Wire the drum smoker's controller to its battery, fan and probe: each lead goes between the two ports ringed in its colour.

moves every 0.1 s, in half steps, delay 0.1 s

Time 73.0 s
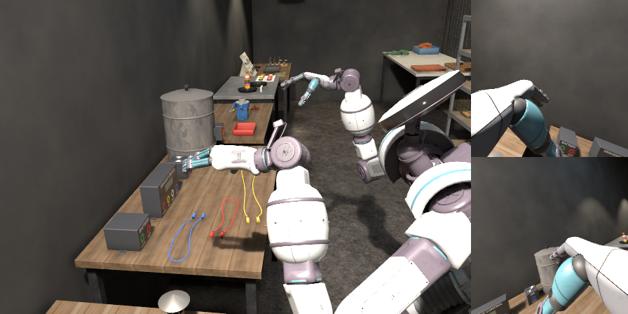C522 R560600687418555484457459580119t521486652i530630654m506630655e653691678 L478610508452557567588530537119t521513652i530370654m506370654e542681413

hold
R500496500 L500496500
R502486500e500488500 L502484500e497500521
R502472500e502474500 L502470500e498496533
R502460500e502462500 L502458500e500484535
R502452500e502454501 L502452500e499472531
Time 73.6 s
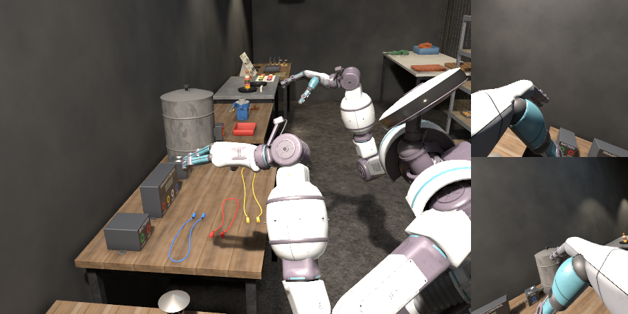C522 R560597687418555484457459580119t521486652i530630654m506630655e653688678 L478606507452556567588530537119t521513652i530370654m506370654e541680417

R502440500500500502500e501444506 L500442500e494464534
R502442500e501444506 L500442500e495462530
R500448500e501448504 L500446500500500502500e497462523
R500456500e498456500 L500454500e502466516
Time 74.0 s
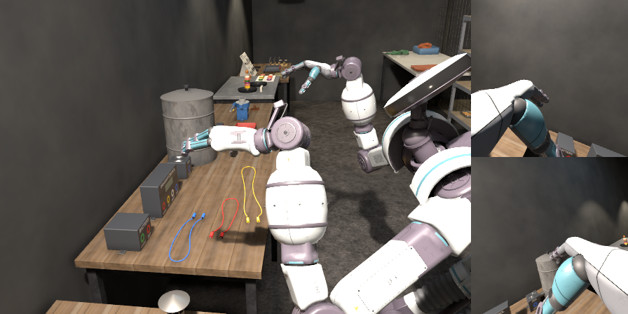C522 R561586687418554484457459580119t521486652i530630654m506630655e653677679 L479595507453557567588530537119t521513652i530370654m506370654e540673424

R500460500e498460499 L500460500e503468514
R500460500e500460498 L500460500e502466516
R500456502e500456500 L500456500e500464516
R500458502e498458500 L500458500e502464516
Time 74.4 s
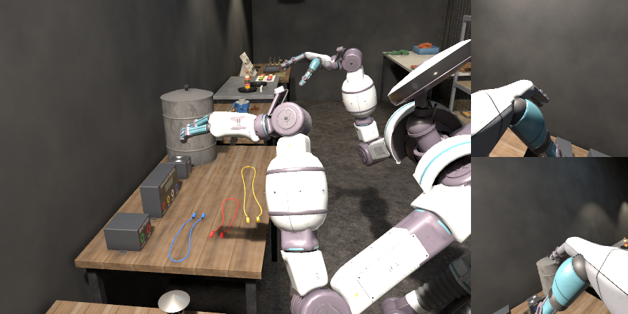C522 R560577687418554484457459580119t521486652i530630654m506630655e653668679 L479586507452556568588531537119t521513652i530370654m506370654e541666427

R500460500e498460499 L500460500e504464516
R500460498e500460498 L500460500e506464515
R500456500e500458498 L500458500e506462515
R500456500e500456498 L500458500e506464517
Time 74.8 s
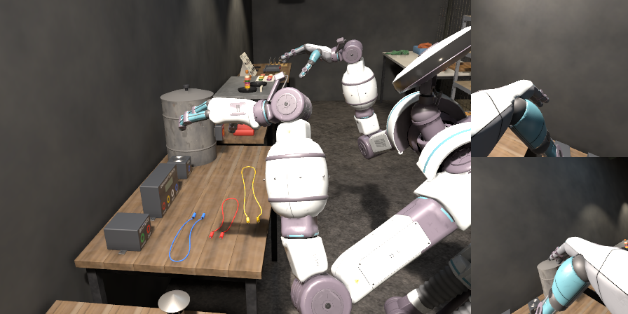C522 R561569687418554484457459580119t521486652i530630654m506630655e653660679 L479578508452556568588531537119t521513652i530370654m506370654e541659430

R500458500e497458497 L500458500e505464521
R500462500e499460496 L498462500e508468523
R498472500e498470490 L498474500e515476521
R496484501500500498500e500482490 L496488501500498498500e515490521
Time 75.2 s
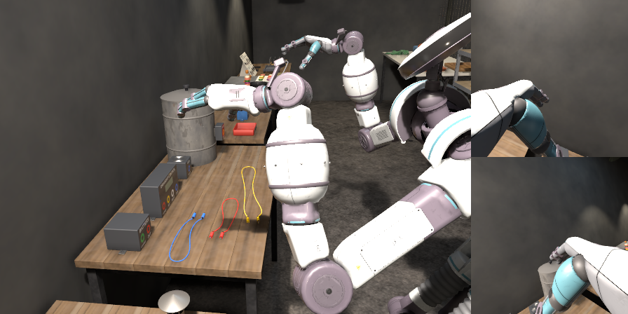C522 R561560687418554484457459580119t521486652i530630654m506630655e653651679 L479569508452556568588531536119t521513652i530370654m506370654e543652434

R496498499 L496502501e511502518
Le502506510
hold
hold
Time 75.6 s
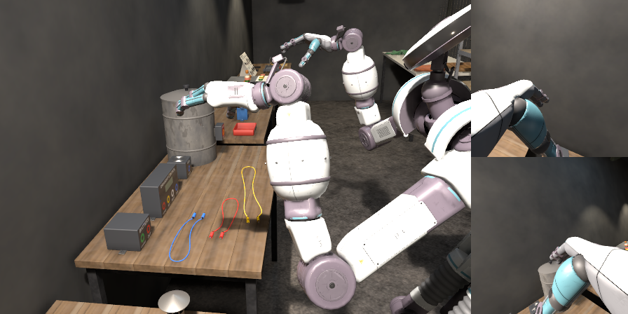C522 R560559687418555484456460580119t521486652i530630654m506630655e653649677 L478568508452557567588530537119t521513652i530370654m506370654e545652437

hold
hold
hold
B500498500
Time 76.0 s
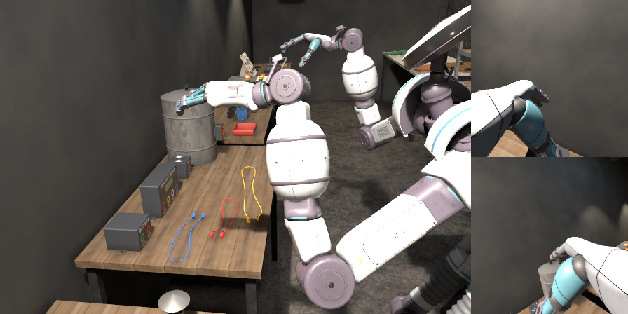C522 R560558687418555484457459580119t521486652i530630654m506630655e653649677 L478568508452556567588530537119t521513652i530370654m506370654e545651437

B501496500
R500500502 B501493500
B502492500
B502490500
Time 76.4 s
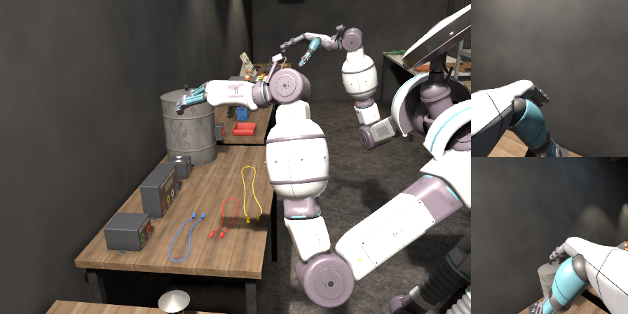C522 R560558688418555484457459580119t521486652i530630654m506630655e652649679 L478568509452556567588530537119t521513652i530370654m506370654e545651438

B503488500
B503486500
B503485500
B503483500
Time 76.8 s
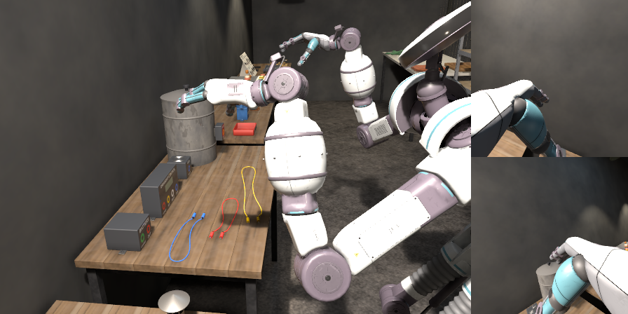C522 R559558694418555484457459580119t521486652i530630654m506630655e652649683 L478568514452556567588530537119t521513652i530370654m506370654e544651443

B503481500
B504479500
B505477499
B505476499
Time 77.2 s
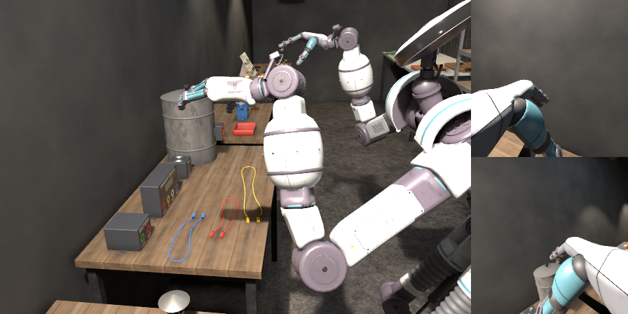C522 R559558702418555484457459580119t521486652i530630654m506630655e652649691 L477568522452556567588530537119t521513652i530370654m506370654e544651451

B505474500
B505473500
B506471500
B506470500
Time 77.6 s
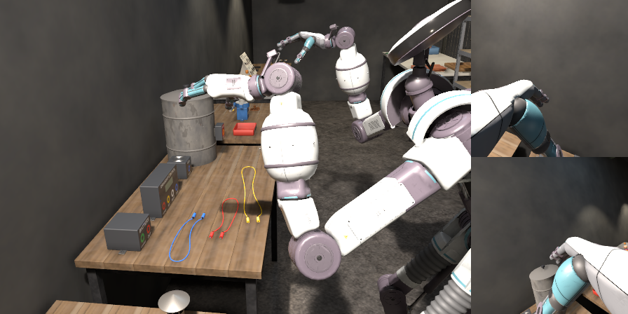C522 R559558713418555484457459580119t521486652i530630654m506630655e651649701 L477568534452556567588530537119t521513652i530370654m506370654e543651461

B506468500
B506467500
B507465499
B507464500
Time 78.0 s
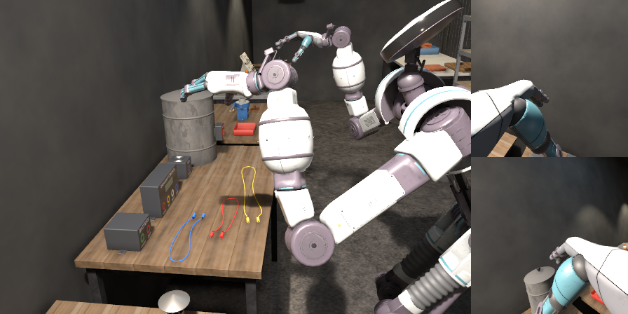C522 R558558726418555484457459580119t521486652i530630654m506630655e651649714 L476568547452556567588530537119t521513652i530370654m506370654e543651474

L500500500 B507463500
B507463500
B508462499
B508461499
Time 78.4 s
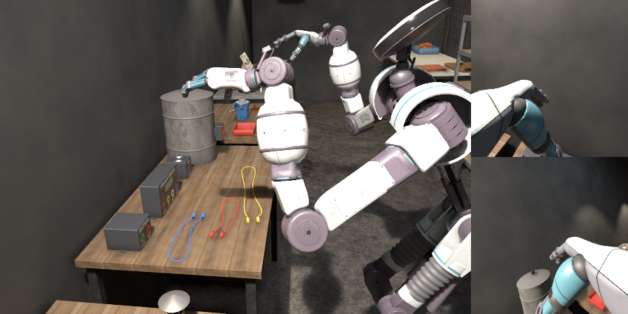C522 R557558741418555484457459581119t521486652i530630654m506630655e650649729 L475568562452556567588530537119t521513652i530370654m506370654e542651489

B508459500
B508459500
B508458500
B508458499
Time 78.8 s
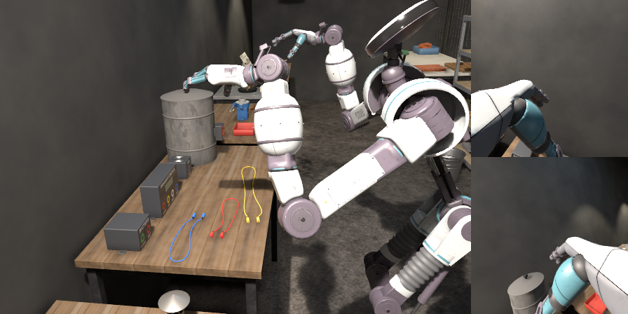C522 R557558756418555484457459581119t521486652i530630654m506630655e649649746 L474568577452556567588530537119t521513652i530370654m506370654e541651506

B509457500
B509457500
B509456500
B508456499
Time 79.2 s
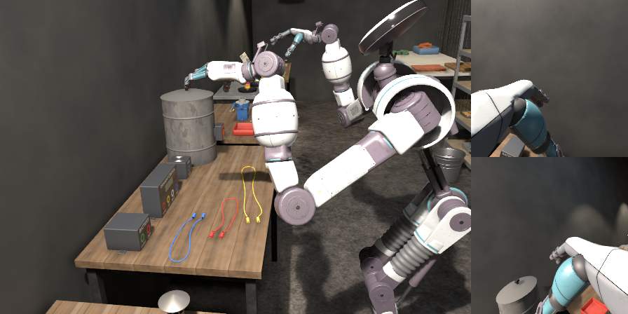C522 R556558776418555484457459581119t521486652i530630654m506630655e648649764 L473568597452556567588530537119t521513652i530370654m506370654e540651524

B508456499
B509456500
B509456500
B509456500
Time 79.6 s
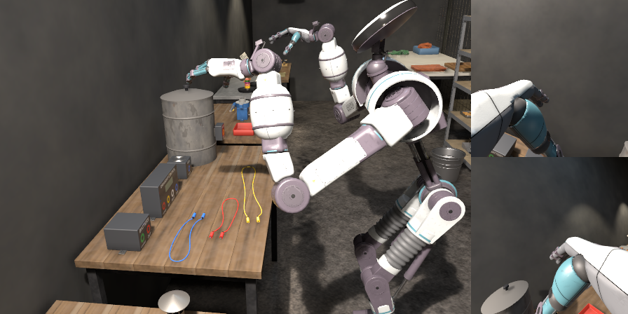C522 R555558792418555484457459581119t521486652i530630654m506630655e648649782 L472568613452556567588530537119t521513652i530370654m506370654e539651542

B508456499
B508456500
B508457500
B509457500
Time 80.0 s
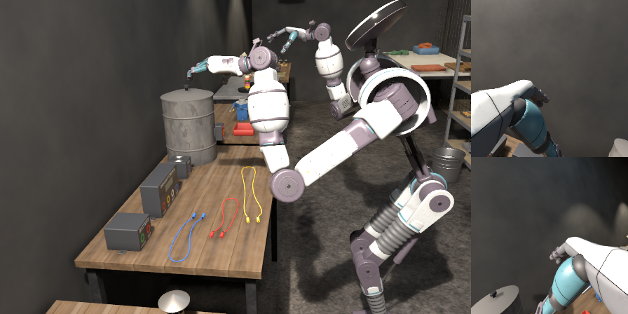C522 R554558813418555484457459581119t521486652i530630654m506630655e647649800 L471568634452556567588530537119t521513652i530370654m506370654e538651560

B509458499
B508459499
B508459500
B508460500
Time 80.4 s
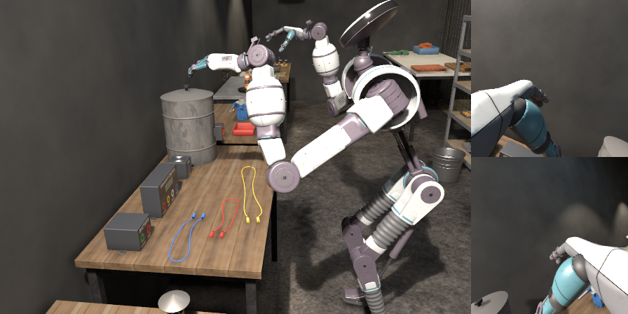C522 R553558830418555484457459581119t521486652i530630654m506630655e646649817 L470568652453557568588530536119t521513652i530370654m506370654e536651578

B508461500
B507462499
B507462500
B507463500
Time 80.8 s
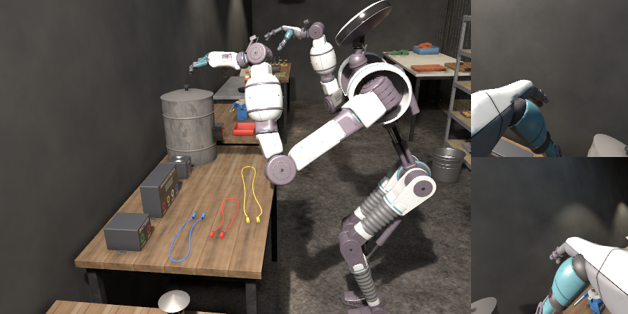C522 R553558846418555485457459581119t521486652i530630654m506630655e645649834 L469568668453556568588530536119t521513652i530370654m506370654e536651594

B507465500
B507466499
B507468500
B506469500
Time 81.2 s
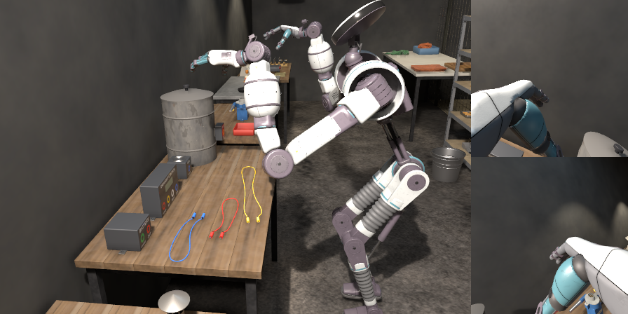C522 R552558861418555485457459581119t521486652i530630654m506630655e645649849 L469568682453556568588530536119t521513652i530370654m506370654e535651609

B506470500
B505471499
B505473500
B505475500
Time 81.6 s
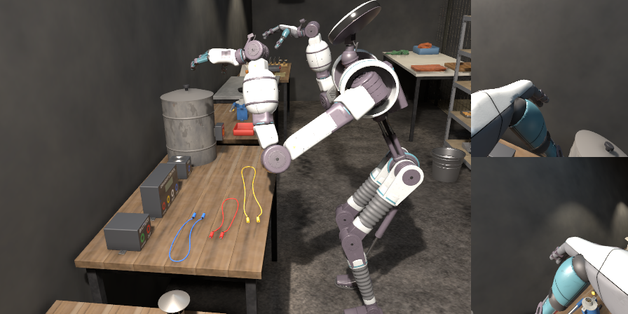C522 R552558873418555485458459581119t521486652i530630654m506630655e644649861 L468568695453556568588530536119t521513652i530370654m506370654e534651622

B505477500
B504478500
B504480500
B504481500
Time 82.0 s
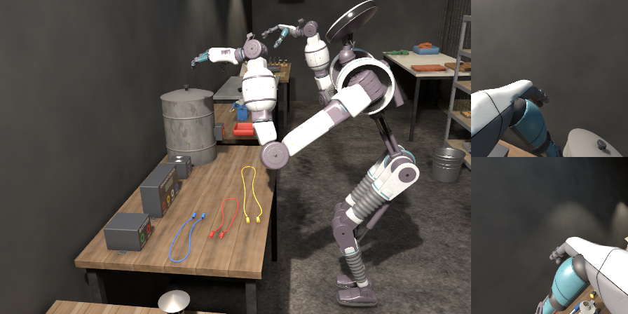C522 R551558883418555485457459581119t521486652i530630654m506630655e644649871 L467568704453557568588530536119t521513652i530370654m506370654e534651632

B503483499
B503485500
B503487500
B502489500
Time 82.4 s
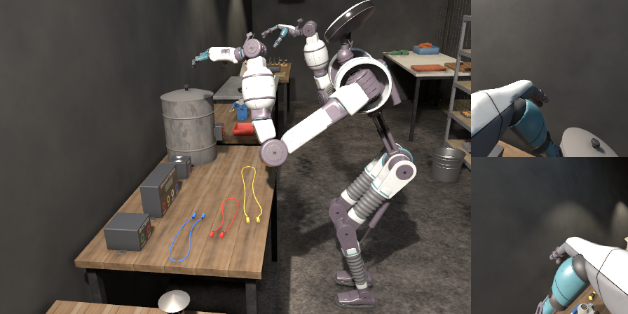C522 R551558890418555485458459581119t521486652i530630654m506630655e644649878 L467568711453557568588530536119t521513652i530370654m506370654e533651639

B502491500
B501493500
B501494500
hold
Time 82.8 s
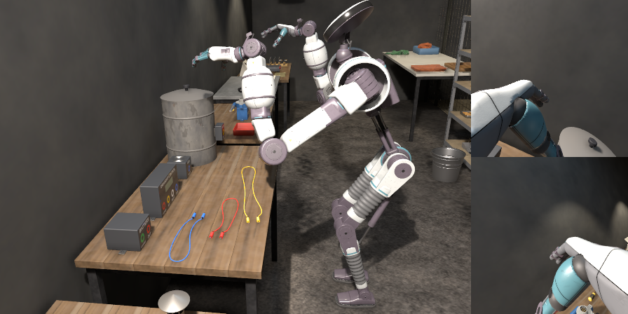C522 R551558893418555485458459581119t521486652i530630654m506630655e643649882 L467568715453557568588530536119t521513652i530370654m506370654e533651643

hold
hold
hold
Lm500501500
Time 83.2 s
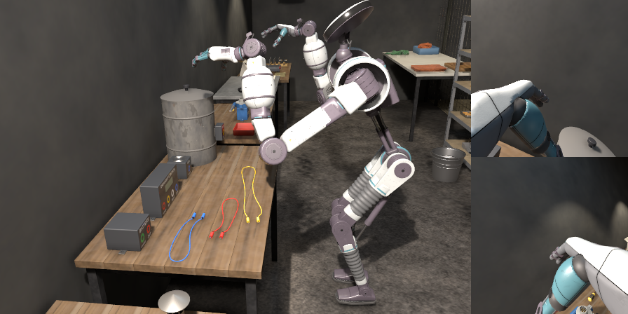C522 R551558894418555485458459581119t521486652i530630654m506630655e643649883 L467568715453556568588530536119t521513652i530370654m506370654e533651644

Li498500500m500515501
Li495500500m500553484
Li493500499m502570455
Li494500499m503555446
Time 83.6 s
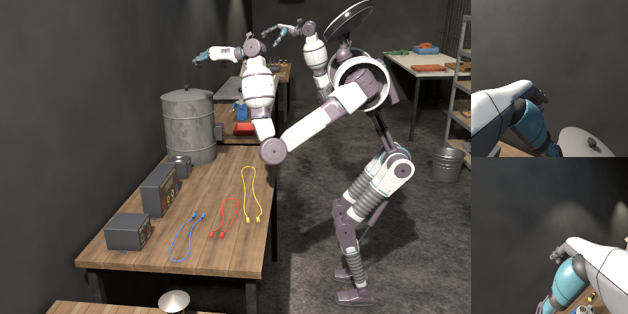C522 R551558894418555485458459581119t521486652i530630654m506630655e643649883 L467568715453556568588530536112t521514652i528371654m506391653e533651644

Lm502524459
hold
Lm500502492
Lm500500495
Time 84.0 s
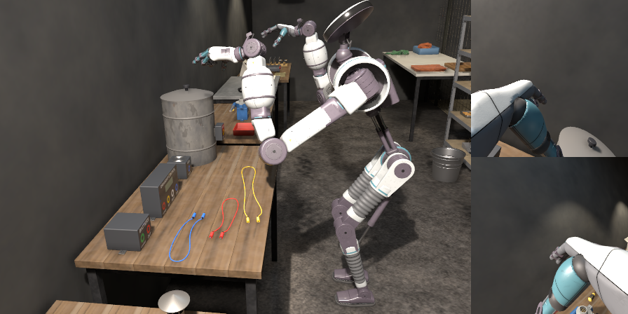C522 R551558894418555485458459581119t521486652i530630654m506630655e643649883 L467568715453556568588530536085t521514652i522371653m508446598e533651644

hold
Ri498500500m500484500
Ri495500500m500452488
Ri493500499m502431459
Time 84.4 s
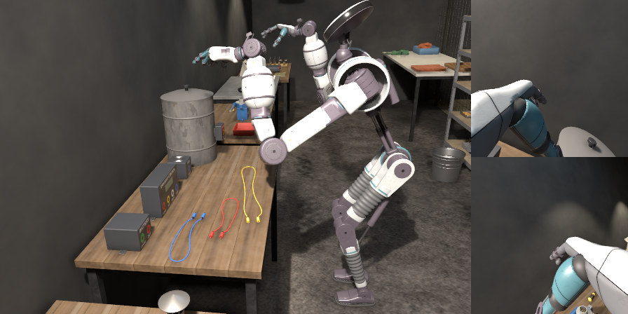C522 R551558894418555485458459581119t521486652i530630654m506627655e643649883 L467568715453556568588530536085t521514652i522371653m508446594e533651644

Ri494500499m503444442
Rm503473453
hold
Rm500499493
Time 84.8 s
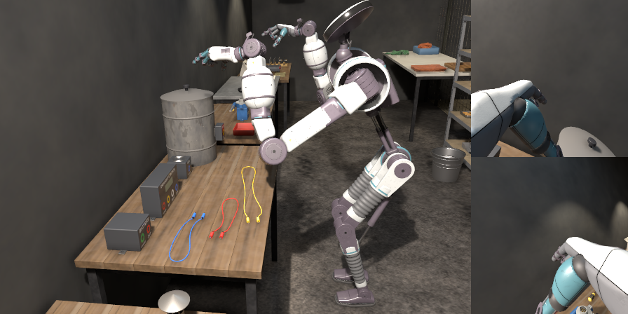C522 R551558894418555485458459581085t521486652i522629653m509555597e643649883 L467568715453556568588530536085t521514652i522371653m508446594e533651644

hold
hold
R499510494t500501500i499492502 L500508492t500499500i499508502
R495522489498498499500t500505501i499488502 L499518480500502498500t500495501i499512502
R491544478493496498500t500508501i500486501 L496534460501504496500t500492501i500514501
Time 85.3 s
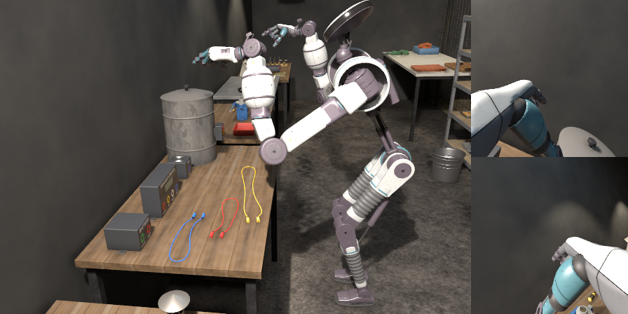C522 R551559893418555485458459581084t521487652i522628653m508555593e643649883 L467568715453556568588530536084t522514652i522372653m508446594e533652643

R488560466491496496500t500510501i500488500 L497546443503506495500t500490501i500512500
R483580457488494495500t500510500i500489500 L495562427503508495500t500490500i500510500
R482588451488492493500t500510500i500490499 L496572417502510493500t500490500i500510499
R481596447486492493500t500511500i501489493 L495576411502510493500t499489500i500511493
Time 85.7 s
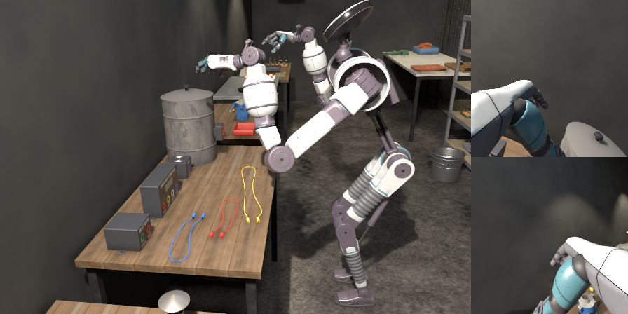C522 R548570887420556479454465582064t522498653i521611654m508555593e643658877 L467577705457557570590527533065t522502653i521389654m508446594e541659636

R481598447486492493500t500511500i502490487 L495576411504510493500t500489500i502511487
R481598447486492493500t500510497i503490484 L495578413504510493500t500490497i503510483
R481598447487492491500t501510491i502491488 L495578413502510493500t501490491i503509488
R481598447487492491500t502511483i502491493 L495576413502510493500t502489484i502509494
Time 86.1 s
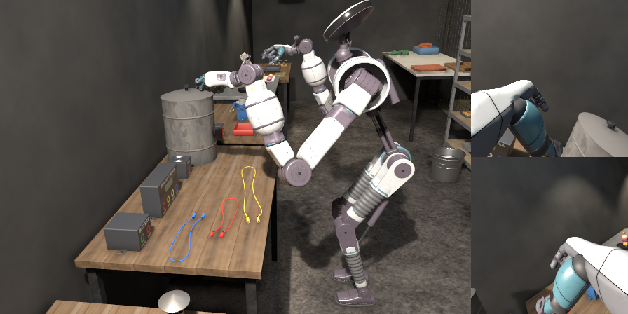C522 R545590876423557469449475582044t522511653i524595642m508555593e644673866 L466593687465557574594522527043t522489653i523405641m508446594e556670625

R482598449486492491500t502510483i501491498 L495576413502510493500t502490483i501509498
R480598449486492491500t501509489i501494500 L494576413502510493500t501491488i500506499
R480598449487492491500t500509495i500495500 L494578413502510493500t500491495i500505500
R479598447488492493500t500509499i501495500 L493576411502510491500t500491499i501505500e550518476
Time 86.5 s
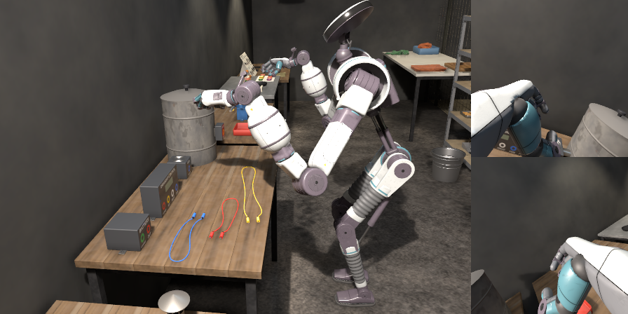C522 R541610865428557460443486581025t524524635i525585635m508555593e649685853 L465608669474557578596517520025t524476635i525415635m508446593e570676617

R481598447488492493500t500507500 L495576413502510491500t500493500
R482588453490494492500t500503500e520538438 L495576413501510494500t500497500
R487574462492494492500t500501500i500499500e516528449 L494578413501510494500t500499500i500501500
R489552472492496494500t500502500e512518466 L494576413500510492500t501498500
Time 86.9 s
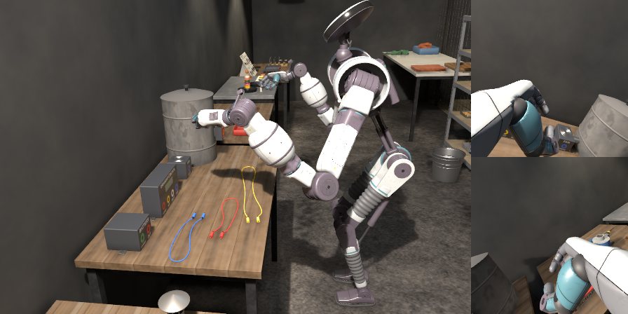C522 R537629854434557452439495579014t524533634i526580635m508555593e654694839 L464624652482557580598512513014t524467634i526420635m508446593e580679612

R494534483t500504500e509510479 L494576413500510492500t501496500
R496516493498498499500t500503499i500497499m500500499e504506493 L496578415500510492500t500497499i500504499m500500498
Rt500501500i499500500m500500499e501502498 L495576413500510492500t500499500i499500500m500500499
Rt500501500i500501500m500499500 L494576413500510492500t500499499i500502499
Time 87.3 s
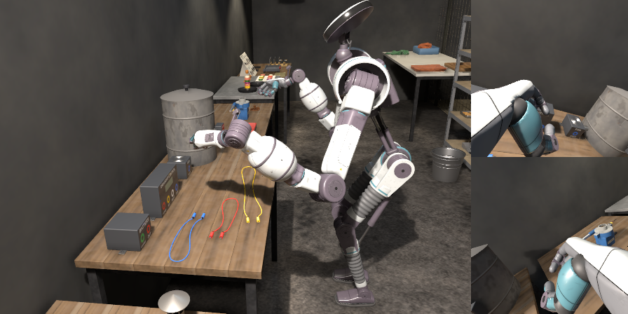C522 R536637850436557448437500578010t524536633i526579635m508555593e656697834 L463640634491557582600507506010t524464633i526421635m508446593e584679607

Rm500500501 L494578413498510492500t500499500i500498500
L494578415498510492500
L494574413498510492500
L494576415498510492500
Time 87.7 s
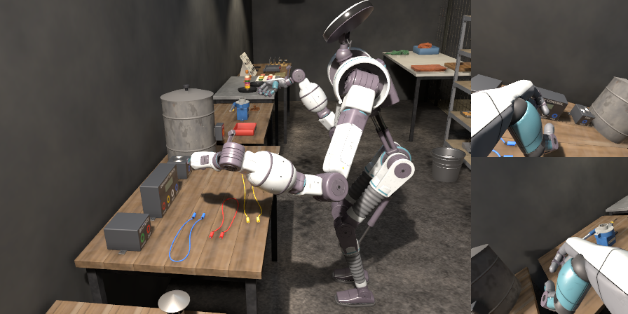C522 R536637850436557448437500577010t524537634i526580635m508554593e656697834 L463653619500557582600502499009t524463633i526421635m508446592e585675602

L494576415494510493500
L494576415488508493500
L494572417482508494500
L497564427478508495500
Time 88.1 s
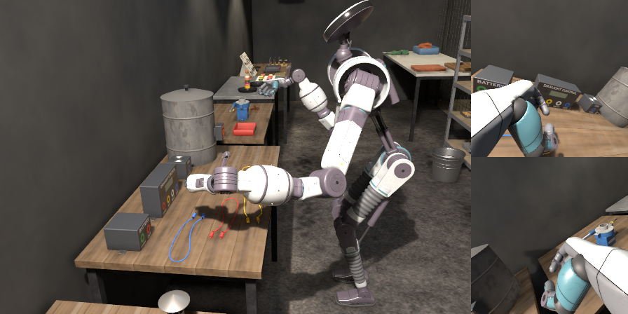C522 R536637850436557448437500577010t524537634i526580635m508554593e656697834 L462671599510559580600496491009t524463633i526420635m508446592e581668597

L498552439477508497500
L497538455479506499500
L497524472484502500500
L499512488
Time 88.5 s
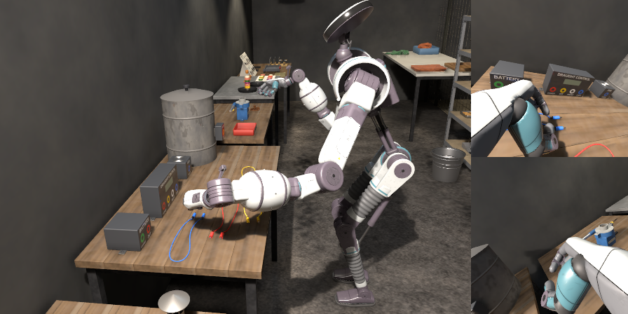C522 R536637850436557448437500578010t524537634i526580635m508554593e656697834 L461682585515569571599492486009t524463633i526420635m508446592e577660593

L499502496496500499500
hold
hold
hold
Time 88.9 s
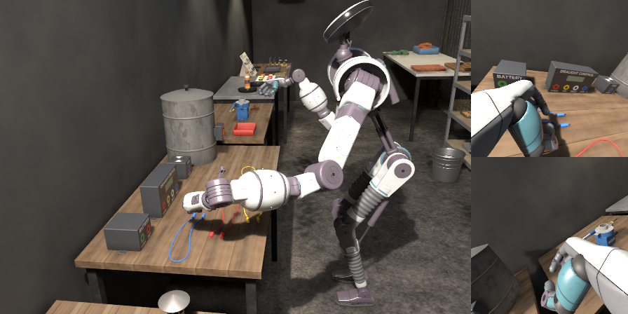C522 R536637850436557448437500578010t524537634i526580635m508554593e656697834 L461684584516572568599491486009t524463633i526420635m508446592e576659592

hold
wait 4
L498506509498500500500
L498514517494500501500
L497528530488502501500
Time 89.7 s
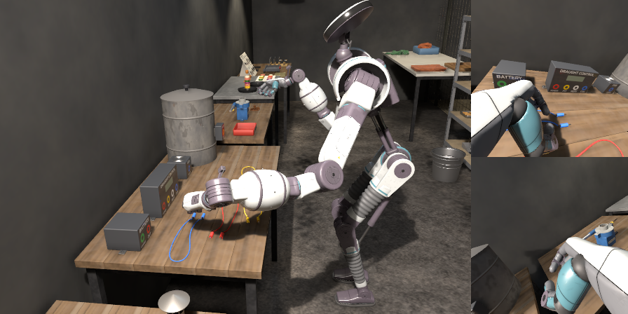C522 R536637850436557448437500577010t524537634i526580635m508554593e656697834 L461685585516572567599491486009t524463633i526420635m508446592e577659592

L495534538484502502500
L493542547480502503500
L493542549481502505500
L495544548480502503500
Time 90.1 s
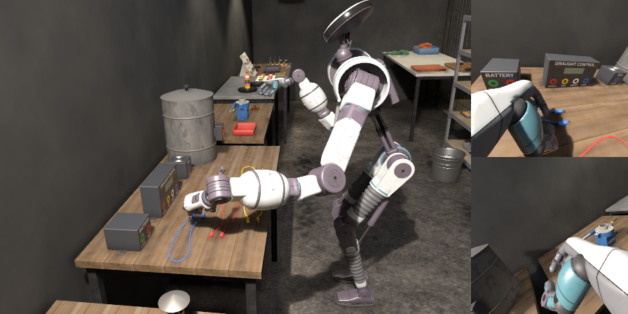C522 R536637850436557448437500578010t524537634i526580635m508554593e656697834 L460692592515580558599491486009t524463633i526420635m508446592e580664594

L495542547480502503500
L496540542484502502500
L497536538488502503500
L501528529
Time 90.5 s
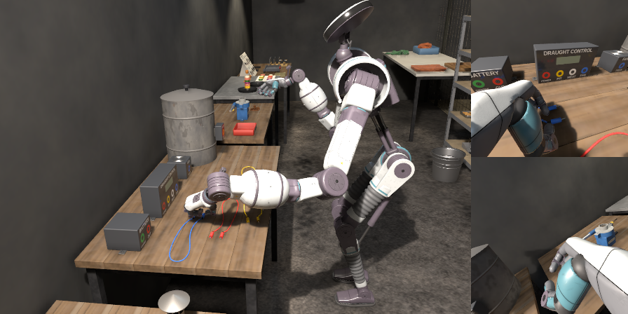C522 R536637850436557448437500578010t524537634i526580635m508554593e656697834 L459701601515587547599491485009t524463633i526420635m508446592e583669597

L507520519496500501500
L511512510
L515510503
L515512501
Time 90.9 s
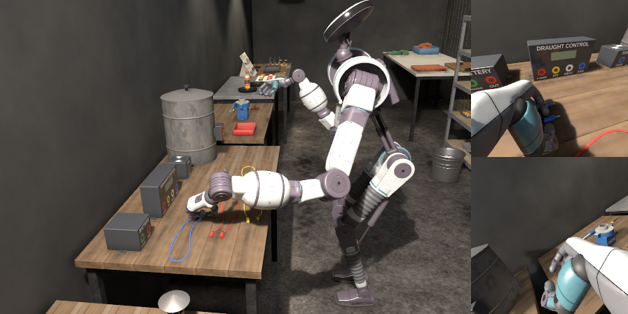C522 R536637850436557448437500577010t524537634i526580635m508554593e656697834 L460704604514588545599492486009t524463633i526420635m508446592e586672598

L512512499
L508512498i499500501
L506508499
hold
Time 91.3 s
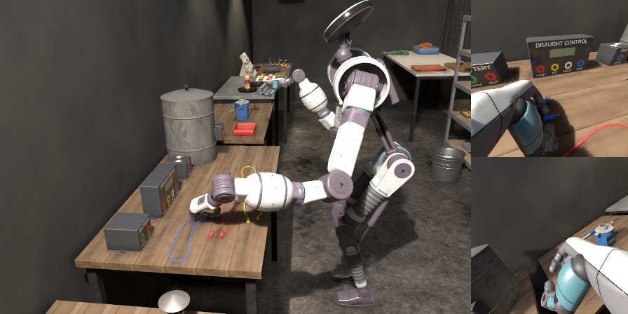C522 R536637850436557448437500578010t524537634i526580635m508554593e656697834 L462706604514588545599492486009t524463633i526420635m508446592e589673598

hold
Lt500501500
hold
hold
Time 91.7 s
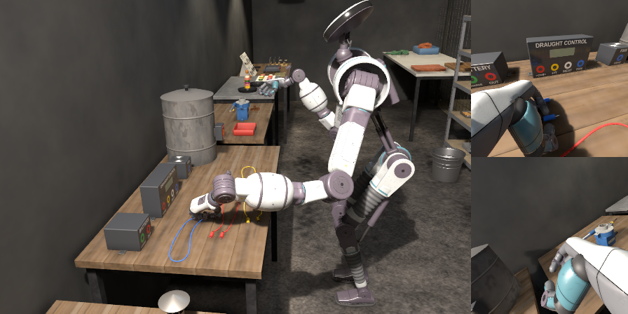C522 R536637850436557448437500578010t524537634i526580635m508554593e656697834 L463706604514588545599492485009t524463633i526420635m508446592e589673598

Lt500497500i500503500
Lt500495500i501505500
hold
L500504500t500497500i501505500
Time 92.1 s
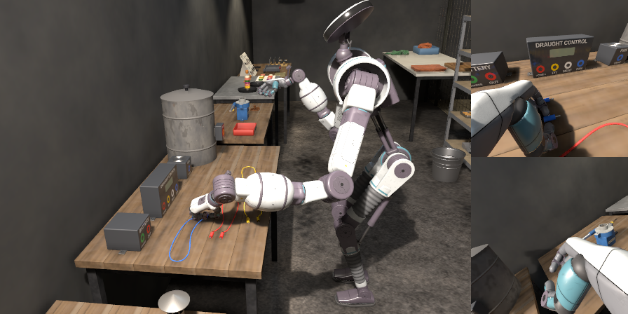C522 R536637850436557448437500578010t524537634i526580635m508554593e656697834 L463706604514588545599492485005t524460633i527424635m508446592e589673598

Lt500498500i500504500
Lt500498500i500504500
Lt500497500i500504501
Lt500496500i500504501
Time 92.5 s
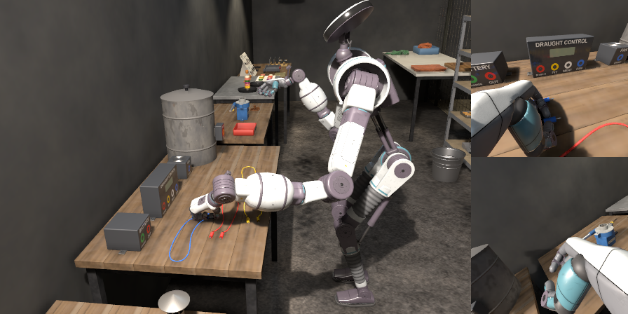C522 R536637850436557448437500578010t524537634i526580635m508554593e656697834 L463706604514588545599492485000t524457633i527428635m508446592e589673598

Lt500500499i500499500
Lt500499499i500501499m500500499
Lt501497498i501503498m501500496
Lt501495498i501504498
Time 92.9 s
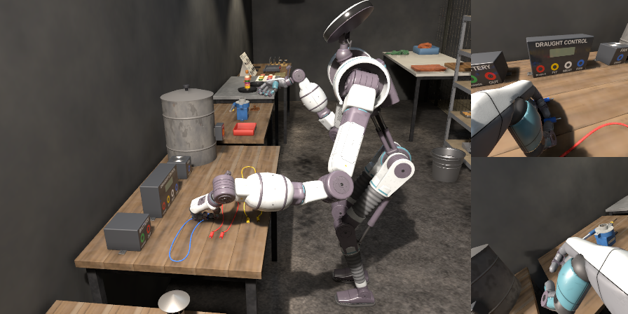C522 R536637850436557448437500578010t524537634i526580635m508554593e656697834 L463706604514588545599491486000t524457633i527429635m508446592e589673598

Lm500500496
L500498500t500495498i500504498m500500496
L500490500t500497499i500503499m500500496e497502503
L500480500t500499500i500502500m500500496
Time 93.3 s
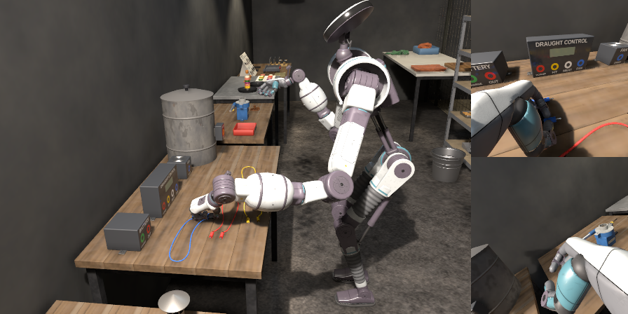C522 R536637850436557448437500578010t524537634i526580635m508554593e656697834 L463706604514588545599491486000t524456633i527430634m509446586e589673598

L500472500m500500497
L500464500
L500466500t500497499
L500472500
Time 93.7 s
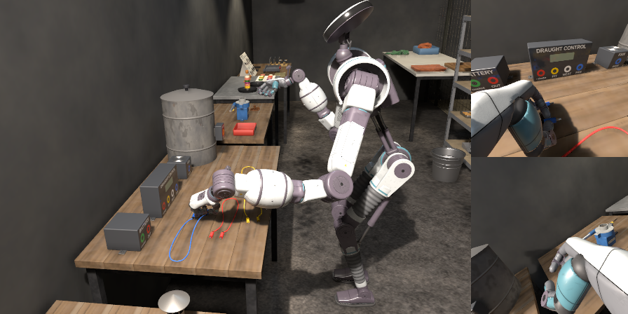C522 R536637850436557448437500578010t524537634i526580635m508554593e656697834 L463700604514588545599492486000t524456633i527430635m509446583e588673597

L502486500
hold
L500500500
hold
Lm500500501
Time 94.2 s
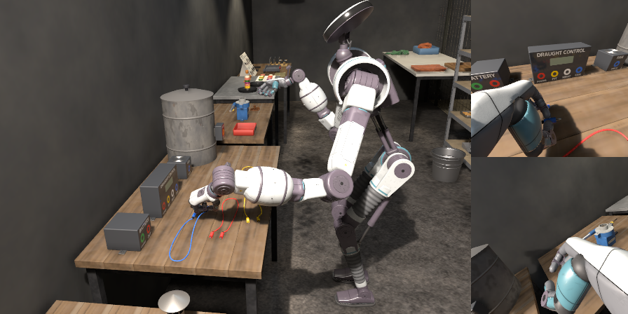C522 R536637850436557448437500578010t524537634i526580635m508554593e656697834 L463698604514588545599491486000t524456633i527430635m509446583e588672596

hold
L500498500504498499500
L499494504508494498500
L496490509514490499500
L495486514520486497500
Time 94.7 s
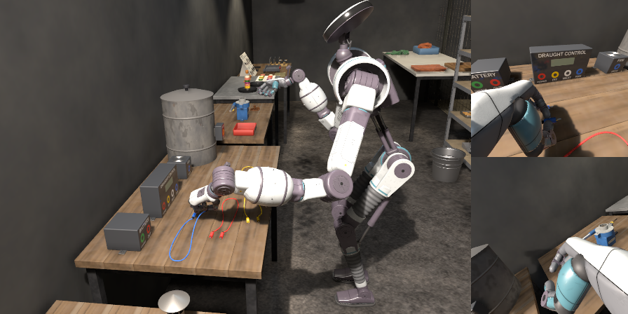C522 R536637850436557448437500578010t524537634i526580635m508554593e656697834 L463697605514586549599491488000t524456633i527430635m509446584e588672597

L494484516524480496500
L493482520528476495500
L492482525528474497500
L492482527528474497500
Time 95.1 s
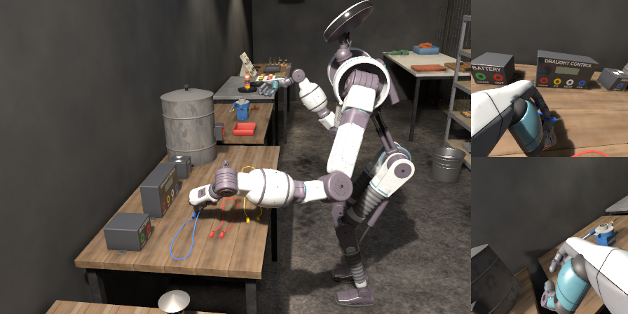C522 R536637850436557448437500577010t524537634i526580635m508554593e656697834 L461693609508576564599489500000t524456633i527430635m509446584e589675600

L491484529526472496500i501503498
L491482531525470494500
L490484535520468491500
L490486535518468488500t501497499i500504498m500499499
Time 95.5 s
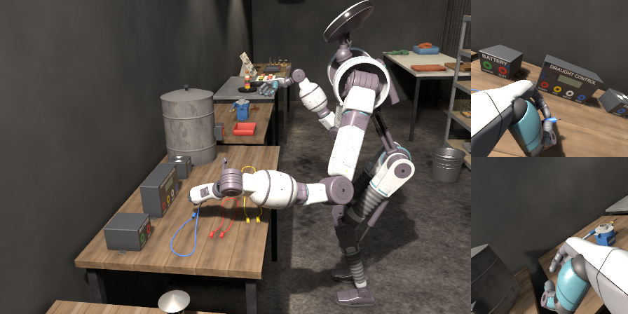C522 R536637850436557448437500578010t524537634i526580635m508554593e656697834 L459689616496563577597484518000t524456633i528430635m509446584e592682606

L489486538513468487500m500499498
L489488540510466483500t501496499i501505498m500499497
L487490542506466482500t501495498m500500497
L487492542506466480500i501506497e496518534
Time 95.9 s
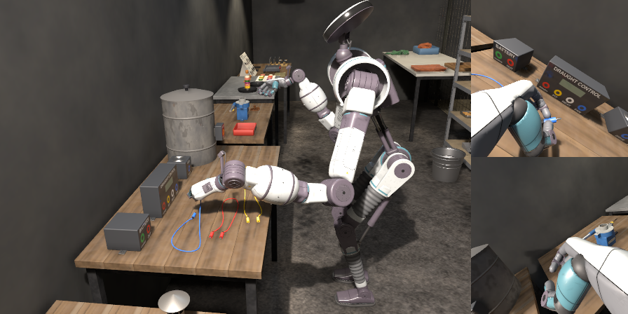C522 R536637850436557448437500578010t524537634i526580635m508554593e656697834 L456686623484558580588472538000t524456633i527430635m509445581e594687612

L487494542506466482500m500500498
L487496542508466482500t501494498
L488502544508466484500
L486502545507466486500
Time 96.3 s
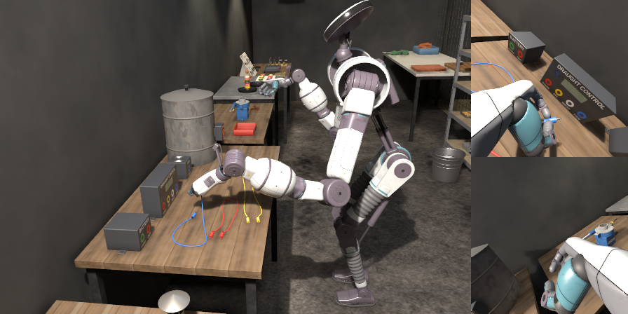C522 R536637850436557448437500578010t524537634i526580635m508554593e656697834 L453685632472557577572459556000t525456633i527430635m509445579e593690619

L486506546503464487500
L486506546501464485500
L487510548498464484500
L485512549496466482500
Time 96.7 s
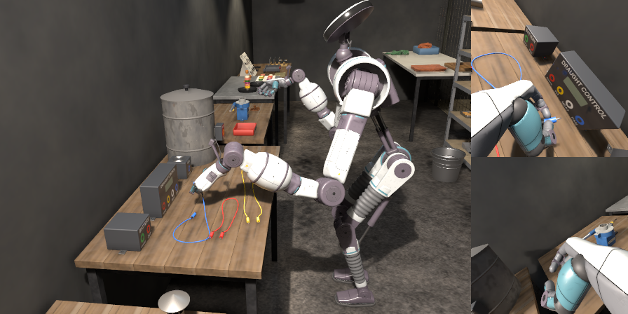C522 R536637850436557448437500578010t524537634i526580635m508554593e656697834 L450686640460558571554452569000t525456633i527430635m509445579e590694629

L485514547491468480500
L484514545489472478500
L485516541484474477500
L487518538482476476500
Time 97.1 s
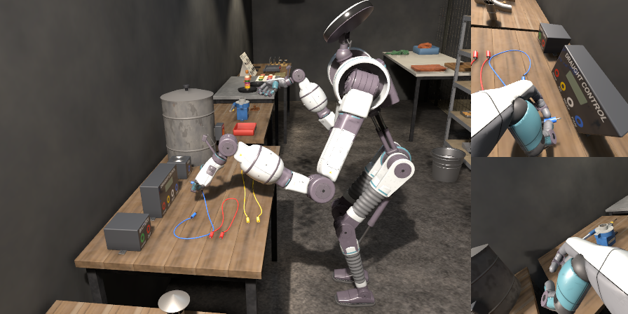C522 R536637850436557448437500578010t524537634i526580635m508554593e656697834 L447688648453567558531451581000t525456633i527430635m509445579e583694638

L484516535478480478500
L481518531479482480500
L473524525482486484500t500496498
L467524518485490489500i501505497
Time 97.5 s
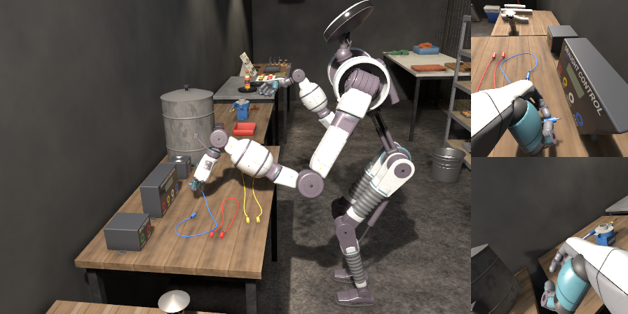C522 R536637850436557448437500578010t524537634i526580635m508554593e656697834 L444693655457581539509461592000t525456633i527430635m509445579e573691645

L464522513t500497499
L467518508i501504498m500500501
L476512504500500498500t500498499m500500503
L486504503t501497499
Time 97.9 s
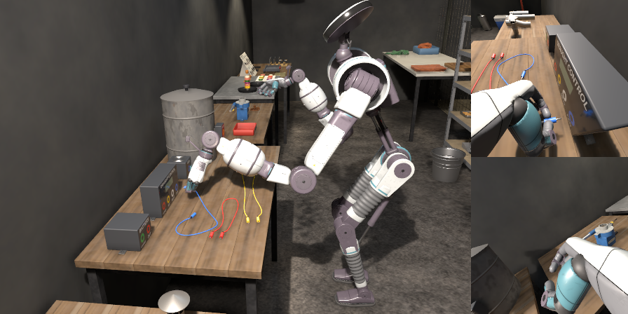C522 R536637850436557448437500578010t524537634i526580635m508554593e656697834 L437698657459585533505465594000t524456634i527430635m509445579e566688649

L494500501t500498499i500503498e495496495
Lm500500502
L500500498
hold
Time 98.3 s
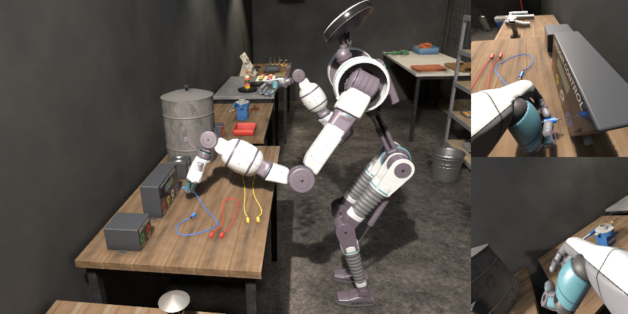C522 R536637850436557448437500578010t524537634i526580635m508554593e656697834 L436698657459585533504466594000t524456634i527430635m509445582e565687649

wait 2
L494500501500500502500
L486498503
L481498507501502504500
L479498507
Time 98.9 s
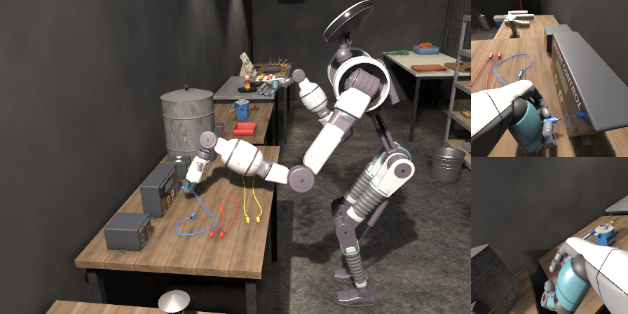C522 R536637850436557448437500578010t524537634i526580635m508554593e656697834 L434698658458585533505465594000t524456633i527430635m509445583e564687649

L482500504
L486498501
hold
hold
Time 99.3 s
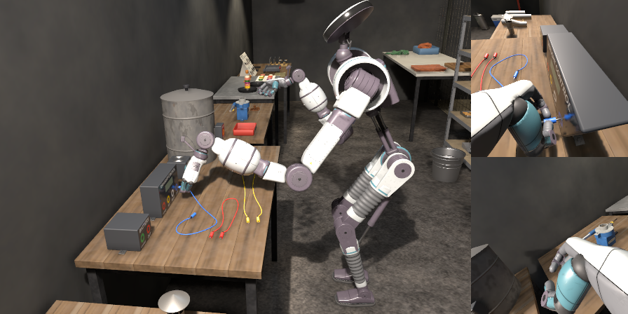C522 R536637850436557448437500578010t524537634i526580635m508554593e656697834 L431697659458584534506465594000t524456633i527430635m509445583e562685650

L498500500t501497499i501504498
Li501503498
hold
Lt501493497i501507496m500501501
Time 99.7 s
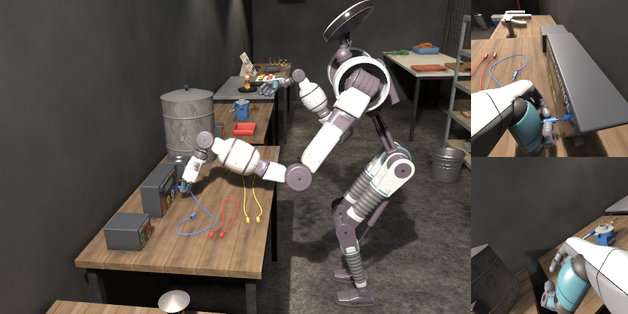C522 R536637850436557448437500578010t524537634i526580635m508554593e656697834 L430697659457584534506465594000t524456633i527430635m509445583e562685651

L498500500t502487494i502513493
L494500501t504480489i504519487m500500499
L490500502t504480490i504519488m500499497
L486500501t504478488i505521485
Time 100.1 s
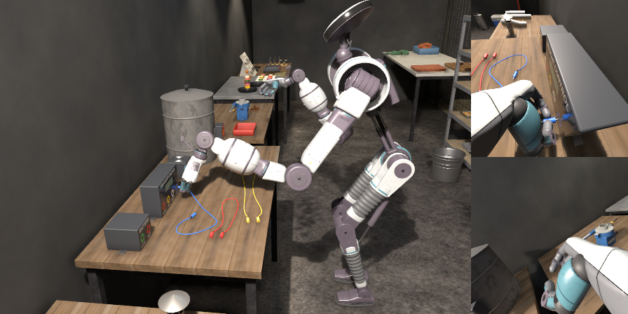C522 R536637850436557448437500578010t524537634i526580635m508554593e656697834 L430697659458584534506465594000t524455633i527430635m509445583e561685651

L484502502t504476487i505523484m500499497
L484500504t505475485i506525482
L482500504m500500498
L481500505t506476486
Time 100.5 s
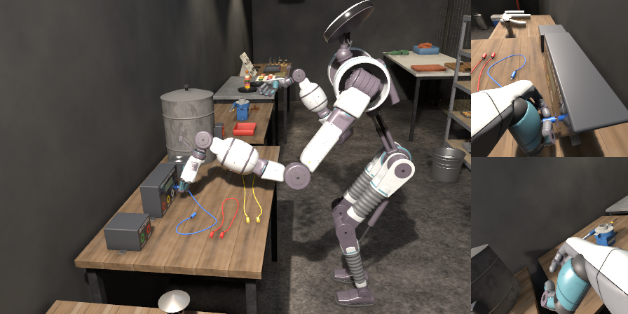C522 R536637850436557448437500577010t524537634i526580635m508554593e656697834 L429697659458584534506465594000t523454633i527430636m509444580e560684652

L479500505
L482500504
Lt506476486i506525483
L484500504
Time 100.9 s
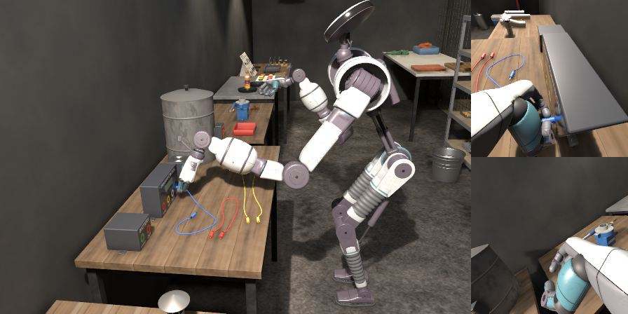C522 R536637849436557448437500577010t524537634i526580635m508554593e655697834 L427697660458584534506465594000t522454633i527430636m509444579e559683652

hold
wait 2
L494500501
L502500500
L504500499
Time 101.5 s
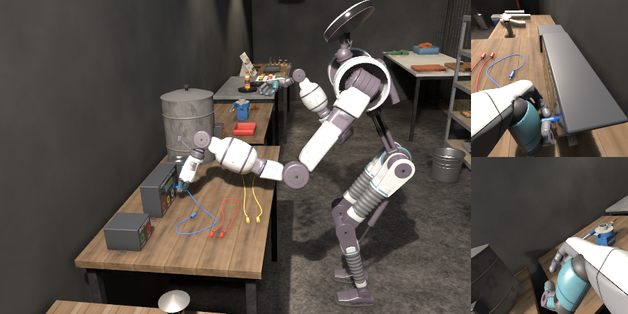C522 R536637850436557448437500578010t524537634i526580635m508554593e656697834 L427697660457584534506465594000t521453633i527429637m509444579e559683652

hold
L502500501
hold
L498500500
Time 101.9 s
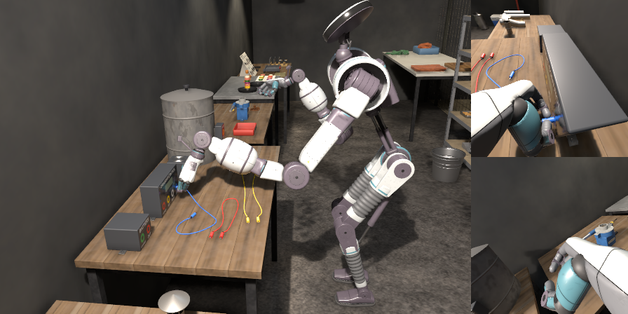C522 R536637850436557448437500578010t524537634i526580635m508554593e656697834 L427697660457584534506465594000t522454633i527430637m509444579e559684652

L496500501
hold
hold
Lt504481489i504519487
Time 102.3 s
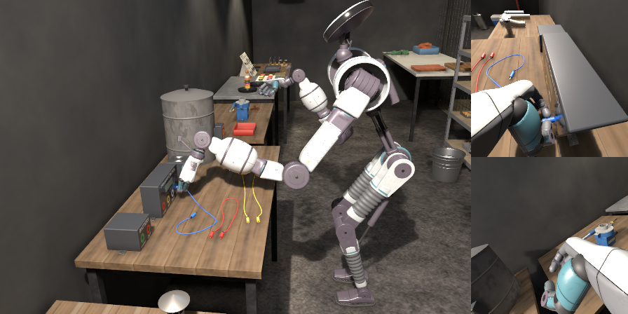C522 R536637850436557448437500578010t524537634i526580635m508554593e656697834 L427697660458584534506465594000t522454633i527430637m509444579e559684652

L500498500t501493497i501507496
Lt500501500i499500500
L502498500i500499500
L510494498t501502500i500499500
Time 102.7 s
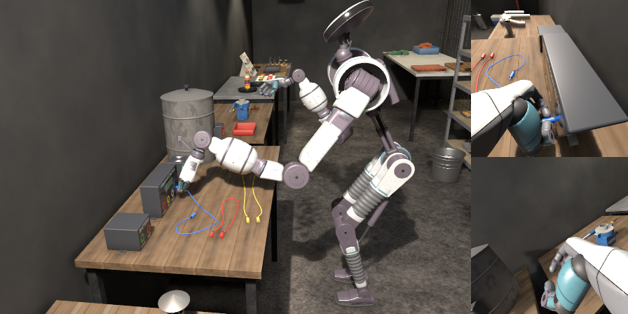C522 R536637850436557448437500578010t524537634i526580635m508554593e656697834 L427697660458584534506465594000t521454633i527429637m509444579e559684652

L518488498i500499500e509504487
L532474496t500503500i500497500
L542466494t500506500i499493499m500501504
L540468495t501508500i499491498m500500507
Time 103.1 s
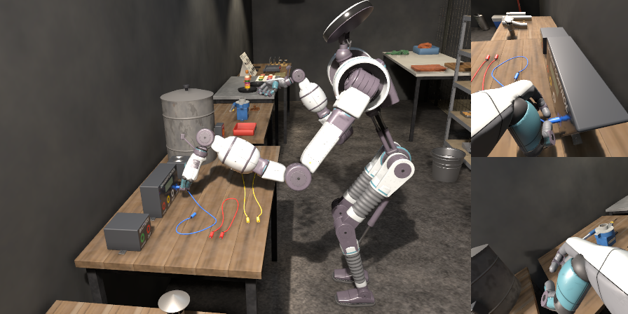C522 R536637850436557448437500577010t524537634i526580635m508554593e656697834 L432693659457584534506465594001t522457633i527426637m509444579e561685650

L528478495i499495498m500500507
L512490499t502503500i500499499m500500508
Lm500500507
L500502500m500501506
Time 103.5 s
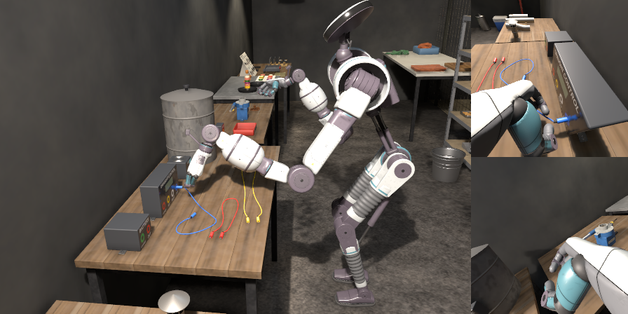C522 R536637850436557448437500578010t524537634i526580635m508554593e656697834 L437690658457584534506465594010t524463633i526420635m509445588e564686649

hold
hold
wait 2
L501498496502502501500
L502496491505504505500
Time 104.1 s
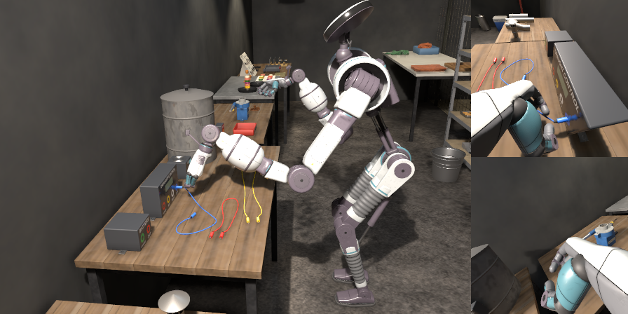C522 R536637850436557448437500578010t524537634i526580635m508554593e656697834 L437690658458584534506465594010t524463633i526420635m509446593e564686649

L504494483511508510500
L505492476516514515500
L509490467519518520500
L509488461522522522500
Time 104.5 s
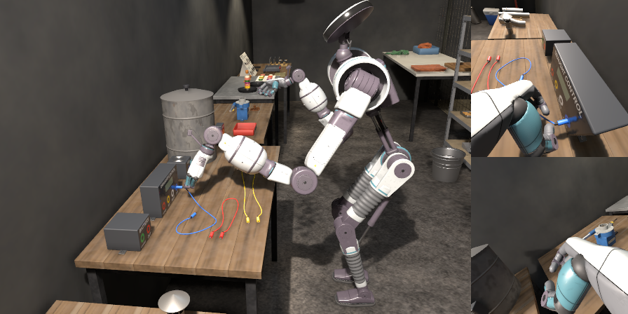C522 R536637850436557448437500577010t524537634i526580635m508554593e656697834 L437688656455579542513459590010t524463633i526420635m509446593e567688646

L510488456520524524500e549516457
L509488453516526525500
L510488448511528522500
L510488446509532519500
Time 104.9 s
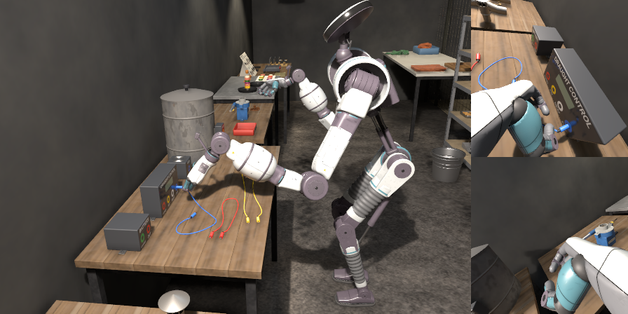C522 R536637850436557448437500577010t524537634i526580635m508554593e656697834 L439686648452565559534452581010t524463633i526420635m509446593e577691638

L507488445504534518500
L507490445500536516500
L507492443495536515500
L507494445493536514500
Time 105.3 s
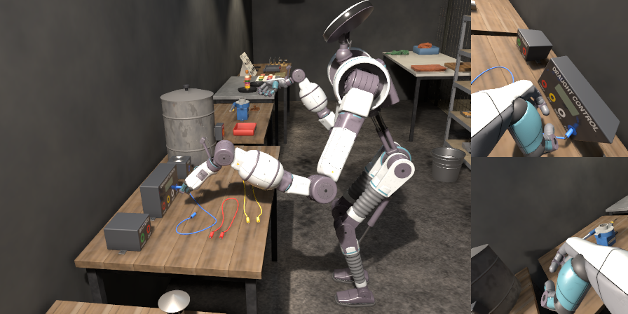C522 R536637850436557448437500577010t524537634i526580635m508554593e656697834 L441683638461558572558455568010t524463633i526420635m509446593e582690627

L508498447492536516500
L508500449492536516500
L508502447494536518500
L508504447494536518500
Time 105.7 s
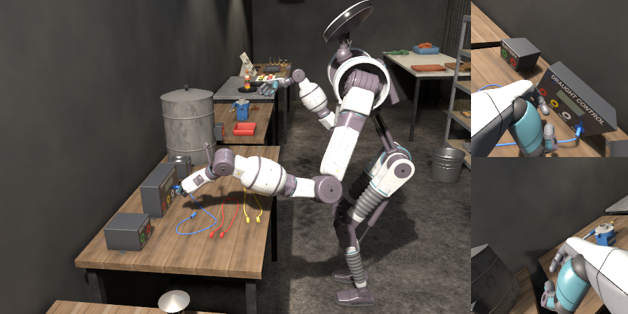C522 R536637850436557448437500577010t524537634i526580635m508554593e656697834 L443682628474558577578465553010t524463633i526420635m509446593e584685617

L506508447496536517500
L506510449496536517500
L506512447497536515500
L506516449497536515500
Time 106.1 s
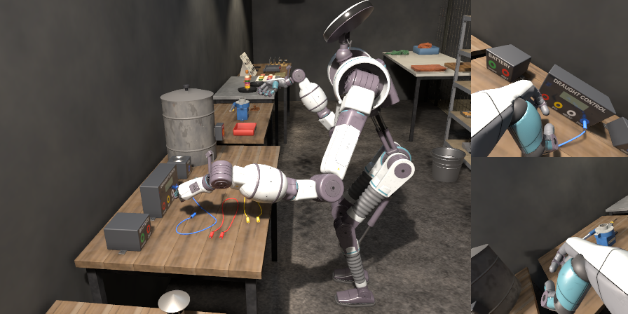C522 R536637850436557448437500577010t524537634i526580635m508554593e656697834 L445684617487558580592477532010t524463633i526420635m509446593e582679609

L506518447497536513500
L505520452496536509500
L505518452491536506500
L504520456485536508500
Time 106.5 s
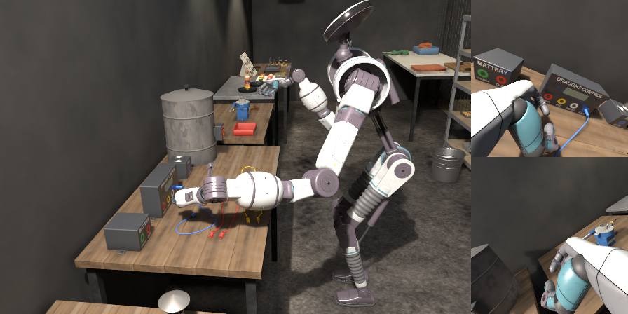C522 R536637850436557448437500578010t524537634i526580635m508554593e656697834 L446687607502559581599486507010t524463633i526420635m509446593e575671605

L504520458479534507500
L506520464475530506500
L505516468475524506500
L505514476479520505500
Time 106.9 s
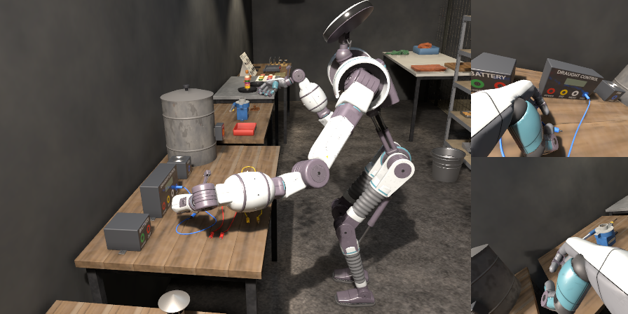C522 R536637850436557448437500578010t524537634i526580635m508554593e656697834 L448691599516567573599490487010t524463633i526420635m509446593e565659601

L502510483482514504500
L502506489488508503500
L501504496494504501500
hold
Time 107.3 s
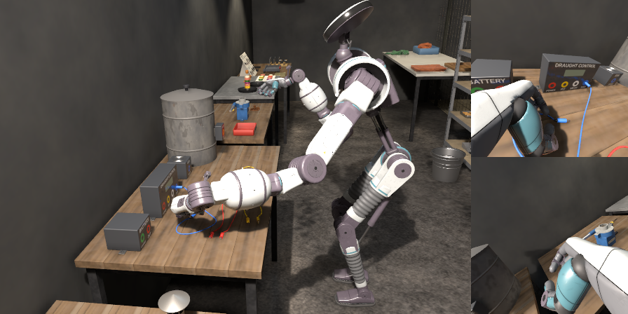C522 R536637850436557448437500578010t524537634i526580635m508554593e656697834 L449694593522577560597491476010t524463633i526420635m509446593e562655600

hold
L498504509496504501500
L496510517492508502500
L495518530489512505500
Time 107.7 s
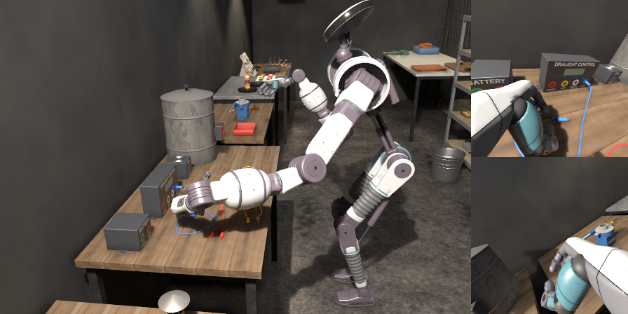C522 R536637850436557448437500577010t524537634i526580635m508554593e656697834 L449695593523578558596491474010t524463633i526420635m509446593e562654600

L493524539485518506500
L493530547483520506500
L492530545483520506500
L494528536487516505500
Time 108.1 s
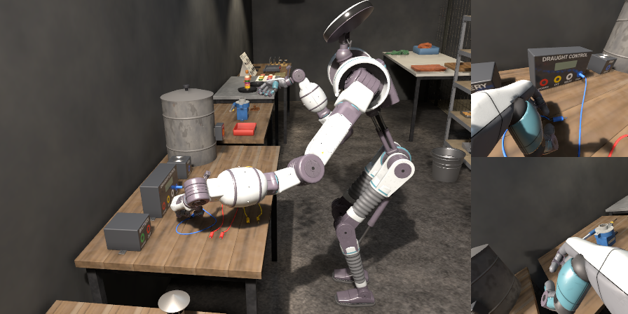C522 R536637850436557448437500578010t524537634i526580635m508554593e656697834 L448700600526584548593492464010t524463633i526420635m509446593e561656602

L498524525491510504500
L499522515494506501500
L502520508498502500500
L501512504
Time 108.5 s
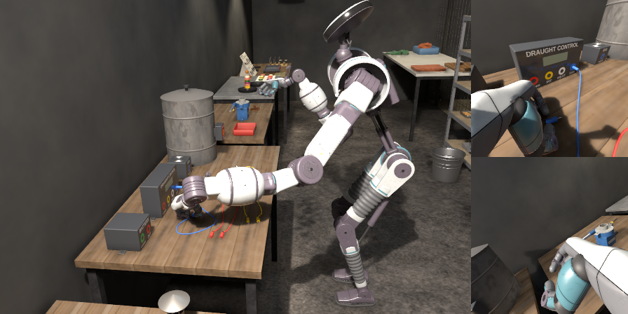C522 R536637850436557448437500577010t524537634i526580635m508554593e656697834 L447705606527588539590491457010t524463633i526420635m509446593e561659605

L502508501
L502508501
hold
hold
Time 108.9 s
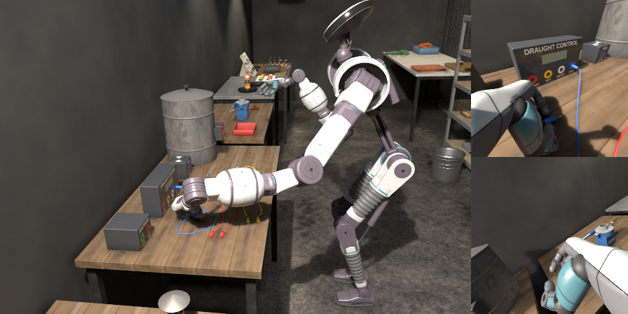C522 R536637850436557448437500578010t524537634i526580635m508554593e656697834 L447706606526588539590492457010t524463633i526421634m509446593e561659605

Lt500497500i500502501
Lt500496500i500504501
hold
Lt500497500i500504501
Li501504501
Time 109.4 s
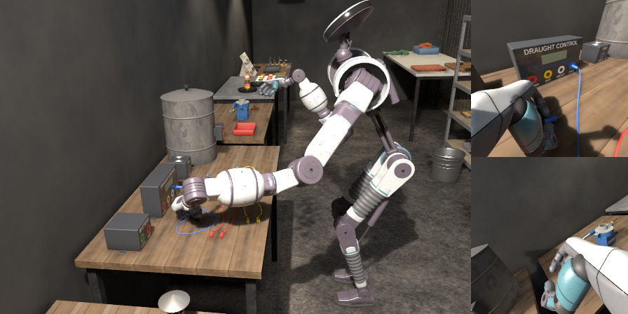C522 R536637850436557448437500578010t524537634i526580635m508554593e656697834 L447706606526588539590492457004t524460633i527424635m509446593e561659605

Lt500497500
Lt500497500i501504501
Lt500496500i500504501
Lt500496500i499499500
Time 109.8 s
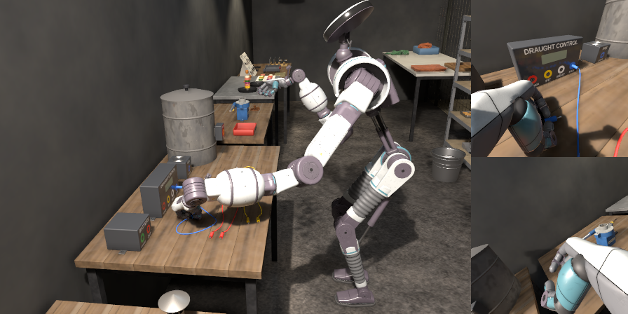C522 R536637850436557448437500578010t524537634i526580635m508554593e656697834 L447706606527588539590492457000t524457633i528429635m509446593e561659605

Lt500499499i499500499
Lt500498498i500502498m500500497
Lt501497498i501505498m500501496
L502504500
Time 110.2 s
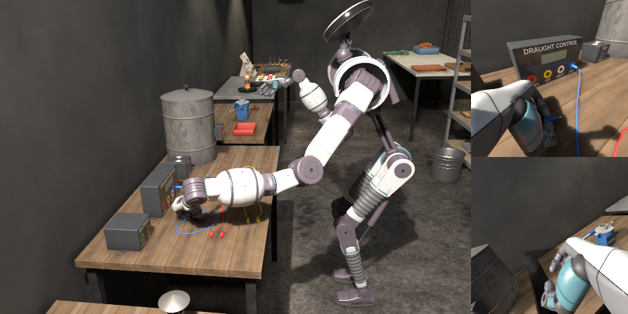C522 R536637850436557448437500578010t524537634i526580635m508554593e656697834 L448706606527588539590492457000t524456633i527429634m509446592e561659605

L502500500t501496498m500500496
L502492500m500500496
L500482500t500497499i500504499m500500496
L500472500t500499500i500502500m500500496
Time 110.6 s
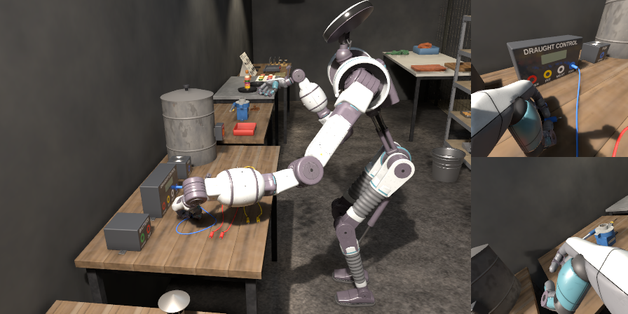C522 R536637850436557448437500577010t524537634i526580635m508554593e656697834 L448706606527588539590491457000t524456632i527430634m509446587e561659605

L500466500
L500466500m500499498
L500472500t500498499
L502484500m500499500
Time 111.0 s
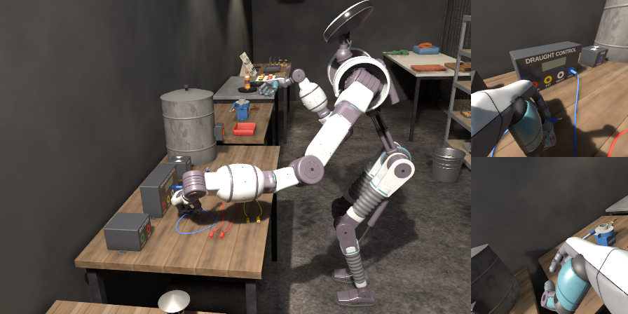C522 R536637850436557448437500577010t524537634i526580635m508554593e656697834 L448699606527588539590491457000t524456633i527430635m509446583e562658604

hold
L500500500
hold
hold
L499496504504498499500
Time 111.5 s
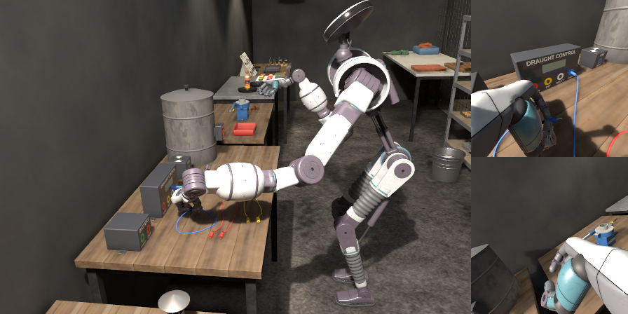C522 R536637850436557448437500578010t524537634i526580635m508554593e656697834 L448698606527588539590491457000t524456633i527430635m509445583e562658603

L500492510507494496500
L501486520513488493500
L503482528517482492500
L503478538522478491500
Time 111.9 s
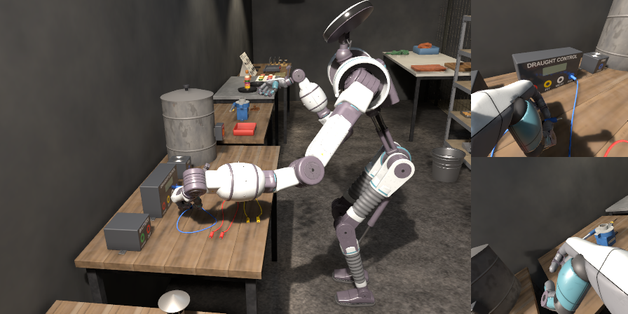C522 R536637850436557448437500578010t524537634i526580635m508554593e656697834 L448696609527585546592491462000t524456633i527430635m509445583e562659604

L504474544524474490500
L506474552526472488500t500498500i500503499m500500501
L507474554526470490500
L506474558525468492500t500497499i501504498m499500500
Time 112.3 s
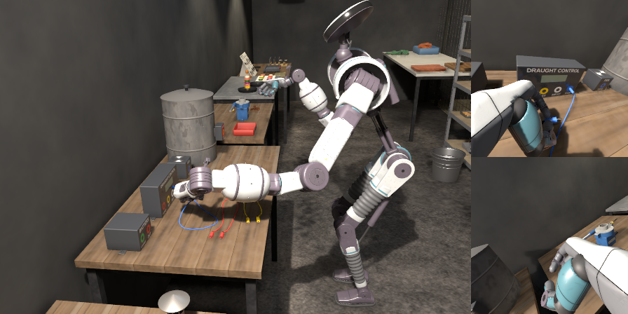C522 R536637850436557448437500577010t524537634i526580635m508554593e656697834 L448691618524575561596489476000t524456633i527430635m509445583e567666606

L506476560523466494500m500500498
L507478564521464493500t501496498i501504497m500499497
L508480568517464494500i501505497m500499497
L509480572512464491500t501495498
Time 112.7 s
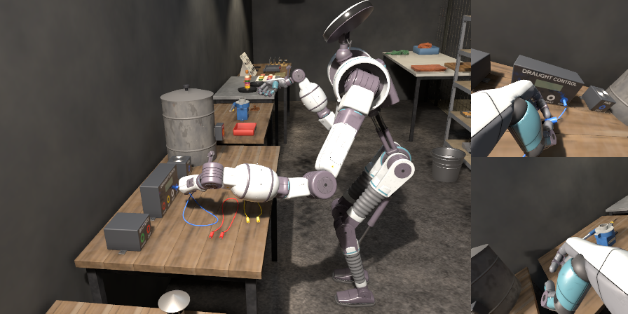C522 R536637850436557448437500577010t524537634i526580635m508554593e656697834 L449685633509562578599485500000t524456633i527430635m509445581e576677611

L509482572508464490500t500495498m500500498
L508486574505464486500i501506497
L506488575504464483500
L506492575504464481500e511532547
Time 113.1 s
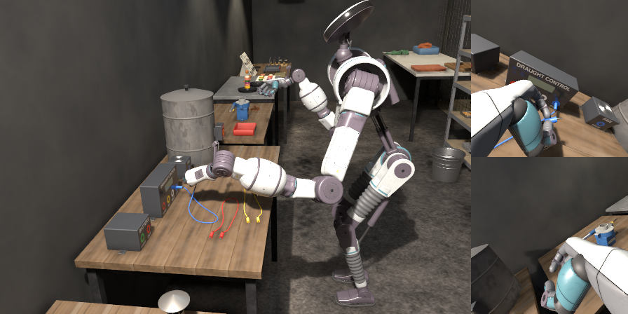C522 R536637850436557448437500577010t524537634i526580635m508554593e656697834 L450681648493559581594477524000t524456633i527430635m509444579e585686618

L506494575504464481500
L508500574506464482500
L507500572506464482500
L508504574508464482500
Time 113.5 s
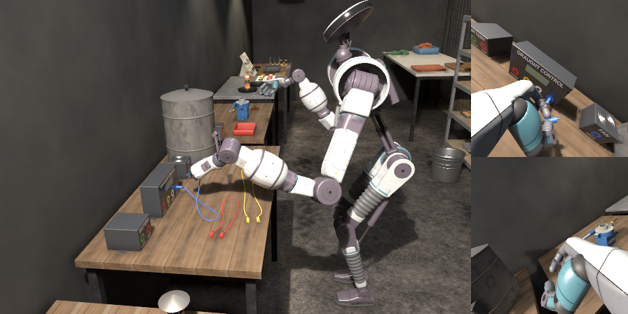C522 R536637850436557448437500578010t524537634i526580635m508554593e655697834 L451680662480558579581465546000t524456633i527430635m509444579e587692628

L506506577508464482500
L507512581504466483500
L505514581500466484500
L505516581496464482500
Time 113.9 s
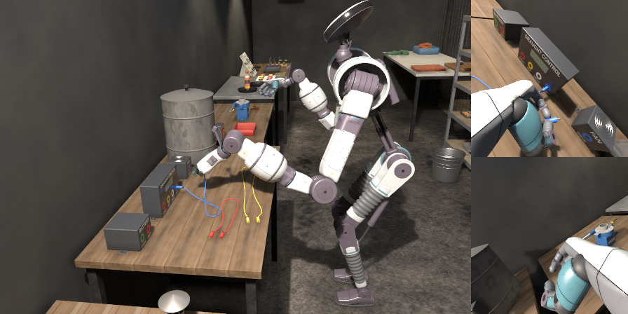C522 R536637850436557448437500578010t524537634i526580635m508554593e656697834 L452682678468558575562454563000t524456633i527430635m509444579e586697642

L506516583493464481500e477502559
L503520582491468480500e467490535
L502522578489470478500e457482517
L503524571485470479500e446476517
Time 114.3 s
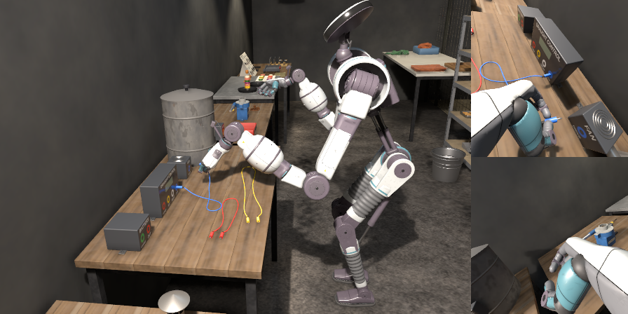C522 R536637850436557448437500578010t524537634i526580635m508554593e656697834 L453685693458566563539450578000t524456633i527430635m509444579e582698654

L502522567480472478500e440470516
L498524560478476478500e434466518
L494524553479480480500e437466528
L484528543482484484500e444468524
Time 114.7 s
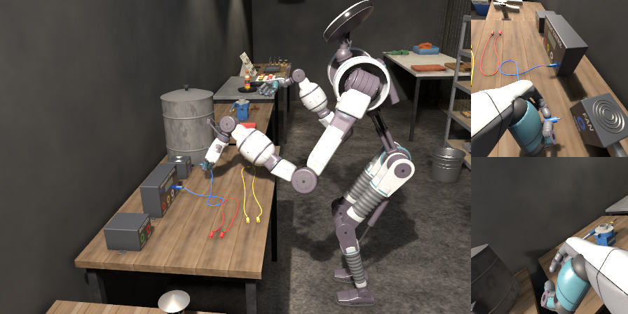C522 R536637850436557448437500578010t524537634i526580635m508554593e656697834 L454690704457577547519457588000t524456633i527430635m509444579e571693658

L473526535485488489500e446466515
L466526521e459472508
L467520510497498497500t500496499i501505497
L474510504t500495499i501506497
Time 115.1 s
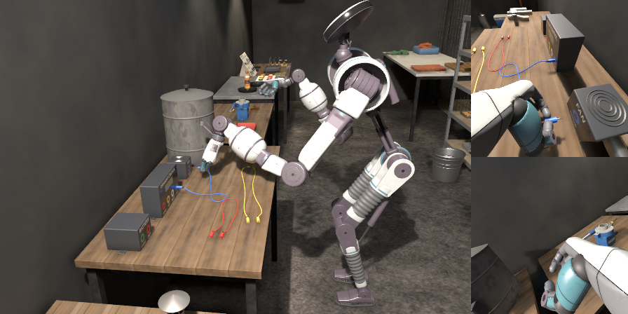C522 R536637850436557448437500578010t524537634i526580635m508554593e656697834 L448697711460585534507466594000t524456633i527430635m509444579e561687662

L486506501t500495498
L494502499500500500500t500497499i501504498
Lt500498499i501503498m500500501
Lm500500503
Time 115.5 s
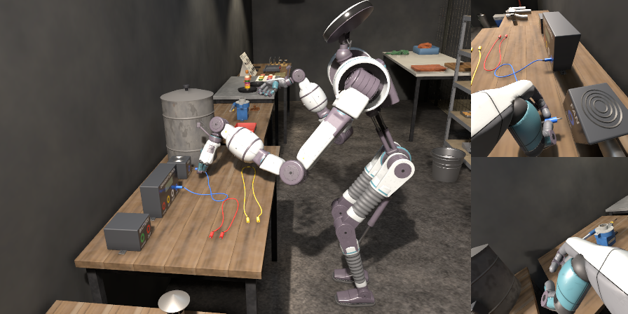C522 R536637850436557448437500578010t524537634i526580635m508554593e656697834 L446698711461585534507466594000t524456633i527430635m509444579e559685663

Lm500501504
hold
hold
L497500503
L491500504
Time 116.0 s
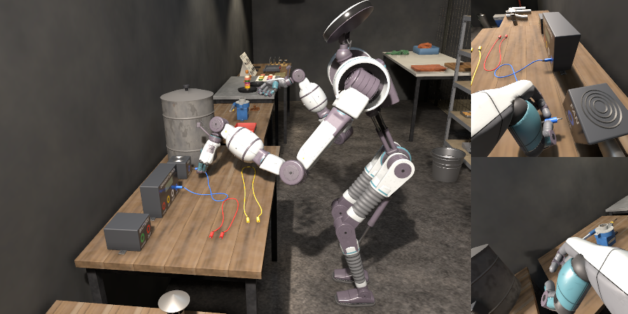C522 R536637850436557448437500578010t524537634i526580635m508554593e656697834 L446698711461585534507466594000t524456633i528430635m509445583e559685663

L485498506e485488497
L481498505e479482491
L479498505e477480489
L482500504e481482490
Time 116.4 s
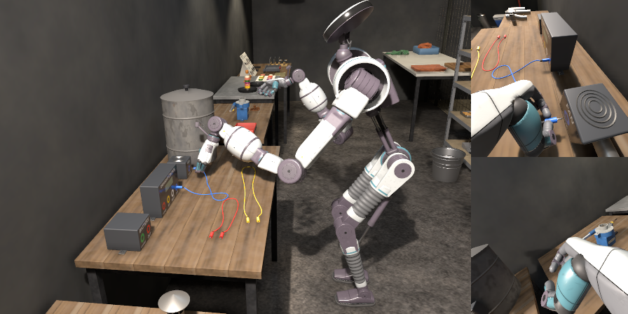C522 R536637850436557448437500578010t524537634i526580635m508554593e656697834 L443697712460585534506466594000t524456633i528430635m509445583e556683663

L486498503e486488493
L492498502
hold
hold
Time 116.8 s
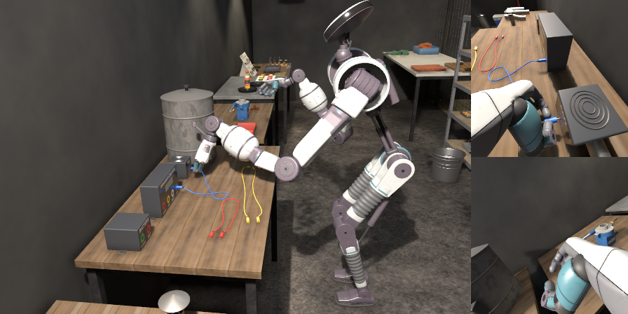C522 R536637850436557448437500578010t524537634i526580635m508554593e656697834 L440697713461585534506466594000t524456633i528430635m509445583e553681662

hold
hold
L498500500i500504498m500500502
L496500499t501493498i501508496m500500501
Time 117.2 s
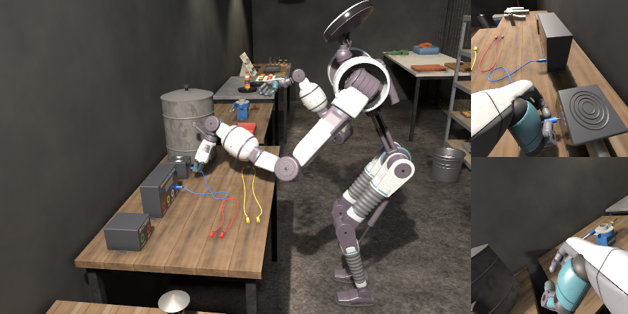C522 R536637850436557448437500578010t524537634i526580635m508554593e655697834 L440697713461585534507466594000t524456633i528430635m509445583e553681662

L494500499t502489495i502511493m500500499
L490500500t502487494i503513492m500499497
L488500503t503485492i503516490
L486500501t504482491i504518488m500499497
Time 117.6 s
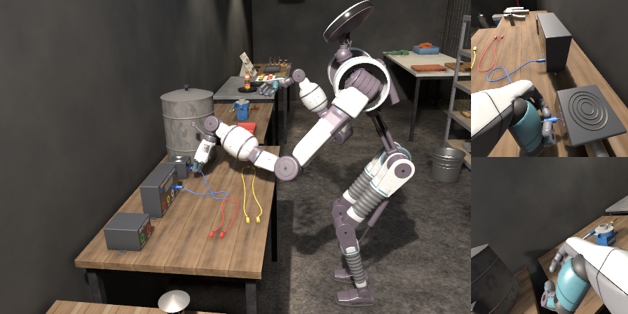C522 R536637850436557448437500578010t524537634i526580635m508554593e656697834 L439697713461585534507466594000t523455633i528430636m509445582e553680662

L486500503t504480490i502520486
L486500503t506478488i503522484m500500498
L486500503t507476486i505525482
L485500506
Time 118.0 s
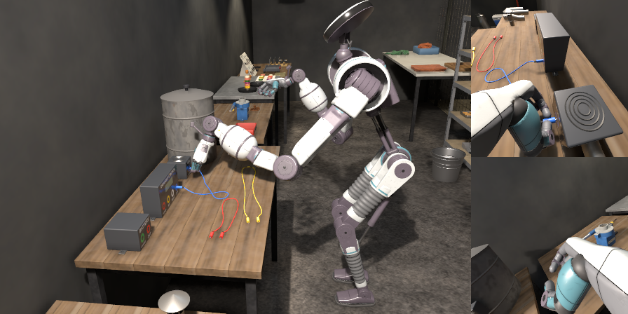C522 R536637850436557448437500577010t524537634i526580635m508554593e655697834 L438697713461585534507466594000t521455633i527430636m509444579e552679663

L483500506
L481500507i505524483
R498502500
hold
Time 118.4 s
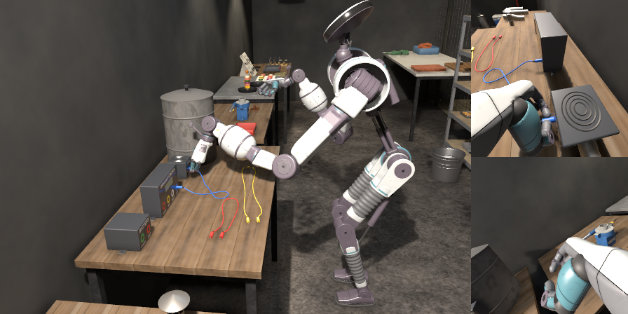C522 R536637850436557448437500577010t524537634i526580635m508554593e655697834 L436697714461586534506466594000t521454632i527430636m509444579e551679664

hold
hold
L496498501
L502500500
L504500501
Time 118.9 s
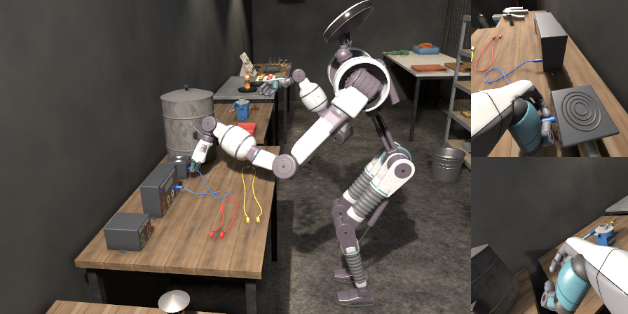C522 R536637850436557448437500578010t524537634i526580635m508554593e656697834 L436697714460585534506466594000t521454632i527430636m509444579e551679664

L504500501
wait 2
L500500502
L499500502
L496500501
hold
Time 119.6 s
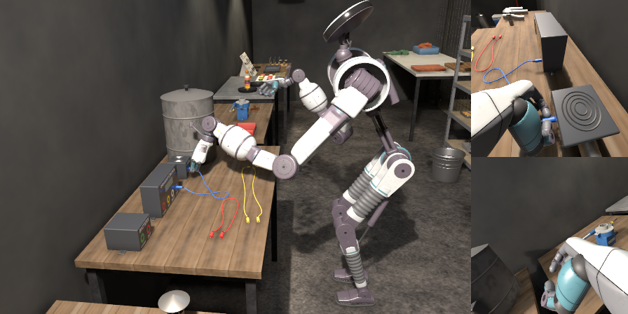C522 R536637850436557448437500578010t524537634i526580635m508554593e656697834 L436697714461585534507466594000t522454633i527430636m509444579e551679664

hold
hold
L500500500t503488493i503513492
Lt501500500i500501500
Lt499501500i499500500
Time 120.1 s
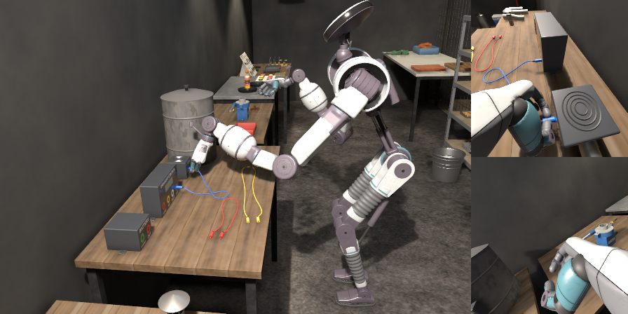C522 R536637850436557448437500578010t524537634i526580635m508554593e656697834 L436697714461585534506466594000t523454633i529430636m509444579e551679664

L500498502t499501500i498499500
L508494500t499501500i499499500
L518488500t500502500i500499500
L532474496t500505500i499495499m500500501
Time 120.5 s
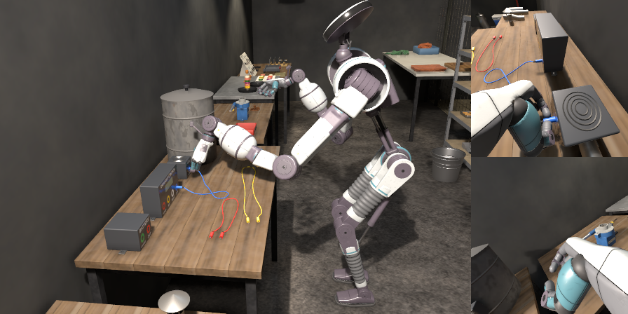C522 R536637850436557448437500578010t524537634i526580635m508554593e656697834 L437696714461585534507466594000t522455633i527427637m509444579e551679664

L542466494t501508500i499491498m500501506e512506481
L540468495t502507500i499492498m500500507
L528478495t502504500i500496499m500500507
L514492497i500501500m500500507
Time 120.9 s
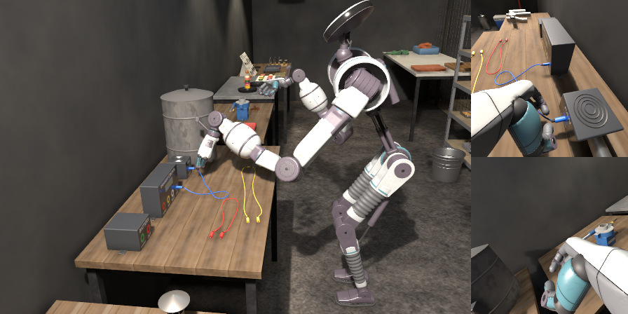C522 R536637850436557448437500577010t524537634i526580635m508554593e656697834 L445691713460585534507466594010t523463633i526419635m509445585e554681661

Lm500501506
Lm500501505
hold
hold
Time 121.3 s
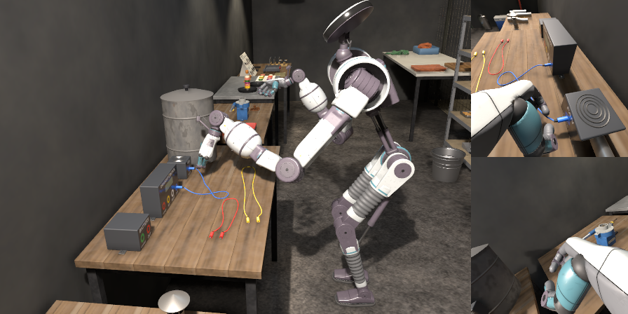C522 R536637850436557448437500577010t524537634i526580635m508554593e656697834 L446690712461585534507466594010t524463633i526420635m509446592e554681660

hold
R496508493500498500500 L503496495503500503500
R492516483500492498500 L508494490506502507500
R486532468500486498500 L516490480513504513500
R481544455500480498500 L522484472519506518500
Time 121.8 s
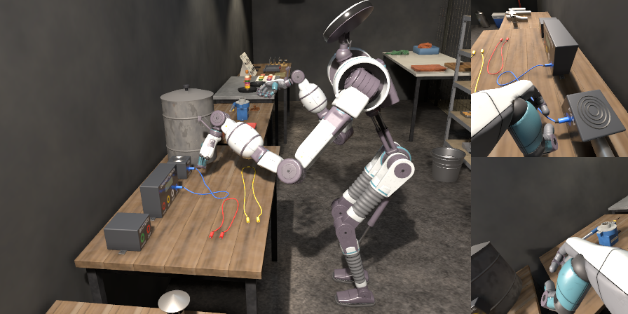C522 R535639848439557446434501575010t524537634i526580635m508554593e656697833 L446689711458583537508464593010t524463633i526420635m509446592e556682659

R475560440497472497500 L532478461522508523500
R470564433497468497500 L538472452522508530500e579538427
R467572430497466497500 L546466444520510530500e587532415
R466574426499466496500 L553460438513514530500
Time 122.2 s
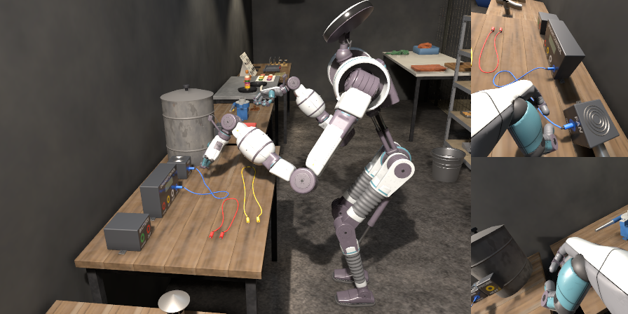C522 R530652835452558434421503561010t524537634i526580635m508554593e658698830 L452684704447569550520453586010t524463633i526420635m509446593e568689648

R468574425499466496500e492508483 L557450431506516525500
R468574425500466498500e484508485 L560448426499518523500
R466572426500466498500e479506491 L561442421492522518500
R466570426503468495500e474502502 L565442421488524517500
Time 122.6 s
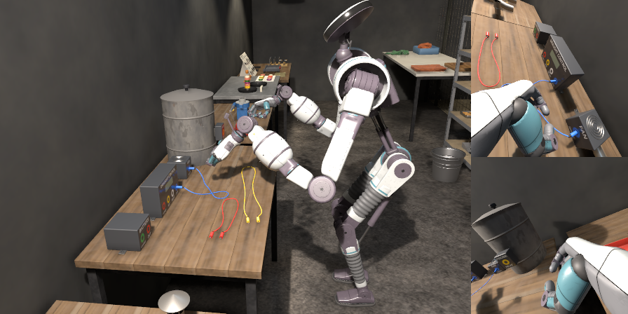C522 R525665821468558425410505543010t524537634i526580635m508554593e656700827 L462674692443558558536454581010t524463633i526420635m509446593e585692629

R469564431509470494500e467496510 L565438421483524516500
R473558439515474492500e467494516 L565440421481524517500
R478542452519478493500e466490521 L565438419481524517500
R485530463521484493500 L565440421484524518500
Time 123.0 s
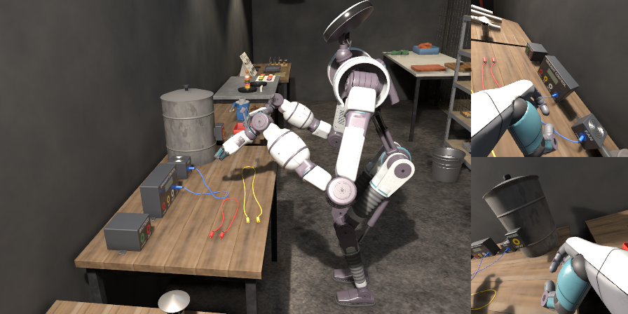C522 R519680805489564424403508521010t524537634i526580635m508554593e650700829 L477661674446558561556470578010t524463633i526420635m509446593e598685606

R490518476518490496500 L565440421484524518500
R495512487512494497500 L565440421486526518500
R497504495 L565438421488526517500
L563440421490526517500
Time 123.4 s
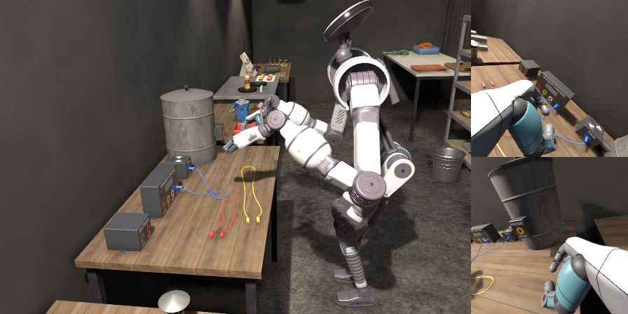C522 R517684801496572430401509515010t524537634i526580635m508554593e646698832 L490648657450558564571486569010t524463633i526420635m509446593e617672586

L557446429489524515500
R500500500 L549454437493520512500e589464477
L534466455496514509500e563478489
L522480470498508507500
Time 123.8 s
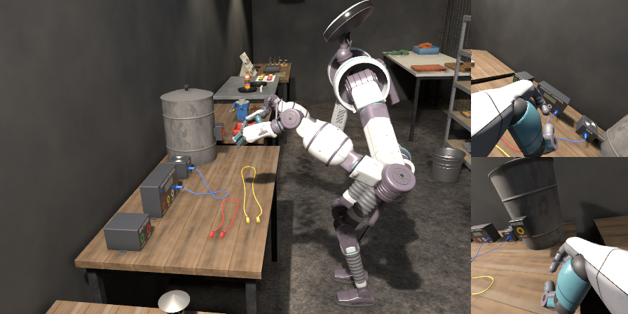C522 R517684801496572430402509515010t524537634i526580635m508554593e645698832 L501638644454558568582498557010t524463633i526420635m509446593e638662576

L509492487499504502500
hold
L500502500
hold
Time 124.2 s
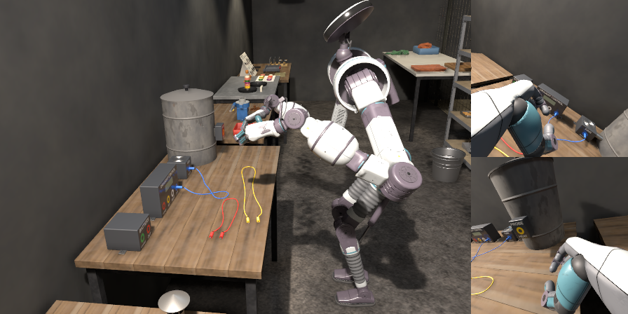C522 R517684801496572431402509515010t524537634i526580635m508554593e645698832 L503636641455558568584500555010t524463633i526420635m509446593e643660576

hold
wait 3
B500502500
B500504500
B500506500
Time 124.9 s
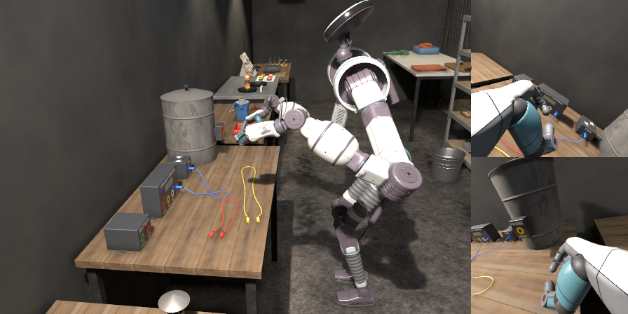C522 R517684801496572430402509515010t524537634i526580635m508554593e645698832 L503636641455558568584500555010t524463633i526420635m509446593e643660576

B500508500
B500510500
B500511500
B500513500
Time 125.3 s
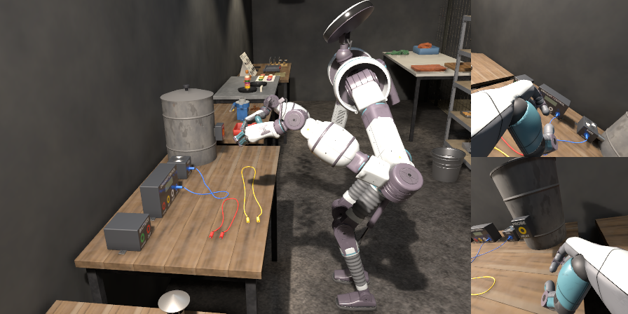C522 R516684799496572430402509515010t524537634i526580635m508554593e645698829 L503636639455558568584500555010t524463633i526420635m509446593e643660573

B500515500
B500516500
B500518500
B500519500
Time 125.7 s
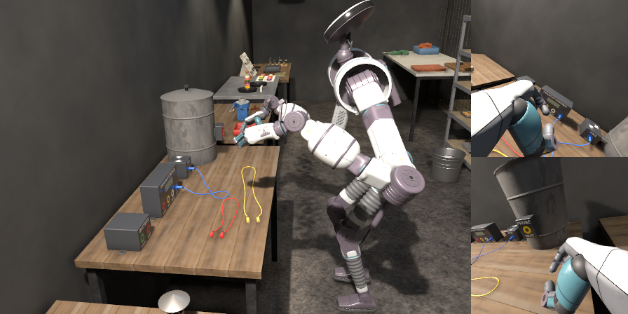C522 R516684792496572430402509515010t524537634i526580635m508554593e644698823 L502636632455558568584500555010t524463633i526420635m509446593e642660567

B501521500
B501523500
B500524500
B500526500
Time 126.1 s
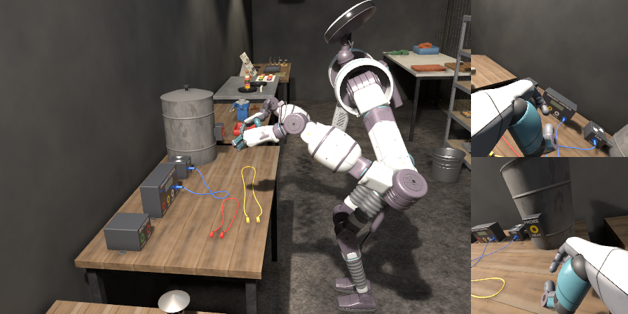C522 R514684785496572430402509515010t524537634i526580635m508554593e643698815 L501636625455558568584500555010t524463633i526420635m509446593e641660559

B500527500
B500529500
B500529500
B500531500
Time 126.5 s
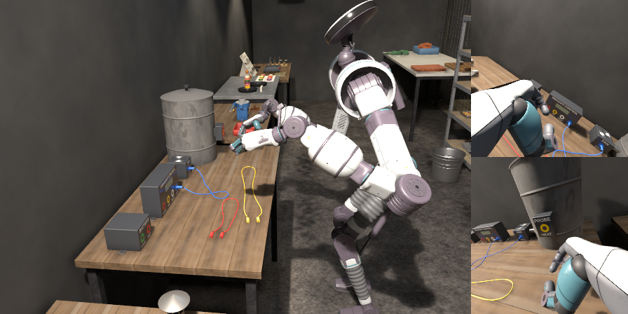C522 R513684773496572430402509515010t524537634i526580635m508554593e641698804 L499636613455558568584500555010t524463633i526420635m509446593e639660548

B500532500
B500534500
B501535500
B501536500
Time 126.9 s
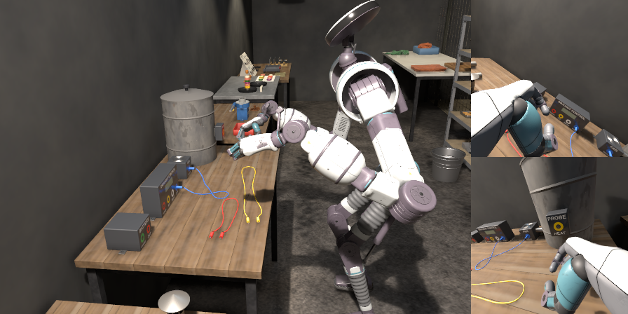C522 R511684761496572430402509515010t524537634i526580635m508554593e639698792 L497636601455558568584500555010t524463633i526420635m509446593e637660535

B500537500
B500537500
B500538500
B500539500
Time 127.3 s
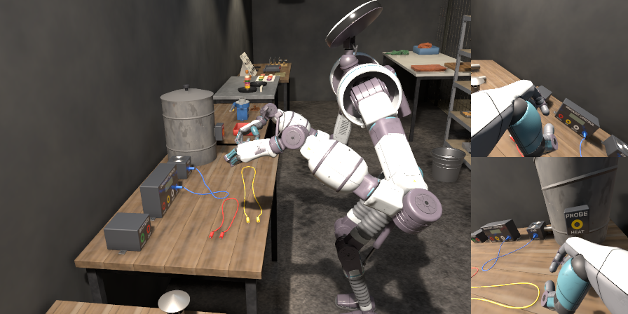C522 R508684746496572430402509515010t524537634i526580635m508554593e637698777 L495636586455558568584500555010t524463633i526420635m509446593e635660521

B500541500
B501541500
B501542500
B500542500
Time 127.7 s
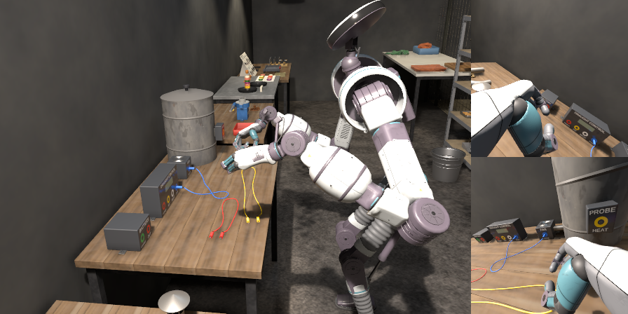C522 R506684730496572431402509515010t524537634i526580635m508554593e634698761 L492636570455558568584500555010t524463633i526420635m509446593e632660505

B500543500
B500543500
B500543500
B500544500
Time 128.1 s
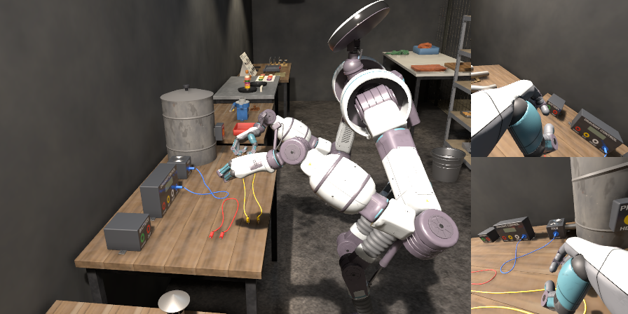C522 R504684715496572430402509515010t524537634i526580635m508554593e632698744 L490636555455558568584500555010t524463633i526420635m509446593e630660488

B501544500
B501544500
B500544500
B500545500
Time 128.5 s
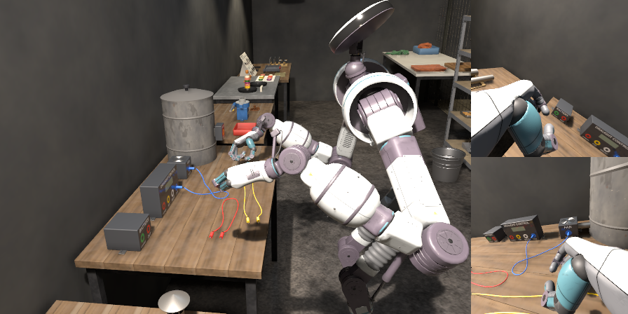C522 R500684695496572431402509515010t524537634i526580635m508554593e629698726 L487636535455558568584500555010t524463633i526420635m509446593e627660470

B500545500
B500544501
B500543501
B501543500
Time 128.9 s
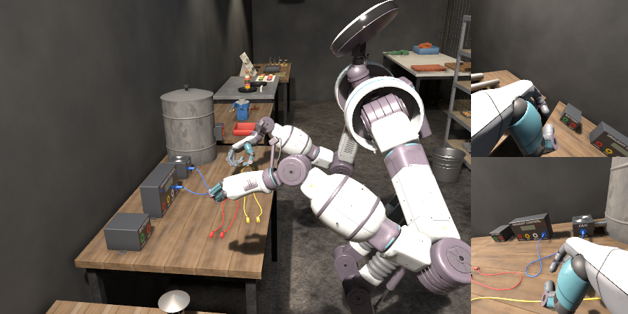C522 R498684677496572431402509515010t524537634i526580635m508554593e626698708 L484636517455558568584500555010t524463633i526420635m509446593e624660452

B501543499
B500543500
B500543500
B500542500
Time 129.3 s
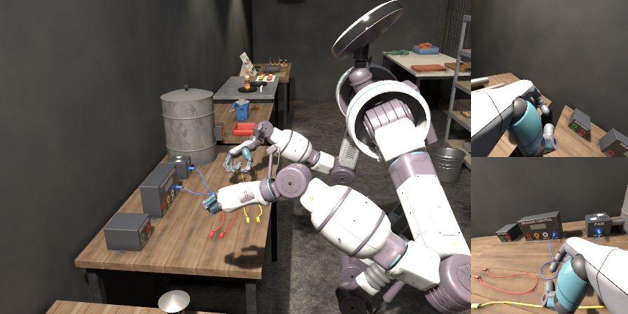C522 R495684660496572430402509515010t524537634i526580635m508554593e624698691 L482636500455558568584500555010t524463633i526420635m509446593e622660435

B501541500
B500540500
B500540500
B500539500
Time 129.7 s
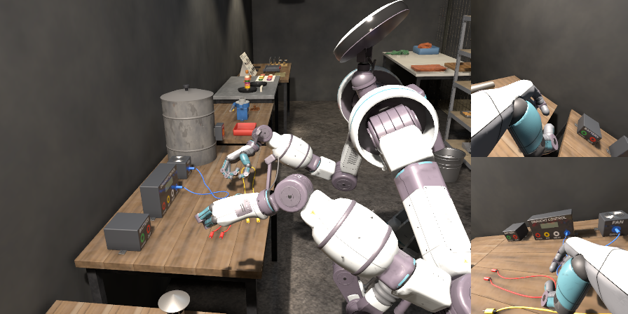C522 R493684645496572431401509515010t524537634i526580635m508554593e621698674 L479636485455557568584500555010t524463633i526420635m509446593e619660418

B501538500
B500537500
B500536500
B500535500
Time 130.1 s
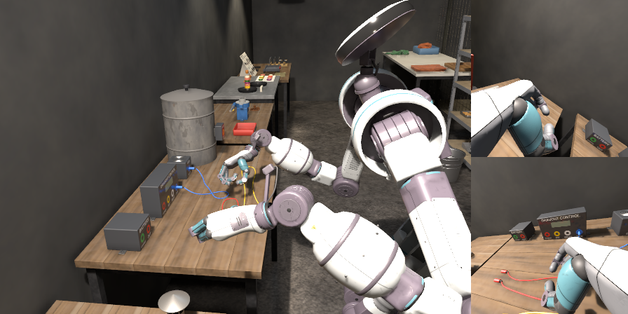C522 R490684630496572431402509515010t524537634i526580635m508554593e619698659 L477636470455557568584500555010t524463633i526420635m509446593e617660403

B501534500
B500533500
L498500500 B500532500
B500531500
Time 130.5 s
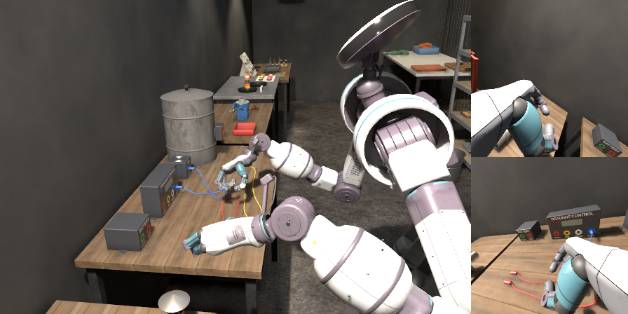C522 R488684614496572431402509515010t524537634i526580635m508554593e616698645 L475636454455558568584500555010t524463633i526420635m509446593e615660389

B500529500
B500527500
B500526500
B501525500
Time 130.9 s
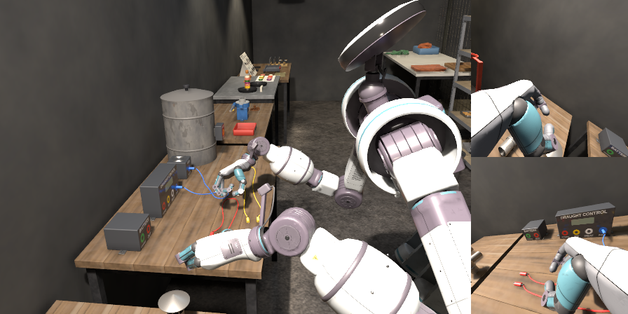C522 R486684602496572431402509515010t524537634i526580635m508554593e615698633 L473636442455557568584500555010t524463633i526420635m509446593e613660377

B501523500
B500522500
B500520500
B500518500
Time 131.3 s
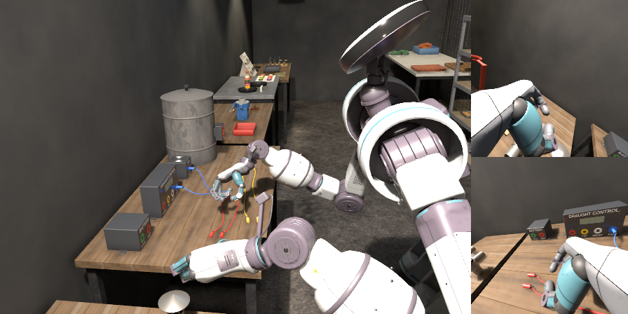C522 R485684593496572431402509515010t524537634i526580635m508554593e613698624 L471636433455558568584500555010t524463633i526420635m509446593e611660368

B500517500
B500515500
B500514500
B500512501
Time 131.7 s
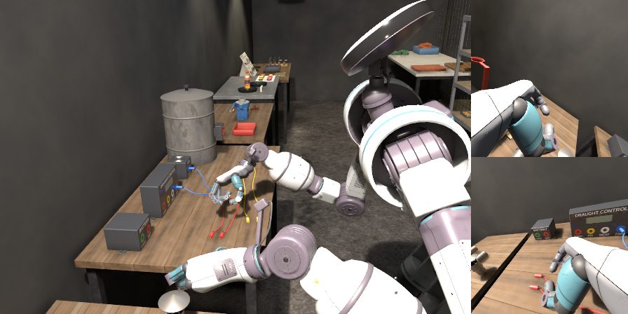C522 R484684586496572431402509515010t524537634i526580635m508554593e612698617 L470636426455558568584500555010t524463633i526420635m509446593e610660361

B500510500
B500508500
B500506500
B500505500
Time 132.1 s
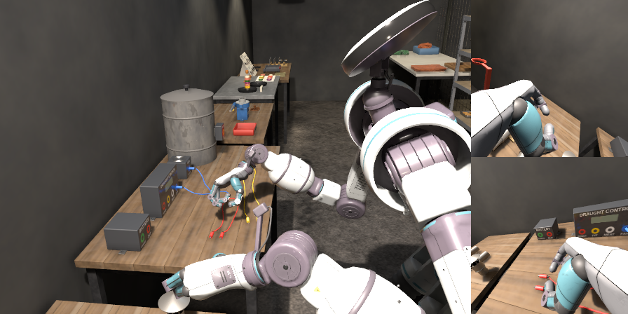C522 R483684582496572431402509515010t524537634i526580635m508554593e612698613 L470636421455557568584500555010t524463633i526420635m509446593e610660357

hold
hold
hold
hold
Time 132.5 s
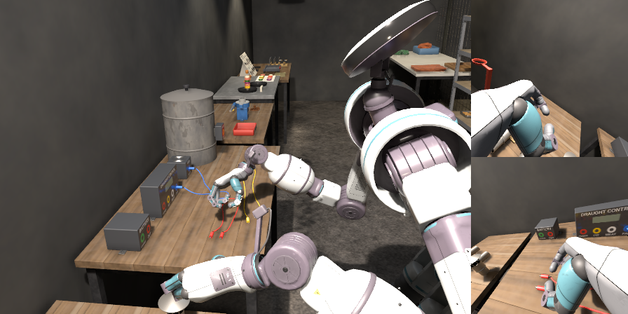C522 R483684580496572431402509515010t524537634i526580635m508554593e611698612 L469636420455557568584500555010t524463633i526420635m509446593e609660355

R500504502498500500500
R500512500496500501500
R498524500
R499534502
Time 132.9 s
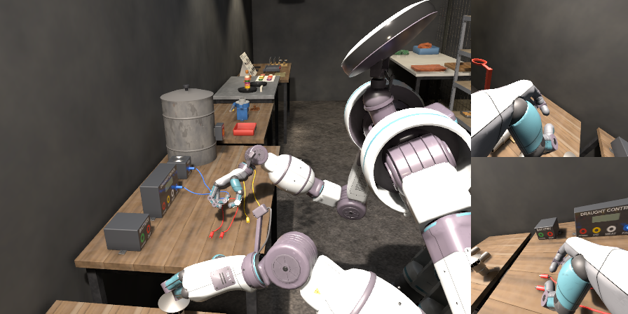C522 R483685581496571430401509515010t524537634i526580635m508554593e612698611 L469636420455558568584500555010t524463633i526420635m509446593e609660355

R499540504
R499542504
R499532502502500500500
R500524500
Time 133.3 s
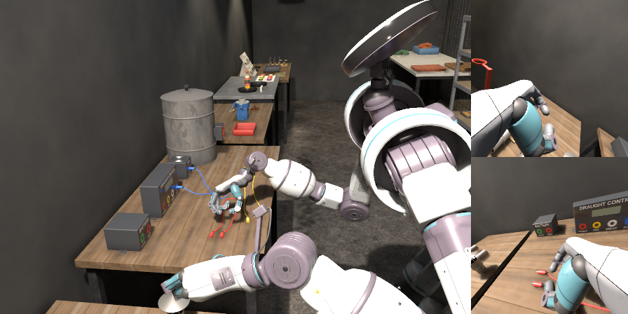C522 R483691581496570429401509515010t524537634i526580635m508554593e615699609 L469636420455558568584500555010t524463633i526420635m509446593e609660355

hold
R500506500502500500500
R500500500
hold
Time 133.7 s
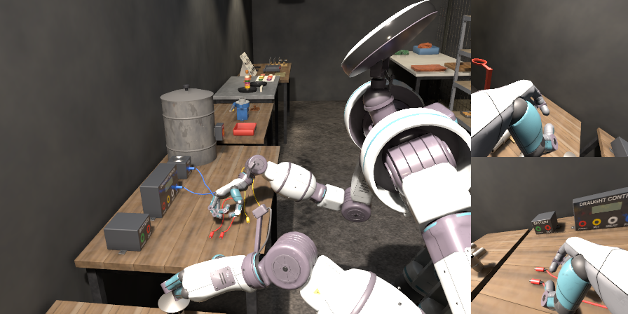C522 R483695581496571430401509515010t524537634i526580635m508554593e616699609 L469636420455558568584500555010t524463633i526420635m509446593e609660355

hold
R498504492506500499500
R496510482512500499500
R494518468522500497500
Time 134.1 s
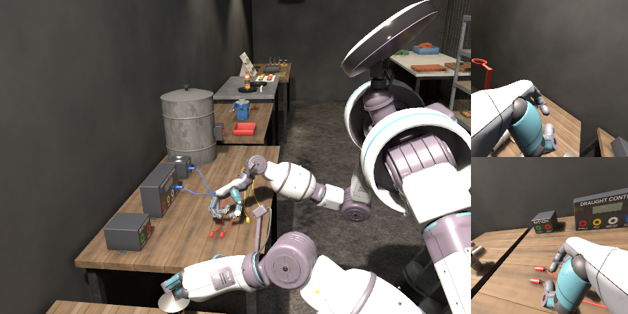C522 R482696580497573432402509515010t524537634i526580635m508554593e615699609 L469636420455558568584500555010t524463633i526420635m509446593e609660355

R492524459528498497500
R491524455530498497500
R492524459528500497500e478506487
R496524466518500498500
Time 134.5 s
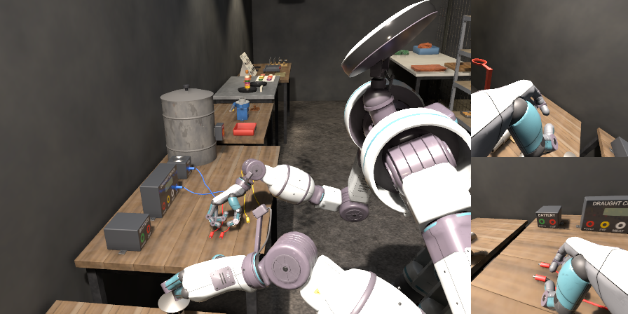C522 R481701573499585447402509516010t524537634i526580635m508554593e612699609 L469636420455558568583500555010t524463633i526420635m509446593e609660355

R500520473510500498500
R507514486504500499500
R512508491
R515508494
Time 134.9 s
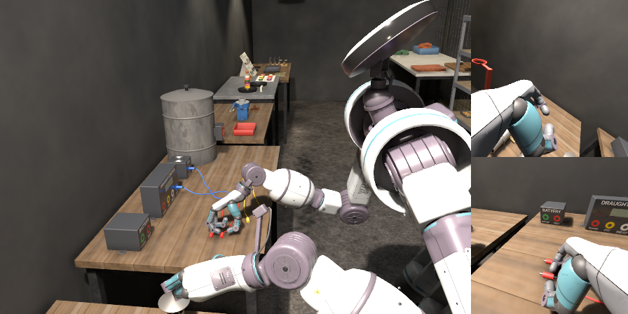C522 R481704569500588453402508516010t524537634i526580635m508554593e611700606 L469636420455558568584500555010t524463633i526420635m509446593e609660355

R516508496
R514508497
R512508499
R510506500
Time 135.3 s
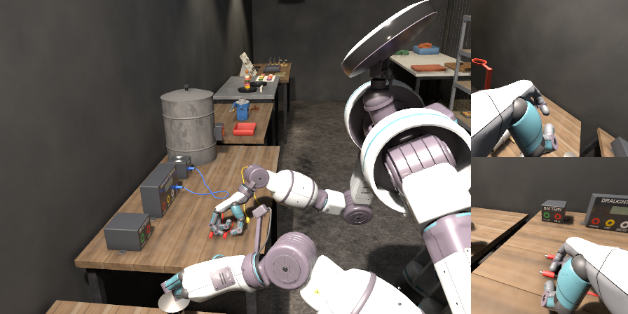C522 R484706568500588453402508516010t524537634i526580635m508554593e615701606 L469636420455558568584500555010t524463633i526420635m509446593e609660355

R506504501
R502504500
Ri499499500
hold
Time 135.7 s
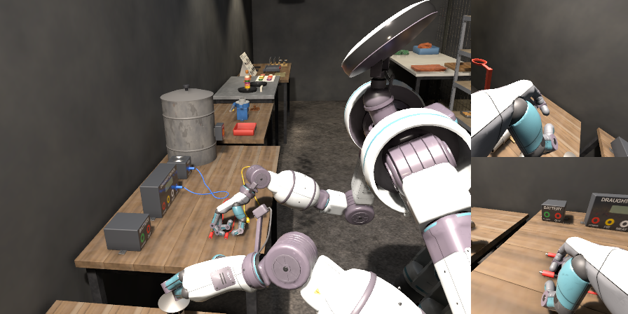C522 R485706568499588453402508516010t524537634i526580635m508554593e616701606 L469636420455557568584500555010t524463633i526420635m509446593e609660355

hold
R502504500t500502500i500498501
Rt500505500i500496501
Ri500495501
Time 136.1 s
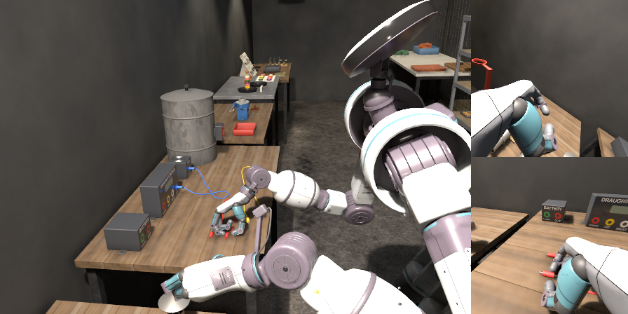C522 R485706568499588453402508516008t524538633i526579635m508554593e616701606 L469636420455558568584500555010t524463633i526420635m509446593e609660355

Ri501495500
Rt500502500i501495500
Rt500502500i501495500
R500504500t500503499i500495500
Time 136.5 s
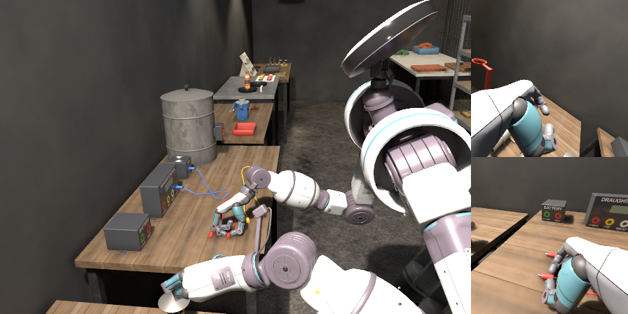C522 R485707568499588453402508516001t524542634i527573635m508554593e616701606 L469636420455558568584500555010t524463633i526420635m509446593e609660355

Rt500499499i499500500
Rt500501499i500499499m500500498
Rt501504498i501497498m500499496
Rt501505498
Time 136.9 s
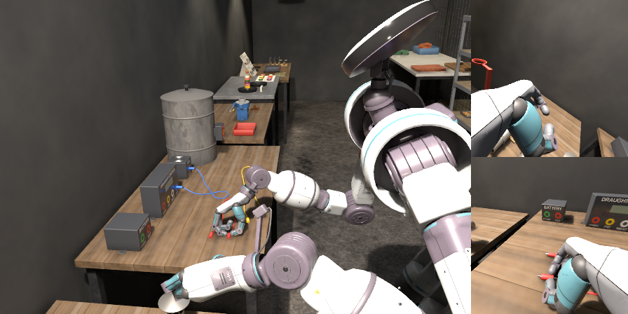C522 R485707568500588453402508516000t524542633i527571635m508554592e616701606 L469636420455557568584500555010t524463633i526420635m509446593e609660355

R502500500m500500496
R502494500t500505498i500496498m500500496
R500484500t500504499i500496499m500500496
R498474500t500502500i500498500m500500496
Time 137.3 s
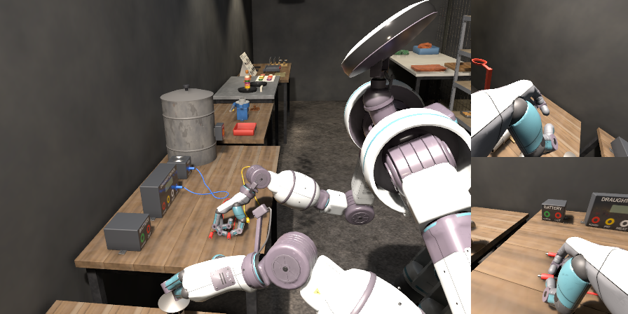C522 R486706568500588453402508516000t524543633i527571634m509554587e616701606 L469636420455558568584500555010t524463633i526420635m509446593e609660355

R500468500m500500496
R500466500m500501497
R500470500m500501499
R500478500
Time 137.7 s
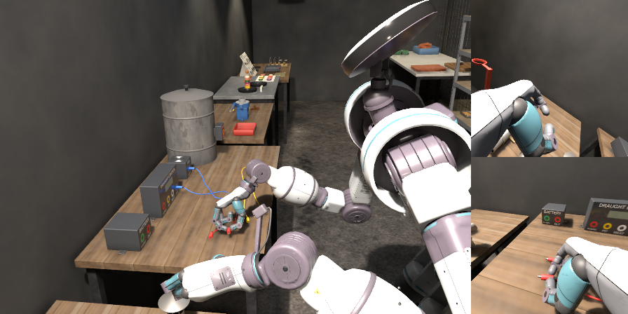C522 R485700568500588453402508516000t524543633i527571635m509554583e614700607 L469636420455557568584500555010t524463633i526420635m509446593e609660355

hold
hold
hold
R497498503496502501500
R495494505492504500500
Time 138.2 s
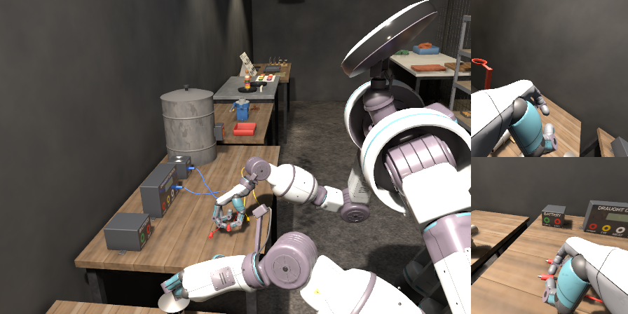C522 R485698568500588453402508516000t524543633i527571635m509555583e612700608 L469636420455558568584500555010t524463633i526420635m509446593e609660355

R490488511486510501500
R486484518480516503500
R481480523476520504500
R477478526472524505500
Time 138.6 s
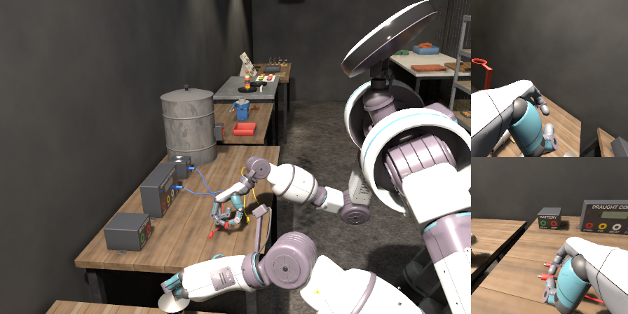C522 R483695570495583445403509522000t524543633i527571635m509555583e613701605 L469636420455558568584500555010t524463633i526420635m509446593e609660355

R476476528472526505500
R476478526472528505500m500500501
R472478529474530502500
R470482530475532500500
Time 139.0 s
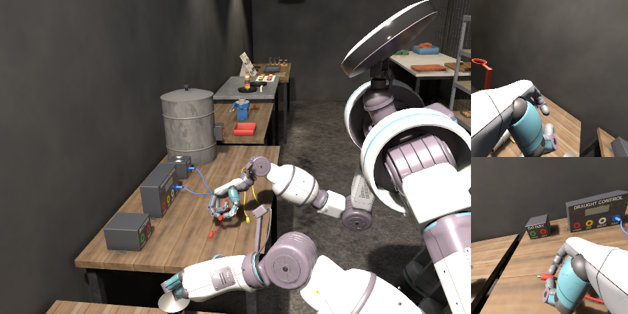C522 R478690575482571432408512536000t524543633i527571635m509555583e613704598 L469636420455558568584500555010t524463633i526420635m509446593e609660355

R468480530479534497500e477514448
R468482530482534494500m500500499e467512450
R466482529486534491500e460508462
R466486529487534487500e462500495
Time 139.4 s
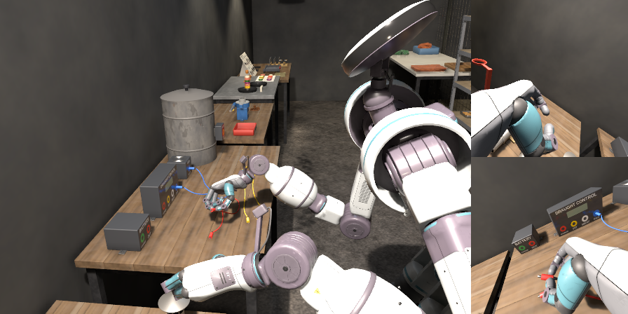C522 R471686581467560427418520554000t524543633i527571635m509555584e609707588 L469636420455558568584500555010t524463633i526420635m509446593e609660355

R464486531488536484500t501503498i501497498m500500498e463492517
R465490533490536484500t501504498i501496498e457492508
R462492532490534486500m500501497e453494501
R462496530488534486500t501505498i501496498e456490515
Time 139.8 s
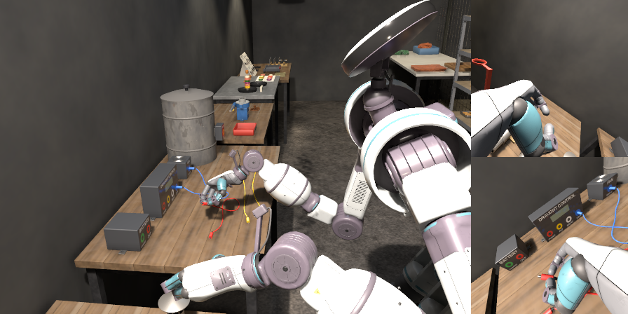C522 R464683587455557431436533569000t524543633i528570635m509555581e601706588 L469636421455558568584500555010t524463633i526420635m509446593e609660355

R462500530488536486500e458490512
R462502532491536488500i501495498m500500499e453492495
R462506532493536487500t501505498i500495498e456492496
R458508533495538489500e457488510
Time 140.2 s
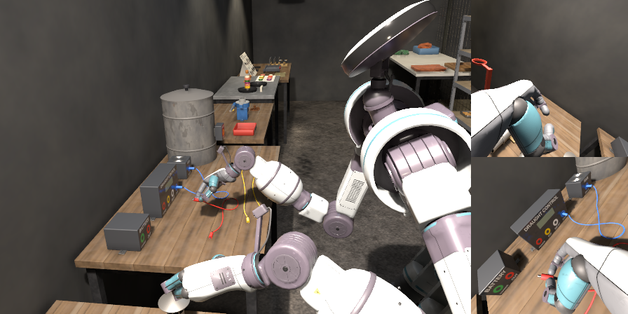C522 R456683594445557439458545579000t524543633i528570635m509556579e592704589 L469636420455558568583500555010t524463633i526420635m509446593e609660355

R458512533497538486500e452486507
R458516531500536484500
R459516528502534481500
R461518526505532478500e433476506
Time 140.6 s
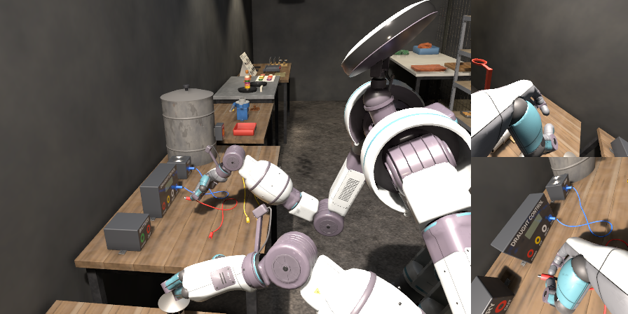C522 R447685602436561453484550585000t524543633i527570635m509556579e582702590 L469636420455558568583500555010t524463633i526420635m509446593e609660355

R462518523508530475500e432470516
R464518523512526472500
R467522518512522472500
R466522514515520476500
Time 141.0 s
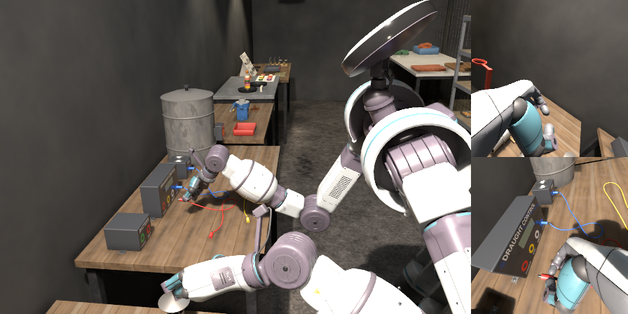C522 R440689607439573469510546588000t524543633i527570635m509556579e568697591 L469636420455558568583500555010t524463633i526420635m509446593e609660355

R464524511514514480500i501496498
R459524510511510485500i501495498e452470516
R459524510506506492500i501496498e463474519
R465520508503504497500i501495498
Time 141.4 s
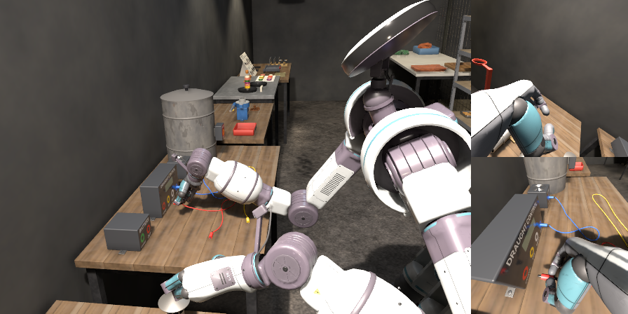C522 R433695611447583482526536590000t524543633i527570635m509556579e557691591 L469636420455558568583500555010t524463633i526420635m509446593e609660355

R476512504
R486504501500500500500
Rt500504498i500497498
Rt500502499i500498499m500500501
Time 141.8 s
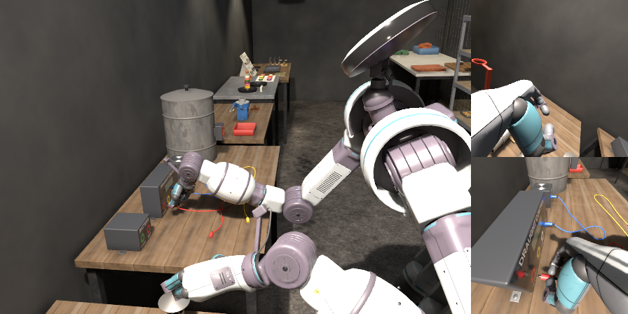C522 R427698612448584484528534590000t524543633i528570635m509556579e553688592 L469636420455558568583500555010t524463633i526420635m509446593e609660355

R500500500m500499503
hold
Rm500499503
hold
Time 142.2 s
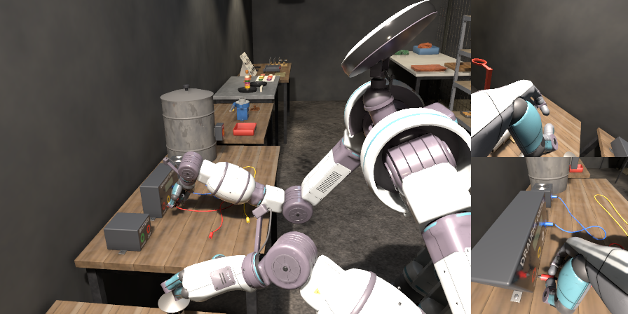C522 R427698612448584484528534590000t524543633i527570635m509555581e553688592 L469636420455558568584500555010t524463633i526420635m509446593e609660355

hold
R497502503
R493502504
R487504505
R485502506
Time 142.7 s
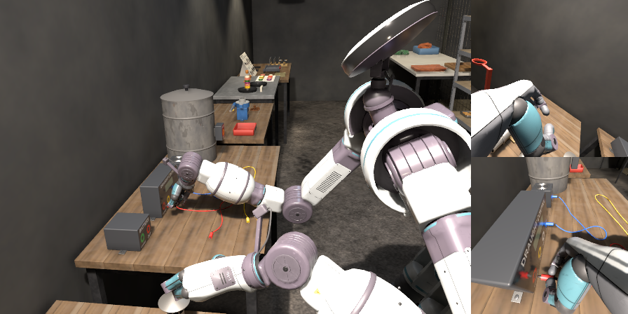C522 R426698612448584484528534590000t524543633i527570635m509554583e552688592 L469636420455558568584500555010t524463633i526420635m509446593e609660355

R489502505
R492500502
hold
Rt501503499m500500501
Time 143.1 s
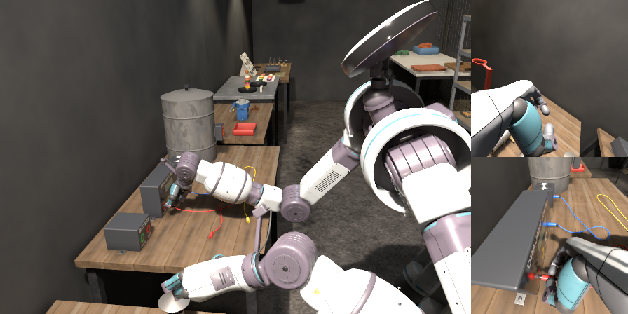C522 R424698613449584484528534590000t524543633i527570635m509554583e551687592 L469636420455558568584500555010t524463633i526420635m509446593e609660355

hold
hold
R499500502i500496498
R497500503t502507497i502493496
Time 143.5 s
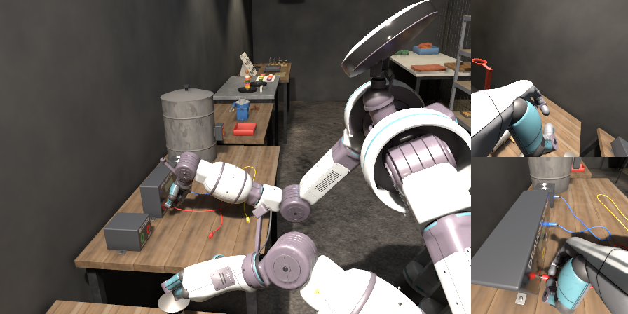C522 R424698613448584484528534590000t524543633i527570635m509554584e551687592 L469636420455558568584500555010t524463633i526420635m509446593e609660355

R493500504t502511495i502489494m500501499
R490500502t503514494i503487493m500501497
R488500501t503516492i503485491
R486500501t503519491i503483489m500500497
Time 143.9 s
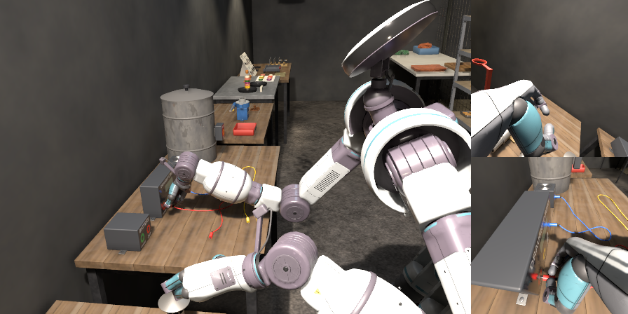C522 R423698613448584484528534590000t524543633i528570635m509555583e550686592 L470636420455557568583500555010t524463633i526420635m509446593e609660355

R486502501t504520490i503480487
R486502501t505523488i505478485m500500498
R484502500t506525486i505476483
R482500500
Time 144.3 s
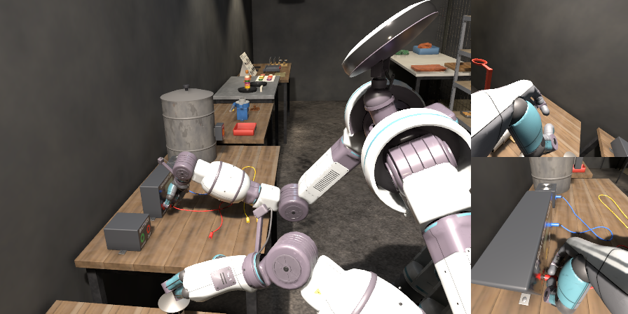C522 R421698613448584484528534590000t522544633i528570636m509555580e548685592 L470636420455557568584500555010t524463633i526420635m509446593e609660355

Rt507524486
Rt506524486
hold
hold
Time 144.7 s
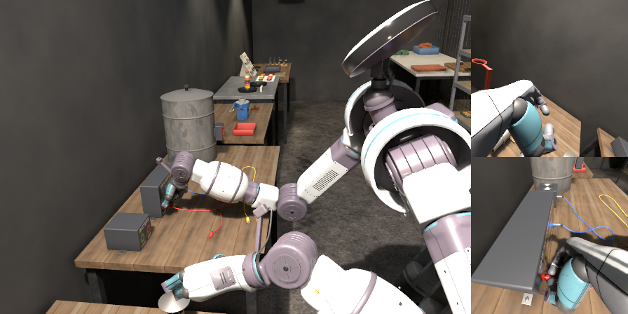C522 R420698613448584484528534590000t522545633i527571636m509555579e547685591 L470636420455557568584500555010t524463633i526420635m509446593e609660355

hold
R496500499t503513494i503487493
Rt500499500i500499500
Ri500501500
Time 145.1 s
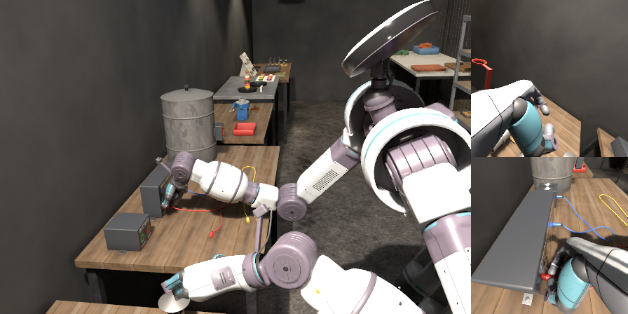C522 R420698613448584484528534590000t522545633i528571636m509555579e547685591 L470636420455557568584500555010t524463633i526420635m509446593e609660355

R498500499
R501502498500498500500t500499500
R506502499500494502500t500498500i500501500
R514502499501492504500t500495500i499505499m500500501
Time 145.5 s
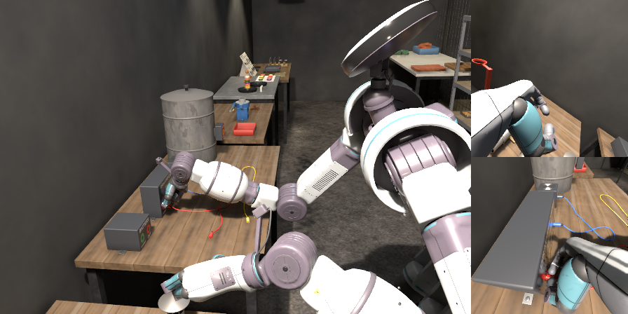C522 R420698613448584484527534590000t522544633i527572636m509555579e547685591 L469636420455558568584500555010t524463633i526420635m509446593e609660355

R520502497501490504500t501494500i498508499m500499506
R522502497501488506500t502496500i499506499m500500507e535516518
R520500499501488506500i500502500m500500507
R518502500501490504500i500499500m500500507
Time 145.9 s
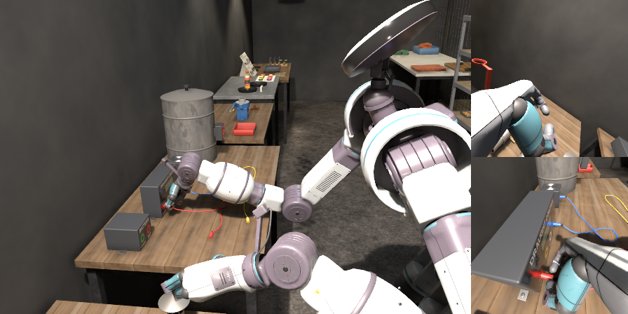C522 R423698613447582481519534592008t523539633i526580635m509555585e553687593 L469636420455557568584500555010t524463633i526420635m509446593e609660355

R512500499499494504500m500500506
R506500499500496502500t501500501m500500505
Rm500500503
hold
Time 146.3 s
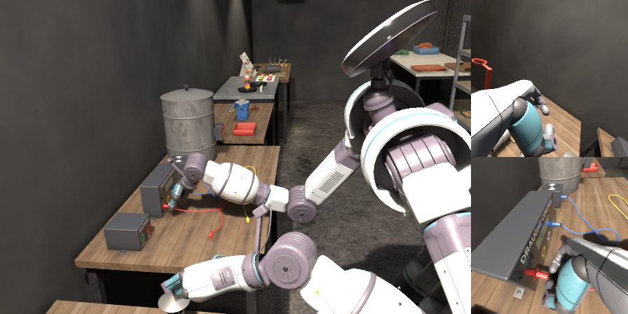C522 R426698612446581479514534593008t524538633i526579635m509555592e557689595 L469636420455557568584500555010t524463633i526420635m509446593e609660355

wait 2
Rt500503500i501496500
Rt500505500i501495500
Ri501495500
Rt500503500i500495500
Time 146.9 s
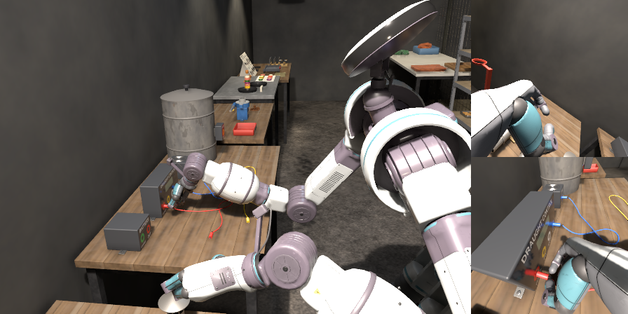C522 R426698612446581479514534593004t524541634i527576636m509554593e557689596 L469636420455558568584500555010t524463633i526420635m509446593e609660355

Rt500503500i500495500
Ri501495500
Rt500504500i500498500
Rt500504499i500500499
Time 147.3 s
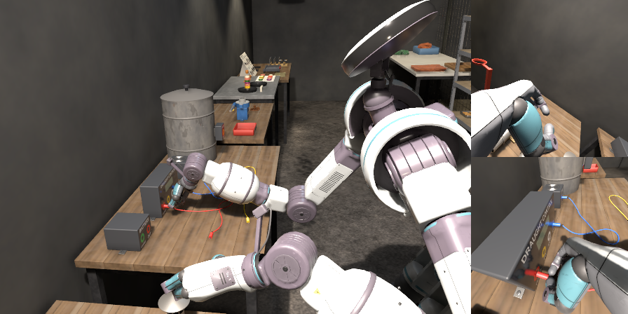C522 R426698613446581479514534593000t524545634i527571636m509554593e557689596 L469636420455558568584500555010t524463633i526420635m509446593e609660355

Rt501504497i501495497
R500502500t502514492i503485491m500500497
Rt503522486i505476485m500499496
Rt504525484i506474483
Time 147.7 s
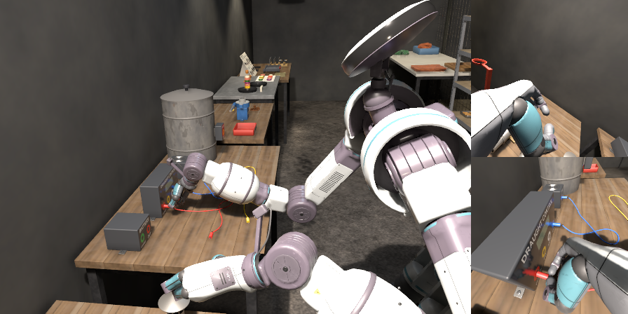C522 R426698612446581479514534593000t524545633i527571636m509555592e557689596 L469636420455558568584500555010t524463633i526420635m509446593e609660355

Rm500500496
R498502500t504526483i506474482m500500496
R494504501m500500496
R490504502m500500496
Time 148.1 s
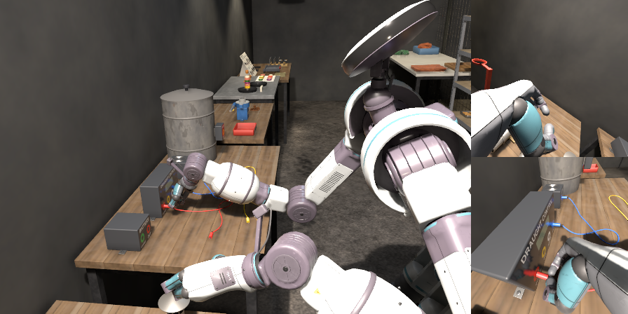C522 R426698613446581479514534593000t524545634i527570637m509554588e557689596 L469636420455558568584500555010t524463633i526420635m509446593e609660355

R486502501
R482502500i506473481m500500496
R477502499
R475502498m500501497
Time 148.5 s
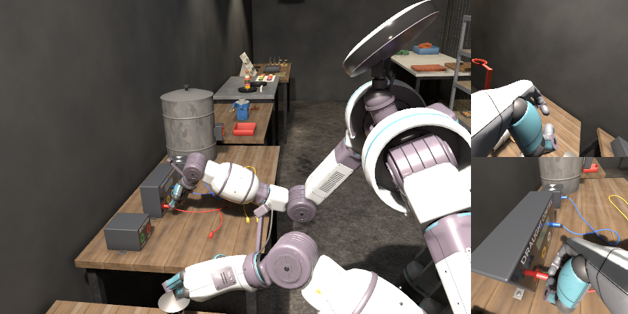C522 R425698613446582479515534593000t523546634i527570637m509554583e557689595 L470636420455557568584500555010t524463633i526420635m509446593e609660355

R475502498
hold
R479506497
hold
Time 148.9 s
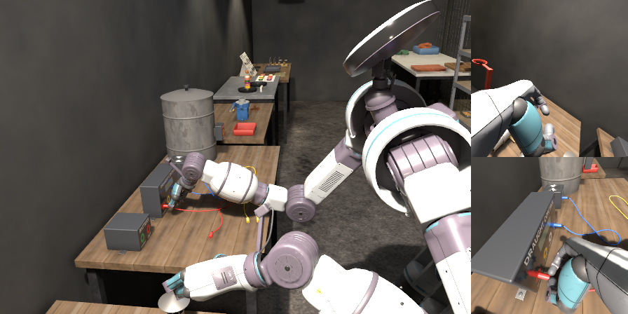C522 R424698613446581479515534593000t520546633i527571637m509555580e556688595 L470636420455557568584500555010t524463633i526420635m509446593e609660355

hold
R491504498
R500500500
R504500499
R505500497
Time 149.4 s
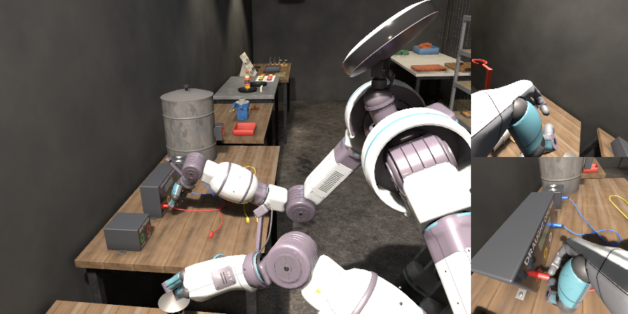C522 R424698613446581479515534593000t520546633i527571638m509555580e556689595 L470636420455557568583500555010t524463633i526420635m509446593e609660355

hold
hold
R496498499
R490496500
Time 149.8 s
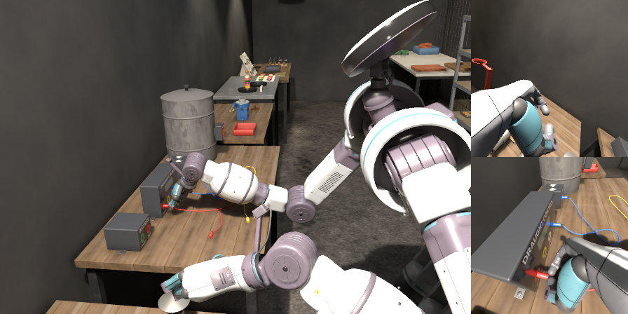C522 R425698613446582479515534593000t523546633i527570638m509555580e557689595 L469636420455558568583500555010t524463633i526420635m509446593e609660355

hold
hold
hold
R496496501t505523486i506475482
R500496500t503511493i503488490m500499505
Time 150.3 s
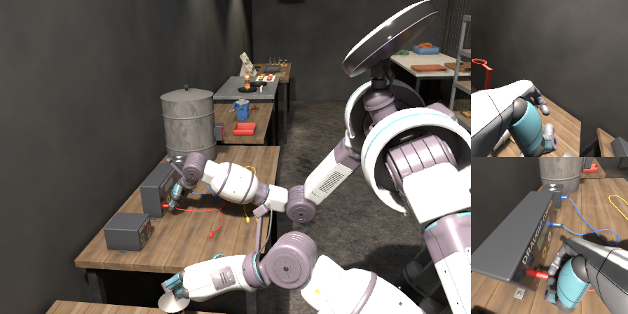C522 R425698613446582479515534593000t523547633i527570638m509555580e556689595 L470636420455557568584500555010t524463633i526420635m509446593e609660355

Rt502495499i500504496m500499511
R500496500t501490501i499510498m500500511
R508490498t501489502i499510499m500501508
R520484497t500492501m500500503e511502510
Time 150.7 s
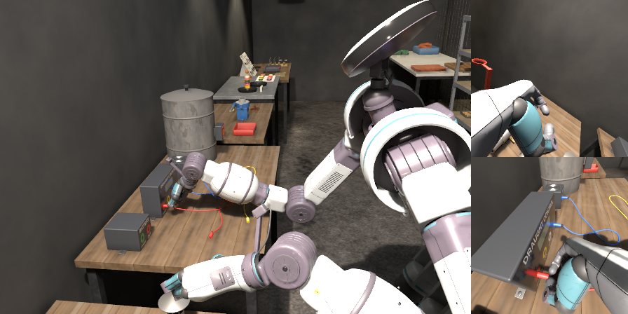C522 R425697613446581479514534593004t524541633i527576635m509554590e556689595 L469636420455558568584500555010t524463633i526420635m509446593e609660355

R534474496t500498499i500502500m500500502e517506512
R542466494t500500499e519508512
R538472495i500499500
R526480496
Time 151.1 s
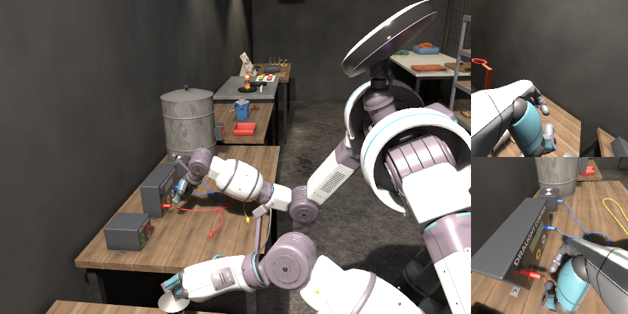C522 R432692612446581479514534593010t524536633i526580635m509554593e560690597 L469636420455558568584500555010t524463633i526420635m509446593e609660355

R514490497
hold
R500500500
hold
hold
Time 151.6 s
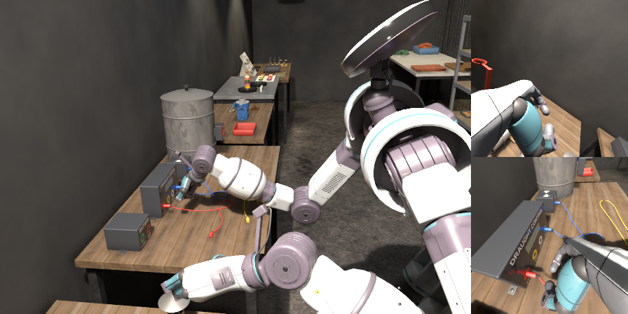C522 R435690611446581479514534593010t524536633i526580635m509554593e561691597 L469636420455558568584500555010t524463633i526420635m509446593e609660355

R502498500497498503500
R506496499495496505500
R511494495491494513500
R517492494486490518500
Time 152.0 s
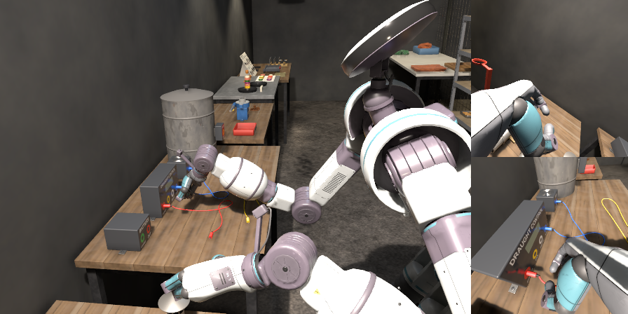C522 R435689611444579476512536592010t524536633i526580635m509554593e562692597 L469636420455558568584500555010t524463633i526420635m509446593e609660355

R522490491483484523500
R528486489484482527500
R534486486486478526500
R537484483492474525500e575520513
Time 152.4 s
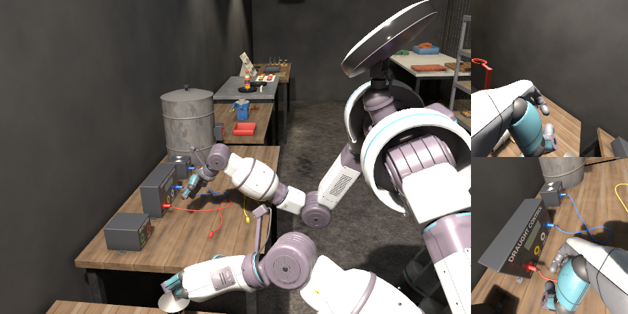C522 R439687608436566461495547588010t524536633i526580635m509554593e572697596 L469636420455557568584500555010t524463633i526420635m509446593e609660355

R538484480497470521500e574512523
R540486476502468518500e569508529
R541490476508466515500
R541492474511464512500
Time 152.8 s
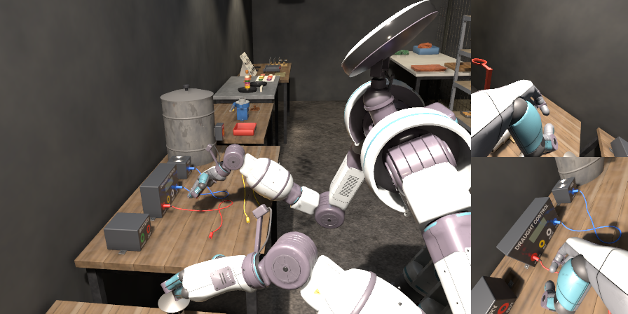C522 R446683604436558449474546585010t524536633i526580635m509554593e587700600 L469636420455557568584500555010t524463633i526420635m509446593e609660355

R541496476513464511500
R541500476513464511500
R541504476512464514500
R539506474510464514500
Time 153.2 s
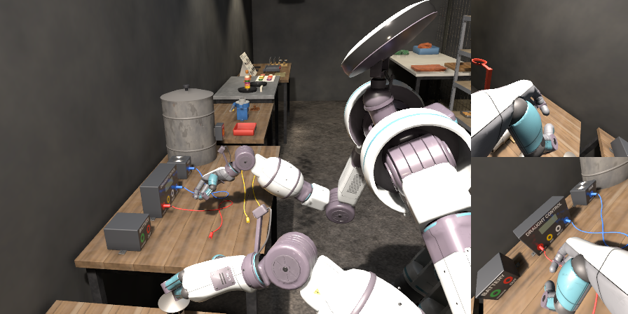C522 R456683597447558438447534578010t524536633i526580635m509554593e599699607 L469636420455557568584500555010t524463633i526420635m509446593e609660355

R539512474510464514500
R540516476510464514500
R540520476510464514500
R538522477509464512500
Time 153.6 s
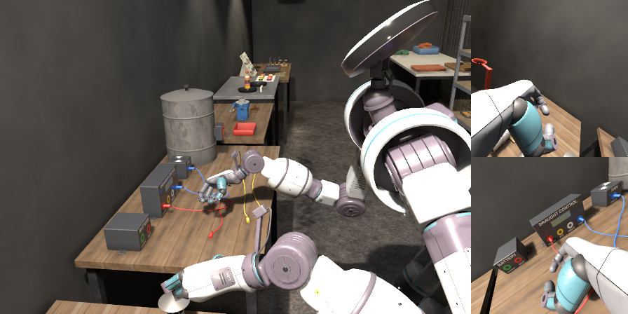C522 R464685591458558431427523564010t524536633i526580635m509554593e611697614 L469636420455557568584500555010t524463633i526420635m509446593e609660355

R535524475513464509500
R533526476516466506500
R529528476521470501500
R526526479524474496500
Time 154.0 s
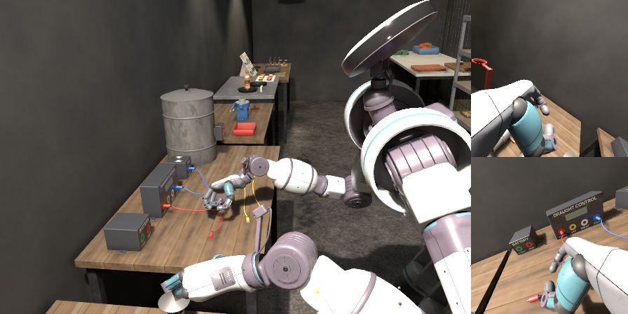C522 R472690586471563428412512546010t524536633i526580635m509554593e619692622 L469636420455557568584500555010t524463633i526420635m509446593e609660355

R521520483525478494500
R517516486523482492500
R512510489517486494500
R506506492512492497500
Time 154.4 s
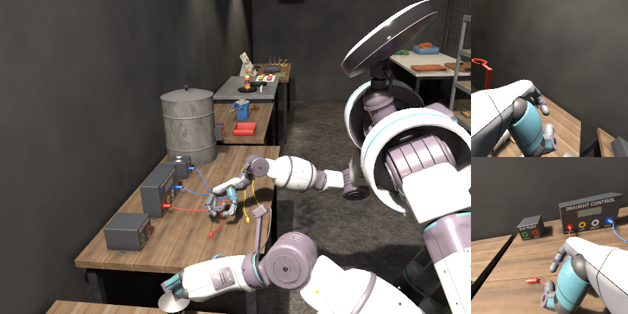C522 R477694583483574436407509536010t524536633i526580635m509554593e619687630 L469636420455558568584500555010t524463633i526420635m509446593e609660355

R503504495506496499500
hold
hold
R497504495502496500500
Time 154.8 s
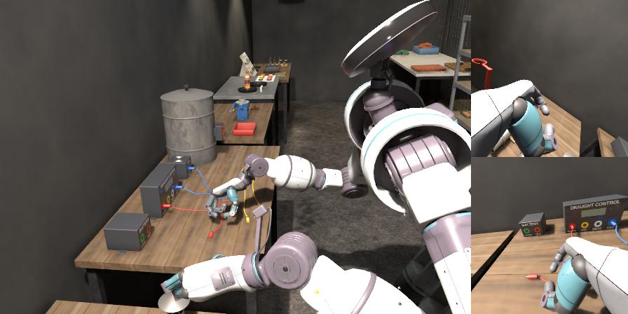C522 R478695582486578439406509533010t524536633i526580635m509554593e618685631 L469636420455558568584500555010t524463633i526420635m509446593e609660355

R491510488504492499500
R482518476506486499500
R475524465508482498500
R470528460510480498500
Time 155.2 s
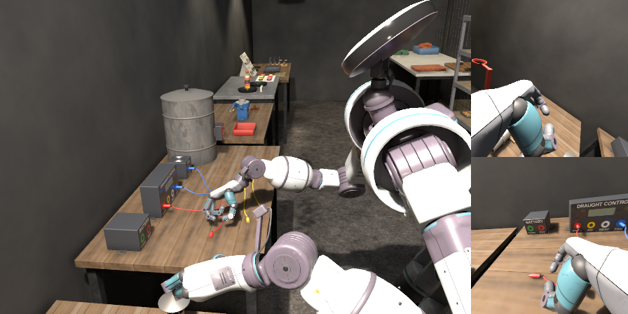C522 R475698579491580441404509526010t524536633i526580635m509554593e614685632 L470636420455558568583500555010t524463633i526420635m509446593e609660355

R472528459512478497500
R478526466510482498500
R484524475506488501500
R492522485
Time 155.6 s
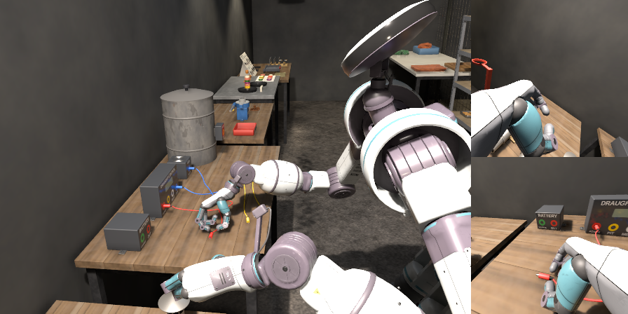C522 R470704572501584446401509513010t524536633i526580635m509554593e604685631 L469636420455558568583500555010t524463633i526420635m509446593e609660355

R498518492
R501514496
R499510496
hold
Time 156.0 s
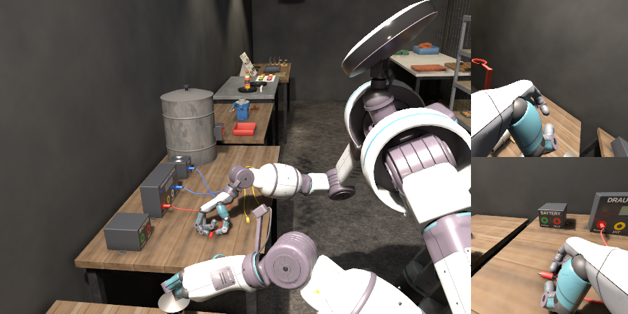C522 R470707570500584446401508512010t524536633i526579635m509554593e603686630 L469636420455558568584500555010t524463633i526420635m509446593e609660355

R501506498500500498500
Ri499502502
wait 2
Rt500503500i500499501
Rt500505500i500496501
hold
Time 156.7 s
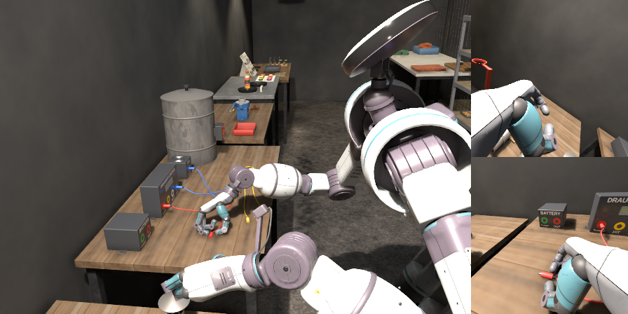C522 R470707570500584446401508512009t524537633i526579634m509554593e603686630 L470636420455557568584500555010t524463633i526420635m509446593e609660355

Rt500503500i500496501
Rt500502500i500496501
Rt500502500i500496501
Rt500503500i500496501
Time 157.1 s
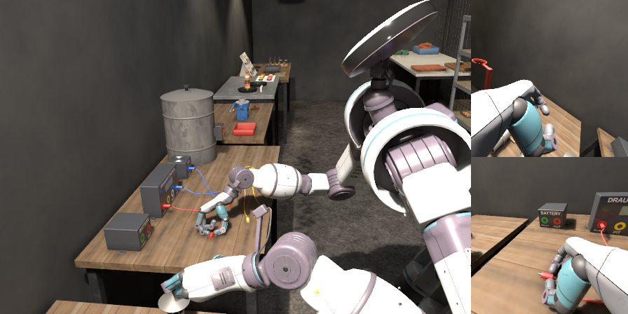C522 R470707570500584446401508512002t524542633i527574635m509554593e603686630 L469636420455557568584500555010t524463633i526420635m509446593e609660355

R502506500t500500501i500501501
Rt500501499i500499499m500500499
Rt500503498i500498499m500500496
Rt501504497i501496498
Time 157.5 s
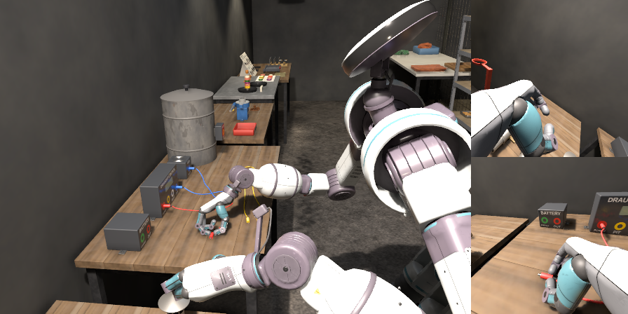C522 R470707570500584446401508512000t524543633i527572635m509554593e602686630 L470636420455557568584500555010t524463633i526420635m509446593e609660355

Rm500500496
R502504500t501504499i501496499m500500496
R502500500m500500496
R502492500i500496499m500500496
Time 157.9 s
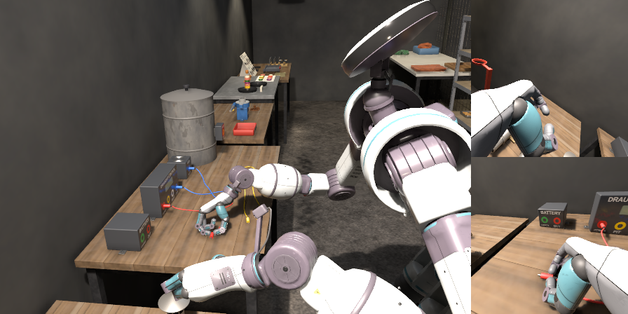C522 R470707570500584446401508512000t525544632i528571634m509555588e602686629 L469636420455558568584500555010t524463633i526420635m509446593e609660355

R502484500t500504499i500495499m500500496
R500472500t500503499i500497499m500500496
R500464500t500501500i500498500m500500497
R500466500i500498499m500500499
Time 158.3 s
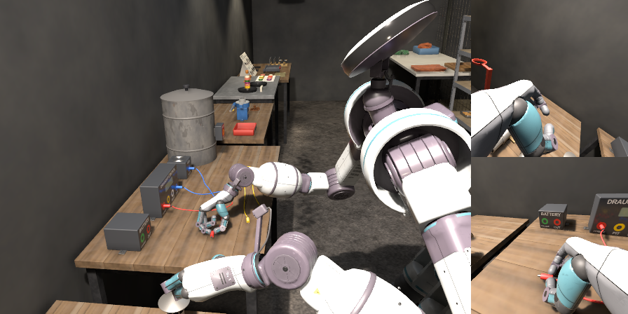C522 R470704570501584446401509512000t524544633i527570635m509555583e602685630 L469636420455558568584500555010t524463633i526420635m509446593e609660355

R500474500m500500501
R500484500t501502499m500500502
hold
hold
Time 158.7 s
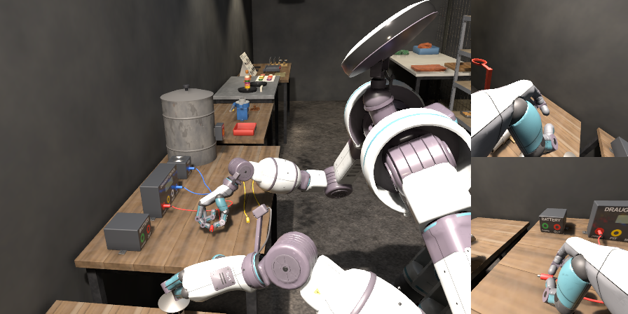C522 R470698570501584446401509512000t524543633i527571635m509555582e600684632 L469636420455557568584500555010t524463633i526420635m509446593e609660355

hold
R498498500496502501500
R496496501492506500500
R492494502486510501500
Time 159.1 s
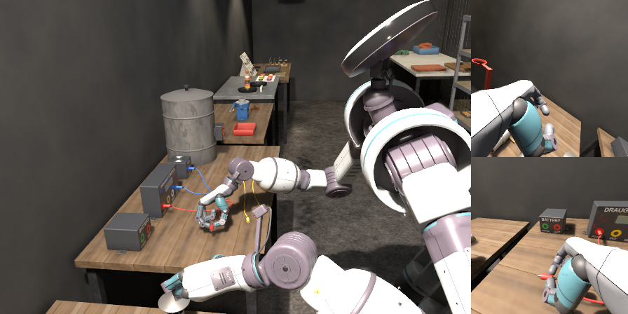C522 R470698570500584446401509513000t524543633i527571635m509555583e600684631 L469636420455558568584500555010t524463633i526420635m509446593e609660355

R488490503480516501500
R486490503474522502500
R482486502470526503500
R482486500470528505500
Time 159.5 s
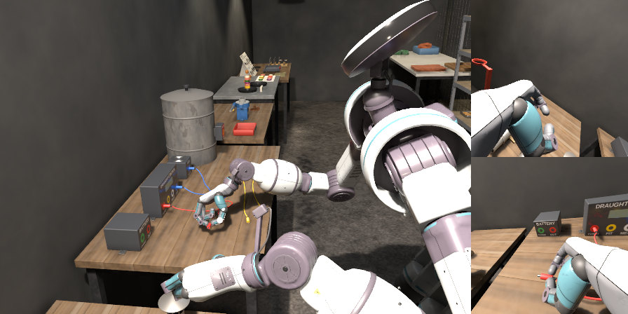C522 R467696570494576435403510522000t524543633i527571635m509555583e603688627 L469636420455558568584500555010t524463633i526420635m509446593e609660355

R480486501472530505500
R477488499478532501500t500503499
R475486498481534498500i501497498m500500499
R472486496486536493500
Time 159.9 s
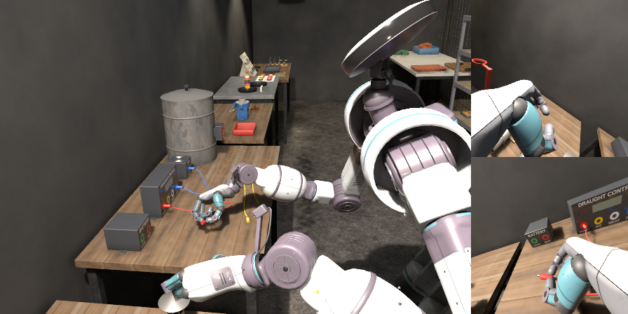C522 R463693570479563425408513537000t524543633i527571635m509555583e607695617 L469636420455558568584500555010t524463633i526420635m509446593e609660355

R472488496491538488500t501503499
R470486495492538485500i500497498m500501498
R470488493492538483500t501504498i500496498
R470492493492538483500t501505498m500501497
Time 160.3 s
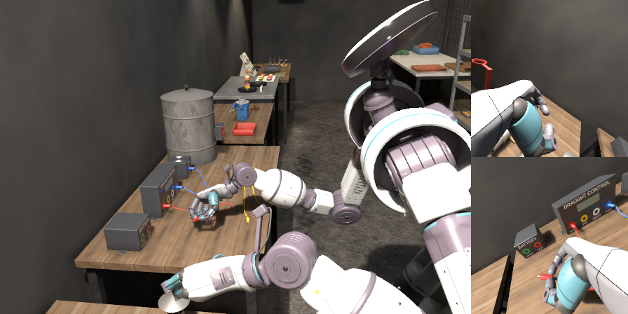C522 R457690570464558427421522557000t524543633i528570635m509555582e602701604 L469636420455558568583500555010t524463633i526420635m509446593e609660355

R470494493490538484500i501495498
R468496495490538486500
R468498495490538486500e454504454
R468500493489538488500e457496475
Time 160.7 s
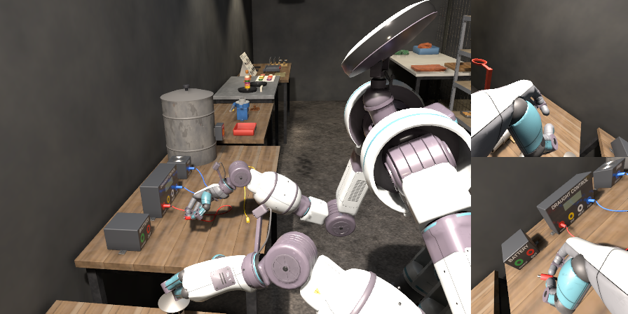C522 R449688569450557435444536574000t524544633i527570635m509556579e593704590 L469636420455558568583500555010t524463633i526420635m509446593e609660355

R468502495489538488500e457492492
R470506493491538488500e455492492
R469508491493538487500e449488494
R467508491497538486500e442484498
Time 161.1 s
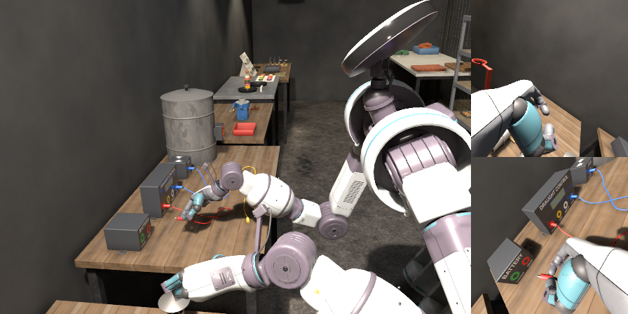C522 R443688568439557445468546583000t524544633i527570635m509556579e584703586 L469636420455558568583500555010t524463633i526420635m509446593e609660355

R466508494500536484500e433478502
R468510493506532480500e424470508
R470510493511528477500e416462512
R471512492516526473500e415456512
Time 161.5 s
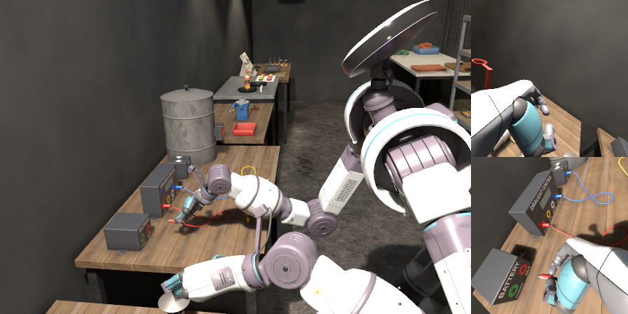C522 R436691568433563461495549587000t524544633i527570635m509556579e571699587 L469636420455558568583500555010t524463633i526420635m509446593e609660355

R472512494516522473500e417458497
R467516498515516478500e430466484
R461520499513510485500e443474479
R459522502508506490500e459480483
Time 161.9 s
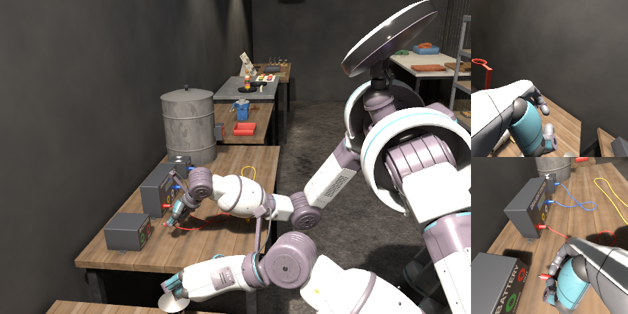C522 R430694568440577479516538591000t524544633i527570635m509556579e556691587 L469636420455558568583500555010t524463633i526420635m509446593e609660355

R464518503t501503500i500497499e471484489
R474512504t501503499i500497498m500500501
R484506504i501496498
Rt501502499i500498498
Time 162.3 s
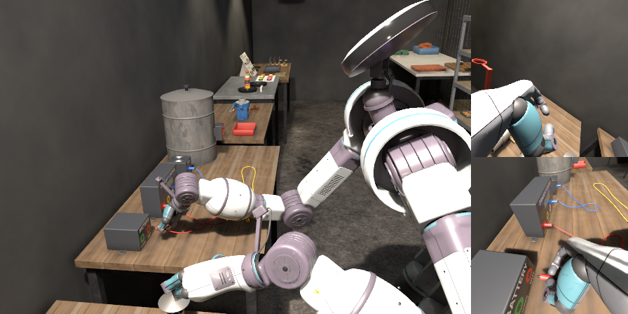C522 R423698568443580483521534592000t524543633i527570635m509556579e549688584 L469636420455558568583500555010t524463633i526420635m509446593e609660355

R498498500m500499502
Rm500499503
hold
hold
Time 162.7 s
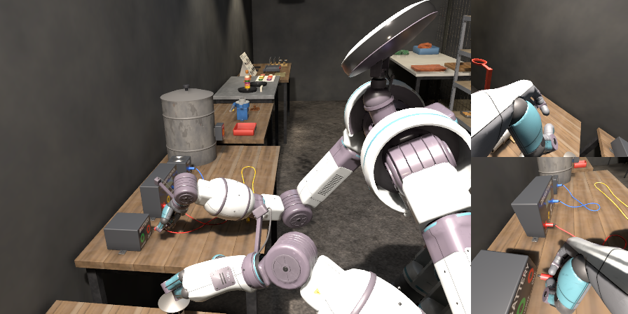C522 R422698568443580483520534592000t524543633i527571635m509555582e549688584 L469636420455558568584500555010t524463633i526420635m509446593e609660355

R494500499500502500500
R488500501
R482500500500502498500
R480500501500502498500
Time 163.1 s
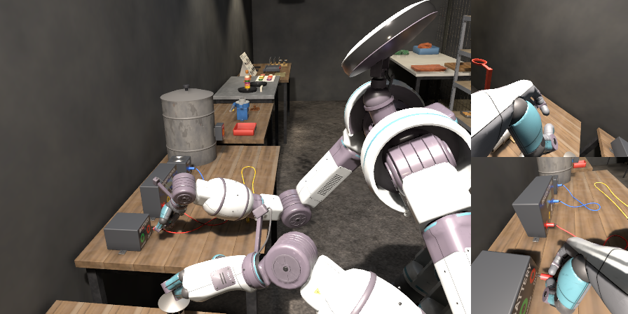C522 R420698569443580483521534591000t524543633i527571635m509555583e547687583 L469636420455558568583500555010t524463633i526420635m509446593e609660355

R482500500
R488500501
hold
hold
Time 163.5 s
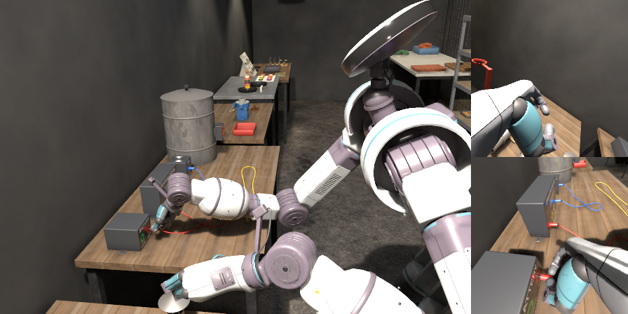C522 R417698569443581483522534591000t524543633i527571635m509555583e545686582 L469636420455558568584500555010t524463633i526420635m509446593e609660355

Rt501503499i501497499m500500501
Rt501502499
hold
R498502500t501506498i501494497m500500501
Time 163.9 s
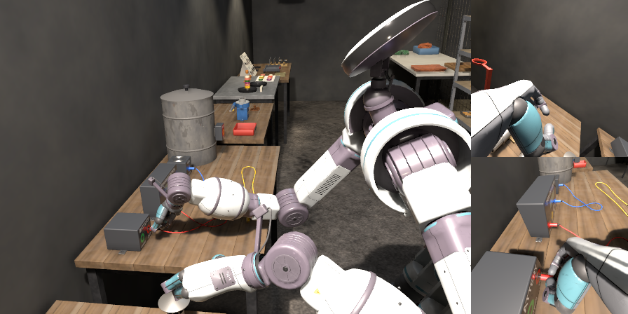C522 R417698569443581483522534591000t525544633i528571635m509555583e545686582 L469636420455558568584500555010t524463633i526420635m509446593e609660355

Rt502512495i502488494
R494502499t502516493i502485492m500500498
R490500500t503518491i503482489m500500497
R488500501t503520489i504480487m500500496
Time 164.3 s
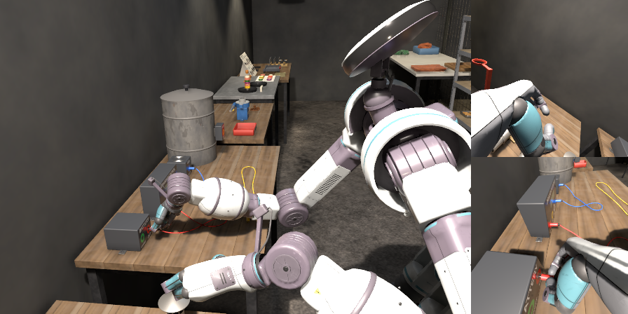C522 R417698569443581483522534591000t524544633i527571636m509555583e544685582 L470636420455557568584500555010t524463633i526420635m509446593e609660355

R486500503t504522487i505478485m500501497
R484502502t505524486i505476483
R484502502
R485500499t506525486i506475483m500500499
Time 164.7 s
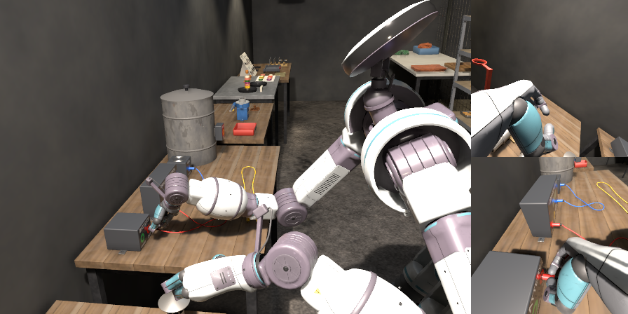C522 R415698569443581483522534591000t523545633i527571635m509556579e543685581 L470636420455557568584500555010t524463633i526420635m509446593e609660355

R485500499
R485500499
hold
hold
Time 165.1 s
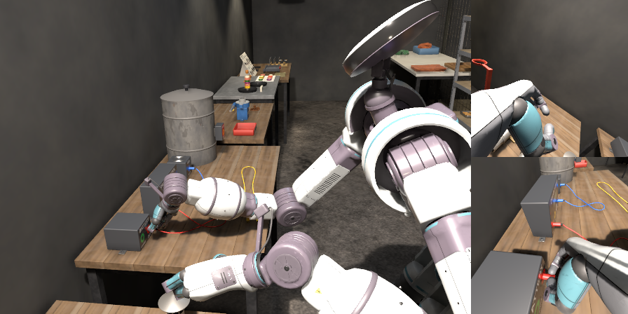C522 R414698569443581484523534591000t523546633i527571636m509556579e542684581 L470636420455557568584500555010t524463633i526420635m509446593e609660355

hold
R494500501
R502500501e502500510
R504502501t505524485
R504502499
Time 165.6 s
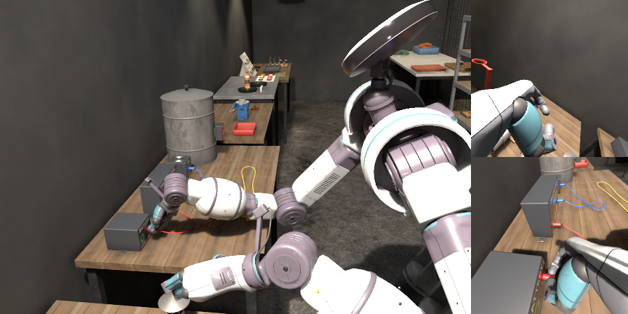C522 R414698569443581484522534591000t523545633i527571636m509556579e542684581 L469636420455558568583500555010t524463633i526420635m509446593e609660355

Rt505522487i505477485
Rt505525484i506475483
R498500500
R496500501
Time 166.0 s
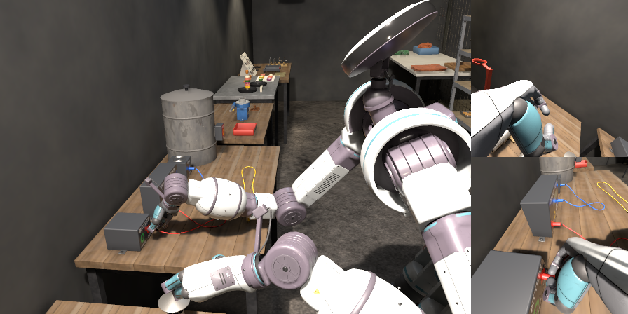C522 R415698569443581483522534591000t524545633i527571636m509556579e543684582 L469636420455558568583500555010t524463633i526420635m509446593e609660355

Rt504523486i505477484
R496500501t504524486
Rt504525485i505475483
hold
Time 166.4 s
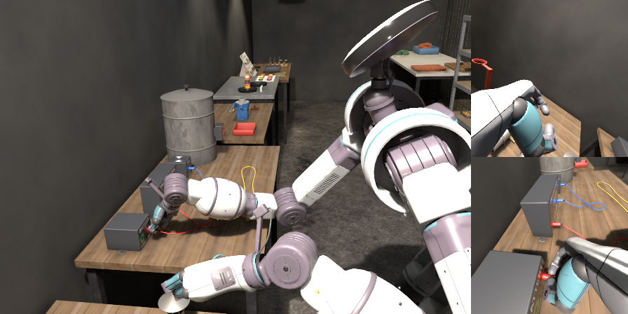C522 R415698569443581483522534591000t524545633i527571636m509556579e543684581 L470636420455557568584500555010t524463633i526420635m509446593e609660355

Ri505475483
Rt502513493i502486492
R498500500t500500499i500499500
R500500500t500499500i500501500
hold
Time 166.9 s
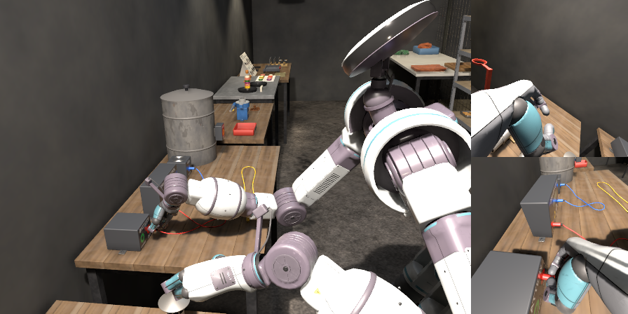C522 R415698569443581484522534591000t523545633i527571636m509556579e543684582 L469636420455557568584500555010t524463633i526420635m509446593e609660355

R504498499t500499500i500501500
R512490497i500501500
R526480496t501495500i500505500m500500501
R539468493t501492500i499509499m500499506
R542468494t501494500m500498509
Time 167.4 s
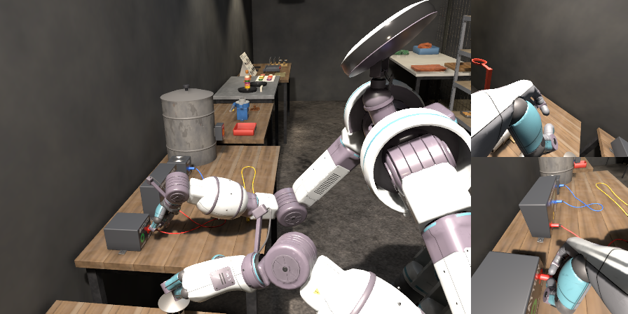C522 R417696568443581483522534591002t523543633i527574636m509556579e544685582 L469636420455558568584500555010t524463633i526420635m509446593e609660355

R532474494i499504499m500498509
R520484497i500500499m500500507
Ri500499500m500501505e499498506
Rm500501504
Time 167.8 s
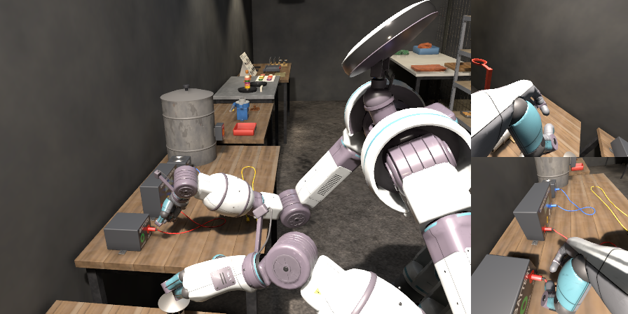C522 R424691567443580483522534591010t524537633i526581635m509554589e547687583 L470636420455557568584500555010t524463633i526420635m509446593e609660355

hold
hold
hold
R505498503499498502500
R512496505496496507500
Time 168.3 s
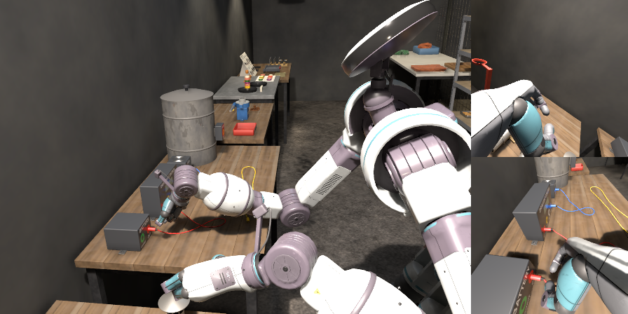C522 R424691567443581484522534591010t524536633i526580635m509554593e546686583 L469636420455558568584500555010t524463633i526420635m509446593e609660355

R521496511491492513500e538514540
R531494517488486517500e558520554
R541488525485480522500e580528557
R552488527484476527500e596534555
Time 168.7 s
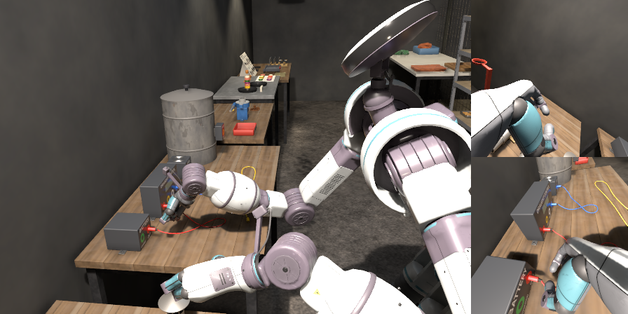C522 R427690568439576478517539591010t524537633i526580635m509554593e553689590 L469636420455557568584500555010t524463633i526420635m509446593e609660355

R558486529488474526500e606530563
R563486532493470522500e609520570
R568484535498468519500e607506579
R570486537502464516500
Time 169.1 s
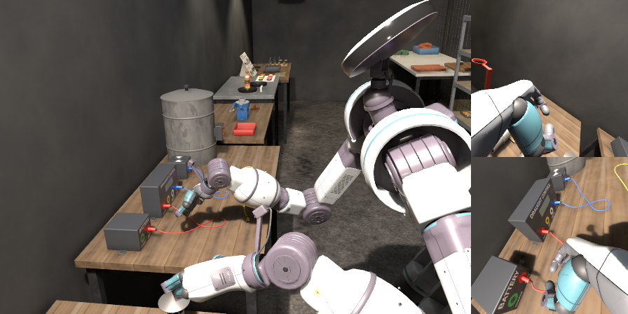C522 R438686574433562459491548587010t524537633i526580635m509554593e574695602 L469636420455557568584500555010t524463633i526420635m509446593e609660355

R572488536508462515500
R570488537509462512500
R570492535511462512500e599460594
R570494535513462511500
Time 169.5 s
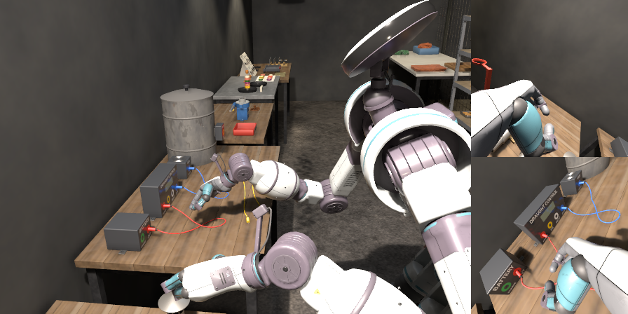C522 R453683580439557445465542584010t524537633i526580635m509555593e594692619 L469636420455557568584500555010t524463633i526420635m509446593e609660355

R570498535511462512500
R570500535511462512500
R569502537509462512500
R569504537509462512500
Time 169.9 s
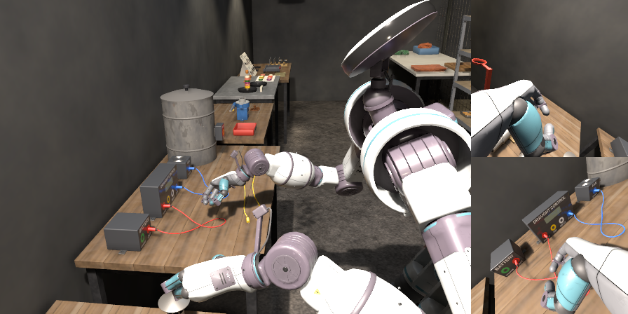C522 R466683585449558437444533576010t524537633i526580635m509555593e614681636 L469636420455557568584500555010t524463633i526420635m509446593e609660355

R568508535507462513500e590396583
R570512535505462513500
R570514537503460512500
R569516537502460510500e550352580
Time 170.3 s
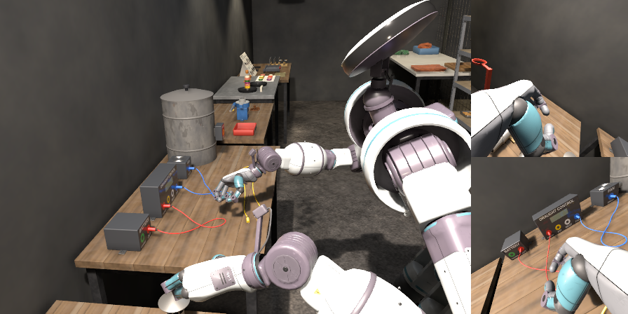C522 R481683592462559429423523560010t524537633i526580635m509554593e633662652 L469636420455557568584500555010t524463633i526420635m509446593e609660355

R562516536502464510500e535372561
R559518533502466508500e534420531
R559520533501466506500e535462508
R561522533503464503500e538502489
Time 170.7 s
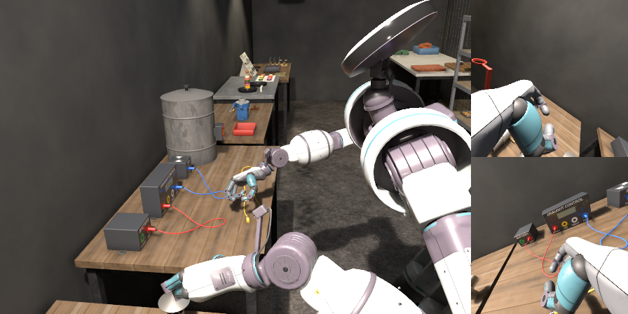C522 R497687599479558421408514535010t524537633i526580635m509554593e642638664 L469636420455557568584500555010t524463633i526420635m509446593e609660355

R563524532507464502500e535516483
R560524529513464503500
R553520524519468502500
R543520518521474501500
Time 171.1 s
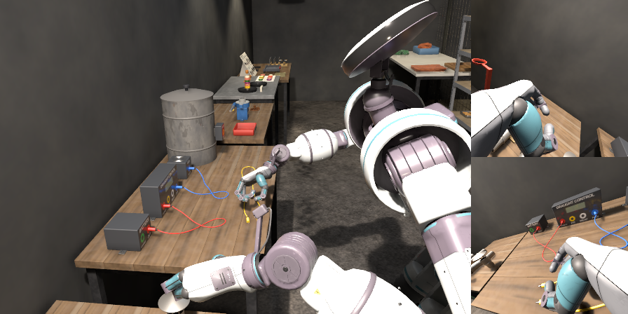C522 R508690604494561421402511516010t524537633i526580635m509554593e649638662 L469636420455557568584500555010t524463633i526420635m509446593e609660355

R532516513518480500500
R523512509512486499500
R512504505508492498500
hold
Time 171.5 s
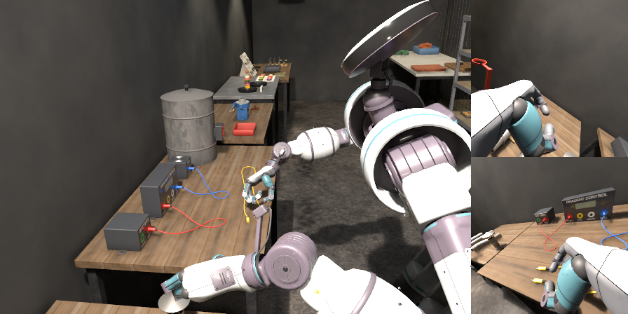C522 R518694608507571430400509499010t524537633i526580635m509555593e651636662 L469636420455557568584500555010t524463633i526420635m509446593e609660355

hold
R500502500500500500500
R499506494504500501500
R496514484513498501500
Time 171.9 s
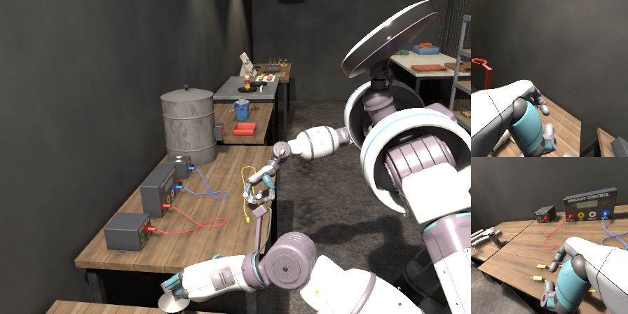C522 R518695608508572431400509498010t524537633i526580635m509555593e651635663 L469636420455558568584500555010t524463633i526420635m509446593e609660355

R493522471523496501500
R493528461531494501500
R492530457532494503500
R495530460527496502500
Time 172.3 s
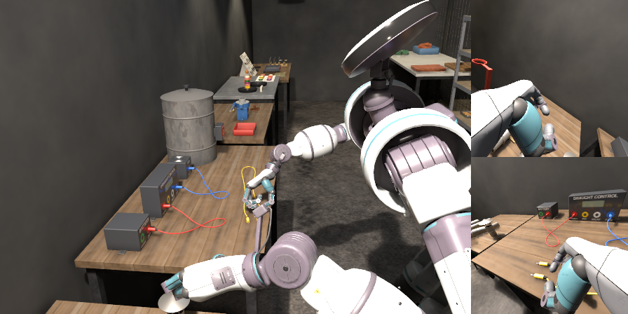C522 R517699604509581442400509497010t524537633i526580635m509555593e645629667 L469636420455558568583500555010t524463633i526420635m509446593e609660355

R499526469517498502500
R506520480e493510498
R510514489
R513510495
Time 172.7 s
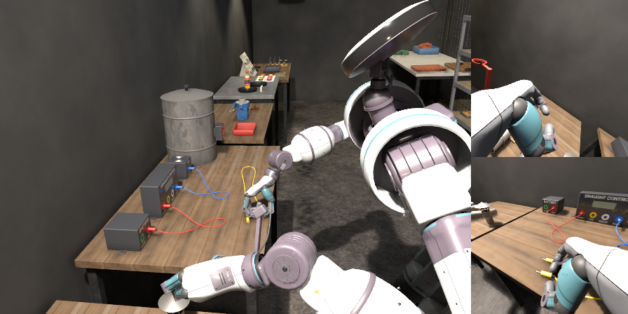C522 R517705597510588453400509496010t524537633i526580635m509555593e640627669 L469636420455558568584500555010t524463633i526420635m509446593e609660355

R514508499
R514508499
R510508500
R508508500
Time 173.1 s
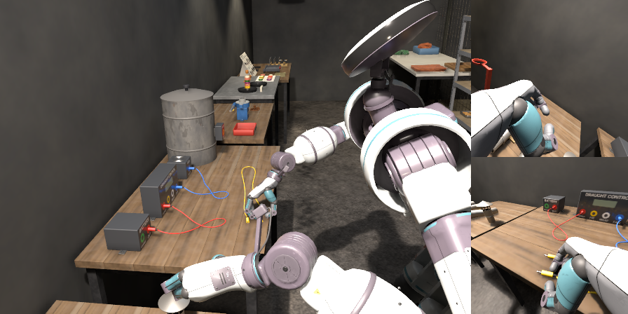C522 R519706597509588453400508496010t524537633i526580635m509555593e641627668 L469636420455557568584500555010t524463633i526420635m509446593e609660355

Ri500499501
hold
hold
Rt500503500i500497500
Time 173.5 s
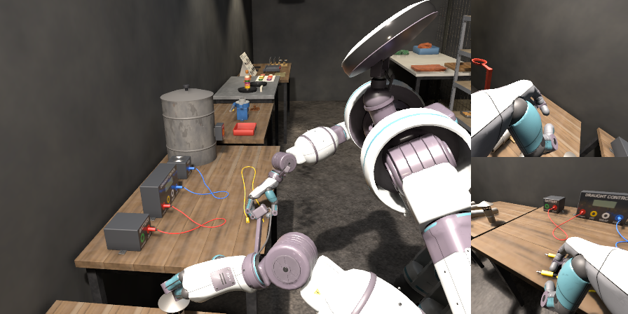C522 R520706597509588453400508496010t524537633i526580635m509555593e642626668 L469636420455557568584500555010t524463633i526420635m509446593e609660355

Rt500504500i500496500
Rt500504500i500496500
Rt500503500i500496501
Rt500502500i500496501
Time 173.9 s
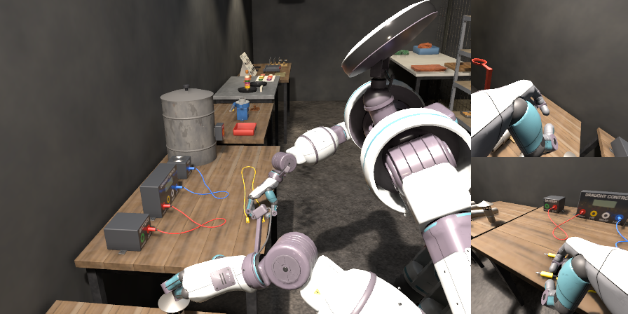C522 R520707597509588453400508496005t524540633i527576634m509555593e642626668 L469636420455558568584500555010t524463633i526420635m509446593e609660355

Rt500503500
Rt500503500i500496501
Rt500504500i500496501
Rt500504500
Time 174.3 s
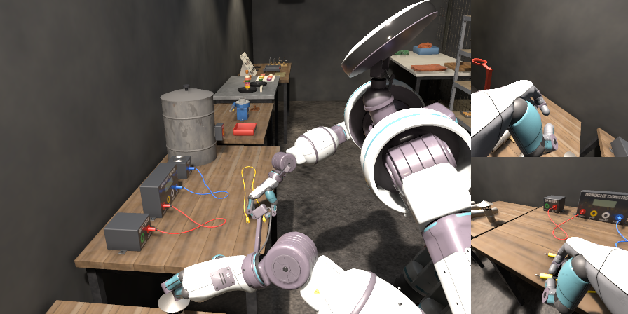C522 R520707597509588453400508496000t524543633i527572635m509554593e642626668 L469636420455557568584500555010t524463633i526420635m509446593e609660355

Rt500500499i500500499
Rt500502498i500498498m500500498
Rt501504497i501496497m500499496
R502504500i501496499
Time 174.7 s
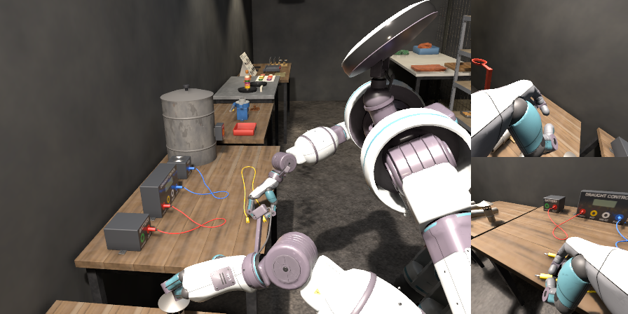C522 R520707597509588453400508496000t524544633i527571635m509555593e642626668 L469636420455557568584500555010t524463633i526420635m509446593e609660355

R502500500m500500496
R502492500m500500496
R502484500t500505499i500496499m500500496
R500472500t500503499i500497499m500500496
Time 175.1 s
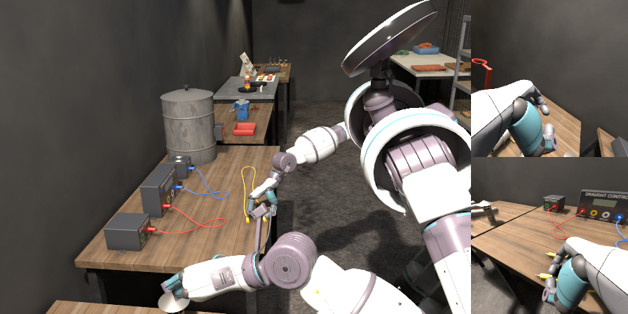C522 R520706597509588453400509496000t525544632i528570635m509554587e642626668 L469636420455558568584500555010t524463633i526420635m509446593e609660355

R498464500t500501500i500499500m500500496
R500466500m500501497
R500474500m500501499
R500486500t500502499i500497499
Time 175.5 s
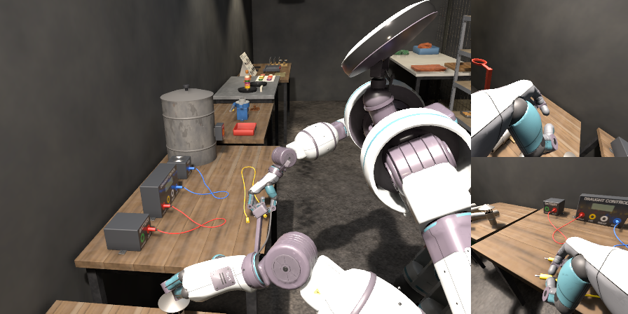C522 R520700597509588453400508496000t524544633i527570635m509554582e643623669 L469636420455557568584500555010t524463633i526420635m509446593e609660355

R500494500
Rm500500501
hold
hold
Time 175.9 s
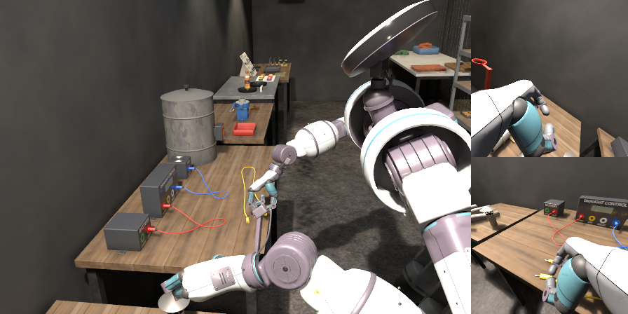C522 R520698597509588453400509496000t524544633i527570635m509555583e643622669 L469636420455558568584500555010t524463633i526420635m509446593e609660355

R496496501498502500500m500500501
R491492504494506499500
R483486508487512499500
R477482514481516498500
R469476516475520500500
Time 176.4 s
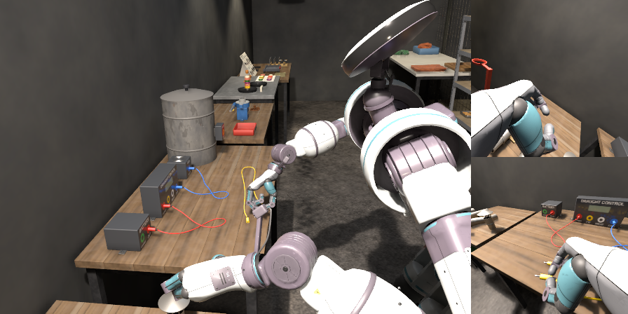C522 R519697597508586449400509500000t524544633i527570635m509555584e644623669 L469636420455557568584500555010t524463633i526420635m509446593e609660355

R465474519471524499500
R462474520471528499500
R460474520473530500500
R455476519476532502500
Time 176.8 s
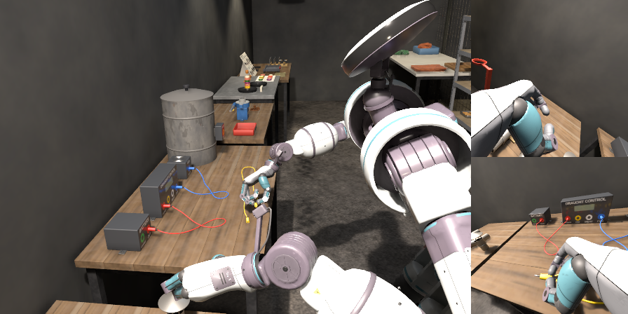C522 R511691600499575433402511514000t524544633i527570635m509555584e646629666 L469636420455558568584500555010t524463633i526420635m509446593e609660355

R455476519478534501500
R453478519480534501500
R451480520483534498500t500503499i501497498m500500499
R449480518486536495500t500504499i501496498m500500498
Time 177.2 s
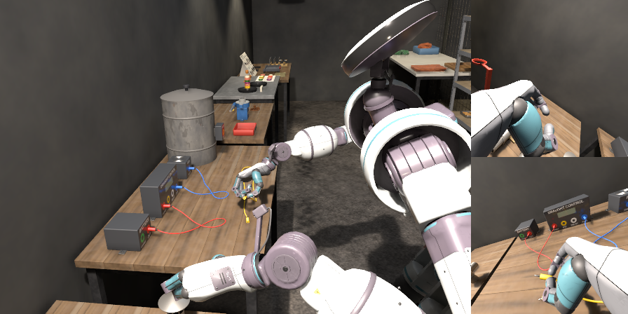C522 R503686604484564425406514532000t524544633i527570635m509555584e647636663 L469636420455558568584500555010t524463633i526420635m509446593e609660355

R447482519490538492500t500503499
R449484518493536487500t500504499m500500498
R448486517492536483500m500501498
R446488517492536483500t501505498i501495497m500501498
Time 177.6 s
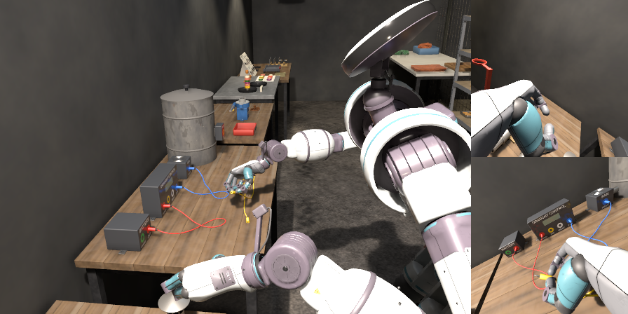C522 R490682608467558426419523554000t524544633i527570635m509555582e643646660 L469636420455558568583500555010t524463633i526420635m509446593e609660355

R446494517492536483500i501494497m500501498
R447498519490536486500
R445500519488536486500t500505498
R445504517488536486500
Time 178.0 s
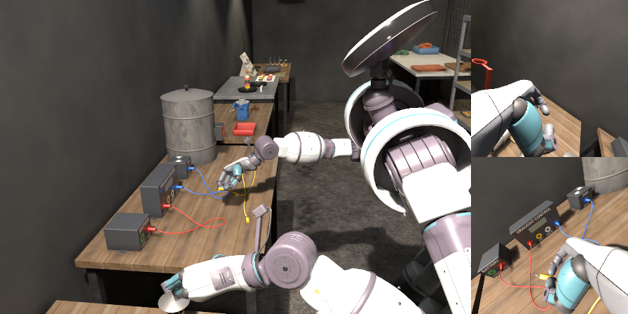C522 R479680612455558432438536570000t525544633i527570635m509556579e632657656 L469636420455558568583500555010t524463633i526420635m509446593e609660355

R444504516491536488500
R444510516493538487500
R443512518495538487500
R443516518497538486500
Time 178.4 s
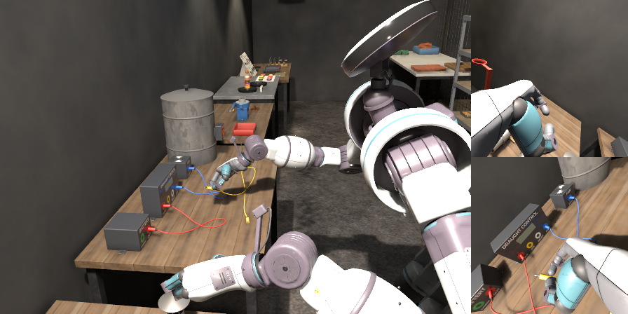C522 R469681616445557439458545579000t525544633i527570635m509556579e618668649 L469636420455558568583500555010t524463633i526420635m509446593e609660355

R442518516501536485500
R442522516504534481500
R444522516507532478500e398510471
R447524513508530475500e396502471
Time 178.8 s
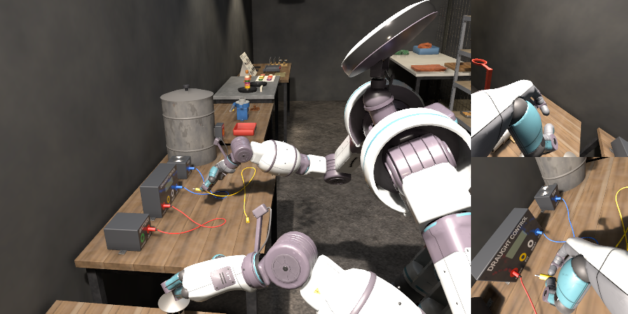C522 R455685621437563455488550586000t525544633i527570635m509556579e600675642 L469636420455558568583500555010t524463633i526420635m509446593e609660355

R451524510512528474500e398496471
R455524509514524474500
R455526509517522475500
R454528507516516480500
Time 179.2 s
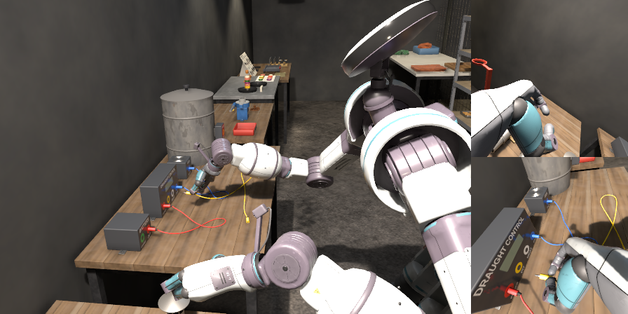C522 R445690624441576471513543589000t525544633i527570635m509556579e580674636 L469636420455558568583500555010t524463633i526420635m509446593e609660355

R452528507511512487500
R457526508506506492500m500500499
R462522505
R474512504
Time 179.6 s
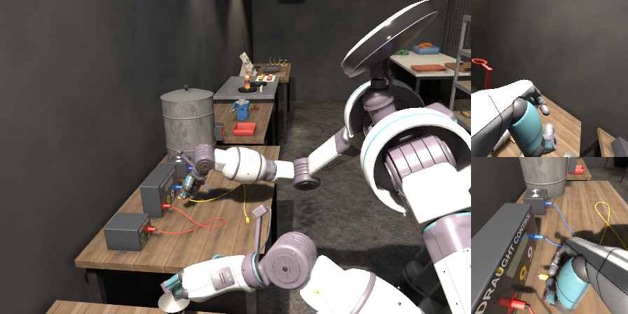C522 R436696626448583482525535590000t525544633i527570635m509556579e566673630 L469636420455558568583500555010t524463633i526420635m509446593e609660355

R486506501
Rt500503499i501495497
Rt500502499i500497498m500499502
Rm500499503
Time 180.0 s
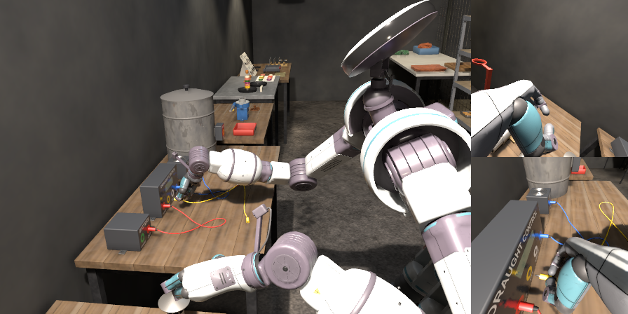C522 R432697626448584483525534591000t525544633i527570635m509556578e563673629 L469636420455558568584500555010t524463633i526420635m509446593e609660355

Rm500499504
hold
hold
R495500503
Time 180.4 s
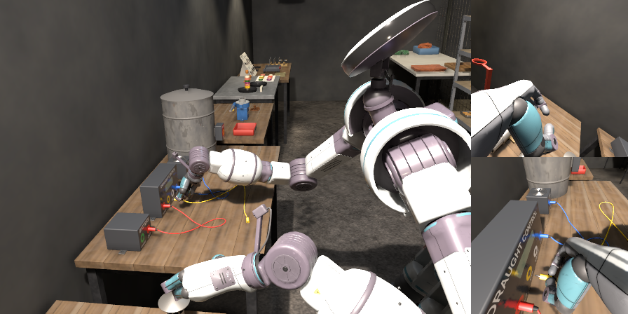C522 R433697626448584483525534591000t524544633i527570635m509555582e563673629 L469636420455558568584500555010t524463633i526420635m509446593e609660355

R489502507501498498500
R481504509e486488503
R479504507500498500500
R483502506500498500500m500500501
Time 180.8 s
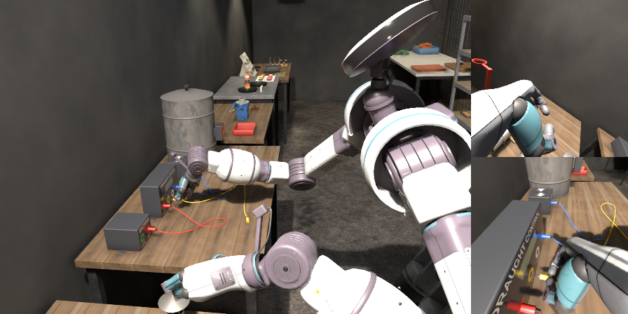C522 R431698627449584483524533591000t524544633i527570635m509555582e561672629 L469636420455558568583500555010t524463633i526420635m509446593e609660355

R488500503
hold
hold
hold
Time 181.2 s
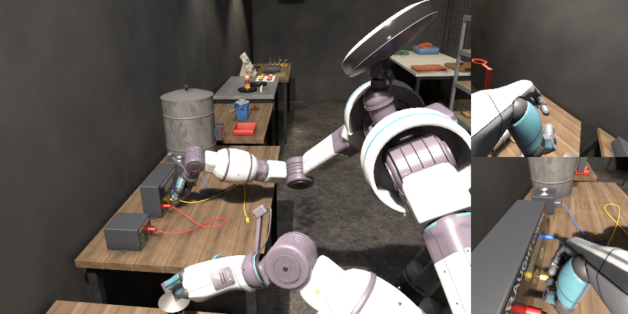C522 R428698628449584482523533591000t524544633i527570635m509555583e560671628 L469636420455558568584500555010t524463633i526420635m509446593e609660355

R498500500t501504499i501496498m500500501
R496498501t501508497i501493496
R494498501t502512495i502489494m500500499
R490500500t503516492i503484490m500500497
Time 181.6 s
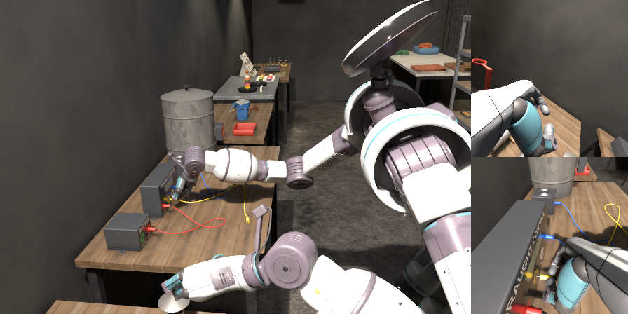C522 R428698628449584482523533591000t524544633i527570635m509555584e559671628 L469636420455558568584500555010t524463633i526420635m509446593e609660355

R488502501t504518491i504482489
R486500503t504520489i504480486m500501497
R488498501t505523487i503478484
R486500501t506525485i505476482m500501498
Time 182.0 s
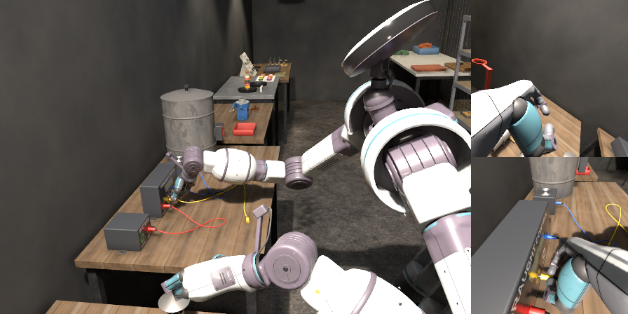C522 R427698628449584482523533591000t523545633i528570636m509555581e558670628 L470636420455558568584500555010t524463633i526420635m509446593e609660355

R484502502
R482500502
R482502502t506525486
R484500500
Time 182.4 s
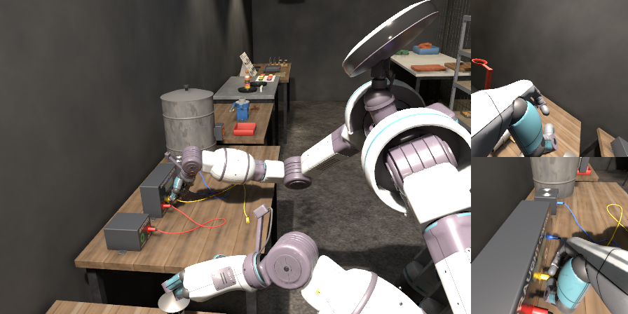C522 R425698628449584482523533591000t523546633i527570636m509556579e557670627 L470636420455557568584500555010t524463633i526420635m509446593e609660355

Rt506525485i505476483
hold
hold
R496500501
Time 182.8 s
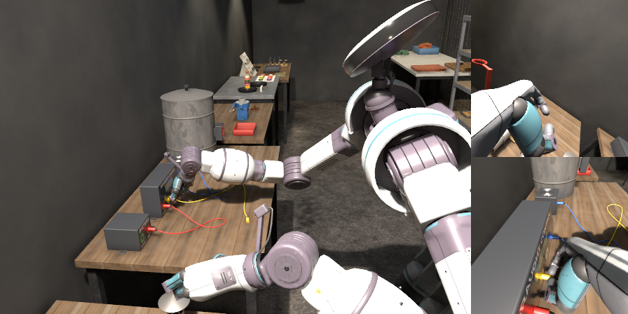C522 R424698628449584482523533591000t521546633i527571636m509556579e556670627 L470636420455557568584500555010t524463633i526420635m509446593e609660355

R502500501
R504500501
R506500499
R504500499
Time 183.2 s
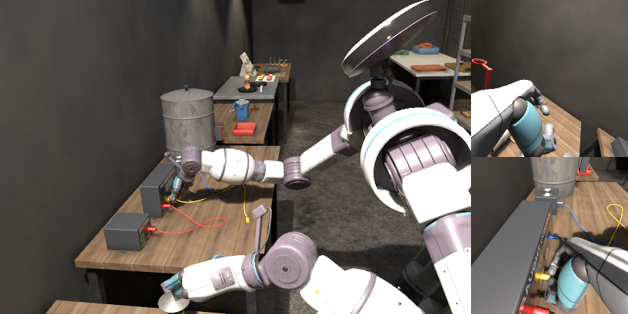C522 R424698628449584482523533591000t522546633i528570636m509556579e557670627 L469636420455558568583500555010t524463633i526420635m509446593e609660355

hold
R500500500
R496500501
hold
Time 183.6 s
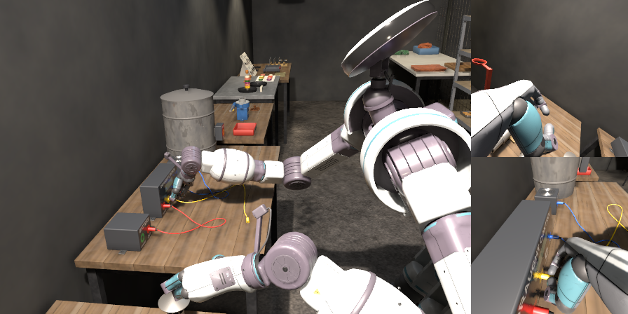C522 R425698628449584482523533591000t522546633i528570636m509556579e557670627 L469636420455558568583500555010t524463633i526420635m509446593e609660355

hold
hold
Rt503515492i503484491
R500500502t500503499i500497499
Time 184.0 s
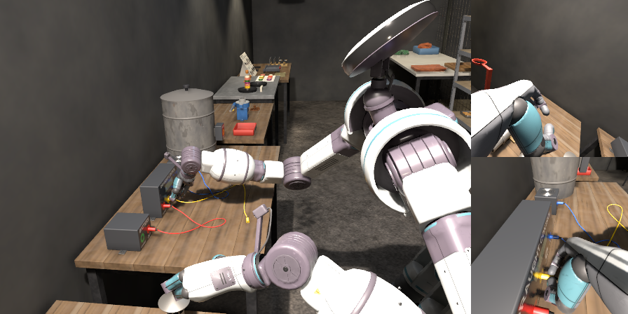C522 R425698628449584482523533591000t522546633i528570636m509556579e557670627 L470636420455557568584500555010t524463633i526420635m509446593e609660355

Rt500499500i501500500
R502500500i500501500
R508494498t500499500i500502500
R518486496t501499500
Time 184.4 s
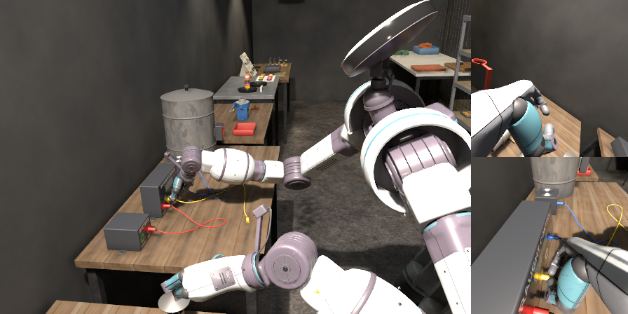C522 R425698628449584482523533591000t522545633i527571637m509556579e557670627 L469636420455557568584500555010t524463633i526420635m509446593e609660355

R532474494t500496500i500504500e521498520
R542466494t501492500i499509499m500499506
R540468496t501493500i499507499m500498509
R528478495t502496500m500498509
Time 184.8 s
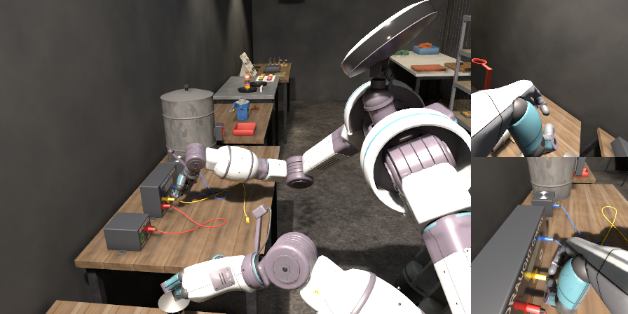C522 R430693627449584483523533591004t522541633i527576636m509556580e560670630 L469636420455557568584500555010t524463633i526420635m509446593e609660355

R512490497m500500507
Rm500500505
R500500500
Rm499500502
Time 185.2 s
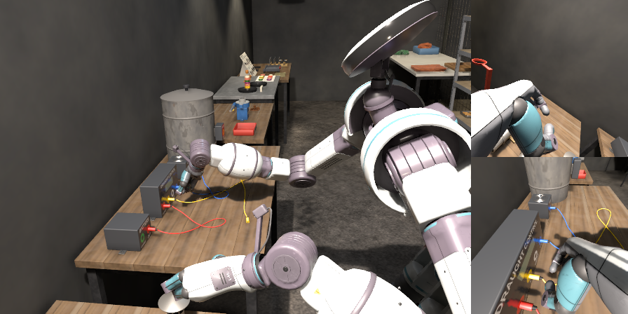C522 R434690627449584482523533591009t524537633i526580636m509554591e563670631 L469636420455557568584500555010t524463633i526420635m509446593e609660355

hold
Rm500500501
hold
R502500500499498502500
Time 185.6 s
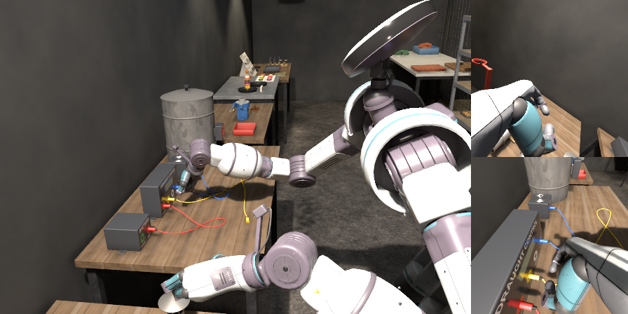C522 R434690627449584482523533591009t524537633i526580636m508554593e563670631 L469636420455558568584500555010t524463633i526420635m509446593e609660355

R506498501497496505500
R515496501492494510500
R522494499489490515500
R531492499487484522500
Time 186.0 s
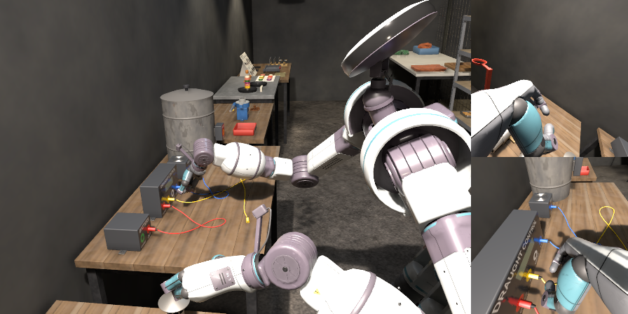C522 R436690627446581478519538591009t524537633i526580636m509554593e566671632 L469636420455557568584500555010t524463633i526420635m509446593e609660355

R536490497484480527500
R543488498484476528500e603510535
R548488495489474529500e609504535
R550486494492470529500e610498537
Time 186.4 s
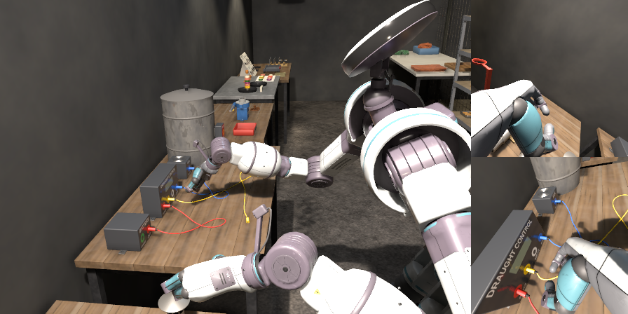C522 R443687625437568462498548588009t524537633i526580636m509554593e582674637 L469636420455557568584500555010t524463633i526420635m509446593e609660355

R553490491495468524500e605490536
R555488491501466520500
R557488490506464515500
R557492490509462512500
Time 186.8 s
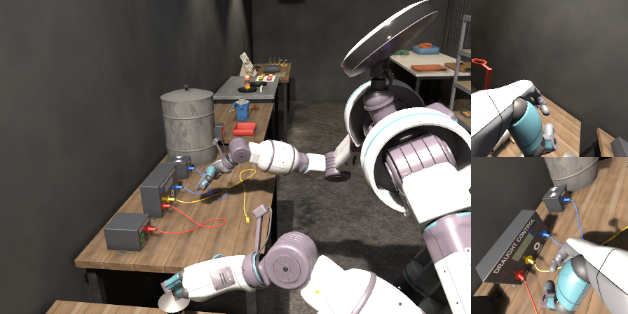C522 R453684622437557447472546584009t524537633i526580636m509554593e603672645 L469636420455557568584500555010t524463633i526420635m509446593e609660355

R555492491511462512500
R555496491512462514500
R553498491512462514500
R553502489512460514500e564434542
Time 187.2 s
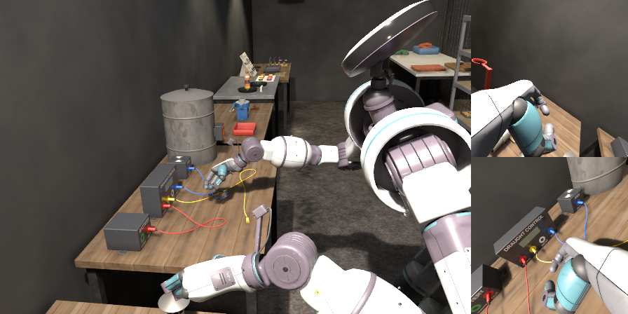C522 R464683620446557438450538578009t524537633i526580636m509554593e619664652 L469636420455557568584500555010t524463633i526420635m509446593e610660355

R553504489510460514500e558426544
R553508491508462515500e553420543
R553510491508462515500e545416541
R555512489506460515500e534410539
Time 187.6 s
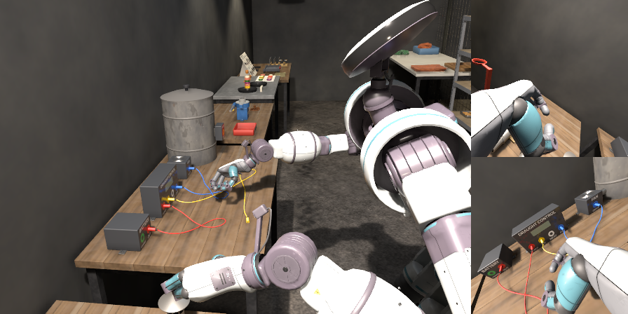C522 R475683617459558430428526564009t524537633i526580636m509554593e631650661 L469636420455557568584500555010t524463633i526420635m509446593e609660355

R555514489505460513500e521414534
R553518491502460510500e519444520
R553522491502460508500e520490499
R553524491502460508500
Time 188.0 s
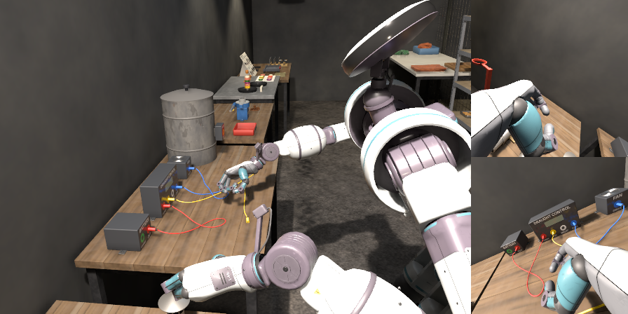C522 R488687614476558422409516539009t524537633i526580636m509554593e636634667 L469636420455557568584500555010t524463633i526420635m509446593e609660355

R553524489503460505500
R553524487505460505500
R548524486511462503500
R542524488517466502500
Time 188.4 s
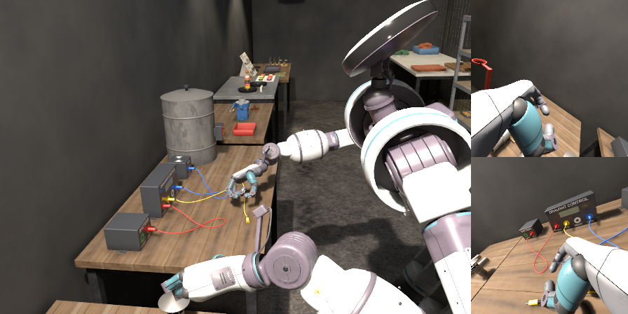C522 R500691612495560420402510514009t524537633i526580636m509554593e641641663 L470636420455557568584500555010t524463633i526420635m509446593e610660355

R535520490521472501500
R527516492518480500500
R517510494515486501500
R509506496508492500500
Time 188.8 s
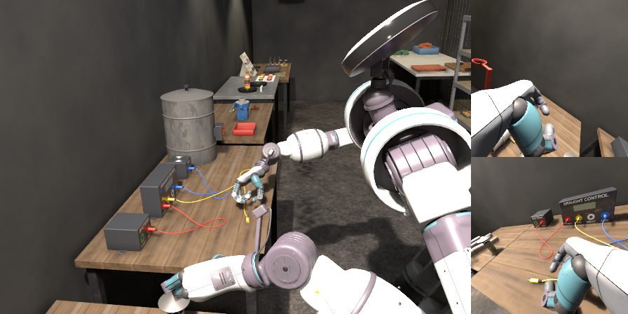C522 R507695610507569428400509498009t524537633i526580636m509554593e641640664 L469636420455558568584500555010t524463633i526420635m509446593e609660355

hold
hold
hold
R499504494504500501500
R498508484510498500500
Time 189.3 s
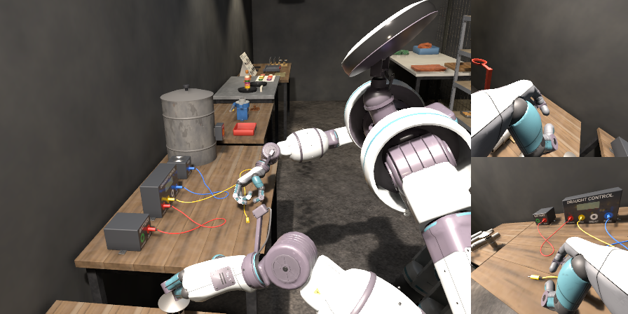C522 R508696610509571430400509496009t524537633i526580636m509554593e640638664 L469636420455558568584500555010t524463633i526420635m509446593e609660355

R494514468516498500500
R492520457523498501500
R490526451527498502500
R490526451527498502500
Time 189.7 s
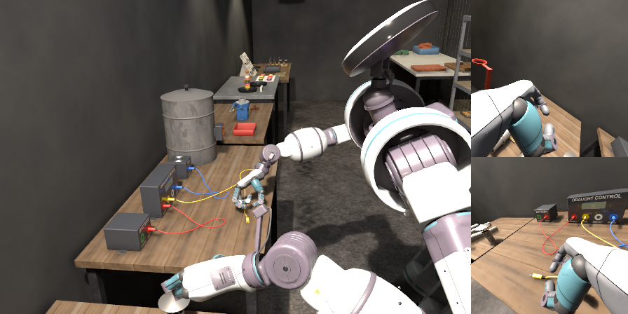C522 R507699605510578438401509496009t524537633i526580636m509554593e636635667 L469636420455558568583500555010t524463633i526420635m509446593e609660355

R493524461521500501500
R495522472515500501500
R498520484
R500520490502500501500
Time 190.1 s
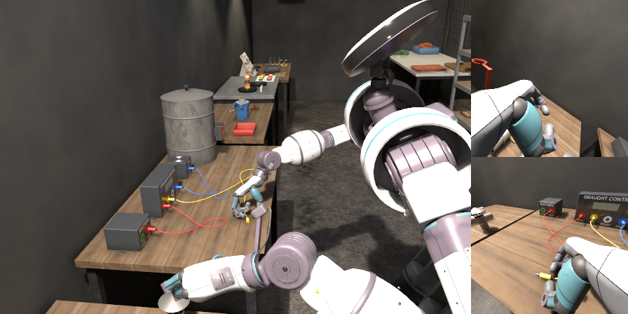C522 R505704597510587451400509496009t524537633i526580636m509554593e631637667 L469636420455558568583500555010t524463633i526420635m509446593e609660355

R499514496
R501510498
hold
hold
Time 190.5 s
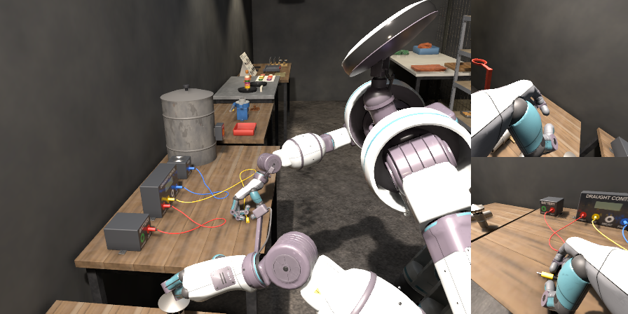C522 R504707596509587452400508497009t524537633i526579634m509554593e631639666 L470636420455558568584500555010t524463633i526420635m509446593e609660355

Rt500501500i499500501
Rt500504500i500497501
hold
Rt500504500i500497501
Rt500503500i500497501
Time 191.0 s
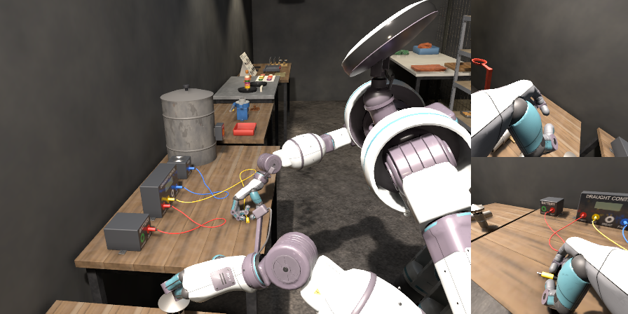C522 R504707596508587452400508497004t524540633i527576634m509554593e631640665 L469636420455557568583500555010t524463633i526420635m509446593e610660355

Rt500503500i500497501
Rt500503500i500497501
Rt500503500i500497501
Rt500503500i500497501
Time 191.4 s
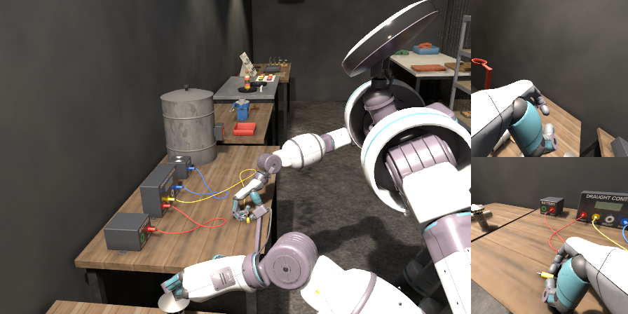C522 R504707596509587452400508497000t524544633i527573634m509554593e631640665 L470636420455557568584500555010t524463633i526420635m509446593e609660355

Rt500499500i500501501
Rt500501499i500499500m500500498
Rt500503498i500497499m500499496
Rt500504498i500497499
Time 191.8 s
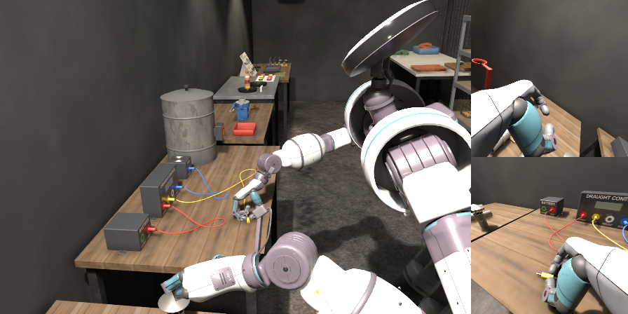C522 R504707596509587452400508497000t524544633i527572634m509554592e631640665 L469636420455557568584500555010t524463633i526420635m509446593e609660355

R502504500t501505498i501496499m500500496
R502500500m500500496
R502490500m500500496
R502478500i500496498m500500496
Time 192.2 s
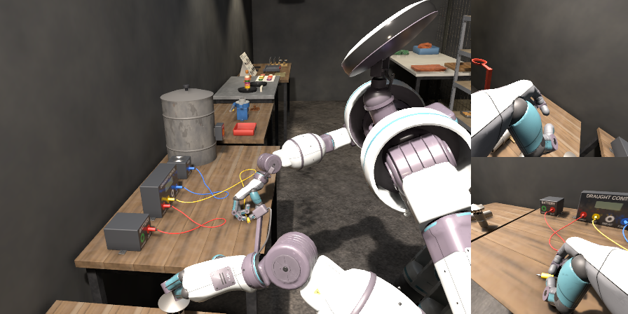C522 R505707596509587452400508497000t524545632i528571635m509554587e631640666 L469636420455558568584500555010t524463633i526420635m509446593e609660355

R502468500t500503499i500497499m500500496
R500464500t500501500i500498500e495470514
R500470500m500501498
R500478500i500498499m500501500
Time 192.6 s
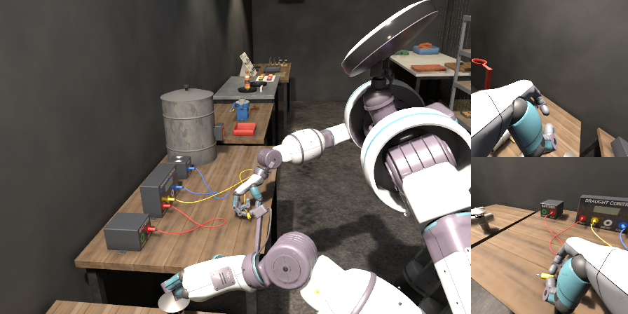C522 R505701596509587452400509497000t524545633i527571635m509554582e631635667 L469636420455557568584500555010t524463633i526420635m509446593e609660355

Rt500502500m500501501
R500496500
hold
hold
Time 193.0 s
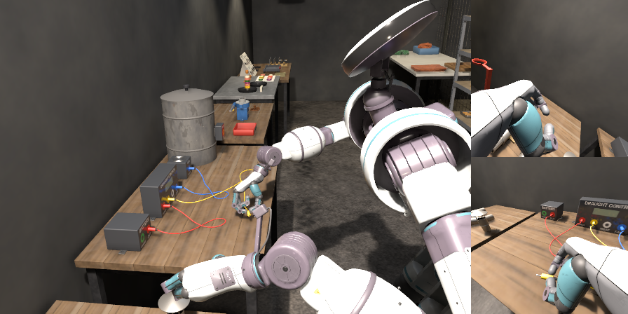C522 R505698596509587452400509497000t524545633i527571635m509555583e630633668 L469636420455558568584500555010t524463633i526420635m509446593e609660355

R498498509499502496500
R499496521500506492500
R497492540501512485500
R495488555500516482500
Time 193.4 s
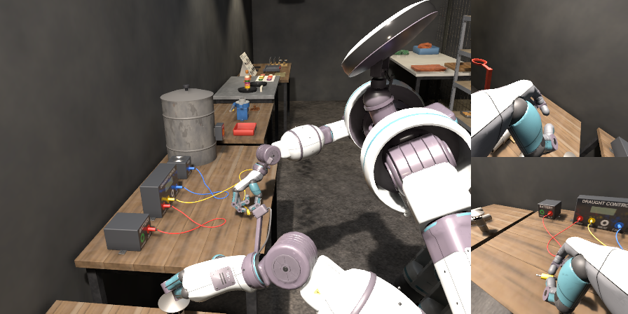C522 R505698597511587452401511498000t524545633i527571635m509555583e630632669 L469636420455558568584500555010t524463633i526420635m509446593e609660355

R493484574498522476500
R494482586497526472500
R492480595497528470500
R493480598497528472500i501497498m500500501
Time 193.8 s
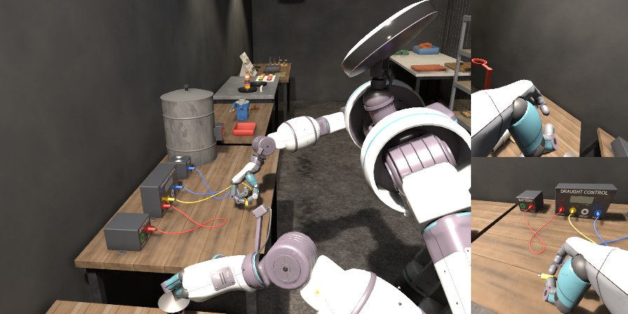C522 R504694613518583448406529515000t524545633i527571635m509555583e628624672 L469636420455557568584500555010t524463633i526420635m509446593e609660355

R494480602495530472500t501503499i501496498m499500500
R495478606494530475500i501497498m500500499
R495478608494532477500m500500499
R496478610493532479500t500502499
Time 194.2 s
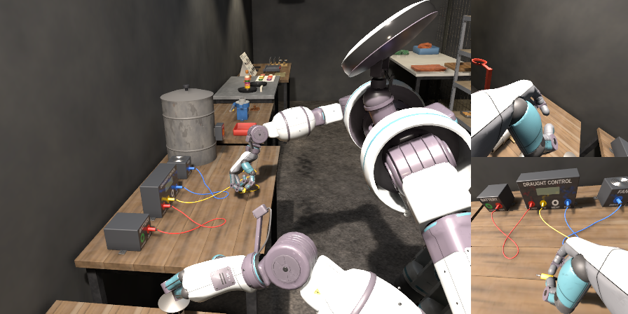C522 R503690634521577440418547532000t525545633i527571635m508555583e626615674 L469636420455557568584500555010t524463633i526420635m509446593e609660355

R496478612493534479500i500497499
R495478616491534481500m500500501
R495478616492534483500
R497480616492534485500t501503499i501496498
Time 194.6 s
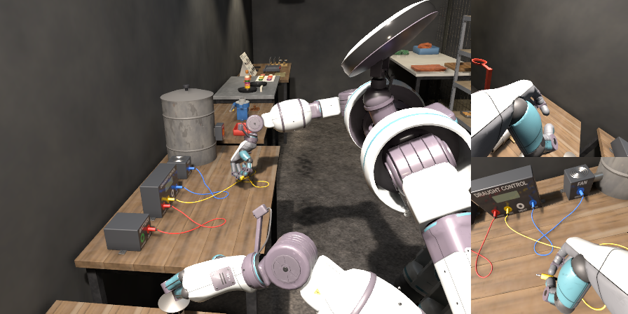C522 R502685657515570430434560546000t524545633i527571635m509555583e625610675 L469636420455557568584500555010t524463633i526420635m509446593e609660355

R497478616493534489500m500500499
R497478618494536491500t501504498i501495497m500501497
R497478618494536493500
R499478615497534495500t500505498i501494497m500501497
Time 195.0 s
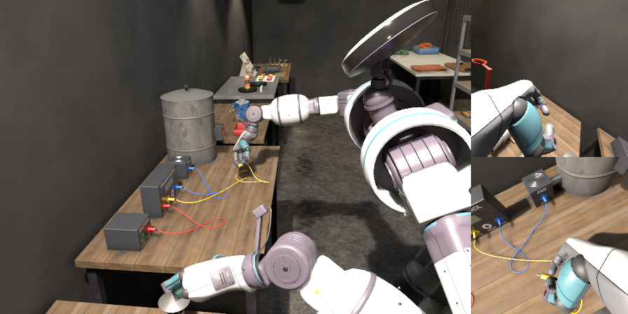C522 R501680680502565424452567557000t525545633i527571635m509555581e624610675 L469636420455557568584500555010t524463633i526420635m509446593e609660355

R498480613499534496500
R498480613500536498500
R498480613502536500500m500500499
R499478615504536499500
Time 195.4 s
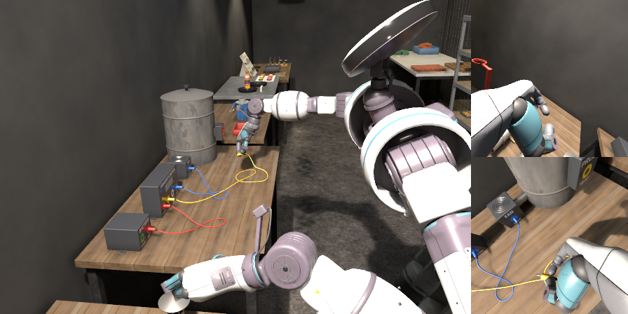C522 R501676704485563424469570565000t525545633i527571635m509556579e621612675 L469636420455557568584500555010t524463633i526420635m509446593e609660355

R498478613506536501500
R497480614508536500500
R496480612512536499500
R496478612513536501500
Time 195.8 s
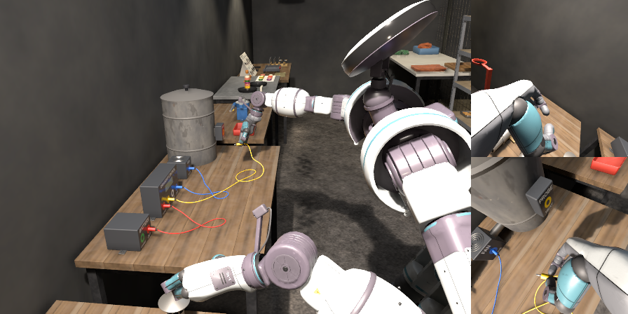C522 R500671727467566432486568572000t525545633i527571635m509556579e616615675 L469636420455558568584500555010t524463633i526420635m509446593e609660355

R496478610516534500500
R495478608518534500500
R492482603520534497500
R488488595522532497500
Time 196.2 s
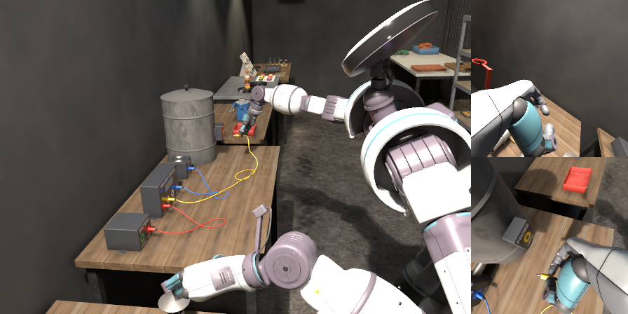C522 R499668747454571446502561579000t525545633i527571635m509556579e607617674 L469636420455558568583500555010t524463633i526420635m509446593e609660355

R477498577520526497500
R467506559516520498500
R461514536
R462514520508506498500
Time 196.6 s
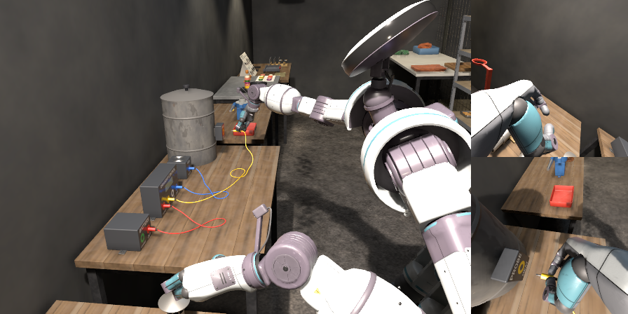C522 R495667765446576464519552583000t524545633i527571635m509556579e595617673 L469636420455558568583500555010t524463633i526420635m509446593e609660355

R471512507
R480504503
Rt501504499i501495497
Rt500502499i500497498m500500501
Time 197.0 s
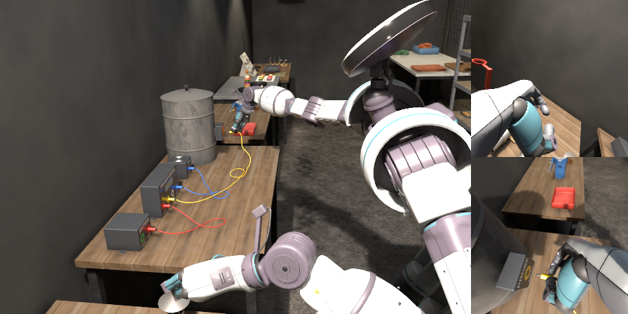C522 R490669767447578467521550584000t524545633i527571635m509556579e585618671 L469636420455558568583500555010t524463633i526420635m509446593e609660355

Rm500499502
Rm500499503
Rm500499503
Rm500500503
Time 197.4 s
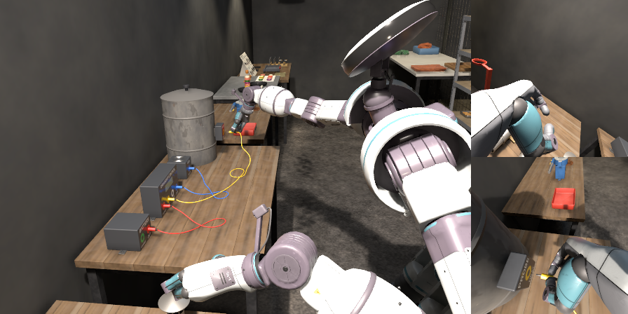C522 R490669767447578467521550584000t524545633i527571635m509555581e585618671 L469636420455558568584500555010t524463633i526420635m509446593e609660355

hold
R498500500502500500500
R498500500510498498500
R496500501519498495500
R494498501529496493500
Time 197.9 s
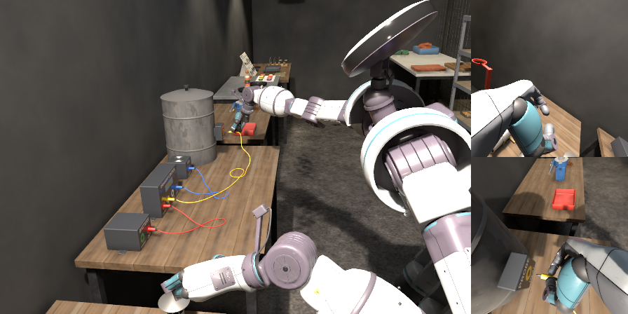C522 R489669767447579469520547586000t524545633i527571635m509555583e586618671 L469636420455558568584500555010t524463633i526420635m509446593e609660355

R492498500530496495500e546502510
R494500499524496496500e537494510
R496502499516498498500
hold
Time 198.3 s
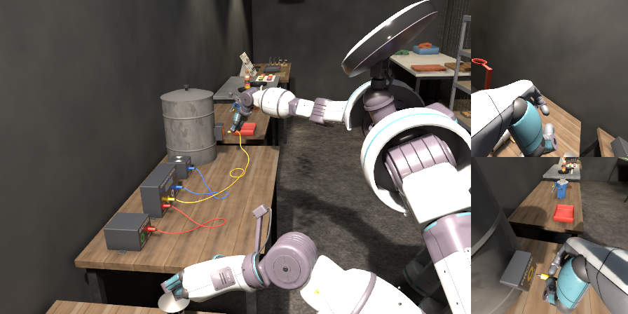C522 R489669768452586483520529593000t524545633i527571635m509555583e594619672 L469636420455557568584500555010t524463633i526420635m509446593e609660355

hold
hold
R494500499
R488498501
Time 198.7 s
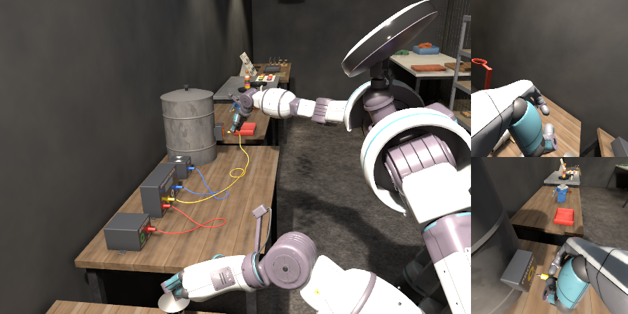C522 R488669768452587486520526594000t524545633i527571635m509555583e596618673 L469636420455558568584500555010t524463633i526420635m509446593e609660355

R482500502500502498500
R480500503
R484500500
R490500500
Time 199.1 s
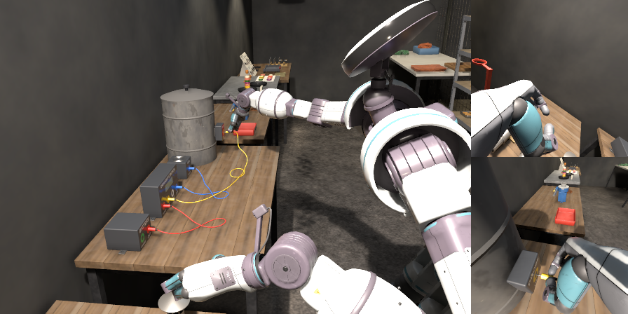C522 R485669769452587486521527594000t524545633i527571635m509555583e591619672 L469636420455558568583500555010t524463633i526420635m509446593e609660355

hold
R496500501
Rt501503499
R498500500
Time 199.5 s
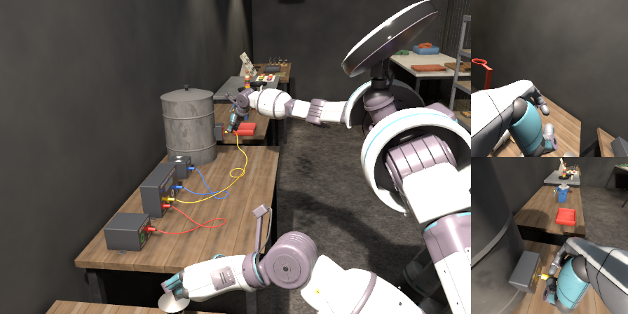C522 R484669769452587486521526594000t524545633i527571635m509555583e589619671 L470636420455558568584500555010t524463633i526420635m509446593e609660355

Rm500500499
Rt501507497i501493496
R498498500t503513494i503487492
R496498501t502512495i502488493m500500498
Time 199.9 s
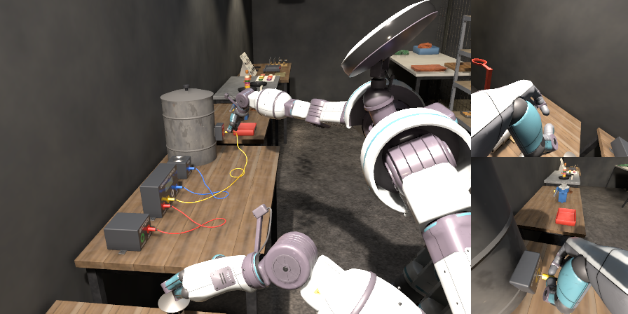C522 R484669769452587486521526594000t524545633i527571635m509555582e589619671 L469636420455558568584500555010t524463633i526420635m509446593e609660355

R492500502t502513494
R488500503t503515493i503485491m500501497
R486502503t504518491i504482489
R486502501t504520489i504480486
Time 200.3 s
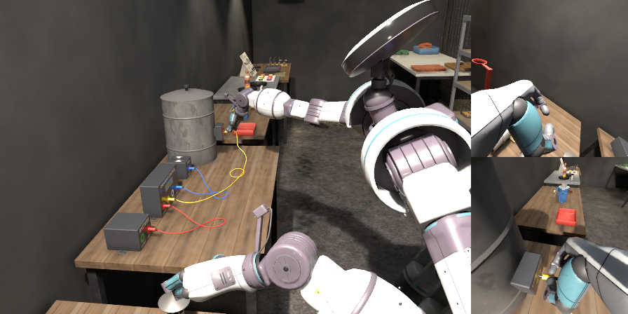C522 R483669769452587486521526594000t523546633i529571636m509556580e588619671 L470636420455557568584500555010t524463633i526420635m509446593e609660355

R484502500t505522487i503477484
R484502500t506524485i505476482
R484502500i505476483
R484502500
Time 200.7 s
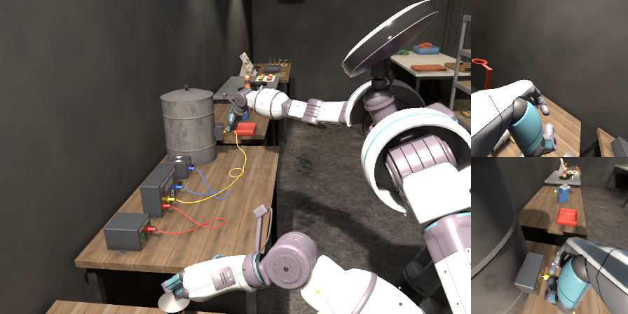C522 R482669769452587486521526594000t522546633i527571635m509556579e585619670 L470636420455557568584500555010t524463633i526420635m509446593e609660355

R479502499t507524486
R479502499t506525485i505476484
hold
hold
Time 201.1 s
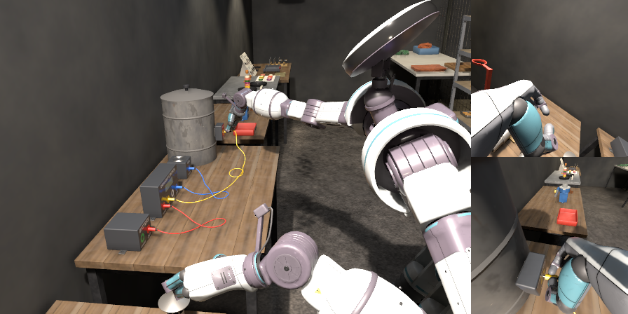C522 R481669769452587486521526594000t520547632i527571636m509556579e584620670 L470636420455557568584500555010t524463633i526420635m509446593e609660355

hold
hold
hold
R483502498
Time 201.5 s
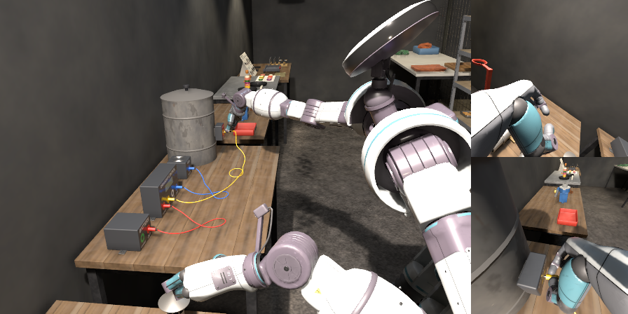C522 R480669769452587487521526594000t519548632i527571636m509556579e583619670 L470636420455557568584500555010t524463633i526420635m509446593e609660355

R483502496
R481502496
R479502497
R477502497
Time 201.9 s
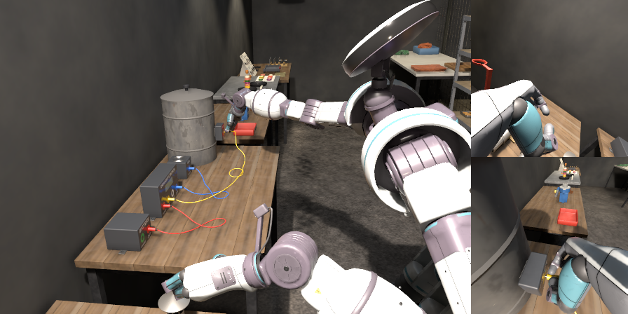C522 R480669769452587487521526594000t519548632i527571636m509556579e582620669 L470636420455557568584500555010t524463633i526420635m509446593e609660355

R479502497
hold
R485500497
R485500497
hold
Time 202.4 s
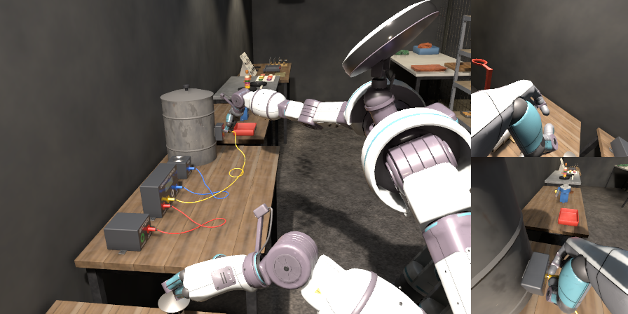C522 R478669769452587487521526594000t519548632i527571636m509556579e580619669 L470636420455557568584500555010t524463633i526420635m509446593e609660355

hold
R491500496t504512494i502487493
R497500495t500499500i500499500
Ri500501500
R497502495
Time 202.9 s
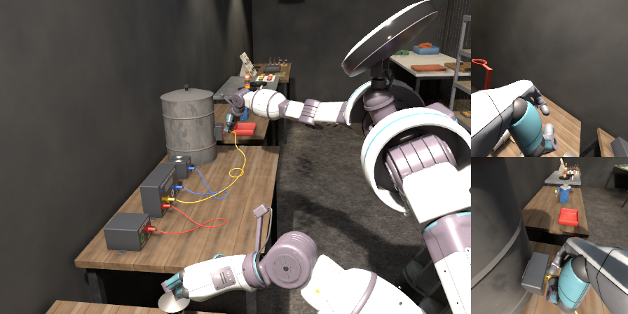C522 R479669769452587487521526594000t519547632i527572637m509556579e581620669 L470636420455558568583500555010t524463633i526420635m509446593e609660355

R499502496500498502500t500499500i500501500
R503502497t500498500
R514504499501496504500t500495500i500504499m500500501
R522502499501496506500t503493501i500506499m500499506
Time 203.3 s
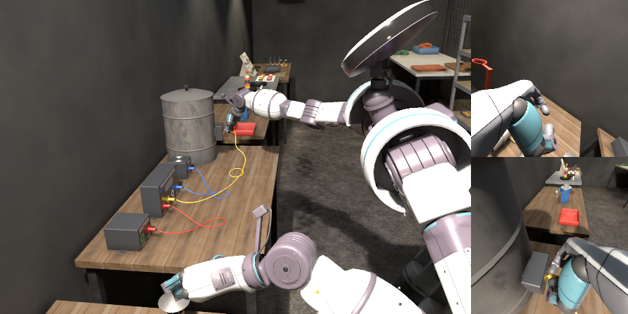C522 R479669769451586487520526594000t519546632i527574637m509556579e583620670 L469636420455558568583500555010t524463633i526420635m509446593e609660355

R529500501502496508500t504494501i500506499m500498509
R527498500499496506500i499502500m500498509
R521498501499498504500t502498500i499499500m500500507
R512500499499498504500m500500505
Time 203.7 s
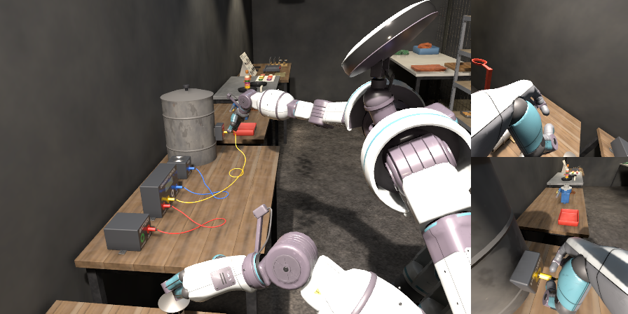C522 R484669769448585486517526595007t522539633i527580636m509554588e593620672 L470636420455557568584500555010t524463633i526420635m509446593e609660355

Rt501500500
R502500500t501500500
hold
hold
hold
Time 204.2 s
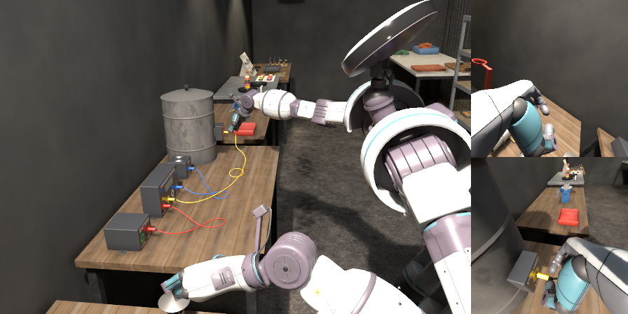C522 R485669768447583485515527595007t524538633i526579636m509554592e596620672 L469636420455558568584500555010t524463633i526420635m509446593e609660355

Rt500503500i500496500
Rt500504500i501495500
Rt500504500i501494499
Rt500503500i501494499
Rt500503500i500495500
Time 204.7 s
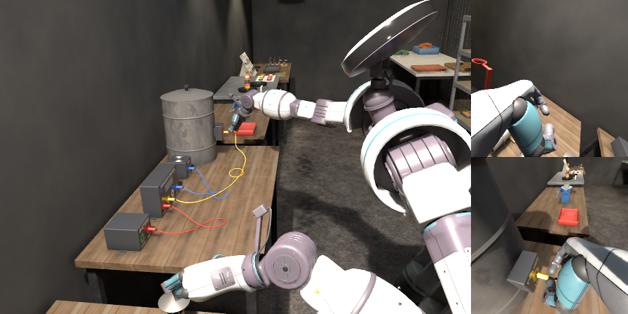C522 R485669768447583485515527595001t524542633i527573635m509554592e596620672 L469636420455558568584500555010t524463633i526420635m509446593e609660355

Rt500503500i500496500
Rt500503500i500500501
Rt500504500i500501500
Rt501503498i501495498
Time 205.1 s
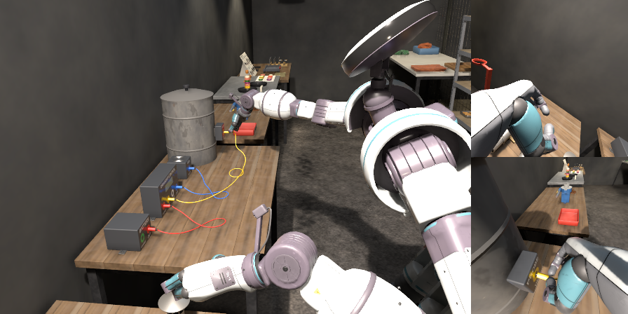C522 R485669768447583485515527595000t524545633i527570636m509554592e596620672 L469636420455558568584500555010t524463633i526420635m509446593e609660355

Rt502511493i503486492m500500497
Rt503516490i504481488m500499496
Rt503519489i504480487
Rt503520489i503478485m500500496
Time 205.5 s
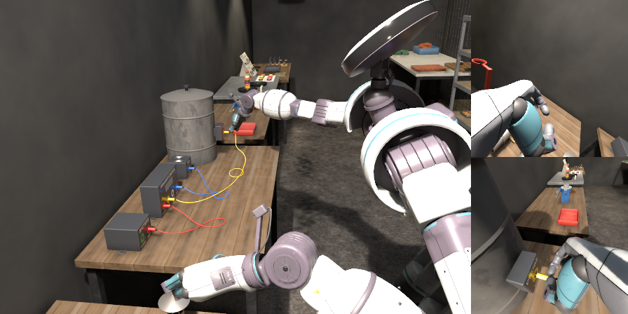C522 R486669769447583485516527595000t524546632i528569636m509554589e596620672 L469636420455558568584500555010t524463633i526420635m509446593e609660355

Rt504522487i505477484m500500496
R493502498t504520488i504483489m500500496
R490502500t504522488i504481488m500500496
R488504501t504521488i504482488m500500496
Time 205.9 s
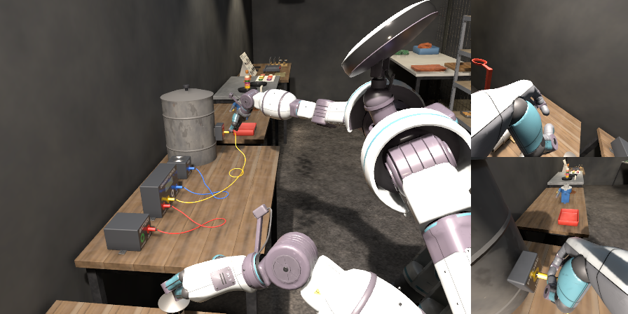C522 R485669768447583485516526595000t524549631i528563632m509553585e596620672 L470636420455557568584500555010t524463633i526420635m509446593e609660355

R487506499t504519490i504483490m500500496
R485506497t503517491i503485491m500501498
R485506497t503516492i503486492m500502499
R483508496t503514493i503488493
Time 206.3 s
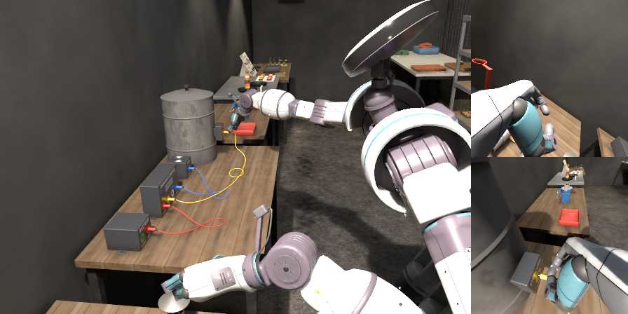C522 R484668768447583486516526595000t524549632i528563633m509554581e594620672 L470636420455557568584500555010t524463633i526420635m509446593e609660355

R483510498t502512495i502490495m500501501
R485510497t502509496i502492497m500500502
Rt501508496i501493497m500499503
Rt501506497i500495498m500499503
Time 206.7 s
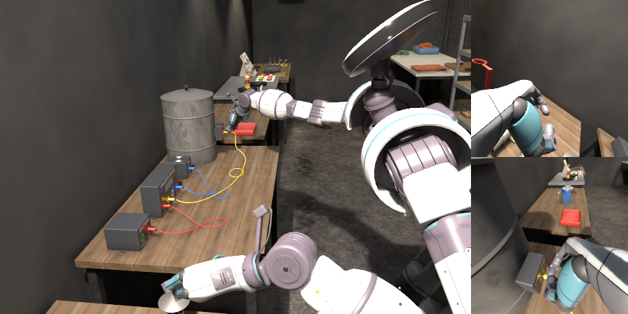C522 R481668768447583486516526595000t524549632i530563633m509555582e591621671 L470636420455557568584500555010t524463633i526420635m509446593e609660355

Rt501507497i499495498m500500503
Rt502508497i501494498m500500502
hold
Rt502509496i501493497m500500501
hold
Rt502504498i501499499m500500502
Rt501495500i499509501m500499504
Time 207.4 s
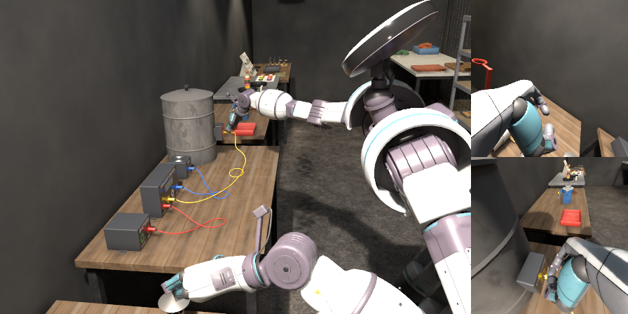C522 R481668768447583486516526595000t523549632i528563634m509555586e591621671 L470636420455557568584500555010t524463633i526420635m509446593e609660355

Rt501487502i498517502m500500507
Rt500487502i497518503
Rt500491501i497517504
Rt500497500i498512504
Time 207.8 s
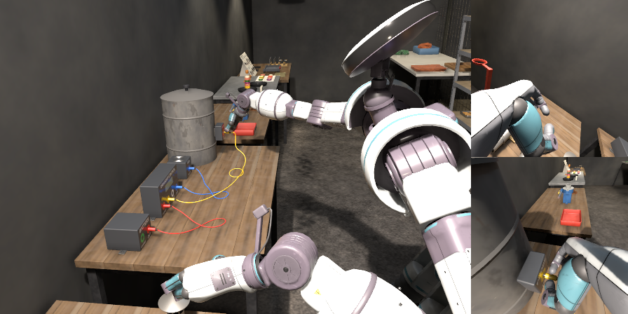C522 R481668768447583486516526595008t524537634i527578634m509554592e591621671 L470636420455557568584500555010t524463633i526420635m509446593e609660355

Ri500502501
Rt500501500i500497500
R506498499i500495499
R510502500i500497499
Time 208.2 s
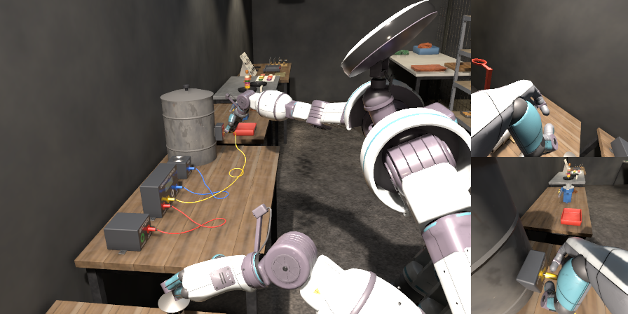C522 R481669768447583485515527595012t524536634i526583636m509554593e590621671 L469636420455558568584500555010t524463633i526420635m509446593e609660355

R517504502
R521504501
R519504502
R514502499
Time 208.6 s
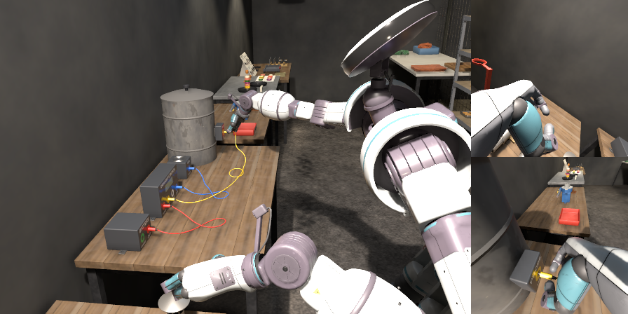C522 R484670768447584485516526595010t524537634i526580635m509554593e594621672 L469636420455557568584500555010t524463633i526420635m509446593e609660355

hold
hold
hold
hold
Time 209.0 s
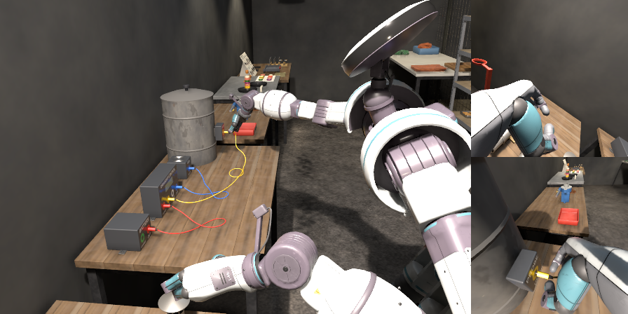C522 R486670768447583485516527595010t524537634i526580635m509554593e597620672 L469636420455557568584500555010t524463633i526420635m509446593e609660355

hold
Ri500498500
Rt500503500i501495500
hold
Rt500503500i501495500
Rt500503499i500495500
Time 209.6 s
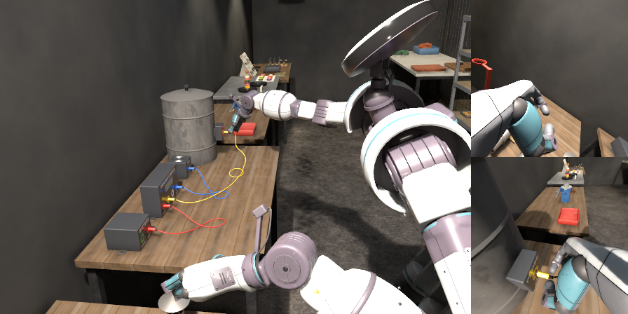C522 R485670768447583485515527595006t524539634i527576635m509554593e596620672 L469636420455558568584500555010t524463633i526420635m509446593e609660355

Ri500495500
Rt500503500i500495500
Rt500503500i501495500
Rt500504500i500501500
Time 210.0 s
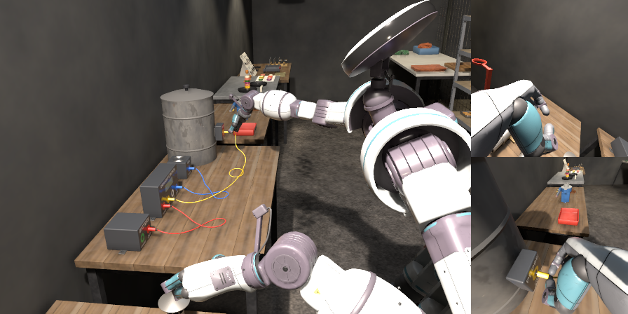C522 R485670768447583485515527595001t524542633i527571635m509554593e596620672 L469636420455558568584500555010t524463633i526420635m509446593e609660355

Rt500504500
Rt500504500
Rt500504500
Rt500504500
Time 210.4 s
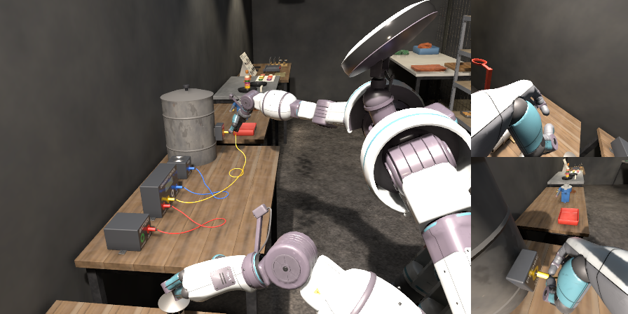C522 R485670768447583485515527595000t524546633i527572636m509554593e596620672 L469636420455558568584500555010t524463633i526420635m509446593e609660355

Rt501502498i501495498m500500499
Rt501503498i501494498m500500497
R494500501t501503497i501493497m500500496
R488500503t501505497
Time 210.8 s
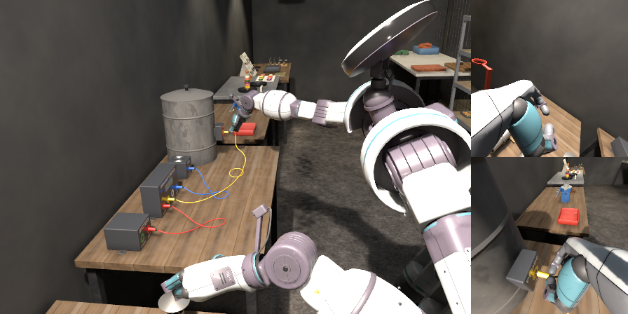C522 R486670768447583485516527595000t524547633i527571635m509555592e596620672 L469636420455558568584500555010t524463633i526420635m509446593e609660355

R486498501t501506497m500500498
R484500500t501507497m500500498
R481502498t501508496i501494497
R479504497i501493497
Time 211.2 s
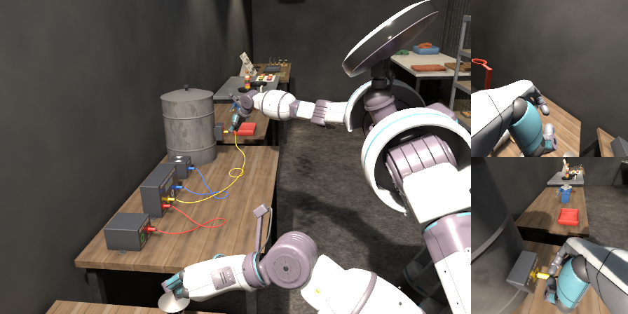C522 R485670769447583486516527595000t523546633i527570635m509555588e594621672 L470636421455557568584500555010t524463633i526420635m509446593e609660355

R478502495t504509496m500500499
R478504495i502491496
hold
Rt505509496i502489494m500500499
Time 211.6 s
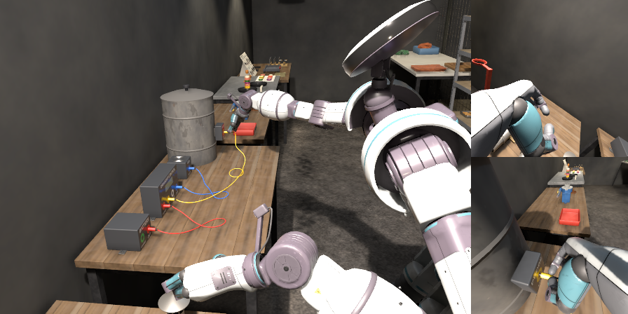C522 R483669768447583486516526595000t522547632i527572636m509555587e592621671 L470636420455557568584500555010t524463633i526420635m509446593e609660355

hold
Rt504510496i502488494
hold
Rt504512495i503487493m500500499
hold
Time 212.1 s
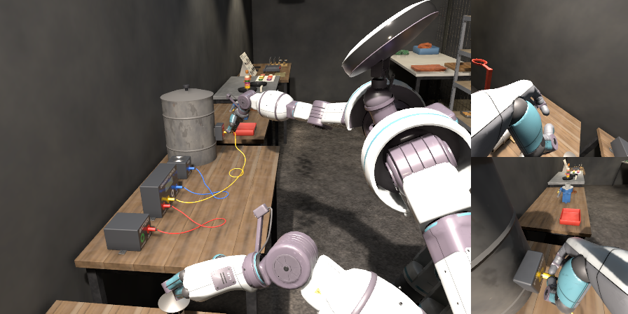C522 R482670768447583486516526595000t523547633i527572636m509555586e591621671 L470636420455557568584500555010t524463633i526420635m509446593e609660355

R493502498t502506498i501493497
R496500499t499500500i499500500m500500501
R496498501t499499500m500500501
Ri500501500
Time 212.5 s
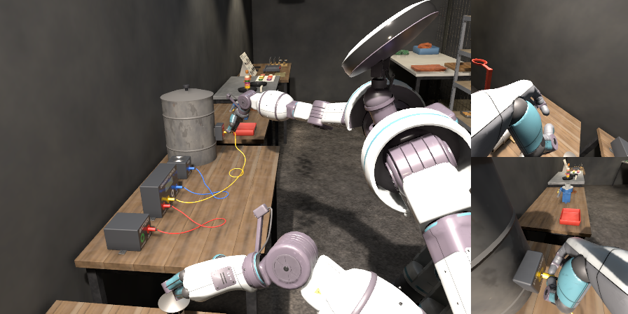C522 R482670768447583486516526595000t523547633i527572636m509555585e591621671 L470636420455557568583500555010t524463633i526420635m509446593e609660355

Rt500498500i500501500
Ri500501500
R502502500500502500500t500494500i499505500
R506502499501506498500t501493500i499507499m500500503
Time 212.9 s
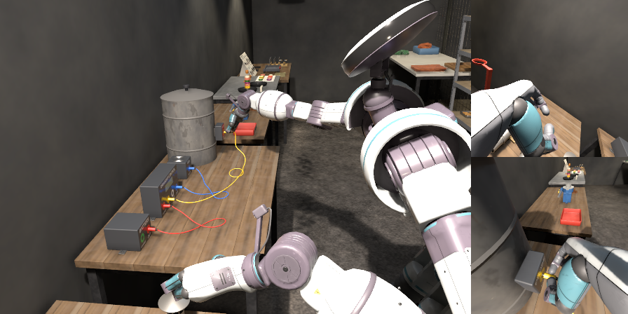C522 R481669768447583485515527595000t523545633i527574636m509555586e591621671 L469636420455558568583500555010t524463633i526420635m509446593e609660355

R512502497501512496500m500500505
R518502496499520494500i500502499m500500505
R519502495499522494500i500499500m500500504
R516504496499518496500
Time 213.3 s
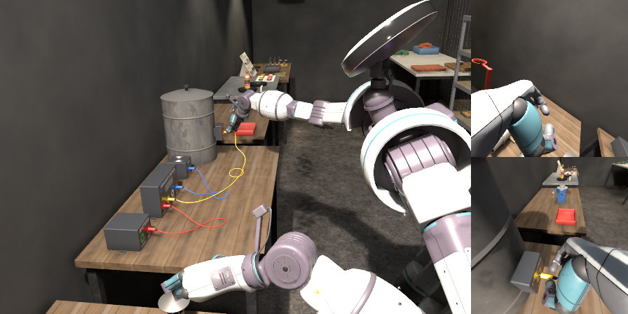C522 R484670768448585490524526594008t523539633i526580635m509555590e593621671 L469636420455558568584500555010t524463633i526420635m509446593e609660355

R508502498500510498500
R504500499500504498500
hold
R500500500
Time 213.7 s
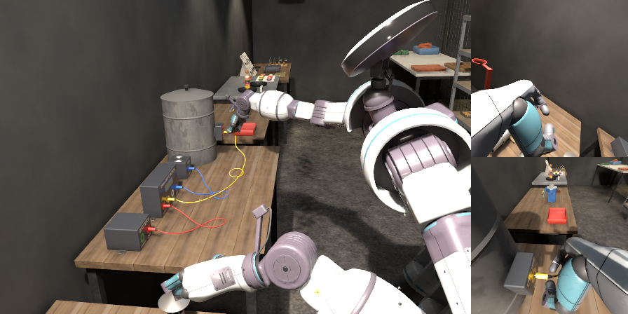C522 R486670768449586494533526591008t523538633i526579635m509554593e594621672 L469636420455558568584500555010t524463633i526420635m509446593e609660355

hold
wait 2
Rt501503500i501496500
R498500500t501505500i501495500
Ri501495500
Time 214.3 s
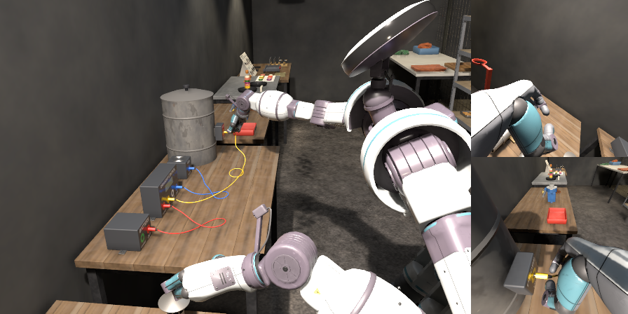C522 R486670768449586494532526591006t524539633i527577635m509554593e594621672 L469636420455558568584500555010t524463633i526420635m509446593e609660355

Ri500495500
Rt500502500i500495500
Rt499502500i500495500
Rt500503500i501495500
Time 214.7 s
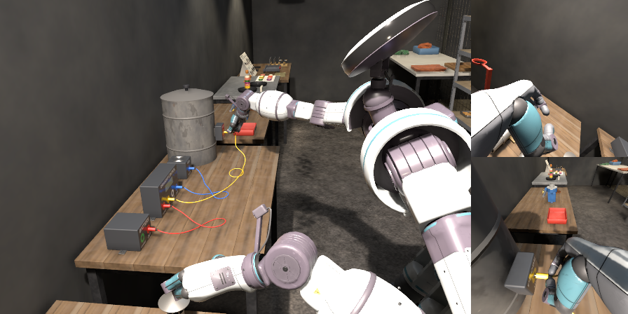C522 R486670768449586494532526591000t525543633i527571635m509554593e594621672 L469636420455558568584500555010t524463633i526420635m509446593e609660355

Rt500504500i500500499
Rt500499500i500499499
Rt501509496i502490495m500500498
Rt503518490i504481489m500499496
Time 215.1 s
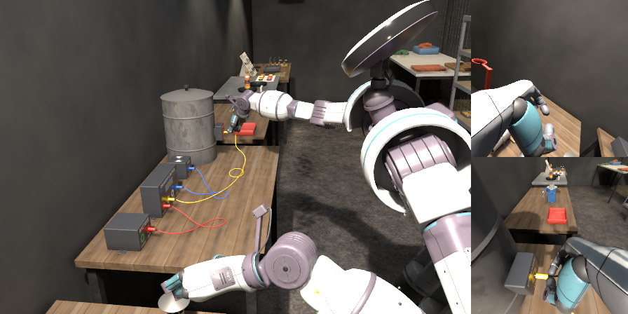C522 R486670768449586494532526591000t524545633i527569635m509555593e594621672 L469636420455558568584500555010t524463633i526420635m509446593e609660355

Rt504525485i505476484
R498500500i505478485m500500496
R496498499t504521488i504481488m500500496
R492496500t505522487i504480487m500500496
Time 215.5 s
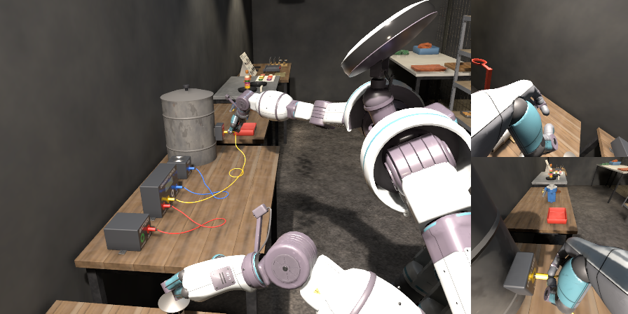C522 R486671768449586494533526591000t522546633i528566635m509554588e594621672 L469636421455558568584500555010t524463633i526420635m509446593e609660355

R487498499t506524485i505478485m500500496
R485500499t506525484i505477484m500500496
R483500498m500500496
R483500498m500500496
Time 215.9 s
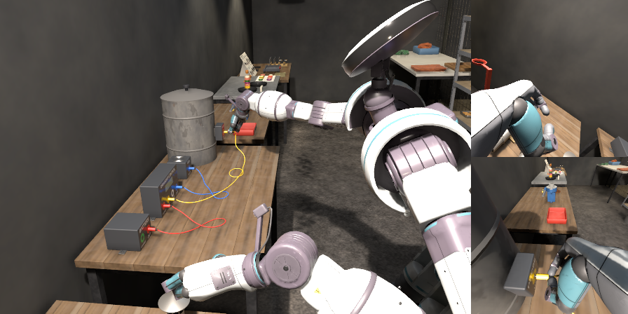C522 R485671769449586494533526591000t521547633i528566635m509554583e592621671 L470636421455557568584500555010t524463633i526420635m509446593e609660355

Ri505476484m500501497
hold
hold
R484498494
R482496492
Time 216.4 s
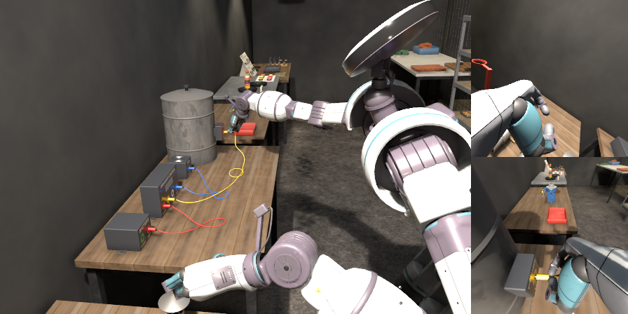C522 R485671769449586494533526591000t521548633i528566635m509555579e591622671 L470636421455557568584500555010t524463633i526420635m509446593e609660355

hold
R477498491
R477498491
R475498492
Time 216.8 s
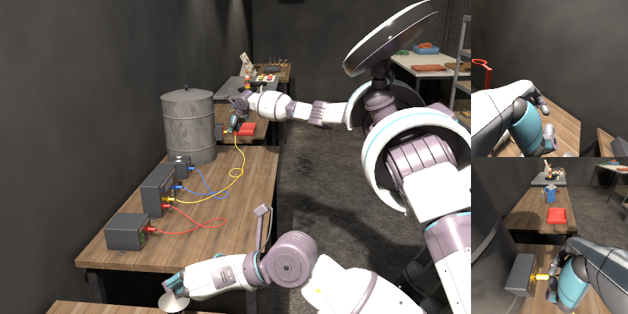C522 R485671769449586494534526591000t521548633i528567635m509555579e591622671 L470636421455557568584500555010t524463633i526420635m509446593e609660355

hold
hold
hold
hold
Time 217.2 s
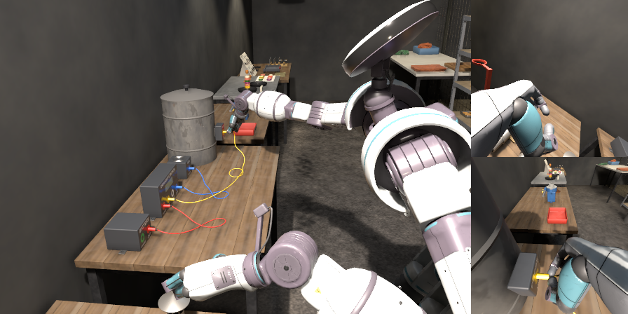C522 R484671768449586494534526591000t521548633i528567635m509555579e590622671 L470636421455557568584500555010t524463633i526420635m509446593e609660355

R493498496
R501500498
R504500499
R503500497
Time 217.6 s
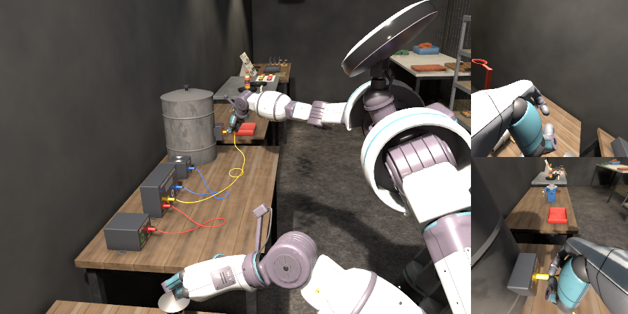C522 R484671768449586494533526591000t521548633i528566635m509555579e591622671 L470636420455558568583500555010t524463633i526420635m509446593e609660355

hold
hold
R497498497
R493498498
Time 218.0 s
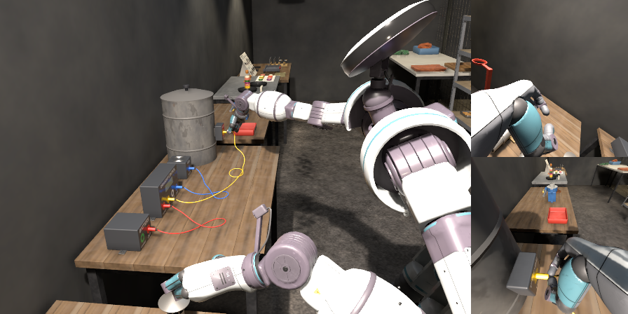C522 R484671768449586494533526591000t521547633i528566635m509555579e591621671 L469636420455558568583500555010t524463633i526420635m509446593e610660355

hold
hold
Rt507524485m500501500
R500498500t505517489i503484489m500500503
Rt504502498i500500497m500499508
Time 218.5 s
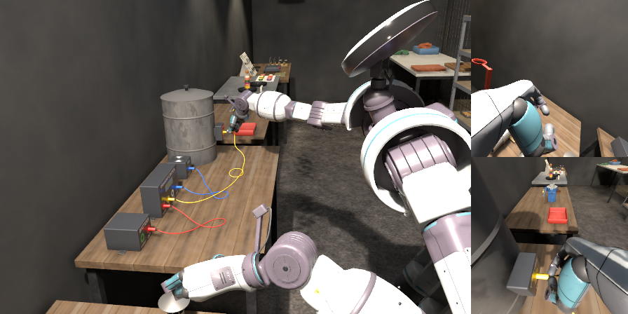C522 R484671768449586494533526591000t521547633i528566635m509555579e591622671 L469636421455558568584500555010t524463633i526420635m509446593e609660355

R502496500t503490501i498512500m500499509
R508490498t503489502i498514501m499500508e518488506
R518484498t502488501i498514501m499500507
R534474494t500495500i499505501
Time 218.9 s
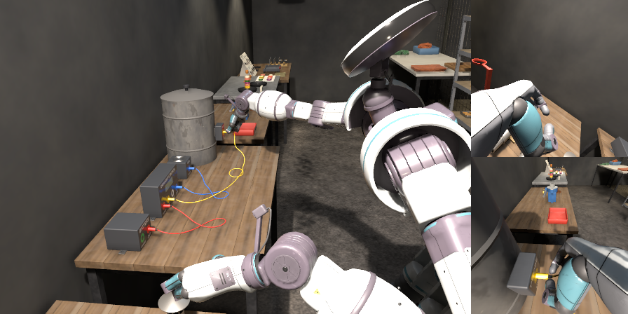C522 R485670768449586494533525591007t524539634i526578635m509554589e592621671 L469636420455558568583500555010t524463633i526420635m509446593e609660355

R543468492t500499499m500500503
R540468495i500498500
R528476497t500501500
R514490497
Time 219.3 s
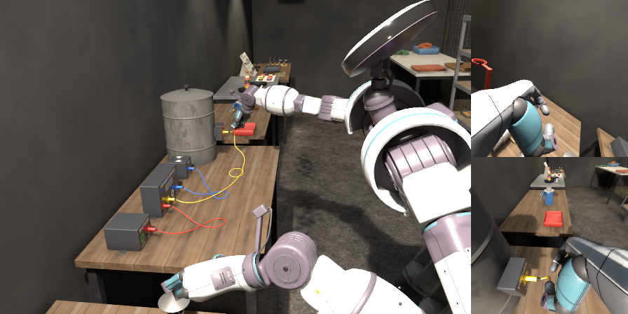C522 R493664767449586495533525591011t524536633i526580635m508554593e603616674 L470636420455557568584500555010t524463633i526420635m509446593e609660355

hold
hold
hold
hold
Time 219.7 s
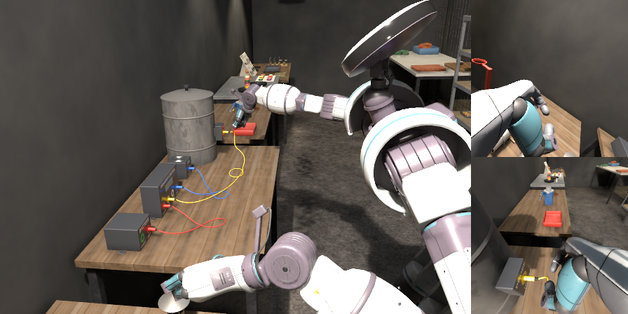C522 R494663767449586494533526591010t524536633i526580635m508554593e605614675 L469636420455558568584500555010t524463633i526420635m509446593e609660355

R502496501499496502500t500498500i500502500
R505492503499492504500t500494500i499506500
R509486504500488508500t500491500i499509500
R513480503499482515500t500489500i499511500
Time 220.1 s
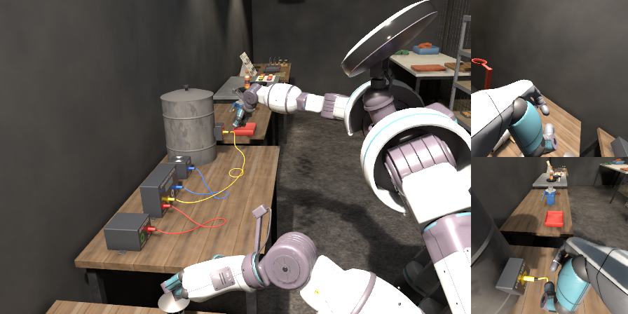C522 R494662767448585492529527592016t524533633i525584635m508554593e606614675 L469636420455558568584500555010t524463633i526420635m509446593e609660355

R520472506498476519500t500491501i499508501
R523466509497472521500
R524462513495470524500t500498501
R525460517495468524500
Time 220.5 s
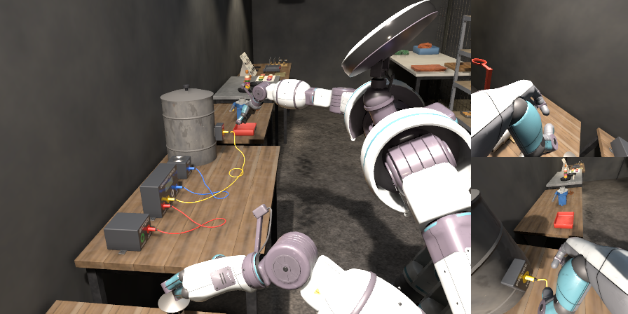C522 R497657768441579483513530595030t524523634i524593636m508554593e615607676 L469636420455557568584500555010t524463633i526420635m509446593e609660355

R526458521497470523500
R525458525497470523500
R524462523499474521500
R519472520498478517500
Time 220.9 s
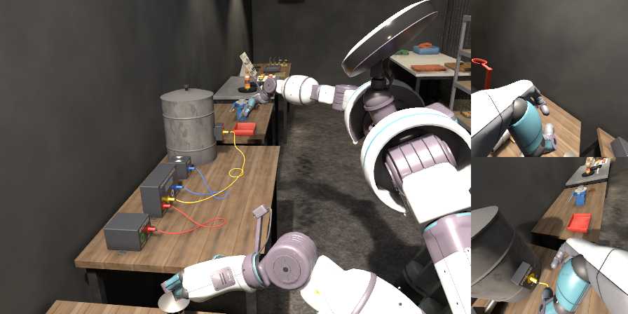C522 R502647771434567466484532594030t524523634i524593636m508554593e618605676 L470636420455557568584500555010t524463633i526420635m509446593e609660355

R514478515499484513500
R508488506498490509500
hold
R502498500
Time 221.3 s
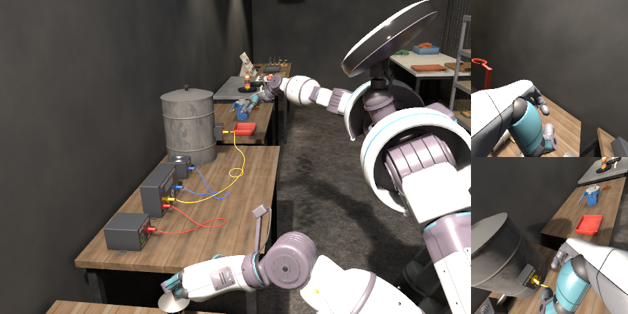C522 R505644773432561459473531591030t524523634i524593636m508554593e613609676 L469636420455558568584500555010t524463633i526420635m509446593e609660355

hold
hold
hold
hold
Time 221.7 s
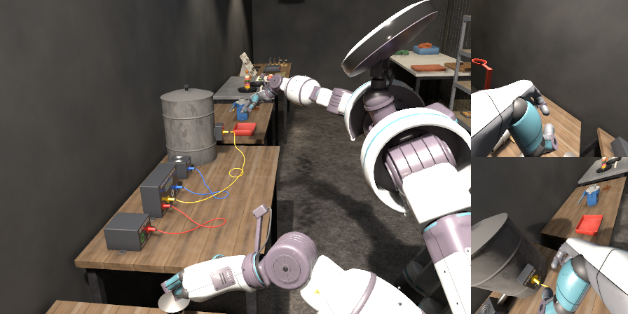C522 R505643773432561459473531591030t524523634i524593636m508554593e613609676 L469636420455558568584500555010t524463633i526420635m509446593e609660355

hold
R500500500
hold
hold
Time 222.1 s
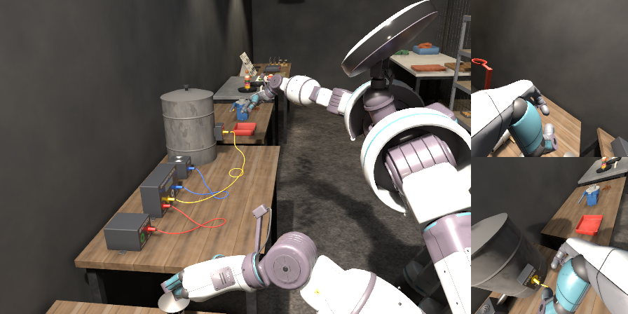C522 R505643773432561459473531591030t524523634i524593636m508554593e613609676 L469636420455558568584500555010t524463633i526420635m509446593e609660355

hold
hold
hold
hold
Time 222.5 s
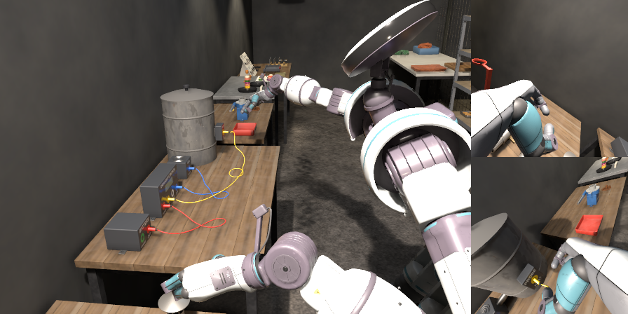C522 R505643773432561459473531591030t524523634i524593636m508554593e613609676 L469636420455558568584500555010t524463633i526420635m509446593e609660355

done
